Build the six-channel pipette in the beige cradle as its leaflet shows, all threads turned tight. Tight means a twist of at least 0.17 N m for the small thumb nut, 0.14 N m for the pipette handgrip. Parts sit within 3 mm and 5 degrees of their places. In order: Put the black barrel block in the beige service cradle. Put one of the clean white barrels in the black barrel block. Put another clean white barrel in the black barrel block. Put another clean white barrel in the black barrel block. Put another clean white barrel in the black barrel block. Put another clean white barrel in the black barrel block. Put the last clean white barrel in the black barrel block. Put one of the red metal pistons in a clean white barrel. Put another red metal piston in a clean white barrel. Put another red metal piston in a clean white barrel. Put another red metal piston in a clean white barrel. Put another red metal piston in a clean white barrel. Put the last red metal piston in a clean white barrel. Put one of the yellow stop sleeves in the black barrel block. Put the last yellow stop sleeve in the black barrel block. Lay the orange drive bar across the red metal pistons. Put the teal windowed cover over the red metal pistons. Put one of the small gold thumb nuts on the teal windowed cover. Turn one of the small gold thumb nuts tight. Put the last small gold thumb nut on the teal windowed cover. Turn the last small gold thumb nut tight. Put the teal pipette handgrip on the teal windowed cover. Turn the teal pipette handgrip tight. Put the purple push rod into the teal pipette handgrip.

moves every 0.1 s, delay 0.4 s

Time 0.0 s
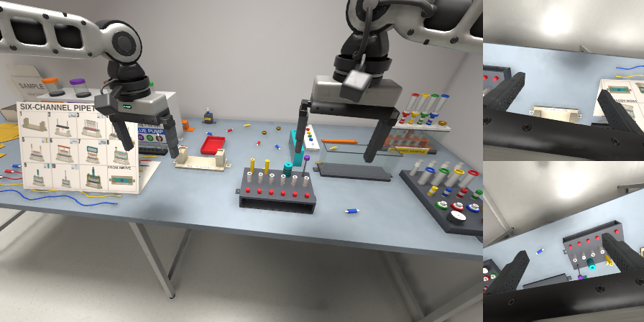C536 R545553326500600500403500525110e596510276 L451565346500600500403500524110e405499291 E515536

hold
B501500502
B503500508
B507500515
B511500523
B515500531
R499500501 L499500500 B518501539
B521501546
B524501552
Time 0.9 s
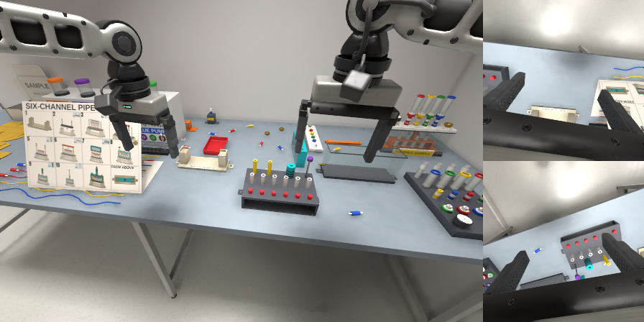C536 R545553326500600500403500525110e596510276 L451565346500600500403500524110e405499291 E515536

B527501558
B529502563
L499501500 B531502568
B534502573
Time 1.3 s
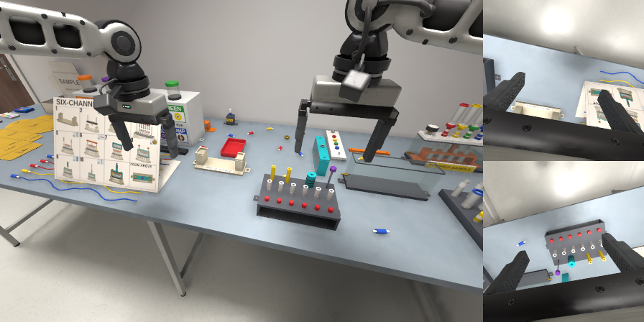C536 R545553326500600500403500525110e595510276 L451565345500600500403500524110e405499291 E515536

R499500500 B536503577
B537503580
L499500500 B537503582
B538503584
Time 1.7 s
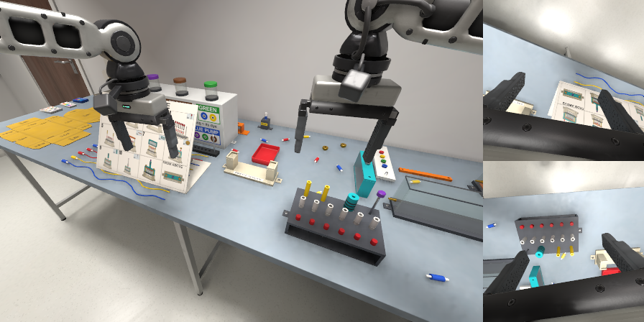C536 R545553326500600500403500525110e595510276 L451565345500600500403500524110e405499291 E515536

R500500500 B539503585
B539503585
B538503584
B538503582
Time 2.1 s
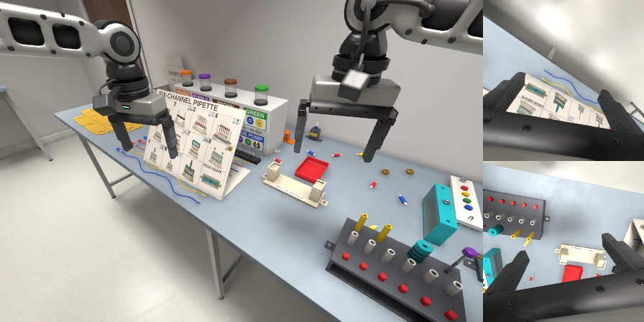C536 R545553326500600500403500525110e595510276 L451565345500600500403500524110e405499290 E515536

B537503580
B536503578
B534502574
B532502570
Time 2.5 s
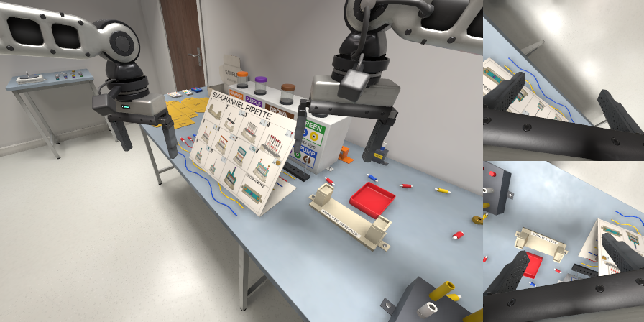C536 R545553326500600500403500525110e595510276 L451565345500600500403500524110e405499290 E515536

B530502565
B527502560
L500500500 B525501554
R501500499 L501500500 B522501548
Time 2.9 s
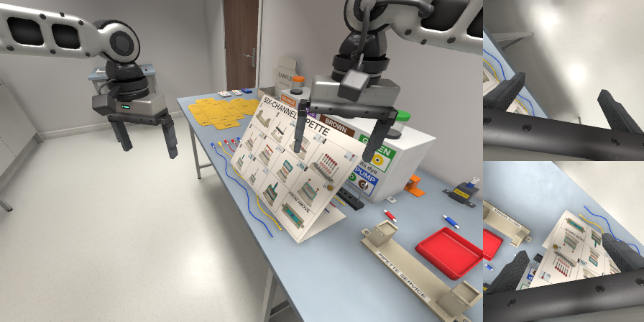C536 R545553326500600500403500525110e595510276 L451565345500600500403500524110e405499290 E515536

B519500541
B515500533
B512500526
B508500518
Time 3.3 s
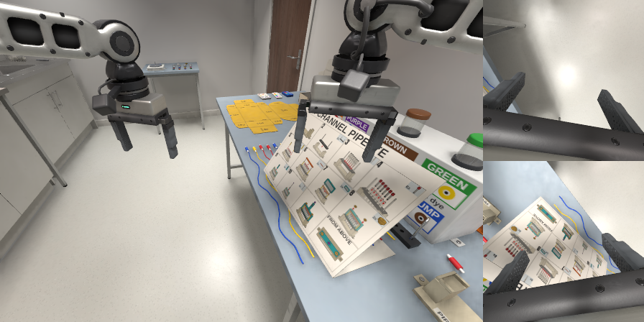C536 R545553326500600500403500525110e595510276 L451565345500600500403500524110e405499290 E515536

B505500511
R501499499 L501499500
hold
L501500500
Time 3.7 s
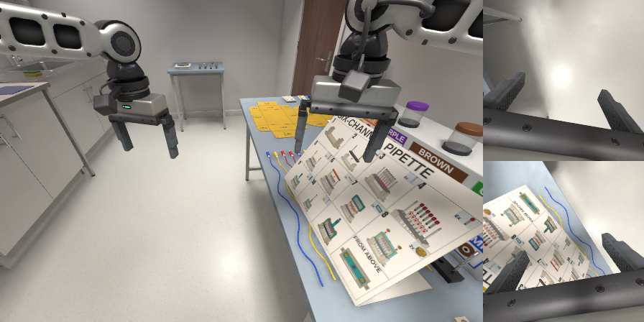C536 R545553326500600500403500525110e595510276 L451565345500600500403500524110e405499291 E515536

hold
hold
hold
E488501
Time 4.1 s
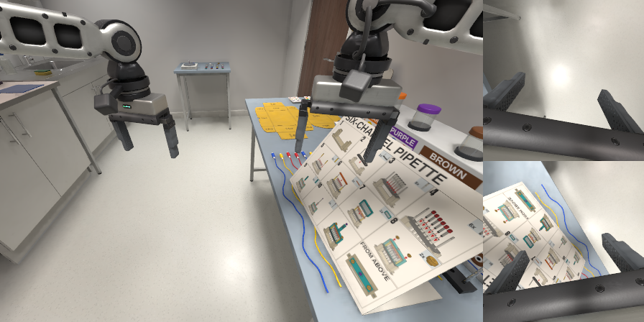C536 R545553326500600500403500525110e596510276 L451565346500600500403500524110e405499291 E515536

E464504
E431507
E398510
E372512
E355514
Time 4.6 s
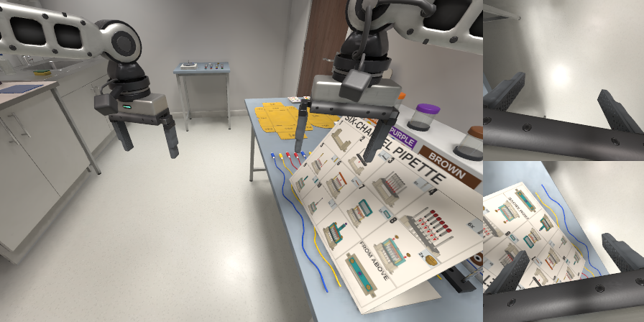C536 R544553326500600500403500524110e595510276 L451565345500600500403500524110e405499290 E514536

E351515
E359514
E380512
E410509
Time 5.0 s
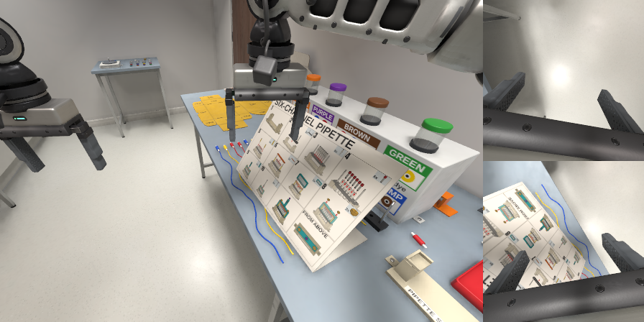C538 R506552334500600500401500488110e572509306 L412564319500600500401500487110e389498251 E493538

E446505
hold
hold
hold
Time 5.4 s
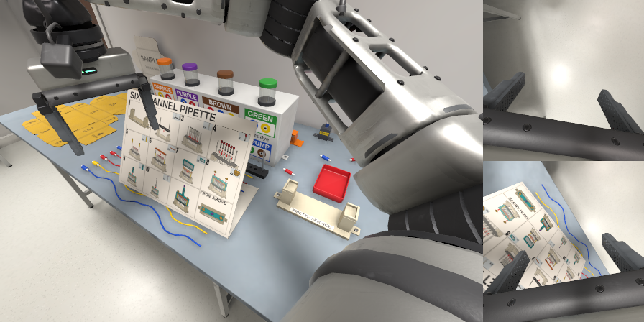C542 R445551317500600500426500433110e515508332 L377563250500600500426500433110e397497182 E458541

hold
hold
hold
R505500508500510500460
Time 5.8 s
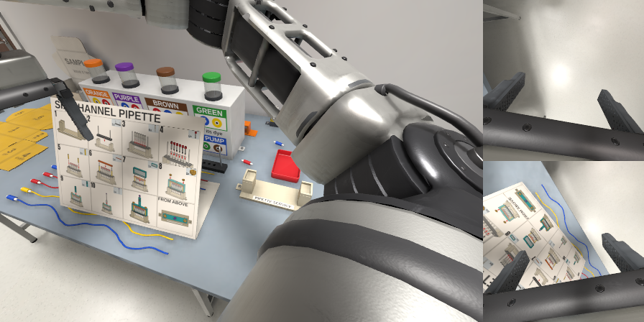C543 R430551305500600500439500421110e496508332 L375562227500600500440500420110e407497163 E448542

R509499518499520501460
R513499526498529502460
R516499530498534502485
R517499532499536502500
R516499532499536502500
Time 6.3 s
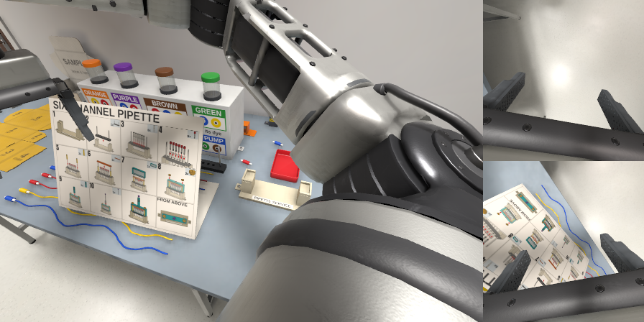C543 R431551307500600500432500427090e496508333 L375562226500600500440500420110e408497163 E447542

R516499532500536502500
R516499533500536502500e525496507
R516499533500536502500
R517499533500536502500
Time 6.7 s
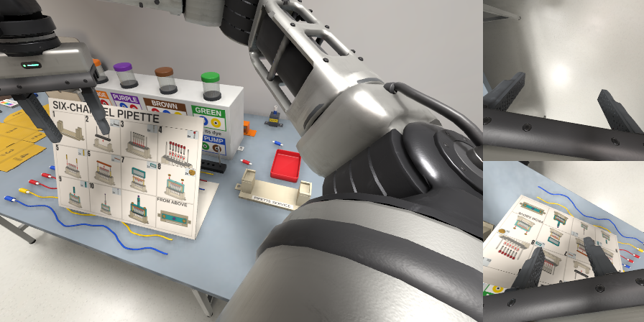C543 R437550320496600499405496468060e507508339 L375562226500600500440500420110e407497163 E447542

R517499533501536502500
R517499533501536502500
R517499533501536502500
R517499533502536501500
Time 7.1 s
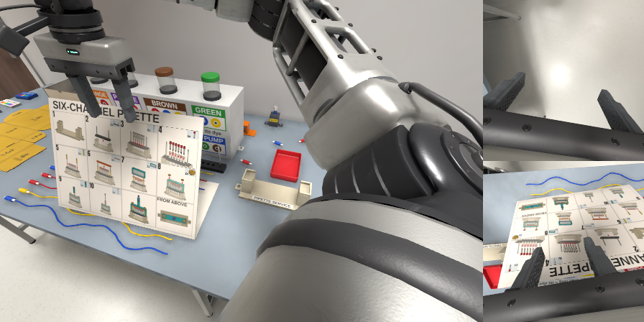C543 R444550334493600501402493521060e517507342 L375562226500600500440500420110e407497163 E447542

R517499533502537501500
R517499533502537501500
R518499533502536501500e510497500
R518501532502536501500
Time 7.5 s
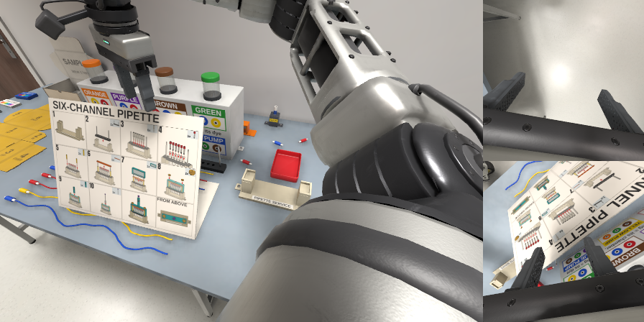C543 R452549348492599507427489568060e526508344 L375562226500600500440500420110e407497163 E447542

R516504529503536500500
R514507526503535500500
R512512522502531500500
R512518519502525500500
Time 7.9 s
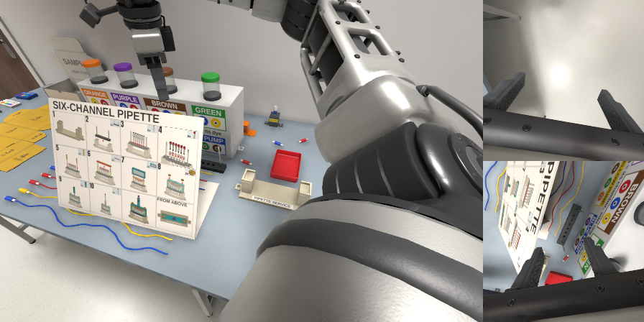C543 R459549363496599513473487595060e531509345 L375562226500600500440500420110e407497163 E447542

R509534516501515499500
R506549513
R504560507e505520505
R502564502e503519504
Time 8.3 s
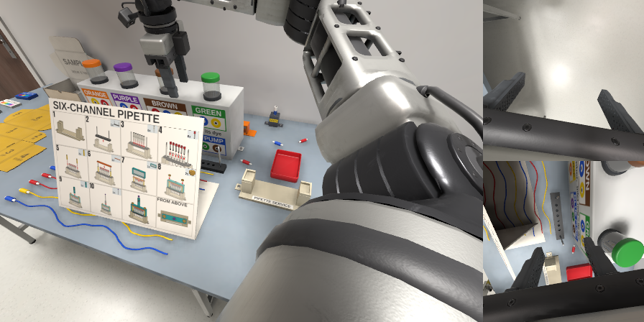C543 R465553373503599516520483596060e532510345 L375562226500600500440500420110e407497163 E447542

R500566500
R499566500
R500564500
R500558500
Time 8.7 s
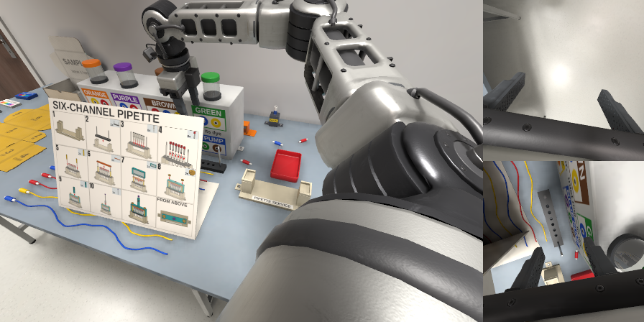C543 R468575377506598516529483594060e533516347 L375562226500600500440500420110e407496163 E447542

R500545500
R499530500
R500515500
hold
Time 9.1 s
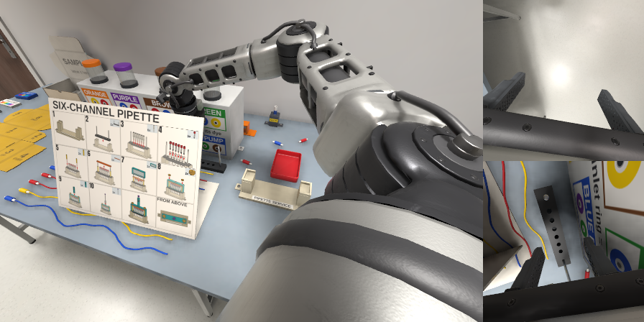C543 R468602378506599516528483594060e531526349 L375562226500600500440500420110e407497163 E447542

hold
hold
hold
hold
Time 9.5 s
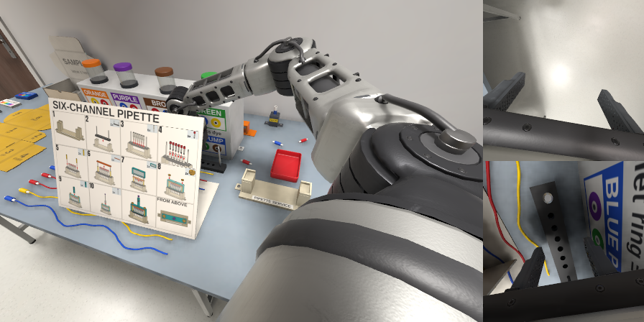C543 R467614377505598516528483594060e528532349 L375562226500600500440500420110e407497163 E447542

R496505499500500500491
R494511498
R495517498
R498518500
R500513500
R500506500
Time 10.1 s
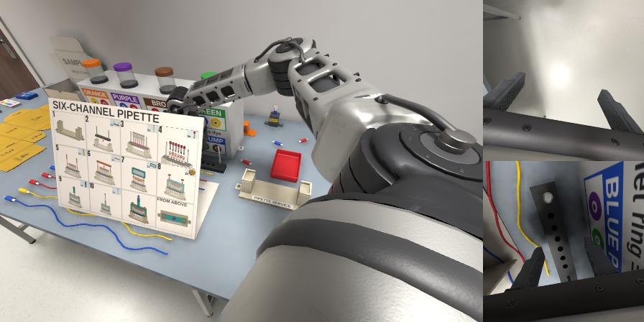C543 R467614377505598517528483594051e528533349 L375562226500600500440500420110e407497163 E447542

hold
R500501500500500501476
hold
hold
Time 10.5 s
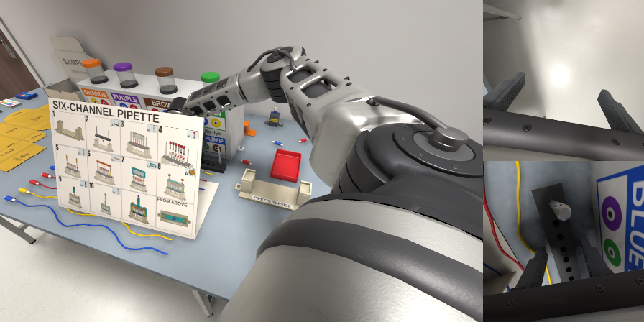C543 R466621377505598516528483594051e525536348 L375562226500600500440500420110e407497163 E447542

hold
hold
hold
hold
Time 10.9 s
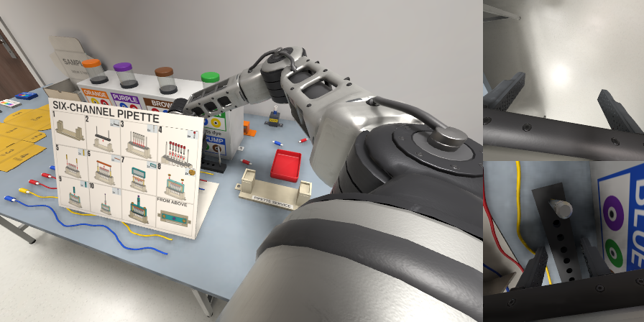C543 R466621377504599516528483594050e525536348 L375562226500600500440500420110e407497163 E447542

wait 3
R500496500
R501489500e501491501
R505473498
R514462495
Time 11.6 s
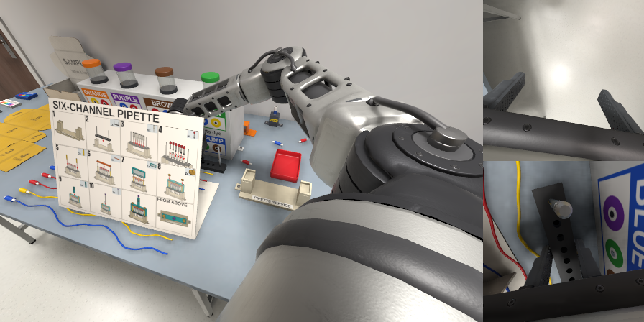C543 R466621377504599516528483594035e525536348 L375562226500600500440500420110e407497163 E447542

R532465489
R550475483
R560483478
R563487476
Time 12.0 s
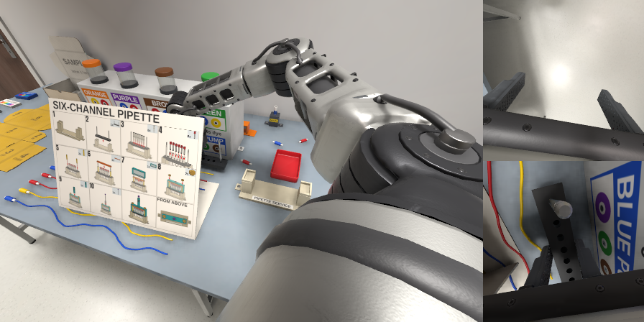C543 R467614376504599517528483594035e528533349 L375562226500600500440500420110e408497163 E447542

R565489476
R565489477
R563490477
R558491478500501499500e555524457
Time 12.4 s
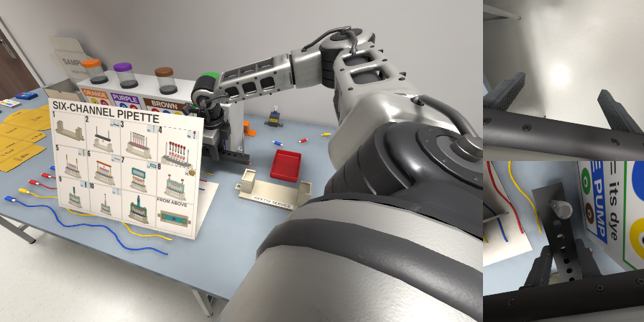C543 R488604369504598517528483594035e551528347 L375562226500600500440500420110e407497163 E447542

R546492483e540522462
R531495489
R516498495
hold
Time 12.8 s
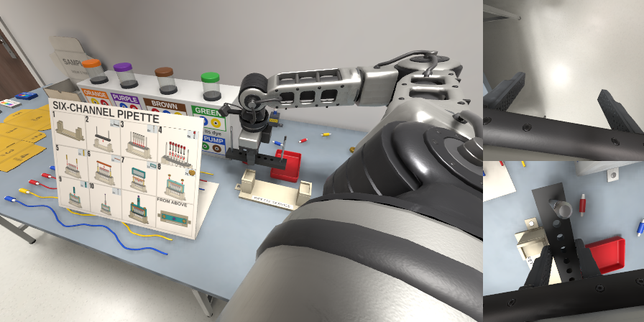C543 R515599359504598517529483594035e580535334 L375562226500600500440500420110e407497163 E447542

R501499500
hold
R500500498
R500501490
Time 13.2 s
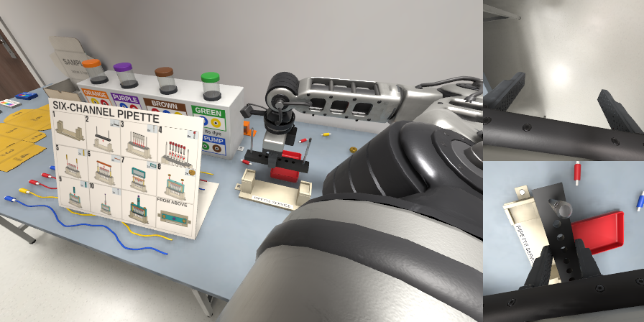C543 R526597355504598517529483594035e592542322 L375562226500600500440500420110e407497163 E447542

R500502481499500500500
R499504475
R499507474
R500513483
R500516493
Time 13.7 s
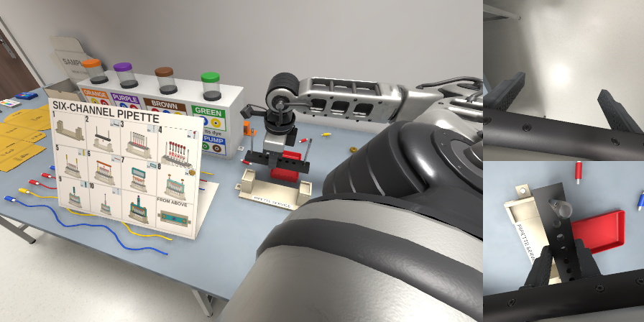C543 R527597353505598517529483594035e593542321 L375562226500600500440500420110e407497163 E447542

R500513499
R499508500
R500506500e499504500
R500506500e501503499
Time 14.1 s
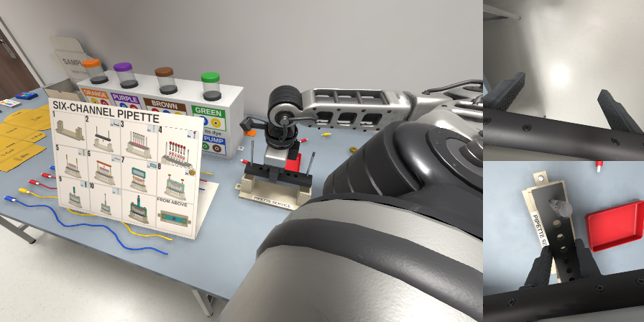C543 R526601344505599516529483594035e594542320 L375562226500600500440500420110e407497163 E447542

hold
R500504500
hold
hold
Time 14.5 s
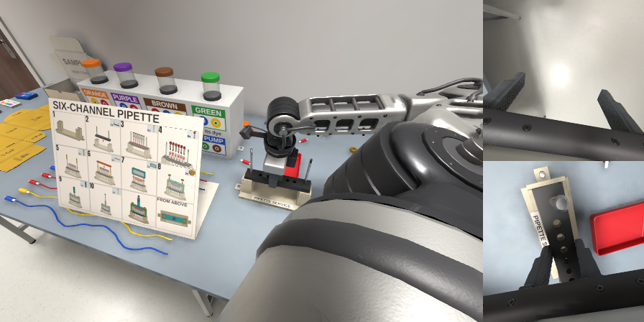C543 R526605343505599516529483594035e594542320 L375562226500600500440500420110e407497163 E447542

R500503500500499501500
R500502500
R500502500500501500500
R500502501500503500500
R500502501500502500500
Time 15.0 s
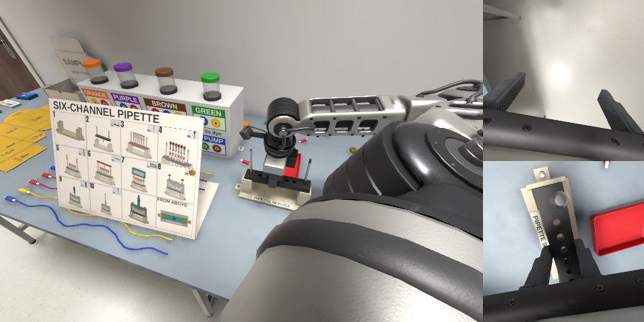C543 R526605344505599516529483594035e594542320 L375562226500600500440500420110e407497163 E447542

R500501500500500500500
R500501500
hold
hold
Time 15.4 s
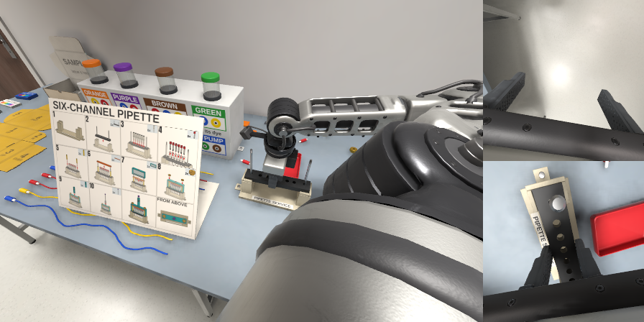C543 R526606343504599515530484594035e594542320 L375562226500600500440500420110e407497163 E447542

R500501500500499500510
hold
R501500500
R500493500
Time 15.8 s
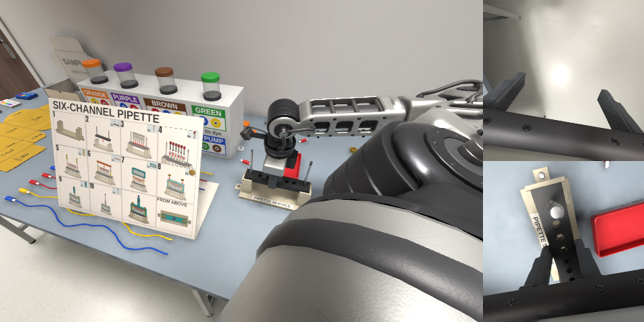C543 R526606343504599516530484594035e594542320 L375562226500600500440500420110e407497163 E447542

R500484500
R497469503
R495456506e494502506
R492449509e490502512
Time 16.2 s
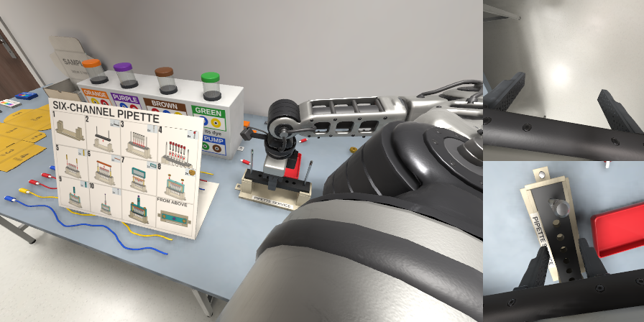C543 R526606343504599516529484594045e594542320 L375562226500600500440500420110e407497163 E447542

R491449510
R493459509
R495472506
R497486503
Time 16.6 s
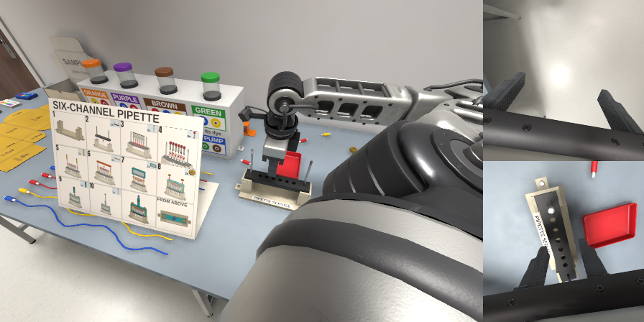C543 R525591345504599516529484594045e593542320 L375562226500600500440500420110e407497163 E447542

R499495501
hold
hold
hold
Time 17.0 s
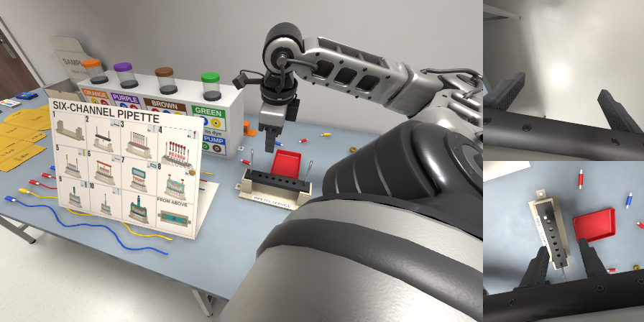C543 R522576348504599516529484594045e589540326 L375562226500600500440500420110e407497163 E447542

B495500497
B487500493
B478500487
B470501482
B461501477
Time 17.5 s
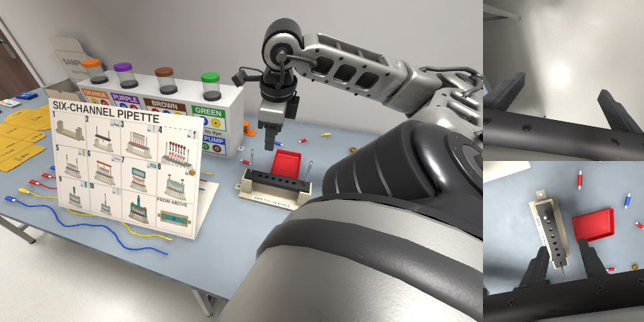C543 R522575348504599516529484594045e588540327 L375562226500600500440500420110e407497163 E447542

R501500499 B453501473
L501499500 B447501469
B442502466
B437502463
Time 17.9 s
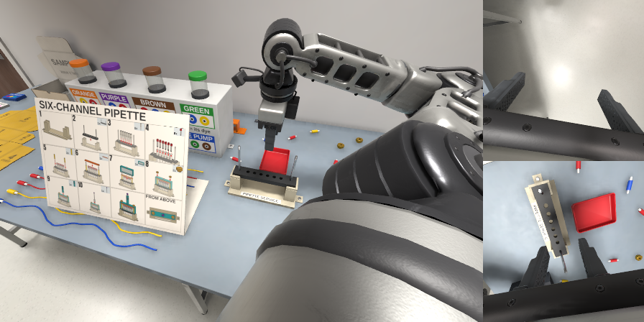C543 R522575348504599516529484594045e588540326 L375562226500600500440500420110e408497163 E447542

B433502461
B430503460
B429503459
B429503458
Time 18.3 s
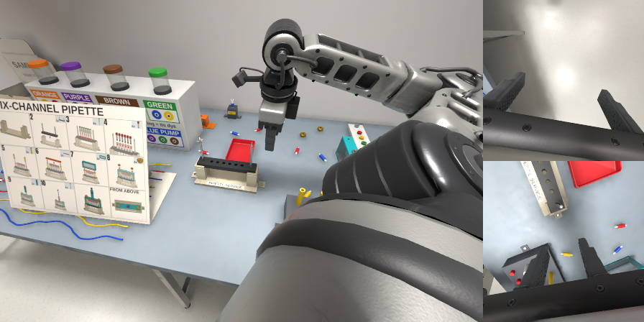C543 R522576348504599516529484594045e588540326 L375562227500600500440500420110e407496163 E447542

L500500500 B430503459
B432502460
B436502462
B440502465
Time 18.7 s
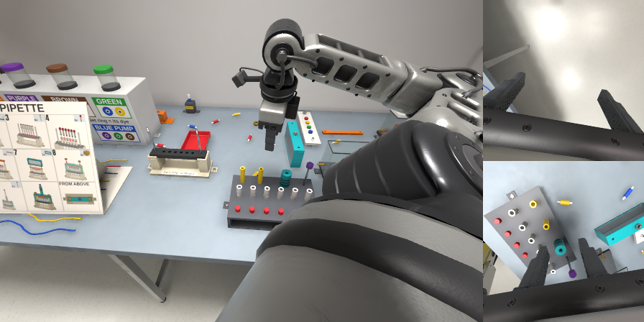C543 R522575348504599516529484594045e588540326 L375562227500600500440500420110e407496163 E447542

B446502468
B452501472
B459501476
B467501481
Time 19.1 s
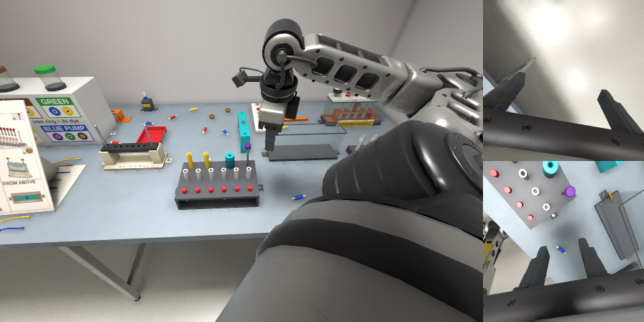C543 R522575348504599516529484594045e588540327 L375562227500600500440500420110e407497163 E447542

B476500485
R498500501 L499501499 B484500491
B493500496
hold
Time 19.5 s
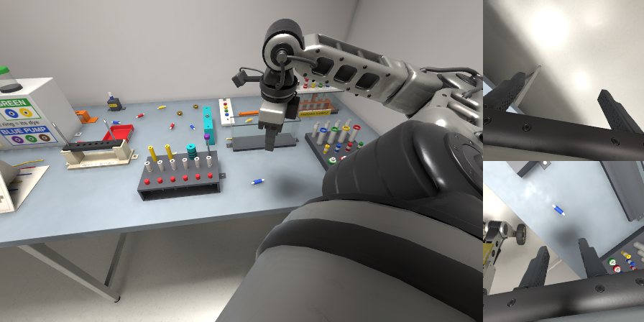C543 R522575348504599516529484594045e588540327 L375562227500600500440500420110e407496163 E447542

hold
hold
hold
hold
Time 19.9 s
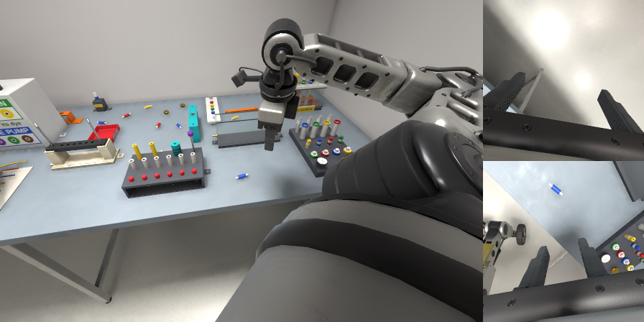C543 R522575348504599516529484594045e588540327 L375562226500600500440500420110e407497163 E447542

hold
hold
B506500494
B516500481
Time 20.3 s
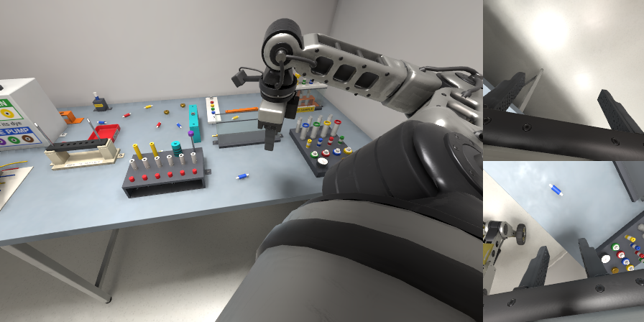C543 R522575348504599516529484594045e588540327 L375562226500600500440500420110e407497163 E447542

B529499466
L499501503 B541498454
R500501501 B550497443
R501501501 B557497434
B562496428
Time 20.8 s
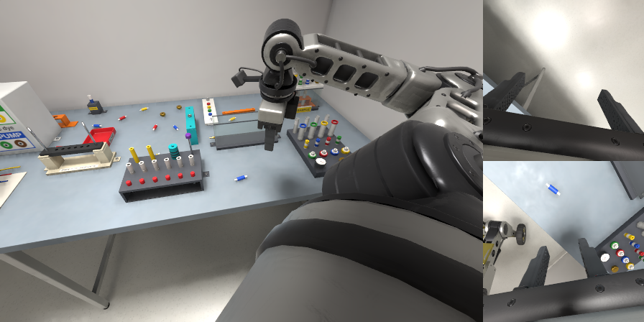C543 R522575349504599516529484594045e588540327 L375562226500600500440500420110e409497161 E447542

B565496426
B564496426
L500500501 B561496429
B555496435
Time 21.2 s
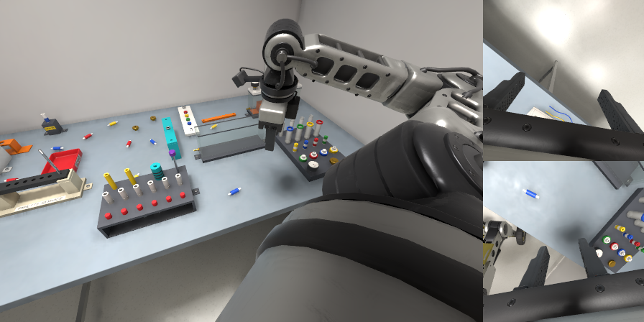C543 R522575348504599516529484594045e588540327 L375562227500600500440500420110e412497158 E447542

B548497444
B538498456
R500499499 L501499498 B527499469
R500499499 B514500483
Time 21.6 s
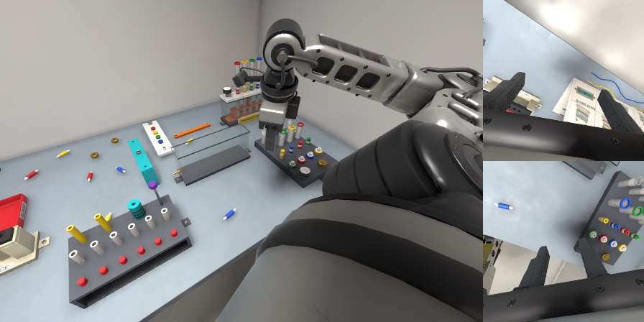C543 R522575348504599516529484594045e589540326 L375562227500600500440500420110e411496159 E447542

R500499499 L501499497
hold
hold
hold
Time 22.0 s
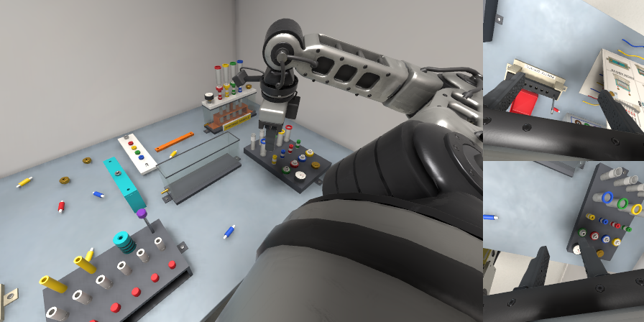C543 R522575348504599516529484594045e589540326 L375562227500600500440500420110e409496162 E447542

hold
hold
E502501
E517502
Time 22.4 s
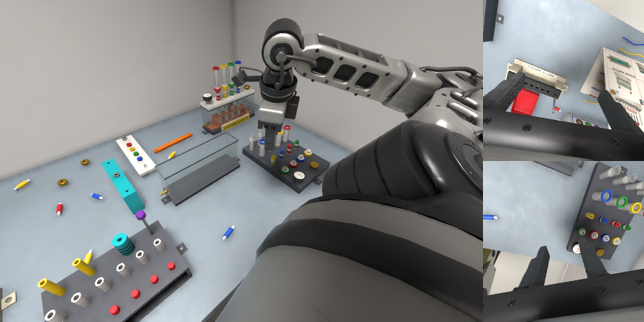C543 R522575348504599516529484594045e588540327 L375562226500600500440500420110e407497163 E447542

E545504
E580507
E611510
E631512
E637512
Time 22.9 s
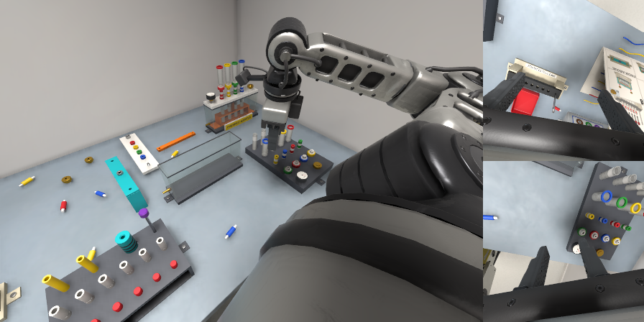C543 R526575348505599516532484593045e592540324 L375562231500600500437500422110e405496166 E449543

E628511
E604509
E569506
hold
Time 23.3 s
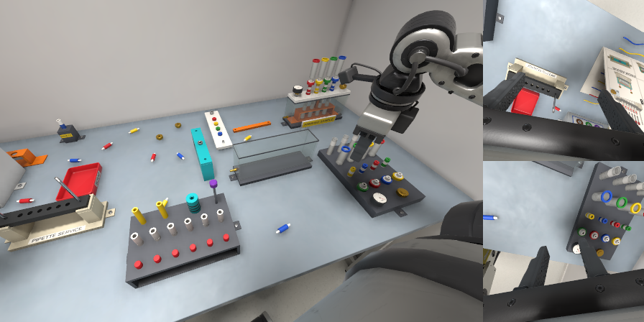C545 R577574326511599512570484569045e625539275 L389561288500600500409500458110e388496217 E476545

hold
hold
hold
hold
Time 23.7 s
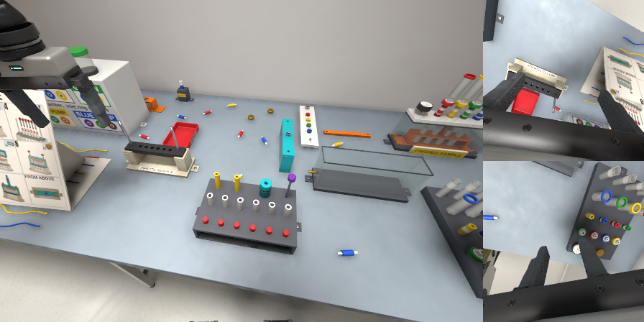C548 R610574287515599506593484534045e633538221 L424561331500600500400500500110e393495266 E500547

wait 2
Le502497500
Le505491499
Le508488498
L499504496500502500460
L495511490500505500460e495501493
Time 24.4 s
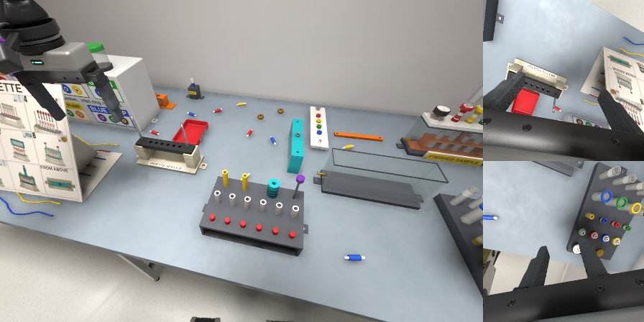C548 R612574284515599506594484531045e632538218 L427560333500600500400500503110e394495270 E502547

L490522480500509500460
L485534470500514500460
L482544461500518500500
L480548457500520500500
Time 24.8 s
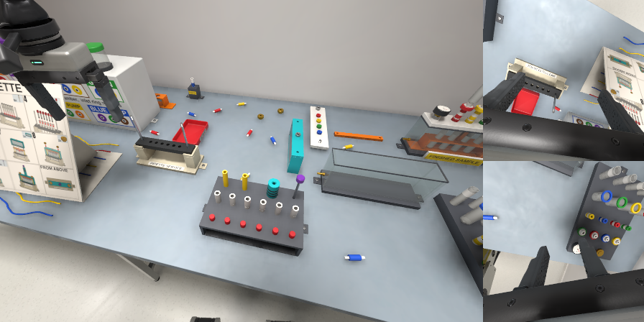C548 R612574284515599506594484531045e632538218 L427561332500600500400500504099e396491269 E502547

L482544460500519500500
L486535468500515500500
L489528475499512500500
L489526477499511501500e488533477
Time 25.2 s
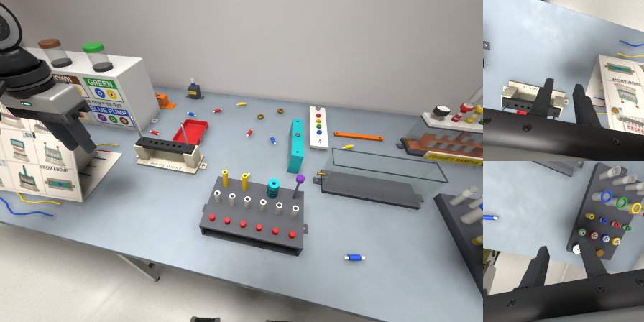C548 R612574284515599506594484531045e632538218 L421575320500600500403500523031e387499260 E502547

L490525478500510501500e492525478
L493522480500510500500e497503484
L493520482500510500500
L492521481499509500500
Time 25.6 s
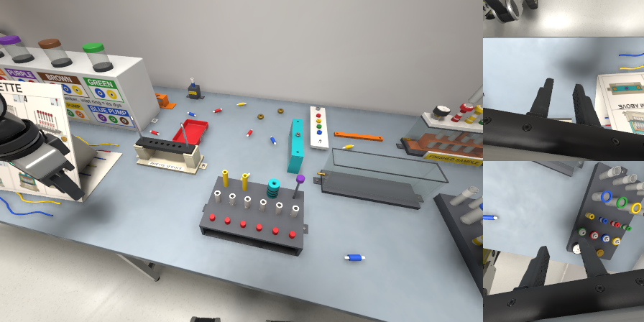C548 R612574284515599506594484531045e632538218 L415591306501600500411500545031e377515248 E502547

L494521480499510500500
L503520482500515500500
L515519485500520500500
L526510494500519500500
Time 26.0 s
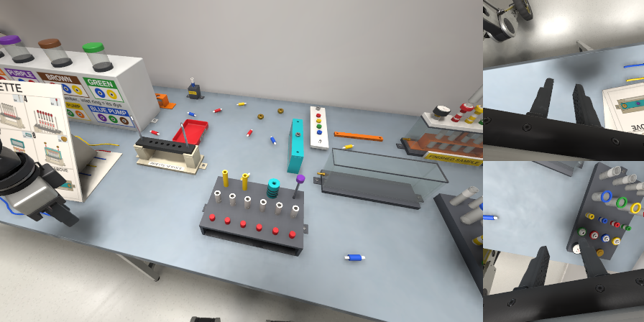C548 R612573284515599506594484531045e632538218 L411600298500600501419500558031e375518241 E502547

L532500504500515500500
L533494508500513500500e499581498
L535491511500513501500e510591507
L541489514500514501500
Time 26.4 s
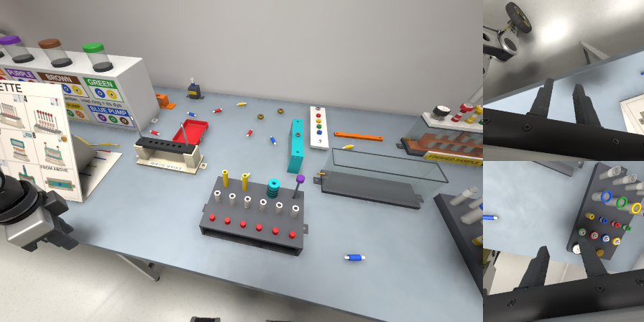C548 R612573284515599506594484531045e632538218 L413609290500600500433500575031e376516241 E502547

L546488516500515500500
L552486517500517500500
L559483519500519500500e544534563
L563481521500520500500e544509570
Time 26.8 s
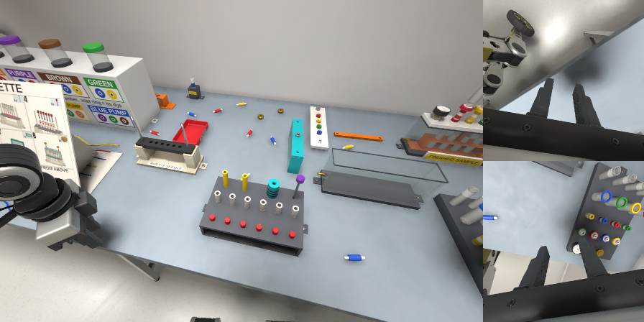C548 R612574284515599506594484531045e633538218 L427608293500600500451500587031e376547242 E502547

L564481522500521500500e542488569
L563482522500521500500e543475564
L563482521500521500500e544467557
L556487519500519499500e540466544
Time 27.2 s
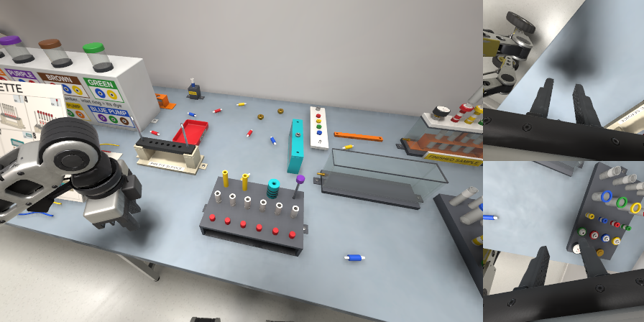C548 R612574284515599506594484531045e633538218 L449602300500600500474500597031e392570263 E502547

L546494516500516499500e533471531
L530506510500510499500e520482517
L516516505e508494506
L505515502e501503499
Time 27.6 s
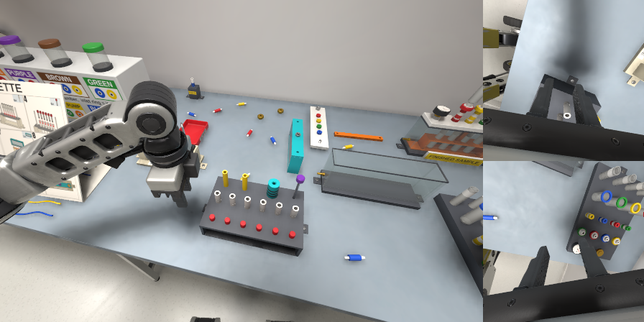C548 R612573284515599506594484531045e633538218 L476594309499600500505500600031e411561291 E502547

hold
L500501500500500499500
hold
L500500500500500499492
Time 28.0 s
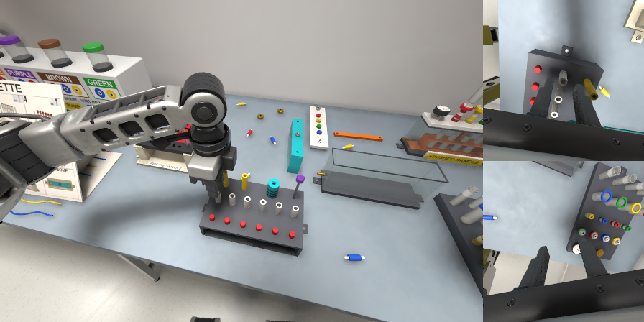C548 R612574284515599506594484531045e632538218 L490595314499600500521500598031e421553300 E502547

L500504500
L499509500
L499513499
L499514499
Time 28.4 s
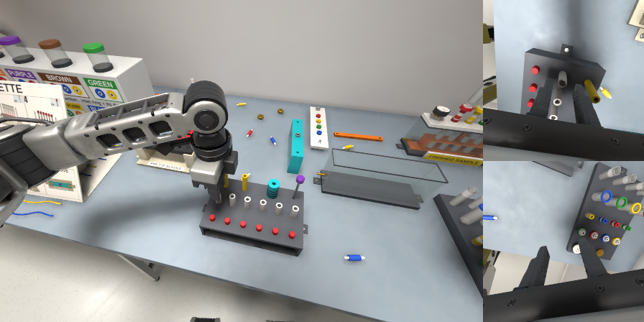C548 R612574284515599506594484531045e632538218 L490597314500600500521500598031e421554299 E502547

L499510500
L499505500500500500486
L499502500
hold
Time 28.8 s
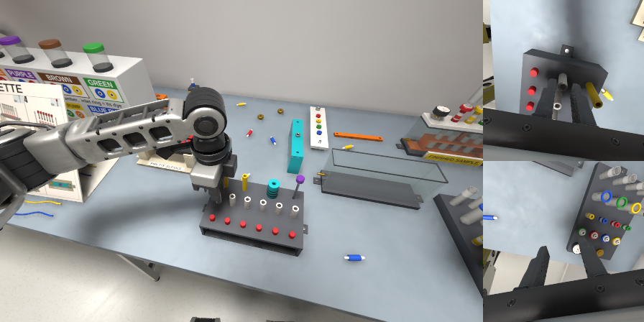C548 R612574284515599506594484531045e632538218 L490601314500600500521500598023e420556298 E502547

L500495500
L500487500
L500474500
L500463500e499472509
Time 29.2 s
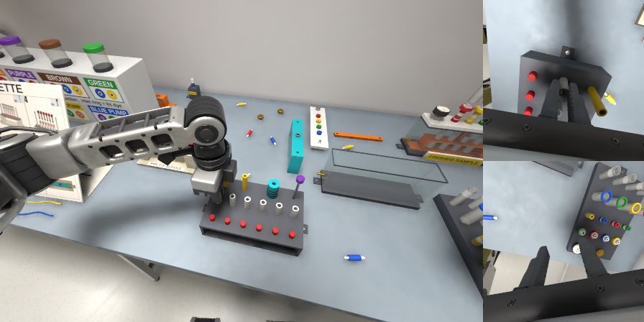C548 R612574284515599506594484531045e632538218 L490603314500600500521500598013e420557298 E502547

L498451503e497455511
L494442508e494443508
L485444520e491449502
L476454533e486458495
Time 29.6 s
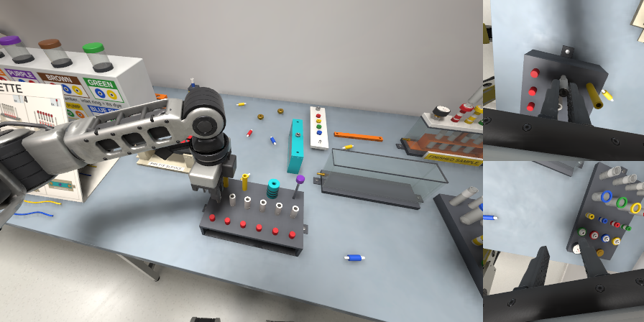C548 R612574284515599506594484531045e632538218 L489598314500600500521500598013e420555299 E502547

L468468543e487471493
L464478549
L462486552
L461489553
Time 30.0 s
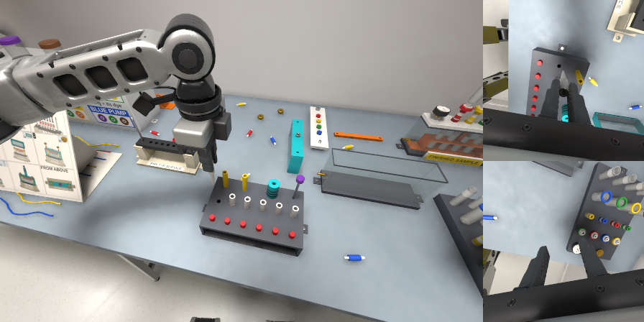C548 R612573284515599506594484531045e632538218 L486575318500600500521500598013e417534302 E502547

L464500549501500501500
L469514542
L479533530
L488548518e500518501
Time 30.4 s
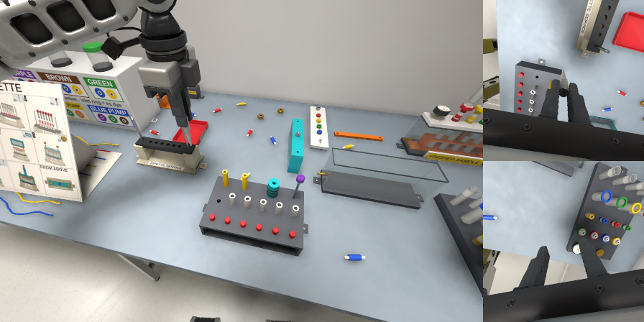C548 R612573284515599506594484531045e633538218 L472564338501600499521501598013e413525299 E502547

L495547507
L499535502
L501519500
hold
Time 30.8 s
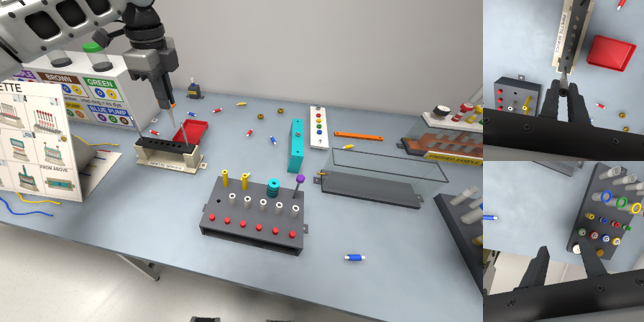C548 R612573284515599506594484531045e632538218 L459569355501600499521500598013e414527300 E502547

hold
L500500499
hold
hold
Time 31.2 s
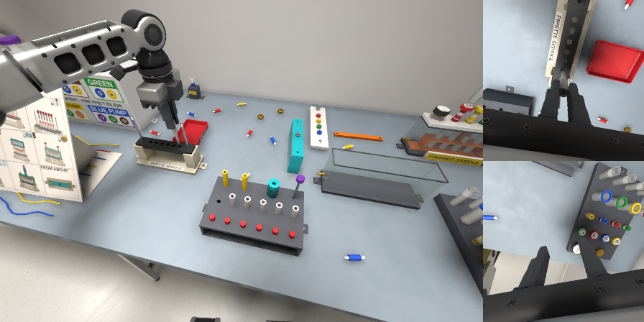C548 R612574284515599506594484531045e633538218 L457584357500600500521500598013e414534300 E502547

L500502500
L500505499
L500508499
L500510500
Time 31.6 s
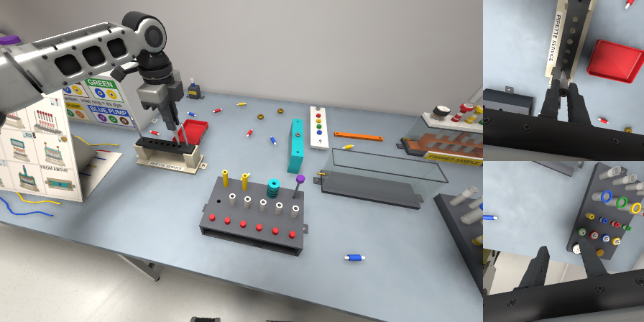C548 R612574284515599506594484531045e632538218 L458584357500600500521500598013e414534300 E502547

L500514500
L500519500
L500519500
L500517500
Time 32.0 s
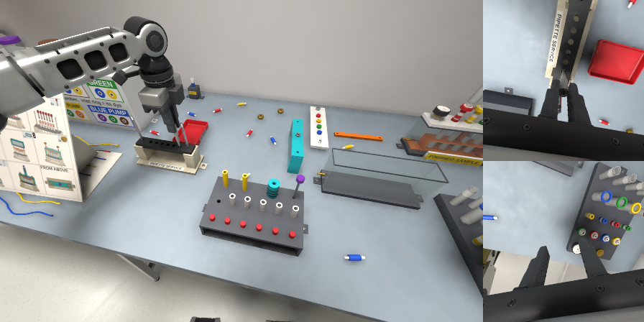C548 R612574284515599506594484531045e632538218 L458587357500600500521500598013e414535300 E502547

L500513500
L500512500
L500507500
hold
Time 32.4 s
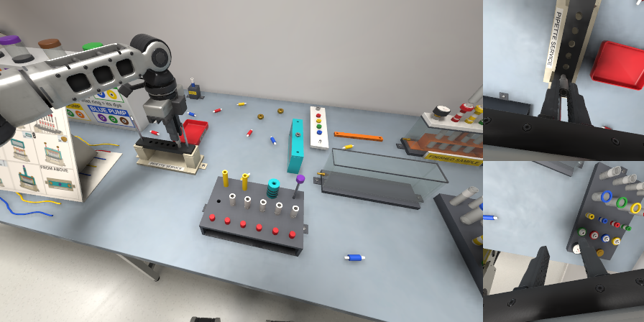C548 R612574284515599506594484531045e633538218 L458594357500600500521500598013e414538300 E502547

hold
L500502500500500500512
hold
hold
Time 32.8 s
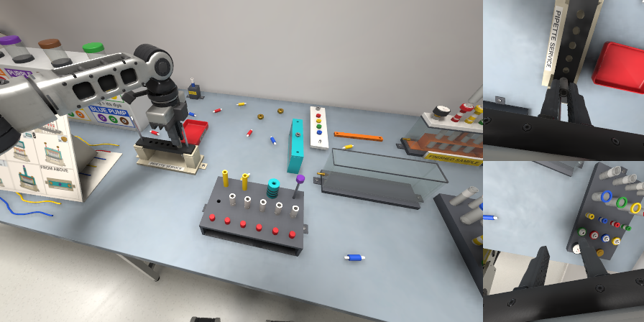C548 R612574284515599506594484531045e632538218 L457598357500600500521500598013e414540300 E502547

hold
L501497500
L500491500
L500479500
L500463500e499482501
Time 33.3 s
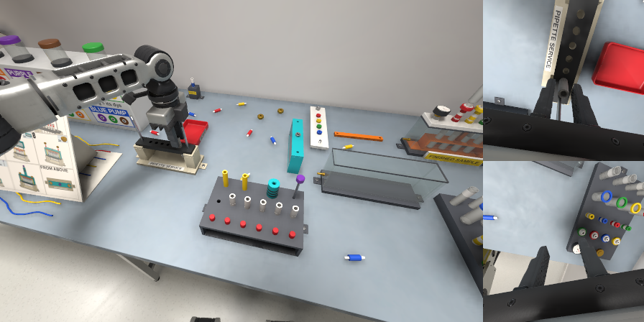C548 R612574284515599506594484531045e632538218 L457598357500600500521500598025e414541299 E502547

L501451499e499475501
Re500499500 L503445496e500473501
L509452489500500500505
L519469480
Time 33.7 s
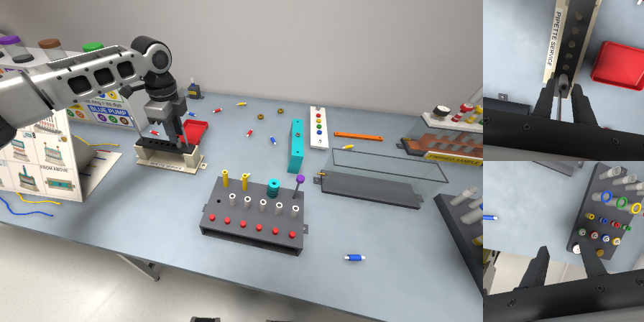C548 R612574284515599506594484531045e633538218 L458592357500600500521500598025e414539300 E502547

L527490470
L533510463499500500500
L537524458
L539529457
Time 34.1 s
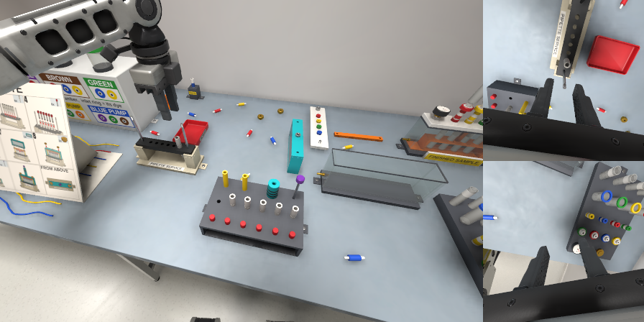C548 R612574284515599506594484531045e632538217 L460571354500600501521499598030e413529300 E502547

L540529457e510511505
L539528457
L538527458
L535526461
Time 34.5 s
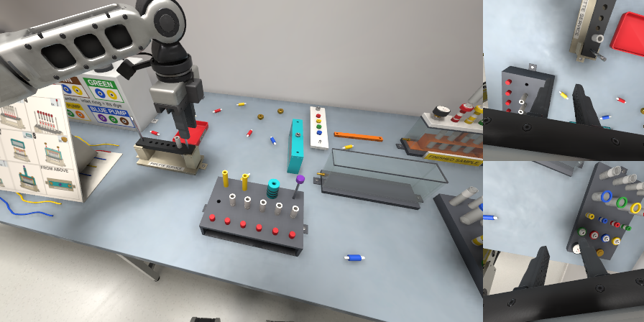C548 R612574284515599506594484531045e633538217 L475577338500600500521500598030e414531300 E502547

L529525468
L518523480
L508518491
L502509497
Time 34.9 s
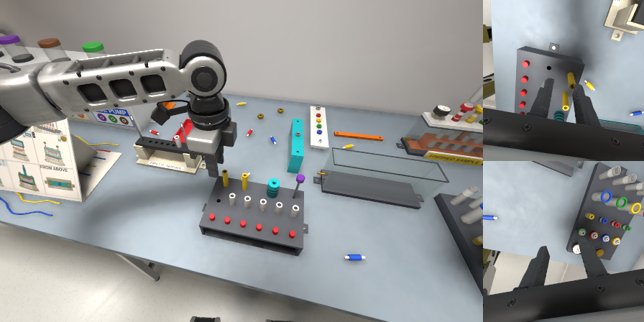C548 R612573284515599506594484531045e633538218 L491588320500600500521500598030e420536303 E502547

hold
hold
L500505500500500500493
L500510500
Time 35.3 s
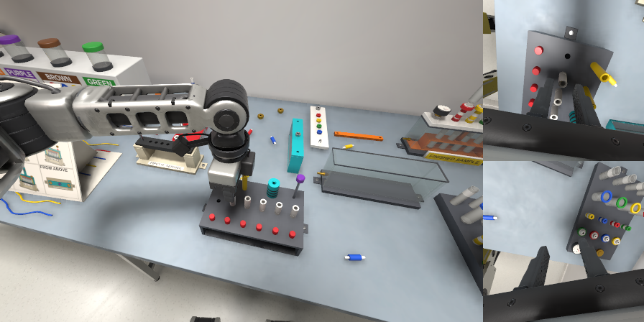C548 R612573284515599506594484531045e633538218 L498596312500600500521500598030e427541305 E502547

L500514500
L500514500
L500511500
L500506500500500500485
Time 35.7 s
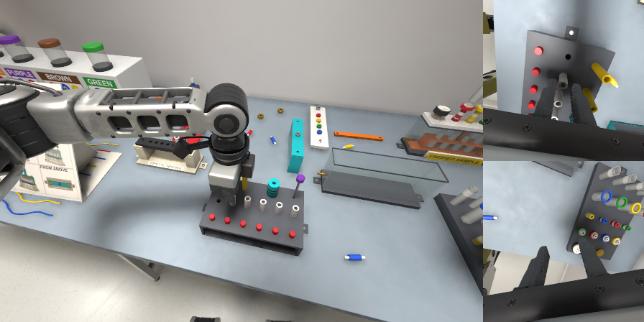C548 R612573284515599506594484531045e633538218 L498598312500600500521500598023e426542304 E502547

hold
hold
hold
L500499500
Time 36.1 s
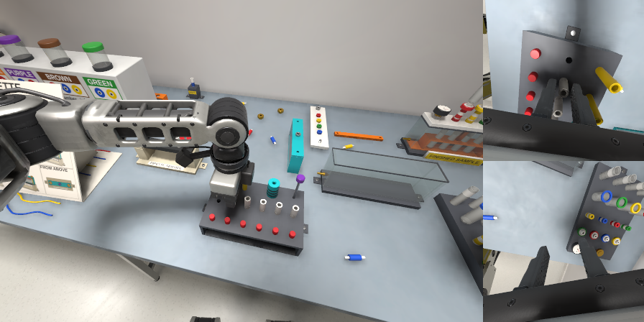C548 R612573284515599506594484531045e633538218 L498603312500600500521500598013e427545304 E502547

L500493500
L500484500
L500472500
L499461501
L496448505
L490440510e493466501
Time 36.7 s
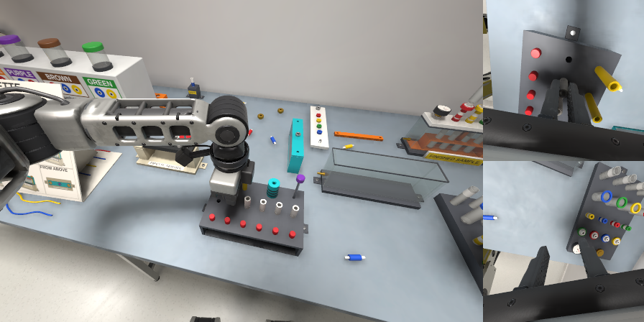C548 R612573284515599506594484531045e633538218 L498601312500600500521500598013e427545304 E502547

L478448522
L466462535
L457478544
L453488548
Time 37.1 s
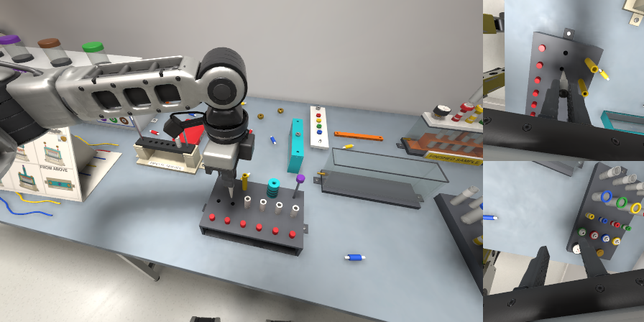C548 R612573284515599506594484531045e633538218 L497582313500600500521500598013e426537305 E502547

L452494549
L451495549
L452500549
L456509546e497499498
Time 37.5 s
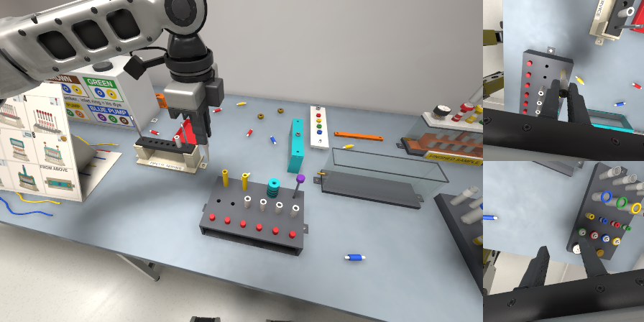C548 R612573284515599506594484531045e633538218 L482568329500600500521500598013e418528302 E502547

L466527536
L477540525
L488541513
L497531504
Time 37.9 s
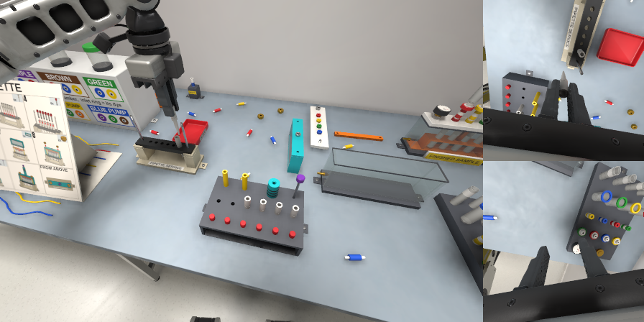C548 R612573284515599506594484531045e633538218 L461567349501600499521501598013e412528299 E502547

L500517500
hold
hold
hold
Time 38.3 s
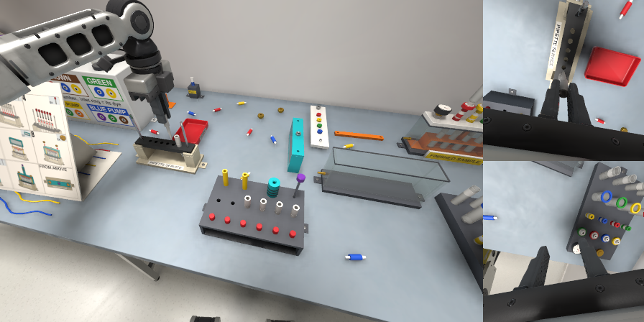C548 R612572284515599506594484531045e633538218 L453581358500600500521500598013e412532299 E502547

L500502500
L500505500
L499509500
L500511500
L500516500
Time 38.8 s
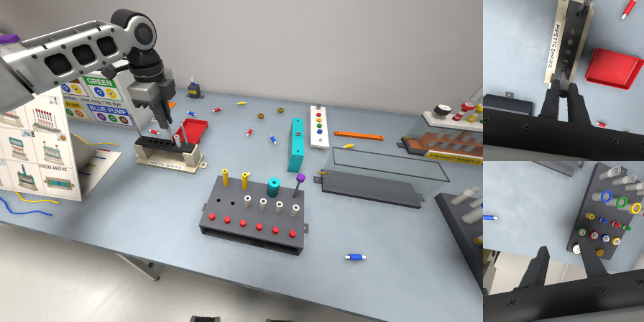C548 R612573284515599506594484531045e633538218 L453584358500600500521500598013e412534299 E502547

L500519500
L500519500
L500515501
L500513500
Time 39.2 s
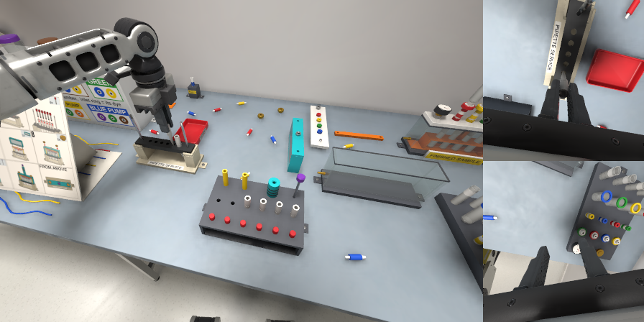C548 R612573284515599506594484531045e633538218 L453588358500600500521500598013e412536299 E502547

L500511500
L500506500
L500502500
hold
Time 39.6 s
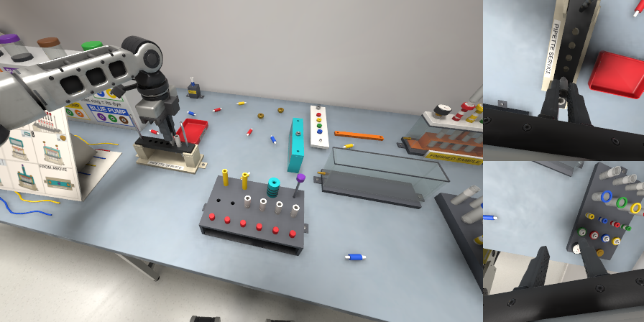C548 R612573284515599506594484531045e633538218 L452595358500600500521500598013e412539299 E502547

hold
L500502500500500500512
hold
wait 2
L500496500
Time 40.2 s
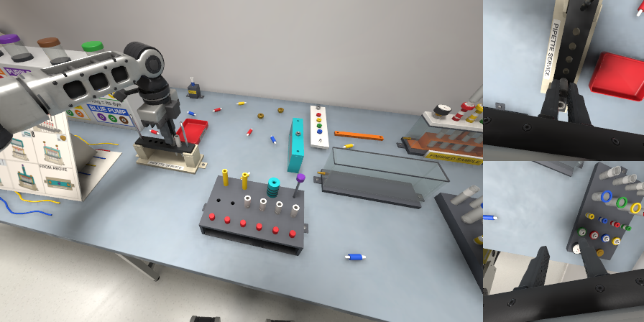C548 R612573284515599506594484531045e633538218 L452597358500600500521500598013e412540298 E502547

L500489500e500491501
L500476500
L501460499
L506452495500500500505
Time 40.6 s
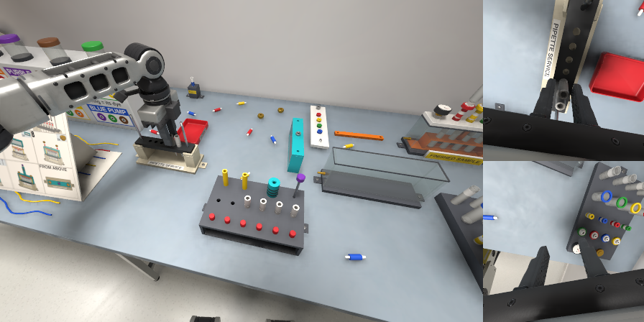C548 R612573284515599506594484531045e633538218 L453597358500600500521500598025e412541298 E502547

L513453489
L524468479
L536489468
L544507461e505502503
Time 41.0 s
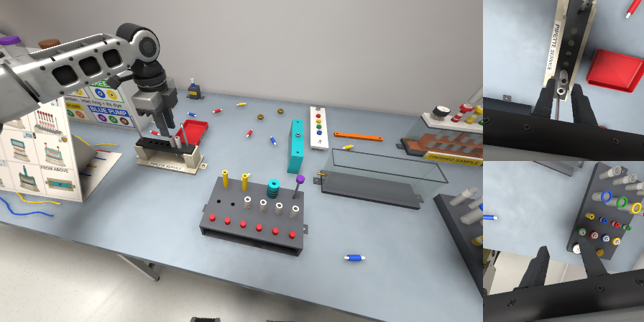C548 R612574284515599506594484531045e633538217 L453586358500600500521499598028e412537299 E502547

L546516459
L547520458
L547521458
L547520459
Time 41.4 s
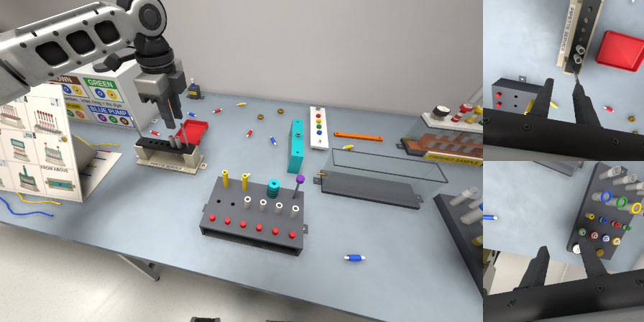C548 R612574284515599506594484531045e633538217 L465576347500600501521499598030e412532299 E502547

L547520459
L545520460e532510510
L542519463e531510508
L533518471e526511505
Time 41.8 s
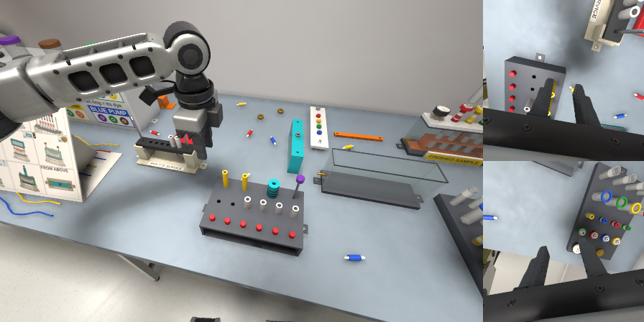C548 R612574284515599506594484531045e633538217 L485584329500600501521500598030e417535302 E502547

L520519483e515511502
L508515493
L502507498
hold
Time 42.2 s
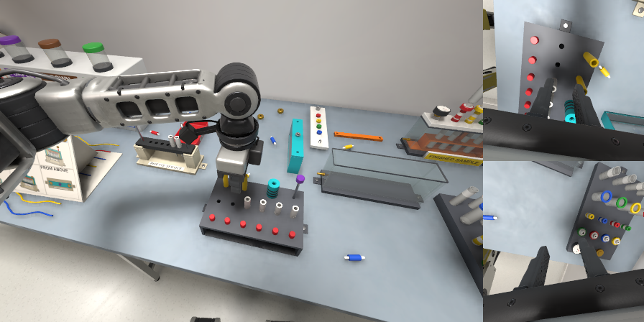C548 R612574284515599506594484531045e632538218 L504592313500600500521500598030e430540306 E502547

hold
L500505500500500500493
L500511500
L500515500
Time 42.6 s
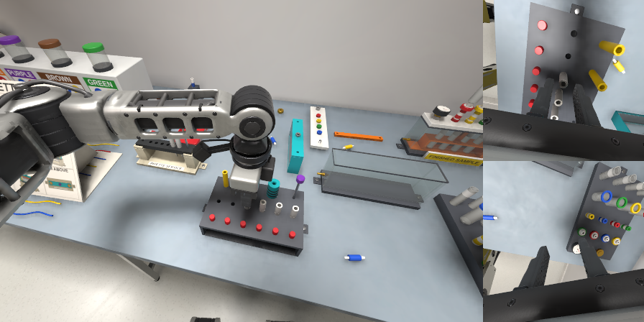C548 R612574284515599506594484531045e633538217 L507597310500600500521500598030e435543306 E502547

L500515500
L500510500
L500505500500500499485
hold
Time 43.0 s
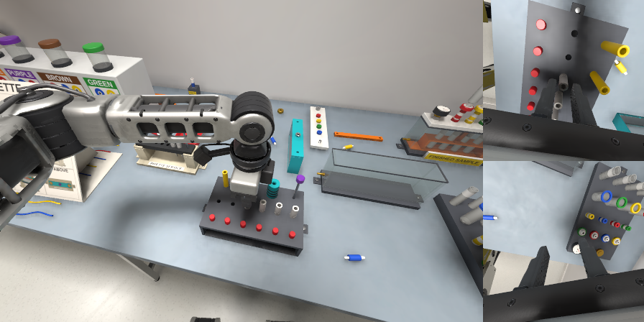C548 R612574284515599506594484531045e633538217 L507600310500600500521500598023e435545306 E502547

hold
hold
L500500500
L500494500
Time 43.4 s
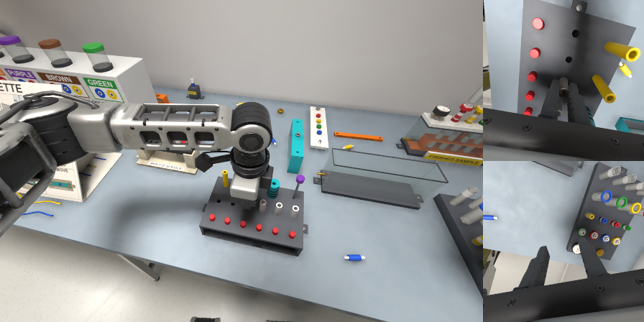C548 R612574284515599506594484531045e632538218 L507603310501600500521500598013e435547306 E502547

L500485500
L500472499
L499460500
L496448504
L490442509
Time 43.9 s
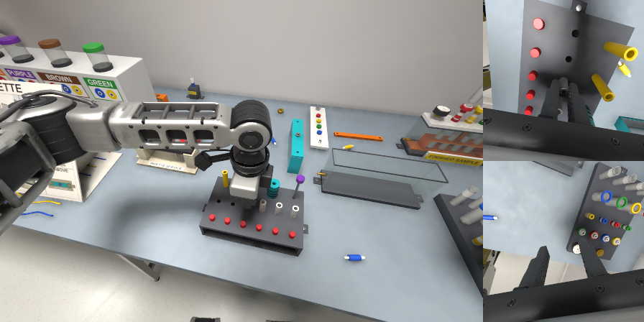C548 R612574284515599506594484531045e633538217 L507602310501600500521500598013e435547306 E502547

L477449519
L463462530e473476493
L454478539499500501500e465474489
L450489542e465484487
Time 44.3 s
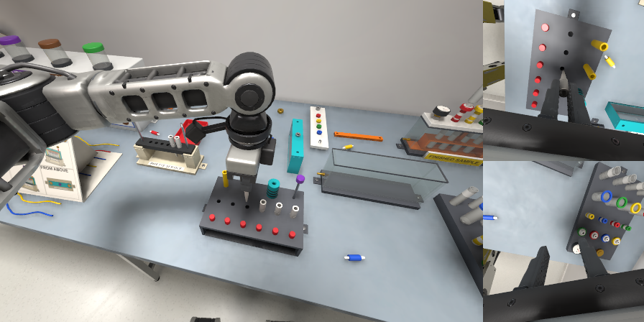C548 R612574284515599506594484531045e632538217 L506583311501600500521499598013e434539307 E502547

L448494543e469495487
L448495544e476499489
L448495544e482498491
L448496543e487498493
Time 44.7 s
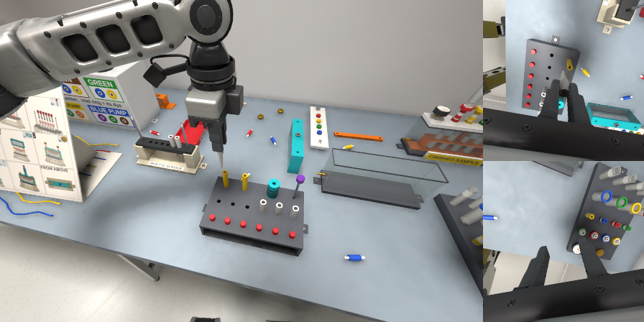C548 R612574284515599506594484531045e633538217 L490569324500600499521501598013e424527304 E502547

L449502542e491500495
L453511540
L464527531
L477541520
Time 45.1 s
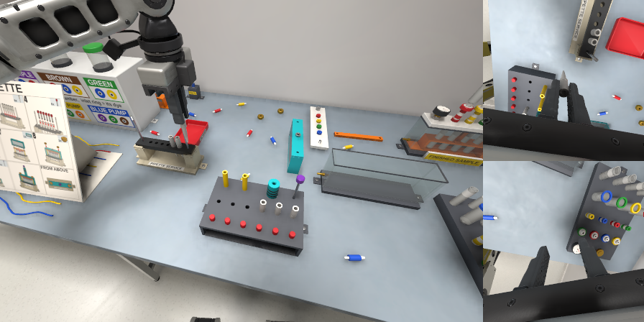C548 R612574284515599506594484531045e632538217 L468567343500600499521501598013e413526299 E502547

L489540510
L497530503
L500516500
L501506500
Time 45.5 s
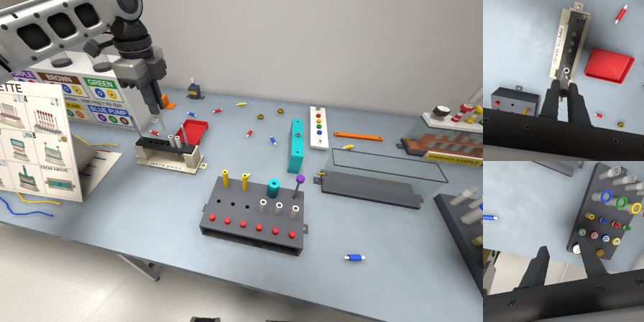C548 R612574284515599506594484531045e633538218 L450574357500600499521501598013e411528298 E502547

hold
hold
hold
hold
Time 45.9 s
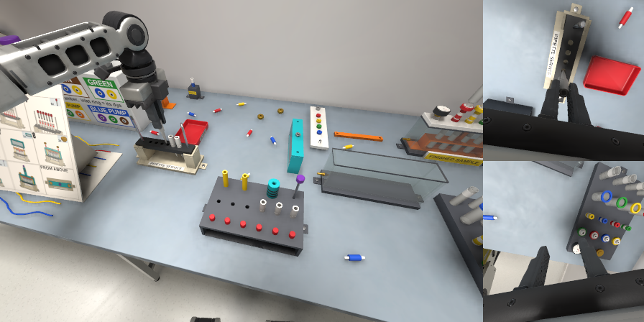C548 R612574284515599506594484531045e633538217 L448585359500600500521500598013e410534298 E502547

hold
L500500499
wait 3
L501502500
L501504500
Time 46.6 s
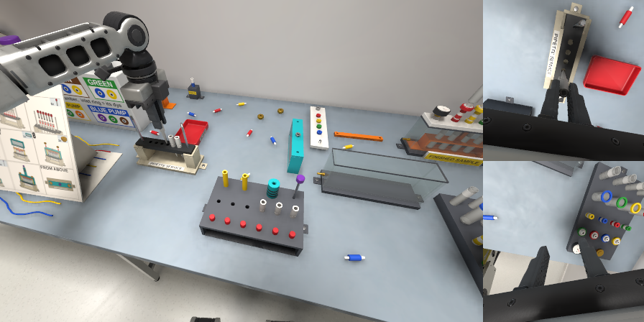C548 R612574284515599506594484531045e633538218 L448585359500600500521500598013e410534298 E502547

L501507500
L500511500
L500516500
L500519500
L500518500e499505498
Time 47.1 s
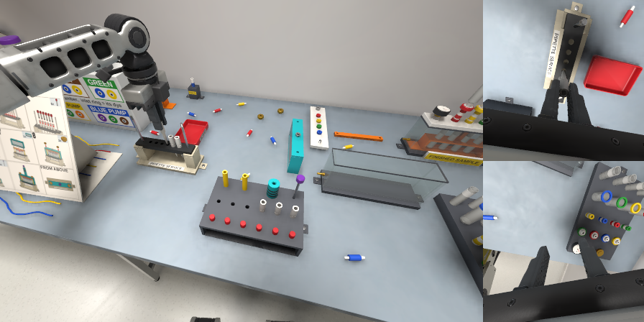C548 R612574284515599506594484531045e633538218 L448586359500600500521500598013e410534298 E502547

L500515500e500502500
L500513500
L500511500
L500506500
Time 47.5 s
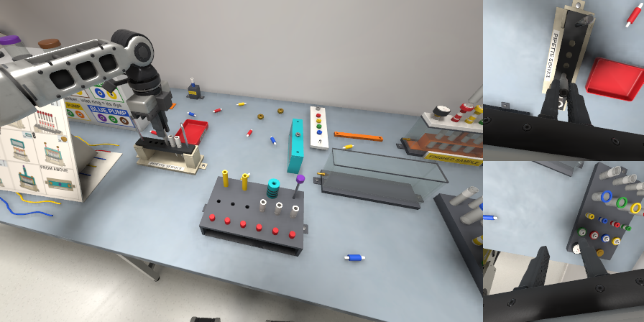C548 R612574284515599506594484531045e633538218 L448593359500600500521500598013e410537298 E502547

hold
L500501500
hold
L500501500500500500512
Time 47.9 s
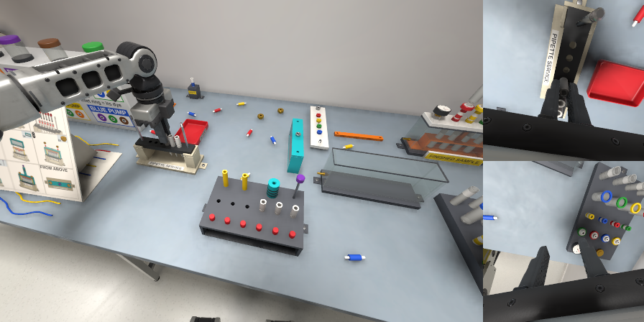C548 R612573284515599506594484531045e633538218 L448598359500600500521500598013e410539298 E502547

hold
hold
hold
L500498500
L500493500
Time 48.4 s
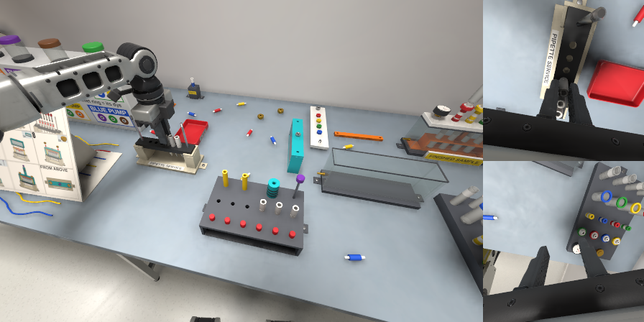C548 R612573284515599506594484531045e633538218 L448598359500600500521500598025e410539298 E502547

L500484500
L500469500
L502455499500500500505
L510451493
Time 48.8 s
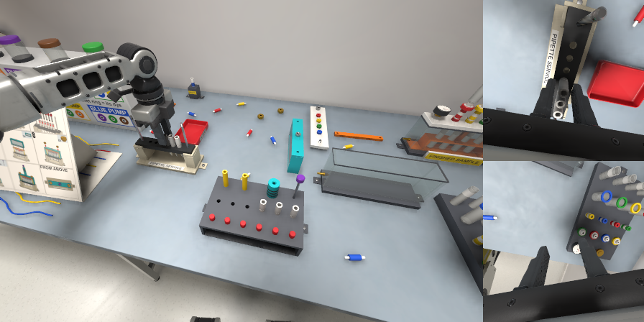C548 R612573284515599506594484531045e633538218 L448597359500600500521500598025e410539298 E502547

L520458485
L532477476
L542495469e504496502
L548509464
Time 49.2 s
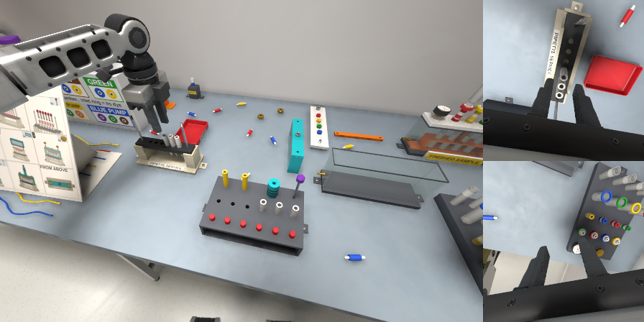C548 R612573284515599506594484531045e633538218 L449583358500600500521500598030e410534298 E502547

L549515463
L550519462
L550518462
L550518462
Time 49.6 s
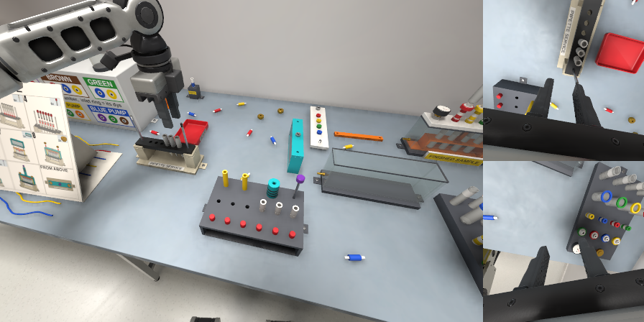C548 R612573284515599506594484531045e633538218 L464575347500600500521500598030e411530298 E502547

L549517463e530507511
L550517463e535505511
L549517463
L546516465
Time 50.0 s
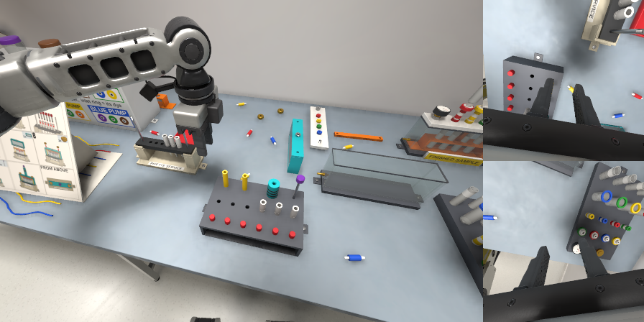C548 R612574284515599506594484531045e633538218 L485583331500600500521500598030e418534302 E502547

L539515470
L526517480
L514517490
L505511497
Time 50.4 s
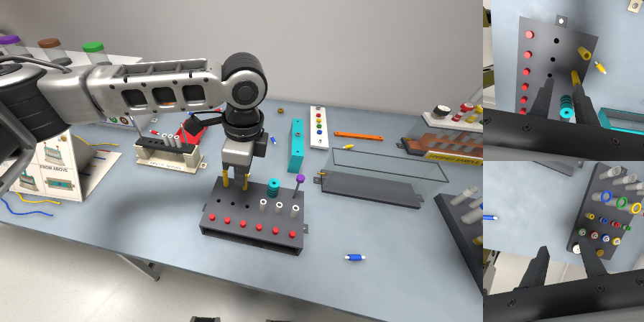C548 R612573284515599506594484531045e632538218 L506590315499600500521500598030e433536307 E502547

L501504499
hold
hold
hold
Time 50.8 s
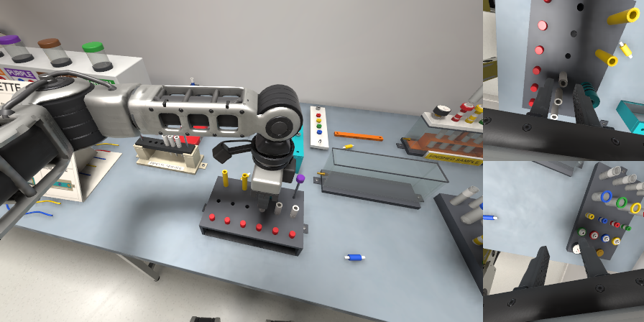C548 R612573284515599506594484531045e633538218 L516596308500600500521500598030e444541308 E502547

hold
L499511500500500500493
L499520501
L499517501
L500507500501500500485
hold
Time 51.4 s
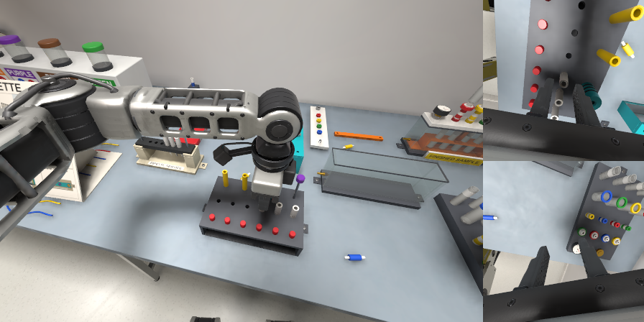C548 R612573284515599506594484531045e633538218 L516597308500600500521500598030e444542308 E502547

hold
L500501500
L500500500
L500494500
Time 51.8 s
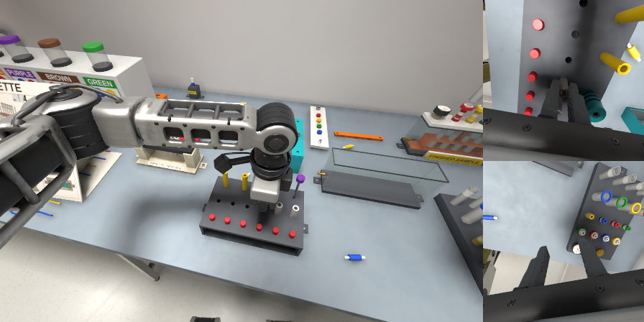C548 R612573284515599506594484531045e633538218 L516603308500600500521500598013e444545307 E502547

L500485500
L500471500
L499460501
L495449503
L490443507e492467502
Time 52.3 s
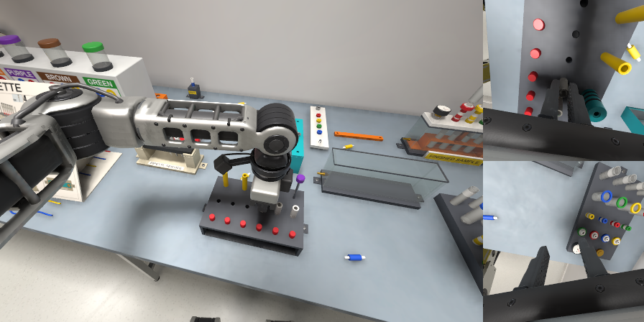C548 R612573284515599506594484531045e633538218 L516602308500600500521500598013e444544307 E502547

L476449517
L463462527
L453479534
L448490538
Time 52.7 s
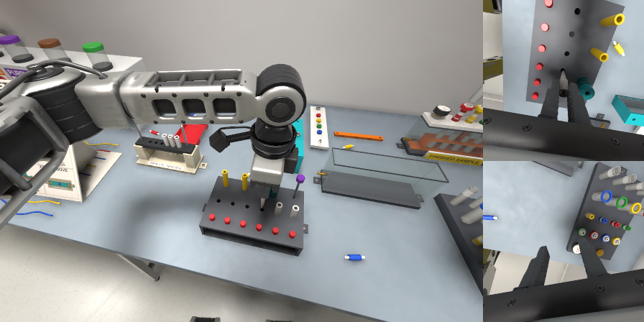C548 R612573284515599506594484531045e632538218 L515586309500600501521499598013e443536308 E502547

L446495539
L446496539
L446496539
L446496539
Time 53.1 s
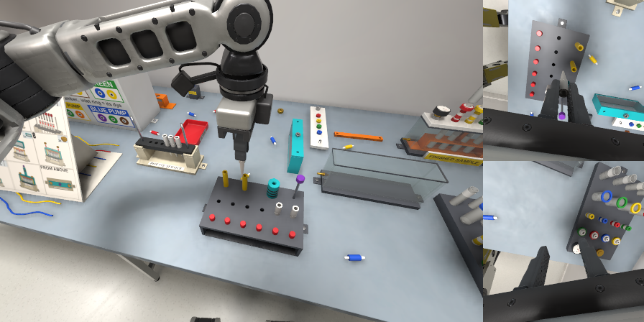C548 R612574284515599506594484531045e633538217 L501569319500600500521500598013e431528306 E502547

L447496539e480495489
L447497538
L448503537
L452512535
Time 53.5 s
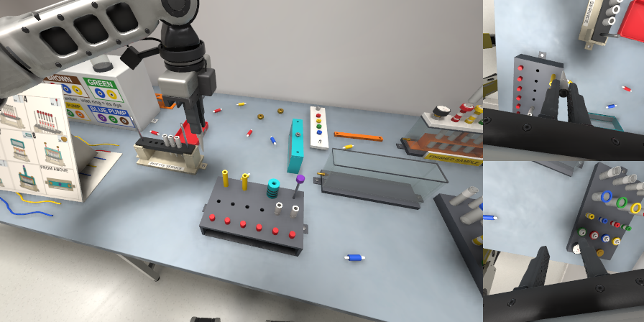C548 R612574284515599506594484531045e633538217 L478567335500600500521500598013e416529301 E502547

L464529527
L477541518
L489540509
L497529503
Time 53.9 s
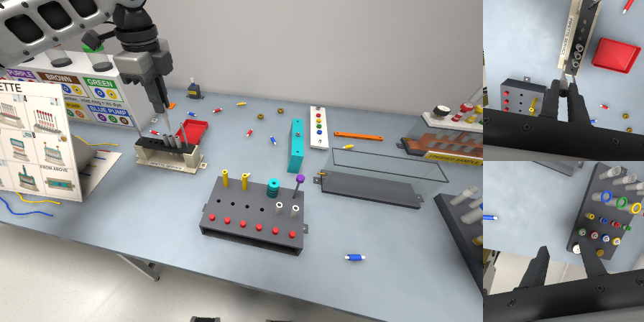C548 R612573284515599506594484531045e633538218 L455566352500600500521500598013e410527298 E502547

L500515500
hold
L501500500
hold
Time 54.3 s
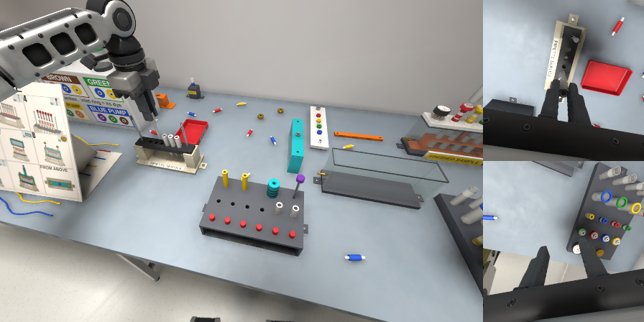C548 R612573284515599506594484531045e633538217 L443580360500600500521500598013e409533297 E502547

hold
L500502500
L501505500
L501508500
L500511500e500502500
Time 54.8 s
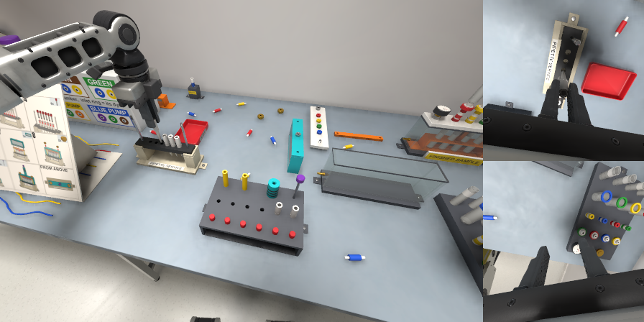C548 R612573284515599506594484531045e632538218 L443584360500600500521500598013e408535297 E502547

L500516500e500503500
L500519500
L500519500
L500516500
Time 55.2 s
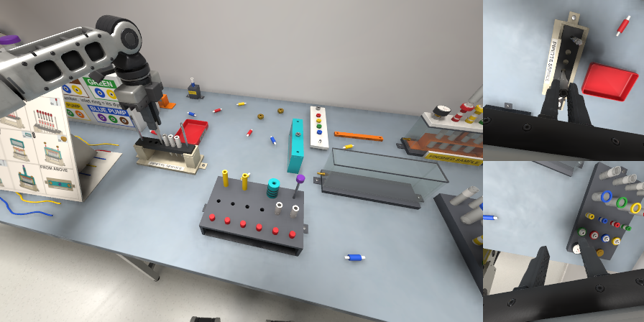C548 R612573284515599506594484531045e632538218 L444587360500600500521500598013e409536297 E502547

L500513500
L500510500
L500506500
hold
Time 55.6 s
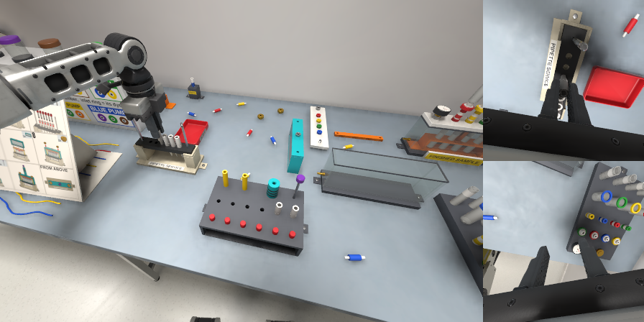C548 R612573284515599506594484531045e633538218 L444594360500600500521500598013e409538297 E502547

hold
L500502500500500500512
hold
hold
hold
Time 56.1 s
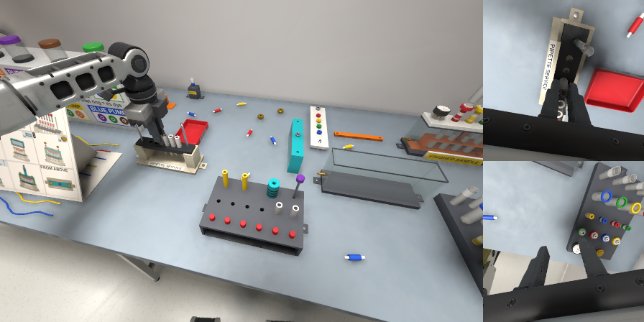C548 R612573284515599506594484531045e632538218 L444598360500600501521499598013e409540297 E502547

L500496500
L500489500
L500476500
L501461500
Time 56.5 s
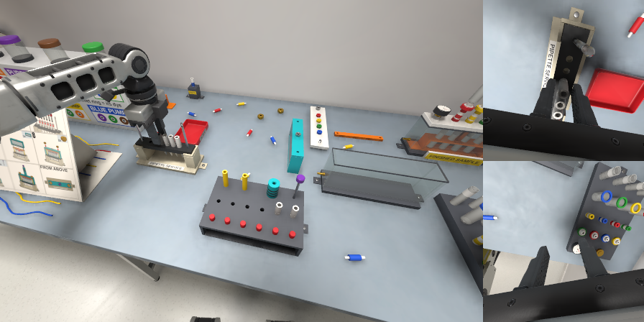C548 R612573284515599506594484531045e633538218 L444598360500600500521500598025e409541297 E502547

L506453497500500500505
L514453491
L526465482e502484503
L539483474e504490501
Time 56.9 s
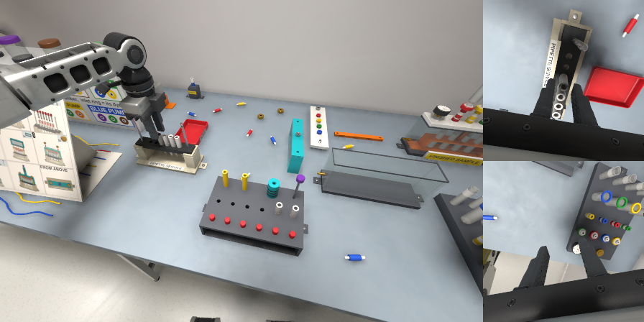C548 R612573284515599506594484531045e633538218 L444591360500600501521499598025e408539297 E502547

L547501468499500500500
L550510467
L551514466
L552515465
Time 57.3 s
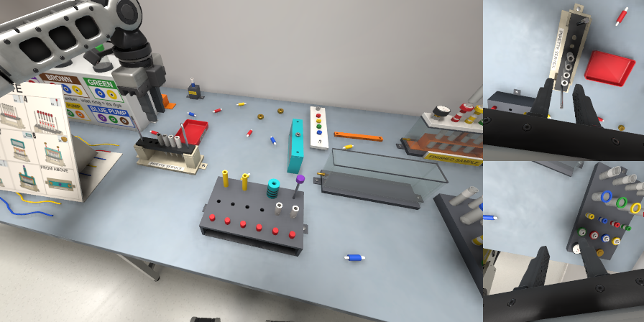C548 R612574284515599506594484531045e633538218 L452574355500600501521499598030e409532297 E502547

L552515465
L552515466e526505511
L552515466
L552515466
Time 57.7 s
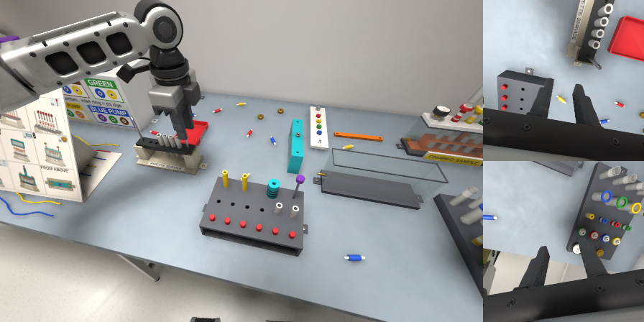C548 R612574284515599506594484531045e633538217 L473578340500600500521500598030e413533300 E502547

L551515465
L551515466
L549514467
L545514470
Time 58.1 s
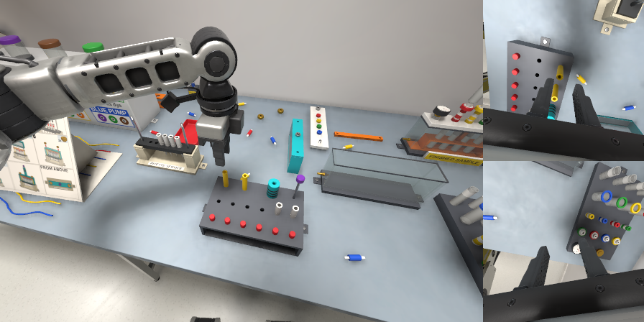C548 R612573284515599506594484531045e633538218 L496584326500600500521500598030e425536305 E502547

L534514477
L520516487
L508514495
L502507499
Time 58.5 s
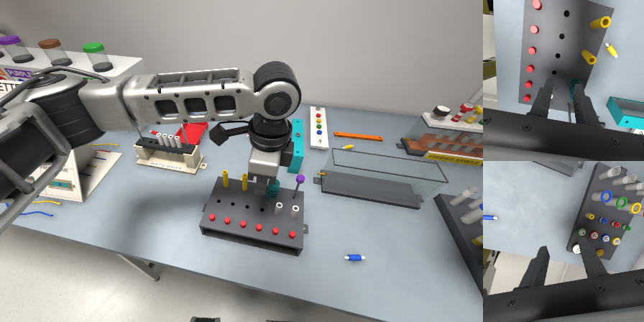C548 R612574284515599506594484531045e632538218 L517591311499600500521500598030e443540308 E502547

hold
L500500500
hold
L500503500500500500493
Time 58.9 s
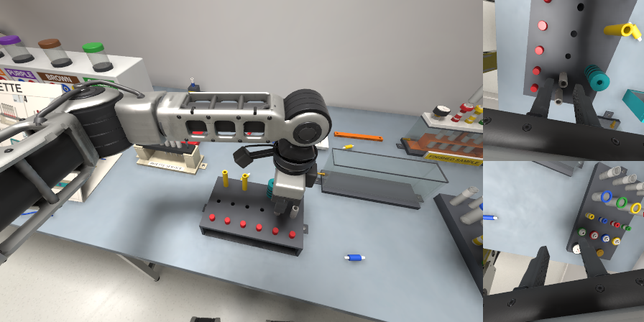C548 R612574284515599506594484531045e633538218 L525597306500600500521500598030e453544307 E502547

L500507500
L499512500
L500515500
L500513500
L500507500
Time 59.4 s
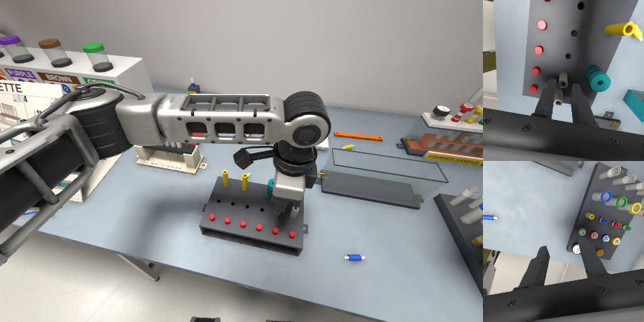C548 R612574284515599506594484531045e633538218 L525598306500600500521500598023e453544307 E502547

L500503500500500500485
L500501500
hold
hold
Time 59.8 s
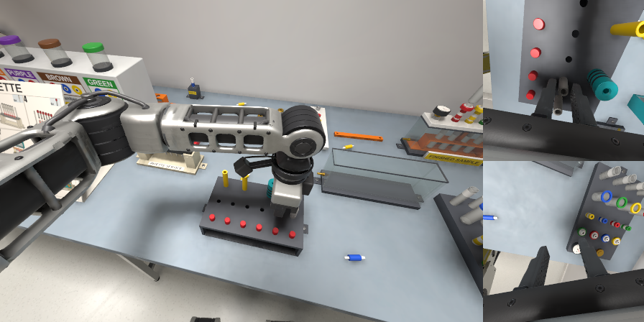C548 R612574284515599506594484531045e633538217 L525603306500600500521500598023e453547307 E502547

L500496500
L500489500
L500478500e499485503
L499467500
L498454502
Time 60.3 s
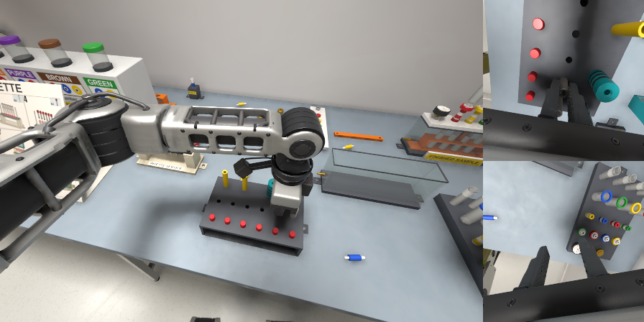C548 R612574284515599506594484531045e633538218 L525603306500600500521500598013e453548307 E502547

L494444504
L483445511
L468456520e471472500
L456472528e459475498
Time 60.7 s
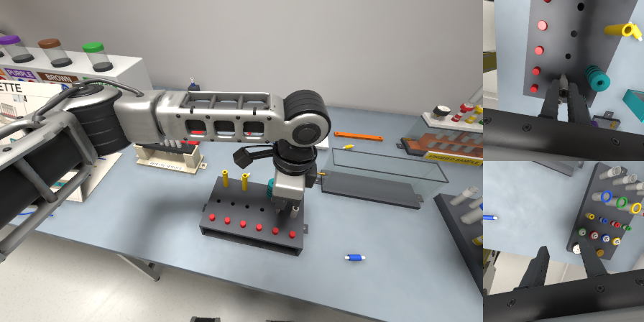C548 R612573284515599506594484531045e633538218 L525594306500600500521500598013e453542308 E502547

L449485533e452483494
L446494535
L445496536
L444496536
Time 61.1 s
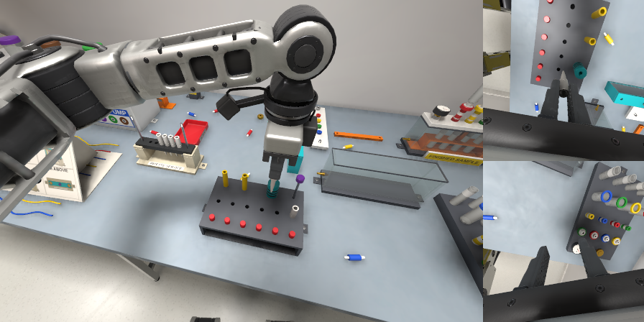C548 R612574284515599506594484531045e632538218 L517573311500600500521500598013e446531308 E502547

L445497535
L445497535
L445496536e475496488
L445496536
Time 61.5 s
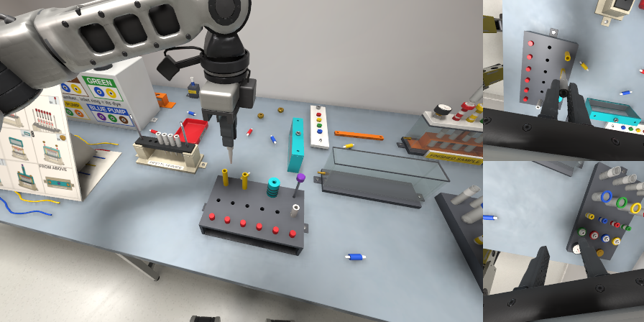C548 R612572284515599506594484531045e633538218 L495567325500600500521500598013e427526305 E502547

L445496536
L446501535
L448508534
L457521528
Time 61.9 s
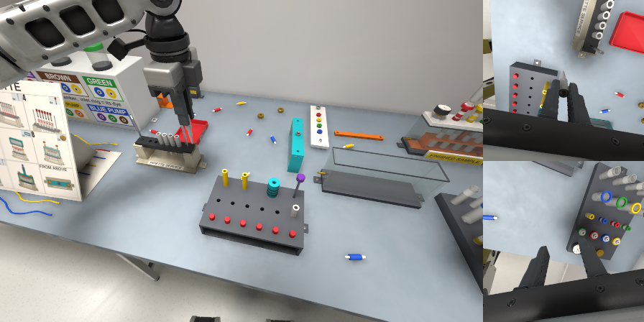C548 R612573284515599506594484531045e633538218 L471566340500600499521501598013e414527300 E502547

L470536520
L484542511
L494535505e498513498
L499521501e498506498
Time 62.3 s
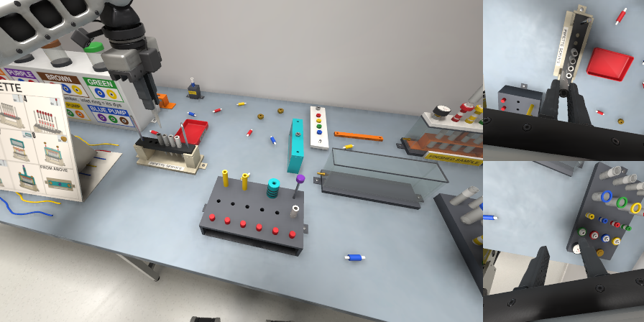C548 R612573284515599506594484531045e633538218 L448567355500600499521501598013e408527297 E502547

L500509500
hold
hold
hold
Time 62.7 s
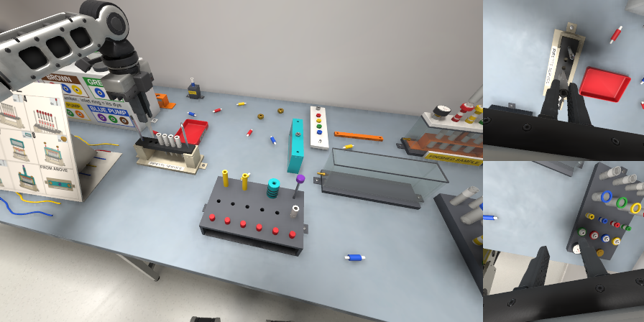C548 R612573284515599506594484531045e633538217 L439582361500600500521500598013e408534296 E502547

L501502500
L501504501
L500507501
L500510500
L500516500
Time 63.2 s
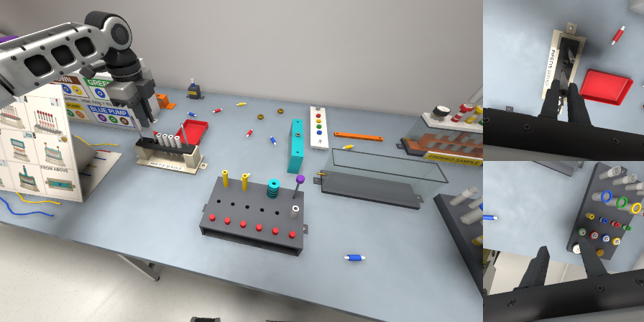C548 R612574284515599506594484531045e633538217 L439585361500600500521500598013e407534296 E502547

L500520500
L500519500
L500515500
L500513500
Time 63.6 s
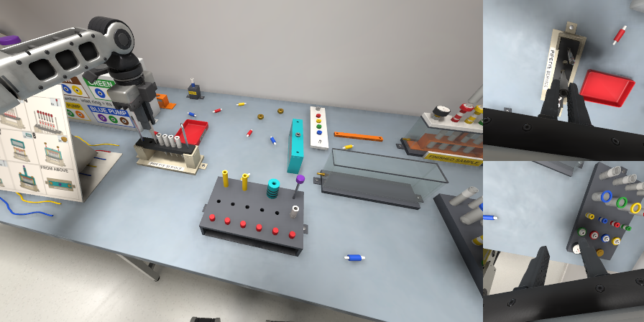C548 R612574284515599506594484531045e632538217 L439588361500600500521500598013e408536296 E502547

L500511500
L500506500
L500502500
hold
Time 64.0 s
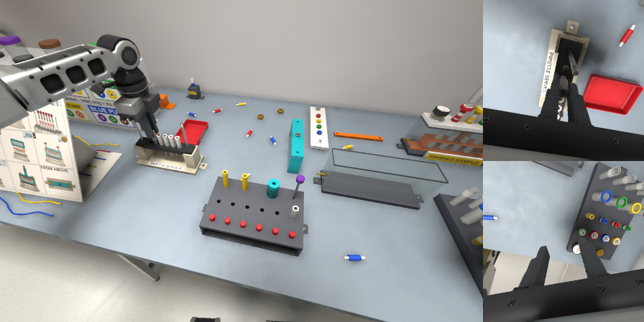C548 R612574284515599506594484531045e633538217 L439595361500600500521500598013e408539296 E502547

hold
L500501500500500500512
hold
hold
hold
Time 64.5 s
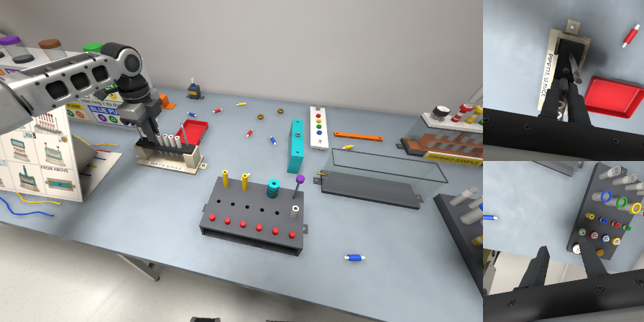C548 R612574284515599506594484531045e632538218 L439598361500600500521500598013e408540296 E502547

L500496500
L500489500
L502475499
L505459497
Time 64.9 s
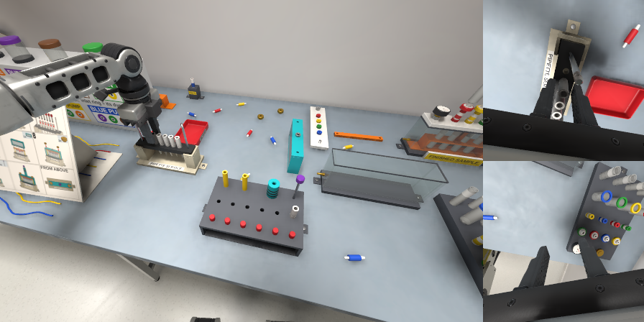C548 R612574284515599506594484531045e633538217 L439598361500600500521500598025e408540296 E502547

L515452491500500500505e498477500
L530459481
L544474473
L554490467
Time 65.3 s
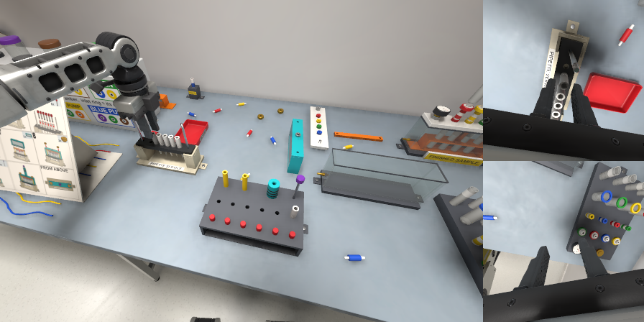C548 R612574284515599506594484531045e633538217 L440591361500600500521500598025e408539296 E502547

L559500465
L560505464
L560505464e523502512
L560505463e530500514
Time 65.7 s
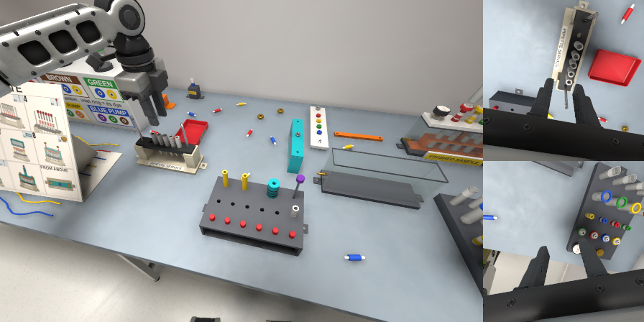C548 R612573284515599506594484531045e633538218 L454576352500600500521500598030e408531297 E502547

L560505463e534500514
L560505464
L560504464500500499500
L560505464
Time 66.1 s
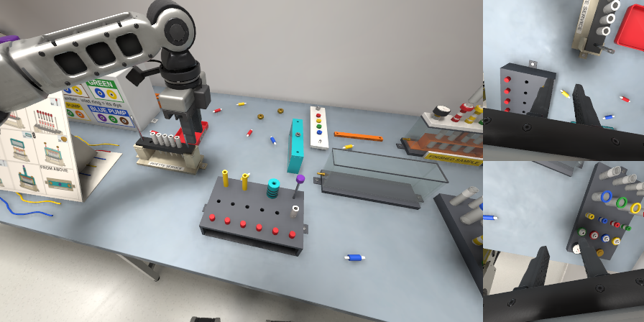C548 R612573284515599506594484531045e633538218 L479577337500600500521500598030e416533301 E502547

L559506464
L559507465
L552515469
L541528475e538511496
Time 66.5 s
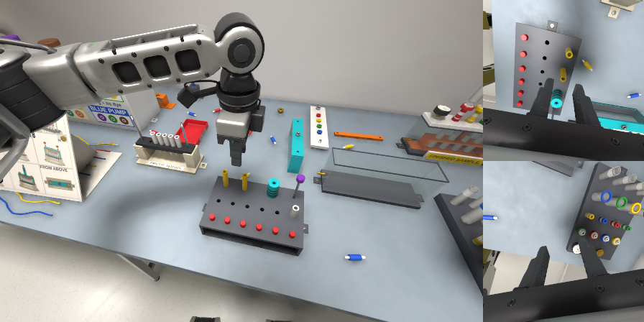C548 R612573284515599506594484531045e633538218 L505579321500600500521500598030e432533307 E502547

L525535484
L512533493
L503523499
L500510500
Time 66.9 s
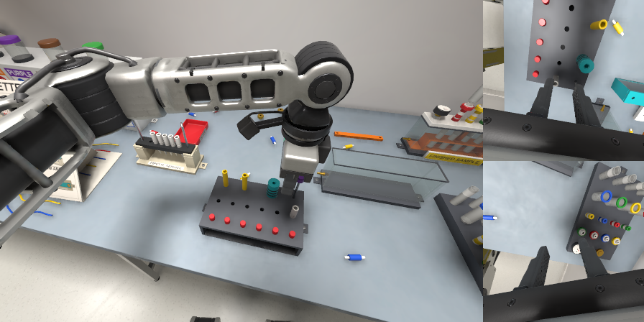C548 R612573284515599506594484531045e632538218 L529584307500600500521500598030e455535308 E502547

L499502501
hold
hold
L500500500
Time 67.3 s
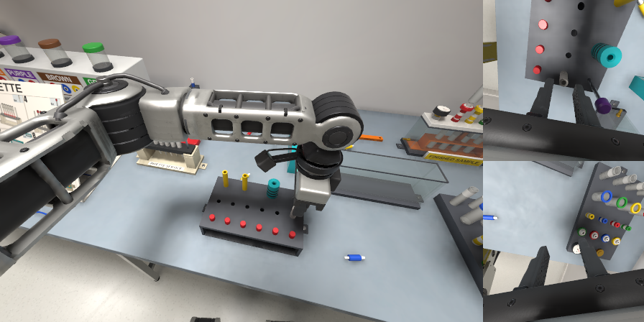C548 R612574284515599506594484531045e632538217 L534597304500600500521500598030e462541307 E502547

L500501500500500500493
L500505500
L500510500
L500514500
L500514500
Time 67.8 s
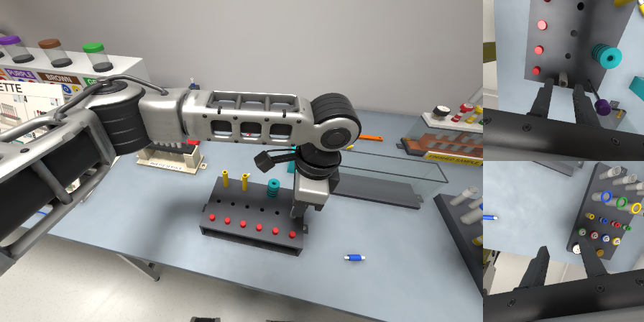C548 R612574284515599506594484531045e633538217 L534597304500600500521500598028e461542307 E502547

L500510500
L500505500500500500485
hold
hold
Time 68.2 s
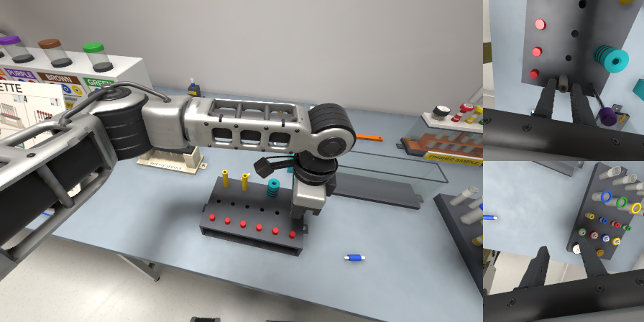C548 R612574284515599506594484531045e633538217 L534601304500600500521500598023e461544306 E502547

hold
L500499500
L500493500
L500485500
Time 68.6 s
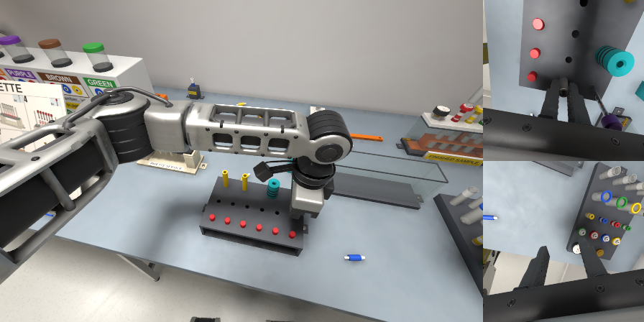C548 R612574284515599506594484531045e633538217 L534603304500600500521500598013e461545306 E502547

L500472500
L499460500
L495449502e498472503
Re500501500 L489444506e492468503
L476450515
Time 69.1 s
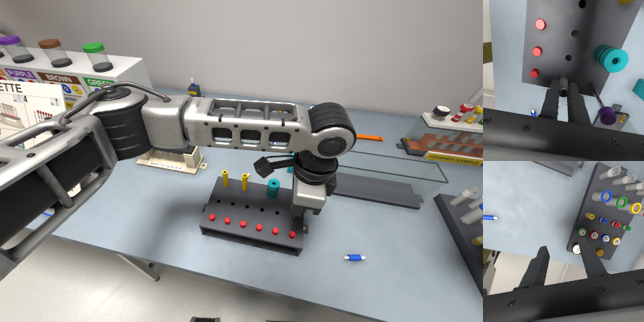C548 R612574284515599506594484531045e633538218 L533599304500600500521500598013e461544306 E502547

L462464522
L451478529
L446490532e449494498
L444496533e448488494
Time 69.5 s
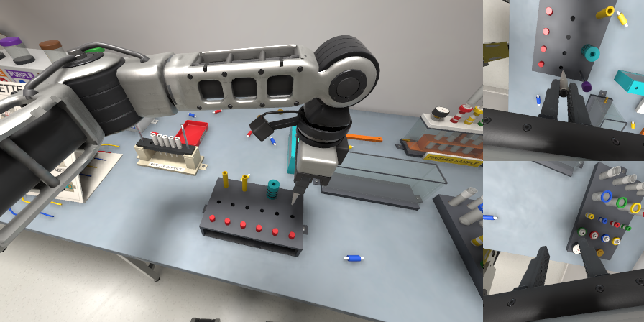C548 R612574284515599506594484531045e632537218 L530577306500600500521500598013e459533308 E502547

L444497533e451492491
L444497533e456496489
L444498533
L444497533
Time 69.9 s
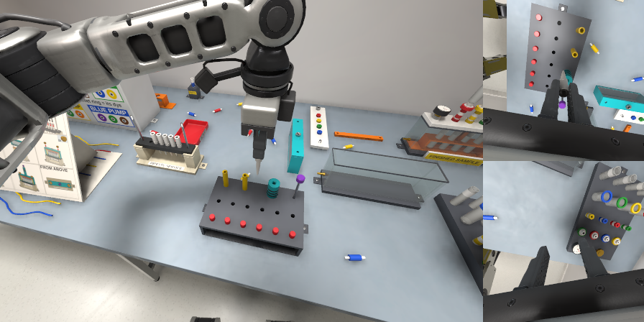C548 R612573284515599506594484531045e633538218 L509568318501600500521500598013e442527308 E502547

L444497533
L444497533
L444496533
L444496533
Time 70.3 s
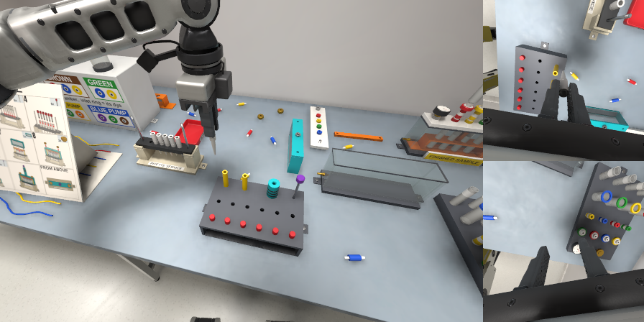C548 R612574284515599506594484531045e632538218 L485567332501600500521500598013e422526303 E502547

L444498533e487496491
L446505532
L451514530
L463529522
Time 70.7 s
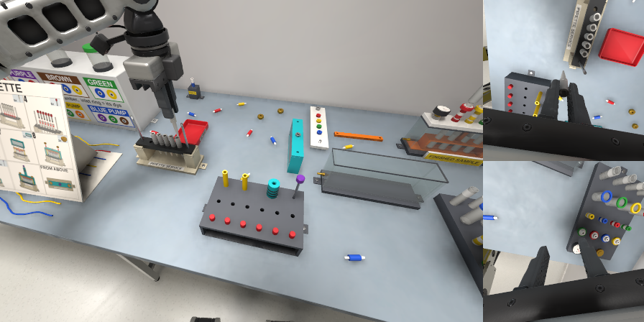C548 R612574284515599506594484531045e632538218 L461566347501600500521500598013e411527298 E502547

L476541514
L489539507
L497528503
L501515501
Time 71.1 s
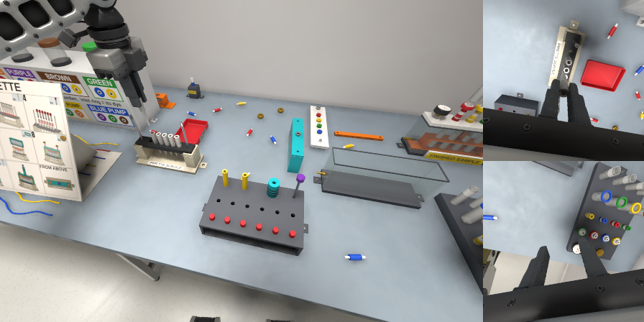C548 R612573284515599506594484531045e633538218 L439569359501600500521500598013e407526296 E502547

hold
hold
hold
L501501500
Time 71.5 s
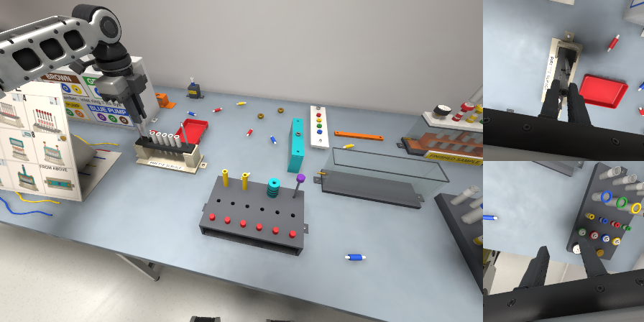C548 R612573284515599506594484531045e633538218 L434583362500600500521500598013e406533296 E502547

L501504500
L501508500
L500511500
L500516500e501504501
L500519500e501504501
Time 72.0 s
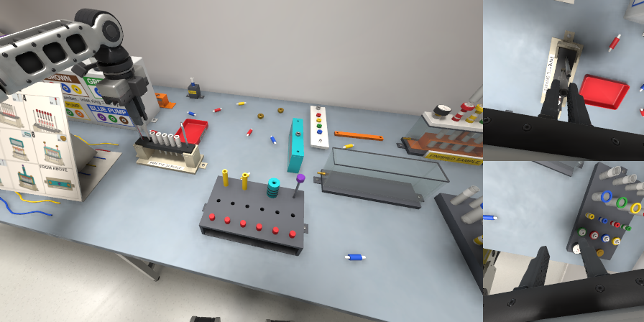C548 R612573284515599506594484531045e633538218 L434584362500600500521500598013e406533296 E502547

L500519501
L500517500
L500513500
L500510500
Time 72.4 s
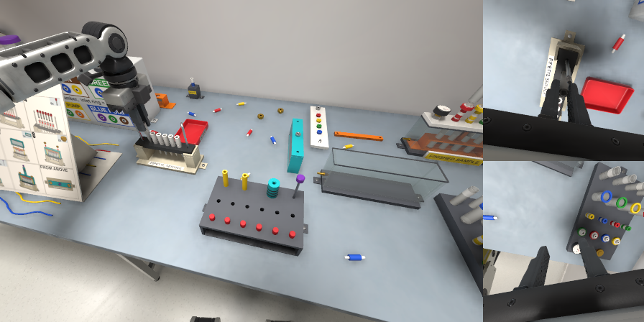C548 R612573284515599506594484531045e633538218 L435590362500600500521500598013e407536296 E502547

L500506500
hold
hold
L500501500500500500512
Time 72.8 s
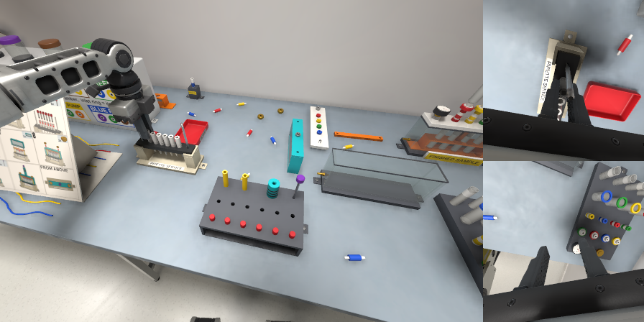C548 R612574284515599506594484531045e633538218 L435597362500600500521500598013e407538296 E502547

hold
hold
hold
L500496500
L500489500
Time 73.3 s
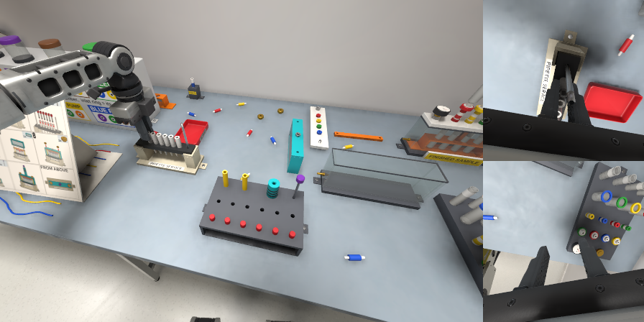C548 R612574284515599506594484531045e632538218 L435598362500600500521500598021e407539296 E502547

L501477499
L503462497
L509458489500500500504
L518466479
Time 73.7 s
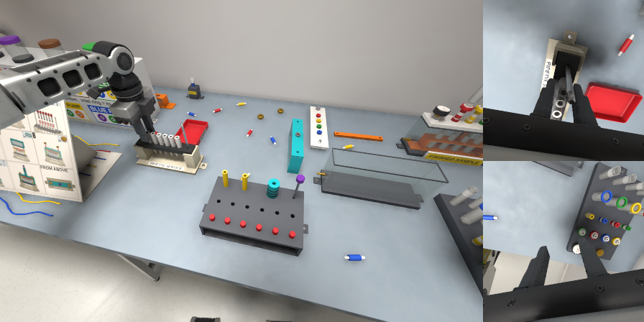C548 R612573284515599506594484531045e633538218 L435597362500600500521500598025e407539295 E502547

L527485468e489492493
L535503460
L539516454
L541521453
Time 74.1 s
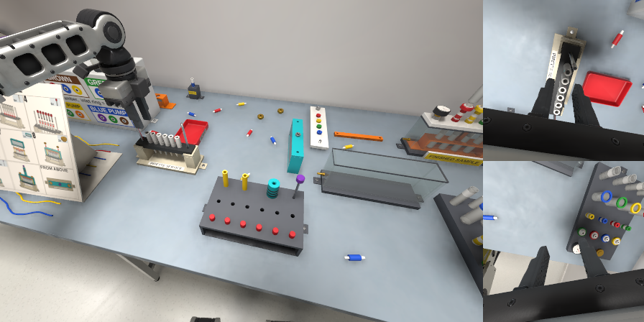C548 R612574284515599506594484531045e632538218 L437582359500600501521499598029e405534295 E502547

L541522453
L541523453
L541523452
L541522453
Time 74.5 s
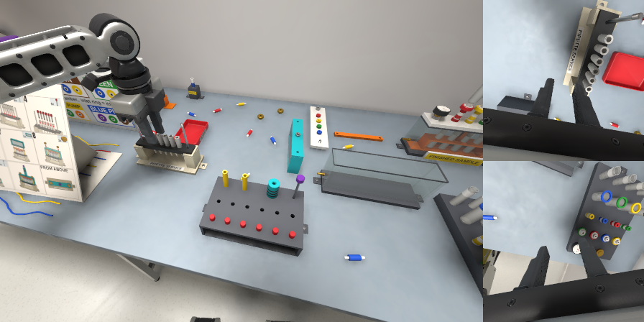C548 R612574284515599506594484531045e633538218 L452584342500600501521499598029e401533291 E502547

L540522454e519511512
L538521456
L532517463
L523512473
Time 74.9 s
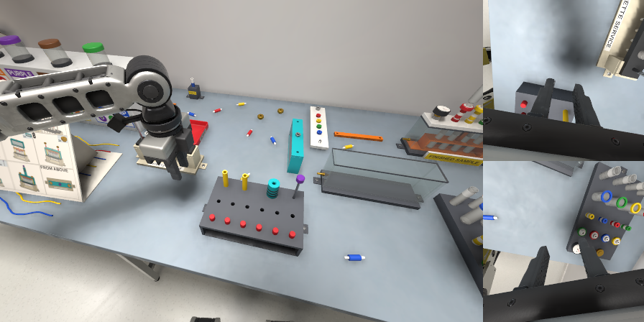C548 R612574284515599506594484531045e633538218 L470593322500600501521499598029e403539292 E502547

L513507485
L505503494
L501501499
hold
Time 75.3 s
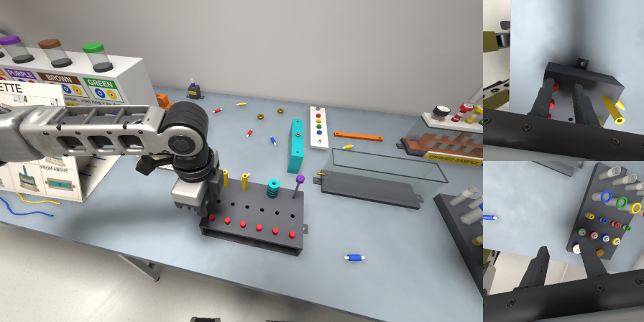C548 R612574284515599506594484531045e632538218 L485601305500600501521499598029e412544298 E502547

hold
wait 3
L500500501
hold
hold
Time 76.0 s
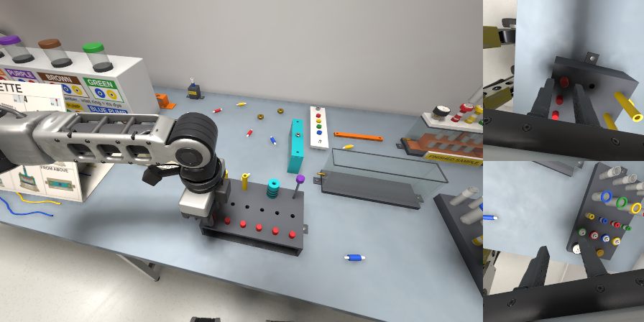C548 R612574284515599506594484531045e632538218 L487603302500600500521500598029e415546299 E502547

hold
L500508501500501500493
L500516501
L500514500
L500506500500500500486
hold
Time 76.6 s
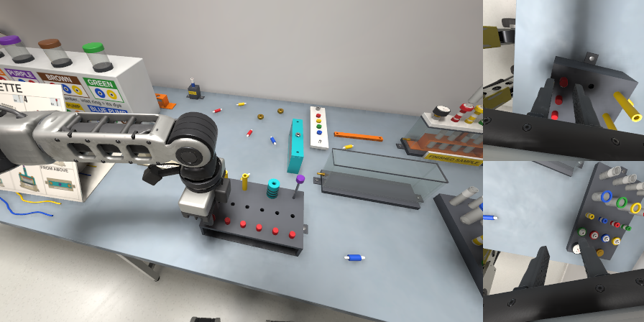C548 R612574284515599506594484531045e632538218 L487603302500600500521500598029e415546299 E502547

hold
hold
L500500500500500500495
L500495500
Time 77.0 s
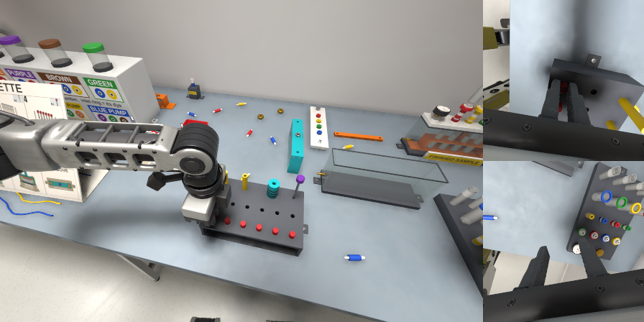C548 R612574284515599506594484531045e632538218 L487607302500600500522500598012e415548299 E502547

L500487500
L500476500
L499466501
L497456507
L493452514
L485459528
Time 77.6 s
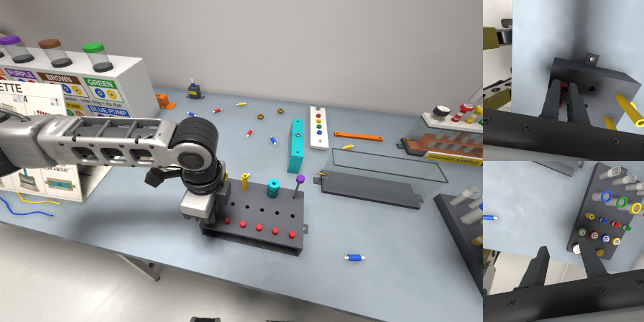C548 R612574284515599506594484531045e632538218 L487604302500600500522500598012e415547299 E502547

L478472541
L474483549e488487494
L472490553
L471493554
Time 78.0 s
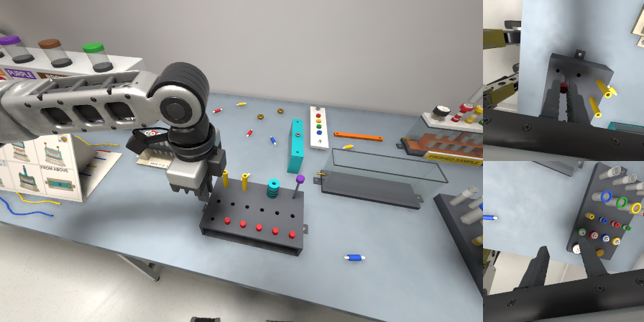C548 R612574284515599506594484531045e632538218 L485585307500600500522500598012e414538300 E502547

L471494555
L471494554
L473495552
L477500544
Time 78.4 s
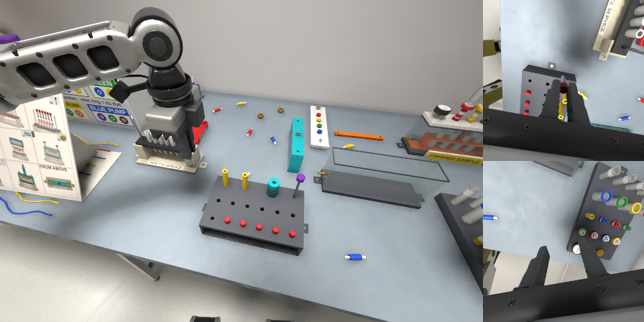C548 R612573284515599506594484531045e632538218 L473577328500600499522500598012e409532297 E502547

L483508534e511498506
L490515520
L496518509
L499514503
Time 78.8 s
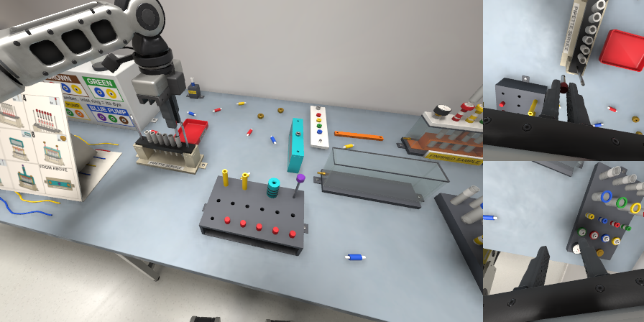C548 R612573284515599506594484531045e633538218 L461575350501600499522501598012e411531298 E502547

hold
hold
hold
hold
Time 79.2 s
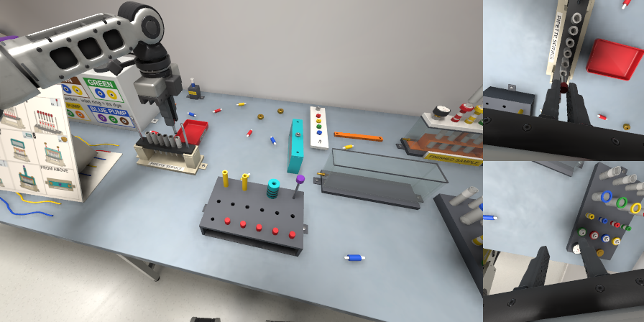C548 R612574284515599506594484531045e632538218 L457582357500600500522500598012e414533300 E502547

L500502499501499500500
L501505499
L500508499
L500511500
L500513500
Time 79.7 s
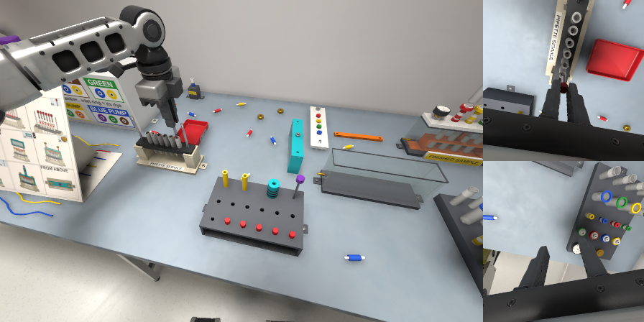C548 R612574284515599506594484531045e632538218 L458582357500600500521500598012e414533300 E502547

L500513500
L500512500
L500511500
L500507500
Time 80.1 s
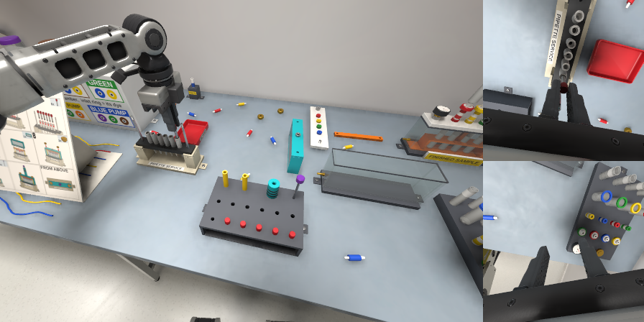C548 R612574284515599506594484531045e632538218 L458586357500600501521499598012e413535300 E502547

hold
hold
L500501500500500500512
hold
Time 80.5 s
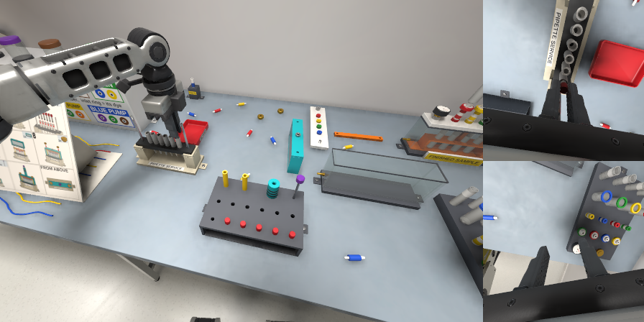C548 R612574284515599506594484531045e632538218 L458591357500600501521499598012e413537300 E502547

hold
L500500500
L500496500
L500490500
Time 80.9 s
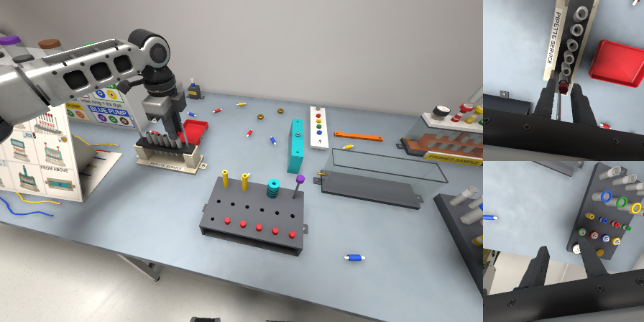C548 R612574284515599506594484531045e632538218 L458591357500600501521499598024e413538300 E502547

L501477499
L502464497
L506461490500500500505
L512468481e497484498
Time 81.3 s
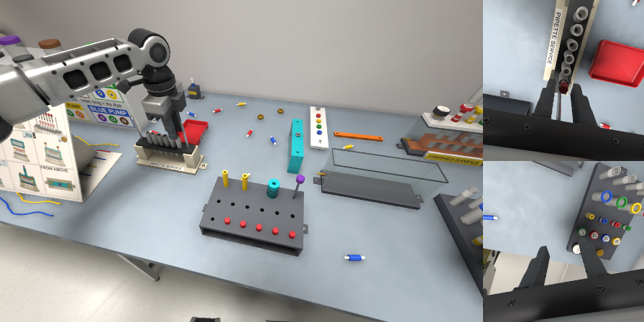C548 R612574284515599506594484531045e632538218 L458590357500600501521499598024e413538299 E502547

L520485470
L527504461
L530519455
L531524453499500500500
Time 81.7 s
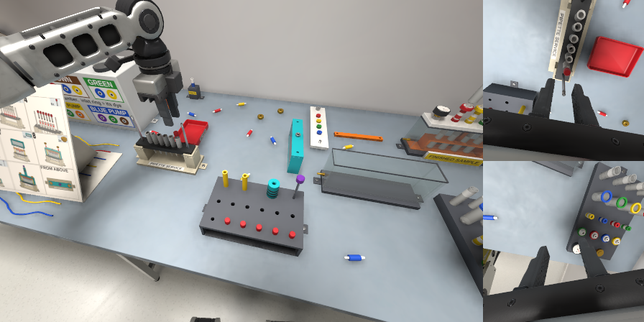C548 R612574284515599506594484531045e632538218 L460576354500600502521498598029e413532300 E502547

L532526452
L532527453e509512504
L531526453e511512505
L532526453e516513507
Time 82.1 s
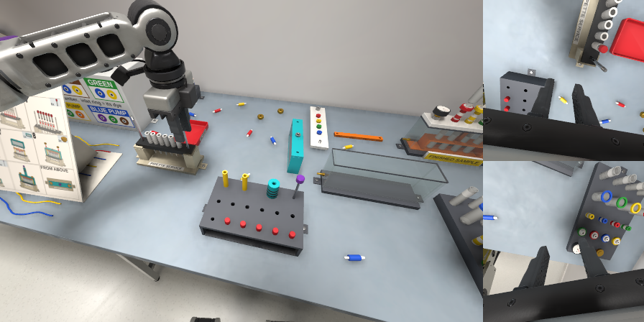C548 R612574284515599506594484531045e632538218 L471579337500600502521498598029e411532298 E502547

L531525455
L528523459499500500500
L521522468
L512520482
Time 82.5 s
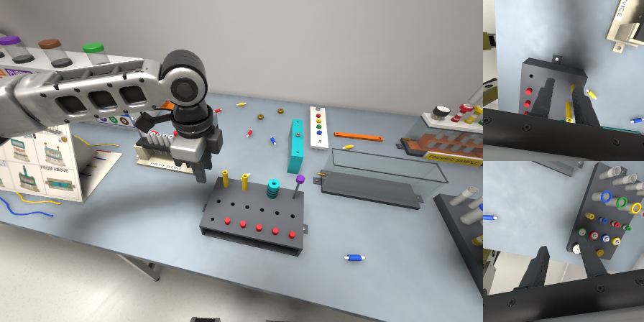C548 R612574284515599506594484531045e633538218 L485590317500600501521499598029e414538300 E502547

L504515493
L501507498
hold
hold
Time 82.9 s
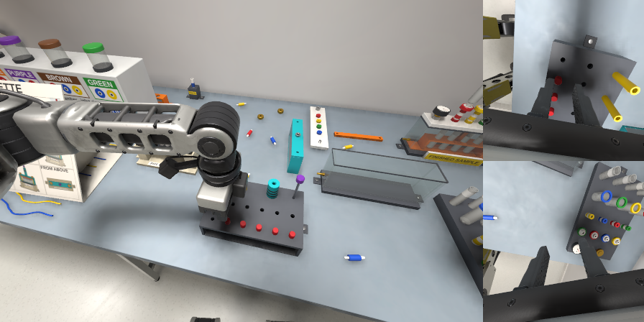C548 R612574284515599506594484531045e632538218 L495600301499600501521500598029e423544303 E502547

hold
L500509500500500499493
L500516500
L499513499
L500506500500501500486
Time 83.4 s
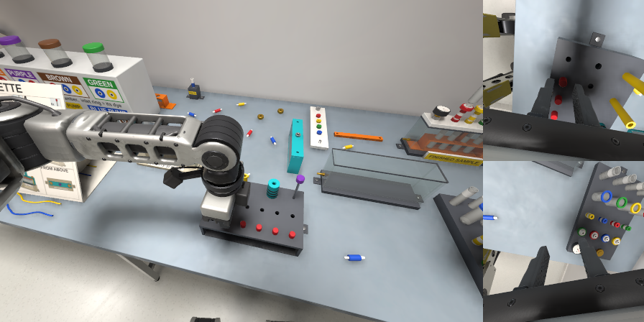C548 R612574284515599506594484531045e632538218 L496603300500600500521500598029e424547303 E502547

hold
hold
hold
L500500500500500500495
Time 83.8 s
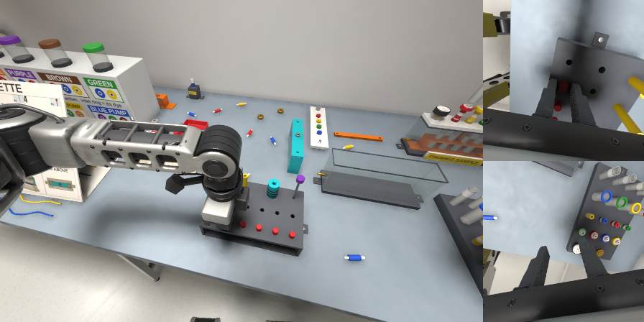C548 R612574284515599506594484531045e633538218 L496607300500600500521500598022e423549302 E502547

L500495500
L500487500
L500476500
L500466501
L497452505
L492443511
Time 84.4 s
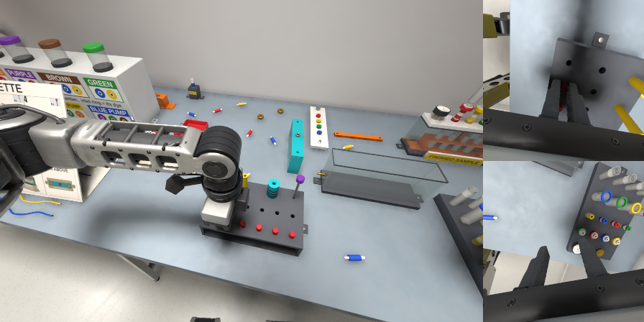C548 R612574284515599506594484531045e632538218 L496607300500600500522500598012e423549302 E502547

L481450525
L470465540
L463482550
L460493555500499501500e477492489
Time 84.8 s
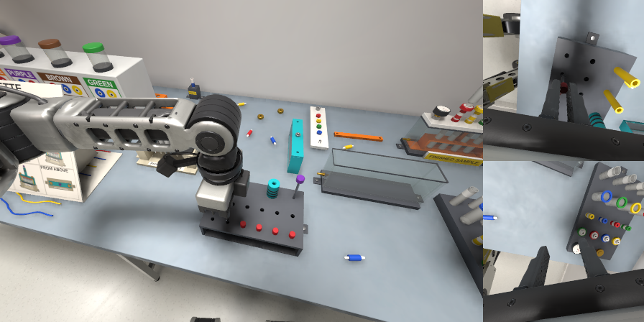C548 R612574284515599506594484531045e632538218 L495592301501600501522499598012e423542303 E502547

L459498557
L458498557
L458499557
L459500555
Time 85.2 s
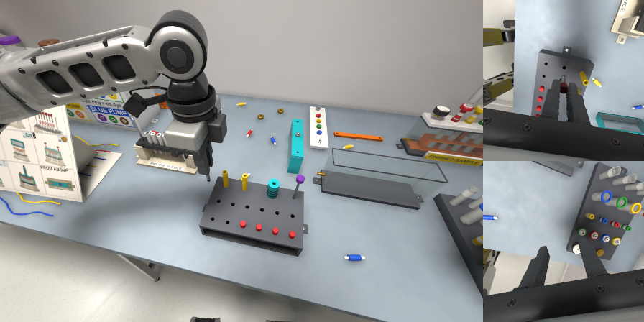C548 R612574284515599506594484531045e633538218 L484576316501600500522500598012e414534300 E502547

L464503550
L470508541
L481517526
L491522512
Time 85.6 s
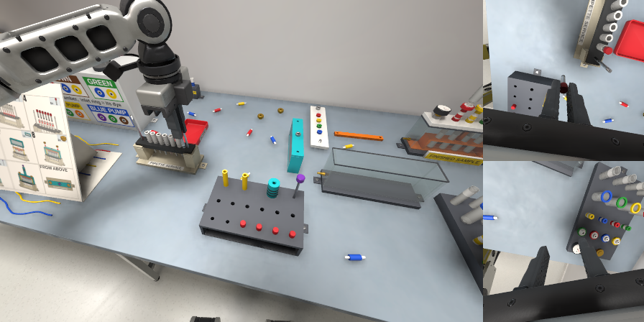C548 R612573284515599506594484531045e633538218 L466574340500600499521500598012e409532298 E502547

L498516504
hold
L501501500
hold
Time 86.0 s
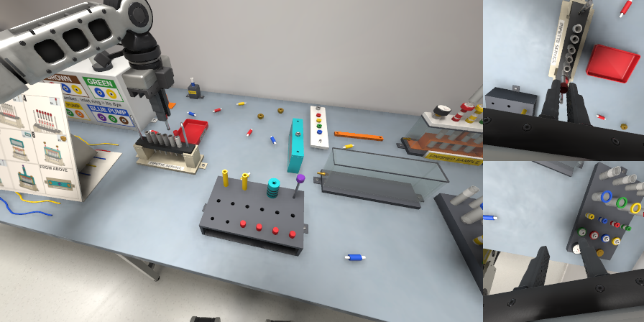C548 R612573284515599506594484531045e633538218 L453577357500600500521500598012e412533299 E502547

hold
hold
hold
hold
L501500500
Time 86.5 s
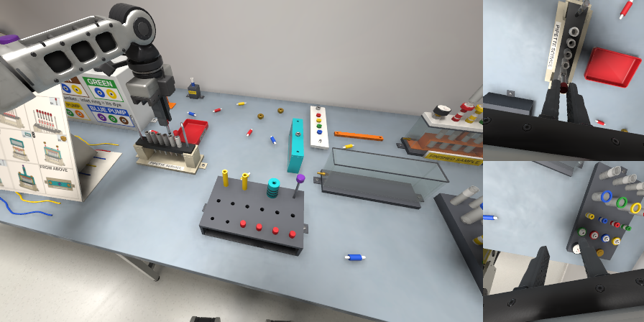C548 R612573284515599506594484531045e633538218 L453582358500600500521500598012e412534299 E502547

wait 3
L500502500
L500505500
L500509500e499501499
L500511500e499502499
L500512500e499503499
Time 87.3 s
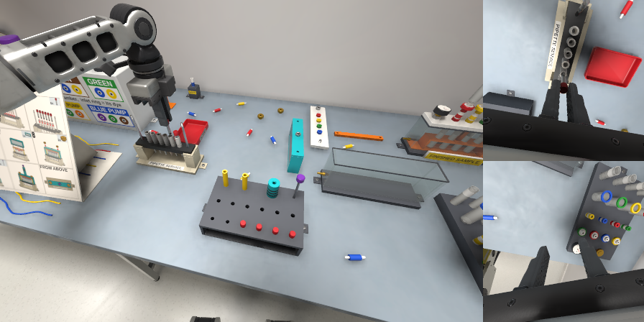C548 R612573284515599506594484531045e633538218 L453582358500600500521500598012e412534299 E502547

L500513500
L500512500
L500512500
hold
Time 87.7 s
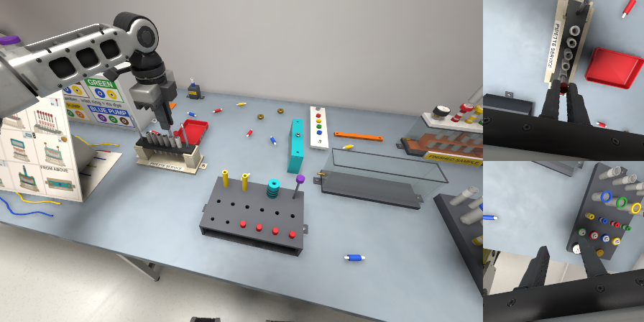C548 R612574284515599506594484531045e632538218 L453585358500600500521500598012e412536299 E502547

L500502500
hold
hold
L500502500500500500512
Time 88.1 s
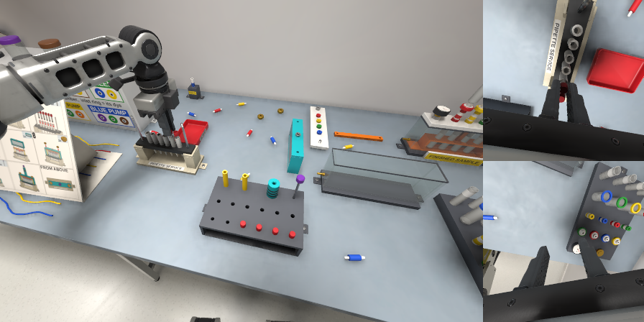C548 R612574284515599506594484531045e632538218 L453591358500600500521500598012e412538299 E502547

hold
hold
hold
L500496500
L500490500
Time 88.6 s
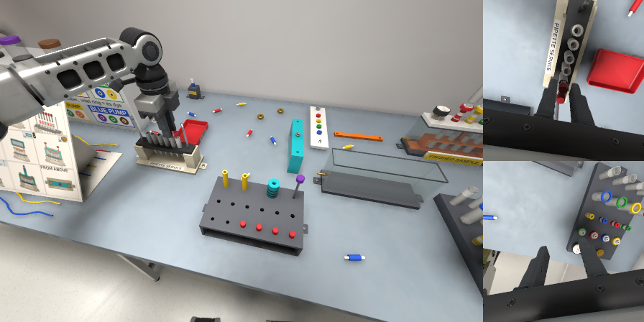C548 R612574284515599506594484531045e632538218 L453591358500600500521500598024e412538299 E502547

L502478498
L505465494
L513465485500500500505
L523479472
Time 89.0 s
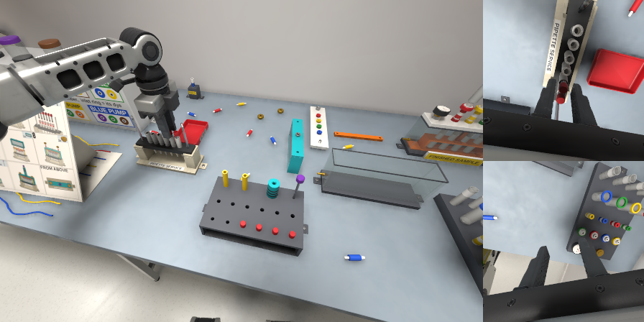C548 R612574284515599506594484531045e632538218 L453590358500600500521500598024e412538299 E502547

L533496462
L539509455e500504500
L542516452e504506502
L542519451
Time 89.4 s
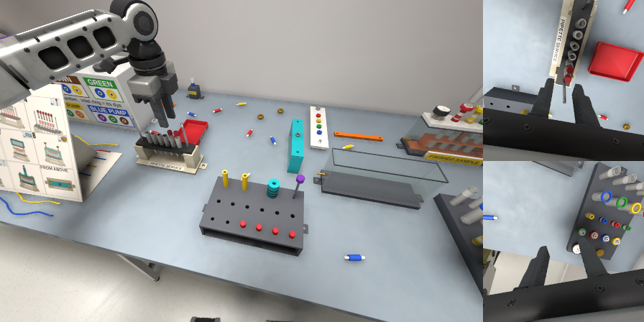C548 R612574284515599506594484531045e632538218 L457578353500600501521499598029e411533299 E502547

L542519451
L542519451
L542518451
L542518451
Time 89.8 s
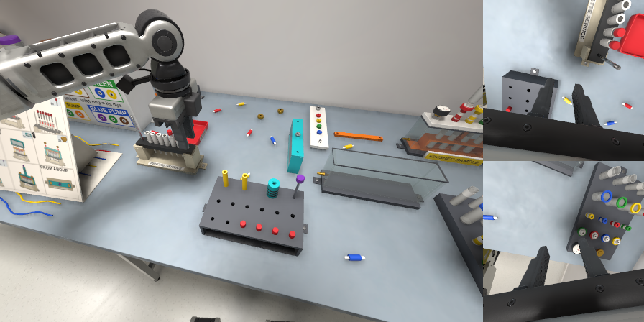C548 R612573284515599506594484531045e632538218 L474581334499600501521499598029e411534299 E502547

L539520454
L533522461499500499500e530513507
L524523473
L512524486
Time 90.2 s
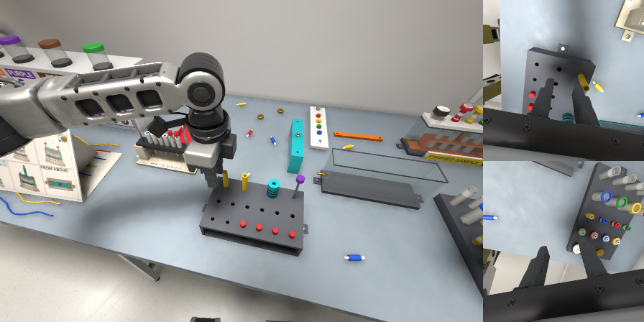C548 R612574284515599506594484531045e633538218 L492589313499600501521500598029e419540302 E502547

L504519495
L501509499
L500502500
L500500500
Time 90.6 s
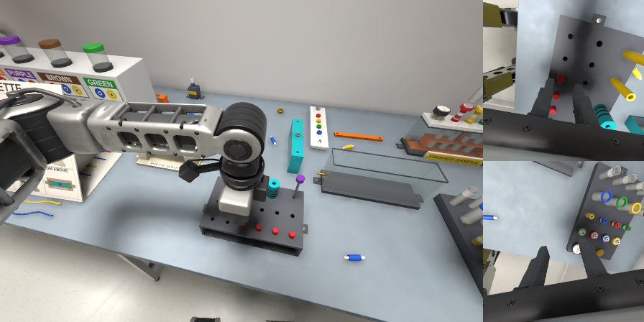C548 R612574284515599506594484531045e632538218 L504599299500600500521500598029e432546305 E502547

hold
L500505500500500500493
L500513500
L499515500
L499509501
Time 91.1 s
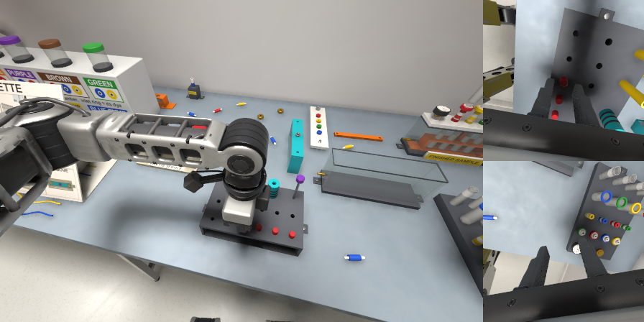C548 R612574284515599506594484531045e632538218 L505602298500600500521500598029e433548305 E502547

L500504501500500500486
hold
hold
hold
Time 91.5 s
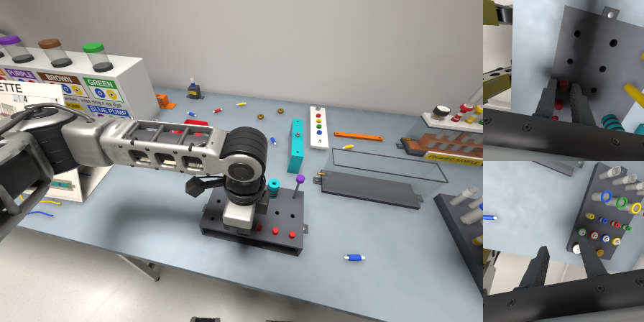C548 R612574284515599506594484531045e632538218 L505607298500600500521500598022e433551304 E502547

L500498500500500500495
L500492500
L500481500
L500471500
L498459502
L495446506
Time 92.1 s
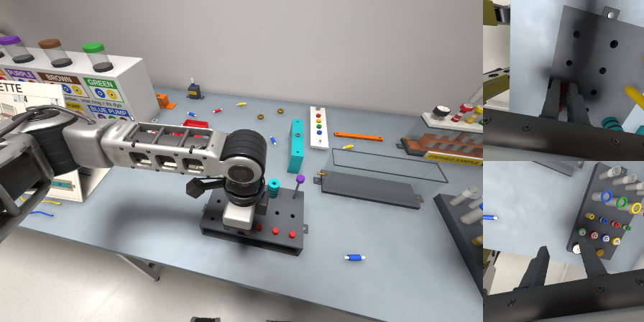C548 R612574284515599506594484531045e633538218 L505607298500600500521500598012e433551304 E502547

L486446515
L474457528
L463473540
L457488546
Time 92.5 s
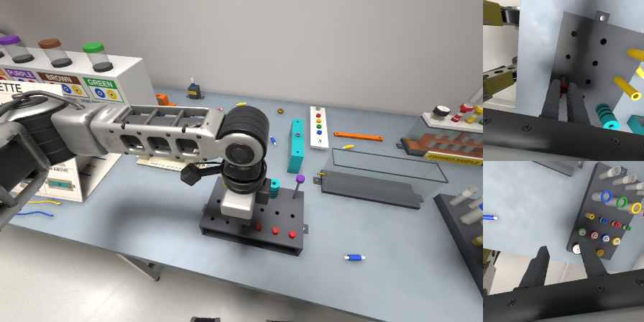C548 R612574284515599506594484531045e632538218 L504595299500600500521500598012e432545305 E502547

L455496549e466496486
L455499550e472495487
L455499550
L455499549
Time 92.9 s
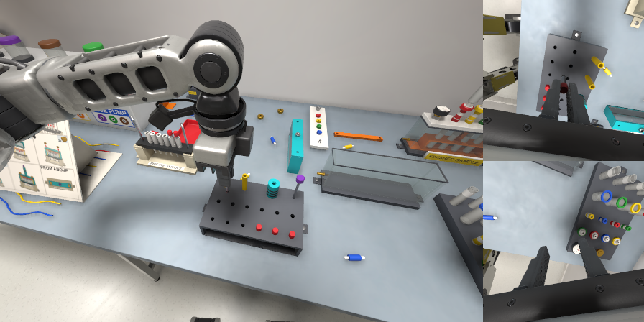C548 R612574284515599506594484531045e632538218 L494577310500600500521500598012e423536304 E502547

L455498549
L455499550
L458501546
L464506540
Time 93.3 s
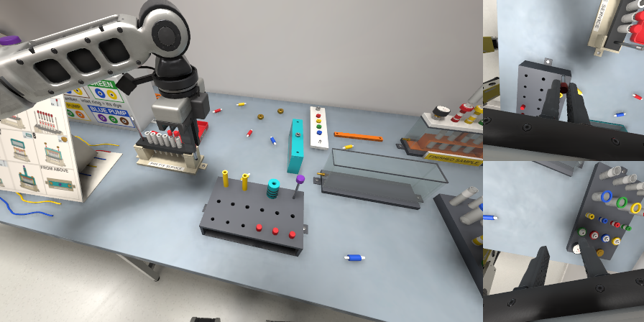C548 R612574284515599506594484531045e632538218 L475576331500600499521501598012e412534299 E502547

L475512529
L487519515
L497518505
L500510501
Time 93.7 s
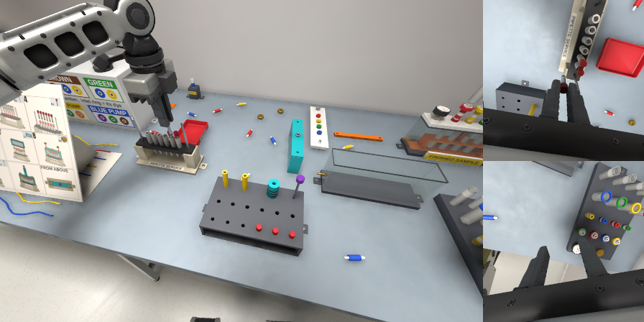C548 R612574284515599506594484531045e632538218 L456575351501600499521501598012e409533297 E502547

hold
hold
hold
L500502501
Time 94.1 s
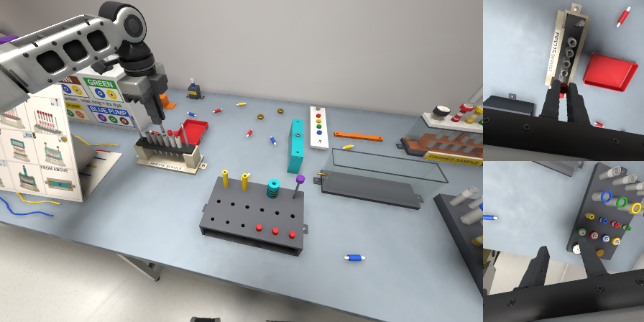C548 R612574284515599506594484531045e632538218 L448582359500600500521500598012e411535298 E502547

L500505501
L500509500
L500511500
L500512500
L500512500e499502499
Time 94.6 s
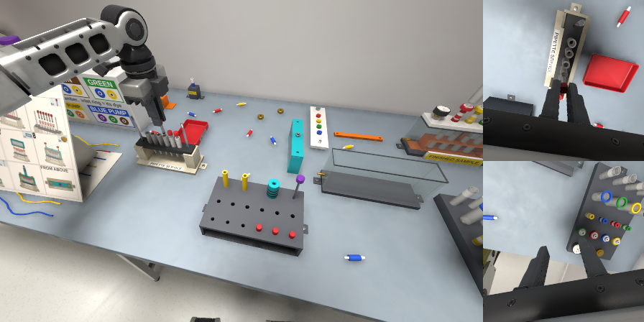C548 R612574284515599506594484531045e632538218 L448582359500600500521500598012e411536298 E502547

L500513500
L500511500
L500507500
L500502500
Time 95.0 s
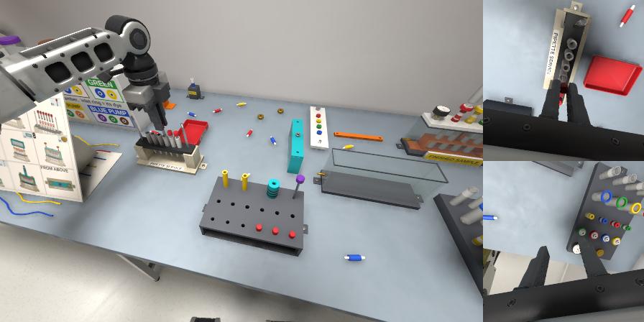C548 R612574284515599506594484531045e632538218 L448587359500600500521500598012e411538298 E502547

hold
hold
L500501500500500500512
hold
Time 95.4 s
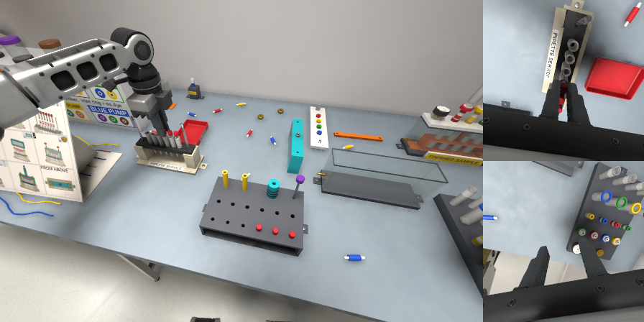C548 R612574284515599506594484531045e632538218 L448591359500600500521500598012e410539298 E502547

hold
hold
L500496500
L500490500
L502478498
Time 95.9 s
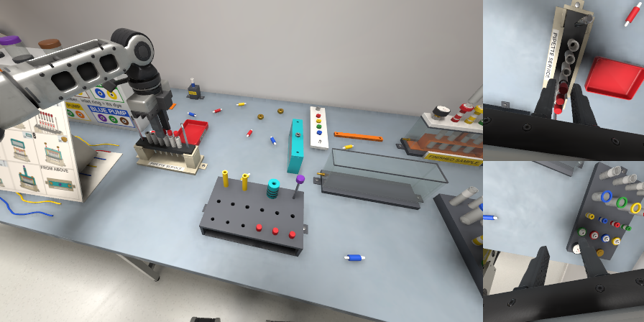C548 R612574284515599506594484531045e632538218 L449591359500600500521500598024e410539298 E502547

L505466495
L514465487500500500505
L525477476
L535493466e498498499
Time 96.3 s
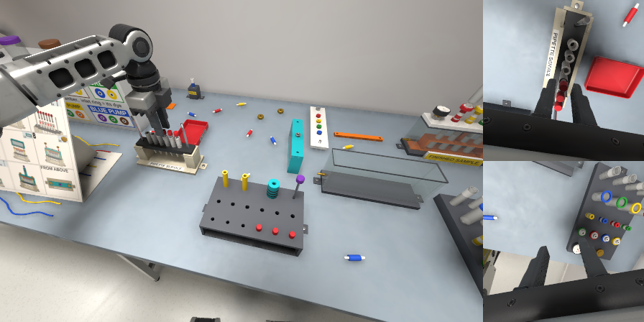C548 R612574284515599506594484531045e632538218 L449588359500600500521500598024e410538298 E502547

L541506459e500502500
L544514456
L546516456
L546517456
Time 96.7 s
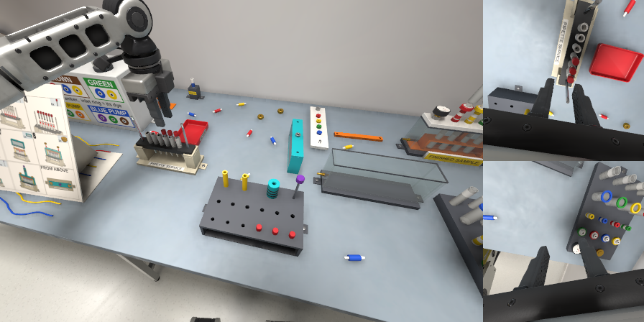C548 R612574284515599506594484531045e632538218 L456577352500600501521499598029e410534298 E502547

L546516456
L545516456
L545516456
L546515456
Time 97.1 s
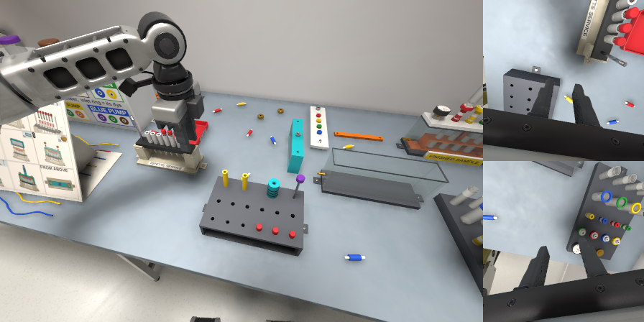C548 R612573284515599506594484531045e633538218 L475581333500600501521499598029e412536299 E502547

L546515456
L542517460
L535521466e535511504
L524522476
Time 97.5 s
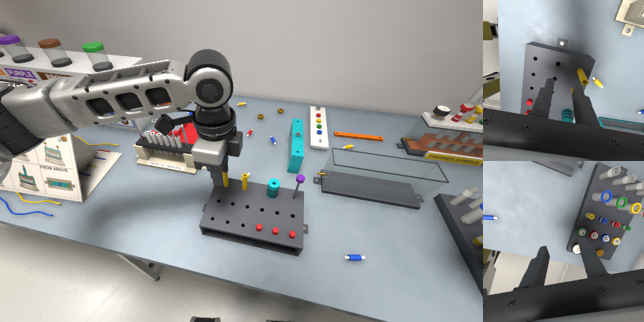C548 R612573284515599506594484531045e633538218 L495588314500600500521500598029e422541303 E502547

L512523488
L504518496
L501509499
hold
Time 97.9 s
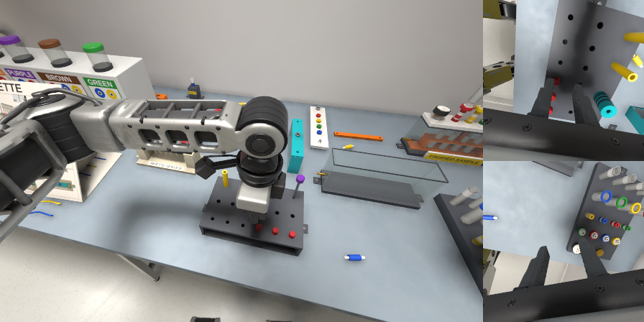C548 R612574284515599506594484531045e632538218 L511597298500600500521500598029e439546306 E502547

hold
hold
hold
hold
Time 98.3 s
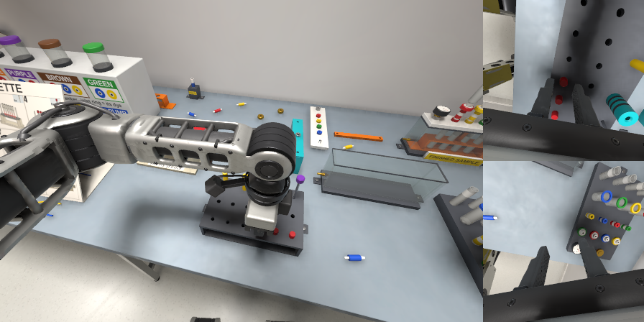C548 R612574284515599506594484531045e632538218 L514603296500600500521500598029e442550306 E502547

L500499501
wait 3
L499509500500500500493
L499517500
L499514500
L500506500500500500486
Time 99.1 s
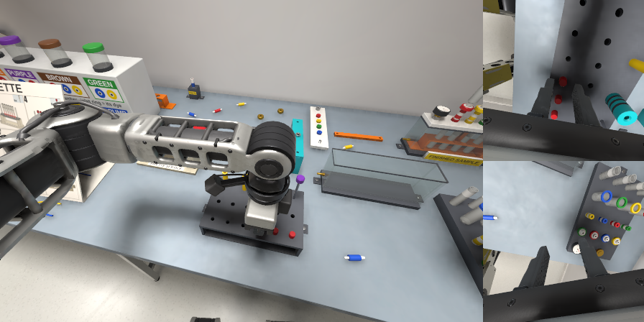C548 R612574284515599506594484531045e632538218 L513602297500600500521500598029e442550306 E502547

hold
L500501500
hold
L500500500500500500495
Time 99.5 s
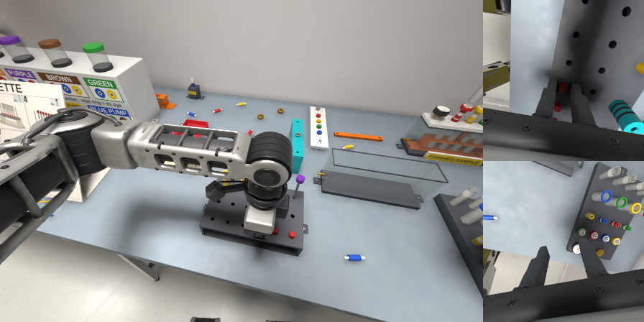C548 R612574284515599506594484531045e633538218 L513607296500600500521500598022e442552305 E502547

L500495500
L500487500
L500476500
L500466500
L497452504
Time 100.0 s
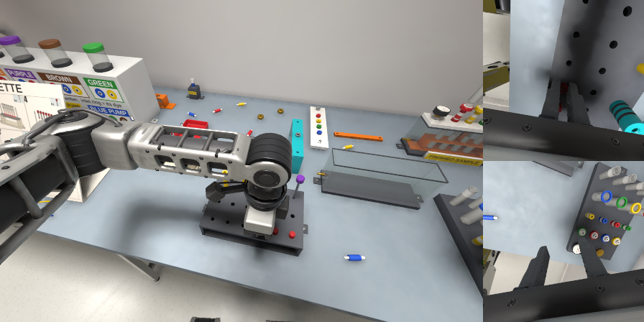C548 R612574284515599506594484531045e632538218 L513607296500600500521500598012e442553305 E502547

L490444509e493466505
L478450520e478460502
L466463531e465466497
L457478540
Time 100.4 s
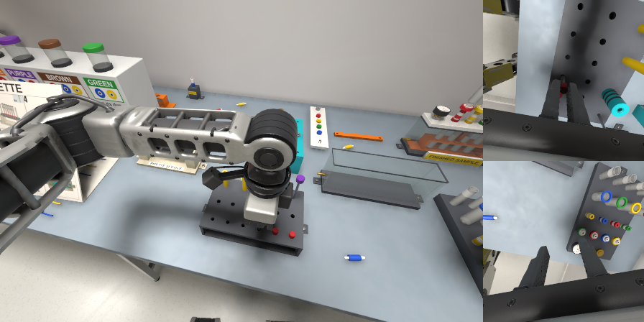C548 R612574284515599506594484531045e632538218 L513595297500600500521500598012e442548306 E502547

L452490543
L451495545
L451497545
L451497545
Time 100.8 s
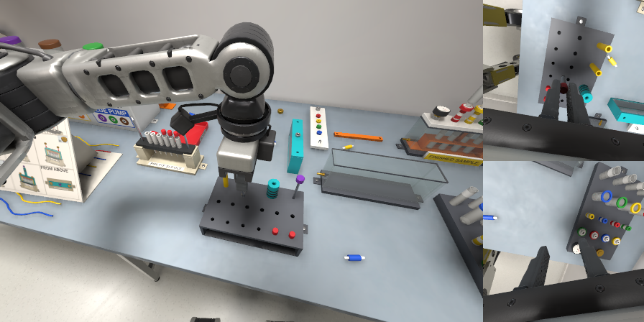C548 R612573284515599506594484531045e632538218 L502576307500600500521500598012e433533307 E502547

L451496546
L451496546
L451496545
L451496545e494493496
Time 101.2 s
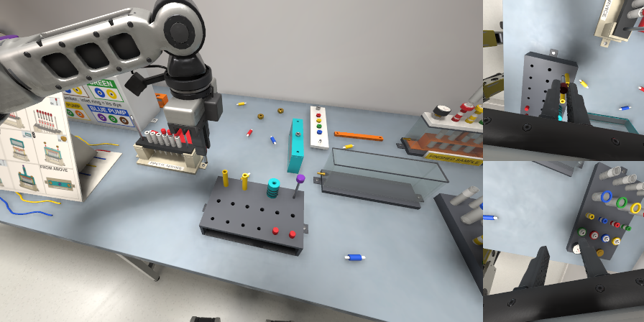C548 R612573284515599506594484531045e633538218 L481573326500600500521500598012e416532301 E502547

L453498544e498494499
L461508537e502500502
L471519528e503505502
L484525517
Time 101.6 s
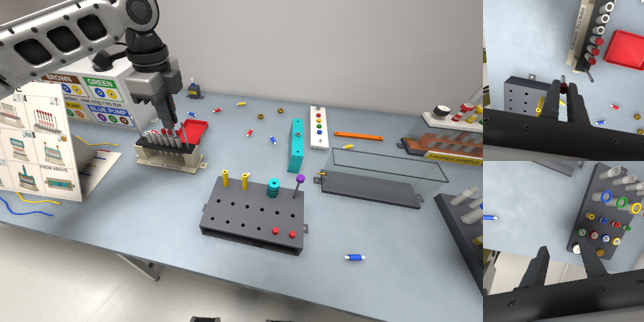C548 R612573284515599506594484531045e633538218 L460572345501600499521500598012e409532297 E502547

L494524507
L499515501
L501505500
hold
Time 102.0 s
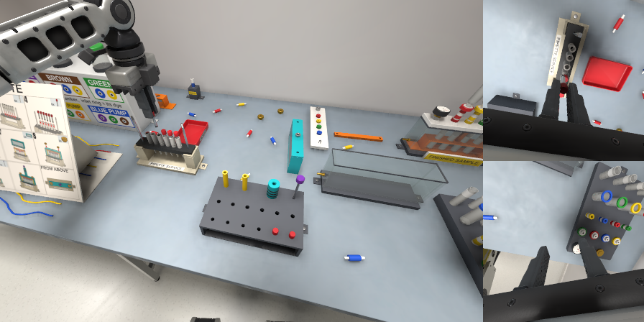C548 R612574284515599506594484531045e632538217 L444577359500600500521500598012e409532297 E502547

L501500500
hold
L500502500
L501505500501500500500
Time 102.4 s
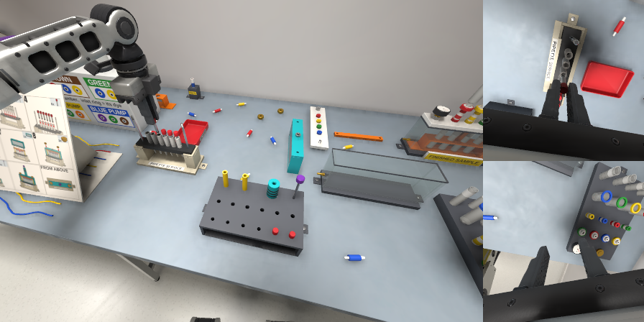C548 R612574284515599506594484531045e632538218 L444582360500600500521500598012e409534297 E502547

L501509500
L500512500
L500513500
L500513500
L500512500
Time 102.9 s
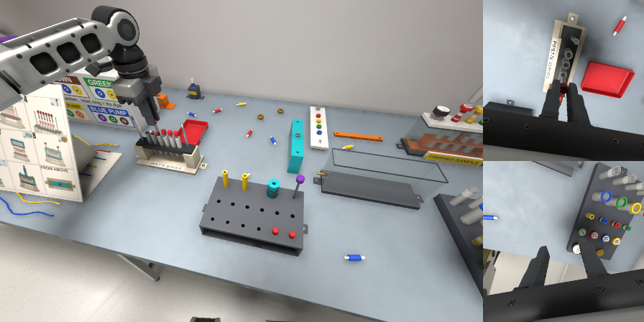C548 R612574284515599506594484531045e632538218 L444583360500600501521499598012e409535297 E502547

L500511500
L500507500
hold
hold
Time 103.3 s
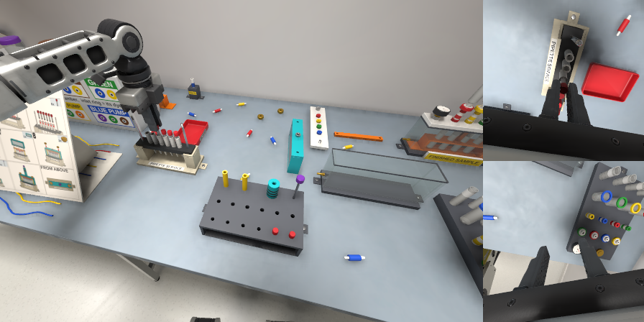C548 R612574284515599506594484531045e632538218 L444588360500600501521499598012e408537297 E502547

L500502500500500500512
hold
hold
hold
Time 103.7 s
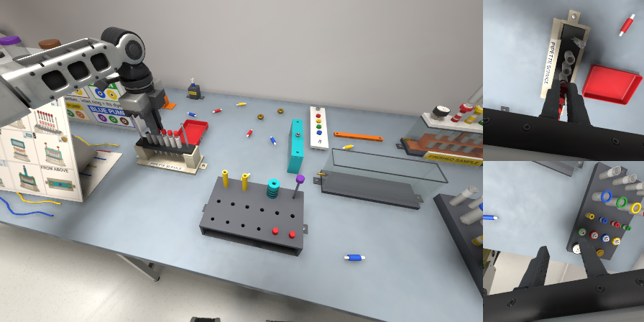C548 R612574284515599506594484531045e632538218 L444591360500600501521499598012e408539297 E502547

L500495500
L500489501
L503478499
L507465494
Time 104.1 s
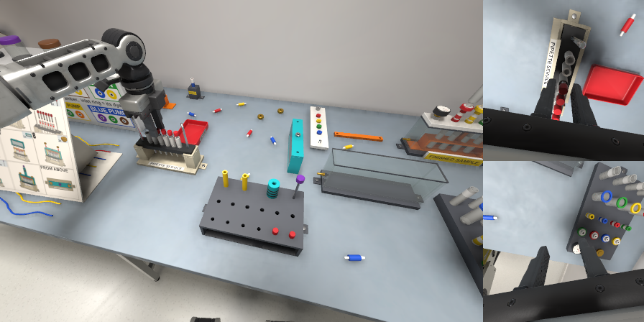C548 R612574284515599506594484531045e632538218 L444591360500600501521499598024e409539297 E502547

L517464485500500500505e498483500
L530478474
L542497465
L549510459
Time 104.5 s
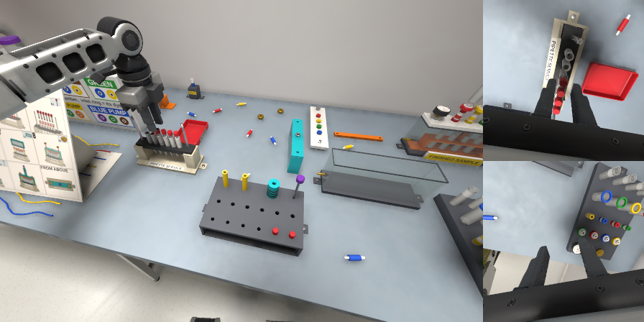C548 R612574284515599506594484531045e633538218 L445585360500600501521499598024e409537297 E502547

L551516457
L552517456
L552518456e519508510
L552518456
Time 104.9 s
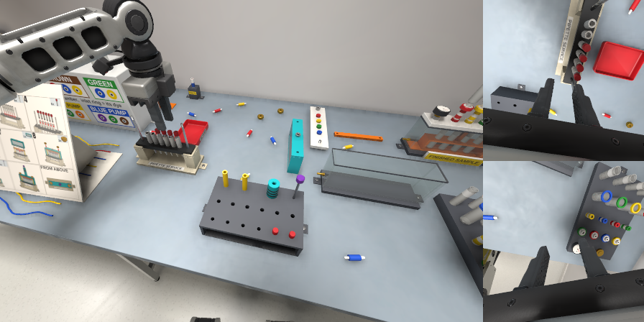C548 R612574284515599506594484531045e632538218 L459578348500600502521499598029e408533297 E502547

L552517457
L552517457499500499500
L552517457
L551517457
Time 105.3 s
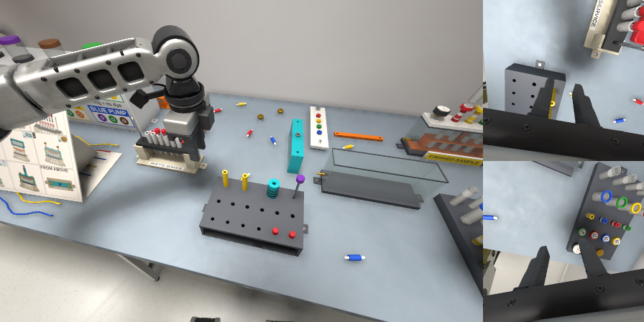C548 R612573284515599506594484531045e633538218 L481585329500600502521499598029e414537300 E502547

L550517458499500500500
L547516460
L536516469e539509500
L521518482e523508498
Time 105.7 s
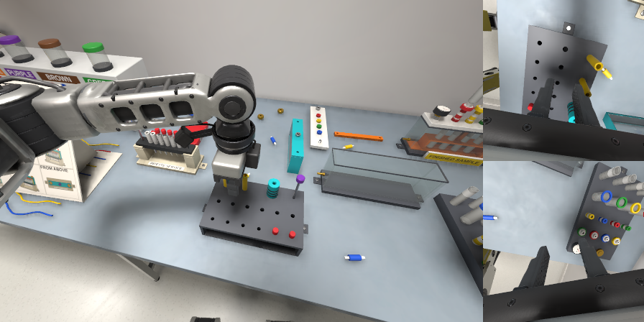C548 R612573284515599506594484531045e633538218 L503592311500600501521499598029e429542305 E502547

L509515493e509507498
L503507498
hold
L500500500
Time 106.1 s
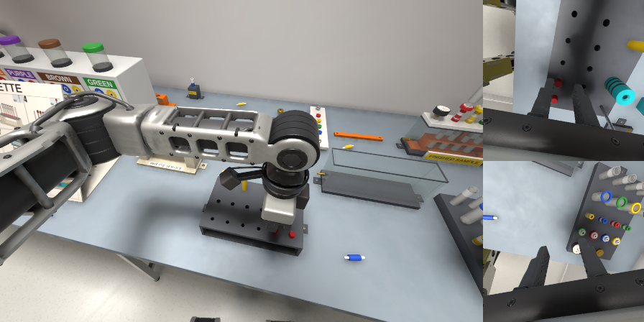C548 R612574284515599506594484531045e632538218 L521599296499600500521500598029e448547307 E502547

hold
L500505500500500500493
L500513499
L500516499
L500510500
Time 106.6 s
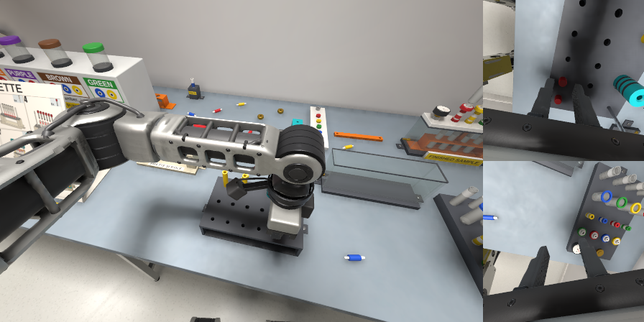C548 R612574284515599506594484531045e632538218 L522602295500600500521500598029e451549306 E502547

L500503500500500500486
hold
L500500500
hold
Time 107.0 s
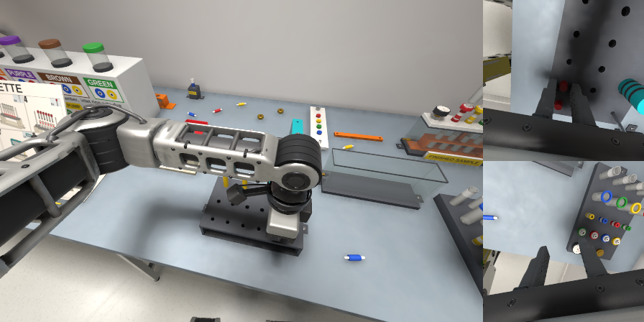C548 R612574284515599506594484531045e632538218 L522607294500600500521500598022e451552306 E502547

L500497500500500500495
L500491500
L500481500
L500471500
L498459502
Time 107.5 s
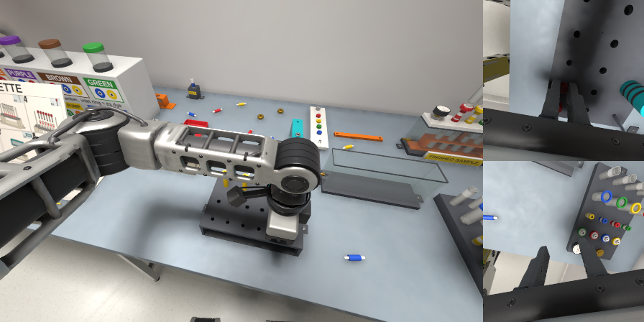C548 R612574284515599506594484531045e632538218 L522607294500600500521500598012e451552306 E502547

L494447505
L484446513e486467505
L471456523e470463503
L459471533e456471499
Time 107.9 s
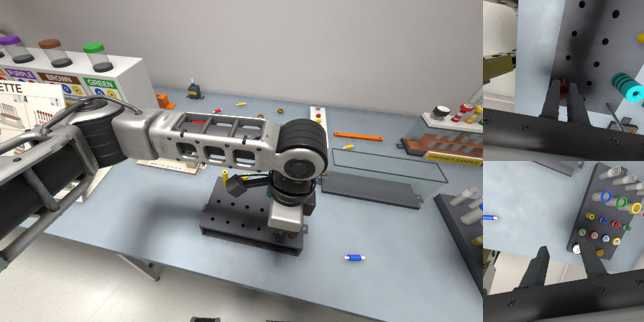C548 R612574284515599506594484531045e632538218 L522598294500600500521500598012e451548306 E502547

L452485538
L450494541
L449497542
L449497542
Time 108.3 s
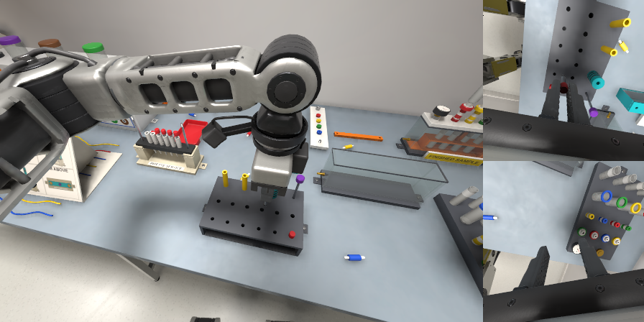C548 R612574284515599506594484531045e632538218 L513577302500600500521500598012e444535308 E502547

L449497541
L449497541
L449497542
L449496542
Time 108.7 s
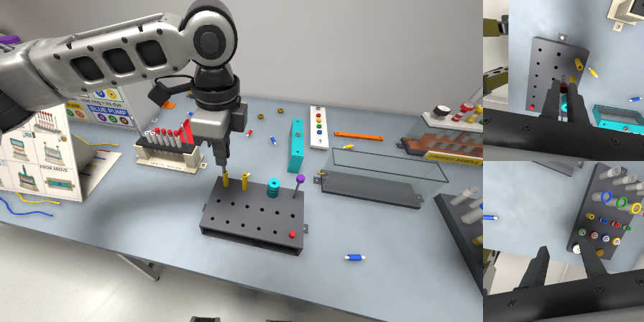C548 R612573284515599506594484531045e632538218 L492574319500600500521500598012e424532304 E502547

L449496541e485495491
L449497541e491494494
L450497541e497494498
L455503537e501498501
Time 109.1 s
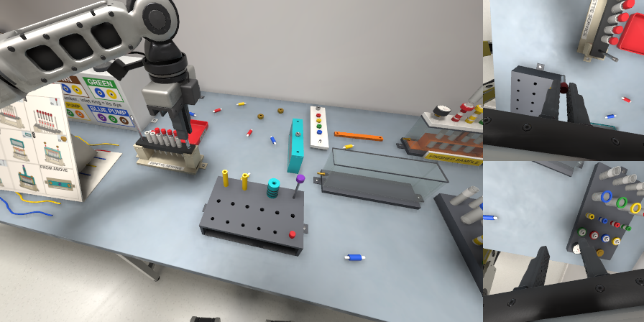C548 R612573284515599506594484531045e633538218 L470573337500600500521500598012e411532299 E502547

L464514530e502503502
L477523520
L490526510
L498520504
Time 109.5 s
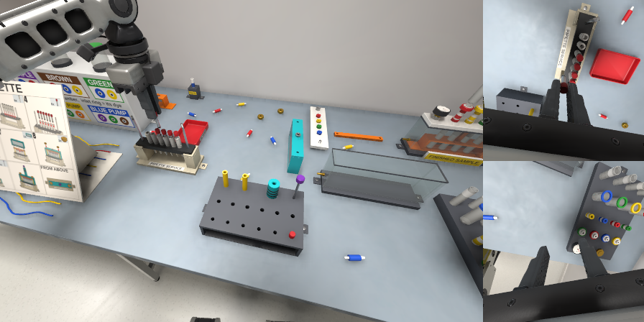C548 R612574284515599506594484531045e633538218 L448571354501600499521500598012e407530296 E502547

hold
L501502500
hold
hold
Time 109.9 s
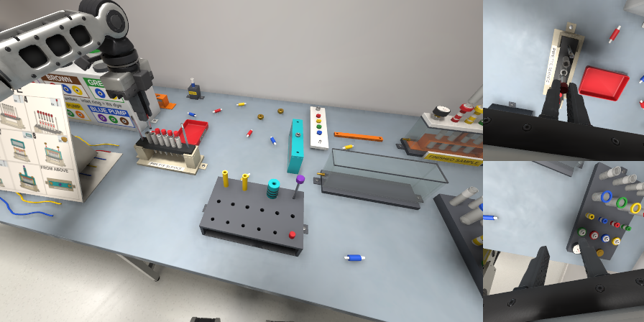C548 R612574284515599506594484531045e632538218 L439581361500600500521500598012e408533297 E502547

hold
L500502500
L499505500
L499509500
L499511500
L500512500
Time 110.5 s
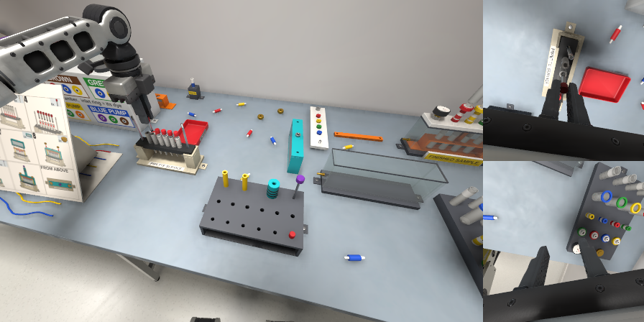C548 R612574284515599506594484531045e632538218 L439582361500600500521500598012e408534297 E502547

L500512499
L500512500
L500511500
L500507500
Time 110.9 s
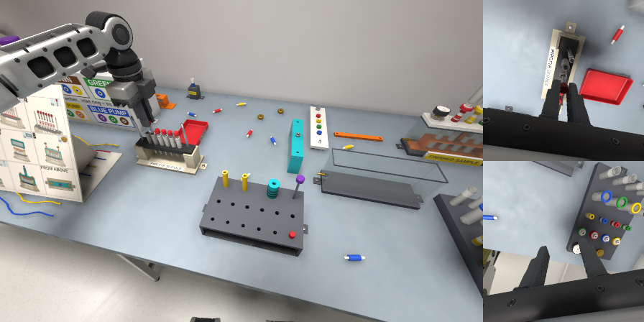C548 R612574284515599506594484531045e632538218 L439585361500600500521500598012e408536296 E502547

L500503500
hold
hold
L500501500500500500512
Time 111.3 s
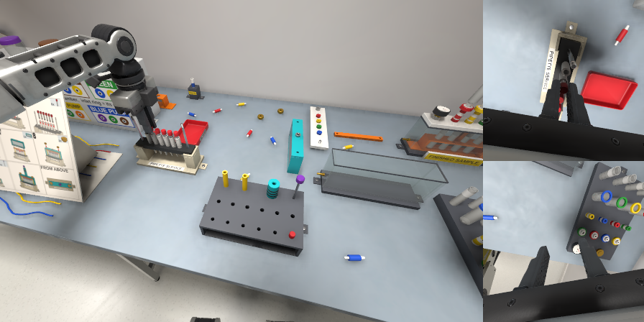C548 R612574284515599506594484531045e632538218 L439591361500600500521500598012e408538296 E502547

hold
hold
hold
L500496500
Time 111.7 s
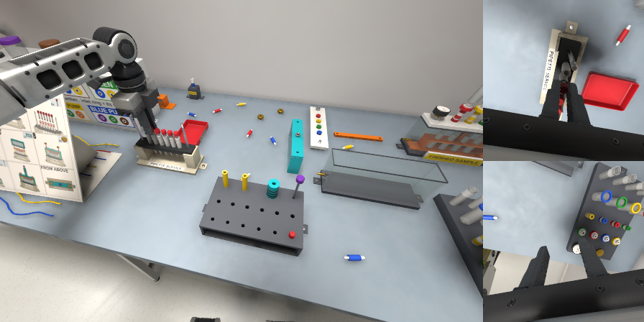C548 R612574284515599506594484531045e632538218 L439591361500600500521500598012e408538296 E502547

L500489500
L503479498500500500505
L508468494
L520470485e498486500
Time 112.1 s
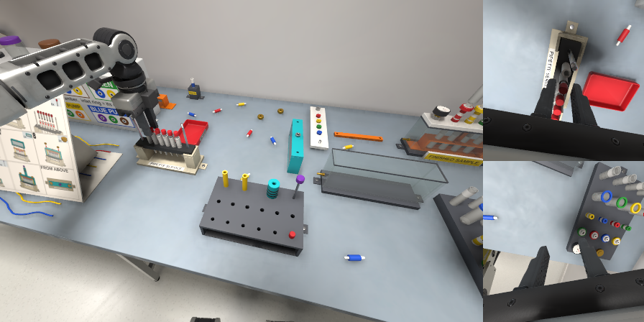C548 R612574284515599506594484531045e632538218 L439591361500600500521500598024e408539296 E502547

L534485474e497494498
L546500465e500502500
L552507461e505506503
L554511459e510508506
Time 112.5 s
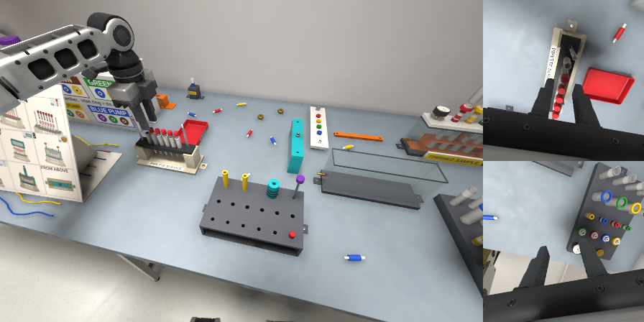C548 R612574284515599506594484531045e633538218 L441583360500600500521500598029e408535296 E502547

L554511459e514508508
L555512459e520507511
L555511459e526507513
L554511459e531506514
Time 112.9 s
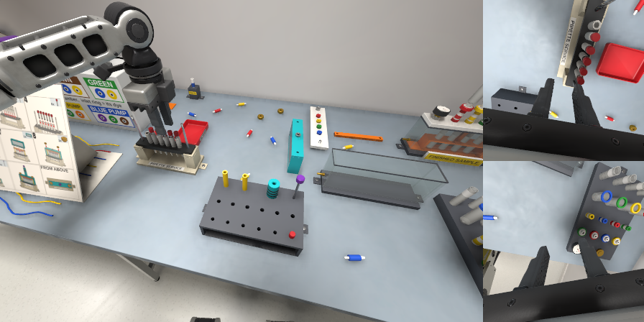C548 R612574284515599506594484531045e633538218 L458580347500600500521500598029e408535296 E502547

L554511460
L554511460
L554511459
L554511459
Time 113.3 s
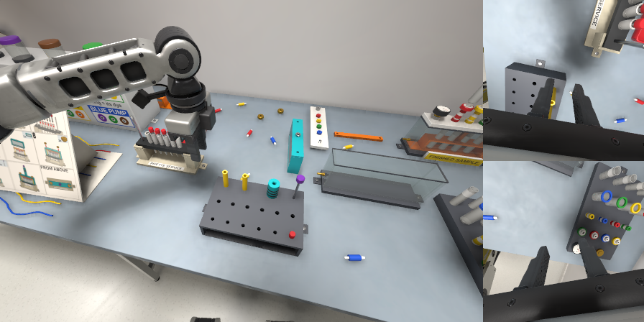C548 R612574284515599506594484531045e632538218 L482585329500600500521500598029e416538301 E502547

L554510460
L551512462
L545516466
L532519476
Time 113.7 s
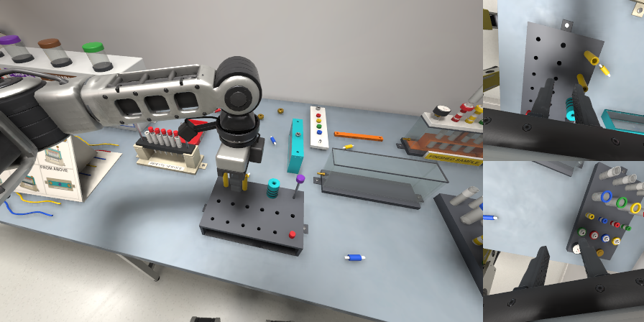C548 R612573284515599506594484531045e633538218 L505590312499600500521500598029e433541306 E502547

L516522488
L505519496
L501510499
hold
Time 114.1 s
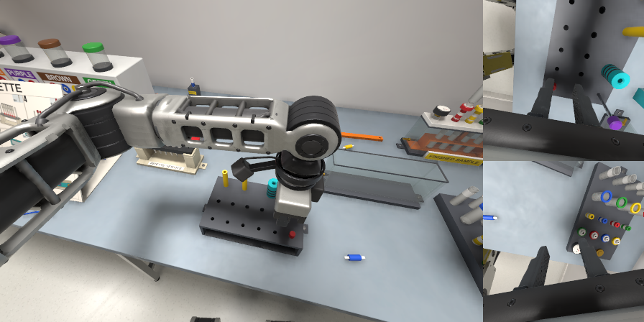C548 R612573284515599506594484531045e632538218 L526595296499600500521500598029e456545307 E502547

hold
hold
L500509500500500500493
L500516500
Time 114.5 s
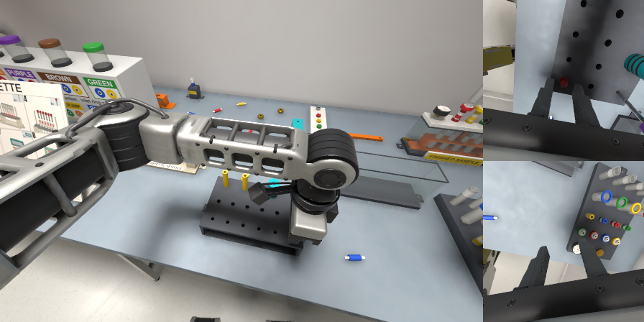C548 R612573284515599506594484531045e633538218 L531602292500600500521500598029e460549305 E502547

L500514500
L500506501500500499486
hold
L500501500500500500500
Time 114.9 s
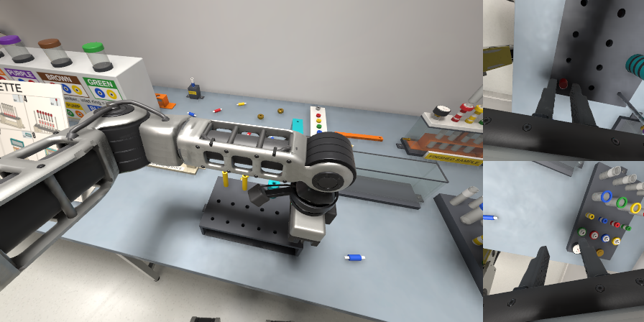C548 R612573284515599506594484531045e632538218 L531605292500600500521500598022e460550305 E502547

hold
L500500500500500500495
L500495500
L500487500
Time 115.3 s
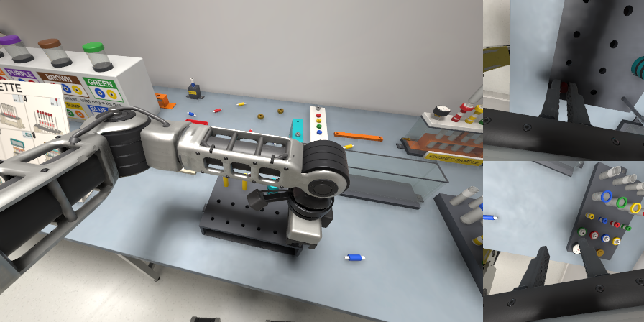C548 R612573284515599506594484531045e633538218 L531607293501600500521500598012e459551305 E502547

L500476500
L499466501e501481504
L494456504e495473506
L486450510e489472506
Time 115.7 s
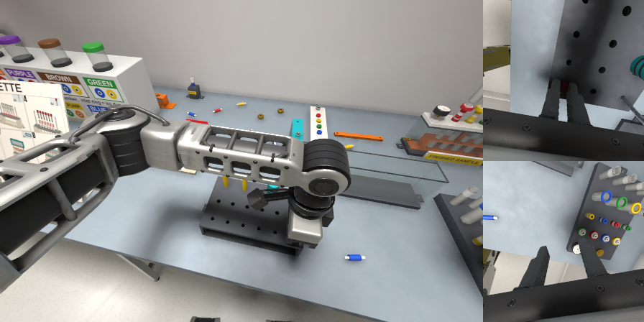C548 R612573284515599506594484531045e632538218 L531606292501600500521500598012e459551305 E502547

L472459520
L460473529
L452485535
L449492537500500501500
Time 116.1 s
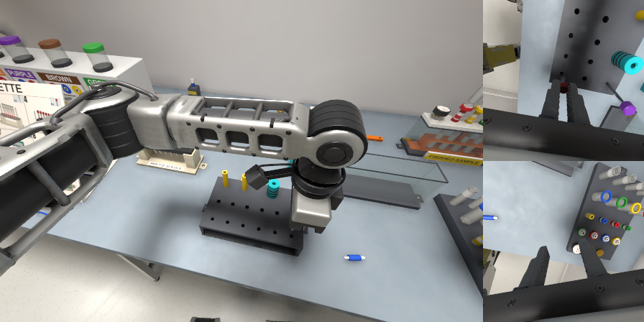C548 R612574284515599506594484531045e632538218 L529590294501600500521500598012e459544307 E502547

L448495538
L448495538
L448494538
L449494537
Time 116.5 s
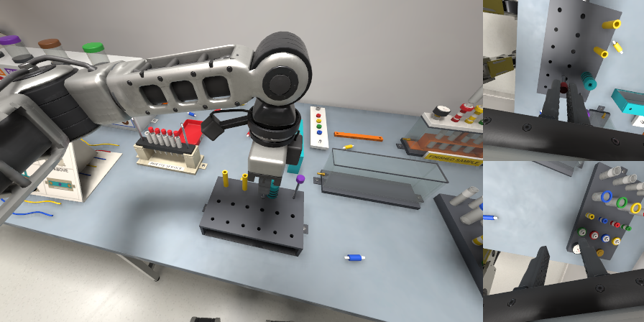C548 R612574284515599506594484531045e633538218 L512579306501600500521500598012e443537308 E502547

L449494537
L449495538
L448495538e475493487
L448494538
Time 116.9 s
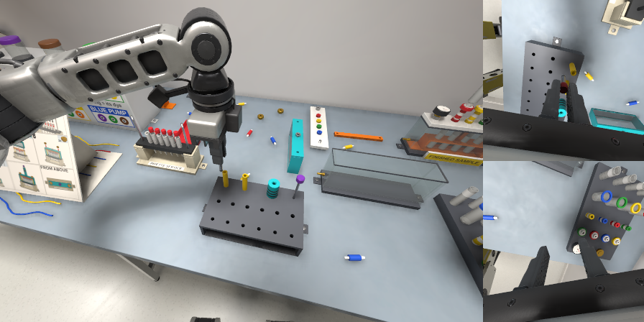C548 R612574284515599506594484531045e633538218 L489577322500600500521500598012e423537304 E502547

L449494538
L449494537
L449495537
L451497536
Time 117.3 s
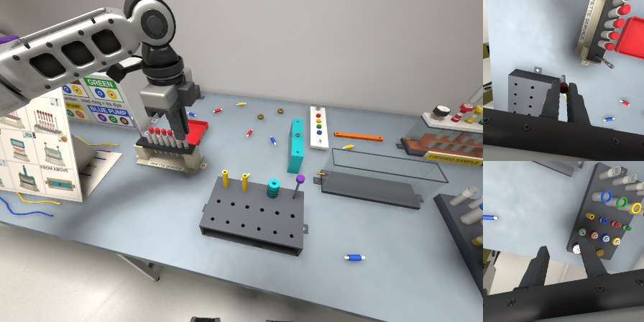C548 R612574284515599506594484531045e632538218 L467574338500600500521500598012e411535298 E502547

L460507530
L472518522
L485525512
L495523505
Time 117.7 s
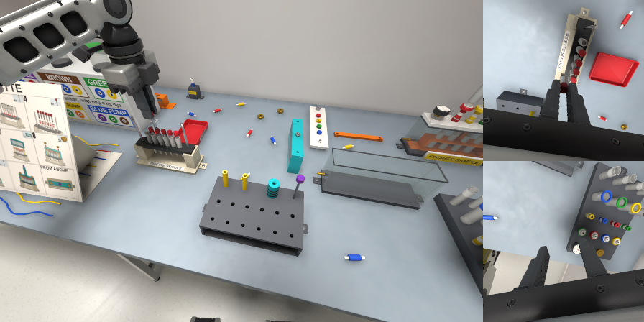C548 R612573284515599506594484531045e633538218 L445572354501600499521500598012e406533296 E502547

L499514501
hold
hold
L501500500
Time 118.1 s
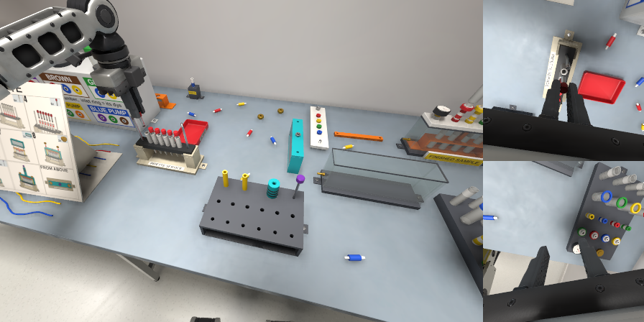C548 R612574284515599506594484531045e633538218 L435580362500600500521500598012e407534296 E502547

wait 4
L501500500
hold
hold
hold
L500503500
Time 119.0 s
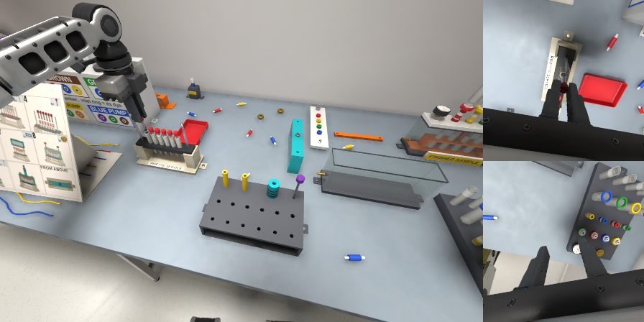C548 R612574284515599506594484531045e632538218 L434582362500600500521500598012e407536296 E502547

L500505500e499500499
L500509500e499501499
L500510500e499503499
L499513500e499503499
L499513500e499503499
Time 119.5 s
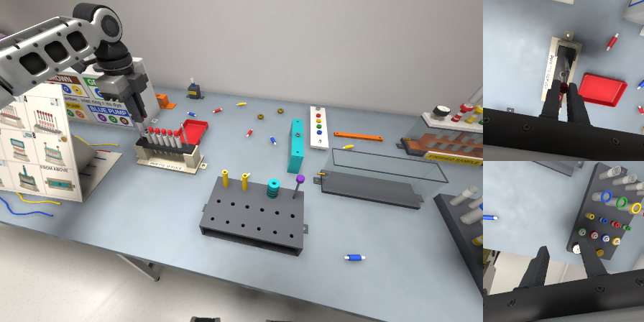C548 R612574284515599506594484531045e632538218 L435582362500600500521500598012e407536296 E502547

L500512500e499505498
L500511500
L500507500
hold
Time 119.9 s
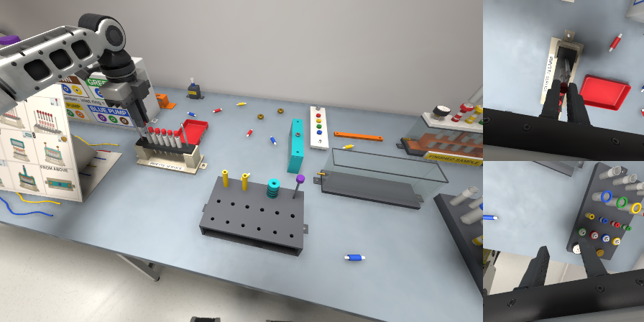C548 R612573284515599506594484531045e632538218 L435587362500600500521500598012e407537296 E502547

hold
L500501500500500500512
hold
L500501500
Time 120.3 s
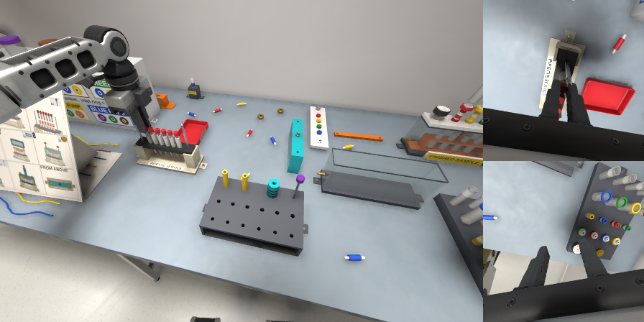C548 R612574284515599506594484531045e632538218 L434591362500600500521500598012e407539296 E502547

hold
L500496500
L500490500
L504479498500500500505
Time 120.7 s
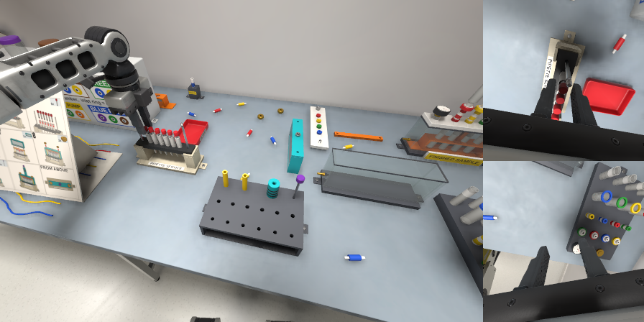C548 R612574284515599506594484531045e632538218 L435591362500600500521500598024e407539295 E502547

L509467495
L521468487
L537480476
L549494469
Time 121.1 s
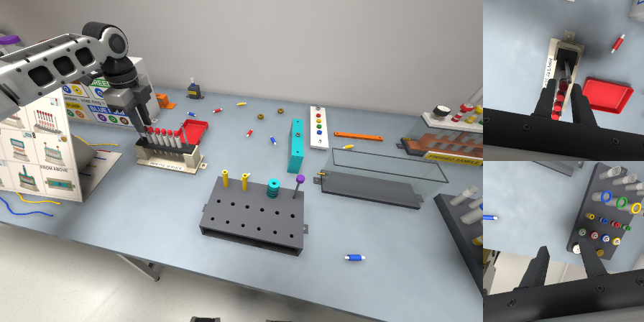C548 R612573284515599506594484531045e633538218 L435588362500600500521500598024e407538295 E502547

L555501465
L558504464e513503508
L558505463e517503510
L558505463e522504512
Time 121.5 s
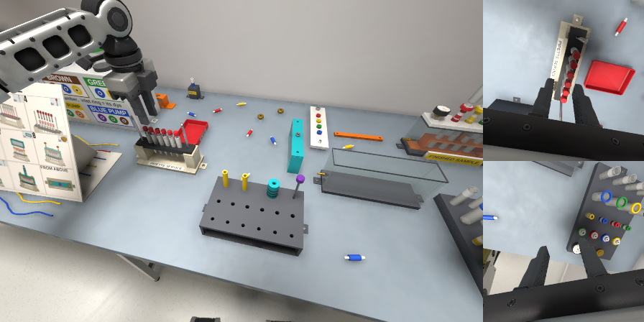C548 R612573284515599506594484531045e633538218 L446577355500600501521499598029e406534296 E502547

L558505463e526504513
L552509468
L542519474
L528526482
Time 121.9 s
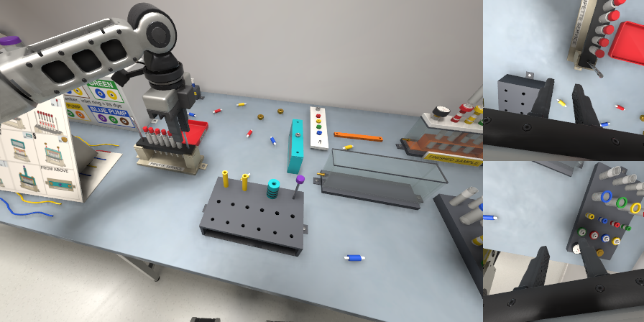C548 R612574284515599506594484531045e632538218 L471579340500600501521499598029e411536298 E502547

L514528491
L504521497
L501510500
hold
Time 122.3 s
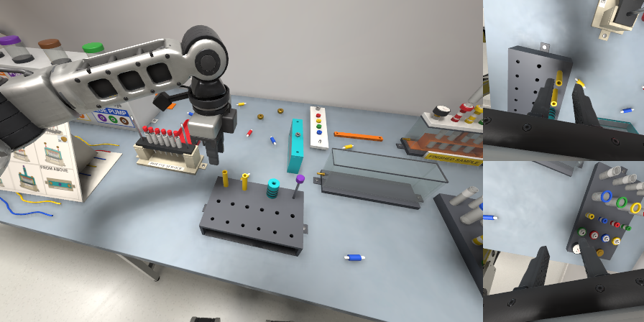C548 R612574284515599506594484531045e632538218 L491585327499600500521500598029e423539304 E502547

hold
hold
hold
hold
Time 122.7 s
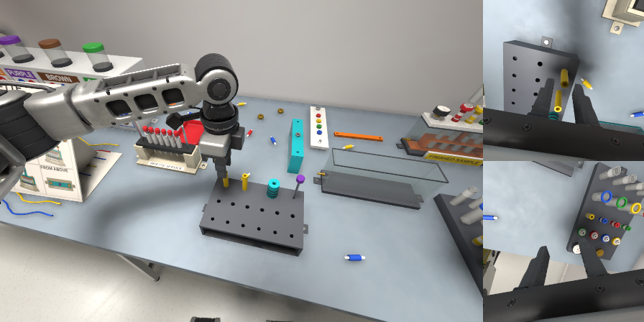C548 R612574284515599506594484531045e632538218 L493592325500600500521500598029e425544304 E502547

L499500500
hold
L499500500
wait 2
L500505501500500500493
L500511501
L501515501
L501515501
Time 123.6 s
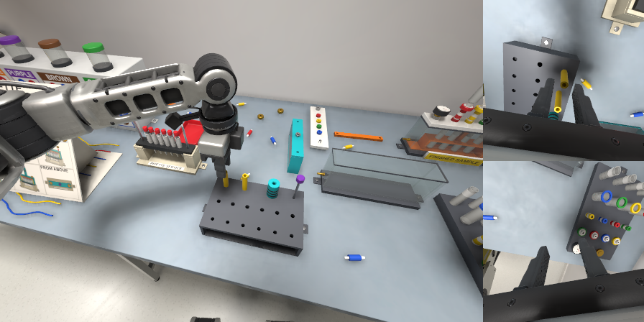C548 R612574284515599506594484531045e632538218 L493592325500600500521500598029e425544304 E502547

L501511500
L500506500500500500486
hold
hold
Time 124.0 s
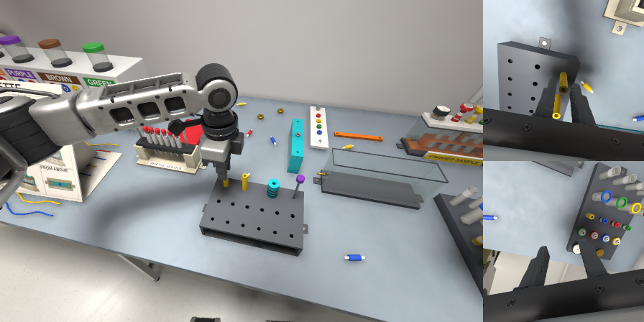C548 R612574284515599506594484531045e632538218 L493596326500600500521500598022e425545303 E502547

hold
L500499501
L500490500
L499479501
L493472507
L486471514
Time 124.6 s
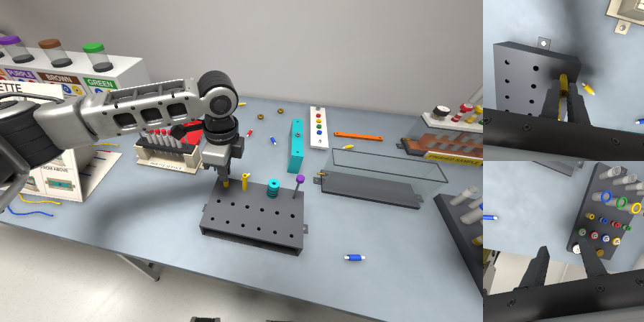C548 R612574284515599506594484531045e632538218 L493599326500600500521500598012e425547303 E502547

L475470525
L467470534
L463470538
L463470538e490479497
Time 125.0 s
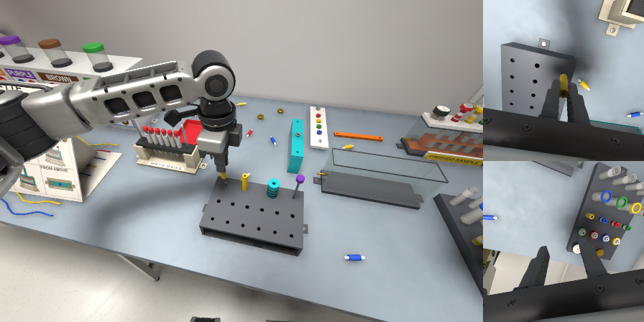C548 R612574284515599506594484531045e632538218 L491590328500600500521500598012e424543304 E502547

L465471536
L468473533
L475480525
L483487517
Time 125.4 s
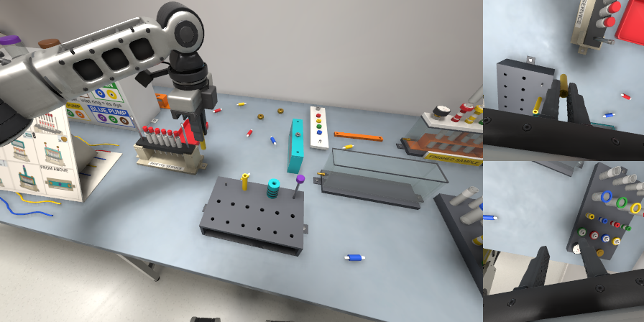C548 R612574284515599506594484531045e633538218 L477577342500600500521500598012e419537302 E502547

L492494508
L498498503
hold
hold
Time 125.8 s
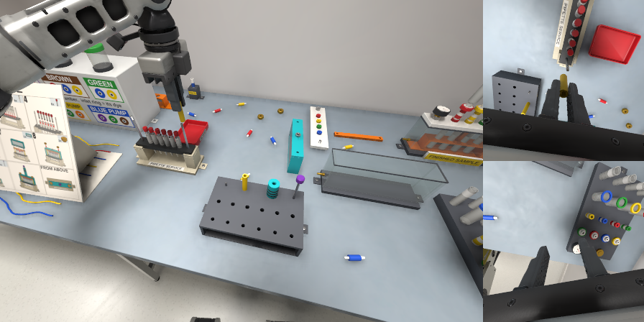C548 R612574284515599506594484531045e632538218 L465567354500600500521500598012e418529302 E502547

hold
hold
hold
L501501500
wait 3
L500503499
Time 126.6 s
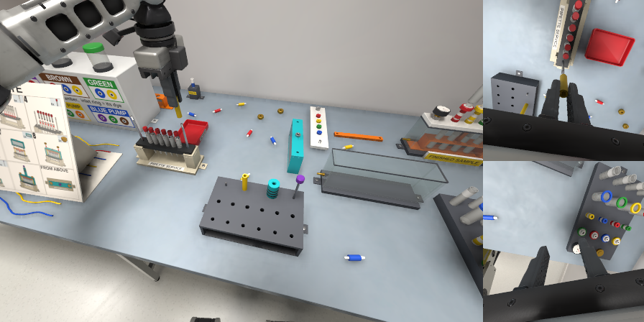C548 R612574284515599506594484531045e632538218 L464566356500600500521500598012e419529302 E502547

L500507499
L499510499
L499510499
L500511500
L500512500
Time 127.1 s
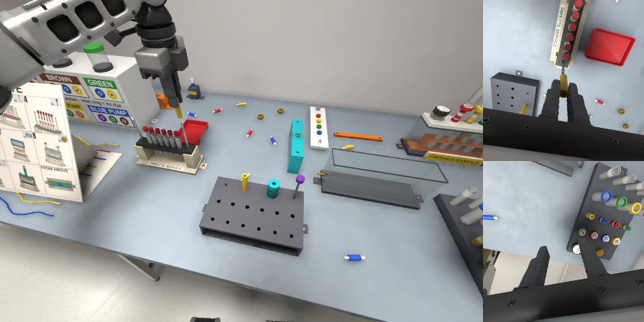C548 R612574284515599506594484531045e632538218 L464566356500600500521500598012e419529302 E502547

L500515500
L500520500
L500524500
L500526500
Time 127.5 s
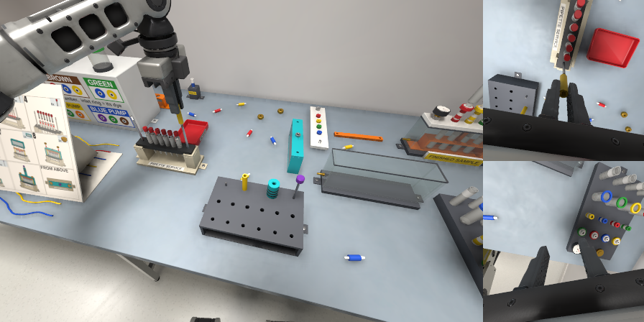C548 R612574284515599506594484531045e632538218 L464571355500600500521500598012e418531302 E502547

L500526500
L500525500
L500520500
L500516500
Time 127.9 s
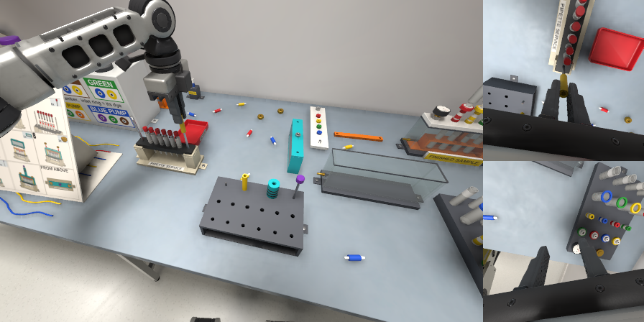C548 R612574284515599506594484531045e632538218 L464579355500600500521500598012e417535302 E502547

L500512500
L500510500
L500506500
hold
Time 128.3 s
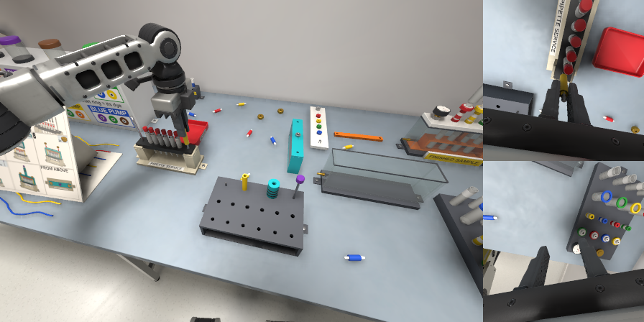C548 R612574284515599506594484531045e632538218 L464589355500600500521500598012e417540301 E502547

hold
L500501500500500500512
Le499497500
hold
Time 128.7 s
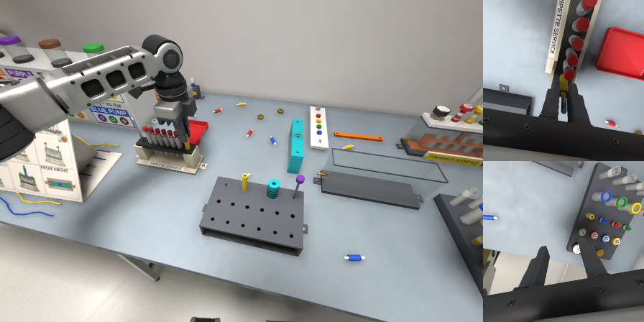C548 R612574284515599506594484531045e632538218 L464593355500600500521500598012e417542301 E502547

hold
L500496500
L500490500
L500476500
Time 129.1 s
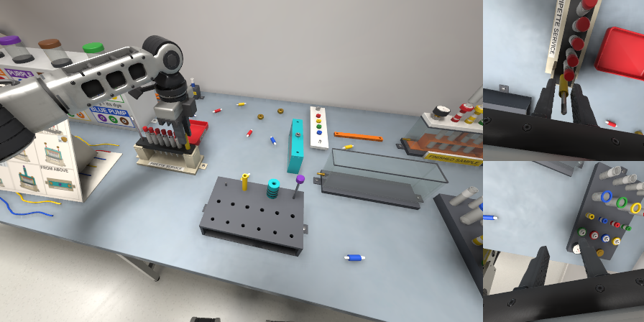C548 R612574284515599506594484531045e632538218 L464594355500600500521500598024e417542301 E502547

L500459500
L502447498
L507445495
L515458489500500500505
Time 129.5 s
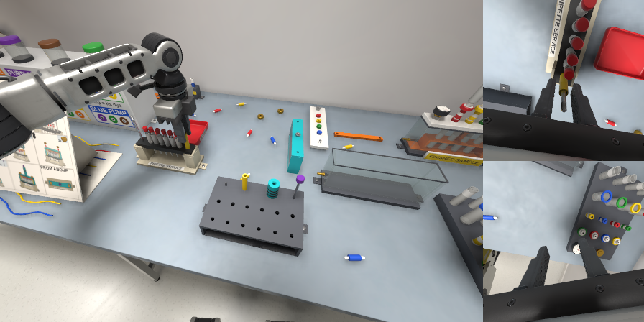C548 R612574284515599506594484531045e633538218 L464592355500600500521500598024e417540301 E502547

L525480481e507488503
L534504473
L541523468
L544534465
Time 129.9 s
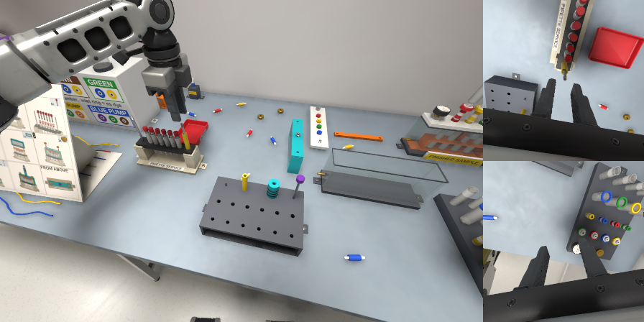C548 R612574284515599506594484531045e633538218 L465571354500600501521499598024e418532302 E502547

L546537465
L545536465
L543534467
L536529472
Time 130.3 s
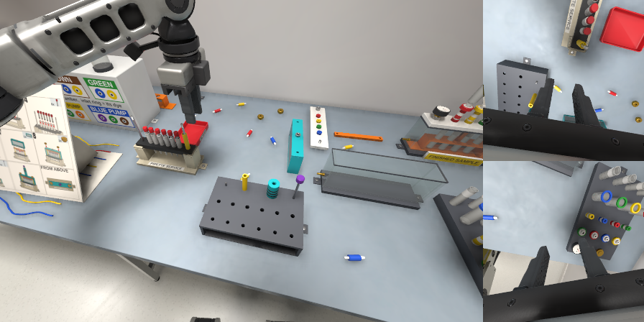C548 R612574284515599506594484531045e632538218 L479571344500600501521499598029e421532303 E502547

L526521479
L516512487
L507505495
hold
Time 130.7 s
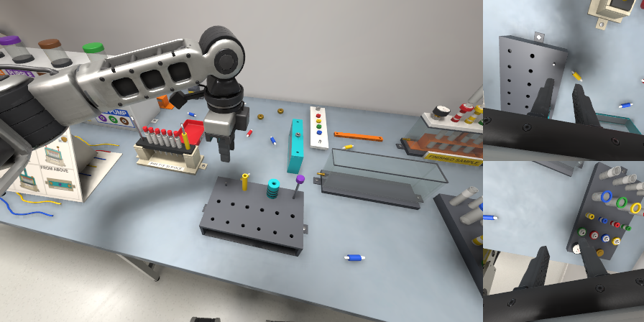C548 R612574284515599506594484531045e632538218 L498586329500600501521499598029e430541306 E502547

hold
hold
hold
hold
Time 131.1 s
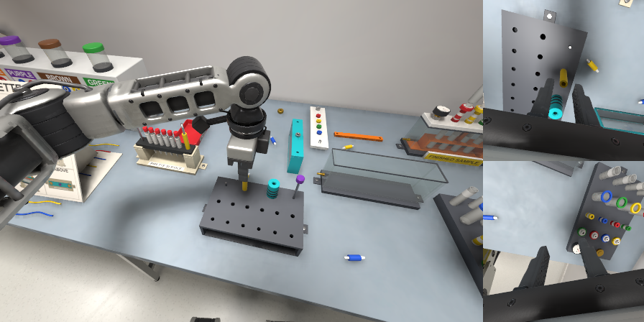C548 R612574284515599506594484531045e632538218 L506592323500600501521499598029e436544306 E502547

L499500501
hold
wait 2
L500505500500500500493e499499500
L500510500
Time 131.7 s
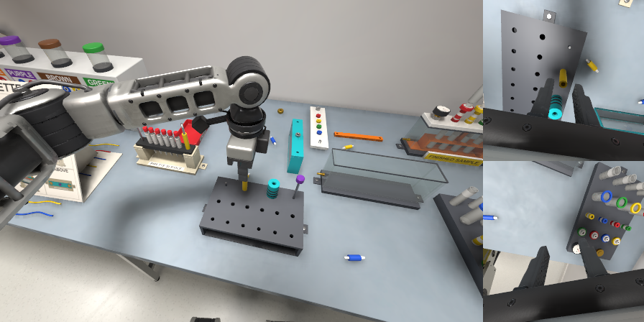C548 R612574284515599506594484531045e632538218 L505592323500600500521500598029e436544306 E502547

L500514500
L500516500
L500512500
L500506500500500500486
hold
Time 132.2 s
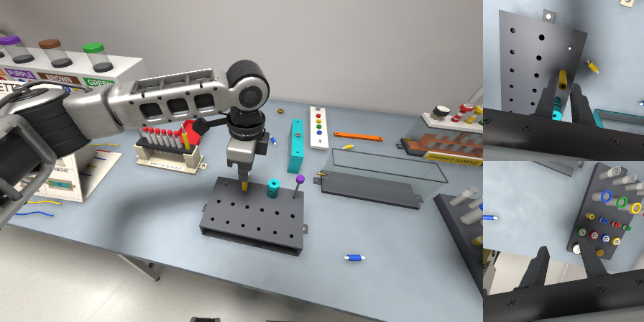C548 R612574284515599506594484531045e632538218 L505594323500600501521500598022e435544306 E502547

hold
hold
L500499500
L500490500499500500490
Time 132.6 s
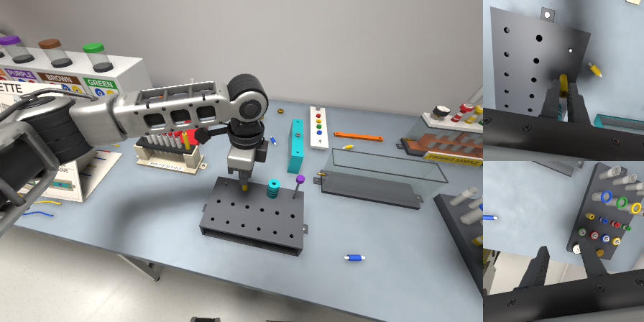C548 R612574284515599506594484531045e632538218 L505599323500600500521500598012e436547306 E502547

L499480501
L492475504
L481476509
L466479518
L454482524
L447483527
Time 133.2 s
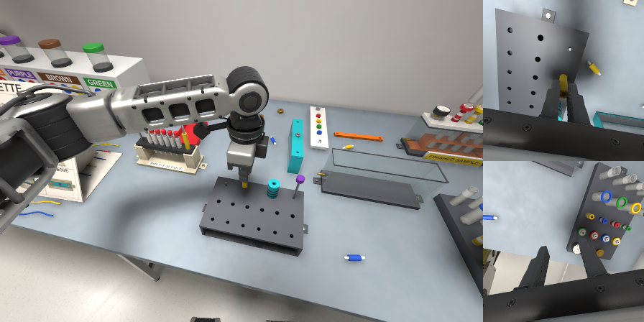C548 R612574284515599506594484531045e632538218 L505595323500600500521500598012e435545306 E502547

L445484528
L445483529501500500500e470487488
L446484529e474488488
L445484529e477489488
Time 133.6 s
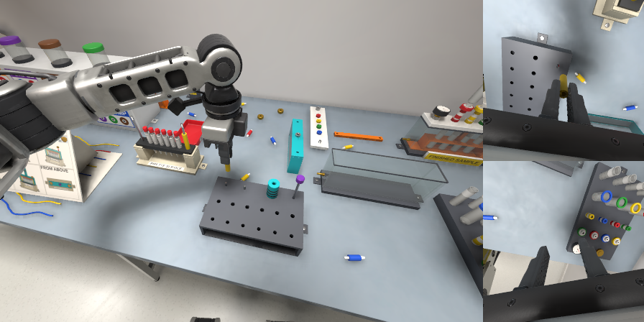C548 R612574284515599506594484531045e632538218 L492585330500600500521500598012e425540304 E502547

L445484529e482488490
L445483528e488490492
L446483528e492491495
L448484527e497490498
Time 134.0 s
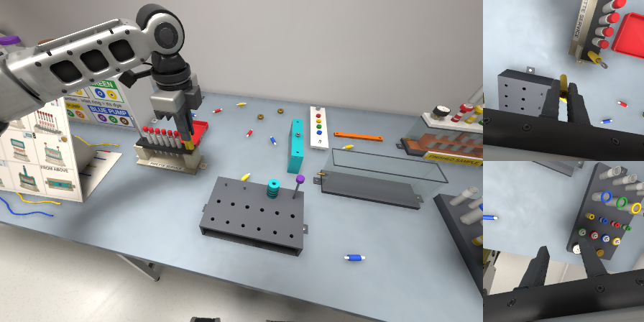C548 R612574284515599506594484531045e632538218 L469578342501600500521500598012e412536299 E502547

L452485525e501490501
L463489520e504491503
L476493513
L489496507
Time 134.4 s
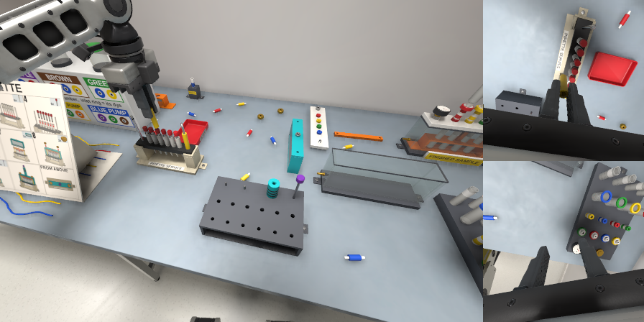C548 R612574284515599506594484531045e632538218 L445571354501600500521500598012e406532295 E502547

hold
hold
L500500500
L500501500
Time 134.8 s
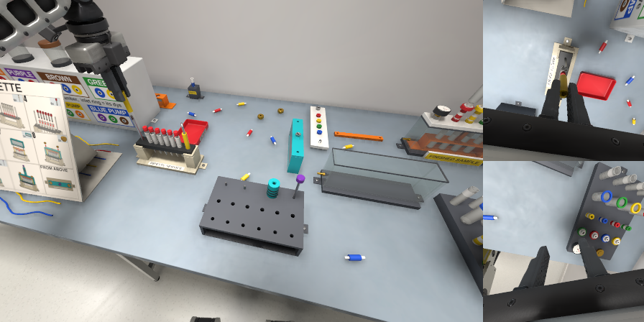C548 R612573284515599506594484531045e633538218 L429566363501600500521500598012e407528296 E502547

L500504500
L500508500
L499510501500500501500
L500511501
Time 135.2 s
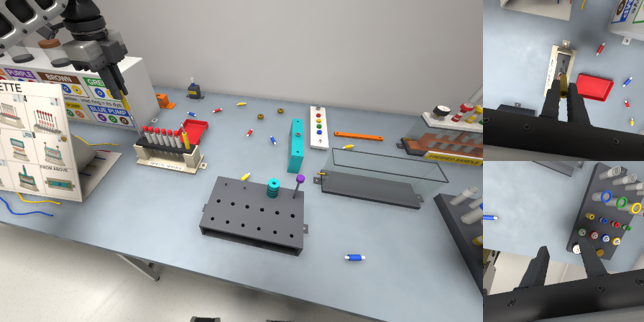C548 R612573284515599506594484531045e632538218 L428566363500600500521500598012e407527296 E502547

L501511501
L500512500
L500516500
L500520500
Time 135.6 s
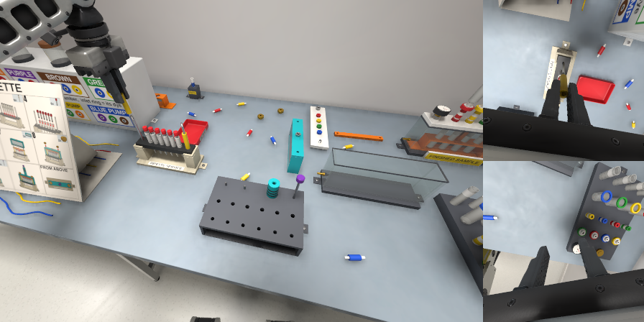C548 R612573284515599506594484531045e633538218 L427569364499600500521500598012e407529296 E502547

L500523500
L500526500
L500526500
L500525500
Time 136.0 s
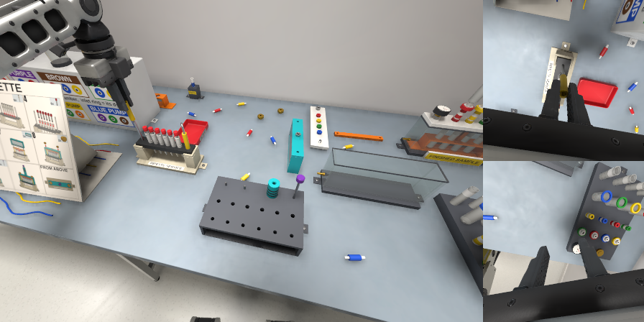C548 R612573284515599506594484531045e633538218 L428575364499600500521500598012e407531296 E502547

L500521500
L500516500
L500512500
L500510500
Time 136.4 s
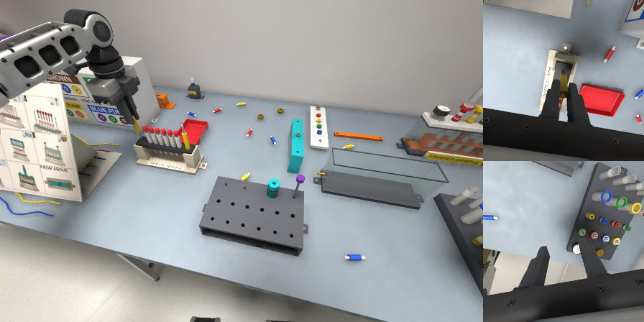C548 R612573284515599506594484531045e633538218 L428586364499600500521500598012e406536295 E502547

L500506500
hold
hold
L500502500500500500512
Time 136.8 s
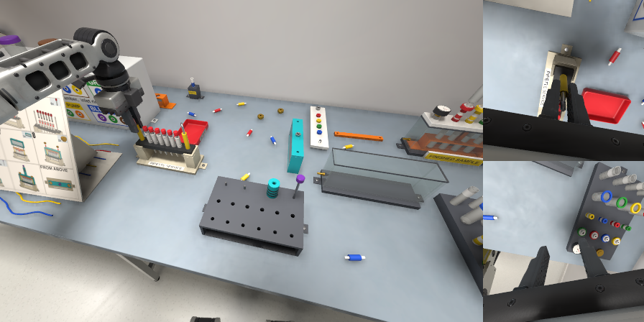C548 R612573284515599506594484531045e632538218 L428592364499600500521500598012e406539295 E502547

hold
hold
hold
L500496500
L500489500e500493502
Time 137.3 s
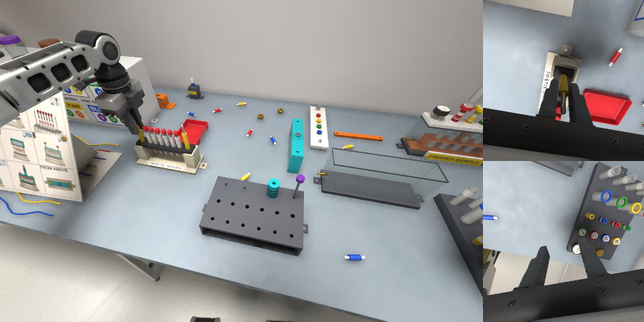C548 R612573284515599506594484531045e632538218 L428593364499600500521500598024e406540295 E502547

L500477500e499487501
L500464500e500482502
L503458498
L508459494
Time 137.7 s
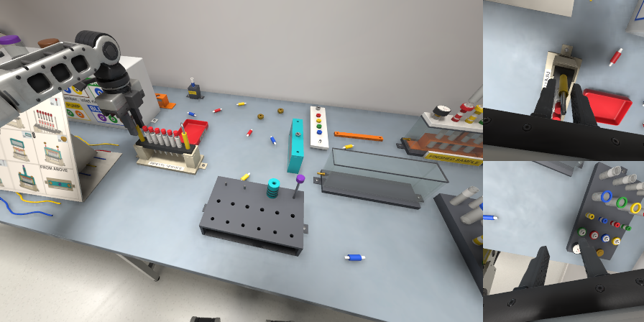C548 R612573284515599506594484531045e633538218 L428593364499600500521500598024e406540295 E502547

L516471488
L525489481
L530507477
L532520475
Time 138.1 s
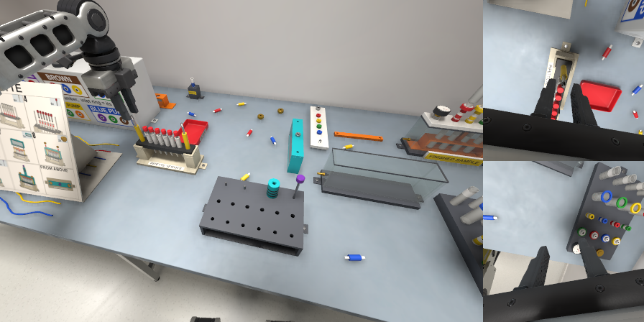C548 R612573284515599506594484531045e632538218 L428578363499600501521500598024e406534295 E502547

L529522478
L521518484
L512510491
L505505496
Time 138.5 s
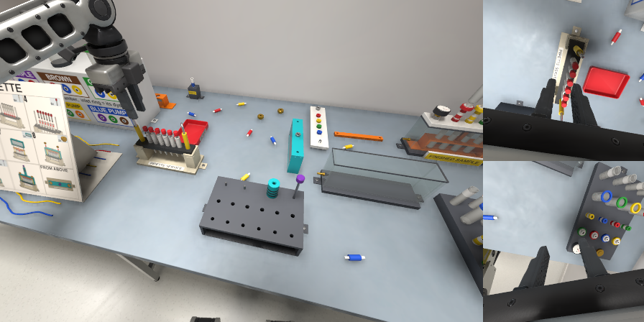C548 R612573284515599506594484531045e632538218 L439575355499600501521499598024e404532294 E502547

hold
hold
hold
B499500502
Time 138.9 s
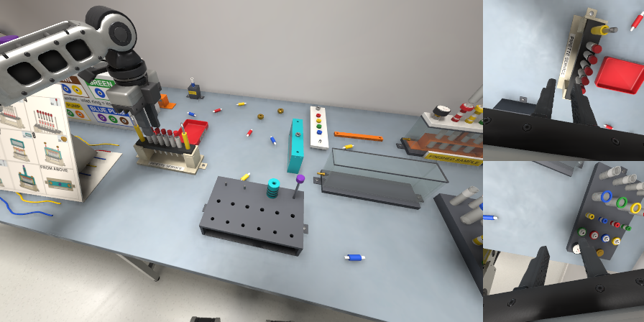C548 R612573284515599506594484531045e632538218 L447581349499600501521500598024e403537293 E502547

B500500509
B500500518
L500500501 B501500528
R499500501 L499500500 B501500537
B501500546
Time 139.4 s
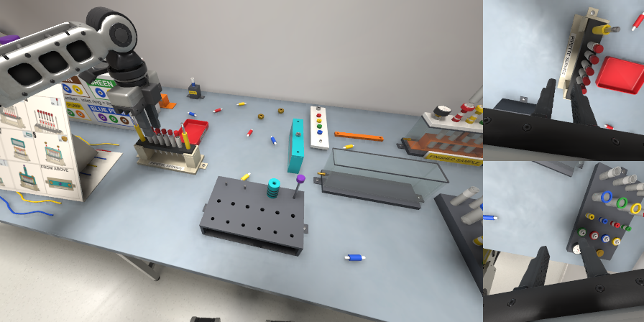C548 R612573284515599506594484531045e632538217 L447581349499600500521500598024e403537293 E502547

B501500554
B502500561
B502500567
R500500501 L499500500 B502500572
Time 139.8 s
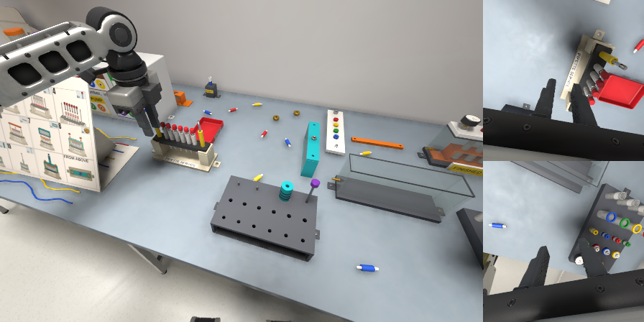C548 R612573284515599506594484531045e632538216 L447581349499600500521500598024e404537295 E502547

B502500577
L500500500500499500500 B502500580
L500500500 B502500582
B502500582
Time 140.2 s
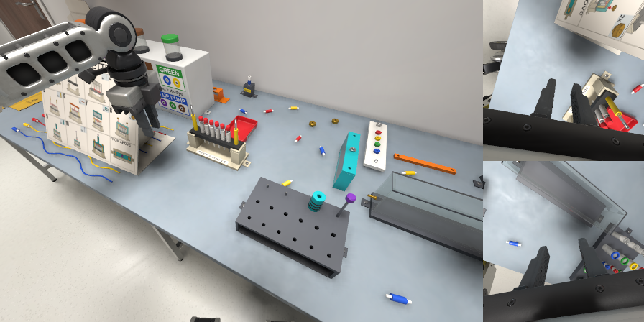C548 R611574284515599506594484531045e632538214 L447581349499600500521500598024e405537295 E502547

B503500582
B503500581
B502501578
B502501574
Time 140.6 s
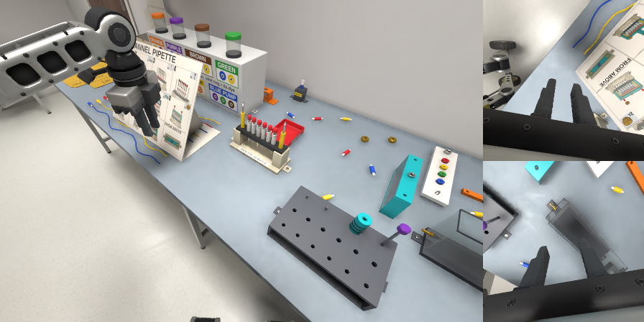C548 R612573285515599506594484531045e632538214 L447581349499600500520500598024e405537296 E502547

B502500569
B501500563
L501500500 B501500556
L501500500 B501500548
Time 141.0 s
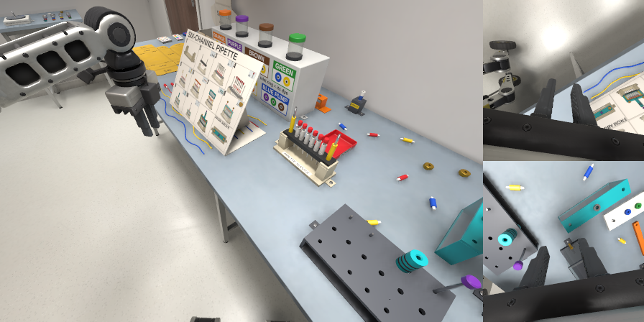C548 R612573285515599506594484531045e633538214 L447581349499600500520500598024e405537295 E502547

B501500540
B501500531
R500500499 B501500522
L501500500 B501500512
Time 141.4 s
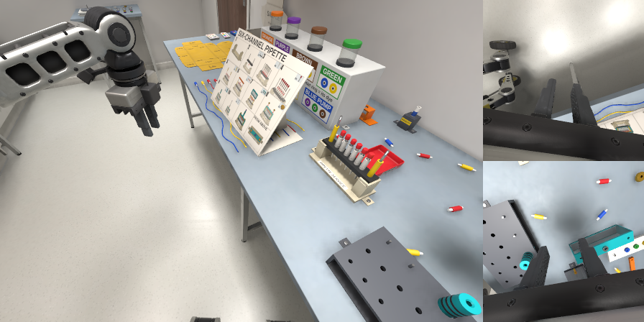C548 R612573285515599506594484531045e633538216 L447581349500600501520500598024e404537294 E502547

R501500499 L501500500500501500500
L501500500
hold
hold
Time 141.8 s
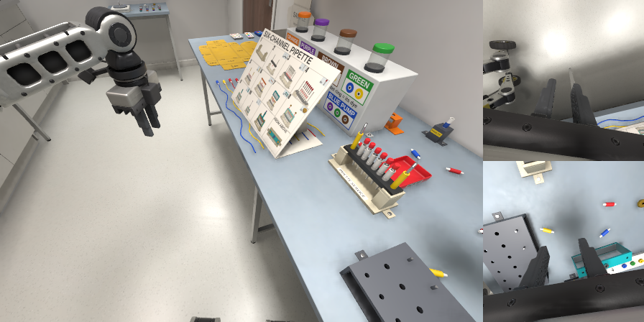C548 R612573284515599506594484531045e633538217 L447581349499600500520500598024e403537293 E502547

hold
E494499
E475496
E444491
E410486
E381481
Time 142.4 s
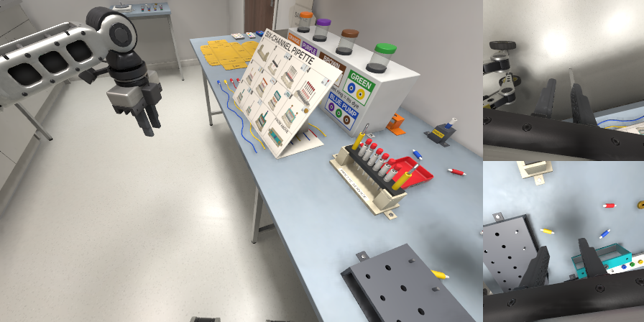C548 R612573284515599506594484531045e633538218 L447581349499600500521500598024e403537293 E502547

E361477
E351476
E354476
E370479
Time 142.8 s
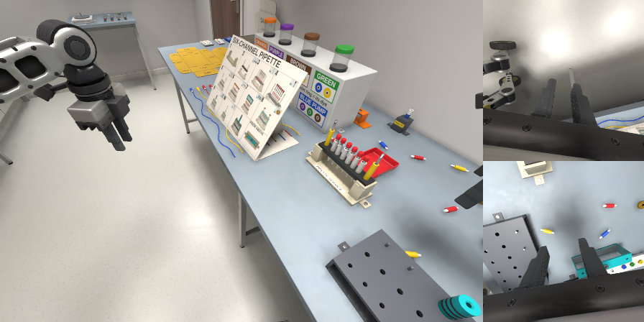C546 R600574303514599509586484548045e633539242 L426582336499600500503500600024e393537273 E491546

E397483
E432489
hold
hold
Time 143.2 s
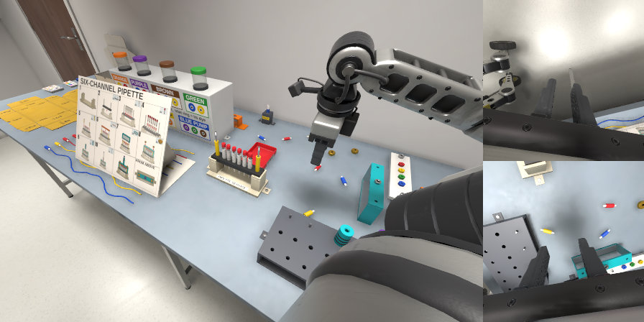C540 R540576344506599515543484589045e602541312 L379584272499600500445500583024e388540201 E456540

hold
hold
hold
hold
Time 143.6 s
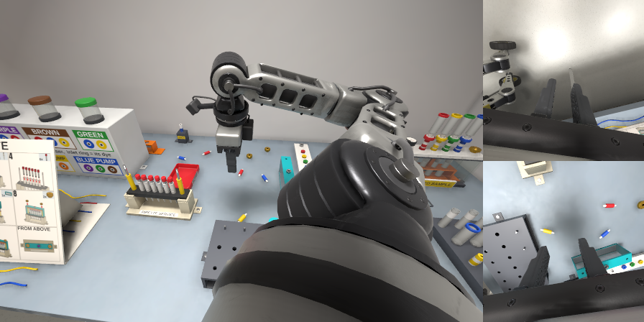C537 R497577349501599516509484598045e566542341 L372585224499600500419500558024e405541161 E436537

R501501501
R508503505
R517507510499500500500
R530513517498499500500e527508478
R540518524498499500500e537502469
R548520529498499500500e536501465
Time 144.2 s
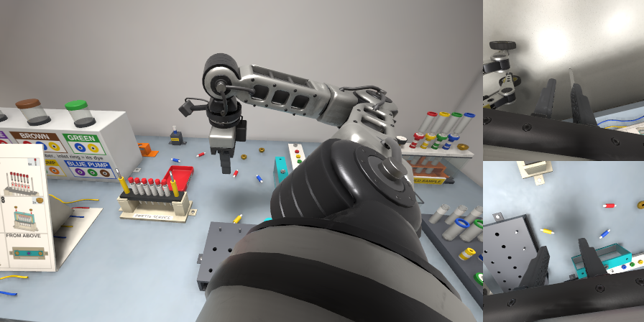C537 R495578349500599516507484598045e565542342 L372585222499600500418500557024e407541159 E435536

R550521530498499500500e528506467
R551522531498499500500e521508471
R551522531498499500500e517506475
R551522530498499500500e512503481
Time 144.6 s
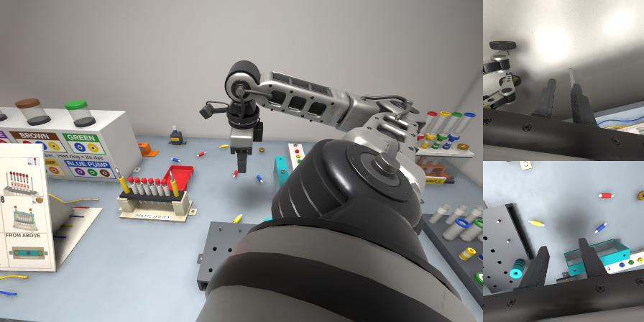C537 R507583356500599514507486599045e575544333 L372585222499600500418500557024e407541159 E435536

R551522530498499500500e508503486
R551522531498499499500e503502494
R551522531498499499500e501501498
R550522531498499500500e498501503
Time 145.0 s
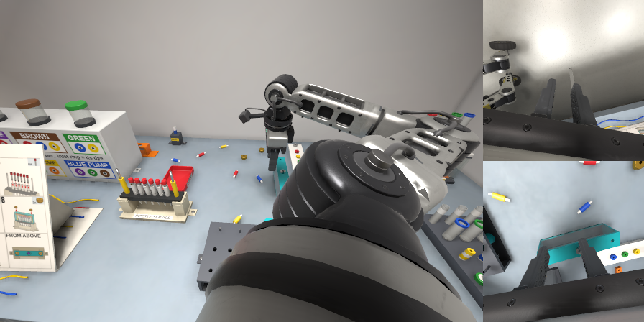C537 R528592369500599510506490599045e586547321 L372585222499600500418500557024e407541159 E435536

R550522531498499500500e494502509
R550521531498499500500e490502515
R549521530498499500500e486502521
R544519528498499499500e481502526
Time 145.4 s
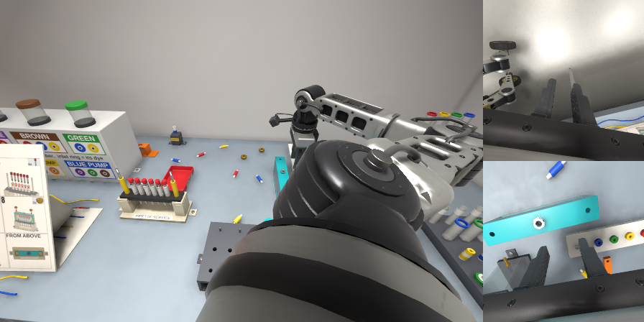C537 R550602382500600506504494600045e588548317 L372585222499600500418500557024e407541159 E435536

R538517526498499499500
R531514522
R523510517
R513505511500499500500
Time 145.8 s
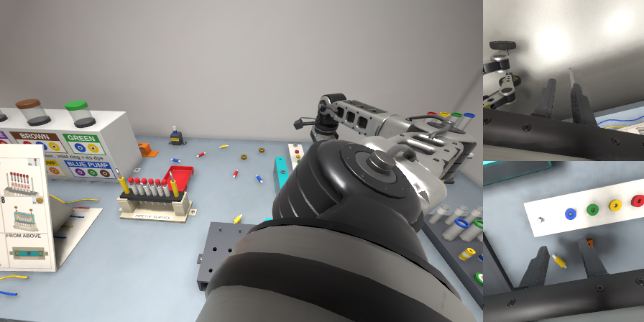C537 R572611395499600502503498600045e584549323 L372585222499600500418500557024e407541159 E435536

R505501505
hold
hold
R499500501
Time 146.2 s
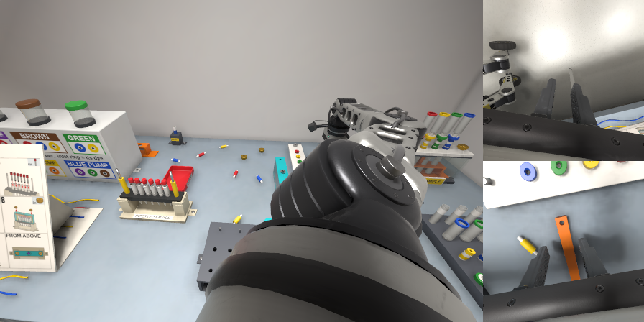C537 R587618403500600500503500600045e574549334 L372585222499600500418500557024e407541159 E435536

hold
R499501500500500500487
R499506500
R499511499500501500500
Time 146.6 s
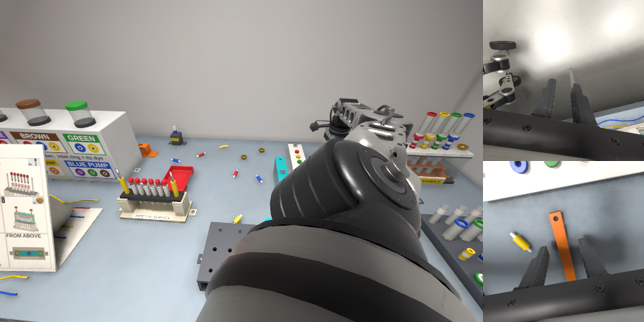C537 R588618405500600500502500600045e571549336 L372585222499600500418500557024e407541159 E435536

R499514499
R499514498
R499510499
R500505500
hold
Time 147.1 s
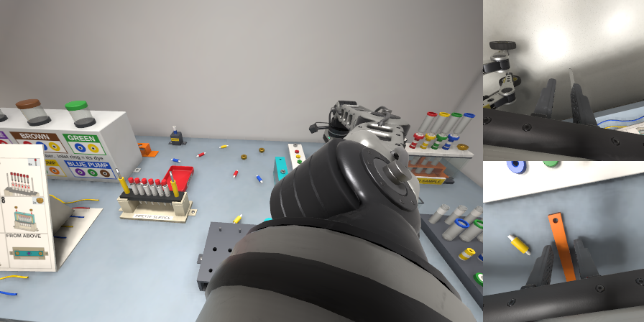C537 R588620405500600500502500600032e571550336 L372585222499600500418500557024e407541159 E435536

hold
R500500500500500500476
hold
hold
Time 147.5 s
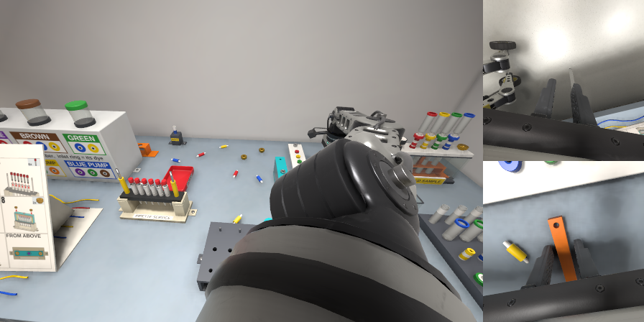C537 R587625404500600500503500600032e569552337 L372585222499600500418500557024e407541159 E435536

hold
hold
hold
R500495500e503501496
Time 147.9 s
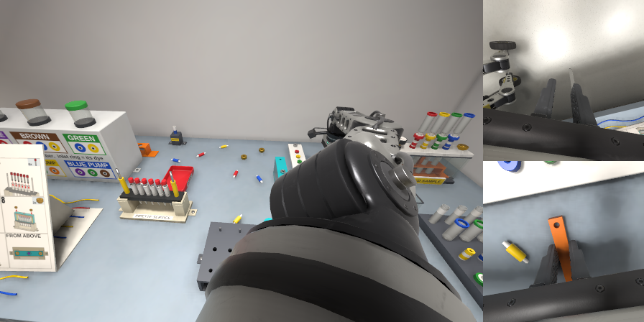C537 R587625404500600500503500600017e569552337 L372585222499600500418500557024e407541159 E435536

R499487500
R495473498
R488460496
R471458491e522487482
R454465486500501500500e519494482
R442476483e513498486
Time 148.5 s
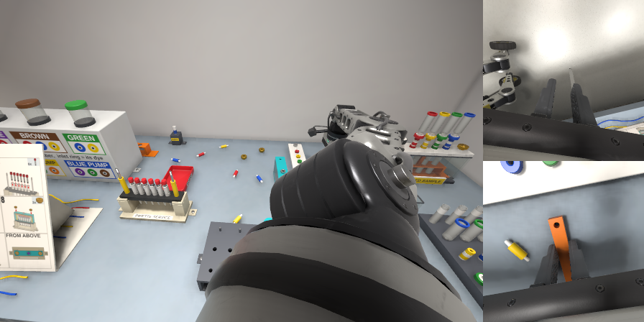C537 R587622404500600500503500600017e571552336 L372585222499600500418500557024e407541159 E435536

R437484481e506500493
R434489481
R433490481499501501500
R433490480e491498511
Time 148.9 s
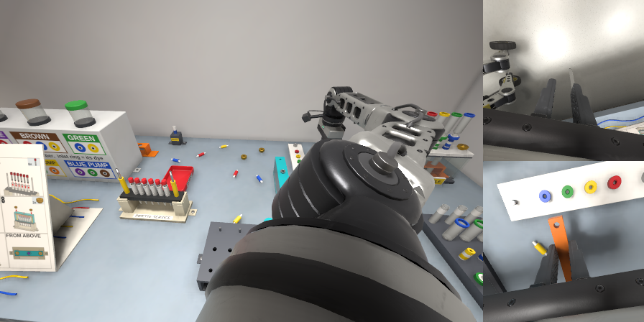C537 R576606401500600501503499600017e579547329 L372585222499600500418500557024e407541159 E435536

R433489480e487501514
R433488481
R434488481
R435489481500501500500
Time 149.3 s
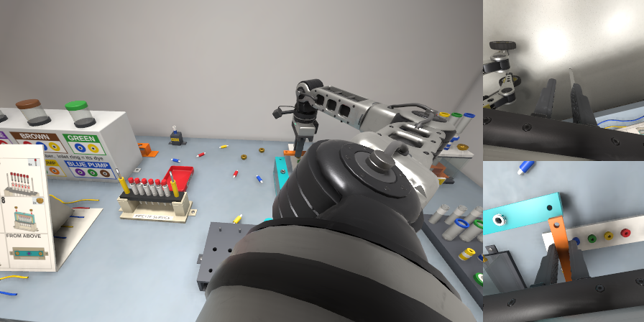C537 R549600393501600501504499600017e580546328 L372586222499600500418500557024e407541159 E435536

R435489481
R434489481
R435489481499501501500
R435488481
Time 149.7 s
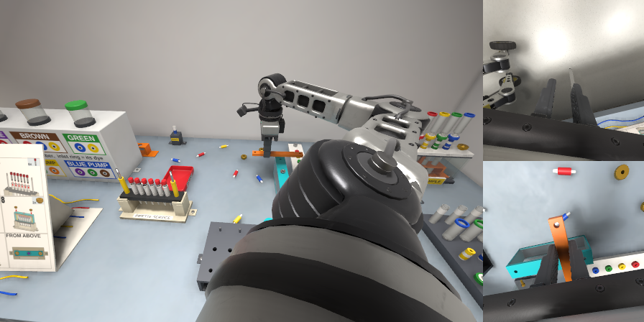C537 R521595385500600500504500600017e573544335 L372585222499600500418500557024e407541159 E435536

R435488481
R435488481
R435488482e445481511
R435488482500501501500e440481507
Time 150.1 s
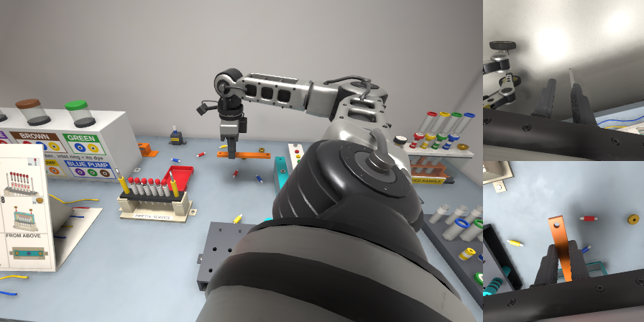C537 R493590376501600500506500600017e558538346 L372585222499600500418500557024e407541159 E435536

R435488482e441481501
R437490481e441485496
R441489483e442491492
R455492486e456495491
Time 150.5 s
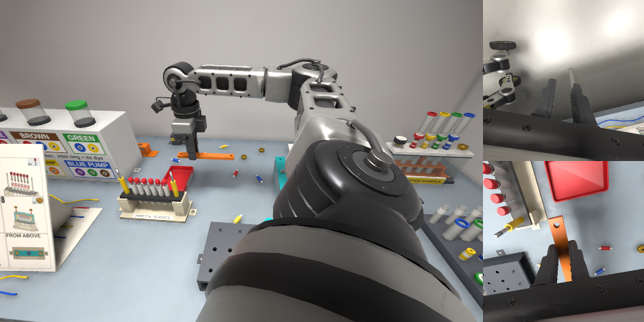C537 R465585368500600499506501600017e535530353 L372585222499600500418500557024e407541159 E435536

R470495490
R485497496
hold
hold
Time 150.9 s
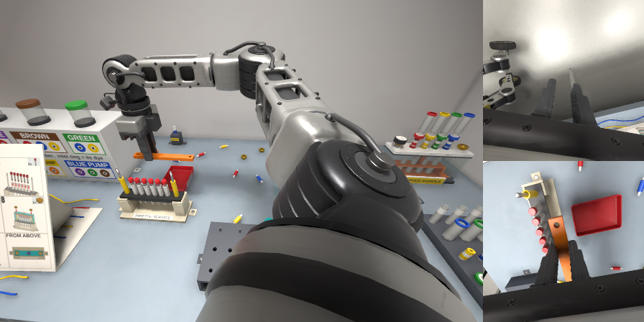C537 R438581360500600499507501600017e510524352 L372585222499600500418500557024e407541159 E435536

hold
hold
R500500494
R499502488
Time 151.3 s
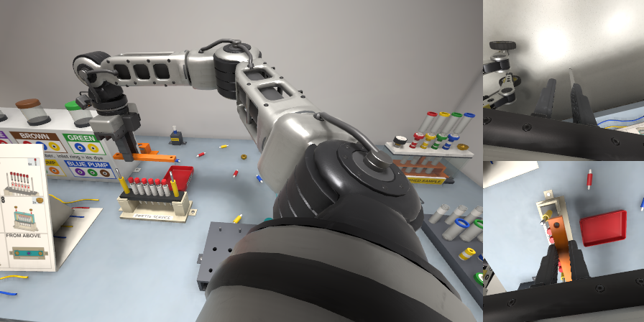C537 R430579358500600500507500600017e502523350 L372585222499600500418500557024e407541159 E435536

R499507485
R499511486
R499513492
R500512498
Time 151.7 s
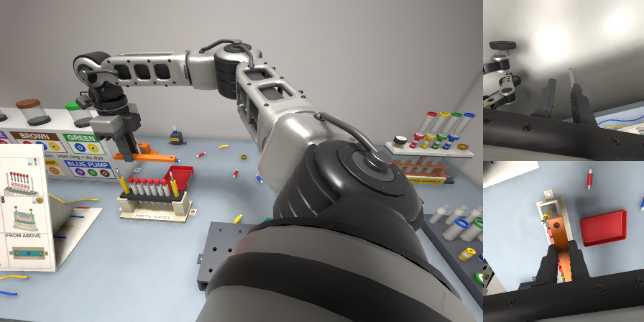C537 R430579357499600500507500600017e502523350 L372585222499600500418500557024e407541159 E435536

R500508500
R500503500500501500500
hold
hold
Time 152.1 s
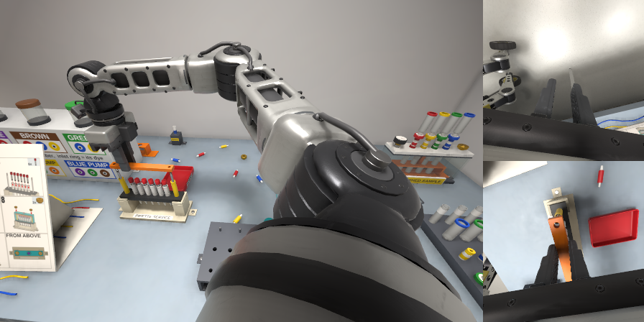C537 R429583352499600500507500600017e502524350 L372585222499600500418500557024e407541159 E435536

R500501500
R500502500500499500500
R500504500
R500505500
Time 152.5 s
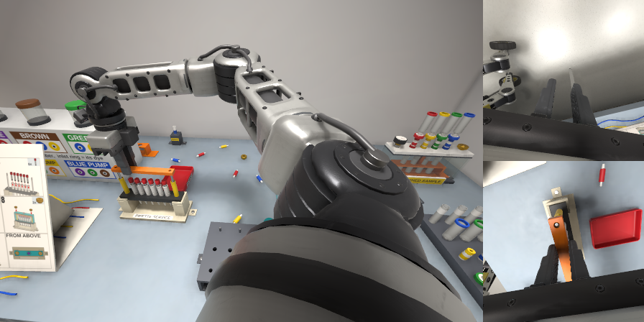C537 R429585352499600500508500600017e502525350 L372585222499600500418500557024e407541159 E435536

hold
hold
hold
R500504500
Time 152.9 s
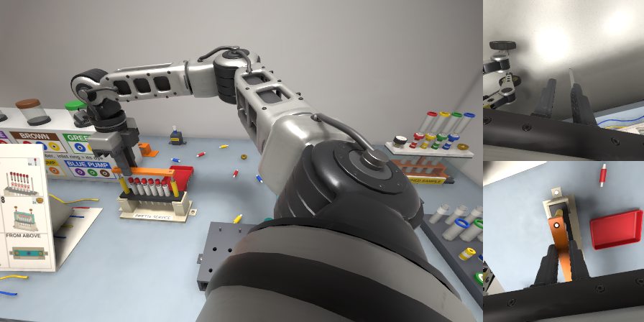C537 R429586352499600500507500600017e502526350 L372585222499600500418500557024e407541159 E435536

R500509500
R500513500
R500512500
R500508500
hold
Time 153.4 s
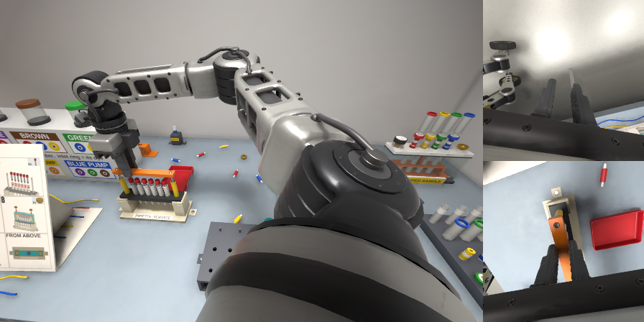C537 R429588352499600500507500600017e502526350 L372585222499600500418500557024e407541159 E435536

hold
R500501500500500500512
hold
hold
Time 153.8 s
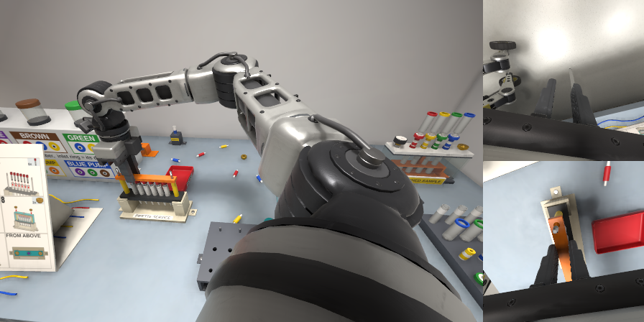C537 R429592352500600500507500600017e501528350 L372585222499600500418500557024e407541159 E435536

hold
hold
hold
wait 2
R500496500
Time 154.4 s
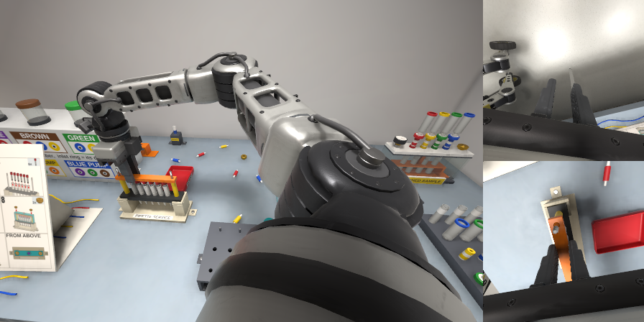C537 R429592352500600500507500600028e501528350 L372585222499600500418500557024e407541159 E435536

R500489500
R502478500
R508465502
R521465505500506500531
R537476510500516500500
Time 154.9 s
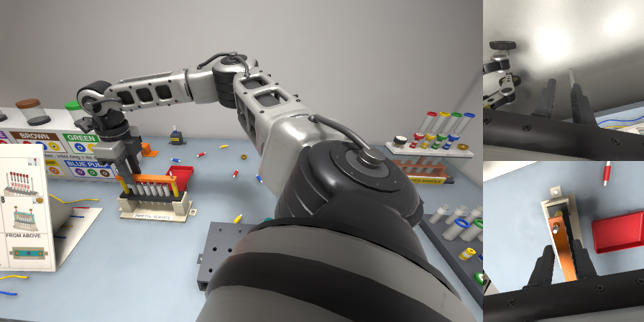C537 R429591352500600500507500600029e501528350 L372585222499600500418500557024e407541159 E435536

R551492514500523500500e549499508
R559505516500526499500
R563513516499526499500
R564515516499526500500
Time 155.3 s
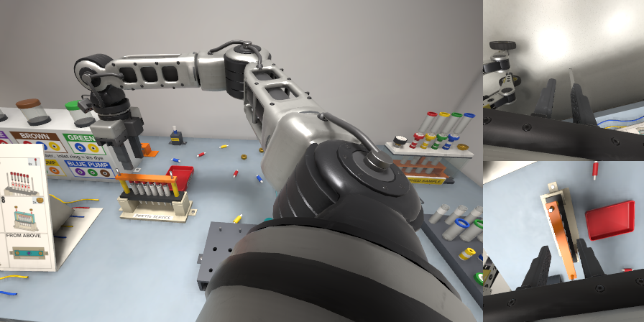C537 R436578353499600500513500599055e506524351 L372585222499600500418500557024e407541159 E435536

R563514516500526500500
R563514517500526499500
R563514517500526499500
R564514516500526499500
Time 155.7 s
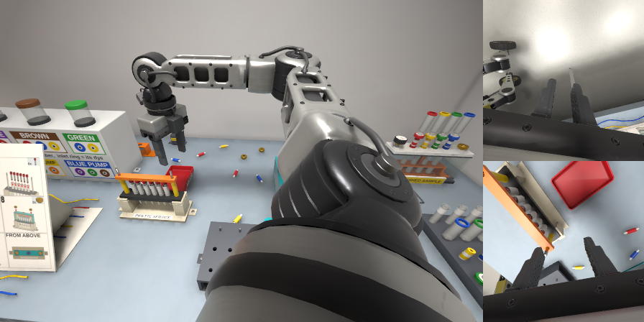C537 R461580360499600500549500587060e530527353 L372585222499600500418500557024e407541159 E435536

R564514516500525500500
R564514517500525500500e540522471
R563514517500526499500e535521470
R563514517500526499500e531515470
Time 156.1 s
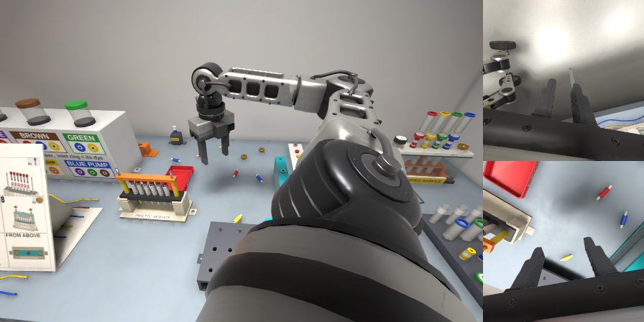C537 R488586367499600500579500562060e554537348 L372585222499600500418500557024e407541159 E435536

R561514516500525499500e526511472
R556513515500523500500e520511475
R543514511500518500500
R526516507500510499500
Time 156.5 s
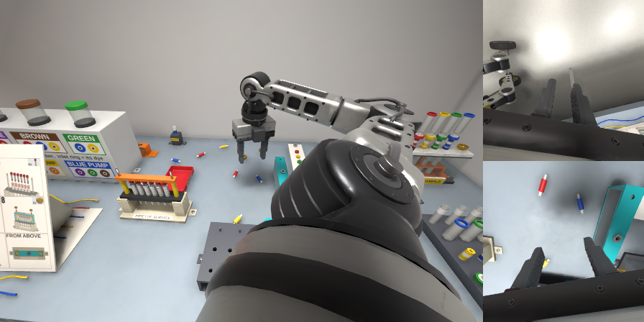C537 R515593374499600500596500528060e573546335 L372585222499600500418500557024e407541159 E435536

R511514503500504499500
R503507501
hold
hold
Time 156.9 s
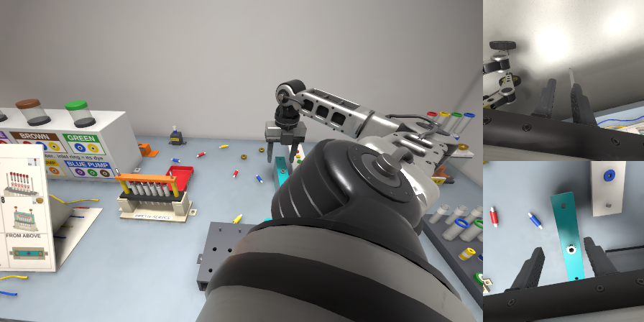C537 R536599380499600500600501498060e582550325 L372585222499600500418500557024e406541159 E435536

hold
R499506499500500500488
R498513498500501500500
R499518498
R500519499e500505498
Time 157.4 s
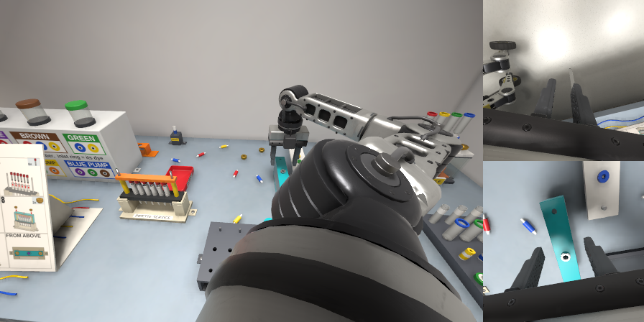C537 R538601380500600500600500496060e583551324 L372585222499600500418500557024e407541159 E435536

R500513500
R499506500
hold
hold
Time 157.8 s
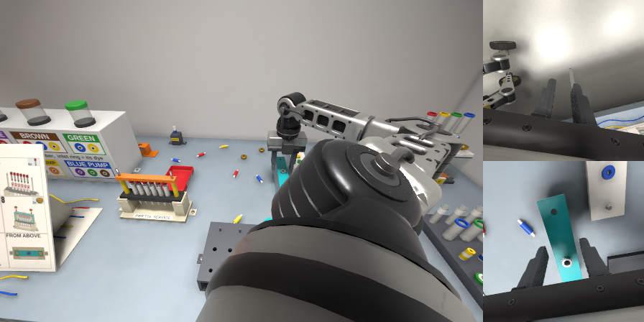C537 R537607380500600500600500495048e583551324 L372585222499600500418500557024e407541159 E435536

R500500500500500500480
hold
hold
hold
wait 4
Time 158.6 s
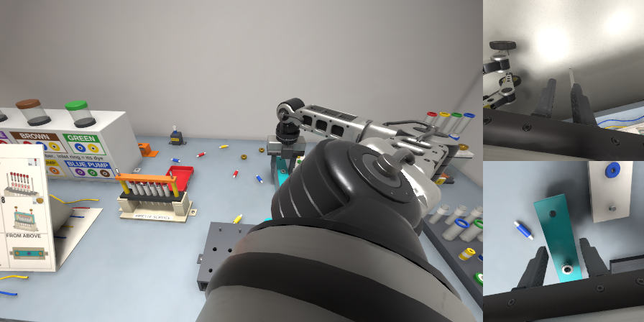C537 R537610380500600500600500495048e582552323 L372585222499600500418500557024e407541159 E435536

hold
R500500500500500500492
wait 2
R500495500
R499489500500499500500
R490481498500495500500
R477475496500490500500
R460474494500483500500e486494519
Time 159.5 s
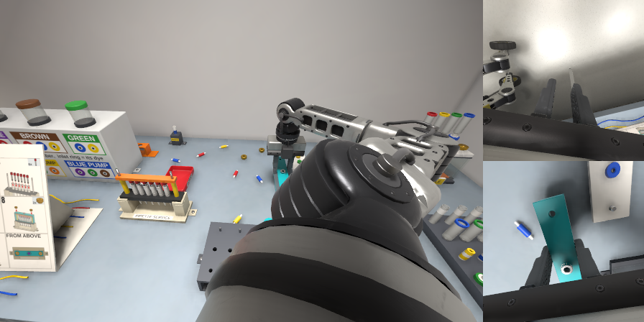C537 R537610380500600500600500495034e582552323 L372585222499600500418500557024e407541159 E435536

R446476491500477500500e478491527
R439476490500474500500e472488531
R437476490500474500500e466484533
R437476490500474500500
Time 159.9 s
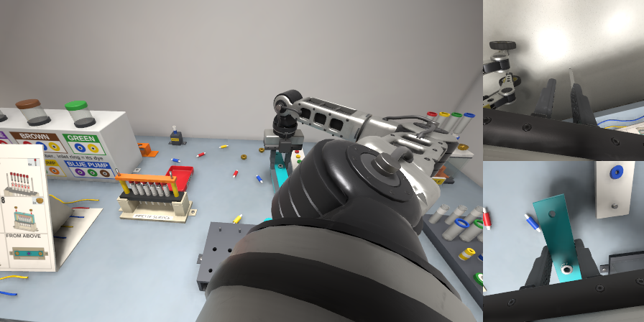C537 R533603379500600500600500503034e581550325 L372585222499600500418500557024e407541159 E435536

R437476490499473500500
R437476490499473501500
R437476490500473501500
R438476490501473501500
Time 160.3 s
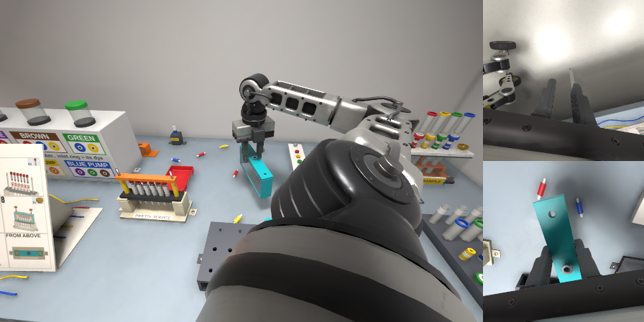C537 R508592375500600501593500538034e570545338 L372585222499600500418500557024e407541159 E435536

R437476490500473500500e443473513
R437476490500474500500e441473508
R437475491501474501500e441475502
R440477490500474501500e443478496
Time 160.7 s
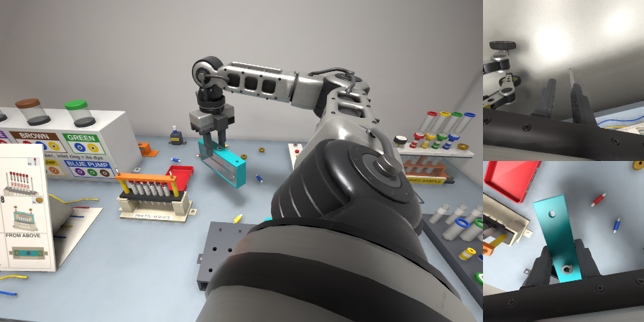C537 R481582370500600500570500571034e550534350 L372585222499600500418500557024e407541159 E435536

R444478491500476500500e443484492
R456482493501481500500e455490491
R471489495501487500500e471493492
R486494498500494501500e487494495
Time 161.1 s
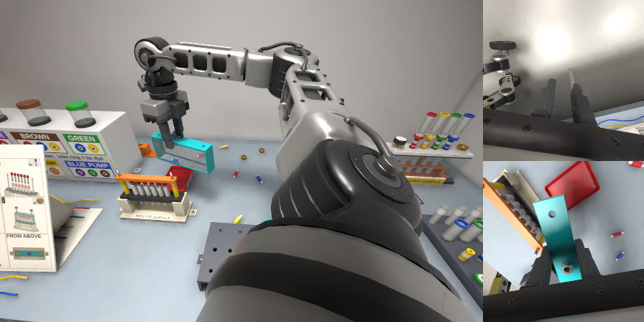C537 R454572366500600500537500593034e525524353 L372586222499600500418500557024e407541159 E435536

Re497497498
hold
hold
hold
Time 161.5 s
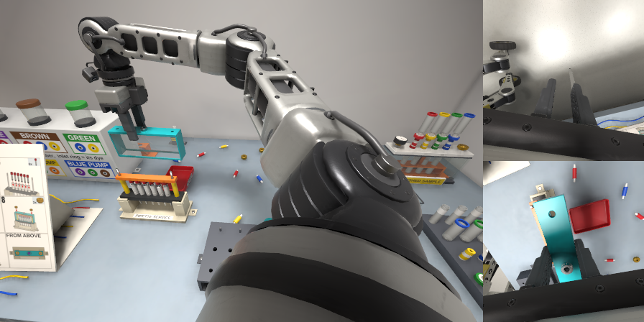C537 R435565363500600500509500600034e506518350 L372585222499600500418500557024e407541159 E435536

hold
R499500493
R499501486
R498501480500499500500
R498502477
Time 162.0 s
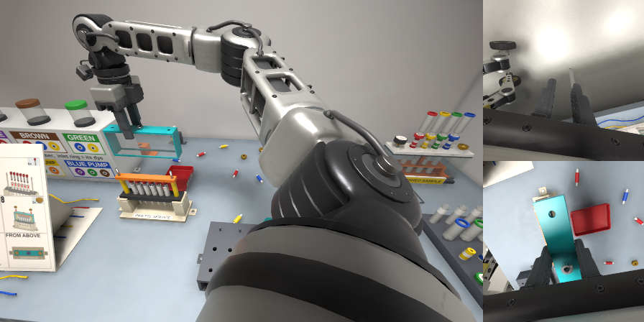C537 R434564363500600500508500600034e505517349 L372585222499600500418500557024e407541159 E435536

R498507480
R499514486
R499521493
R500526498
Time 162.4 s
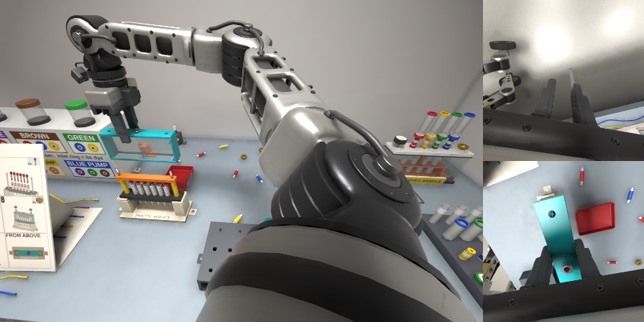C537 R434565358500600500508500600034e505517349 L372585222499600500418500557024e407541159 E435536

R500527500
R500527500
R500526500
R500525500
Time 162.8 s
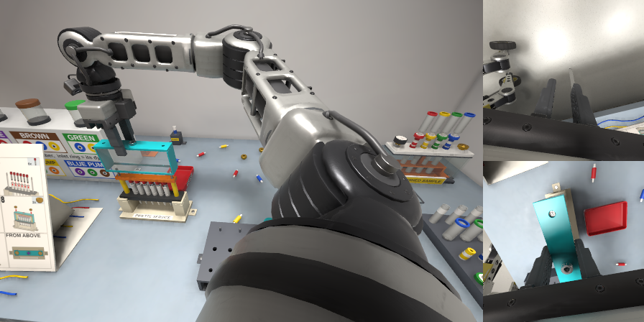C537 R433570351500600500508500600034e505519350 L372585222499600500418500557024e407541159 E435536

R500518501
R500510500
R500504500
R500502500
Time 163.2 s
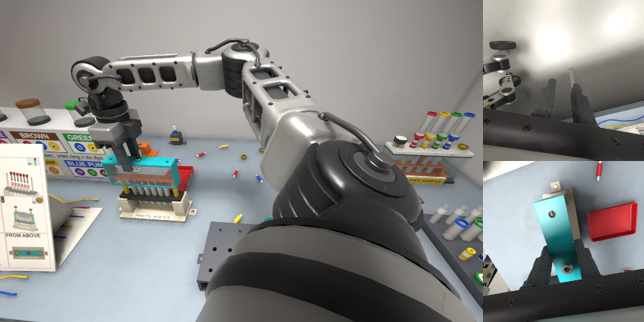C537 R433582351500600500508500600034e505524351 L372585222499600500418500557024e407541159 E435536

hold
hold
R501502500
R501505500
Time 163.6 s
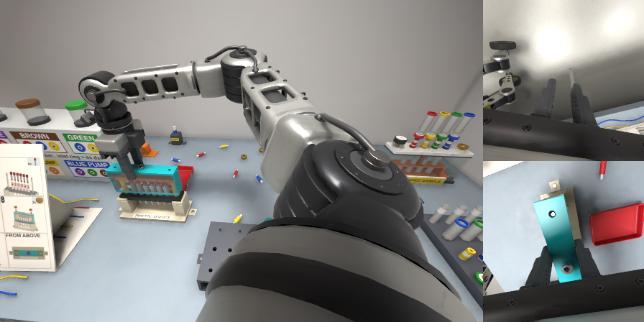C537 R433587351500600500508500600034e505526351 L372585222499600500418500557024e407541159 E435536

R501507500
R500506500
hold
R500502500
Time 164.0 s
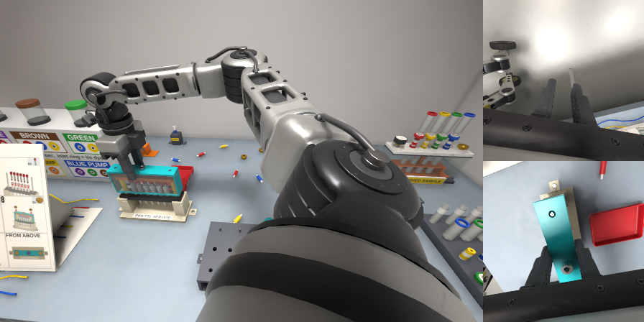C537 R433588352500600500508500600034e505526351 L372585222499600500418500557024e407541159 E435536

hold
hold
R500501500500498501500
R499501500500497501500
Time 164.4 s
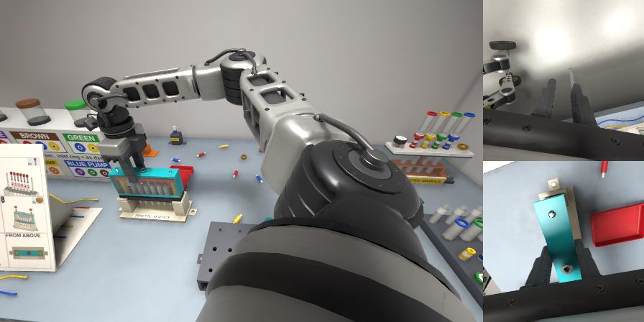C537 R433590352500600500507500600034e505527351 L372585222499600500418500557024e407541159 E435536

hold
R499500501500501501500
R500500501501504501500
R500500501501504500500
R500500501500501500500
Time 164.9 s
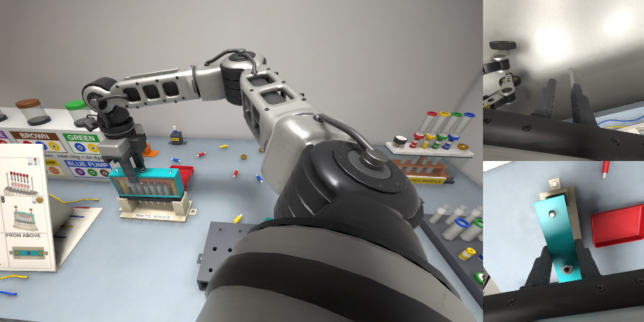C537 R433590351500600500506500600034e505527351 L372585222499600500418500557024e407541159 E435536

R500499500500498500500
hold
hold
hold
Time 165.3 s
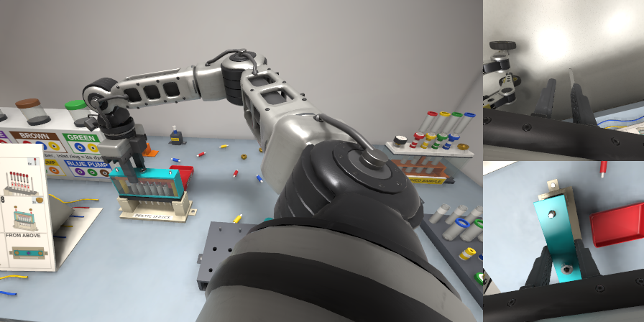C537 R433590352500600500509500600034e505527351 L372585222499600500418500557024e407541159 E435536

R500502500
R500503500
R500503500
hold
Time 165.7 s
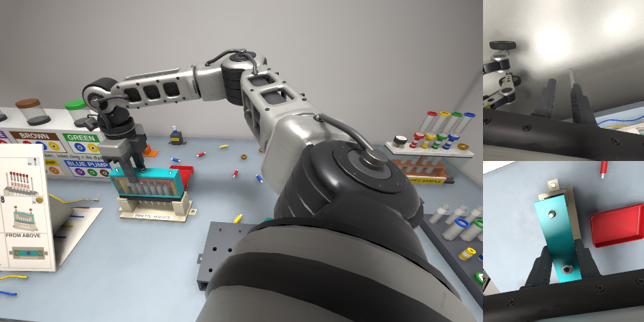C537 R433590352500600500508500600034e505527351 L372585222499600500418500557024e407541159 E435536

hold
R500502500500500499511
hold
hold
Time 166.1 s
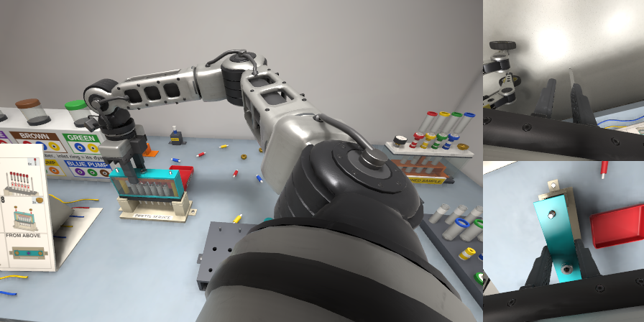C537 R433591352499600500508500600034e505527351 L372585222499600500418500557024e406541159 E435536

hold
R500496500
R500490500
R500476500
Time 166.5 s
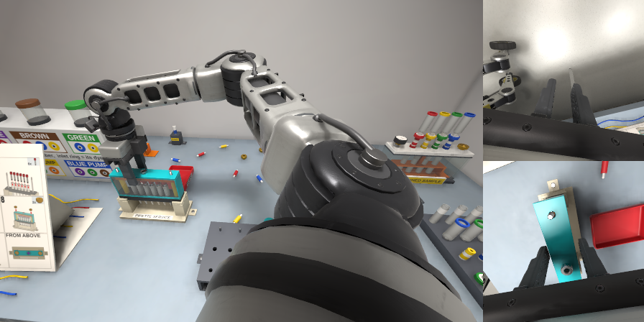C537 R433591352500600500508500600045e505527351 L372585222499600500418500557024e407541159 E435536

R501458500e502482498
R505451505500501500504
R513457512500502501500
R524477523500506502500
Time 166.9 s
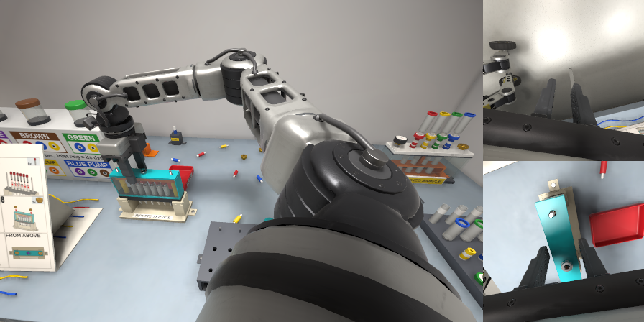C537 R433588352500600500508500600045e505527351 L372585222499600500418500557024e407541159 E435536

R534501532500511503500
R540519539500514504500
R542529542501514505500
R543532542502514505500
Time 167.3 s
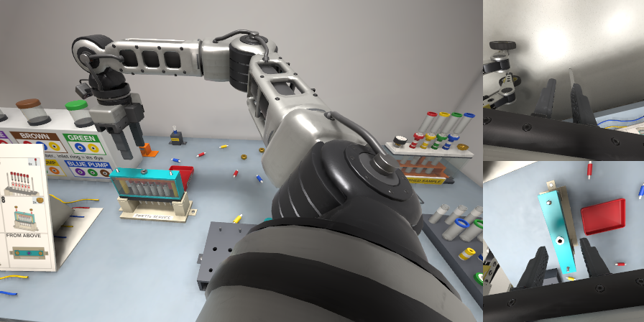C537 R437570355499600501510500600049e508520351 L372585222499600500418500557024e407541159 E435536

R543533541502514504500
R543533541502514504500
R544532542502513504500
R544532543502513504500
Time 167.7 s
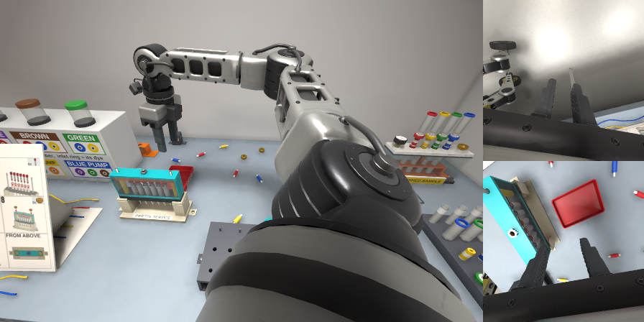C537 R454579372492600502529500596049e526526354 L372585222499600500418500557024e407541159 E435536

R543532543502514504500
R543532542503514503500
R544532542503513503500
R543531542503513503500
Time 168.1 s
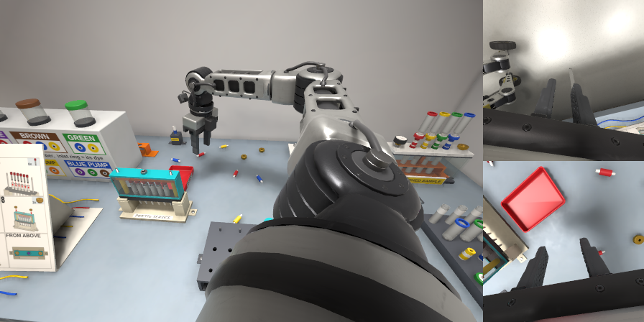C537 R472592390487599507548500588049e542533352 L372585222499600500418500557024e407541159 E435536

R541530541504513503500
R535525534504511503500
R526518525503508502500
R515511515501505501500
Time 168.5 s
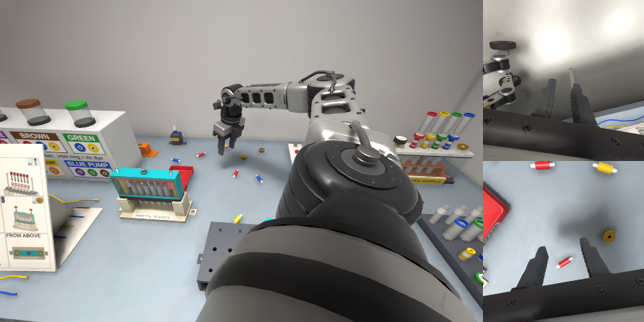C537 R491606408484598513565500576049e548536350 L372585222499600500418500557024e407541159 E435536

R505505506
hold
hold
hold
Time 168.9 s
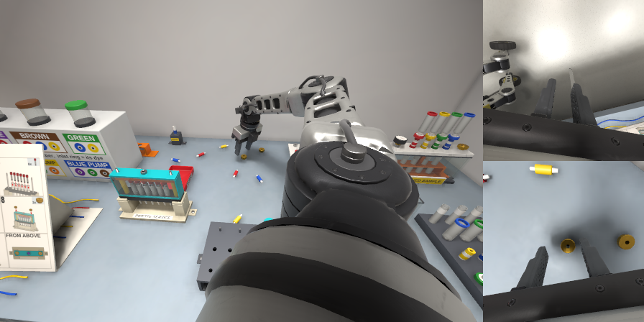C537 R505616421483597519575500566049e547538351 L372585222499600500418500557024e406541159 E435536

R499505499500500500490
R500511498
R500515498
R499515498
R499510499
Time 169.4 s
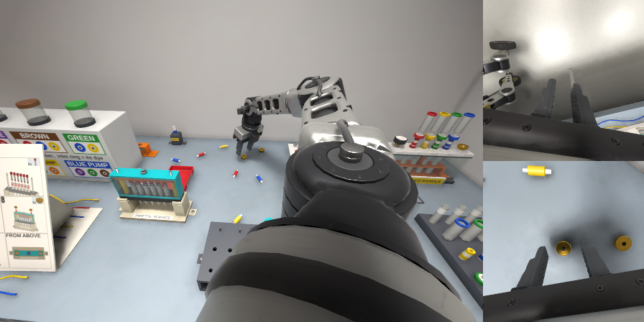C537 R505617422483597519576500565049e546538351 L372585222499600500418500557024e407541159 E435536

R500505500
hold
hold
R500500500500500500476
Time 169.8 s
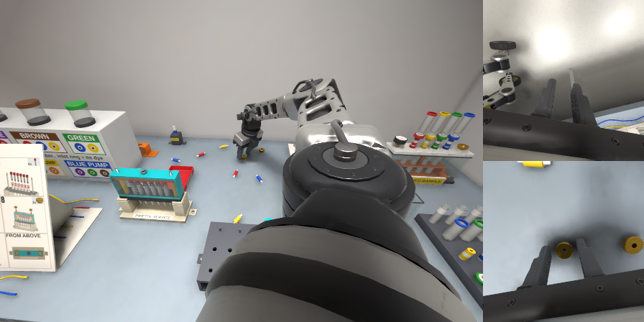C537 R505623421483597519576500566039e544539351 L372585222499600500418500557024e407541159 E435536

hold
hold
hold
hold
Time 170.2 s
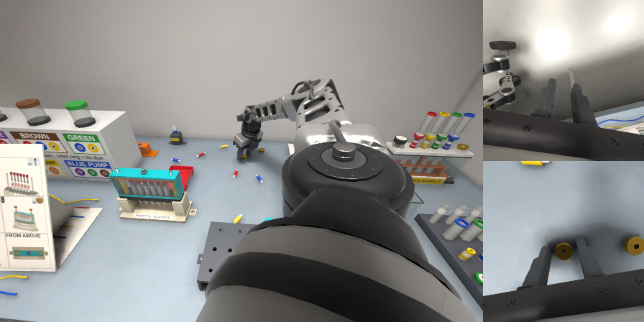C537 R505624421483597519576500565039e543540352 L372585222499600500418500557024e407541159 E435536

hold
R500495500
R499489499500499500500
R492482494501492500500
R483477488500483500500
R473478481500474500500
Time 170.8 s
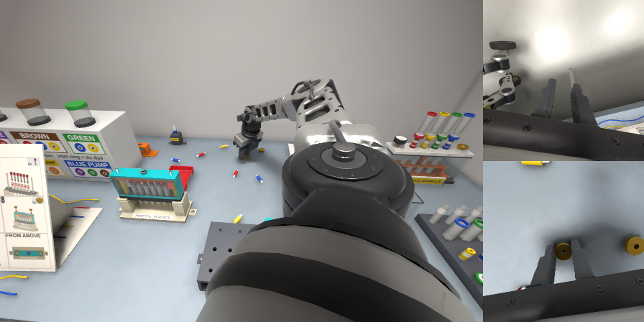C537 R505623421483597519576500566024e543540352 L372585222499600500418500557024e407541159 E435536

R467482476500467500500
R464484473500463500500
R463484473500463500500
R464484473499463500500
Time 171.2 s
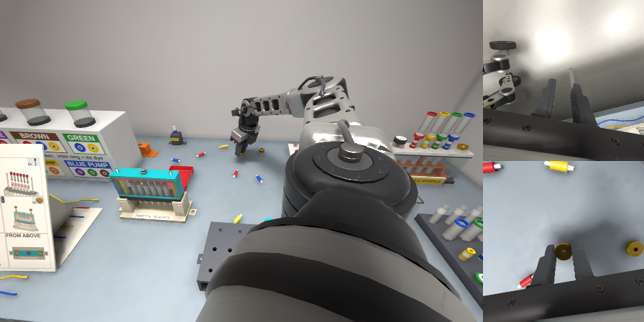C537 R500615417480597517563500577024e547538351 L372585222499600500418500557024e407541159 E435536

R465484472499463500500
R465484473500463500500
R465484473500463500500
R466484473500463500500e475494505 Le500500499
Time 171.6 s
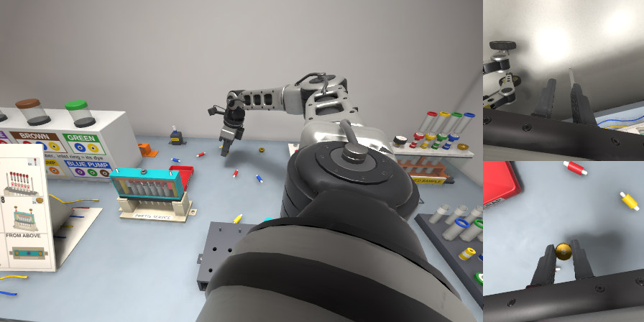C537 R485608406475597505515499599024e546537351 L372585222499600500418500557024e407541159 E435536

R466484473500464500500
R466484474500464500500
R467484474499463500500
R467484474500463500500
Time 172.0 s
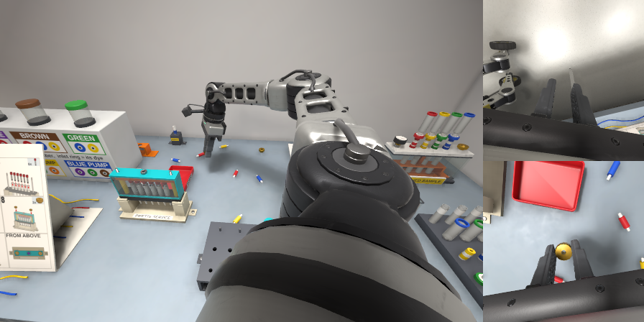C537 R470601394476597490461500592024e538536353 L372585222499600500418500557024e407541159 E435536

R467484474500463500500
R467484475500463500500
R467484475500463500500
R468485475500464500500
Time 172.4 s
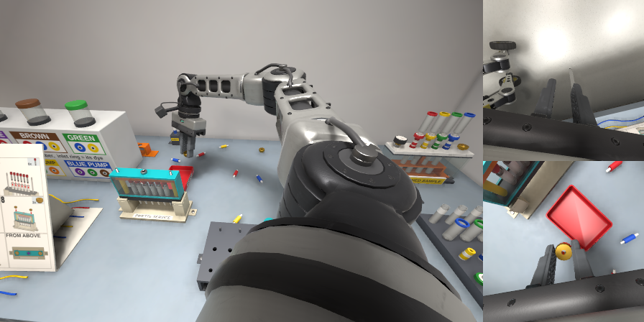C537 R456595383485597479419500558024e525534354 L372585222499600500418500557024e407541159 E435536

R468484475500464500500e457489486
R468484476500463500500e455490482
R467484477501463500500
R467485477500463500500
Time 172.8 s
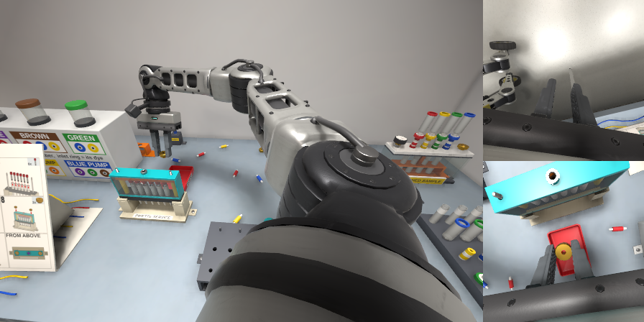C537 R442588372498597474400500507024e508532352 L372585222499600500418500557024e407541159 E435536

R468485477500464500500
R473487481500470500500
R480490486500477500500
R489495493500487500500
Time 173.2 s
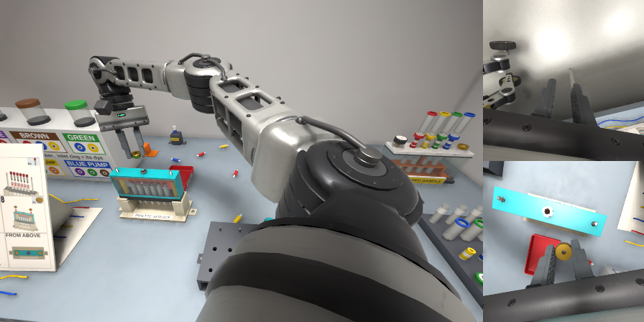C537 R428581362512597477411500455024e489528345 L372585222499600500418500557024e407541159 E435536

hold
hold
R501500500
hold
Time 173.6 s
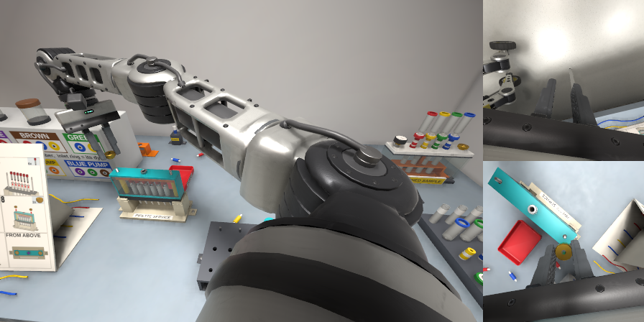C537 R418576354520596483436500423024e472527331 L372585222499600500418500557024e407541159 E435536

hold
R504503497
R509507493
R509512494500500501500
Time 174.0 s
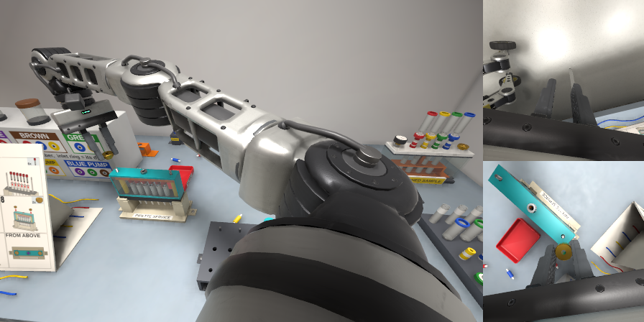C537 R417576354521596484437500423024e470527330 L372585222499600500418500557024e407541159 E435536

R505515496
R501514498
R500510499
R500507500
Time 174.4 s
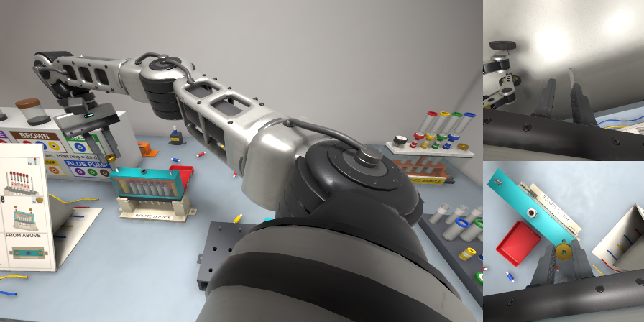C537 R420578352520597484437501422024e475527334 L372585222499600500418500557024e406541159 E435536

R500506500
R500504500
hold
hold
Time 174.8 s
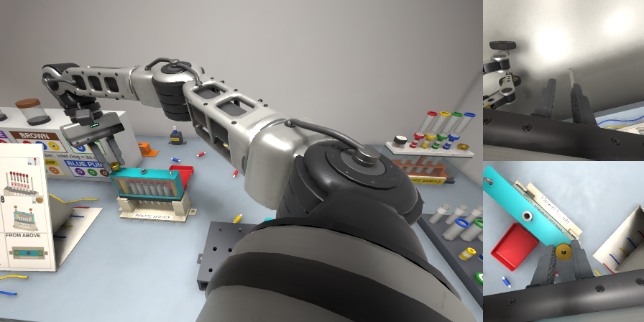C537 R421583352520597484437500423024e478529337 L372585222499600500418500557024e407541159 E435536

R500500500500500500513
hold
hold
hold
hold
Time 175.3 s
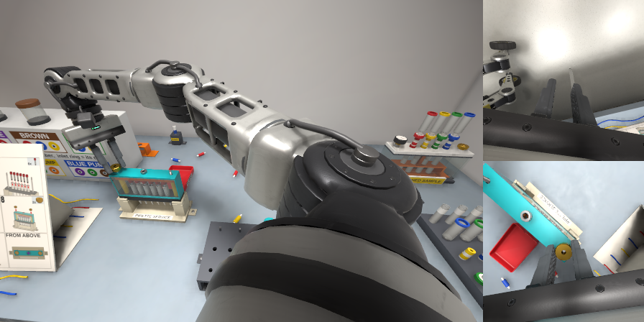C537 R421584352520597484437500423024e478530338 L372585222499600500418500557024e407541159 E435536

hold
R499501501504491506500
R499501502508483512500
R499500502509480515500
R498500501508481515500
R498500500505488509500
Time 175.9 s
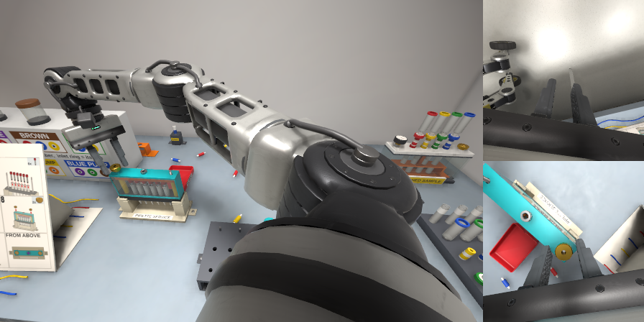C537 R421584352520597484437500423037e478530338 L372585222499600500418500557024e407541159 E435536

hold
hold
hold
hold
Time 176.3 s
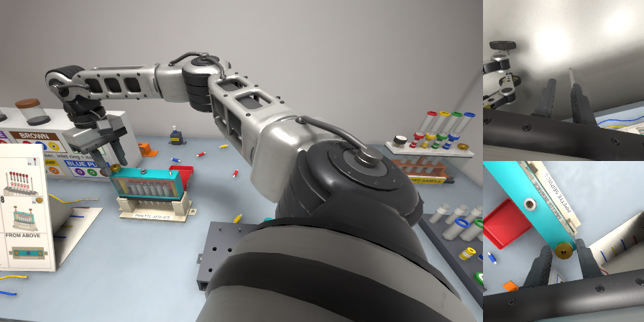C537 R420585352503600499459500409037e490527345 L372585222499600500418500557024e407541159 E435536

hold
R501501500
hold
hold
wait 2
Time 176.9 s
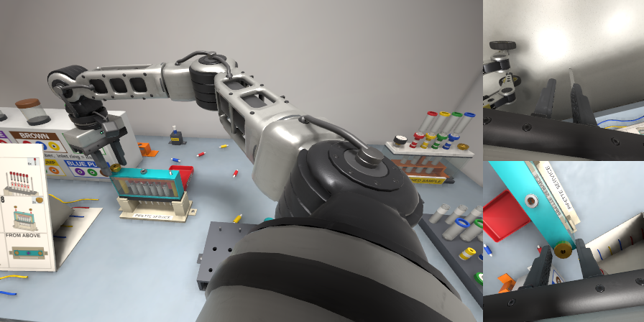C537 R420585352500600500463500407037e491527346 L372585222499600500418500557024e407541159 E435536

R500500501500500501478
hold
R500500500500500500500
hold
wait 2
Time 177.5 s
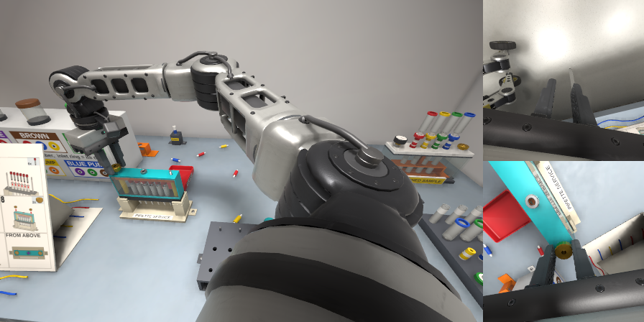C537 R420585353500600500463500407024e492527346 L372585222499600500418500557024e407541159 E435536

R500501500500524500500
R500501500500549500500e500495499
R500501500499559500500
R500502500499559500500
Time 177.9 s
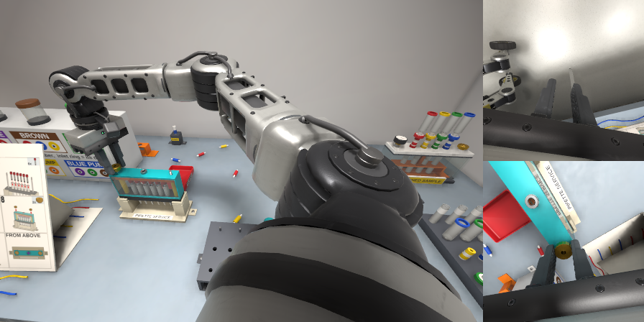C537 R420585352500600500463500407024e492527346 L372585222499600500418500557024e407541159 E435536

R500502500500560500500
R501502501500560500500
R501502501500560500500
R501502501500560500500
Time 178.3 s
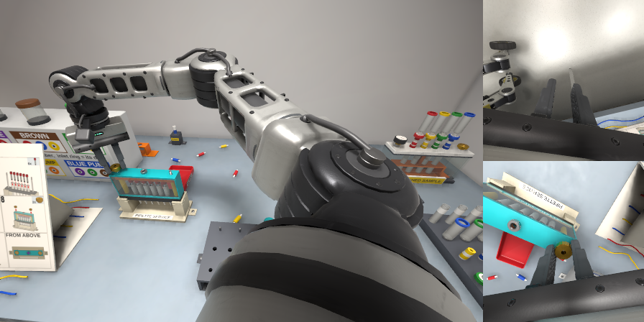C537 R420585352500600500413500450024e492526346 L372585222499600500418500557024e407541159 E435536

R501502500500560500500e500497500
R501502500500560500500
R501502500500560500500
R501502501500560500500
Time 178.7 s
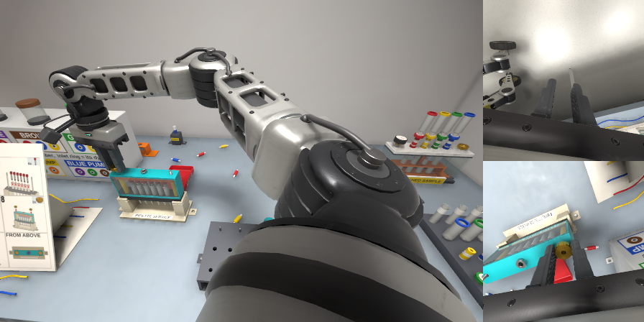C537 R420585353500600500406500535024e492526346 L372585222499600500418500557024e407541159 E435536

R500502501500559500500e500496499
R500502500500559500500
R501502500500560500500
R501502500500560500500
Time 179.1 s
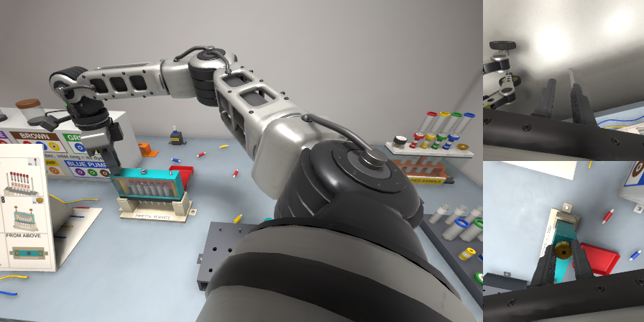C537 R420585352500600500467500595024e492525346 L372585222499600500418500557024e407541159 E435536

R501502500500560500500
R500502500500560500500e501496499
R500502500500560500500
R500502500500560500500
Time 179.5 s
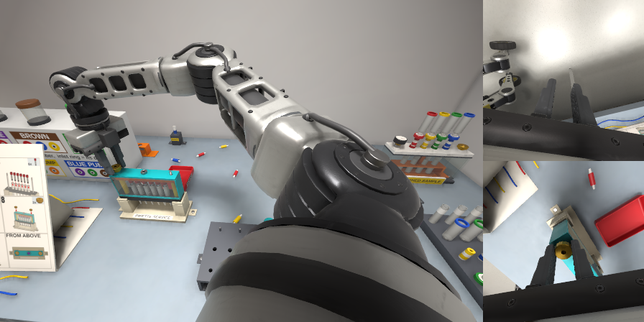C537 R420585352500600500552500586024e491524345 L372585222499600500418500557024e407541159 E435536

R500502500500560500500
R500502500500559500500e500494498
R500502500500559500500
R500502500500560500500
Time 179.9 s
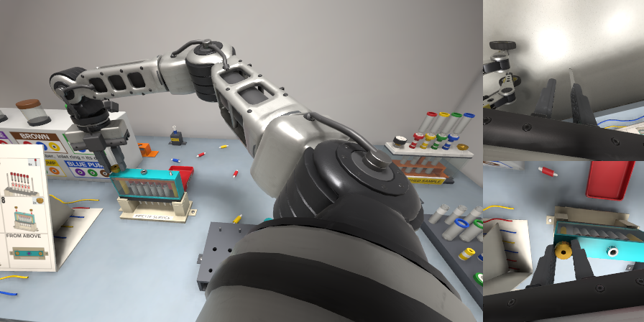C537 R420585353500600500599500515024e491523345 L372585222499600500418500557024e406541159 E435536

R500502500500560501500
R500502500500556501500
R500502500500536500500
hold
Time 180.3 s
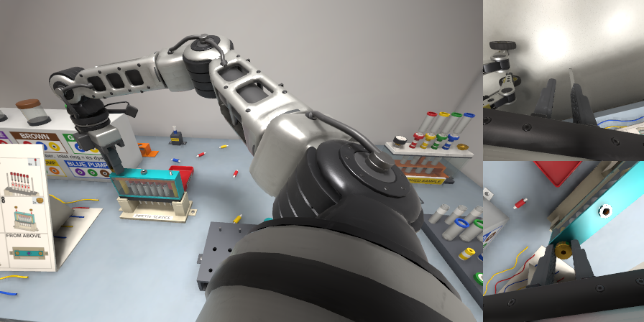C537 R420585353500600500575500434024e491520344 L372585222499600500418500557024e406541159 E435536

R500502500500502500500
hold
hold
R500502500500499500510
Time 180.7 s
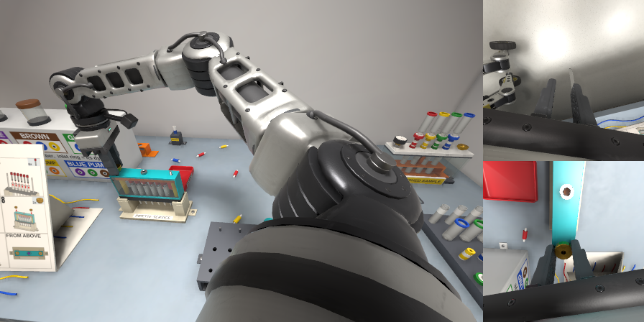C537 R420585352500600500520500402024e491519344 L372585222499600500418500557024e406541159 E435536

R500502500500499500508
hold
hold
R500499500500496500500
R500500500500477500500
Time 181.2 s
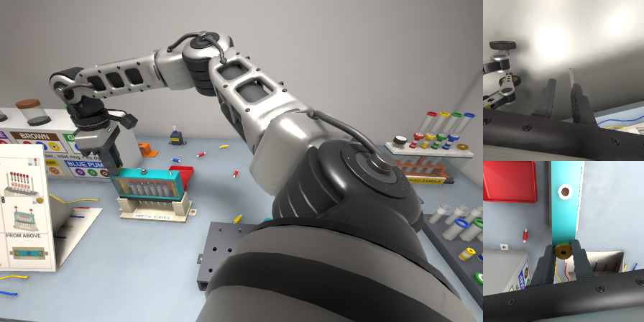C537 R420586352500600500519500402034e491519344 L372585222499600500418500557024e407541159 E435536

R500500501500456500500
R500500500500446500500
R500499500500444500500
R500500500500443500500e500500500
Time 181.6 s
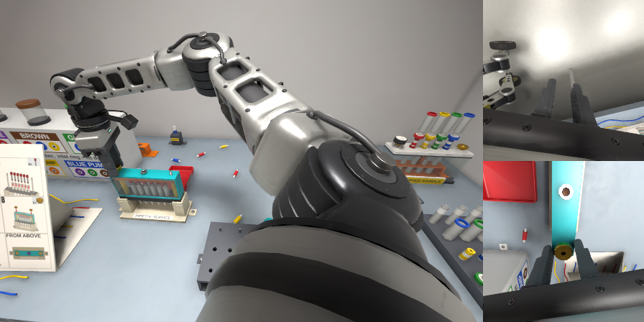C537 R420586352500600500522500402032e491520344 L372585222499600500418500557024e407541159 E435536

R500500500500443500500
R499500500500443500500
R500500500500443500500
R500500500500443500500
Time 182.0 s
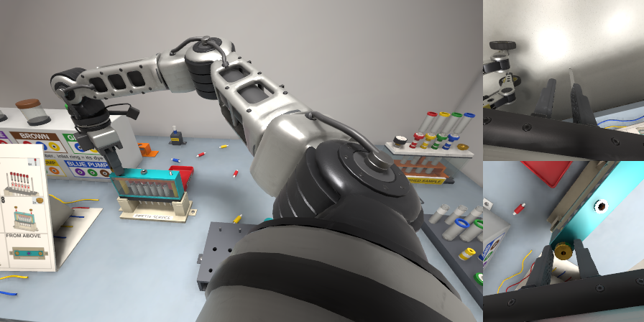C537 R420586352500600500581500441032e491521345 L372585222499600500418500557024e407541159 E435536

R501500500501443500500
R500500500501444500500
R500500500500444500500
R500500500500443500500
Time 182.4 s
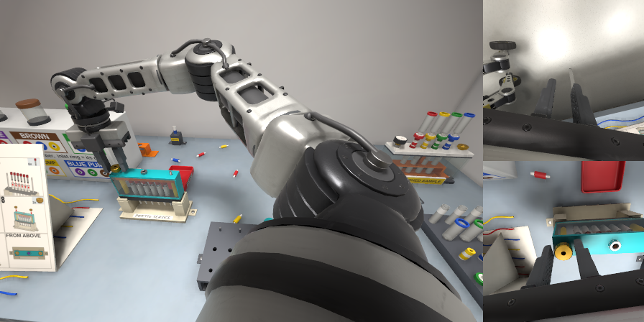C537 R420586353500600500598500520032e491522345 L372585222499600500418500557024e407541159 E435536

R500500500500443500500e500500500
R500500500500443500500
R500499500500444500500
R500500500500444500500
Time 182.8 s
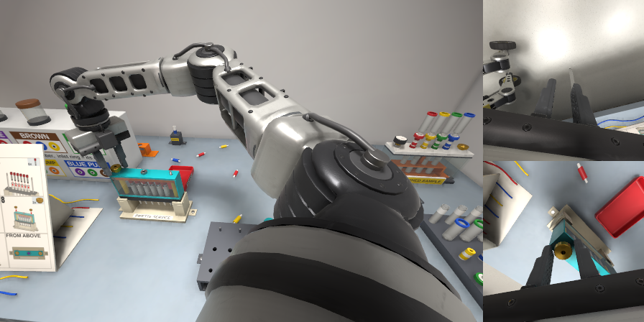C537 R420586353500600500551500586032e492524346 L372585222499600500418500557024e407541159 E435536

R500500500500443500500
R500500500500443500500
R500500500500443500500
R500500500500443500500e500500500
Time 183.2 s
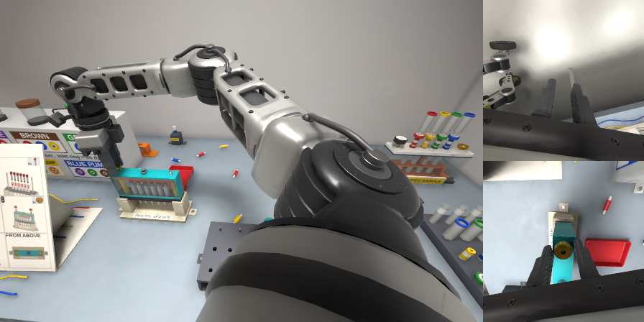C537 R420585353500600500471500596032e492525346 L372585222499600500418500557024e407541159 E435536

R500500500501444500500
R500500500501444500500
R500500500500443500500
R500500500500443500500
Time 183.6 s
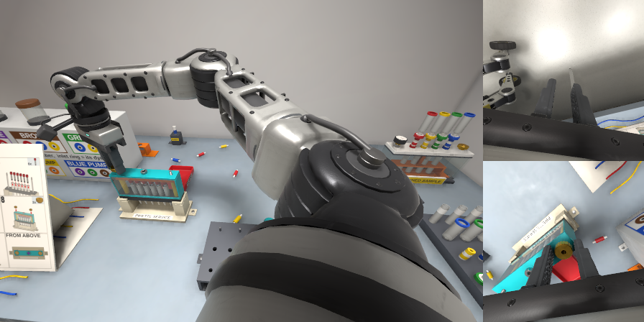C537 R420585352500600500409500542032e492526346 L372585222499600500418500557024e407541159 E435536

R500500500500443500500
R500500500500443499500e499500499
R500500500500447500483
R499500500500467500500
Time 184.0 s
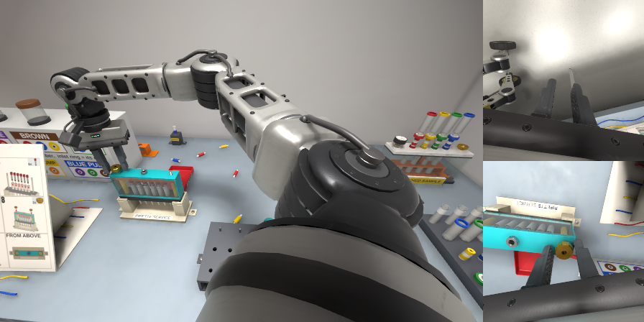C537 R420585352500600500408500462032e492527346 L372585222499600500418500557024e407541159 E435536

R500500500500488500500
hold
R500500500500504500500
R500501500500523500500
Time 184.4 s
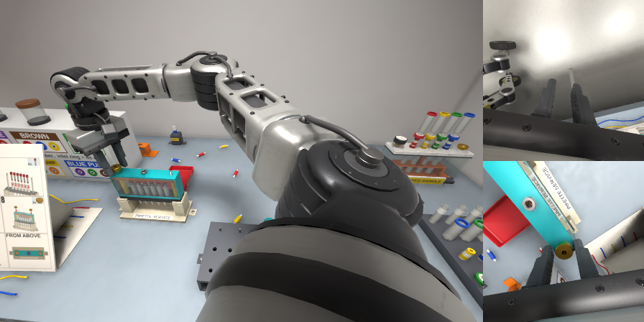C537 R420585352500600500465500406028e492527346 L372585222499600500418500557024e407541159 E435536

R500501500500544500500
R500501501500555500500
R500501501500557500500e499495499
R500501500500557500500
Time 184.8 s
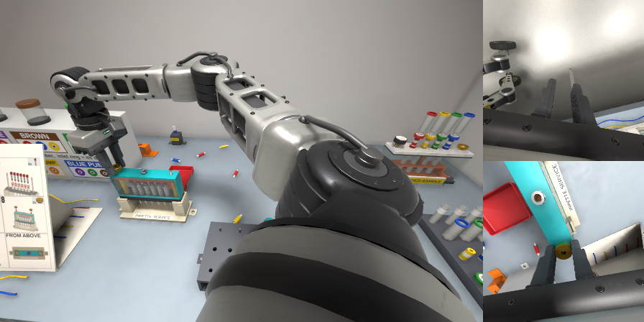C537 R420585352500600500473500404024e492528346 L372585222499600500418500557024e407541159 E435536

R500501500500557500500
R500501501500557500500
R500501501500557500500
R500501501500557500500
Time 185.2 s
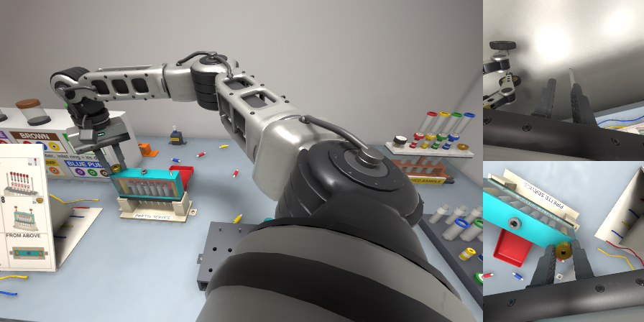C537 R420585352500600500416500446024e492527346 L372585222499600500418500557024e406541159 E435536

R500501500500557500500
R500501500500557500500e500497500
R500502500500557500500
R500502500500557500500
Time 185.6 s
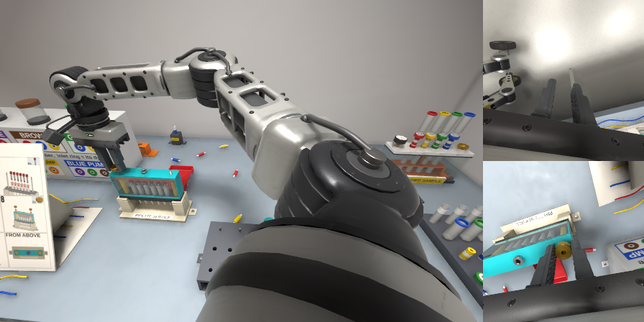C537 R420585353500600500403500526024e492526346 L372585222499600500418500557024e407541159 E435536

R501501500500557500500
R501502501500557500500e501495499
R501502500500557500500
R500502500500557500500
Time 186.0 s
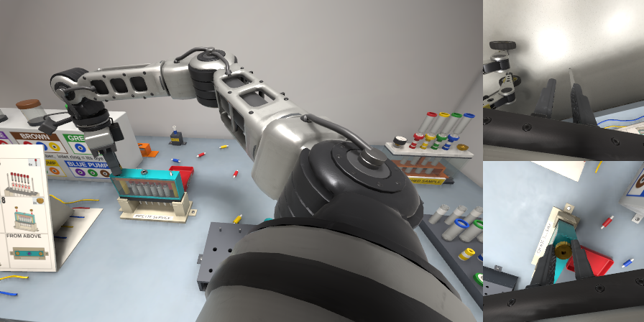C537 R420586352500600500455500589024e491526346 L372586222499600500418500557024e407541159 E435536

R500502500500557500500
R500502500500557500500
R500502500500557500500
R500502500499557500500
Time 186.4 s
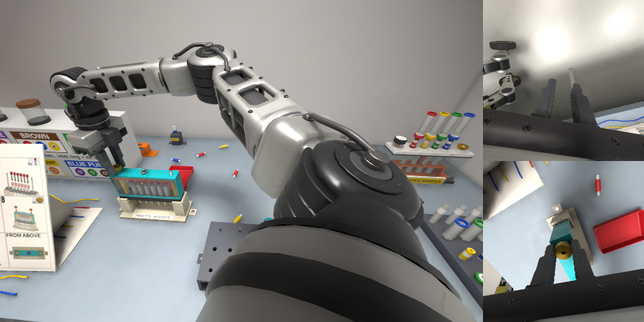C537 R420585353500600500536500593024e491523346 L372585222499600500418500557024e407541159 E435536

R500502500499557500500e500496499
R500502500500557500500
R500502500500557500500
R500502500500557500500
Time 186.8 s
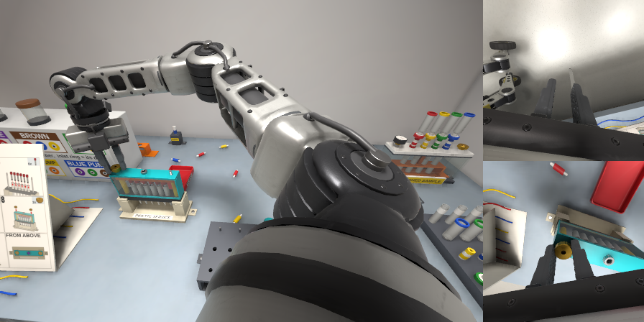C537 R420585353500600500593500536024e491523345 L372585222499600500418500557024e407541159 E435536

R500502500500557500500
R500502500500557500500e499494498
R500502500500553500500
R500502500500534500500
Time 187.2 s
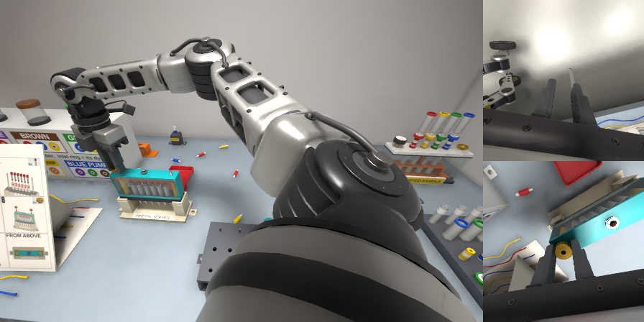C537 R420586353500600500589500455024e491522345 L372585222499600500418500557024e406541159 E435536

hold
hold
hold
R500502500500500500510
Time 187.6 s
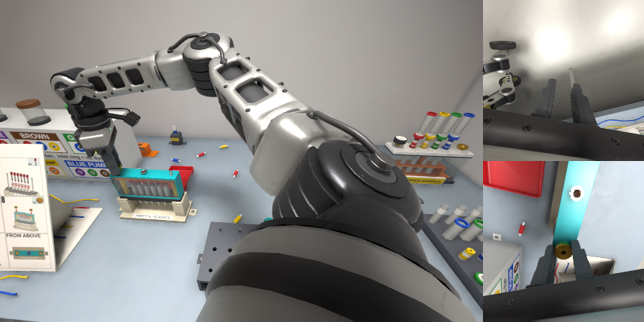C537 R420586353500600500528500404024e491519344 L372585222499600500418500557024e406541159 E435536

R500502500500500500508
hold
hold
R500499500500487500500
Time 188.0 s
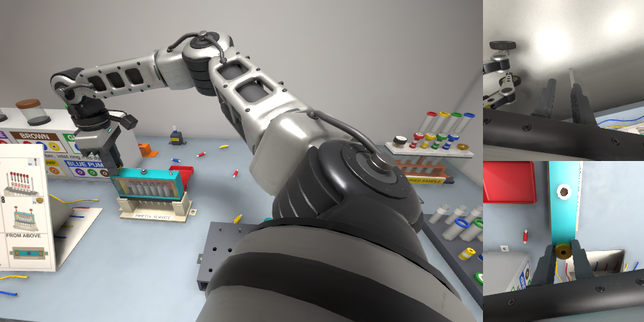C537 R420586353500600500517500401024e491519344 L372585222499600500418500557024e406541159 E435536

R500499500500465500500
R500500500500449500500
R499500500500444500500
R500500500500443500500
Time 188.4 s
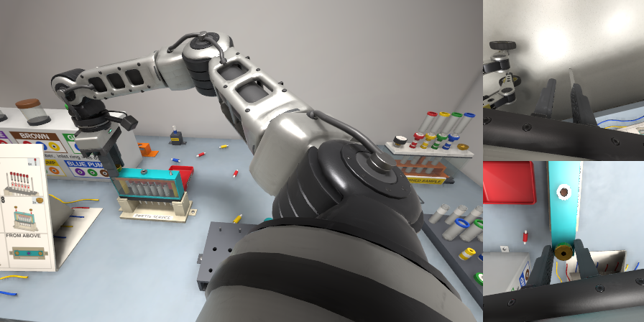C537 R420586352500600500518500402032e491519344 L372585222499600500418500557024e407541159 E435536

R500500500500443500500
R500500500500443500500
R500500500500443500500e500500500
R500500500501443500500
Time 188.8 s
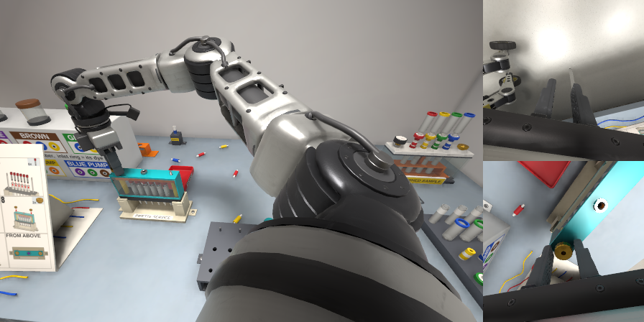C537 R420586352500600500579500439032e491521345 L372585222499600500418500557024e407541159 E435536

R499499500501443501500
R500500500500443500500
R500500500500443500500
R500500500500443500500
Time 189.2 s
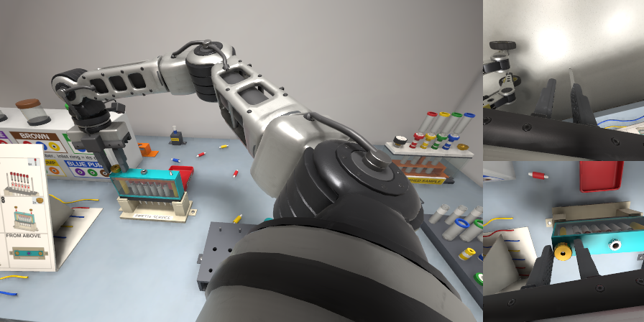C537 R420586353500600500598500518032e491523345 L372585222499600500418500557024e407541159 E435536

R500500500500443500500
R500500500500444500500
R500500501500444500500e500501500
R500500500500443500500
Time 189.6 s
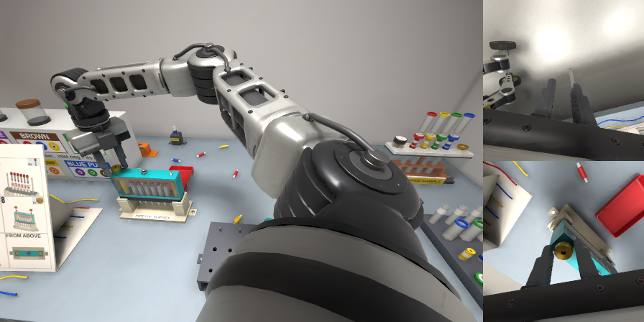C537 R420586352500600500552500585032e492524345 L372585222499600500418500557024e407541159 E435536

R500500500500443500500
R500500500501443500500
R500500500500443500500
R500500500500443500500e500500500
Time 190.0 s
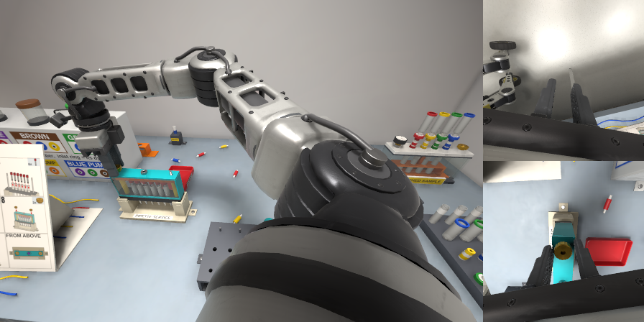C537 R420586353500600500473500596032e492525346 L372585222499600500418500557024e407541159 E435536

R500500500500443500500
R500500500500443500500
R500500500500443500500
R500500500500443500500
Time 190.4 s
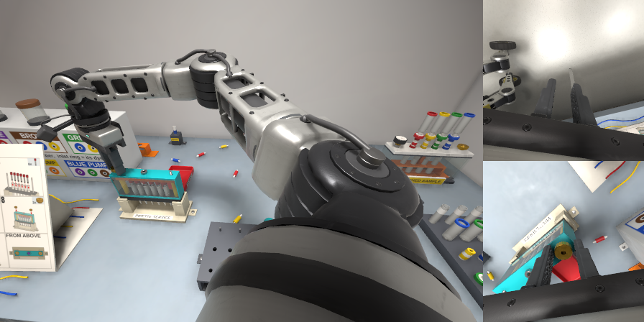C537 R420586352500600500410500544032e492526346 L372585222499600500418500557024e407541159 E435536

R500500500500443500500
R500500500500443500500e501500500
R500500500501443500500
R500499500501456500483
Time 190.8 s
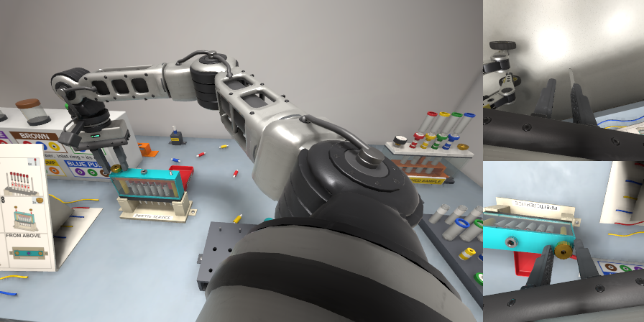C537 R420586353500600500407500462032e492527346 L372585222499600500418500557024e407541159 E435536

R500500500500478500500
hold
hold
R500501500500513500500
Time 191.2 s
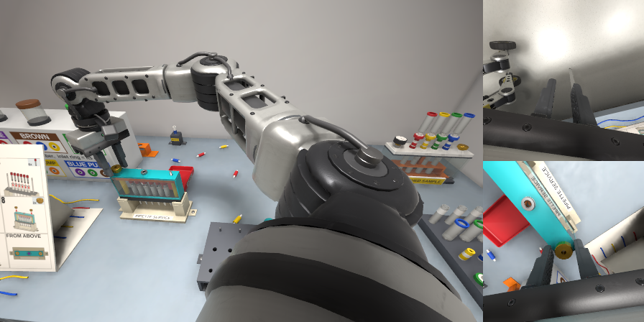C537 R420586352500600500464500407032e492528346 L372585222499600500418500557024e407541159 E435536

R500501500500535500500
R500501500500551500500
R500501500500556500500e500495499
R500501500499557500500
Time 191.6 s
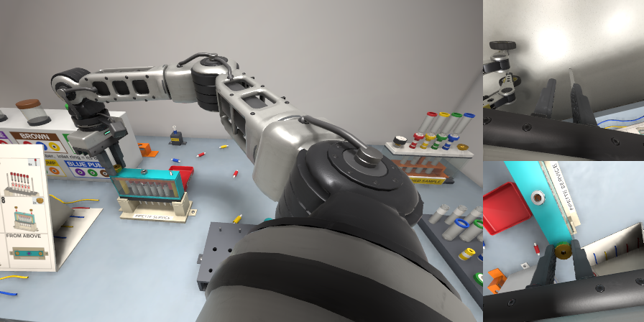C537 R420586353500600500473500404024e492528346 L372586222499600500418500557024e407541159 E435536

R500501500499557501500
R500501501500557500500
R500501501500557500500
R500501500500557500500
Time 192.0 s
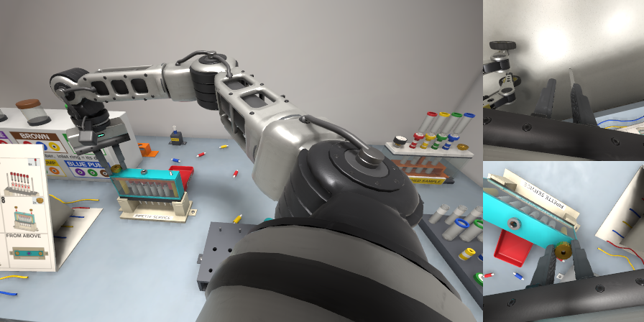C537 R420586352500600501416501446024e492527346 L372585222499600500418500557024e407541159 E435536

R500501500500557500500
R500501500500557500500e500495499
R500501501500557500500
R500501501500557500500
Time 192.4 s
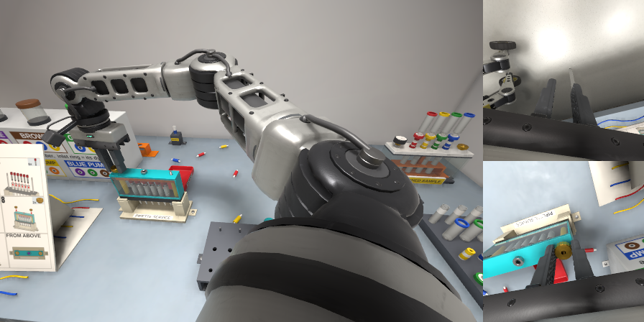C537 R420586353500600500404500527024e492526346 L372585222499600500418500557024e407541159 E435536

R500501500500557500500
R500501500500557500500
R500501500500557500500
R500501500500557500500
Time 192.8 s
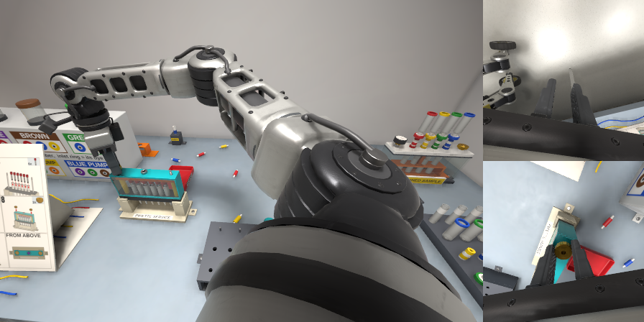C537 R420586353500600500455500589024e491525346 L372585222499600500418500557024e407541159 E435536

R500501500500557500500e500495499
R500501500500557500500
R500501500500557500500
R500501500500557500500
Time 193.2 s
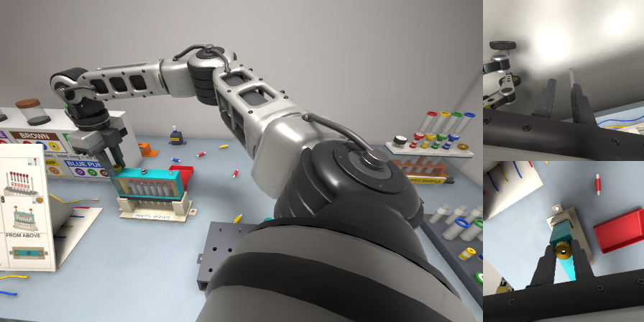C537 R420586353500600500536500593024e491524346 L372585222499600500418500557024e407541159 E435536

R500501500500557500500
R500501500500557500500
R500502500500557500500e500494498
R500502500500557500500
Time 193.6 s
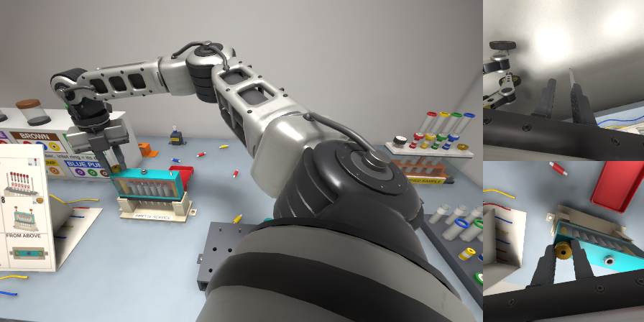C537 R420586353500600500594500535024e491523345 L372585222499600500418500557024e407541159 E435536

R500502500500557500500
R500502500500557500500
R500502500500557500500
R500502500500545500500
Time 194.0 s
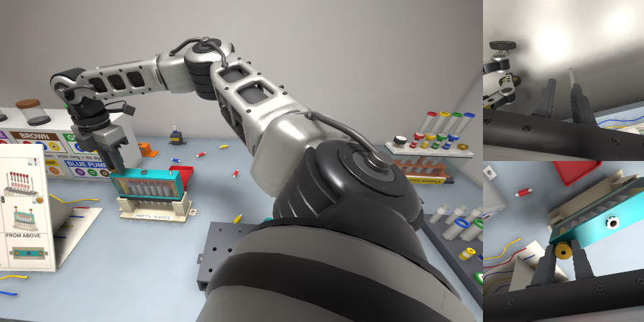C537 R420586353500600500589500454024e491521345 L372585222499600500418500557024e406541159 E435536

R500502500500522500500
hold
hold
R500501500500500500510
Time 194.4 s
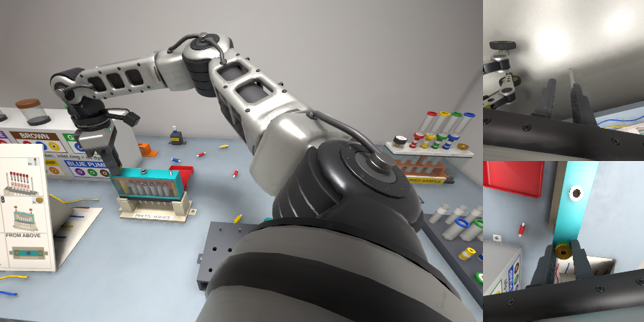C537 R420586353500600500527500404024e491520344 L372585222499600500418500557024e406541159 E435536

R500502500500500500508
hold
hold
R500499500500496500500
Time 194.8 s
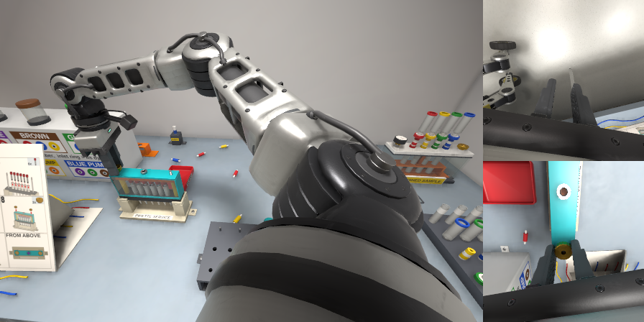C537 R420586352500600500516500401024e491520344 L372585222499600500418500557024e407541159 E435536

R500499501500476500500
R500500501500456500500
R500500500500446500500
R500500500500443500500
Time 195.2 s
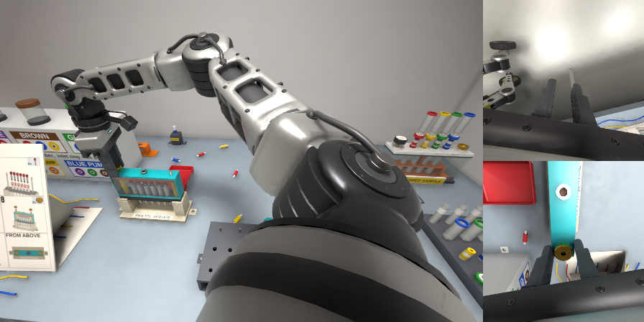C537 R420586352500600500517500401032e491520344 L372585222499600500418500557024e407541159 E435536

R500500500500443500500
R500500500500443500500e500500500
R499500499500443500500
R499500499500443500500
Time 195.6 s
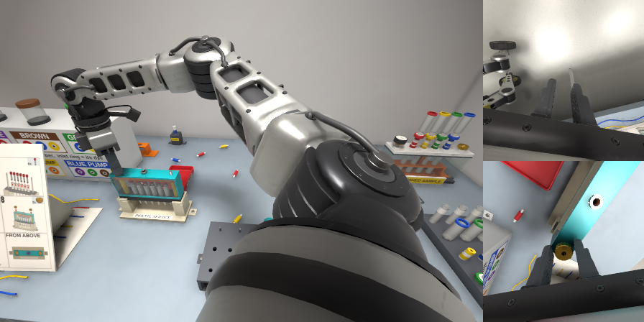C537 R420586352500600500572500430032e491521345 L372585222499600500418500557024e407541159 E435536

R500500500500443500500
R501500501500443500500
R500500500500443500500
R500500500500443500500
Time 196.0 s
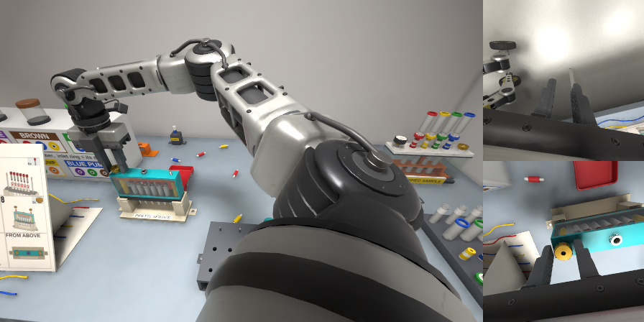C537 R420586352500600500600500507032e491522345 L372585222499600500418500557024e407541159 E435536

R500500500500443500500
R500500500500443500500e501499500
R500500500500443500500
R500499500500443500500
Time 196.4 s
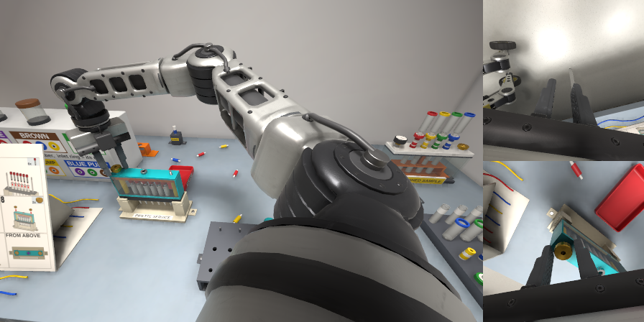C537 R420586352500600500562500579032e491524345 L372585222499600500418500557024e407541159 E435536

R500500500500443500500
R500500500500443500500
R500500500500443500500
R500500500500444500500
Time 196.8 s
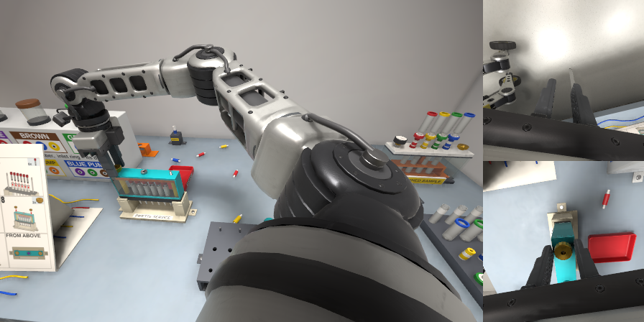C537 R420586352500600500482500598032e491524346 L372585222499600500418500557024e407541159 E435536

R500500500500443500500
R500500500500443500500e500500500
R500500500500443500500
R500500500500443500500
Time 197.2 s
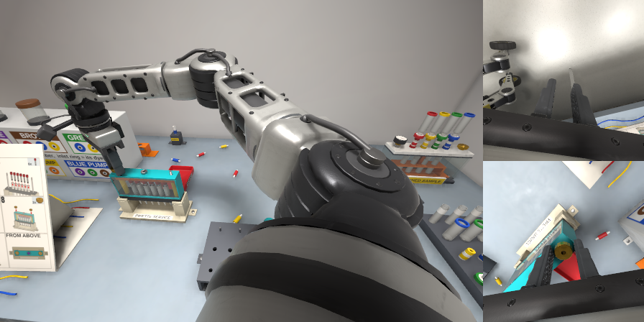C537 R420586352500600500415500553032e492526346 L372585222499600500418500557024e407541159 E435536

R500500500500443500500
R500500500500443500500
R500500500500443500500
R500500500501447500483e500499500
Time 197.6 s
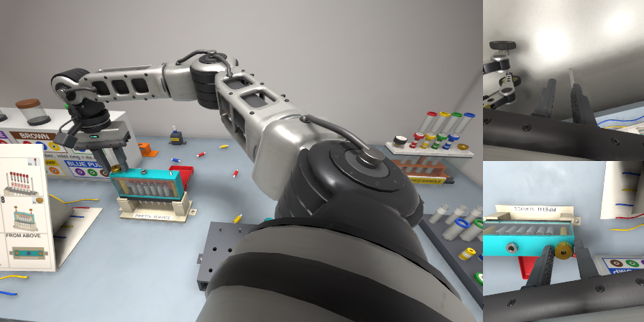C537 R420586353500600500404500473032e492527346 L372585222499600500418500557024e407541159 E435536

R500500500501467500500
R500500500500487500500
hold
R500500500500504500500
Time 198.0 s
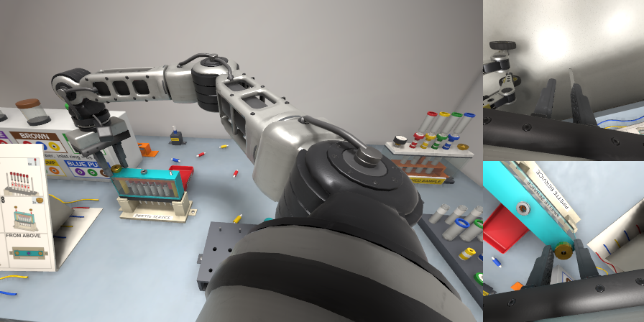C537 R420586352500600500455500410031e492528346 L372585222499600500418500557024e407541159 E435536

R500500500500524500500
R500501500500545500500
R500501500500555500500
R500501500500556500500
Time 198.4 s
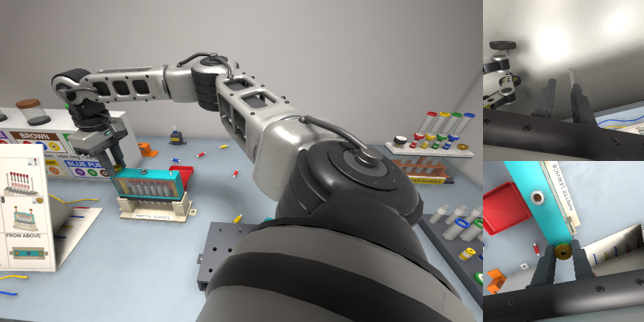C537 R420586352500600500474500403024e492528346 L372585222499600500418500557024e407541159 E435536

R500501501499557500500e499495499
R500501501499557500500
R500501500500557500500
R500501500500557500500
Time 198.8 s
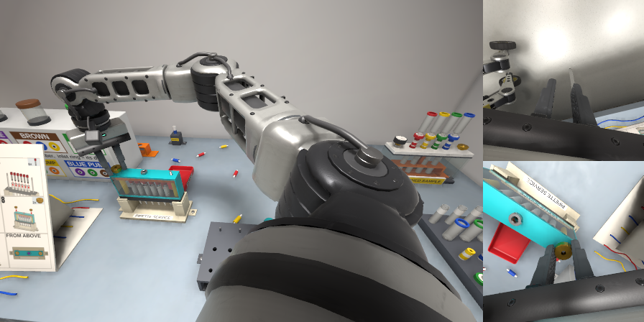C537 R420586352500600500422500438024e492528346 L372585222499600500418500557024e407541159 E435536

R500501500500557500500
R500501500500557500500
R500501500500557500500
R500501501500557500500
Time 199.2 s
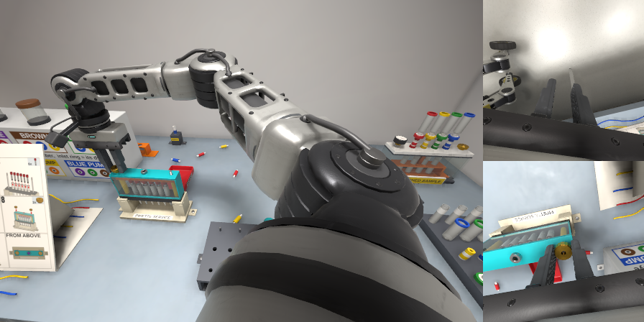C537 R420586352500600500401500516024e492526346 L372585222499600500418500557024e407541159 E435536

R500501500500557501500e501496500
R500501500500557501500
R500501500500557500500
R500501500500557500500
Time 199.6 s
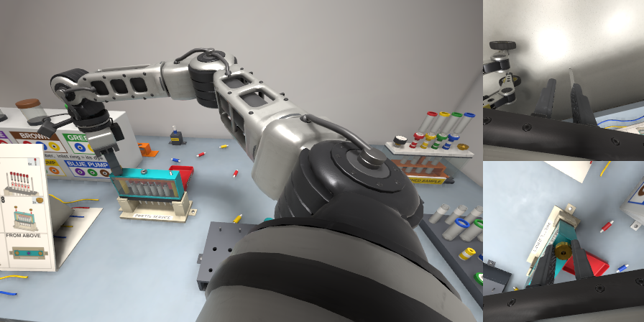C537 R420586352500600500446500584024e491526346 L372585222499600500418500557024e407541159 E435536

R500501500500557500500
R500501500499557500500
R500501500499557500500e499496499
R500501500500557500500
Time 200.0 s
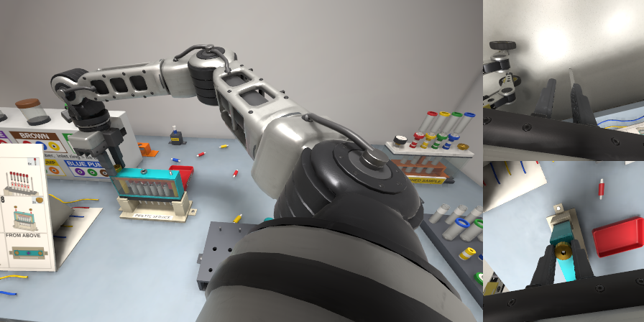C537 R420586352500600500527500596024e492525346 L372585222499600500418500557024e407541159 E435536

R500501500500557500500
R500501500500557500500
R500501500500557500500
R500501500500557500500e499494498
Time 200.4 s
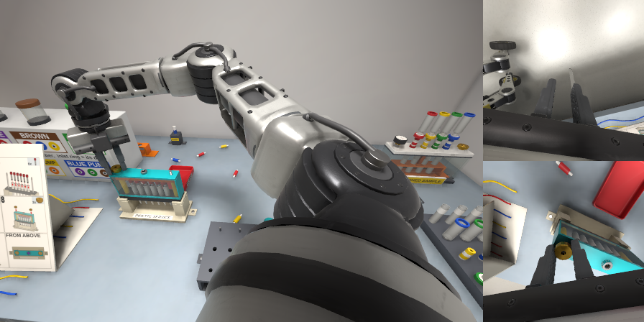C537 R420586353500600500589500545024e491524345 L372585222499600500418500557024e406541159 E435536

R500501500500557500500
R500501500500557500500
R500501500500557500500
R500501500500553500500
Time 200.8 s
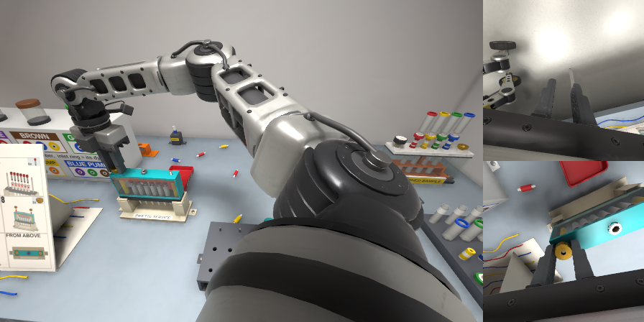C537 R420586352500600500593500464024e491523345 L372585222499600500418500557024e407541159 E435536

R500501500500534500500
R500501500500513500500
hold
hold
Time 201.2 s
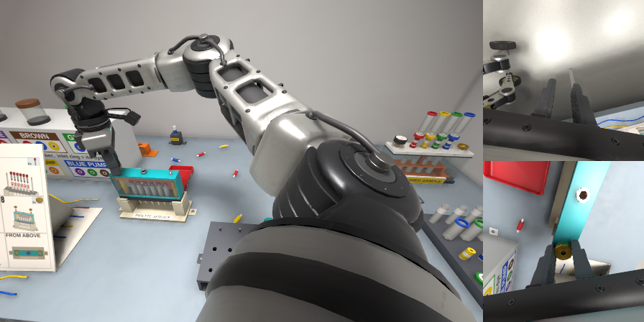C537 R420586352500600500536500407024e491520344 L372585222499600500418500557024e406541159 E435536

R500501500500500500510
R500501500500500500508
hold
hold
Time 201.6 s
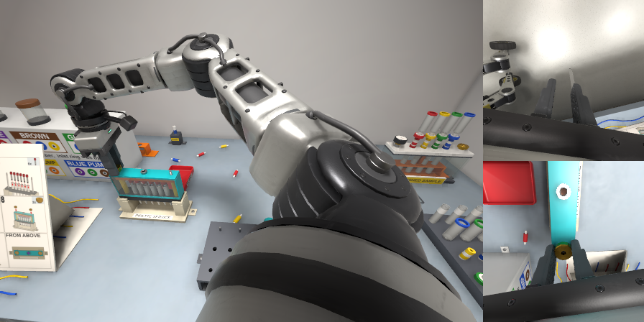C537 R420586352500600500516500401024e491520344 L372585222499600500418500557024e407541159 E435536

R500500501500495501500
R500500501500475501500
R500500500500454500500
R500500499500443499500
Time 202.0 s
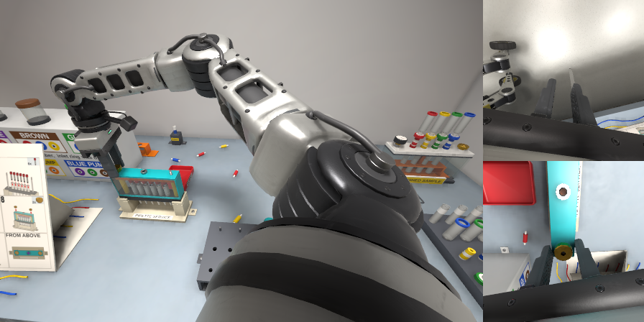C537 R420587352500600500516500401034e491520344 L372585222499600500418500557024e407541159 E435536

R500500500500441500500e498500500
R500500501500441500500
R500500500500440500500
R500500500500440500500
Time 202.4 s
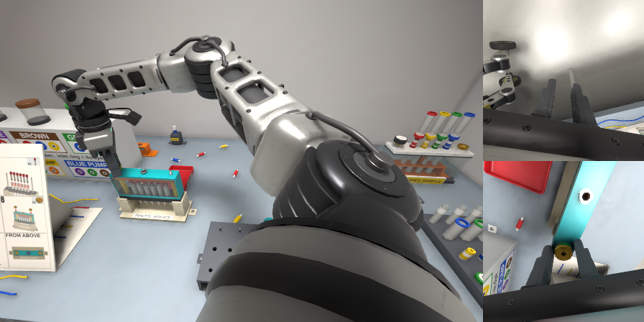C537 R420587352500600500557500418032e491521345 L372585222499600500418500557024e407541159 E435536

R500500500500441500500
R500500500500441500500
R500500500501440500500
R500500500500440500500
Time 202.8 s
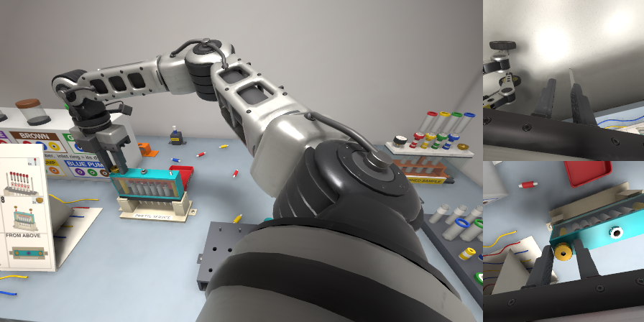C537 R420587353500600500600500492032e491522345 L372585222499600500418500557024e407541159 E435536

R500500500500441500500
R500500500500441500500e501499500
R500500500500441500500
R499499500500440500500
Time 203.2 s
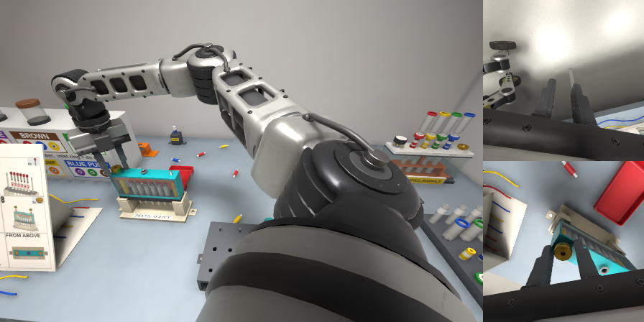C537 R420586352500600500570500571032e491524345 L372585222499600500418500557024e407541159 E435536

R500500500500440500500
R500500500500441500500
R500500500500445500483
R500500500500465500500
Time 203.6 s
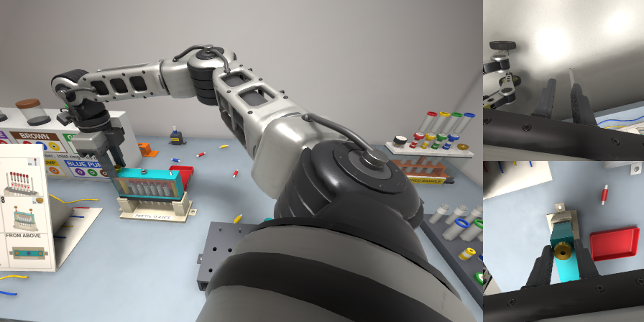C537 R420587353500600500491500600032e491525346 L372585222499600500418500557024e407541159 E435536

R500500500500487500500
hold
R500500500500503500500
R500501500500522500500
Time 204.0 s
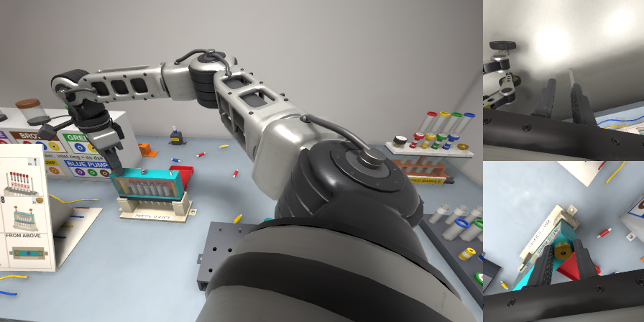C537 R420587353500600500422500562023e492526346 L372585222499600500418500557024e407541159 E435536

R500501500500543500500
R500501500500553500500e500496499
R500501500500555501500
R500501500500555501500
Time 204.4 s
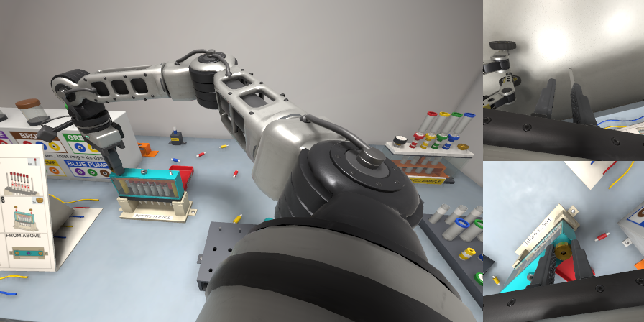C537 R420587352500600500422500562024e492526346 L372585222499600500418500557024e407541159 E435536

R500501500500555500500
R500501500499555500500
R500501500499555500500e500496499
R500501500500555500500
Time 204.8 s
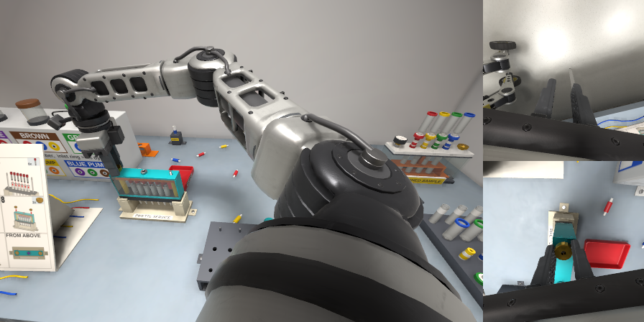C537 R420586352500600500487500599024e491525346 L372585222499600500418500557024e407541159 E435536

R500501500500555500500
R500501500500555500500
R500501500500554500500
R500501500500547500500
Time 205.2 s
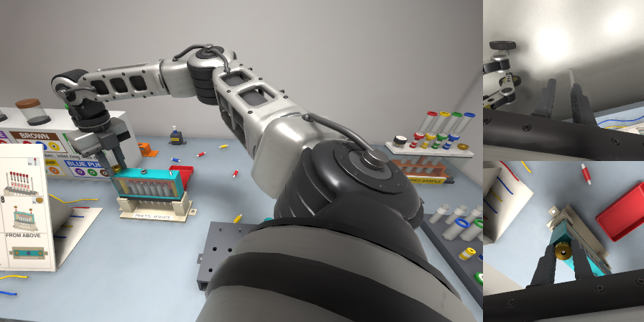C537 R420586353500600500563500578024e491524346 L372585222499600500418500557024e407541159 E435536

R500501501500537500500
R500501501500522500500
hold
hold
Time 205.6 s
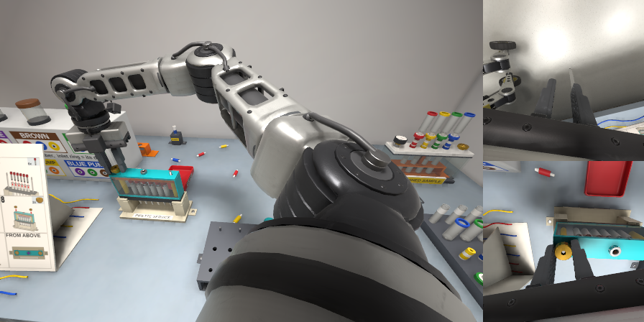C537 R420586352500600500599500511024e491523345 L372585222499600500418500557024e407541159 E435536

hold
R500501500500514500500e500496499
R500501500500528500500
R500501500500534500500
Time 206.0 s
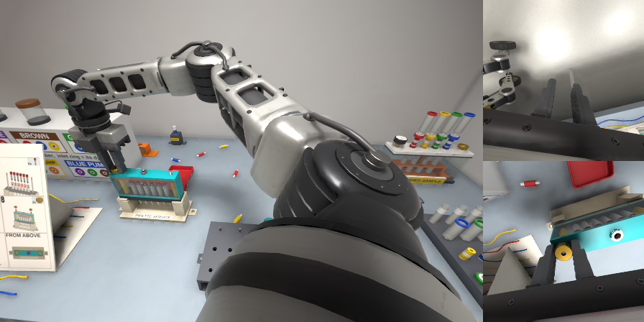C537 R420587353500600500599500485024e491523345 L372585222499600500418500557024e407541159 E435536

R500500500500534500500
R500500500500535500500
R500500500500532500500
R500500500500520500500
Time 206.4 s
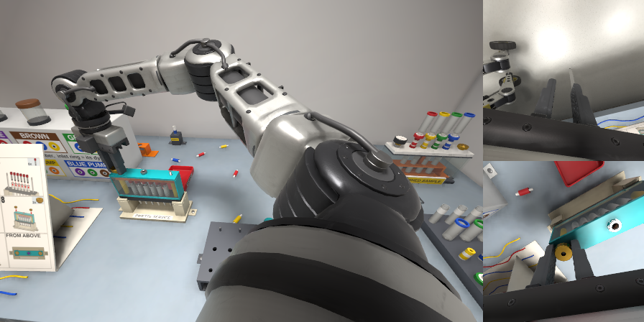C537 R420587353500600500592500460024e491522345 L372585222499600500418500557024e406541159 E435536

R500500500500508500500
hold
hold
hold
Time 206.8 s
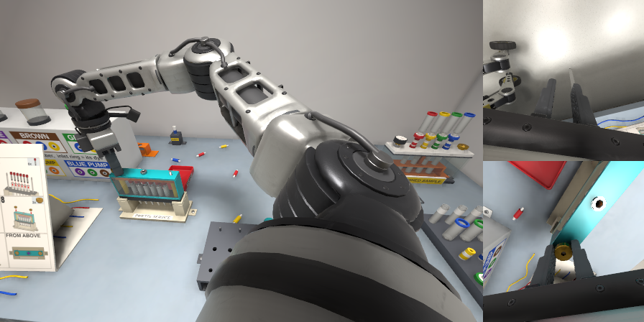C537 R420587353500600500565500424024e491521345 L372585222499600500418500557024e407541159 E435536

hold
R500500500500514501500
R500500500500525501500
R500500500500520500500
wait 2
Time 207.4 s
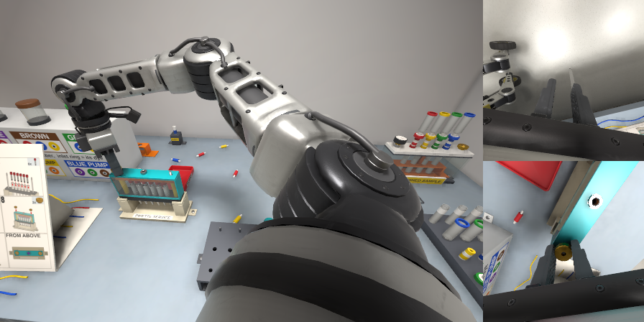C537 R420587352500600500562500422024e491521345 L372585222499600500418500557024e407541159 E435536

hold
R500500500500501500512
hold
hold
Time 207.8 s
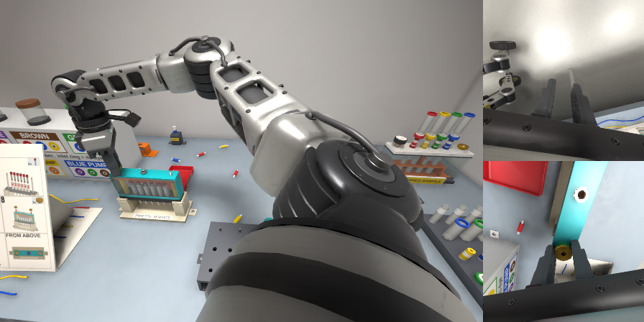C537 R420587352500600500541500409024e491521345 L372585222499600500418500557024e407541159 E435536

hold
R500497500
R500490500
R501477501
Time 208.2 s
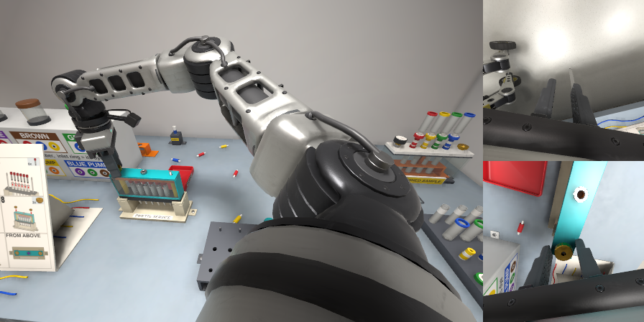C537 R420587352500600500541500409036e491521345 L372585222499600500418500557024e407541159 E435536

R504462503
R511458509500497500513
R523468517500493499500e519484504
R535488526501490497500e527493509
R544507534502487497500
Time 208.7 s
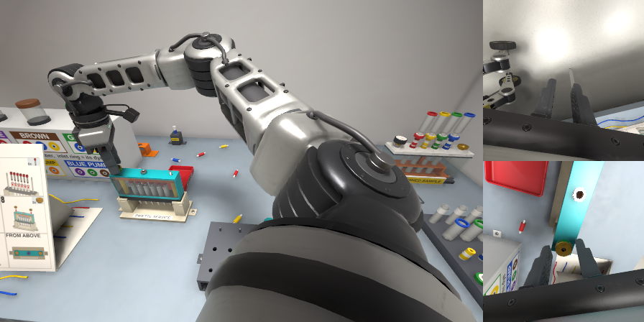C537 R420582353500600500540500409036e491519344 L372585222499600500418500557024e407541159 E435536

R548520538502485497500
R550524539502485497500
R550525538502486497500
R549525538503486497500
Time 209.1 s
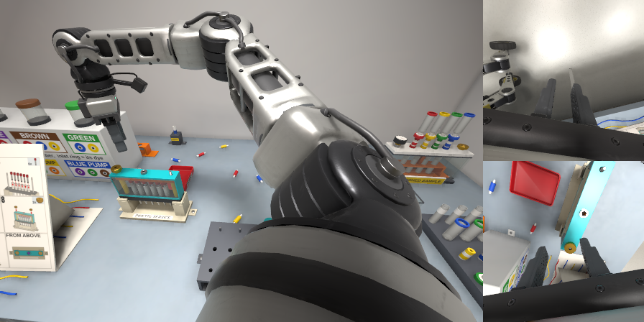C537 R429569360502600501548500412049e499514346 L372585222499600500418500557024e407541159 E435536

R549525538503485497500
R549525538503485497500
R549525539503486497500
R549524539503486498500
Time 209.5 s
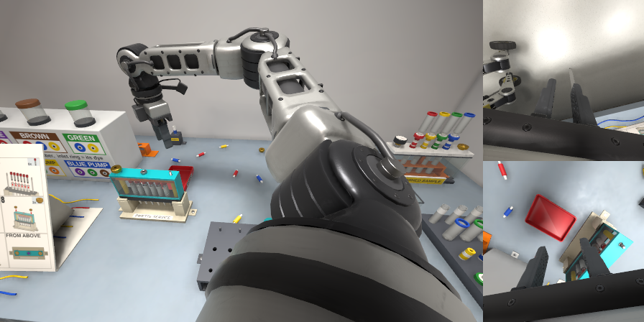C537 R450579376505600505566500425049e516520352 L372585222499600500418500557024e407541159 E435536

R549524539503485498500
R549525539504485498500
R549525539504486498500
R549524538504486498500
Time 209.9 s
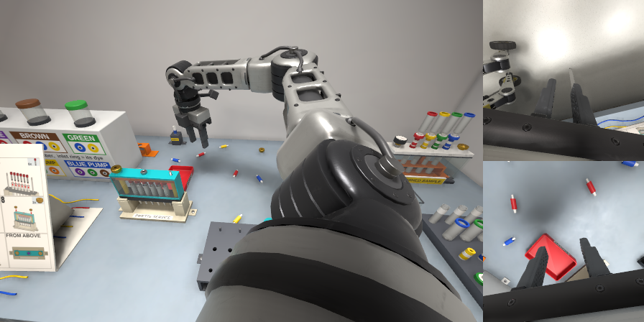C537 R471589392507599510581500441049e531527353 L372585222499600500418500557024e407541159 E435536

R548524538504485499500
R548524539504485499500
R547524538503486499500
R545524536503486499500
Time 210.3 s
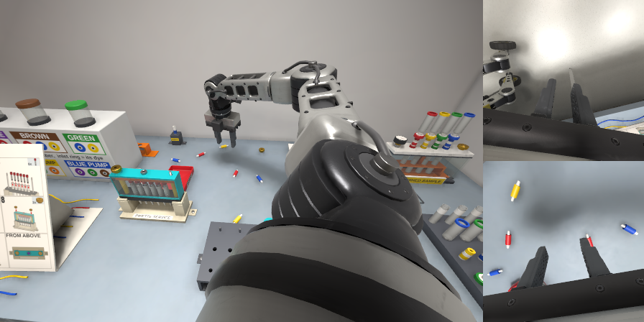C537 R492600409507598516591500459049e541533352 L372585222499600500418500557024e407541159 E435536

R537519531503488499500
R527513523503491500500
R515508514502494500500
hold
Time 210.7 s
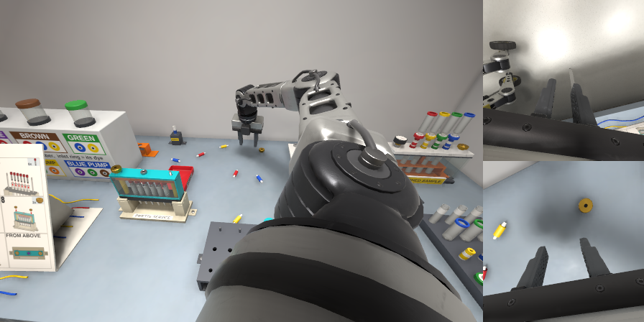C537 R513610425505598522598500479049e542536352 L372585222499600500418500557024e407541159 E435536

R500501502
hold
hold
hold
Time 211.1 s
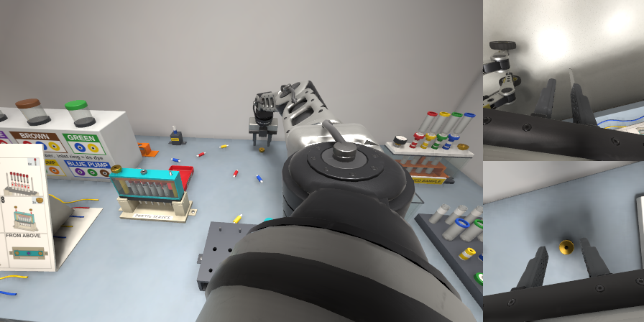C537 R526617435502597525600500493049e534542353 L372585222499600500418500557024e407541159 E435536

hold
hold
R500499499
hold
hold
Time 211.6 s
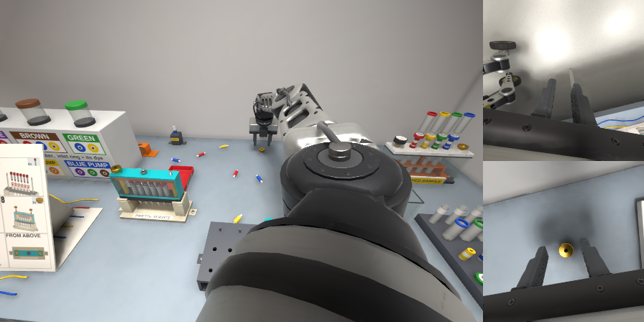C537 R525617436502597526600500493049e533543353 L372585222499600500418500557024e407541159 E435536

hold
R500506498500500500490
R500511495
R500515496
R500515499
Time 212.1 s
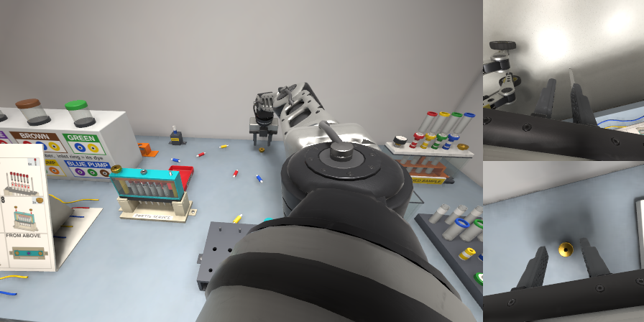C537 R525617436502597526600500493049e534542353 L372585222499600500418500557024e407541159 E435536

R500512500
hold
R500501500
hold
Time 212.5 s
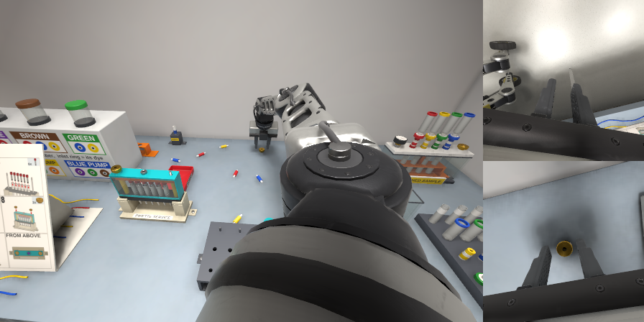C537 R526620435502597526600500493039e534543353 L372585222499600500418500557024e406541159 E435536

R499500500500501500476
hold
R500500500
hold
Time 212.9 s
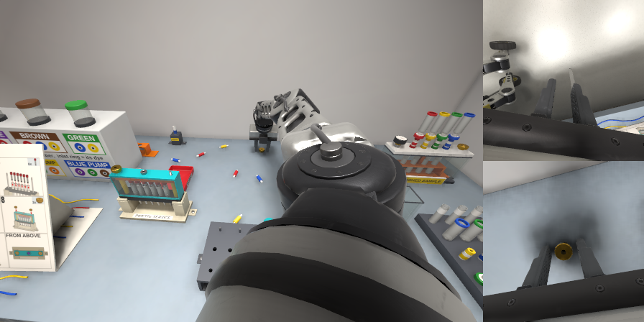C537 R526624434502597526600500493039e532546353 L372585222499600500418500557024e407541159 E435536

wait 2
R500495500
R499489499500498500500
R494482494500491500500
R488478488500482500500
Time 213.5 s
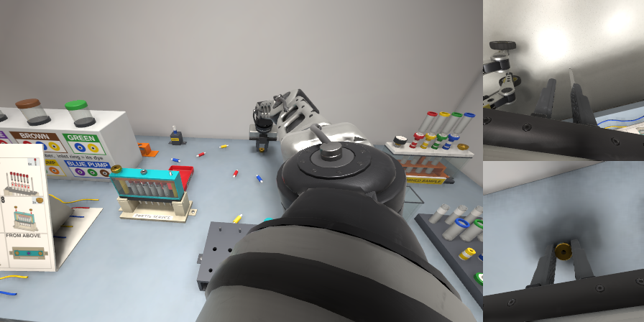C537 R526624434502597526600500492024e532546353 L372585222499600500418500557024e407541159 E435536

R481480481500473501500
R476484475500466501500
R474487473500462500500
R474487472500462500500
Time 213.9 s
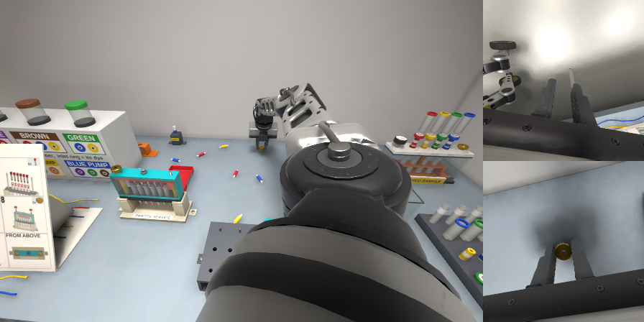C537 R524619434501597526600500498024e537541353 L372585222499600500418500557024e407541159 E435536

R474487472500462500500
R474486472499462500500
R474486472499462500500
R474487472500462500500
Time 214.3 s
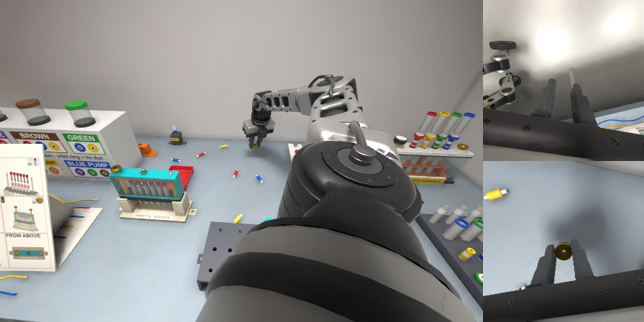C537 R515612424489596524590500543024e552537349 L372585222499600500418500557024e407541159 E435536

R475487472500462500500
R475486471500462500500
R475486471499462500500
R476487471499462500500
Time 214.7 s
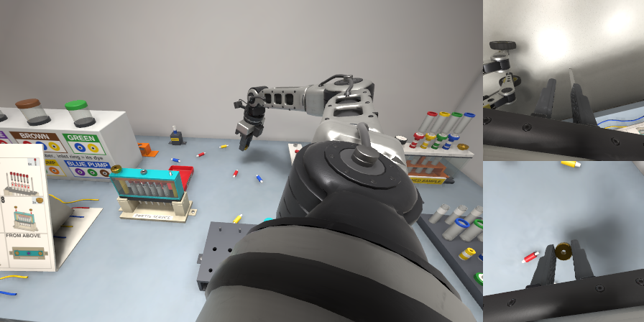C537 R504606412478597514553500585024e557537347 L372585222499600500418500557024e407541159 E435536

R477487472500462500500
R477487472500462500500
R477486472500462500500
R477486471500462500500
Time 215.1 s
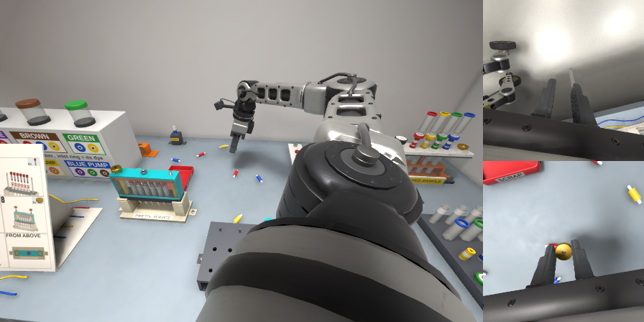C537 R494600400474597500499500600024e556537347 L372585222499600500418500557024e407541159 E435536

R478487472500462500500
R478487472500462500500e479493507 Le499500500
R478487473500462500500e477492505
R478486473500462500500e476491505
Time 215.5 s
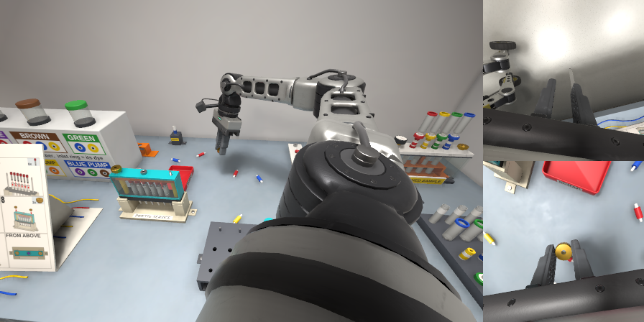C537 R484594388478597486446500584024e551536349 L372585222499600500418500557024e407541159 E435536

R479486473500463500500
R479486474500463500500
R479487474500462500500
R479487474500462500500
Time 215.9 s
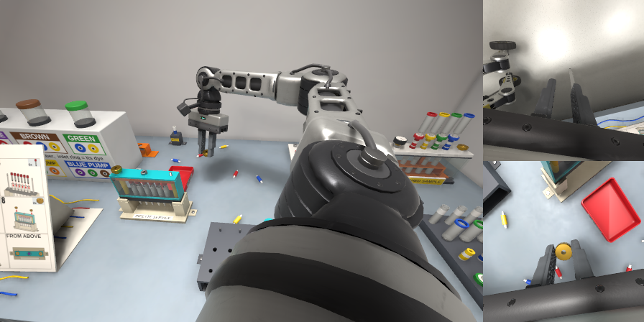C537 R474589376489597477409499542024e543534352 L372586222499600500418500557024e407541159 E435536

R479486475500462500500
R479487476500463500500e469488499
R481488479500468500500
R485490483500475500500
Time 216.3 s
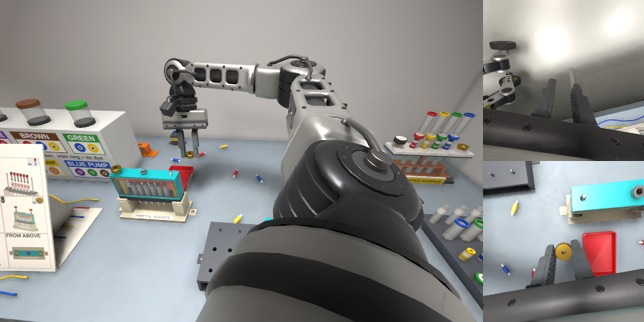C537 R465583364503597475401500487024e531530354 L372585222499600500418500557024e407541159 E435536

R492494490499485500500
R497499497
hold
hold
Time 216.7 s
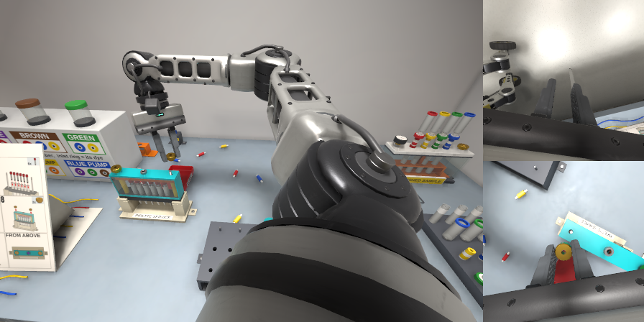C537 R457577354516597480421500438024e519526353 L372585222499600500418500557024e407541159 E435536

R505503496
R509507492501500500500
R508512492
R504515495
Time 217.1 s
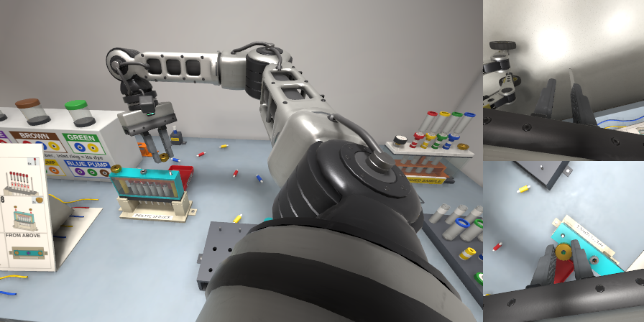C537 R454576352518597481430499428024e516525353 L372585222499600500418500557024e407541159 E435536

R502514498
R500510500
R500507500
R500506500
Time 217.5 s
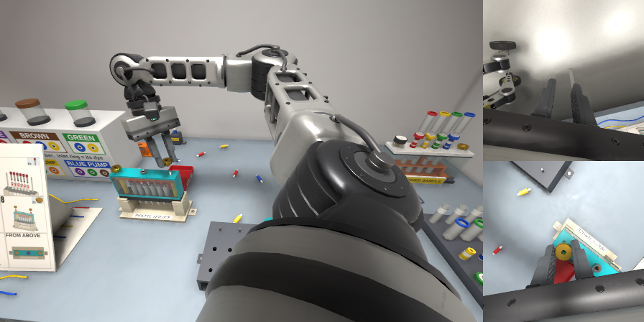C537 R457579349518597482430500428024e519526353 L372585222499600500418500557024e406541159 E435536

R500504500
hold
hold
R500501500500500500513
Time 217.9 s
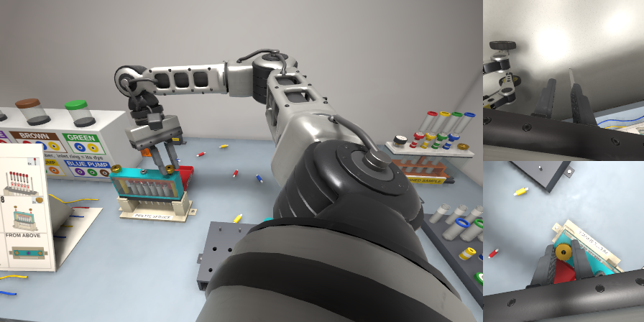C537 R457584349518597482430500429024e519528354 L372585222499600500418500557024e407541159 E435536

hold
hold
R500499500
hold
hold
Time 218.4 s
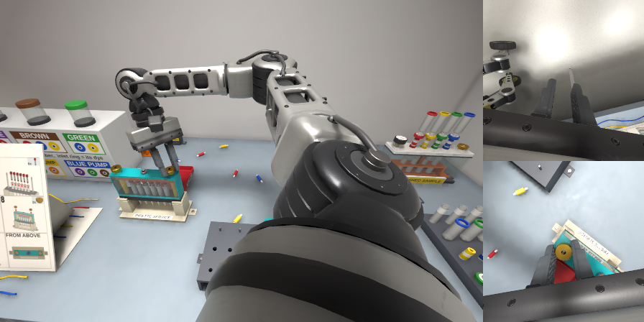C537 R457584349518597482430500429032e519528354 L372585222499600500418500557024e407541159 E435536

hold
R499500501502493503500
R499501501505484506500
R499501501507474510500
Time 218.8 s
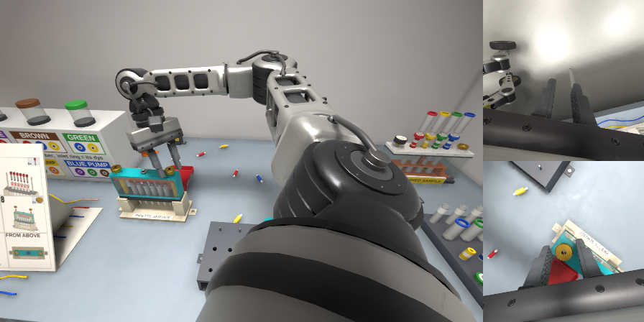C537 R457584349518597482430500428037e519528354 L372585222499600500418500557024e407541159 E435536

R499500502508468513500
R499500502506471512500
R499500501504479509500
R499501500502489505500
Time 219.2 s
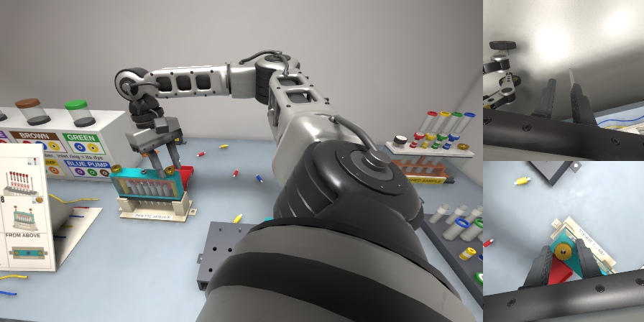C537 R457585349515598489442500418037e521528354 L372585222499600500418500557024e407541159 E435536

hold
hold
hold
R500500500500501500478
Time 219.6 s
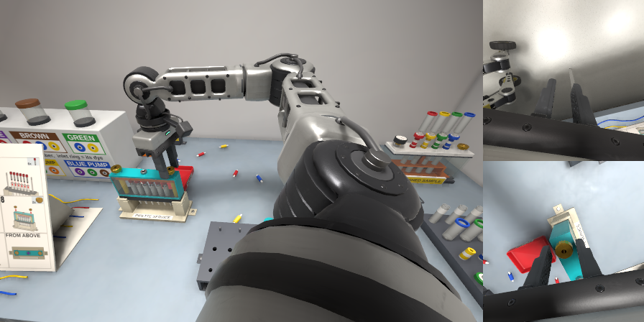C537 R457585350501600500476500403037e528530354 L372585222499600500418500557024e407541159 E435536

hold
hold
hold
hold
hold
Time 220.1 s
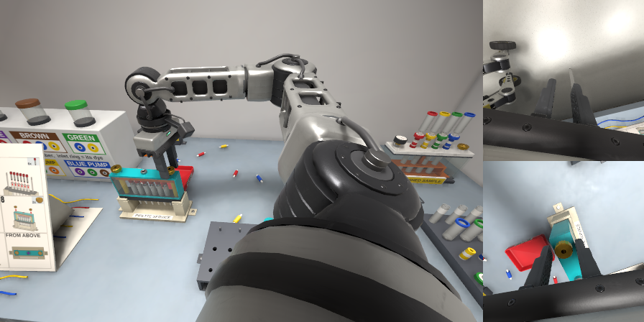C537 R457585350500600500477500403024e529530354 L372585222499600500418500557024e407541159 E435536

R500501500500524500500e502497500
R500501500499548500500
R500501500499559500500
R500501500500560500500
R500501499500560500500e502499500
R500501499500559500500
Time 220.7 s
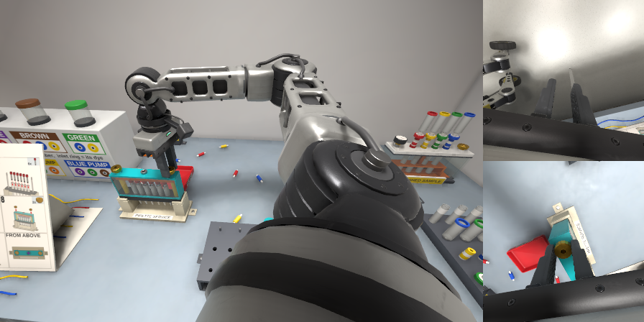C537 R457585350500600501464500407024e529530354 L372585222499600500418500557024e407541159 E435536

R500501500500559500500
R500501500500560501500
R499501500500560501500e502499500
R499501500500560500500
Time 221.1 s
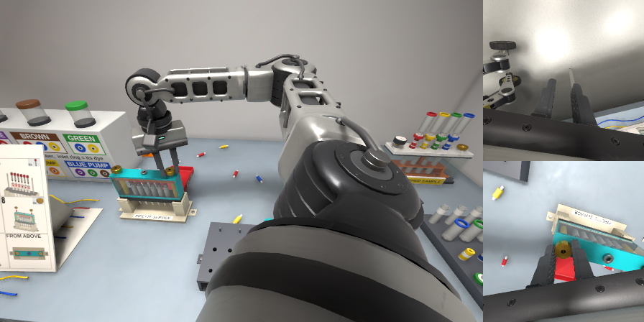C537 R457586350500600500406500467024e529530354 L372586222499600500418500557024e407541159 E435536

R499501500500560500500
R499501500500560501500e500497499
R500501500500560501500
R500501500500560500500
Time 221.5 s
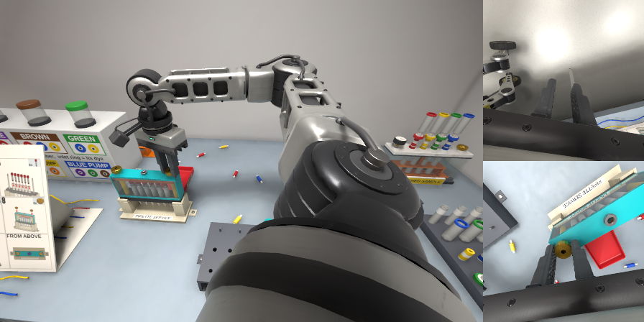C537 R457586350500600500414500551024e529530354 L372586222499600500418500557024e407541159 E435536

R500501501500560500500
R499501501500560500500
R499501501500560500500
R500501501500560500500e500498500
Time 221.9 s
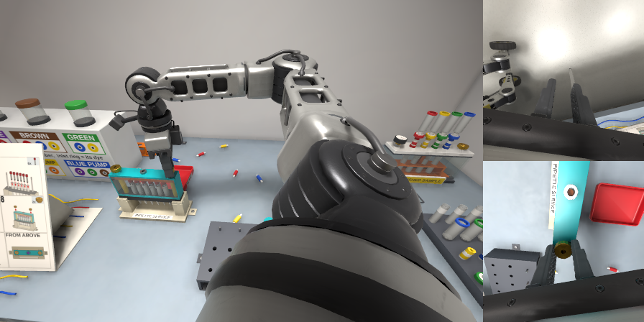C537 R457585350500600500485500599024e529528354 L372585222499600500418500557024e406541160 E435536

R500501501500560500500
R500501501500560500500
R500502500500560500500
R500502500500560500500e501499500
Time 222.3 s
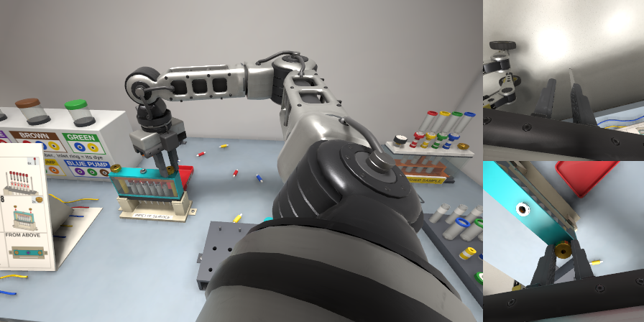C537 R457585349500600500566500575024e528529354 L372585222499600500418500557024e406541160 E435536

R500502500500559500500
R501501501500559500500
R501501501500560500500
R501501501500556500500e501496499
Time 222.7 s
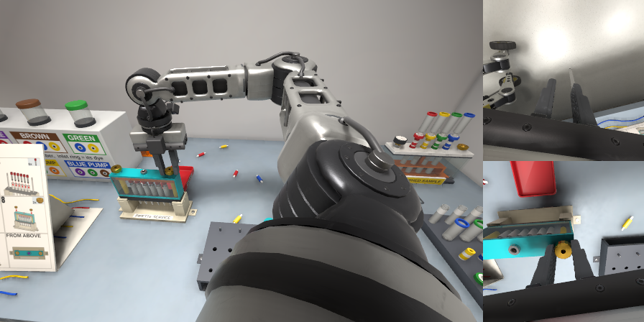C537 R457585350500600500600500497024e529529354 L372585222499600500418500557024e407541159 E435536

R500501500500536500500
hold
hold
R501501500500500500500
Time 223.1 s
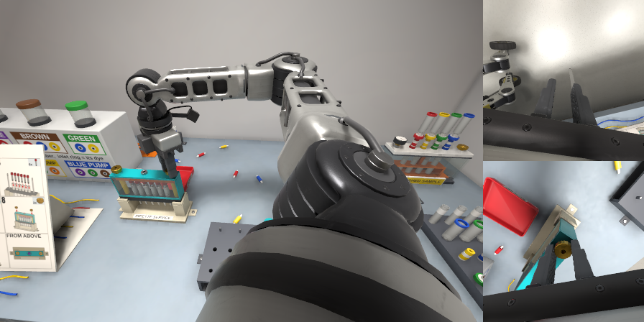C537 R457586350500600500562500421024e529529354 L372586222499600500418500557024e407541159 E435536

hold
R501501500500500500510
R500501500500500500508
R500501500
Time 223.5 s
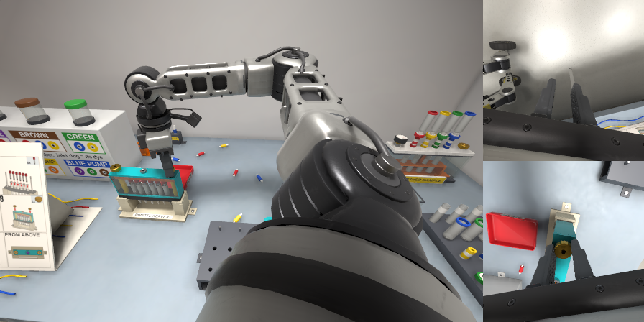C537 R457584350500600500534500406024e529527354 L372584222499600500418500557024e407541160 E435536

hold
R500500500500496500500
R500500500500476500500
R500500500500456500500
R500500500500446500500
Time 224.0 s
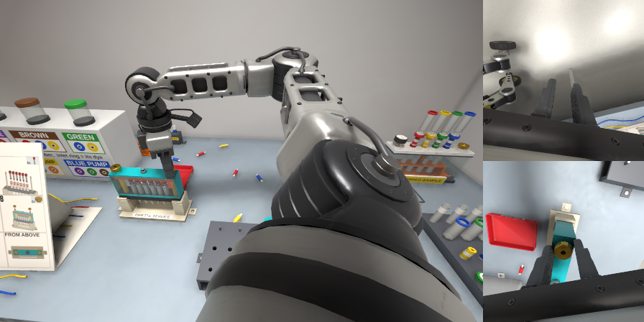C537 R457585350500600500534500406032e529527353 L372584222499600500418500557024e407541159 E435536

R500500500500443500500
R500500500500443500500
R500499500500443500500e499497500
R500500500500443500500
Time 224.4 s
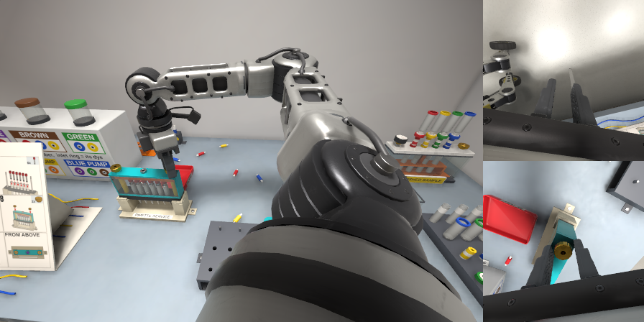C537 R457585349500600500562500422032e529527354 L372584222499600500418500557024e407541159 E435536

R500500500500443500500
R500500500500443500500
R500500500500443500500
R500500500500443501500
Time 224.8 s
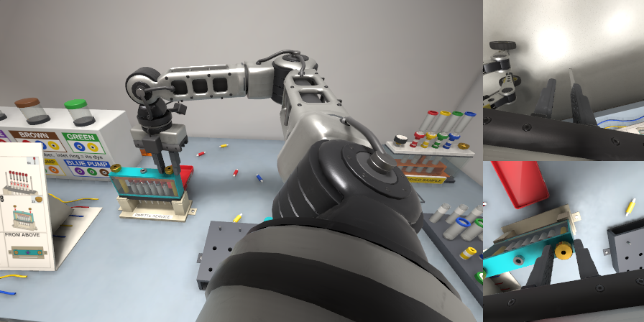C537 R457585350500600500600500494032e529528354 L372585222499600500418500557024e407541159 E435536

R500500500500443501500e502500500
R500499500501443500500
R500500500501443500500
R500500500500443500500
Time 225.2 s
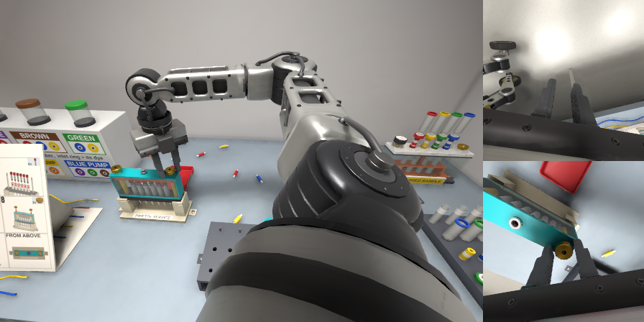C537 R457586349500600500571500570032e529529354 L372585222499600500418500557024e407541159 E435536

R500500500500444500500e501499500
R500500500500444500500
R499500500500443500500
R500500500500443500500
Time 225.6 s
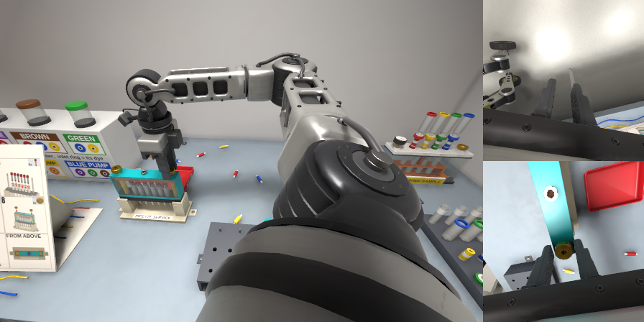C537 R457586350500600500496500600032e529530354 L372586222499600500418500557024e407541159 E435536

R500500500500443500500e501499500
R500500500500443500500
R500500500500443500500
R500500500501443500500
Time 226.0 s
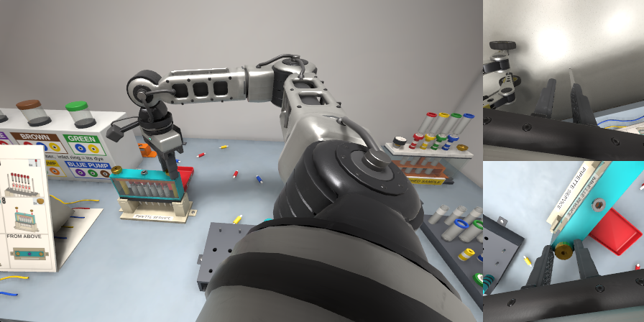C537 R457586350500600500423500564032e529530354 L372586222499600500418500557024e407541159 E435536

R500500500501443500500
R500499500500443500500e500497499
R500500500500443500500
R500499500500443500500
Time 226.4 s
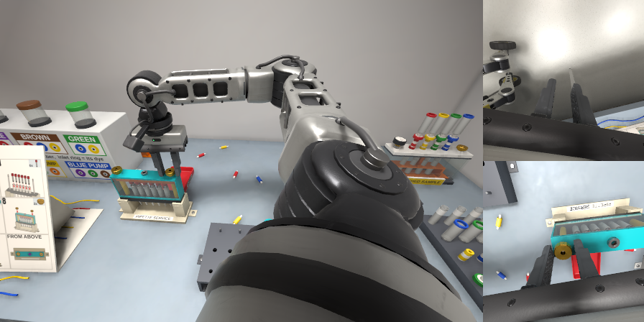C537 R457586350500600500401500486032e529530354 L372586222499600500418500557024e407542159 E435536

R500500500500447499483
R500500500500467500500
R500500500500487500500
hold
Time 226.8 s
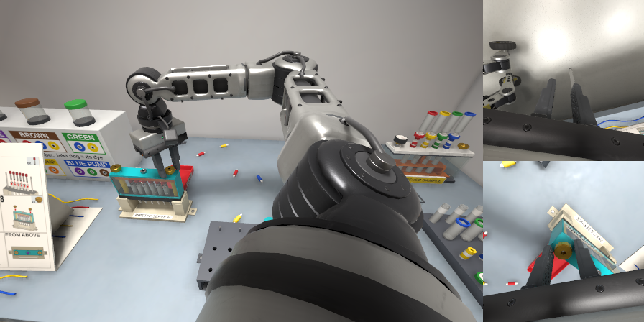C537 R457585350499600500444500417032e529528354 L372585222499600500418500557024e407541159 E435536

R500500500500504500500
R500501500500524500500
R500501500500545500500
R500501500500555500500e500497500
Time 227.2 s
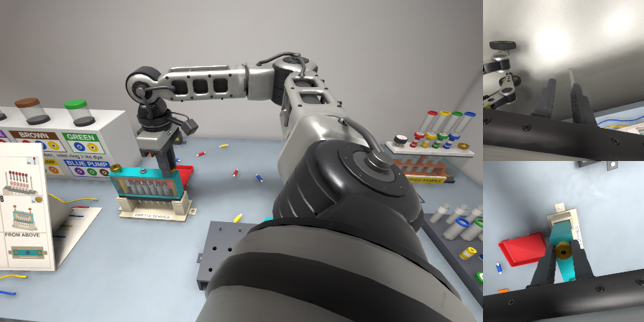C537 R457585350500600500492500400024e529529354 L372585222499600500418500557024e407541159 E435536

R500501500500557500500
R500501500500557500500
R500501500500557500500
R500501500500557500500
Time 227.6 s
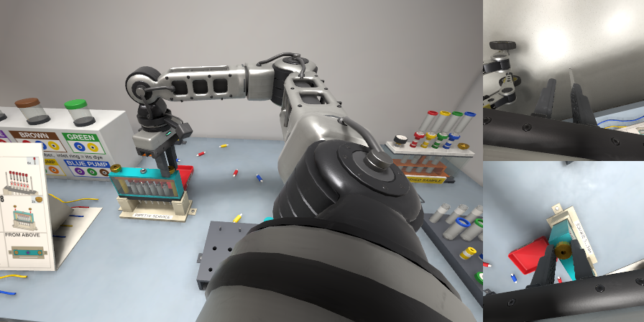C537 R457585350500600500460500409024e529529354 L372585222499600500418500557024e406541160 E435536

R500501500500557500500e501499500
R500501500500557500500
R500501500500557500500
R500501500499557500500
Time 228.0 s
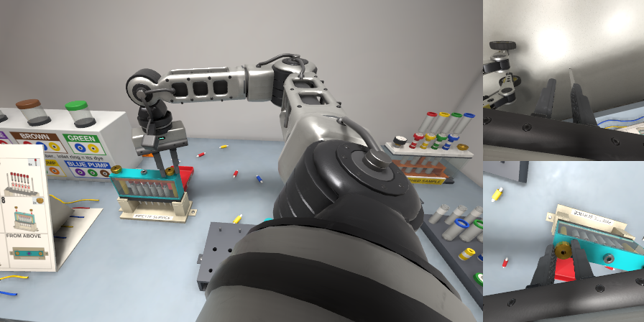C537 R457586350500600500405500469024e529530354 L372586222499600500418500557024e407541159 E435536

R500501500499557500500e501498500
R500501500500557500500
R500502500500557500500
R500502500500557500500
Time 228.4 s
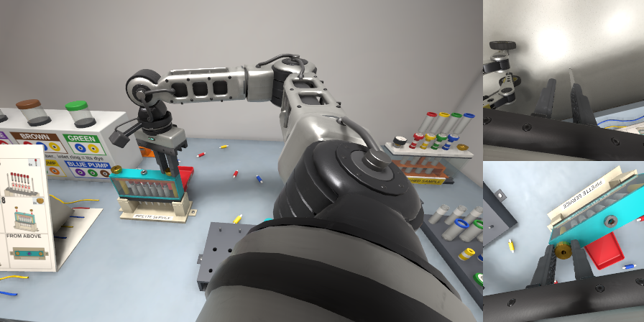C537 R457586350500600501413500549024e529530354 L372586222499600500418500557024e407541159 E435536

R500502500500557500500e500497499
R500502500500557500500
R500502500500557500500
R500502500500557500500
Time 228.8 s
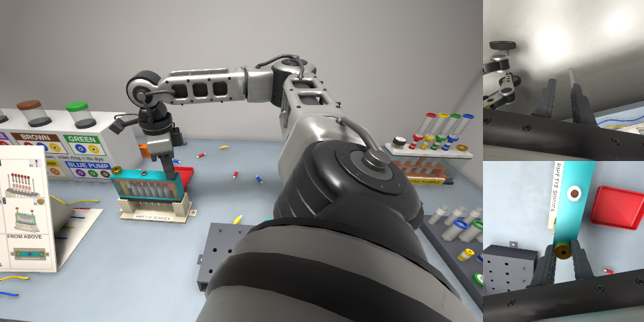C537 R457586350500600500478500598024e529530354 L372586222499600500418500557024e407542159 E435536

R500502500500557500500
R500502500500557500500
R500502500500557501500e501498500
R500502500500557501500
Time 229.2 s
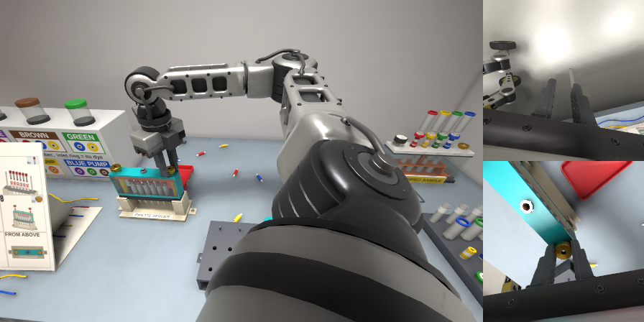C537 R457585350500600500558500582024e529528354 L372584222499600500418500557024e406541159 E435536

R500502500500557500500
R500502500499557500500
R500502500499557500500
R500502500500557500500e501499500
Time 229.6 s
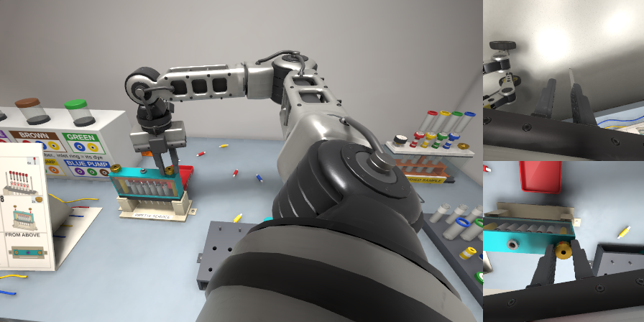C537 R457585350500600500599500512024e529528354 L372585222499600500418500557024e407541160 E435536

R500502500500553500500
R500502500500534500500
R500502500500513500500
hold
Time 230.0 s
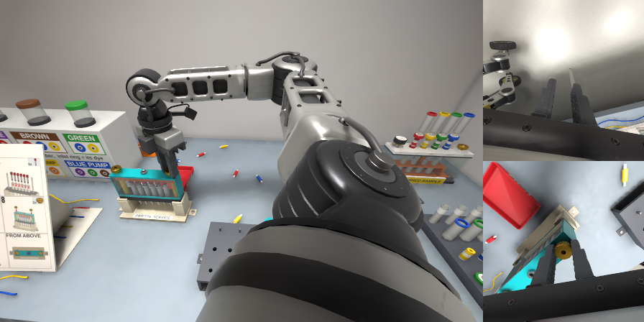C537 R457586350500600500575500434024e529529354 L372585222499600500418500557024e406541159 E435536

hold
R500502500500500500510
R500502500500500500509
hold
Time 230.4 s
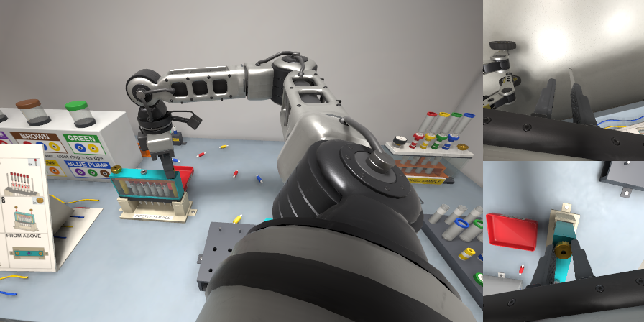C537 R457586350500600500533500406024e529529354 L372585222499600500418500557024e407541159 E435536

hold
R500499500500496500500
R500499500500476500500
R500500500500455500500
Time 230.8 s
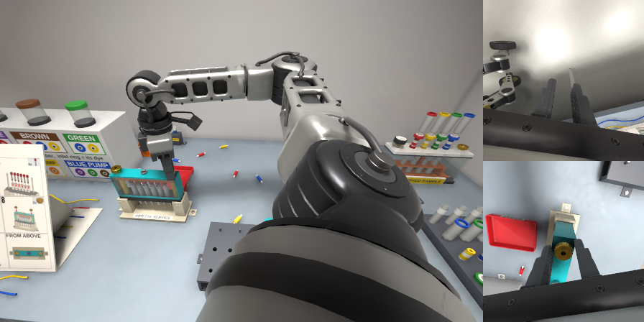C537 R457586350500600500533500405033e529529354 L372586222499600500418500557024e407541159 E435536

R500500500500445500500e501499500
R500500500500444500500
R499500500500443500500
R500501500500443500500
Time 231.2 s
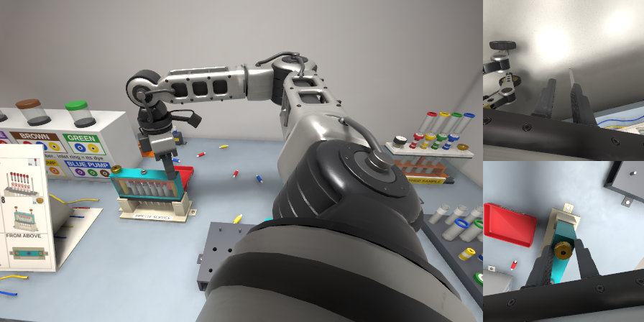C537 R457586350500600500554500416033e529529354 L372585222499600500418500557024e407541159 E435536

R500499500500443500500e501499500
R500499500500443500500
R500500500500443500500
R500501500500443500500
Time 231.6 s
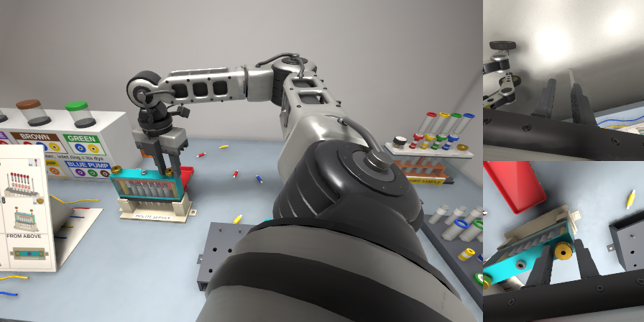C537 R457587349500600500599500483033e529529354 L372586222499600500418500557024e407541159 E435536

R500500500500443500500e502499500
R500499500500443500500
R500499500500443500500
R500501500500443500500
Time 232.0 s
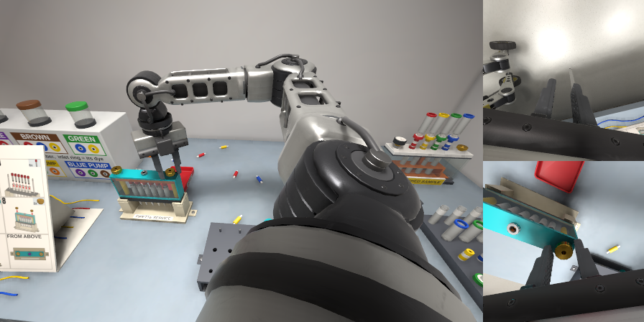C537 R457587350500600500579500562033e529530354 L372586222499600500418500557024e407541159 E435536

R500500500500443501500
R500500500500443500500e500497499
R500500500500443500500
R499499501500443500500
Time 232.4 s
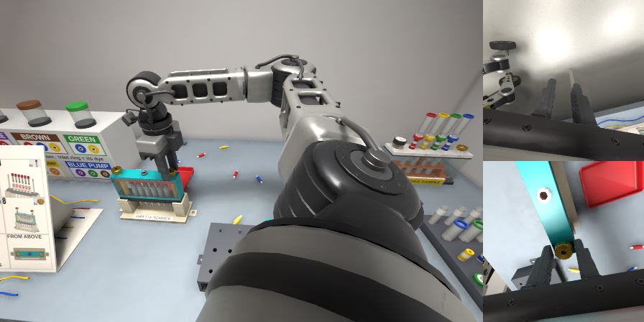C537 R457587349500600500507500600033e529530354 L372586222499600500418500557024e407542159 E435536

R500500500500443500500
R501500500500443500500
R500500500500443500500
R500500500500443500500e500498500
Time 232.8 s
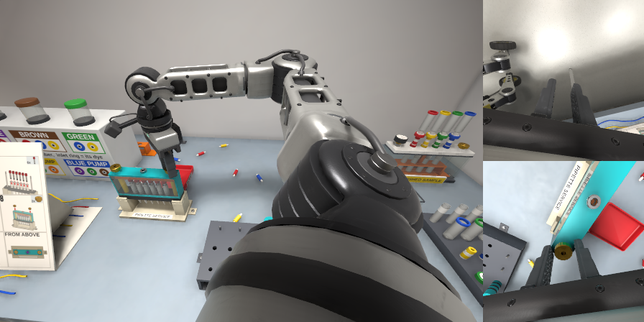C537 R457585350500600500430500572033e529528354 L372584222499600500418500557024e407541159 E435536

R500500500500443500500
R500500500500443500500
R500501500500443500500
R500500500500443500500
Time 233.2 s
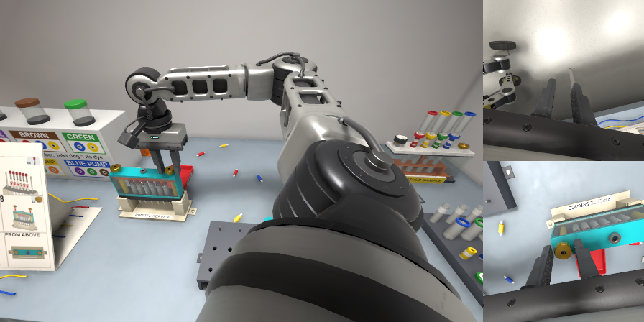C537 R457585350500600500400500496033e529529354 L372584222499600500418500557024e407541159 E435536

R500499500500443500500e500499500
R500500500500447500482
R500500500500466500500
R500500500500487500500
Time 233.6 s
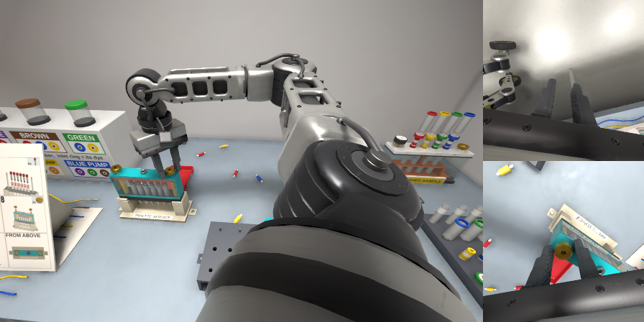C537 R457586350500600500436500423033e529530354 L372585222499600500418500557024e407541159 E435536

hold
R500501500500504500500
R500501500500523500500
R500501500500544500500
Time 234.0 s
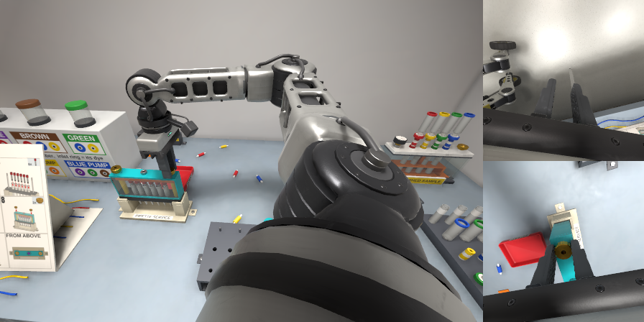C537 R457586350500600500492500400024e529530354 L372585222499600500418500557024e407541159 E435536

R500502500500555500500e501498500
R500502500500557500500
R500502500500557500500
R500502500500557500500
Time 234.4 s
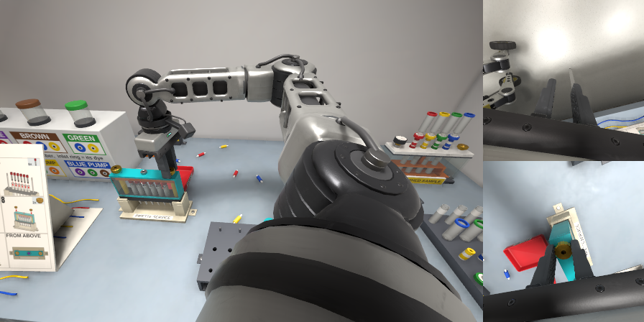C537 R457586350500600500470500405024e529530354 L372585222499600500418500557024e407541159 E435536

R500502500500557500500e500497499
R500502500500557500500
R500502500500557500500
R500502500500557500500
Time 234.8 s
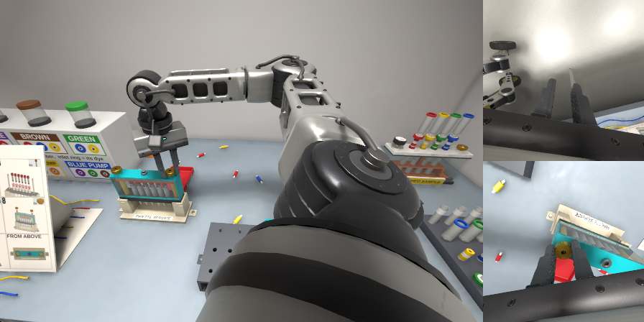C537 R457586350500600500409500458024e529530354 L372586222499600500418500557024e407541159 E435536

R500502500500557500500
R500502500500557500500
R500502500500557500500e500497500
R500502500500557500500
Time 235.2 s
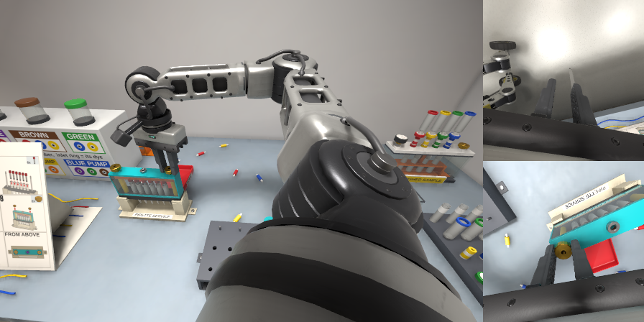C537 R457585350500600500408500539024e529528354 L372584222499600500418500557024e406541159 E435536

R500502500500557500500
R500502500500557500500
R500502500500557501500
R500502500500557501500
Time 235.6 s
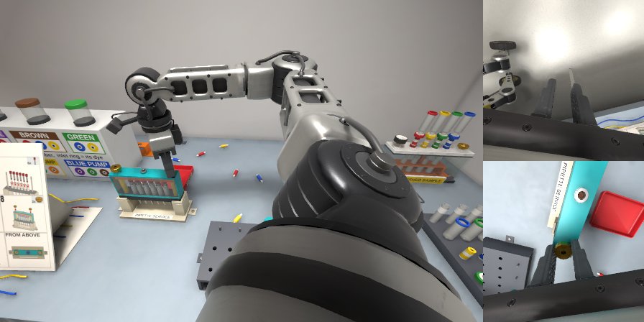C537 R457585350500600500467500594024e529529354 L372585222499600500418500557024e406541160 E435536

R500502500500557500500e500498500
R500502500499557500500
R500502500499557500500
R500502500499557500500
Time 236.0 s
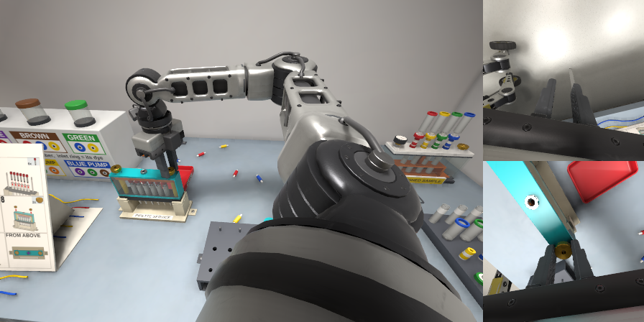C537 R457585350500600501548500588024e529529354 L372585222499600500418500557024e406541159 E435536

R500502500500557500500
R500502500500558500500e501498500
R500502500500557500500
R500502500500557500500
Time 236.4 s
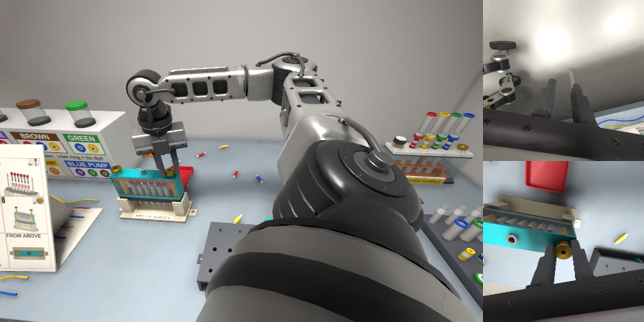C537 R457586350500600500597500523024e529529354 L372586222499600500418500557024e407541159 E435536

R500502500500557500500
R500502500499553500500e502499500
R500502500500534500500
R500502500500513500500
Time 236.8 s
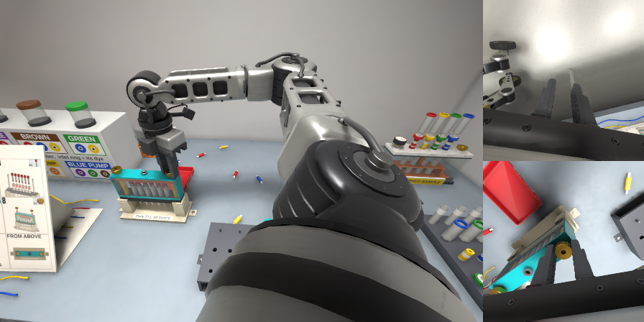C537 R457586350500600500582500443024e529529354 L372586222499600500418500557024e407541159 E435536

hold
hold
R500502500500500500510
R500502500500500500508
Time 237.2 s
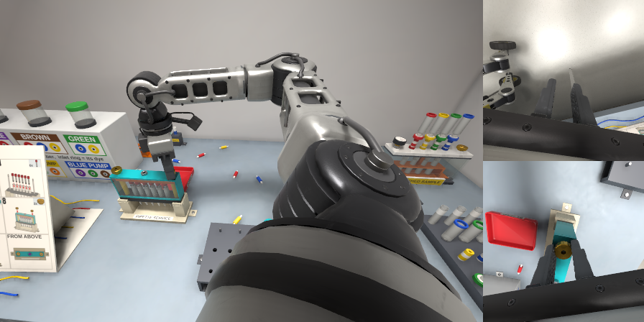C537 R457587350500600500534500406024e529529354 L372586222499600500418500557024e407542159 E435536

hold
hold
R500499500500487500500
R500499500500465500500
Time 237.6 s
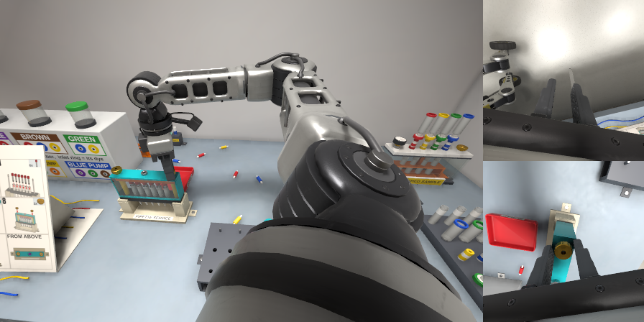C537 R457587350500600500533500406034e529529354 L372586222499600500418500557024e407541159 E435536

R500500500500449500500
R500500500500444500500
R500500500500443500500e499497499
R500500500500443500500
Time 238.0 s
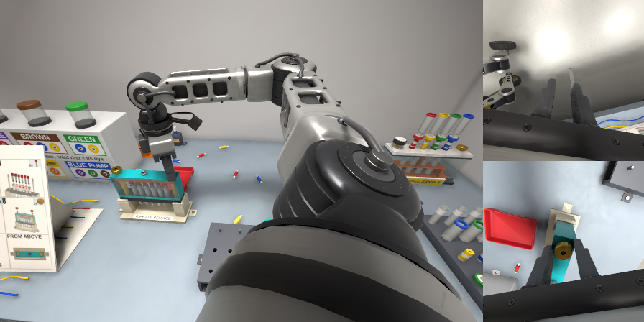C537 R457587349500600500546500411032e529529354 L372586222499600500418500557024e407541159 E435536

R499499500500443500500
R500500500500443500500
R500500500500443500500
R501500500500443500500
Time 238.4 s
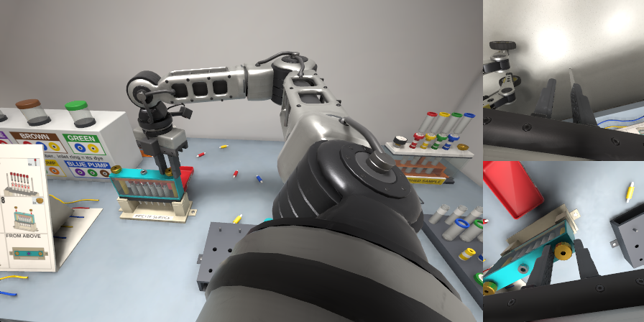C537 R457586350500600500596500473032e529528354 L372585222499600500418500557024e407541159 E435536

R500500500500443500500e501498500
R500500500500443500500
R499500500500443500500
R500500500500443500500
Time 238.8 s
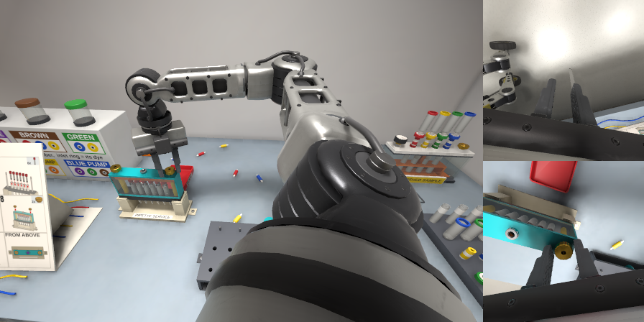C537 R457585349500600500585500553032e529528354 L372585222499600500418500557024e407541159 E435536

R500500500500443500500
R500500500500443500500e501499500
R500500500500443501500
R500500500500443501500
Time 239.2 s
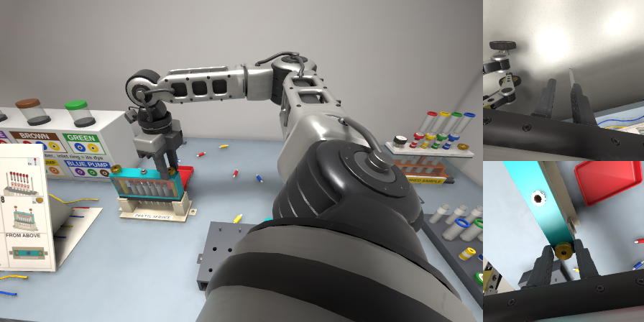C537 R457586349500600500517500599032e528529354 L372585222499600500418500557024e407541159 E435536

R500500500500443500500
R500500500500443500500e500499500
R500500500500443500500
R500500500501443500500
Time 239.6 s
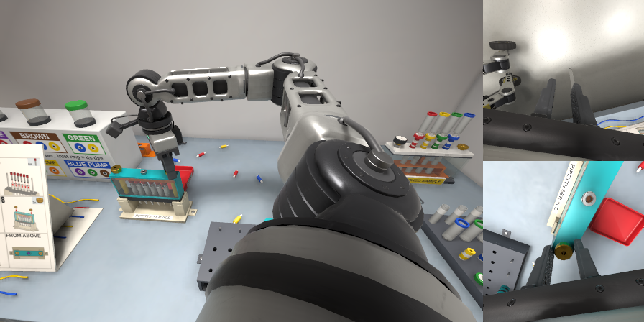C537 R457586349500600500438500578032e529529354 L372585222499600500418500557024e407541159 E435536

R500500500501443500500
R500500500500443500500
R500500500500444500500e501499500
R500500500500444500500
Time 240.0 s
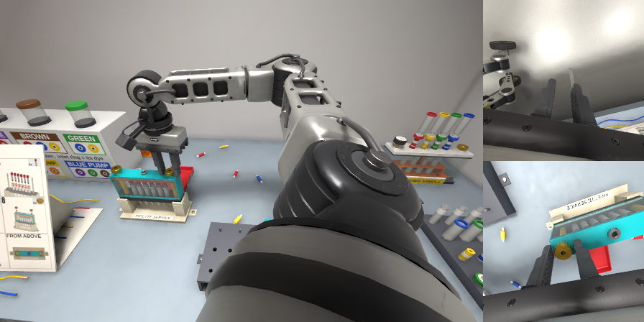C537 R457586349500600500400500506032e529530354 L372586222499600500418500557024e407541159 E435536

R500499500500443500500
R501500500500443499500
R500500500501455500483
R500500500501478500500e500496499
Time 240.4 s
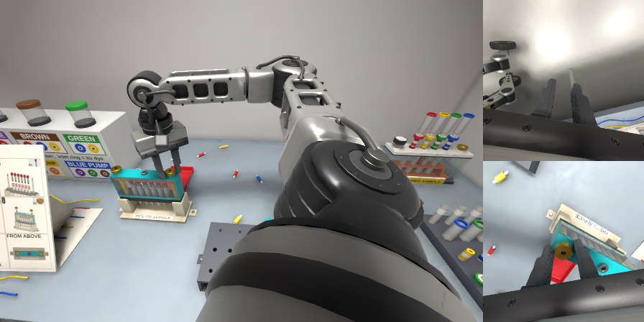C537 R457587349499600500428500431032e529531354 L372586222499600500418500557024e407541159 E435536

R500500500500494500500
hold
R500500500500513500500
R500501500500535500500
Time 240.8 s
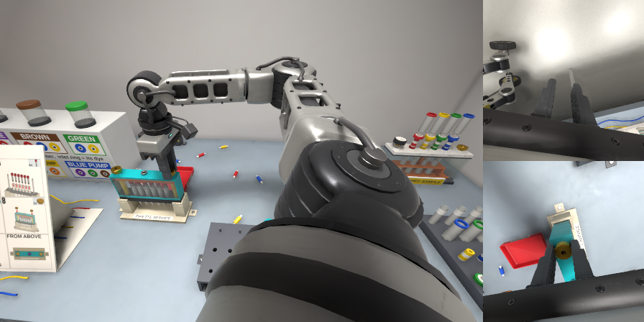C537 R457586349500600500490500400024e529531354 L372586222499600500418500557024e407541159 E435536

R500501500500551500500
R500501500500556500500
R500501500500557500500
R500501500500557500500
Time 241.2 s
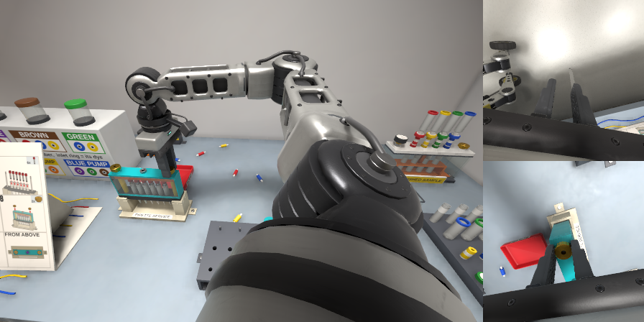C537 R457585349500600500478500402024e529528354 L372584222499600500418500557024e406541159 E435536

R500501500500557500500e500497500
R500501500500557500500
R500501500500557500500
R500501500500557500500
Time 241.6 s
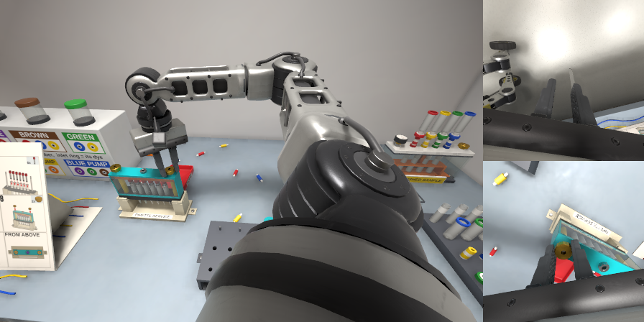C537 R457585349500600500414500449024e529529354 L372584222499600500418500557024e406541159 E435536

R500501500500557501500
R500501500500557501500e502499500
R500501500500557500500
R500501500500557500500
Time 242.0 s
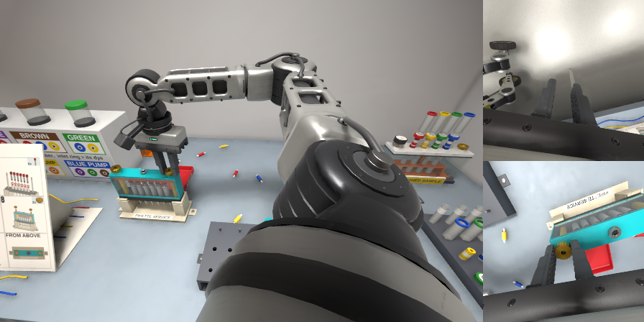C537 R457586350500600500404500530024e528529354 L372585222499600500418500557024e407541159 E435536

R500501500500557500500
R500501500500557500500e502499500
R500501500500557500500
R500501500500557500500
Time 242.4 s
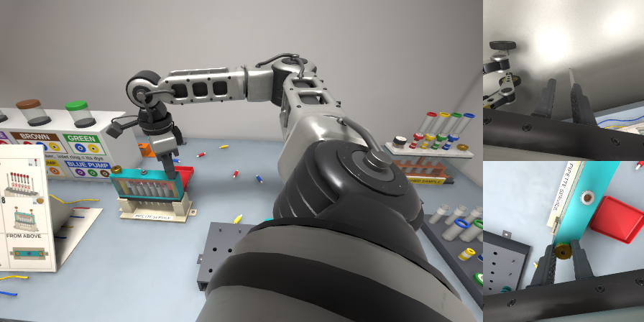C537 R457586350500600500458500591024e528530354 L372586222499600500418500557024e406541159 E435536

R500501500500557501500e502499500
R500501500500557501500
R500501500500557500500
R500502500499557500500
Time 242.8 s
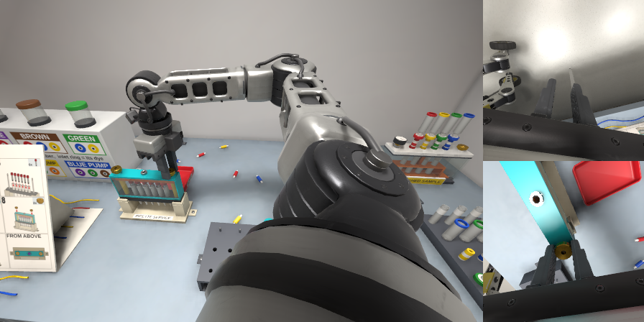C537 R457586350500600500539500592024e528530354 L372586222499600500418500557024e407541159 E435536

R500502500499557500500e499497499
R500502500499557500500
R500502500500557500500
R500502500500557500500
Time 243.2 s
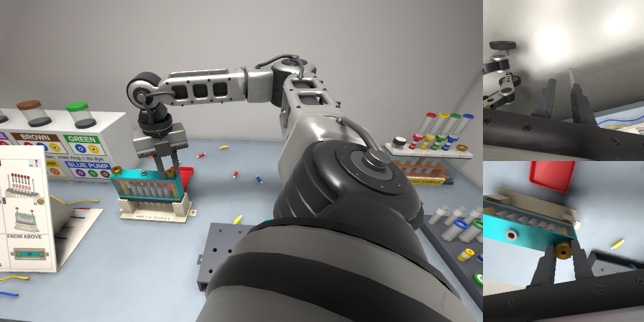C537 R457587350500600501595500533024e529530354 L372586222499600500418500557024e407542159 E435536

R500502500500557500500
R500502500500557500500
R500502500500545500500
R500502500500523500500
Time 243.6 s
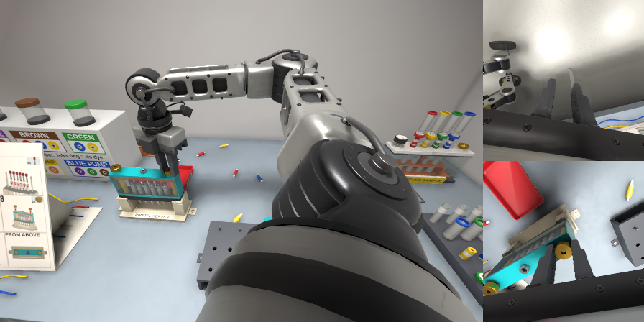C537 R457585350500600500588500452024e529528354 L372584222499600500418500557024e406541159 E435536

Re501497500
hold
hold
hold
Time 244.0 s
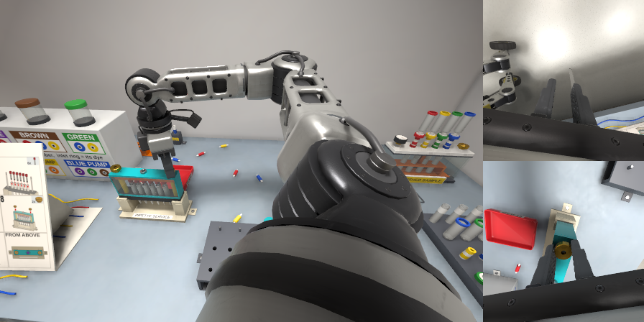C537 R457586350500600500535500406024e528528354 L372585222499600500418500557024e406541160 E435536

R500502500500500500510
R500502500500500500509
hold
R500499500500499501500
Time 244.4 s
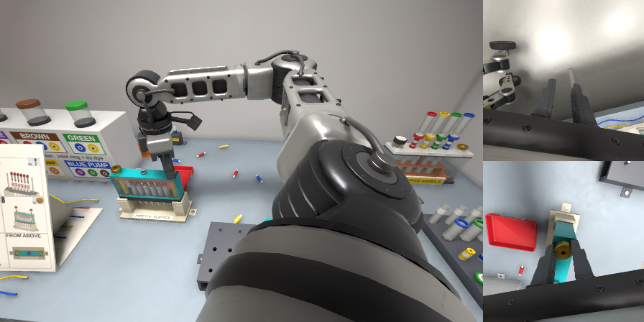C537 R457586350500600500533500406024e528528354 L372585222499600500418500557024e406541159 E435536

R500499500500486501500
R499499500500463500500
R500500500500447500500
R500500500500442500500
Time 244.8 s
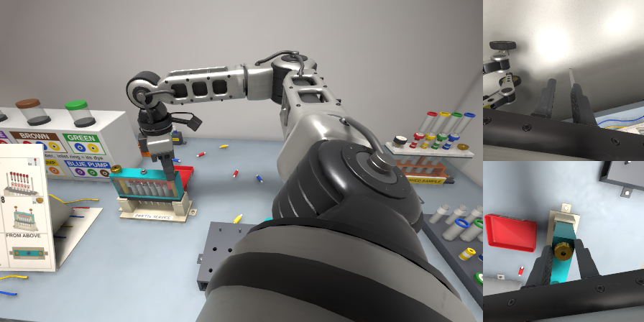C537 R457587349500600500533500406033e528528354 L372585222499600500418500557024e407541159 E435536

R500500501500441500500e501499500
R500500500501440500500
R500500500501440500500
R500500500500441500500
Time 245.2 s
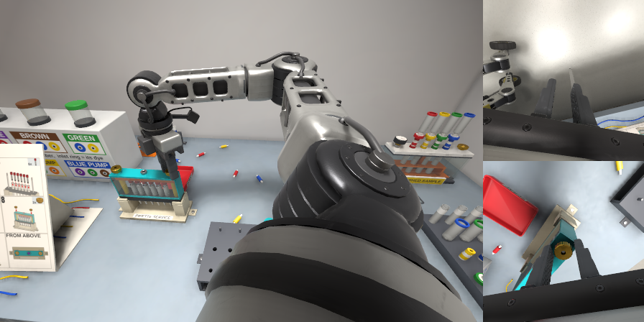C537 R457587349500600500578500438033e529529354 L372585222499600500418500557024e407541159 E435536

R500500500500441500500e501499500
R500500500500441500500
R500500500500440500500
R500500500500440500500
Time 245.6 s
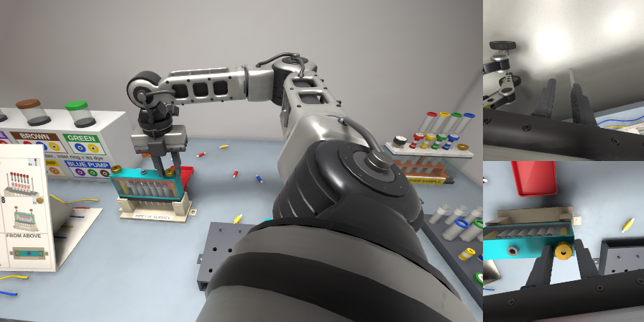C537 R457587350500600500598500520033e529529354 L372585222499600500418500557024e407541159 E435536

R500500500501441500500
R500500500501441500500e501499500
R500500500500440500500
R500500500500440500500
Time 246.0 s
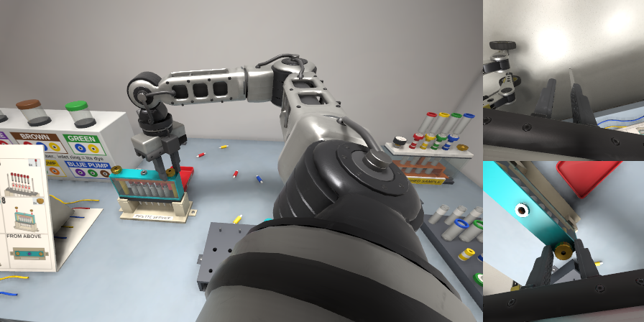C537 R457587349500600500547500588033e529530354 L372586222499600500418500557024e407541159 E435536

R500500500500441500500
R500500500500441500500e500497499
R500500500500454500482
R500499500500477500500
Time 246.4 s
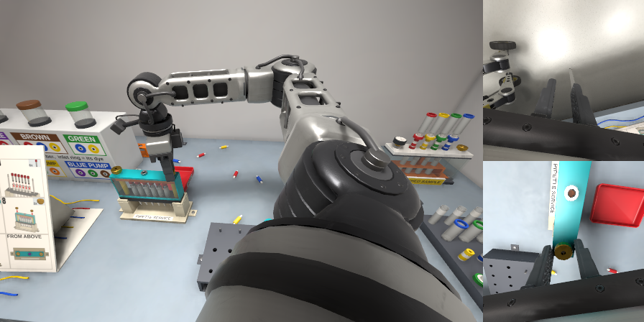C537 R457587350500600500463500593033e529530354 L372586222499600500418500557024e407541159 E435536

hold
R500500500500499500500
R500500500500512500500
R500500500500534500500
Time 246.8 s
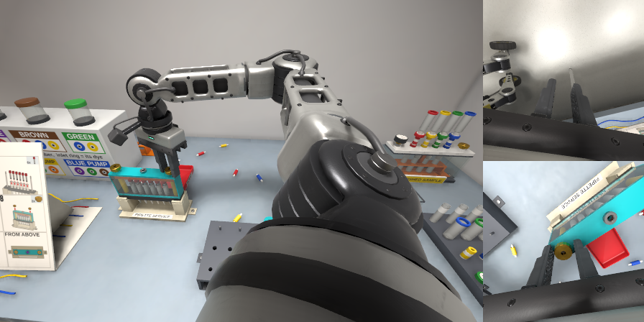C537 R457585350500600500410500544024e529528354 L372584222499600500418500557024e407541159 E435536

R500501500500549500500
R500501500500554500500
R500501500499555500500
R500501500499555500500
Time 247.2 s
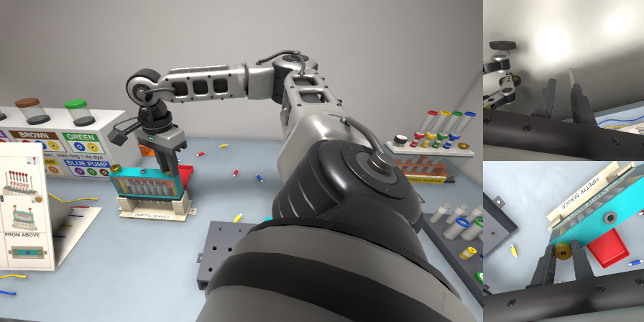C537 R457586350500600500416500554024e529528354 L372584222499600500418500557024e407541159 E435536

R500501500500555500500e500497500
R500501500500555500500
R500501500500555500500
R500501500500556500500
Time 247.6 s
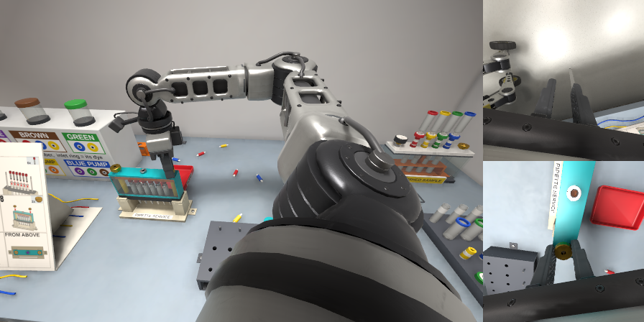C537 R457586350500600500479500598024e529529354 L372584222499600500418500557024e406541159 E435536

R500501500499555500500
R500501500499555500500e501499500
R500501500500551500500
R500501500500543500500
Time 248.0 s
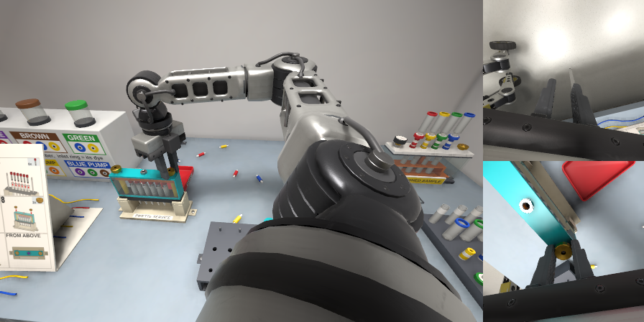C537 R457586350500600500556500583024e529529354 L372585222499600500418500557024e407541159 E435536

R500501500500529500500
R500501500500514500500
hold
hold
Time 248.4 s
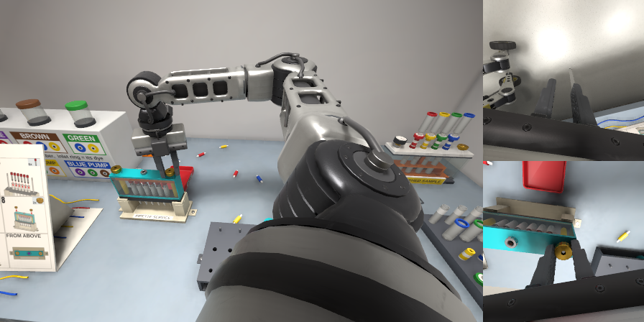C537 R457587349500600500598500521024e529529354 L372585222499600500418500557024e407541159 E435536

R500500501500514500500
R500500501500528500500
R500500501500534500500e501498500
R500500500500535500500
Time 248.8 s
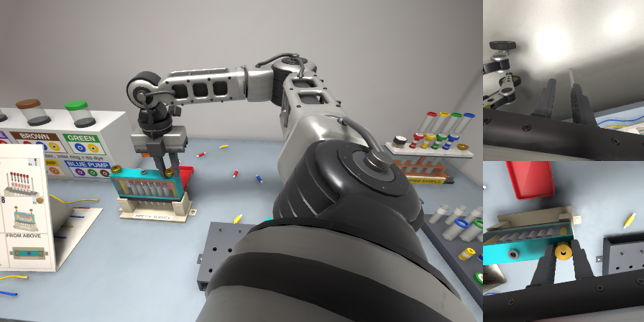C537 R457587349500600500600500502024e529529354 L372585222499600500418500557024e407541159 E435536

R500500500500535500500
R500500500500532500500
R500500500500520500500
hold
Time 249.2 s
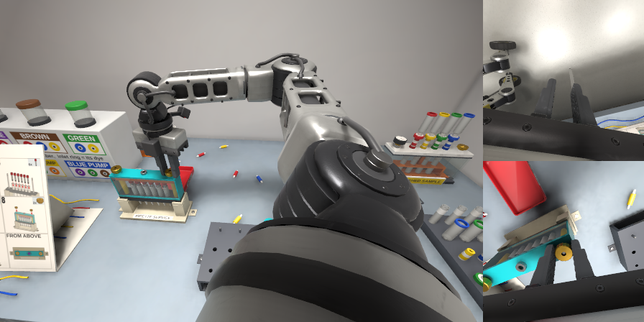C537 R457587350500600500594500465025e529530354 L372586222499600500418500557024e407541159 E435536

hold
hold
R499500500500501501512
hold
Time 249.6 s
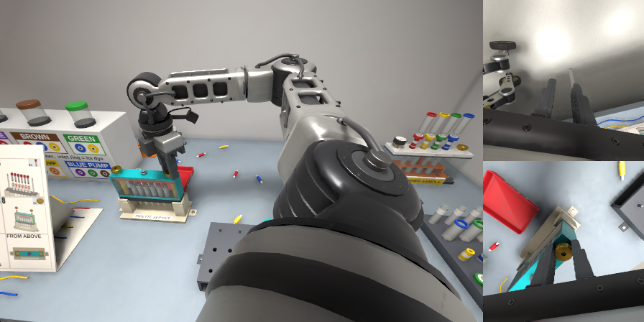C537 R457587350500600500575500434024e529530354 L372586222499600500418500557024e407541159 E435536

R500500500500500500500
hold
R500497500 L504500503
R500490500 L511499509
R500482500 L522498518
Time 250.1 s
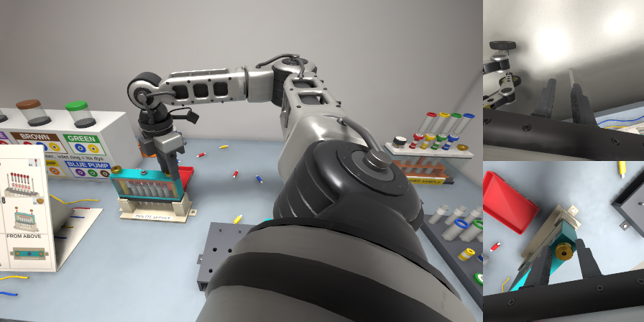C537 R457587350499600500575501433036e529530354 L372586222499600500418500557024e407541159 E435536

R500476500e501492499 L533497528
R500477500e499492499 L541496534
R500482500e499493499 L543495535
R500489500 L538496530
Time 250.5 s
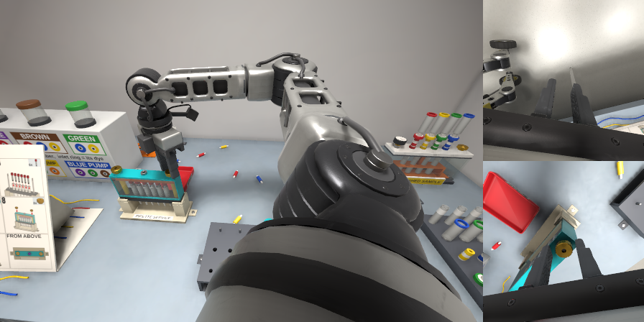C537 R457584350500600500575500434036e529529354 L375586224499600500418500557024e406542160 E435536

R500495500 L528498522
L516499513
R500500500
L501500501
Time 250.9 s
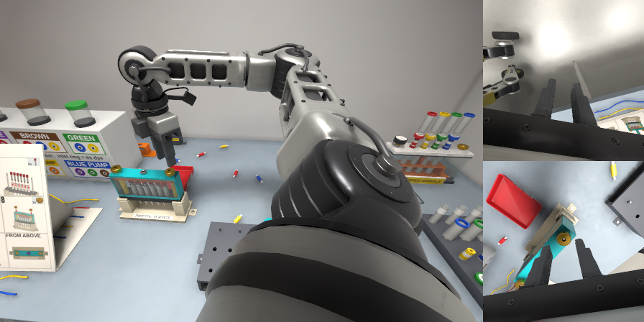C537 R457575349500600500575501434036e529526353 L392583238499600500418499557024e405542167 E435536

hold
hold
hold
hold
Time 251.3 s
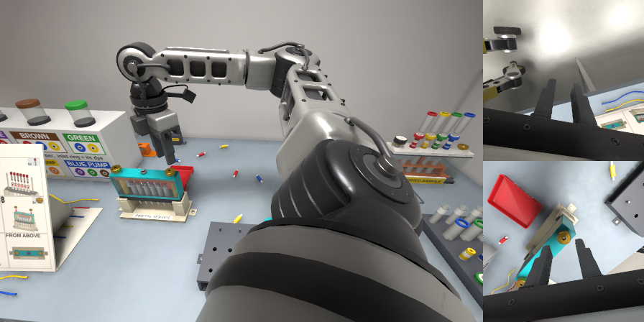C537 R457574350500600500575500434036e529525353 L398583243499600500418500557024e404542173 E435536

B500500495
B500500486
B500500476
B500500466
R501500500 B500500457
L501500501 B500500448
R501500501 B500500441
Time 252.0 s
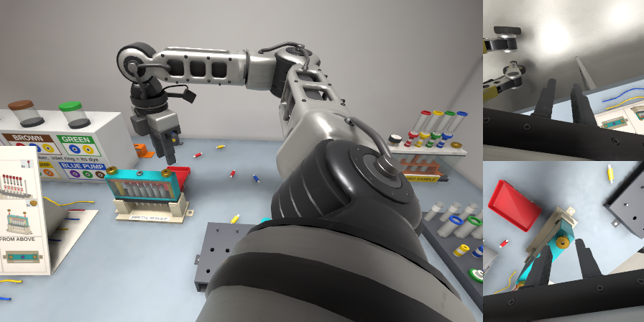C537 R457574350500600500575500434036e528525354 L398583243499600500418500557024e405542172 E435536

B501500434
B501500428
B500500424
R501500500 L500499501 B500500421
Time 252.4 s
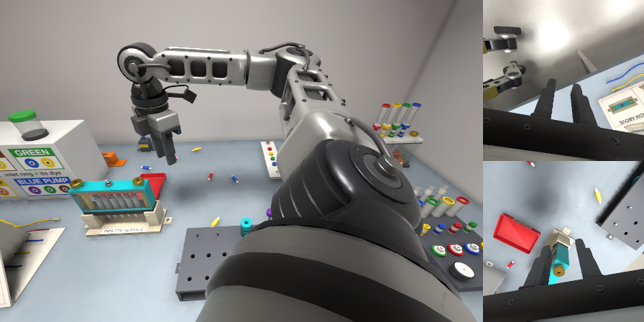C537 R457574350500600500575500434036e526525354 L398583243499600500418500557024e406542171 E435536

B500500419
B500500418
B500500419
B501500421
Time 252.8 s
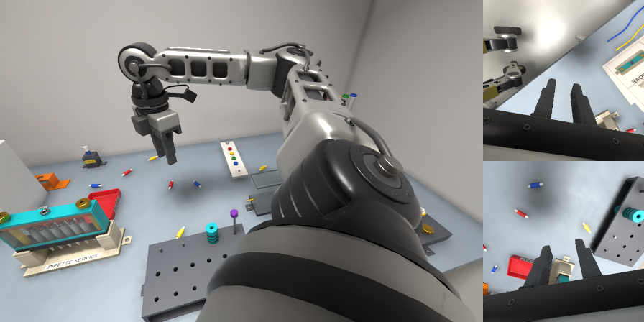C537 R457574350500600500575500434036e525525354 L398583243500600500418500557024e406542170 E435536

B501500424
B500500428
B500500433
L500500499 B500500440
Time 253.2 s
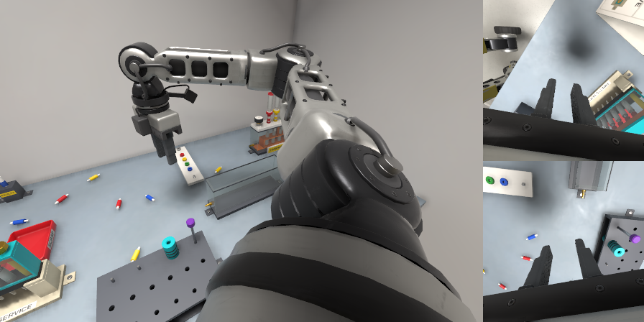C537 R457574350500600500575500434036e525526354 L398583244499600500418500557024e406542170 E435536

R499500500 B500500447
B500500456
B500500465
R499500499 B500500475
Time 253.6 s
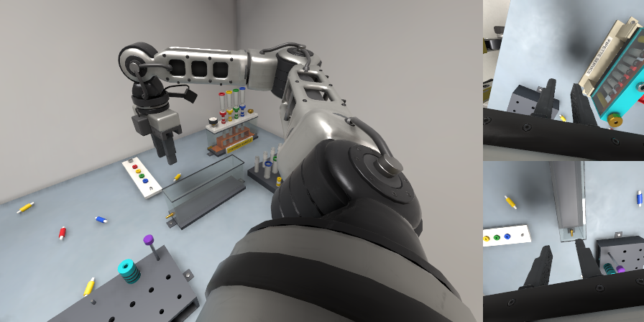C537 R457574350500600500575501434036e526525354 L398583244499600499418500557024e405542171 E435536

L500500499 B500500484
R499500499
L500500499
hold
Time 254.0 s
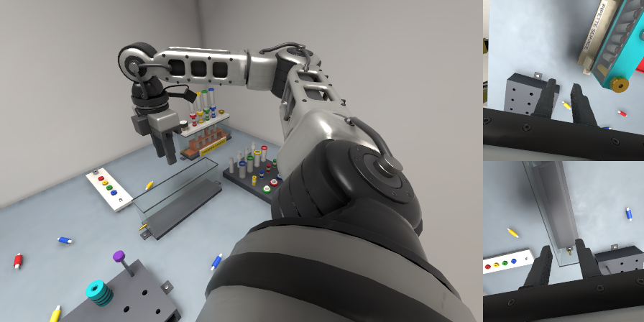C537 R457574350500600500575500434036e528525353 L398583243499600500418500557024e405542172 E435536

hold
hold
B501500498
B508500487
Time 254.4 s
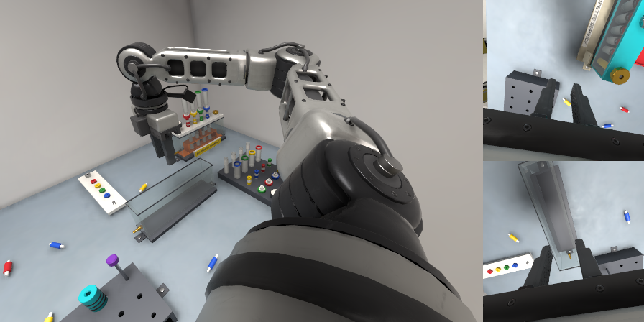C537 R457574349500600500575500434036e529525353 L398583243499600500418500557024e404542173 E435536

B518500470
L499501502 B527499455
R500501502 B530498451
B527499457
B517500473
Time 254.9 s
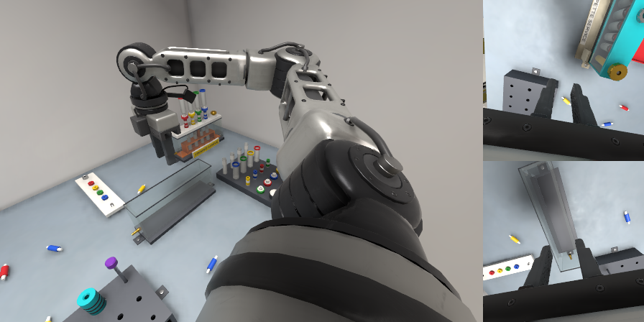C537 R457574350500600501575501434036e528525354 L398583243499600500418499557024e405542172 E435536

R500499498
R500499498 L501499498
hold
hold
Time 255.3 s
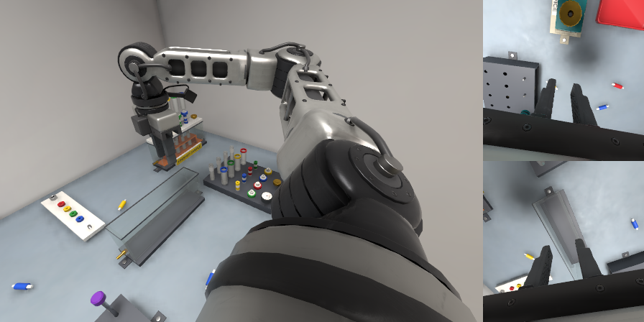C537 R457575350500600500575500434036e529525353 L398583243500600499418500557024e406542171 E435536

hold
hold
E501500
E513502
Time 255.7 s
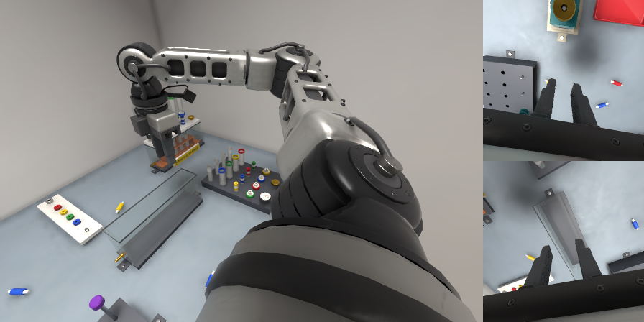C537 R457574349500600500575500434036e529525353 L398583243499600500418500557024e404542173 E435536

E537506
E570511
E602516
E629521
E646523
E653524
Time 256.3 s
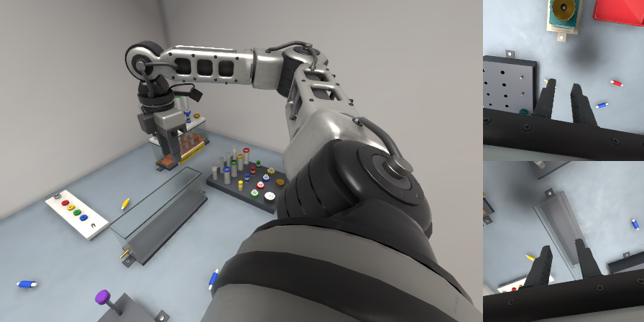C537 R463574352500600500572500430036e535525352 L399583248499600500421500561024e402542178 E437537

E649524
E635521
E610518
E577512
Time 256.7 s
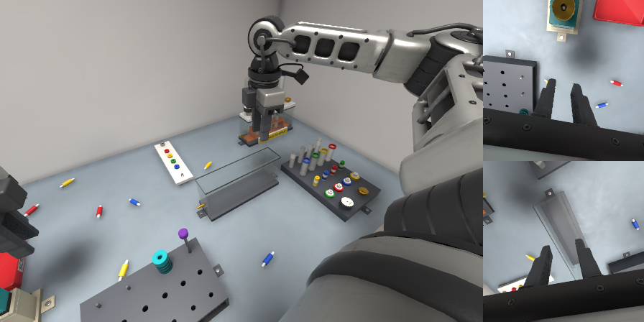C542 R526573357500600500530500405036e590523323 L421581296499600500459500591024e390540233 E466541

hold
hold
hold
hold
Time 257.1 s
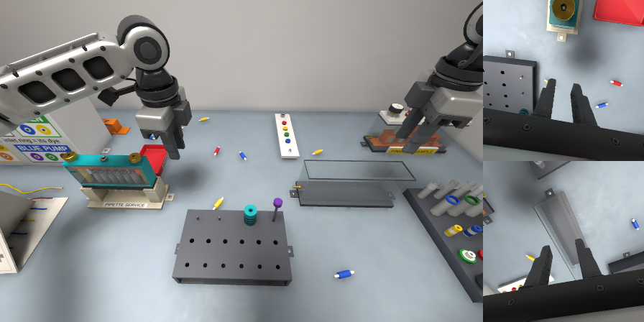C547 R594571323500600500471500404036e628522259 L473579332499600500517500598024e412538297 E500547

hold
hold
hold
L507503493500501500520
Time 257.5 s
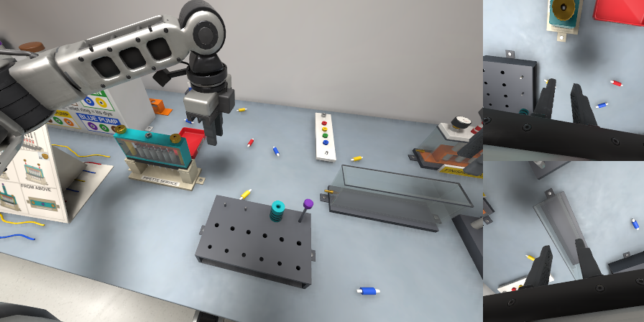C548 R607570309500600500457500410036e631521241 L489578336499600500532500595024e423538310 E508548

L516507484500502500500
L528512473500504500500
L537516464500505500500
L543519458500506500500
L545519457500506499500
L544519458499506499500
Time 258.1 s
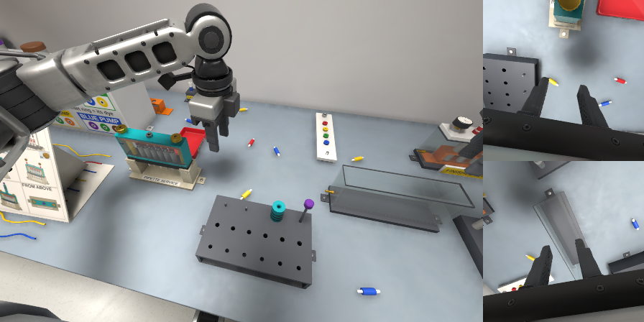C549 R607570309500600500457500410036e631521241 L492580332500600501533500594044e425539310 E508548

L541517460499505500500
L532513469500504500500
L521509479500503499500
L510505490
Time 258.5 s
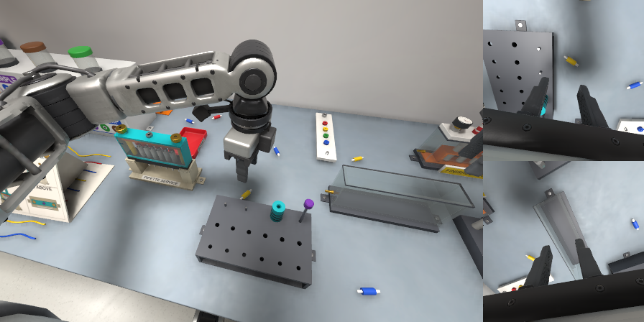C549 R607570309500600500457500410036e631521241 L509587316500600501541499591044e438544313 E508548

hold
hold
hold
L500508500500500500493
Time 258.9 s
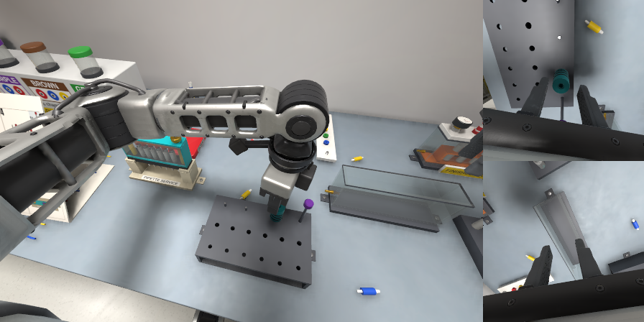C548 R607570309500600500457500410036e631521241 L523593302500600500546500589044e452548313 E508548

L499518501
L499524501
L499523501e498507498
L499516500
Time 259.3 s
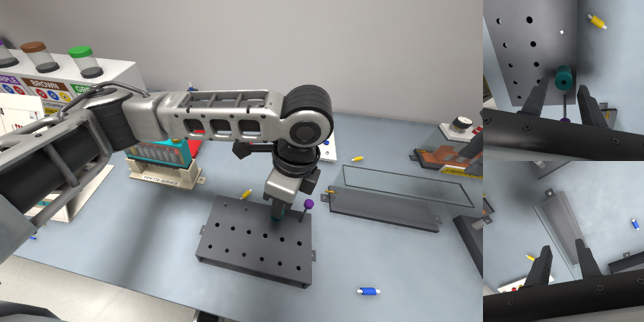C549 R607570309500600500457500410036e631521241 L524594302501600500547500588044e453548313 E508548

L500507501500500500479
hold
hold
hold
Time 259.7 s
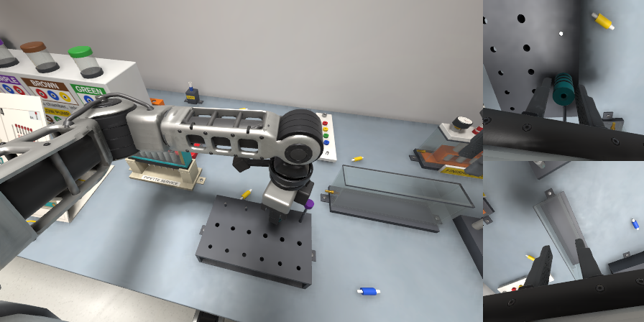C549 R607570309500600500457500410036e631521241 L524603302500600500547500588037e452552312 E508548

L500499500
L500493500
L500484500
L500472500
L500460500
L499446501e502463507
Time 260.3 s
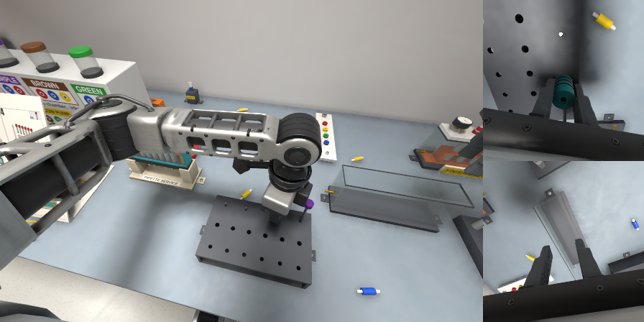C548 R607570309500600500457500410036e631521241 L524604302500600500547500588027e452552312 E508548

L496439502e498448507
Re500500500 L490446505500497501500e492450504
L485460508499492501500e485464501
L482473510499480500500e481468498
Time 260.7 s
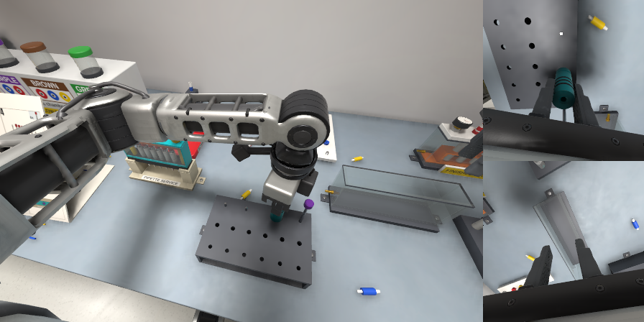C549 R607570309500600500457500410036e631521241 L523593302500600500547500588027e453547313 E508548

L481482511500468500500e479475497
L478488511500463500500
L475490513500462500500
L472494514500462500500
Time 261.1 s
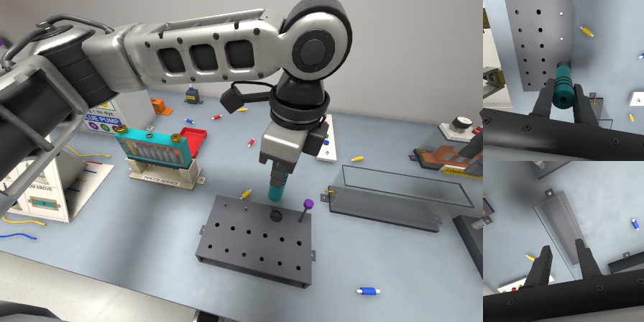C549 R607571309500600500457500410036e631521241 L520571304500600500542500591027e449529315 E508548

L471495515500462500500
L470495516500462501500
L470495516500462501500
L470496516500462500500e471494490
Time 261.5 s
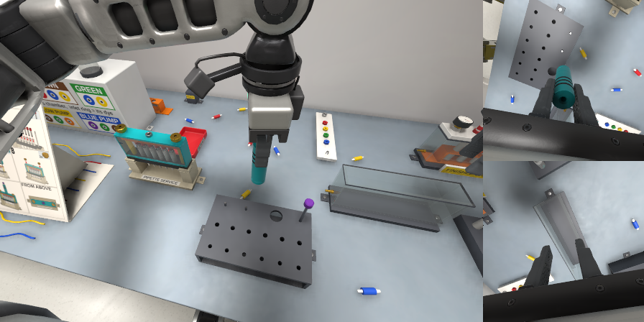C549 R607570309500600500457500410036e631521241 L510564309500600500493500600027e439521313 E508548

L470496515500463500500
L470495515500463500500
L470496516500462501500
L470495516500462501500
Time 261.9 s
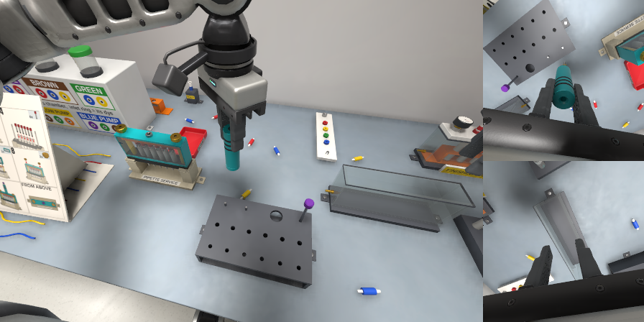C549 R607570309500600500457500410036e631521241 L498562315500600500440500580027e427520311 E508548

L470495516501462500500
L470495515501462500500
L470496515500462500500
L471495516500463500500e484497488
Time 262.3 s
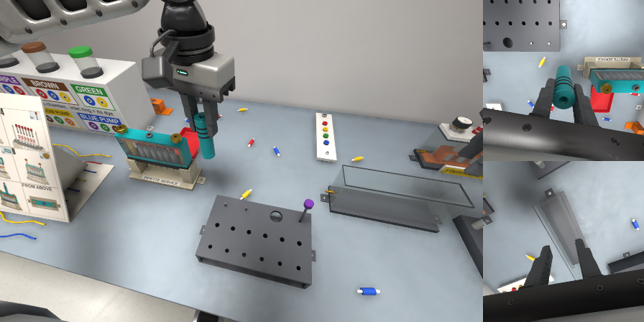C549 R607570309500600500457500410036e631521241 L485560322500600500407500536027e416519306 E508548

L471495516500463500500e485496488
L470495515500462500500
L470496515500462501500
L470496516500462501500
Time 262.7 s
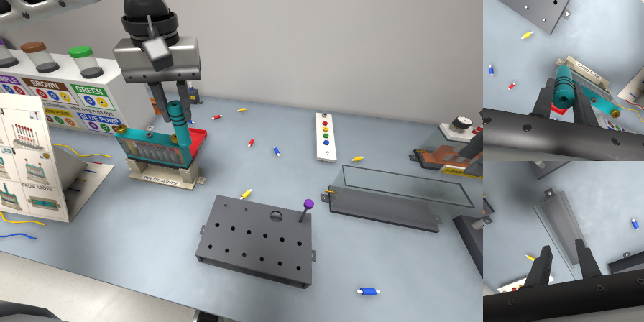C549 R607570309500600500457500410036e631521241 L472558329500600500402500481027e407519301 E508548

L470495516501462500500
L470496515501463500500
L473498514500465500500
L481504511500475500500e495500495
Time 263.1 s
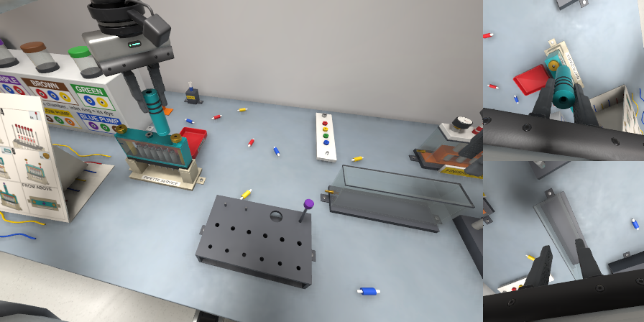C548 R607570309500600500457500410036e631521241 L459556335500600500427500431027e401518296 E508548

L489510506500486501500e496501496
L495508502
L499503500500499500500
hold
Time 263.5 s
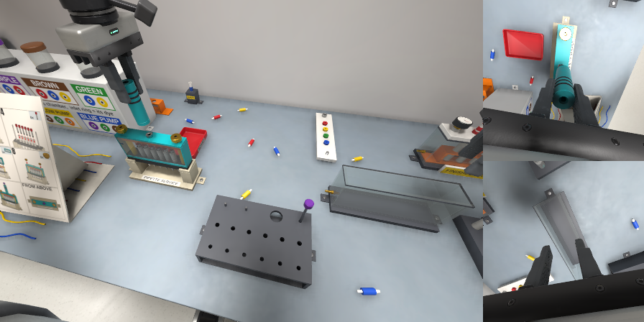C548 R607570309500600500457500410036e631521241 L447555342500600500474500404027e397519292 E508548

L501500500
hold
hold
L505504499
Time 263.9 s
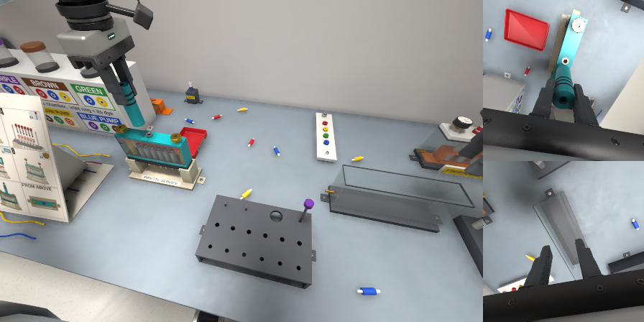C549 R607570309500600500457500410036e631521241 L443558343500600500486500401027e396519291 E508548

L510509497
L509514498
L504516499
L501515499500500499500
L500511500
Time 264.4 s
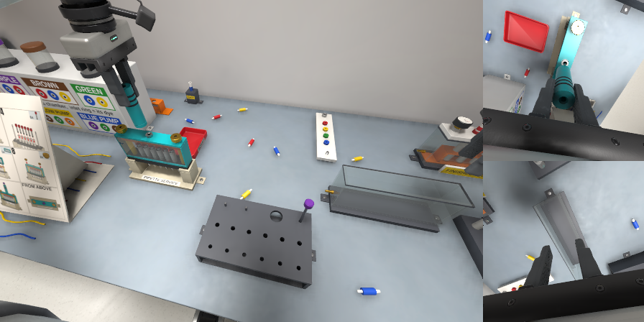C548 R607570309500600500457500410036e631521241 L445559343500600500486500401027e397519292 E508548

L500505500
hold
hold
L500501500500524500500
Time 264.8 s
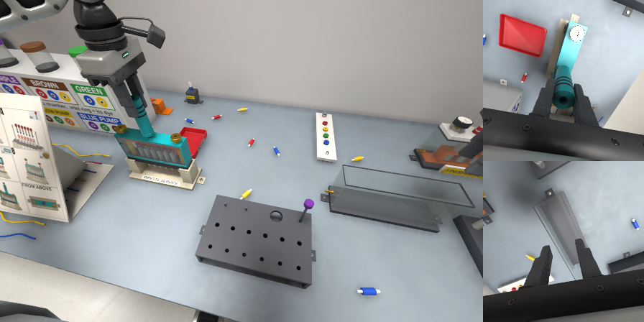C549 R607570309500600500457500410036e631521241 L447565342500600500486500401027e396521292 E508548

L500501500500548500500e500500500
L500501500500558500500
L500501500501559500500
L500501500501559500500
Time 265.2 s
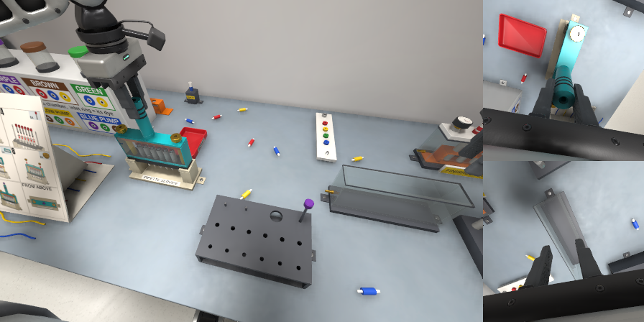C548 R607570309500600500457500410036e631521241 L447565342501600500483500402027e396522292 E508548

L500501501500560500500e500500500
L500501501500560500500
L500501501500559500500
L500501500501559499500
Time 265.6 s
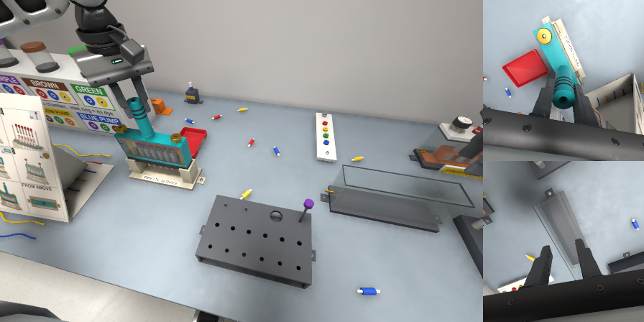C548 R607570309500600500457500410036e631521241 L447566342500600500415500447027e396523292 E508548

L500501500501559499500e499500499
L500501500500559500500
L500501501500559500500
L500501500500559499500
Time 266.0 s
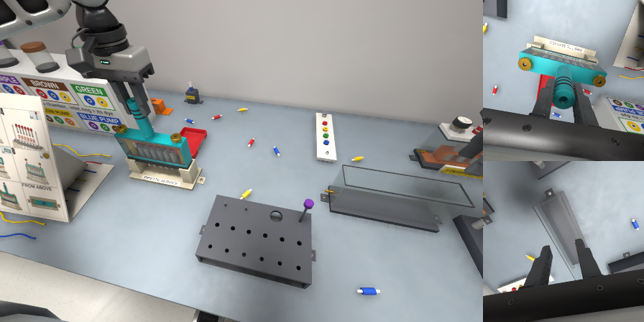C548 R607570309500600500457500410036e631521241 L447566342500600499405500531027e396523293 E508548

L500501500500559499500e500500500
L500501500500560499500
L500501500500560500500
L500501500500559500500
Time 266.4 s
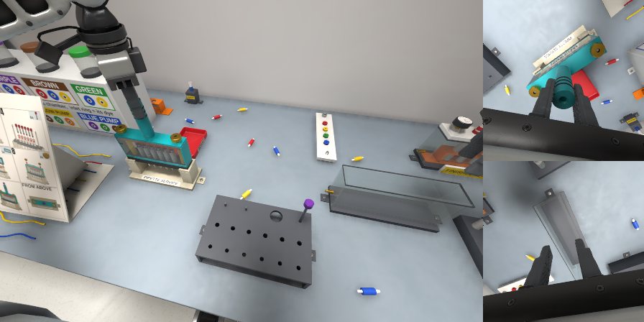C548 R607570309500600500457500410036e631521241 L447566342500600500462500593027e396524293 E508548

L500501500500559500500
L500501500500559500500e500500500
L500501500500559500500
L500501500500559500500
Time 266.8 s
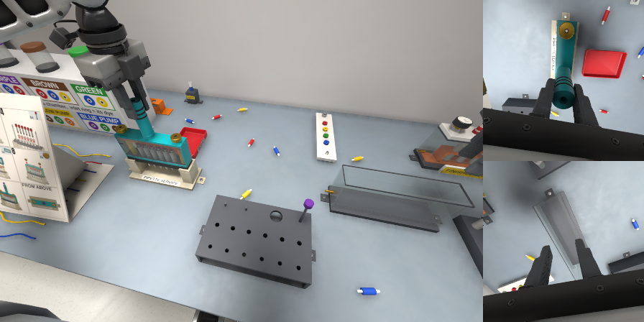C548 R607570309500600500457500410036e631521241 L447566342500600500547500588027e396524293 E508548

L500501500500559500500e500500500
L500501500500559500500
L500501500500556500500
L500501500500536500500
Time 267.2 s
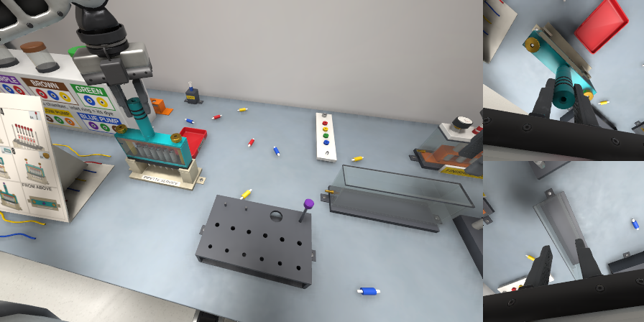C548 R607570309500600500457500410036e631521241 L447566342500600500598500522027e396525293 E508548

hold
hold
hold
L500501500500500500510
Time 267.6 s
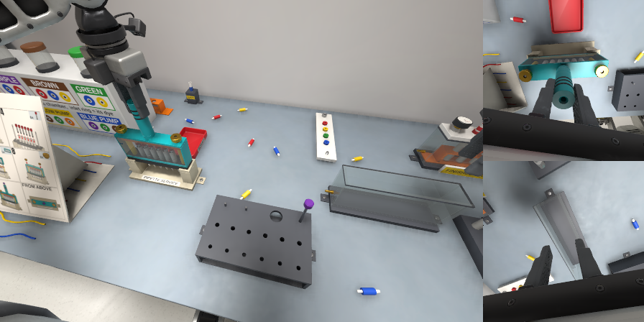C548 R607570309500600500457500410036e631521241 L447566342500600500583500444027e396526293 E508548

L500501500500500500508
hold
hold
L500500500500487500500
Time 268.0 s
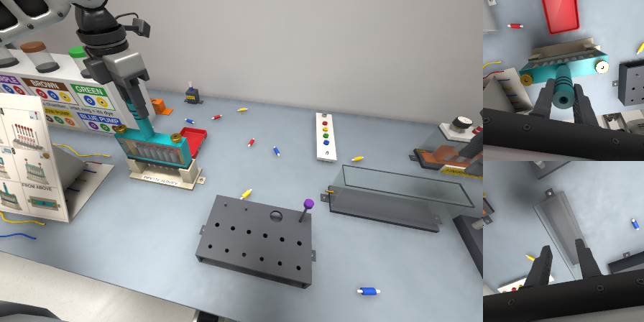C548 R607570309500600500457500410036e631521241 L447566342500600500580500441031e396526293 E508548

L500500501500465500500
L500500501500450500500e501497501
L500499500500444500500
L500499500500443500500
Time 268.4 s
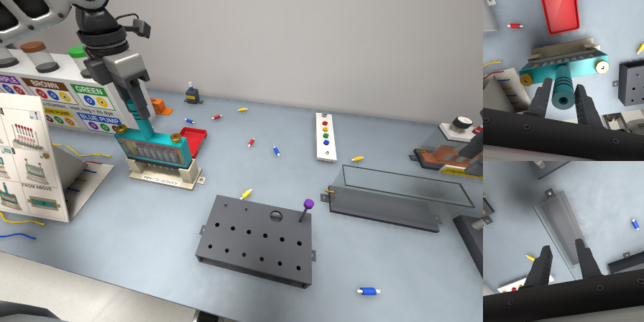C549 R607570309500600500457500410036e631521241 L447566342500600500581500442035e396526293 E508548

L500500500499443500500e501497500
L500500500500443500500
L500499500500443500500
L500499500500443500500
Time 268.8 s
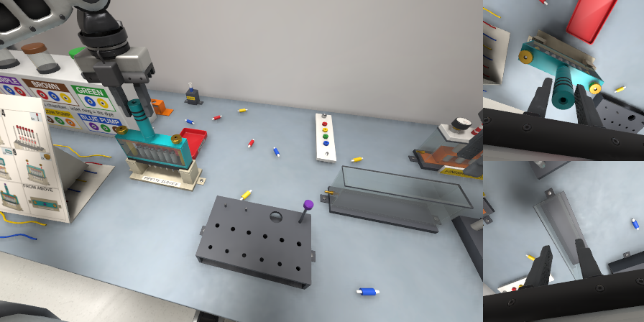C548 R607571309500600500457500410036e631521241 L447567342500600500599500511035e396526293 E508548

L500501500500444500500e500498500
L501501500500444500500
L500500500500443500500
L500500500500443500500e500499500
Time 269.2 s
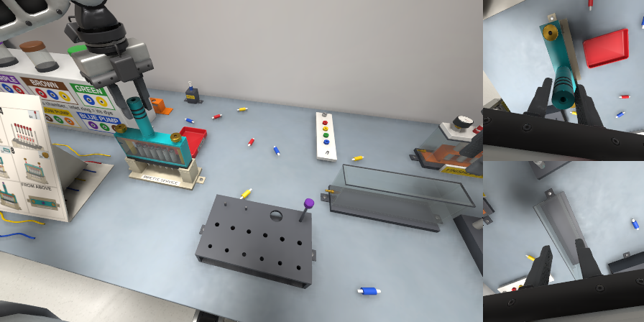C548 R607570309500600500457500410036e631521241 L447565343500600500559500581035e396524293 E508548

L500500500500443500500
L500499499500443500500
L500500499500443500500e500496499
L500500500500443500500
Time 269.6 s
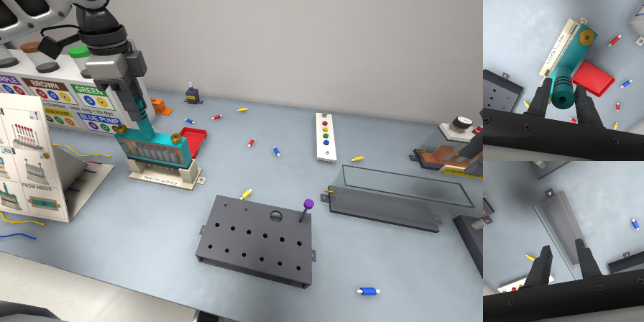C549 R607570309500600500457500410036e631521241 L447566343500600500480500598035e396525293 E508548

L500499500500443500500
L500499500500443499500
L500500500500443499500e499498499
L500501500500444500500
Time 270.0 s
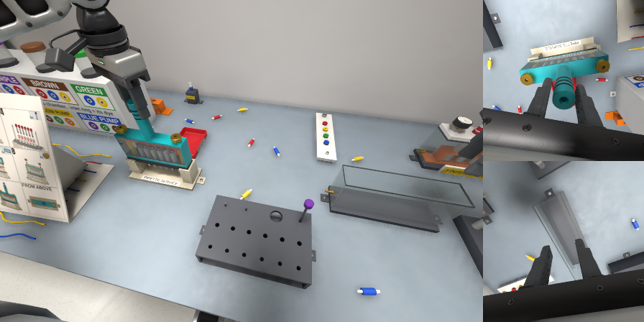C549 R607570309500600500457500410036e631521241 L447566342500600500414500550035e396523292 E508548

L500500500500444500500
L500500500500443500500
L500500500500443500500e500495499
L500500500500443500500
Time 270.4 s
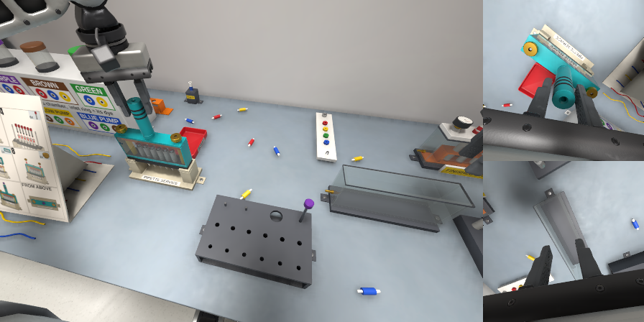C549 R607570309500600500457500410036e631521241 L447566342500600500405500470035e396523292 E508548

L500499500500443500500
L500500500500443500500
L500500500500443500500
L500500500500456500482
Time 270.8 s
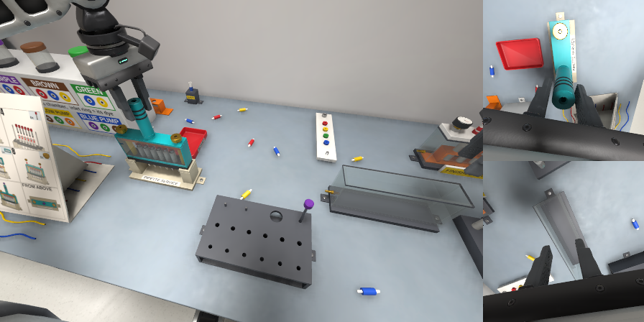C549 R607570309500600500457500410036e631521241 L447566342500600500458500409035e396522292 E508548

L500500500500478500500e500496499
hold
hold
L500500500500513500500
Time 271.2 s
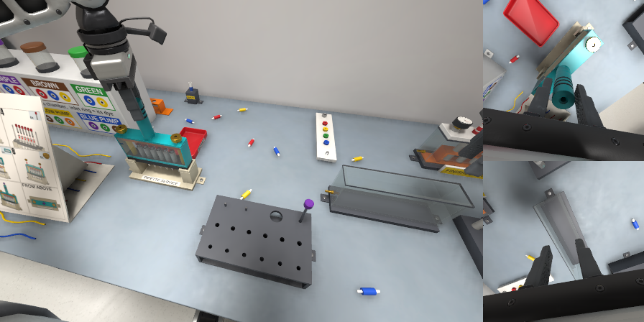C549 R607570309500600500457500410036e631521241 L447566342500600500538500407035e396522292 E508548

L500501500500535500500
L500501500500551500500
L500501500500556500500
L500501500500557500500e500500500
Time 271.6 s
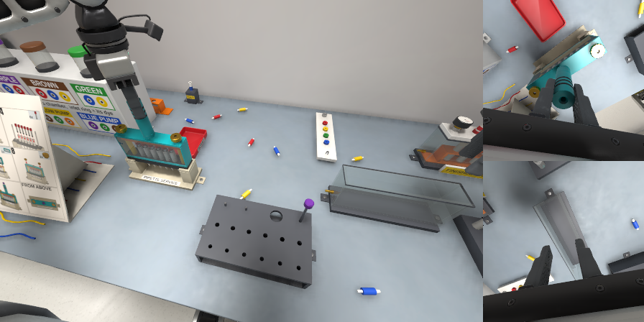C549 R607570309500600500457500410036e631521241 L447565342500600500546500411027e396521292 E508548

L500501500500557500500
L500501500500557500500
L500501501500557500500
L500501501500557500500e500500500
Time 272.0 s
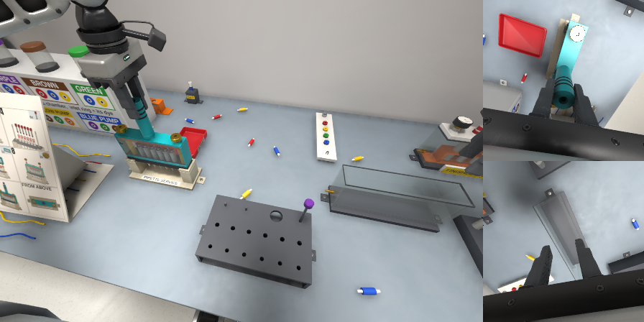C548 R607570309500600500457500410036e631521241 L447566342500600500476500403027e396522292 E508548

L500501500500557500500
L500501500500557500500
L500501500500557500500
L500501501500557500500
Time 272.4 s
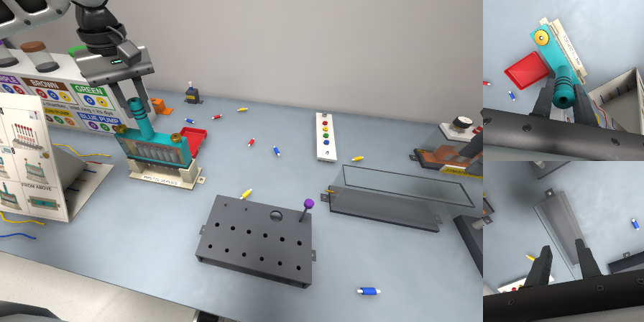C548 R607570309500600500457500410036e631521241 L447566342500600500412500453027e396523292 E508548

L500501501500557500500e500500500
L500501500500557500500
L500501500500557500500
L500501500500557500500
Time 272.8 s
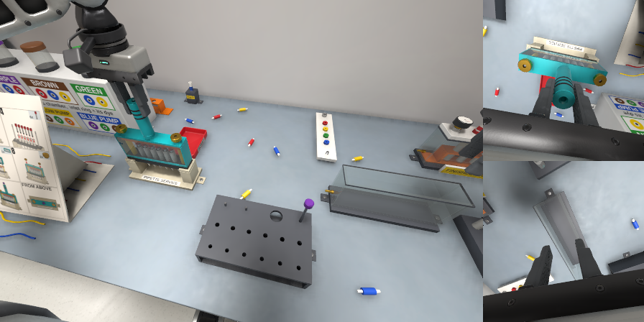C548 R607570309500600500457500410036e631521241 L447566342500600500406500534027e396523292 E508548

L501501500500557500500e500500500
L501501500500557500500
L500501500500557500500
L500501500500557500500
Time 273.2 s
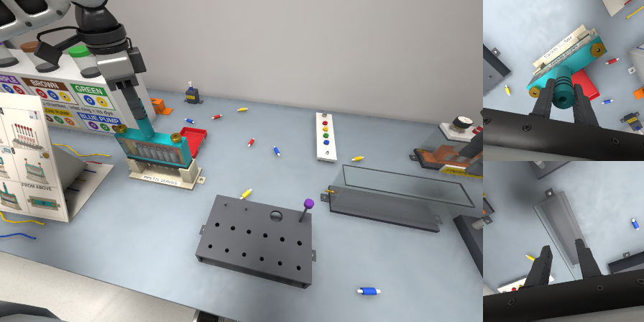C548 R607570309500600500457500410036e631521241 L447566342500600500463500593027e396524292 E508548

L500501500500557500500e500500500
L501501500500557500500
L501501500500557500500
L500501500500557500500
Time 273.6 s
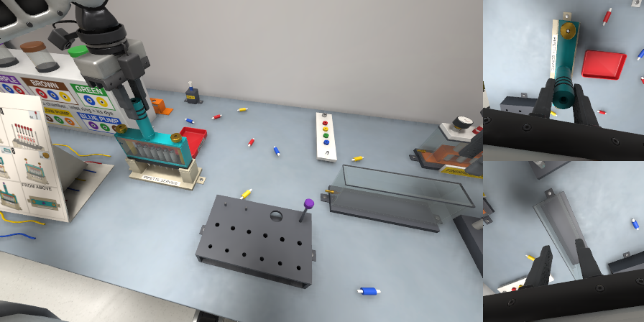C549 R607570309500600500457500410036e631521241 L447566342500600500544500590027e396525293 E508548

L500501500500557500500e500499500
L500501500500557500500
L500501500500557500500
L500501500500545500500
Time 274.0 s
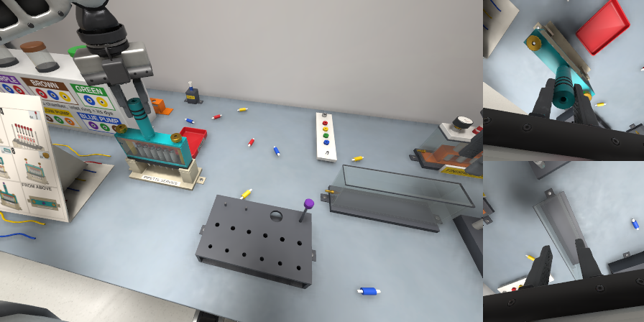C548 R607570309500600500457500410036e631521241 L447566342500600500596500528027e396525293 E508548

L500501500500523500500
hold
hold
L500501500500500500510
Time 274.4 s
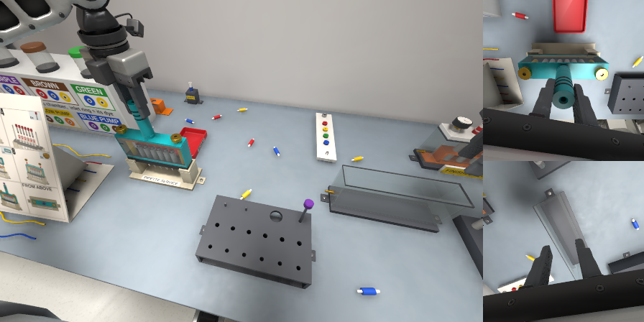C548 R607570309500600500457500410036e631521241 L447566342500600500586500449027e396526293 E508548

L500501500500500500508
hold
hold
L500499500500495500500
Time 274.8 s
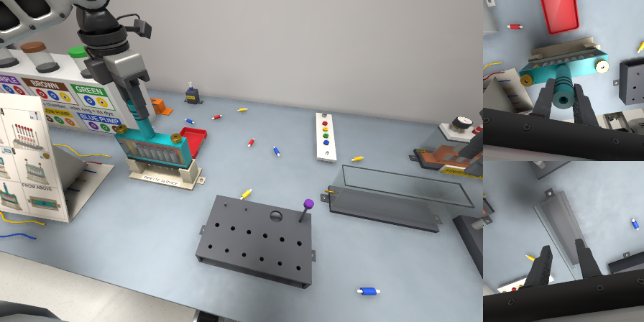C548 R607570309500600500457500410036e631521241 L447566342500600500579500439027e396526293 E508548

L500499500500476500500
L500500500500456500500e500497500
L500500500500445500500
L500500500500443500500
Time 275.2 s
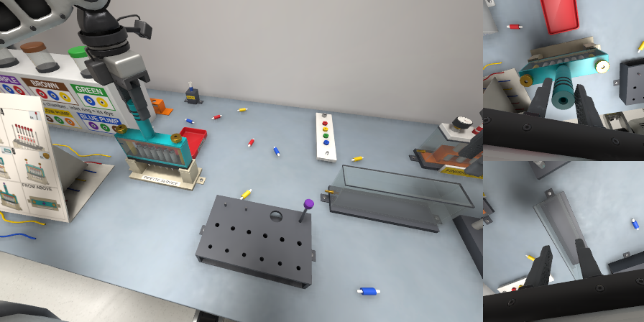C549 R607570309500600500457500410036e631521241 L447566342500600500580500440035e396526293 E508548

L500500500500443500500e500497499
L500500501500443500500
L500499500500443500500
L500499500500443500500
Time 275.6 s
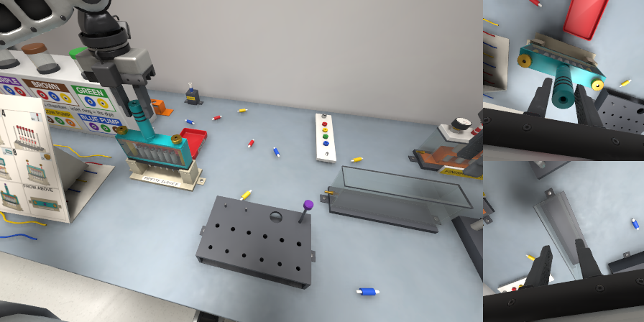C548 R607571309500600500457500410036e631521241 L447567342500600500600500499035e396526293 E508548

L500500500500443500500
L500501500500443500500e500497500
L500501500500443500500
L500500500500443500500
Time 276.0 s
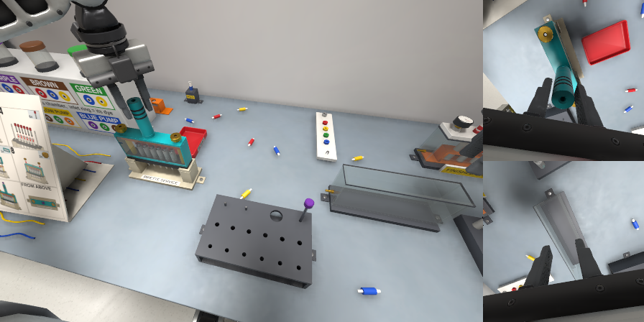C549 R607570309500600500457500410036e631521241 L447566342500600500568500574035e396524293 E508548

L500500500499443500500
L500499500499443500500e500495499
L500500500500443500500
L500499500500443500500
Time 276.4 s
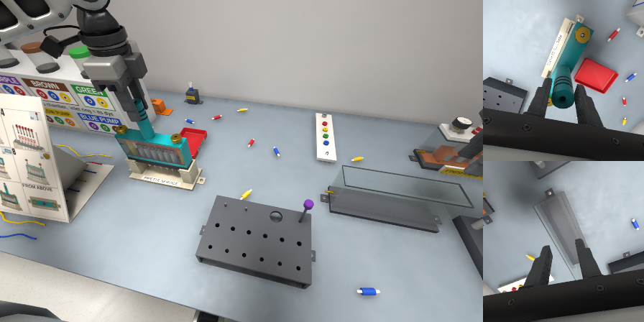C548 R607570309500600500457500410036e631521241 L447567343500600500490500600035e396525292 E508548

L500500500500443500500
L500500500500443500500
L500500500500443500500e500498500
L500500500500443500500
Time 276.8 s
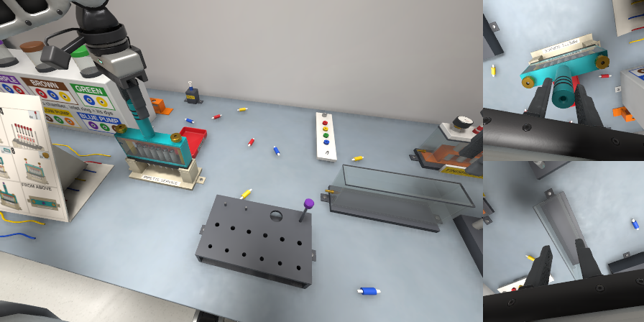C549 R607570309500600500457500410036e631521241 L447566342500600500420500559035e396523292 E508548

L500500500500443500500
L500500500500443500500e500496499
L500500500500443500500
L500499500500443500500
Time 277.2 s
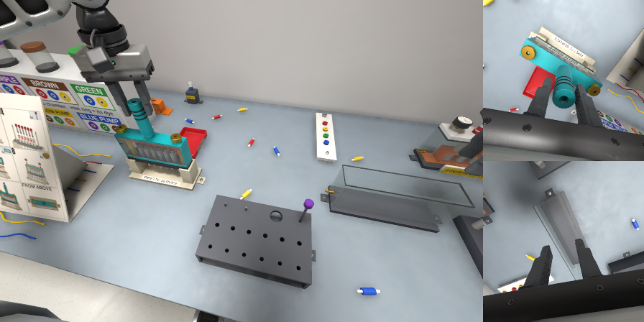C549 R607570309500600500457500410036e631521241 L447566342500600500402500480035e396524292 E508548

L500500500500444500500
L500500500500444500500
L500500500500443500500e500495499
L500500500500446500482
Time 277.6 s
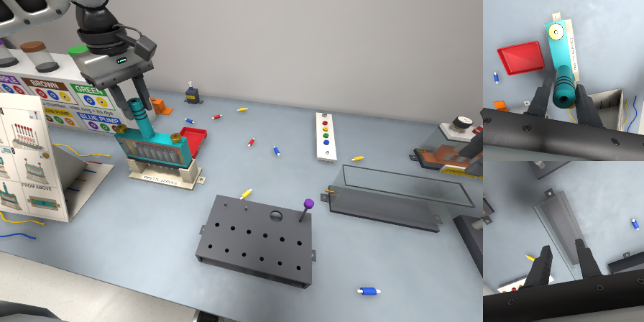C549 R607570309500600500457500410036e631521241 L447566342500600500449500414035e396522292 E508548

L500500500500466500500
L500500500
L500500500500498500500
L500500500500504500500
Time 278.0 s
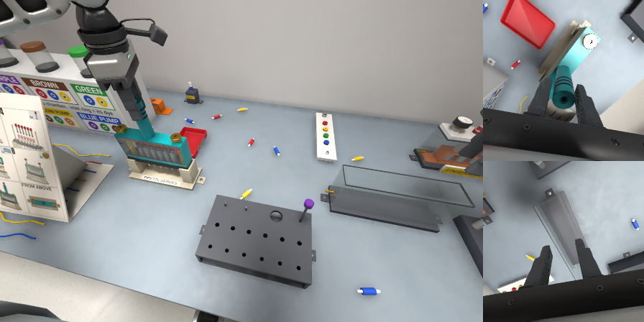C549 R607570309500600500457500410036e631521241 L447566342500600500529500404032e396521292 E508548

L500501500500523500500
L500501500500544500500
L500501500500555500500
L500501500500557500500e500500500
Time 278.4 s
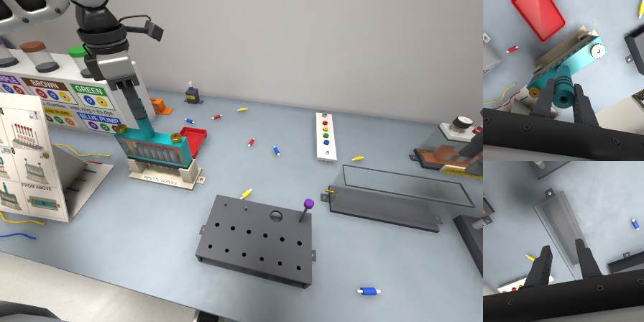C549 R607570309500600500457500410036e631521241 L447566342500600500548500412027e396521292 E508548

L500501500500557500500
L500501500500557500500
L500501500500557500500
L500501500500557500500
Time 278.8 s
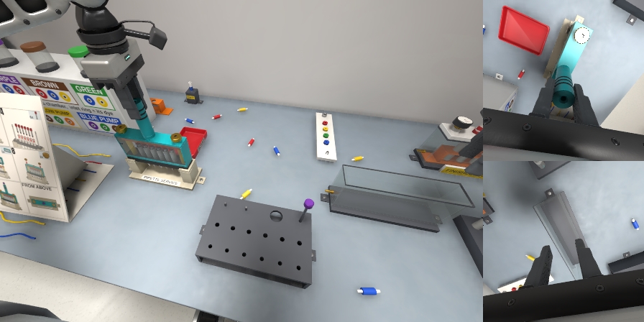C548 R607570309500600500457500410036e631521241 L447566342500600500486500401027e396522292 E508548

L500501500500557500500e500500500
L500501500500557500500
L500501500500557500500
L500501500500557500500
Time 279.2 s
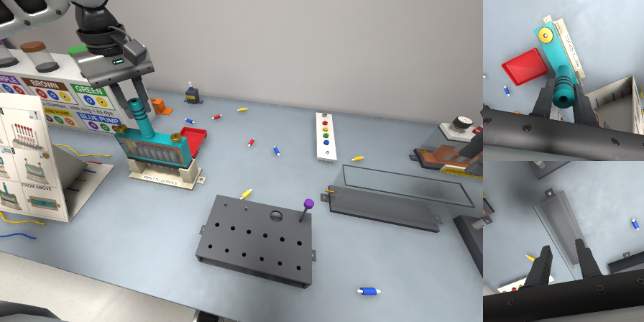C548 R607570309500600500457500410036e631521241 L447566342500600500417500444027e396523292 E508548

L500501500500557500500e500500500
L500501500500557500500
L500501500500557500500
L500501500500557500500
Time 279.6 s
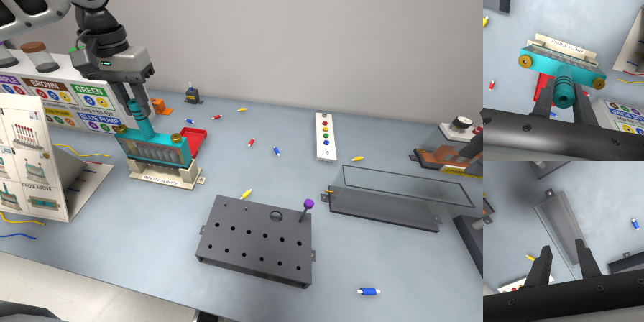C549 R607570309500600500457500410036e631521241 L447566342500600500403500524027e396524292 E508548

L500501500500557500500e500501500
L500501500500557500500
L500501500500557500500
L500501500500557500500e500500500
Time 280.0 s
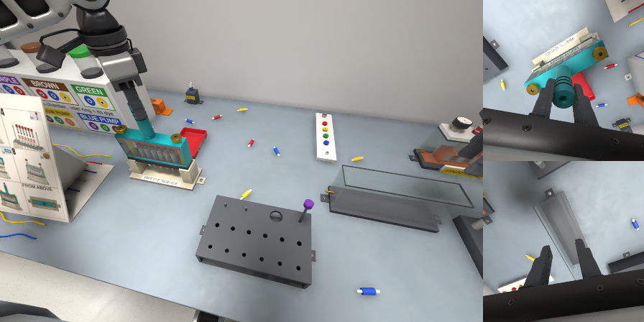C548 R607570309500600500457500410036e631521241 L447566342500600500453500588027e396524292 E508548

L500501500500557500500
L500501500500557500500
L500501500500557500500
L500501500500557500500e500500500
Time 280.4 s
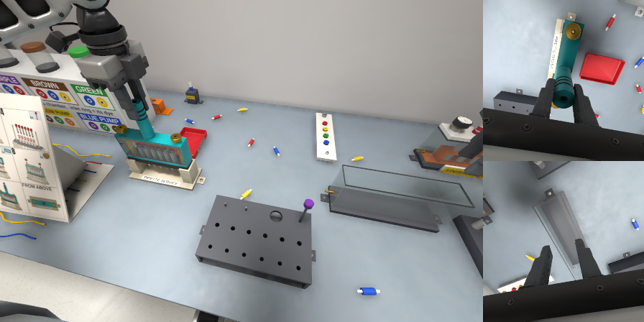C549 R607570309500600500457500410036e631521241 L447566342500600500534500594027e396525293 E508548

L500501500500557500500
L500501500500557500500
L500501500500558500500
L500501500500554500500e500500500
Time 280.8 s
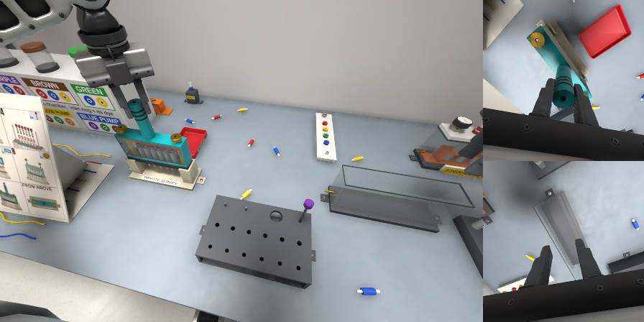C548 R607570309500600500457500410036e631521241 L447566342500600500592500538027e396526293 E508548

L500501500500534500500
hold
L500501500500502500500
hold
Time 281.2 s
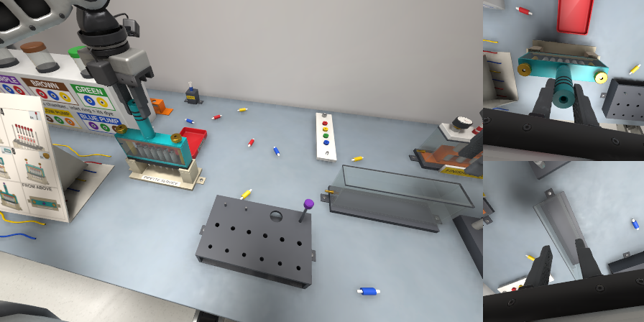C548 R607570309500600500457500410036e631521241 L447566342500600500590500457027e396526293 E508548

hold
L500501500500500500510
L500501500500500500508
hold
hold
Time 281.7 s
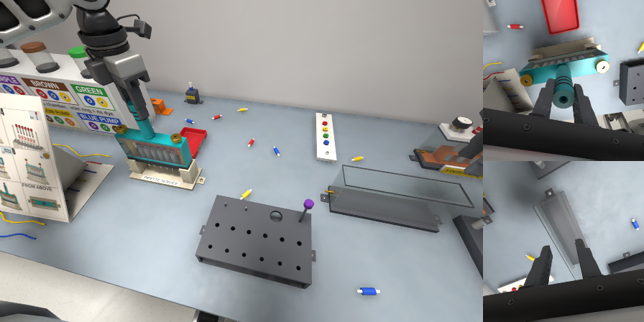C548 R607570309500600500457500410036e631521241 L447566342500600500580500440027e396526293 E508548

L500500500500496500500
L500500500500477500500
L500500501500458500500
L500500501500448500500e500498500
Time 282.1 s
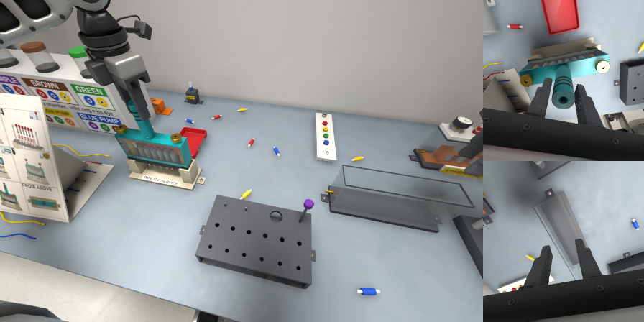C549 R607570309500600500457500410036e631521241 L447567342500600500580500439035e396526293 E508548

L500500500500446500500
L500499500500446500500
L500500500500446500500e500496499
L500500500500446500500
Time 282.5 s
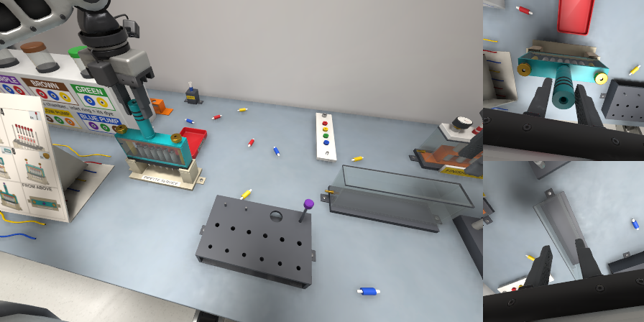C549 R607570309500600500457500410036e631521241 L447567343500600500597500476035e396526293 E508548

L500499500500446500500
L500499500500446500500
L500500500500445500500
L500500500500445500500
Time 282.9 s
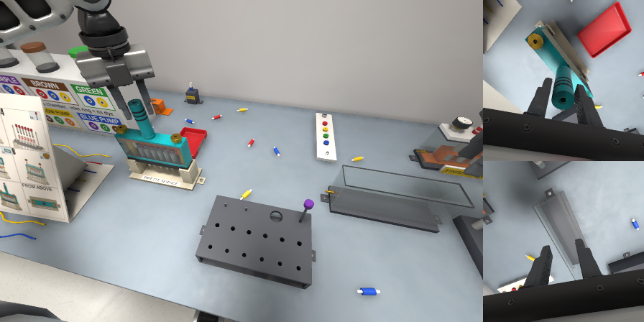C549 R607570309500600500457500410036e631521241 L447566343500600500585500553035e396525293 E508548

L500500500500446500500e499498499
L500500500500446500500
L500500500500446500500
L500500500500446500500e500496499
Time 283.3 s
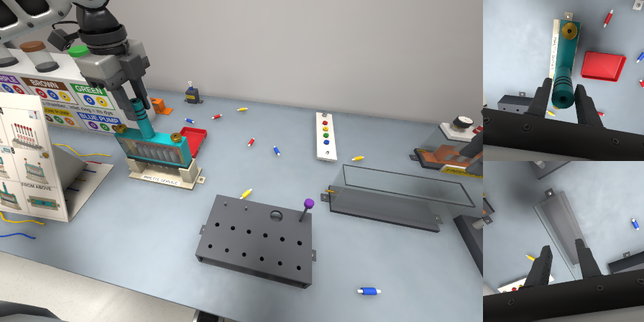C549 R607570309500600500457500410036e631521241 L447566342500600500521500598035e396524293 E508548

L500500500500450500482
L500499500500468500500
L500500500500488500500
hold
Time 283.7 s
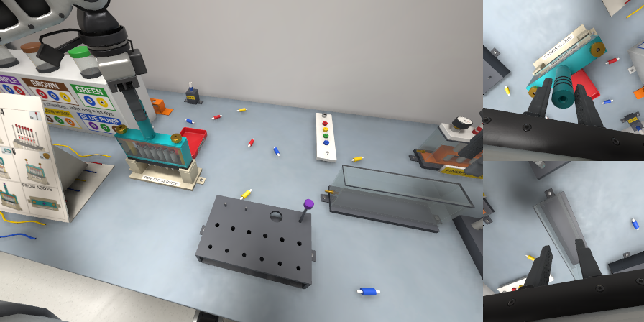C548 R607570309500600500457500410036e631521241 L447566343500600500445500583035e396525293 E508548

L500500500500504500500
L500501500500523500500
L500501500500545500500
L500501500500555500500
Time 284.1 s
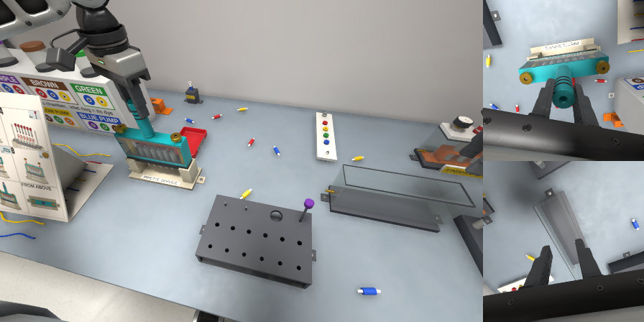C549 R607570309500600500457500410036e631521241 L447566342500600500418500557027e396523292 E508548

L500501500500557500500e500499500
L500501500500558500500
L500501500500558500500
L500501500500558500500
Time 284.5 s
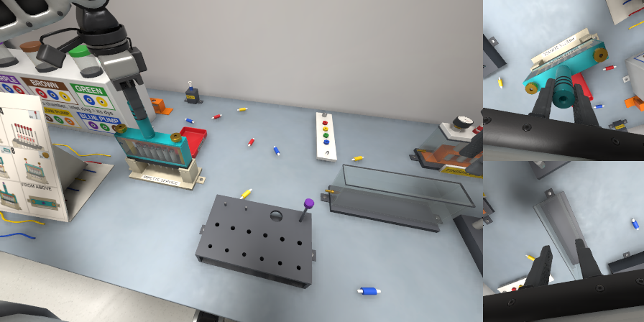C548 R607570309500600500457500410036e631521241 L447566343500600500449500586027e396524292 E508548

L500501500500556500500
L500501500500548500500e500499500
L500501500500537500500
L500501500500521500500
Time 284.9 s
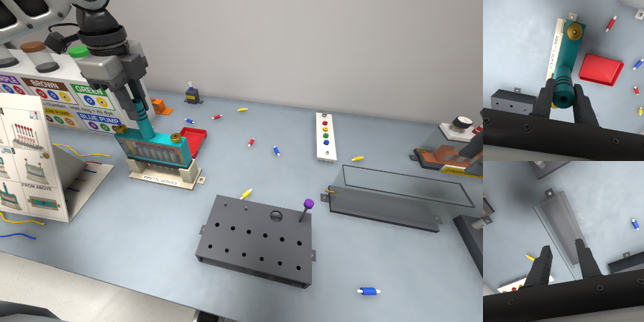C548 R607570309500600500457500410036e631521241 L447566342500600500531500595027e396524292 E508548

hold
hold
hold
L500501500500515500500
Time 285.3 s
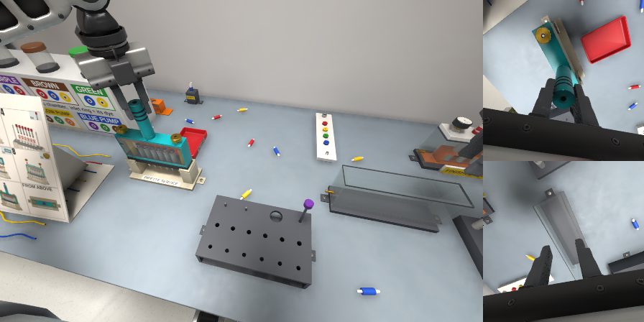C548 R607570309500600500457500410036e631521241 L447567342501600500581500559027e396525292 E508548

L500501500500528500500
L500501500500522500500
hold
hold
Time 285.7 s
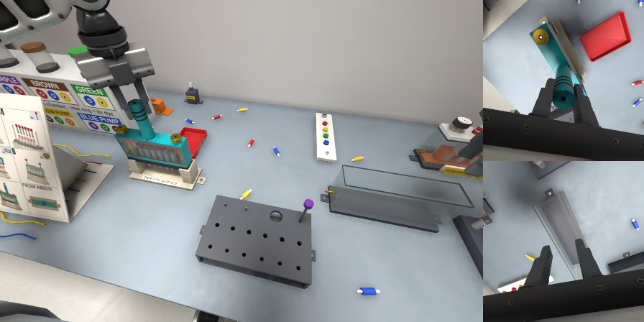C548 R607570309500600500457500410036e631521241 L447567342500600500584500555027e396525292 E508548

hold
L500501500500500500512
hold
hold
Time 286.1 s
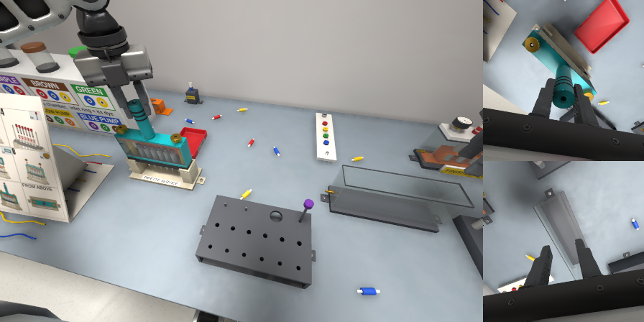C548 R607570309500600500457500410036e631521241 L447567342501600500594500533027e396526293 E508548

hold
L500496500
L500489501
L501476501
L500461500
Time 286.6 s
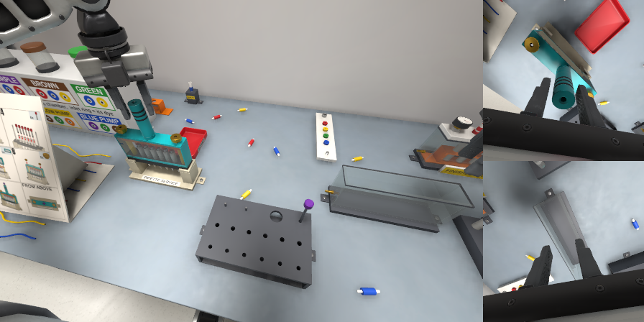C549 R607570309500600500457500410036e631521241 L447567342500600500594500533039e396526292 E508548

L502450499e508475503
L506445497e511463501
L515455492500502501495e513462500
L526474487500505501500e513472501
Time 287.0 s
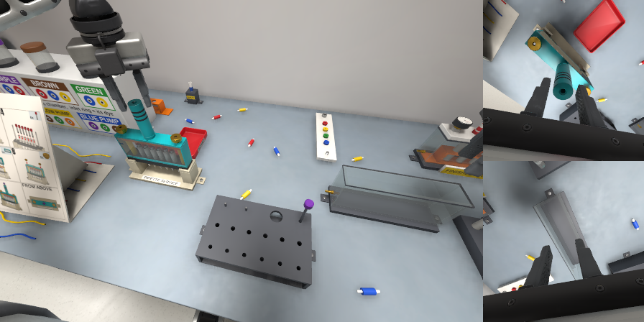C549 R607570309500600500457500410036e631521241 L447560342501600500594499533039e397524293 E508548

L537496482500508500500e513485505
L546514478500509500500e515495510
L551525476500509500500e518501514
L552530475499509500500e521503516
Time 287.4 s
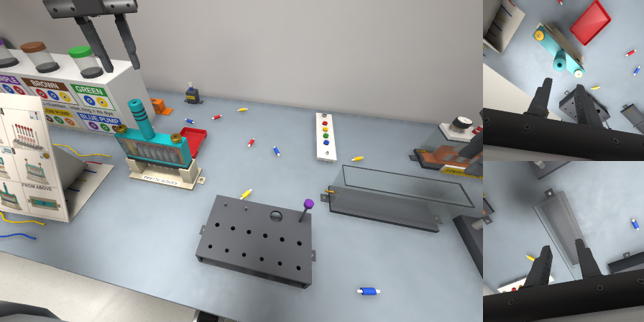C548 R607570309500600500457500410036e631521241 L451539340500600500595500531034e401511294 E508548

L551530475499509499500e526504518
L551530475500509499500e529504518
L552530475500509499500e534505519
L552530475500509500500e538504518
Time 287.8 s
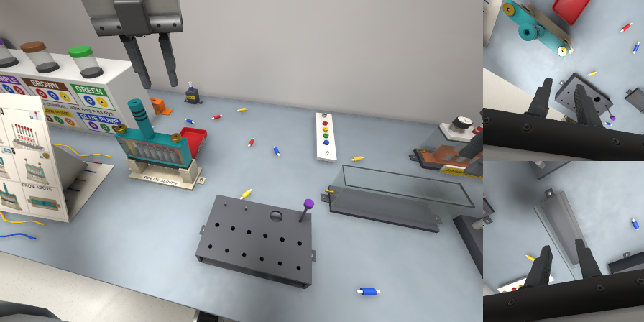C549 R607570309500600500457500410036e631521241 L471546331500600500598500518034e408507297 E508548

L551530475500509500500e543510518
L551530475500509499500
L552529476500509499500
L552529476500509500500
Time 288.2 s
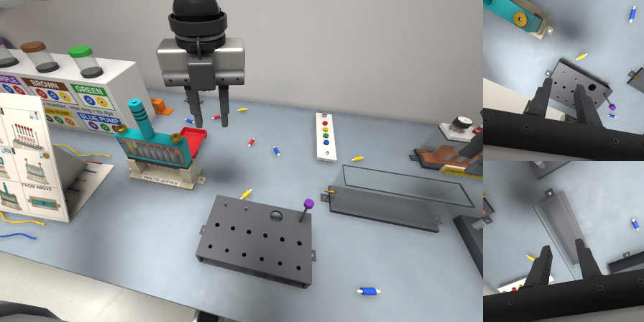C549 R607570309500600500457500410036e631521241 L493559320500600500600500505034e420509305 E508548

L550529476500509500500
L547528476500508499500e550513500
L540523480500507499500e542510497
L529516486500505499500
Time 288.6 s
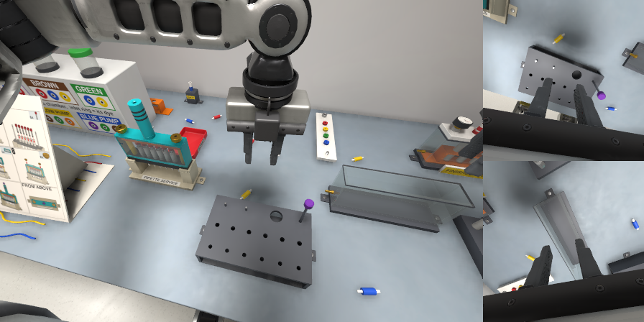C549 R607570309500600500457500410036e631521241 L515571309500600500600500491034e441513312 E508548

L517509493500503499500
L507504498
hold
hold
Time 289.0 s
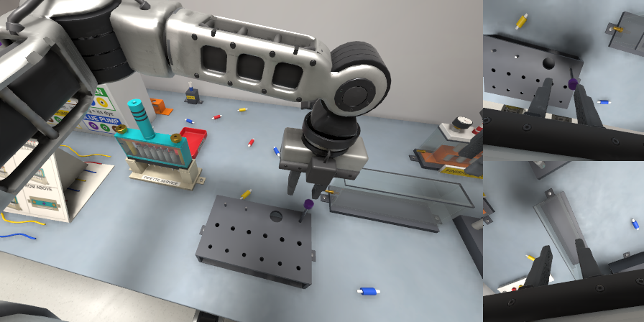C548 R607570309500600500457500410036e631521241 L534582300500600500598500480034e462519313 E508548

hold
L500505499500500500493
L500511499
L499515499
L499516500
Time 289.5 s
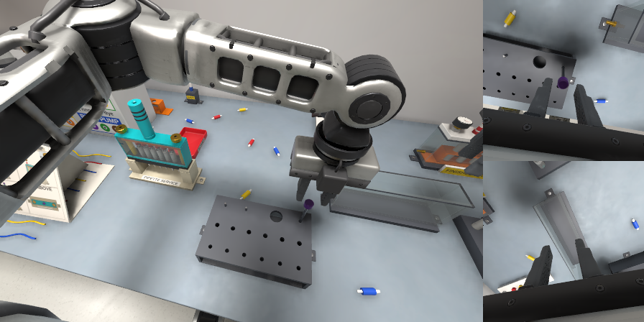C549 R607570309500600500457500410036e631521241 L537584299500600500598500479034e466521312 E508548

L500511500
L500505500500501500484
hold
hold
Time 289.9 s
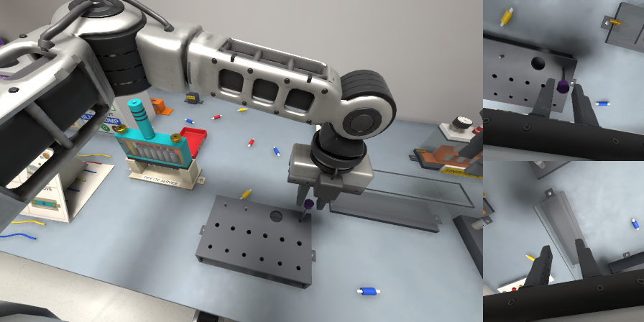C549 R607570309500600500457500410036e631521241 L537589299500600500598500479027e466523312 E508548

hold
L500500500500500501492
L500494500
L500485500
L500472500
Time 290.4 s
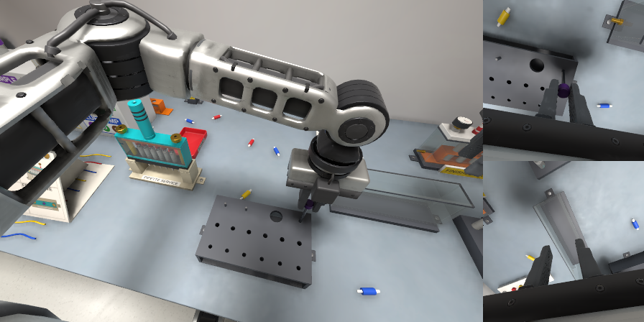C548 R607570309500600500457500410036e631521241 L537591299501600500597499478017e467524312 E508548

L499460500e497476497
L496447502
L491440504500498500500
L482447509500489500500
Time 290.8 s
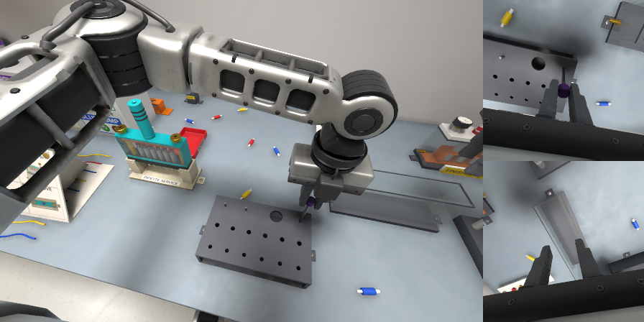C549 R607570309500600500457500410036e631521241 L537586299500600500597500478017e467523312 E508548

L474459513500478500500
L466469517500470500500e465480497
L460475519500465500500e460482496
L455480521500463500500e456487495
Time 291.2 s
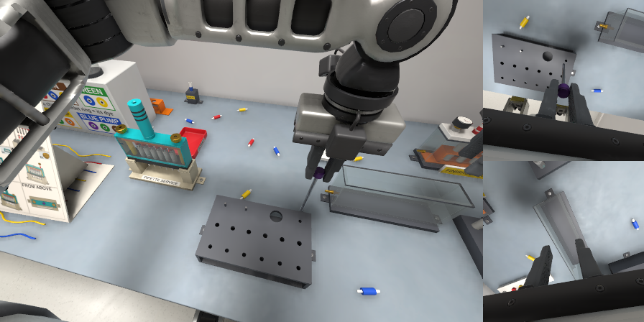C549 R607570309500600500457500410036e631521241 L534564300500600500598500480017e464512311 E508548

L453482523500462501500e456491493
L452482524500462501500e457492490
L452481524500462500500e458493487
L452482523500463500500e461493485
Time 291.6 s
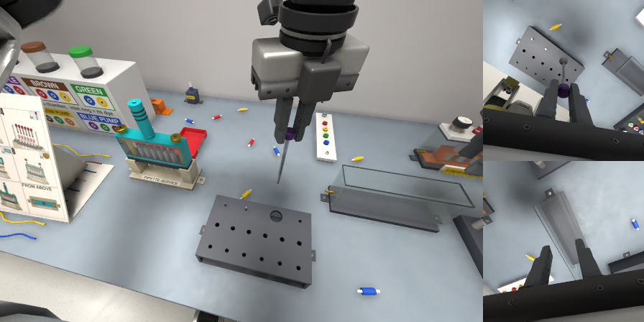C549 R607570309500600500457500410036e631521241 L519551307501600500597499526017e449504310 E508548

L452482523500463500500
L452482524500463501500
L453482524500462501500
L453482523500462500500
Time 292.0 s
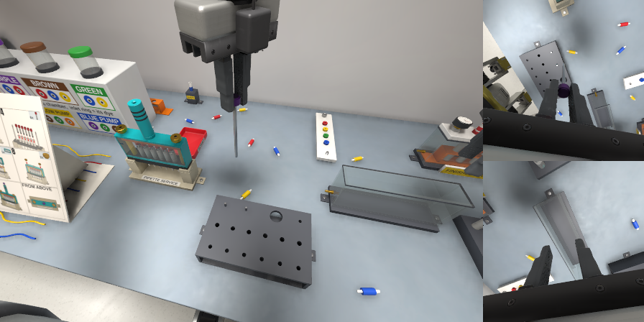C549 R607570309500600500457500410036e631521241 L498543317500600500568499574017e430500305 E508548

L452481523500463500500e478496484
L452481524500463500500e482494484
L453482523500463501500e486490483
L455483522500464501500e490491486
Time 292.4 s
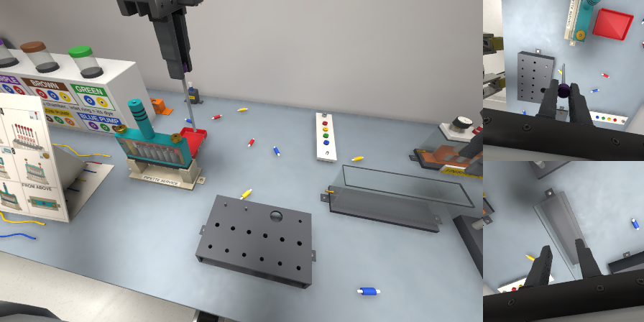C549 R607570309500600500457500410036e631521241 L478535327500600500518500598017e416499299 E508548

L459485520501468501500e493495491
L472497514501478500500e494500495
L485507508500489500500
L495507503500496500500
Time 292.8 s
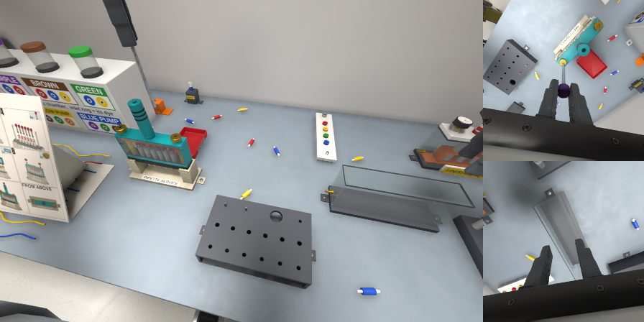C549 R607570309500600500457500410036e631521241 L457528337500600500464501593017e408497292 E508548

hold
hold
hold
hold
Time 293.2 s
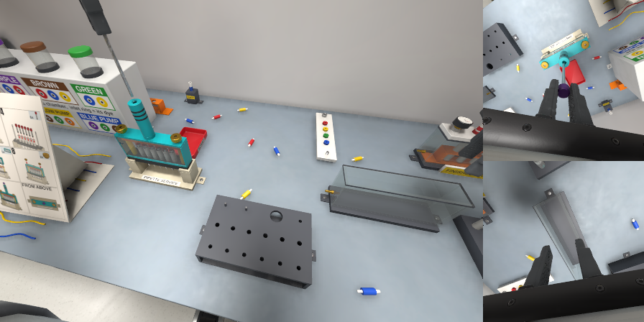C549 R607570309500600500457500410036e631521241 L447527342500600500439500579017e405496289 E508548

L500500500
L500503500
L500507500
L500511500
L500513500
L500516500
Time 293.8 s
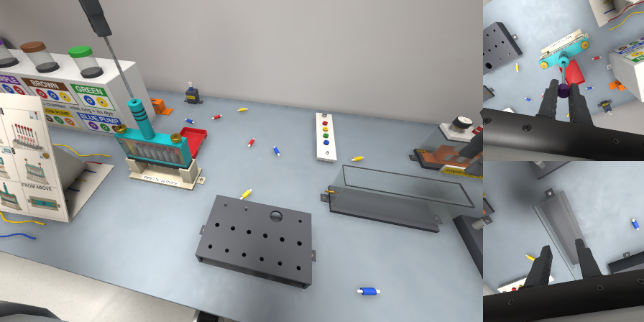C549 R607570309500600500457500410036e631521241 L447527342500600500439500579017e404497289 E508548

L500521500
L500526500
L500529500
L500529500
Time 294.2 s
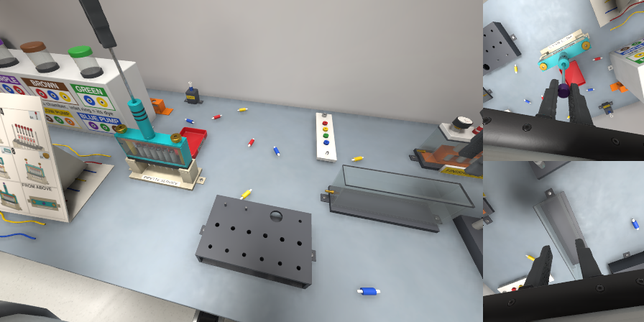C549 R607570309500600500457500410036e631521241 L447532342500600500439500579017e403499289 E508548

L500529499e495507499
L500526500
L500521500
L500518500
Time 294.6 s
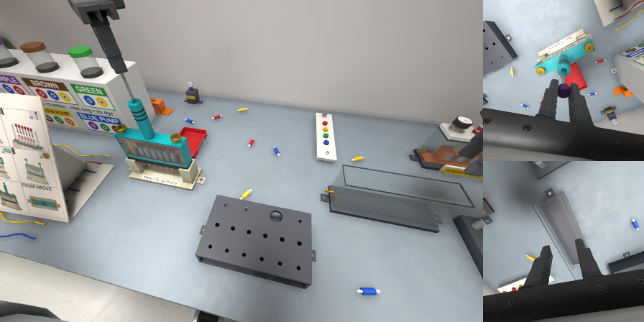C549 R607570309500600500457500410036e631521241 L447543342500600500439500579017e401503289 E508548

L500515500
L500509500
L500504500
hold
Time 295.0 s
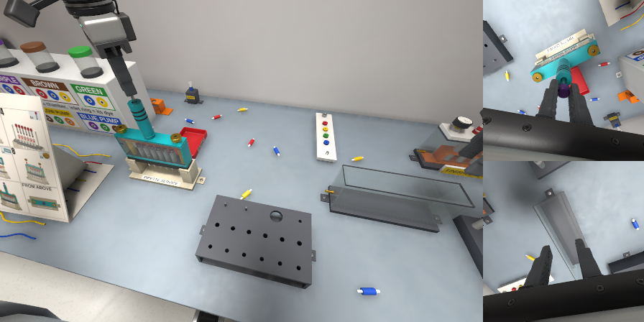C549 R607570309500600500457500410036e631521241 L447554342500600500439500579017e399506289 E508548

hold
L500503500500500500512
hold
hold
hold
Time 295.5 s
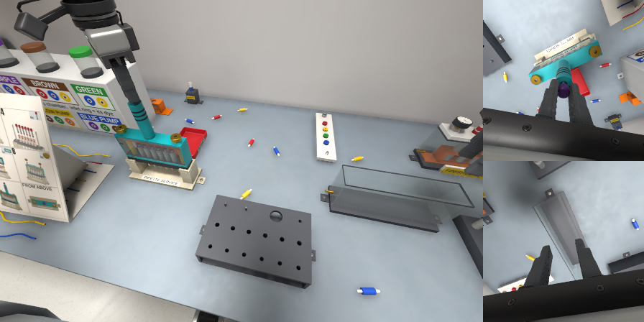C548 R607570309500600500457500410036e631521241 L447556342500600500439500579017e398508289 E508548

L500493500
L500483500
L502474496
L506471488
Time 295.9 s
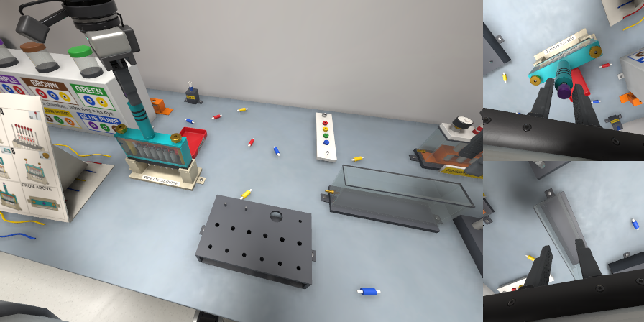C549 R607570309500600500457500410036e631521241 L447557342500600500439500579029e398508289 E508548

L512475475
L518482460e495490489
L519489456e495491489
L515494464e497494492
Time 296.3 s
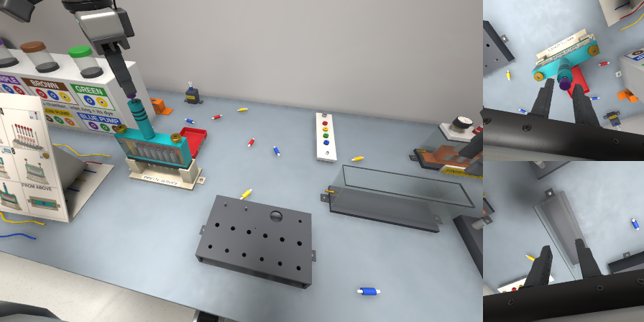C549 R607570309500600500457500410036e631521241 L447549341500600501439500579029e398506289 E508548

L509497479499500500500
L504499491
hold
L500500500
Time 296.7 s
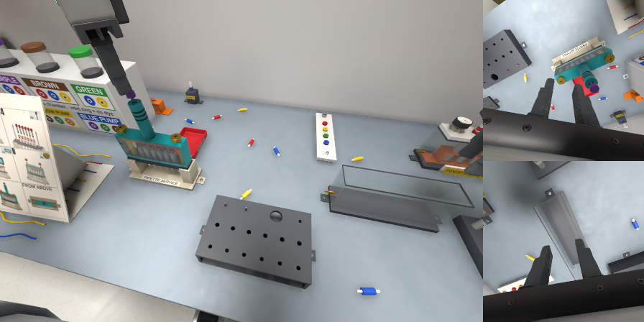C548 R607570309500600500457500410036e631521241 L455543326500600501439499579029e397503285 E508548

hold
hold
hold
hold
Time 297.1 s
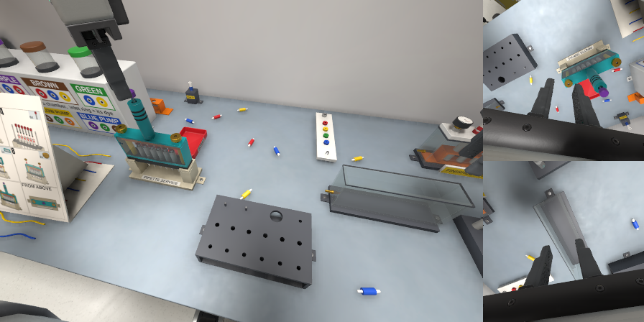C549 R607570309500600500457500410036e631521241 L456542322500600500439500579029e396502284 E508548

hold
hold
hold
hold
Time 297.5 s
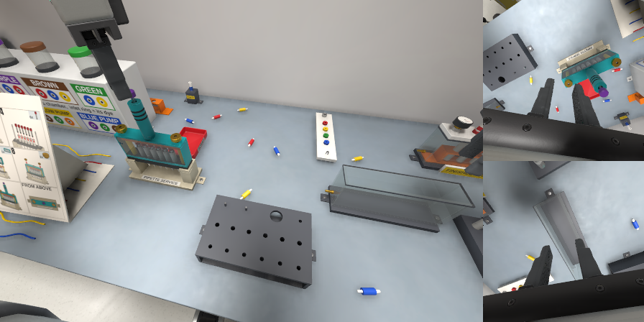C549 R607570309500600500457500410036e631521241 L456542322500600500439500579029e396502284 E508548

hold
hold
hold
hold
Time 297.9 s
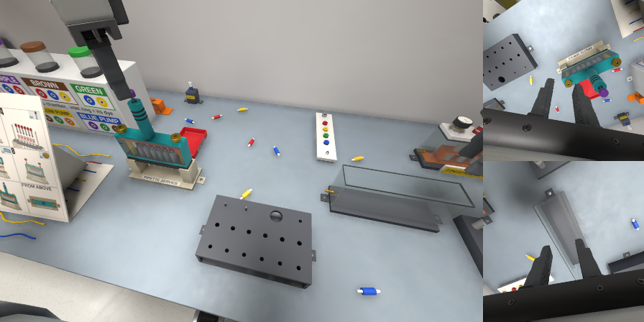C549 R607570309500600500457500410036e631521241 L456542322500600500439500579029e396502284 E508548

done
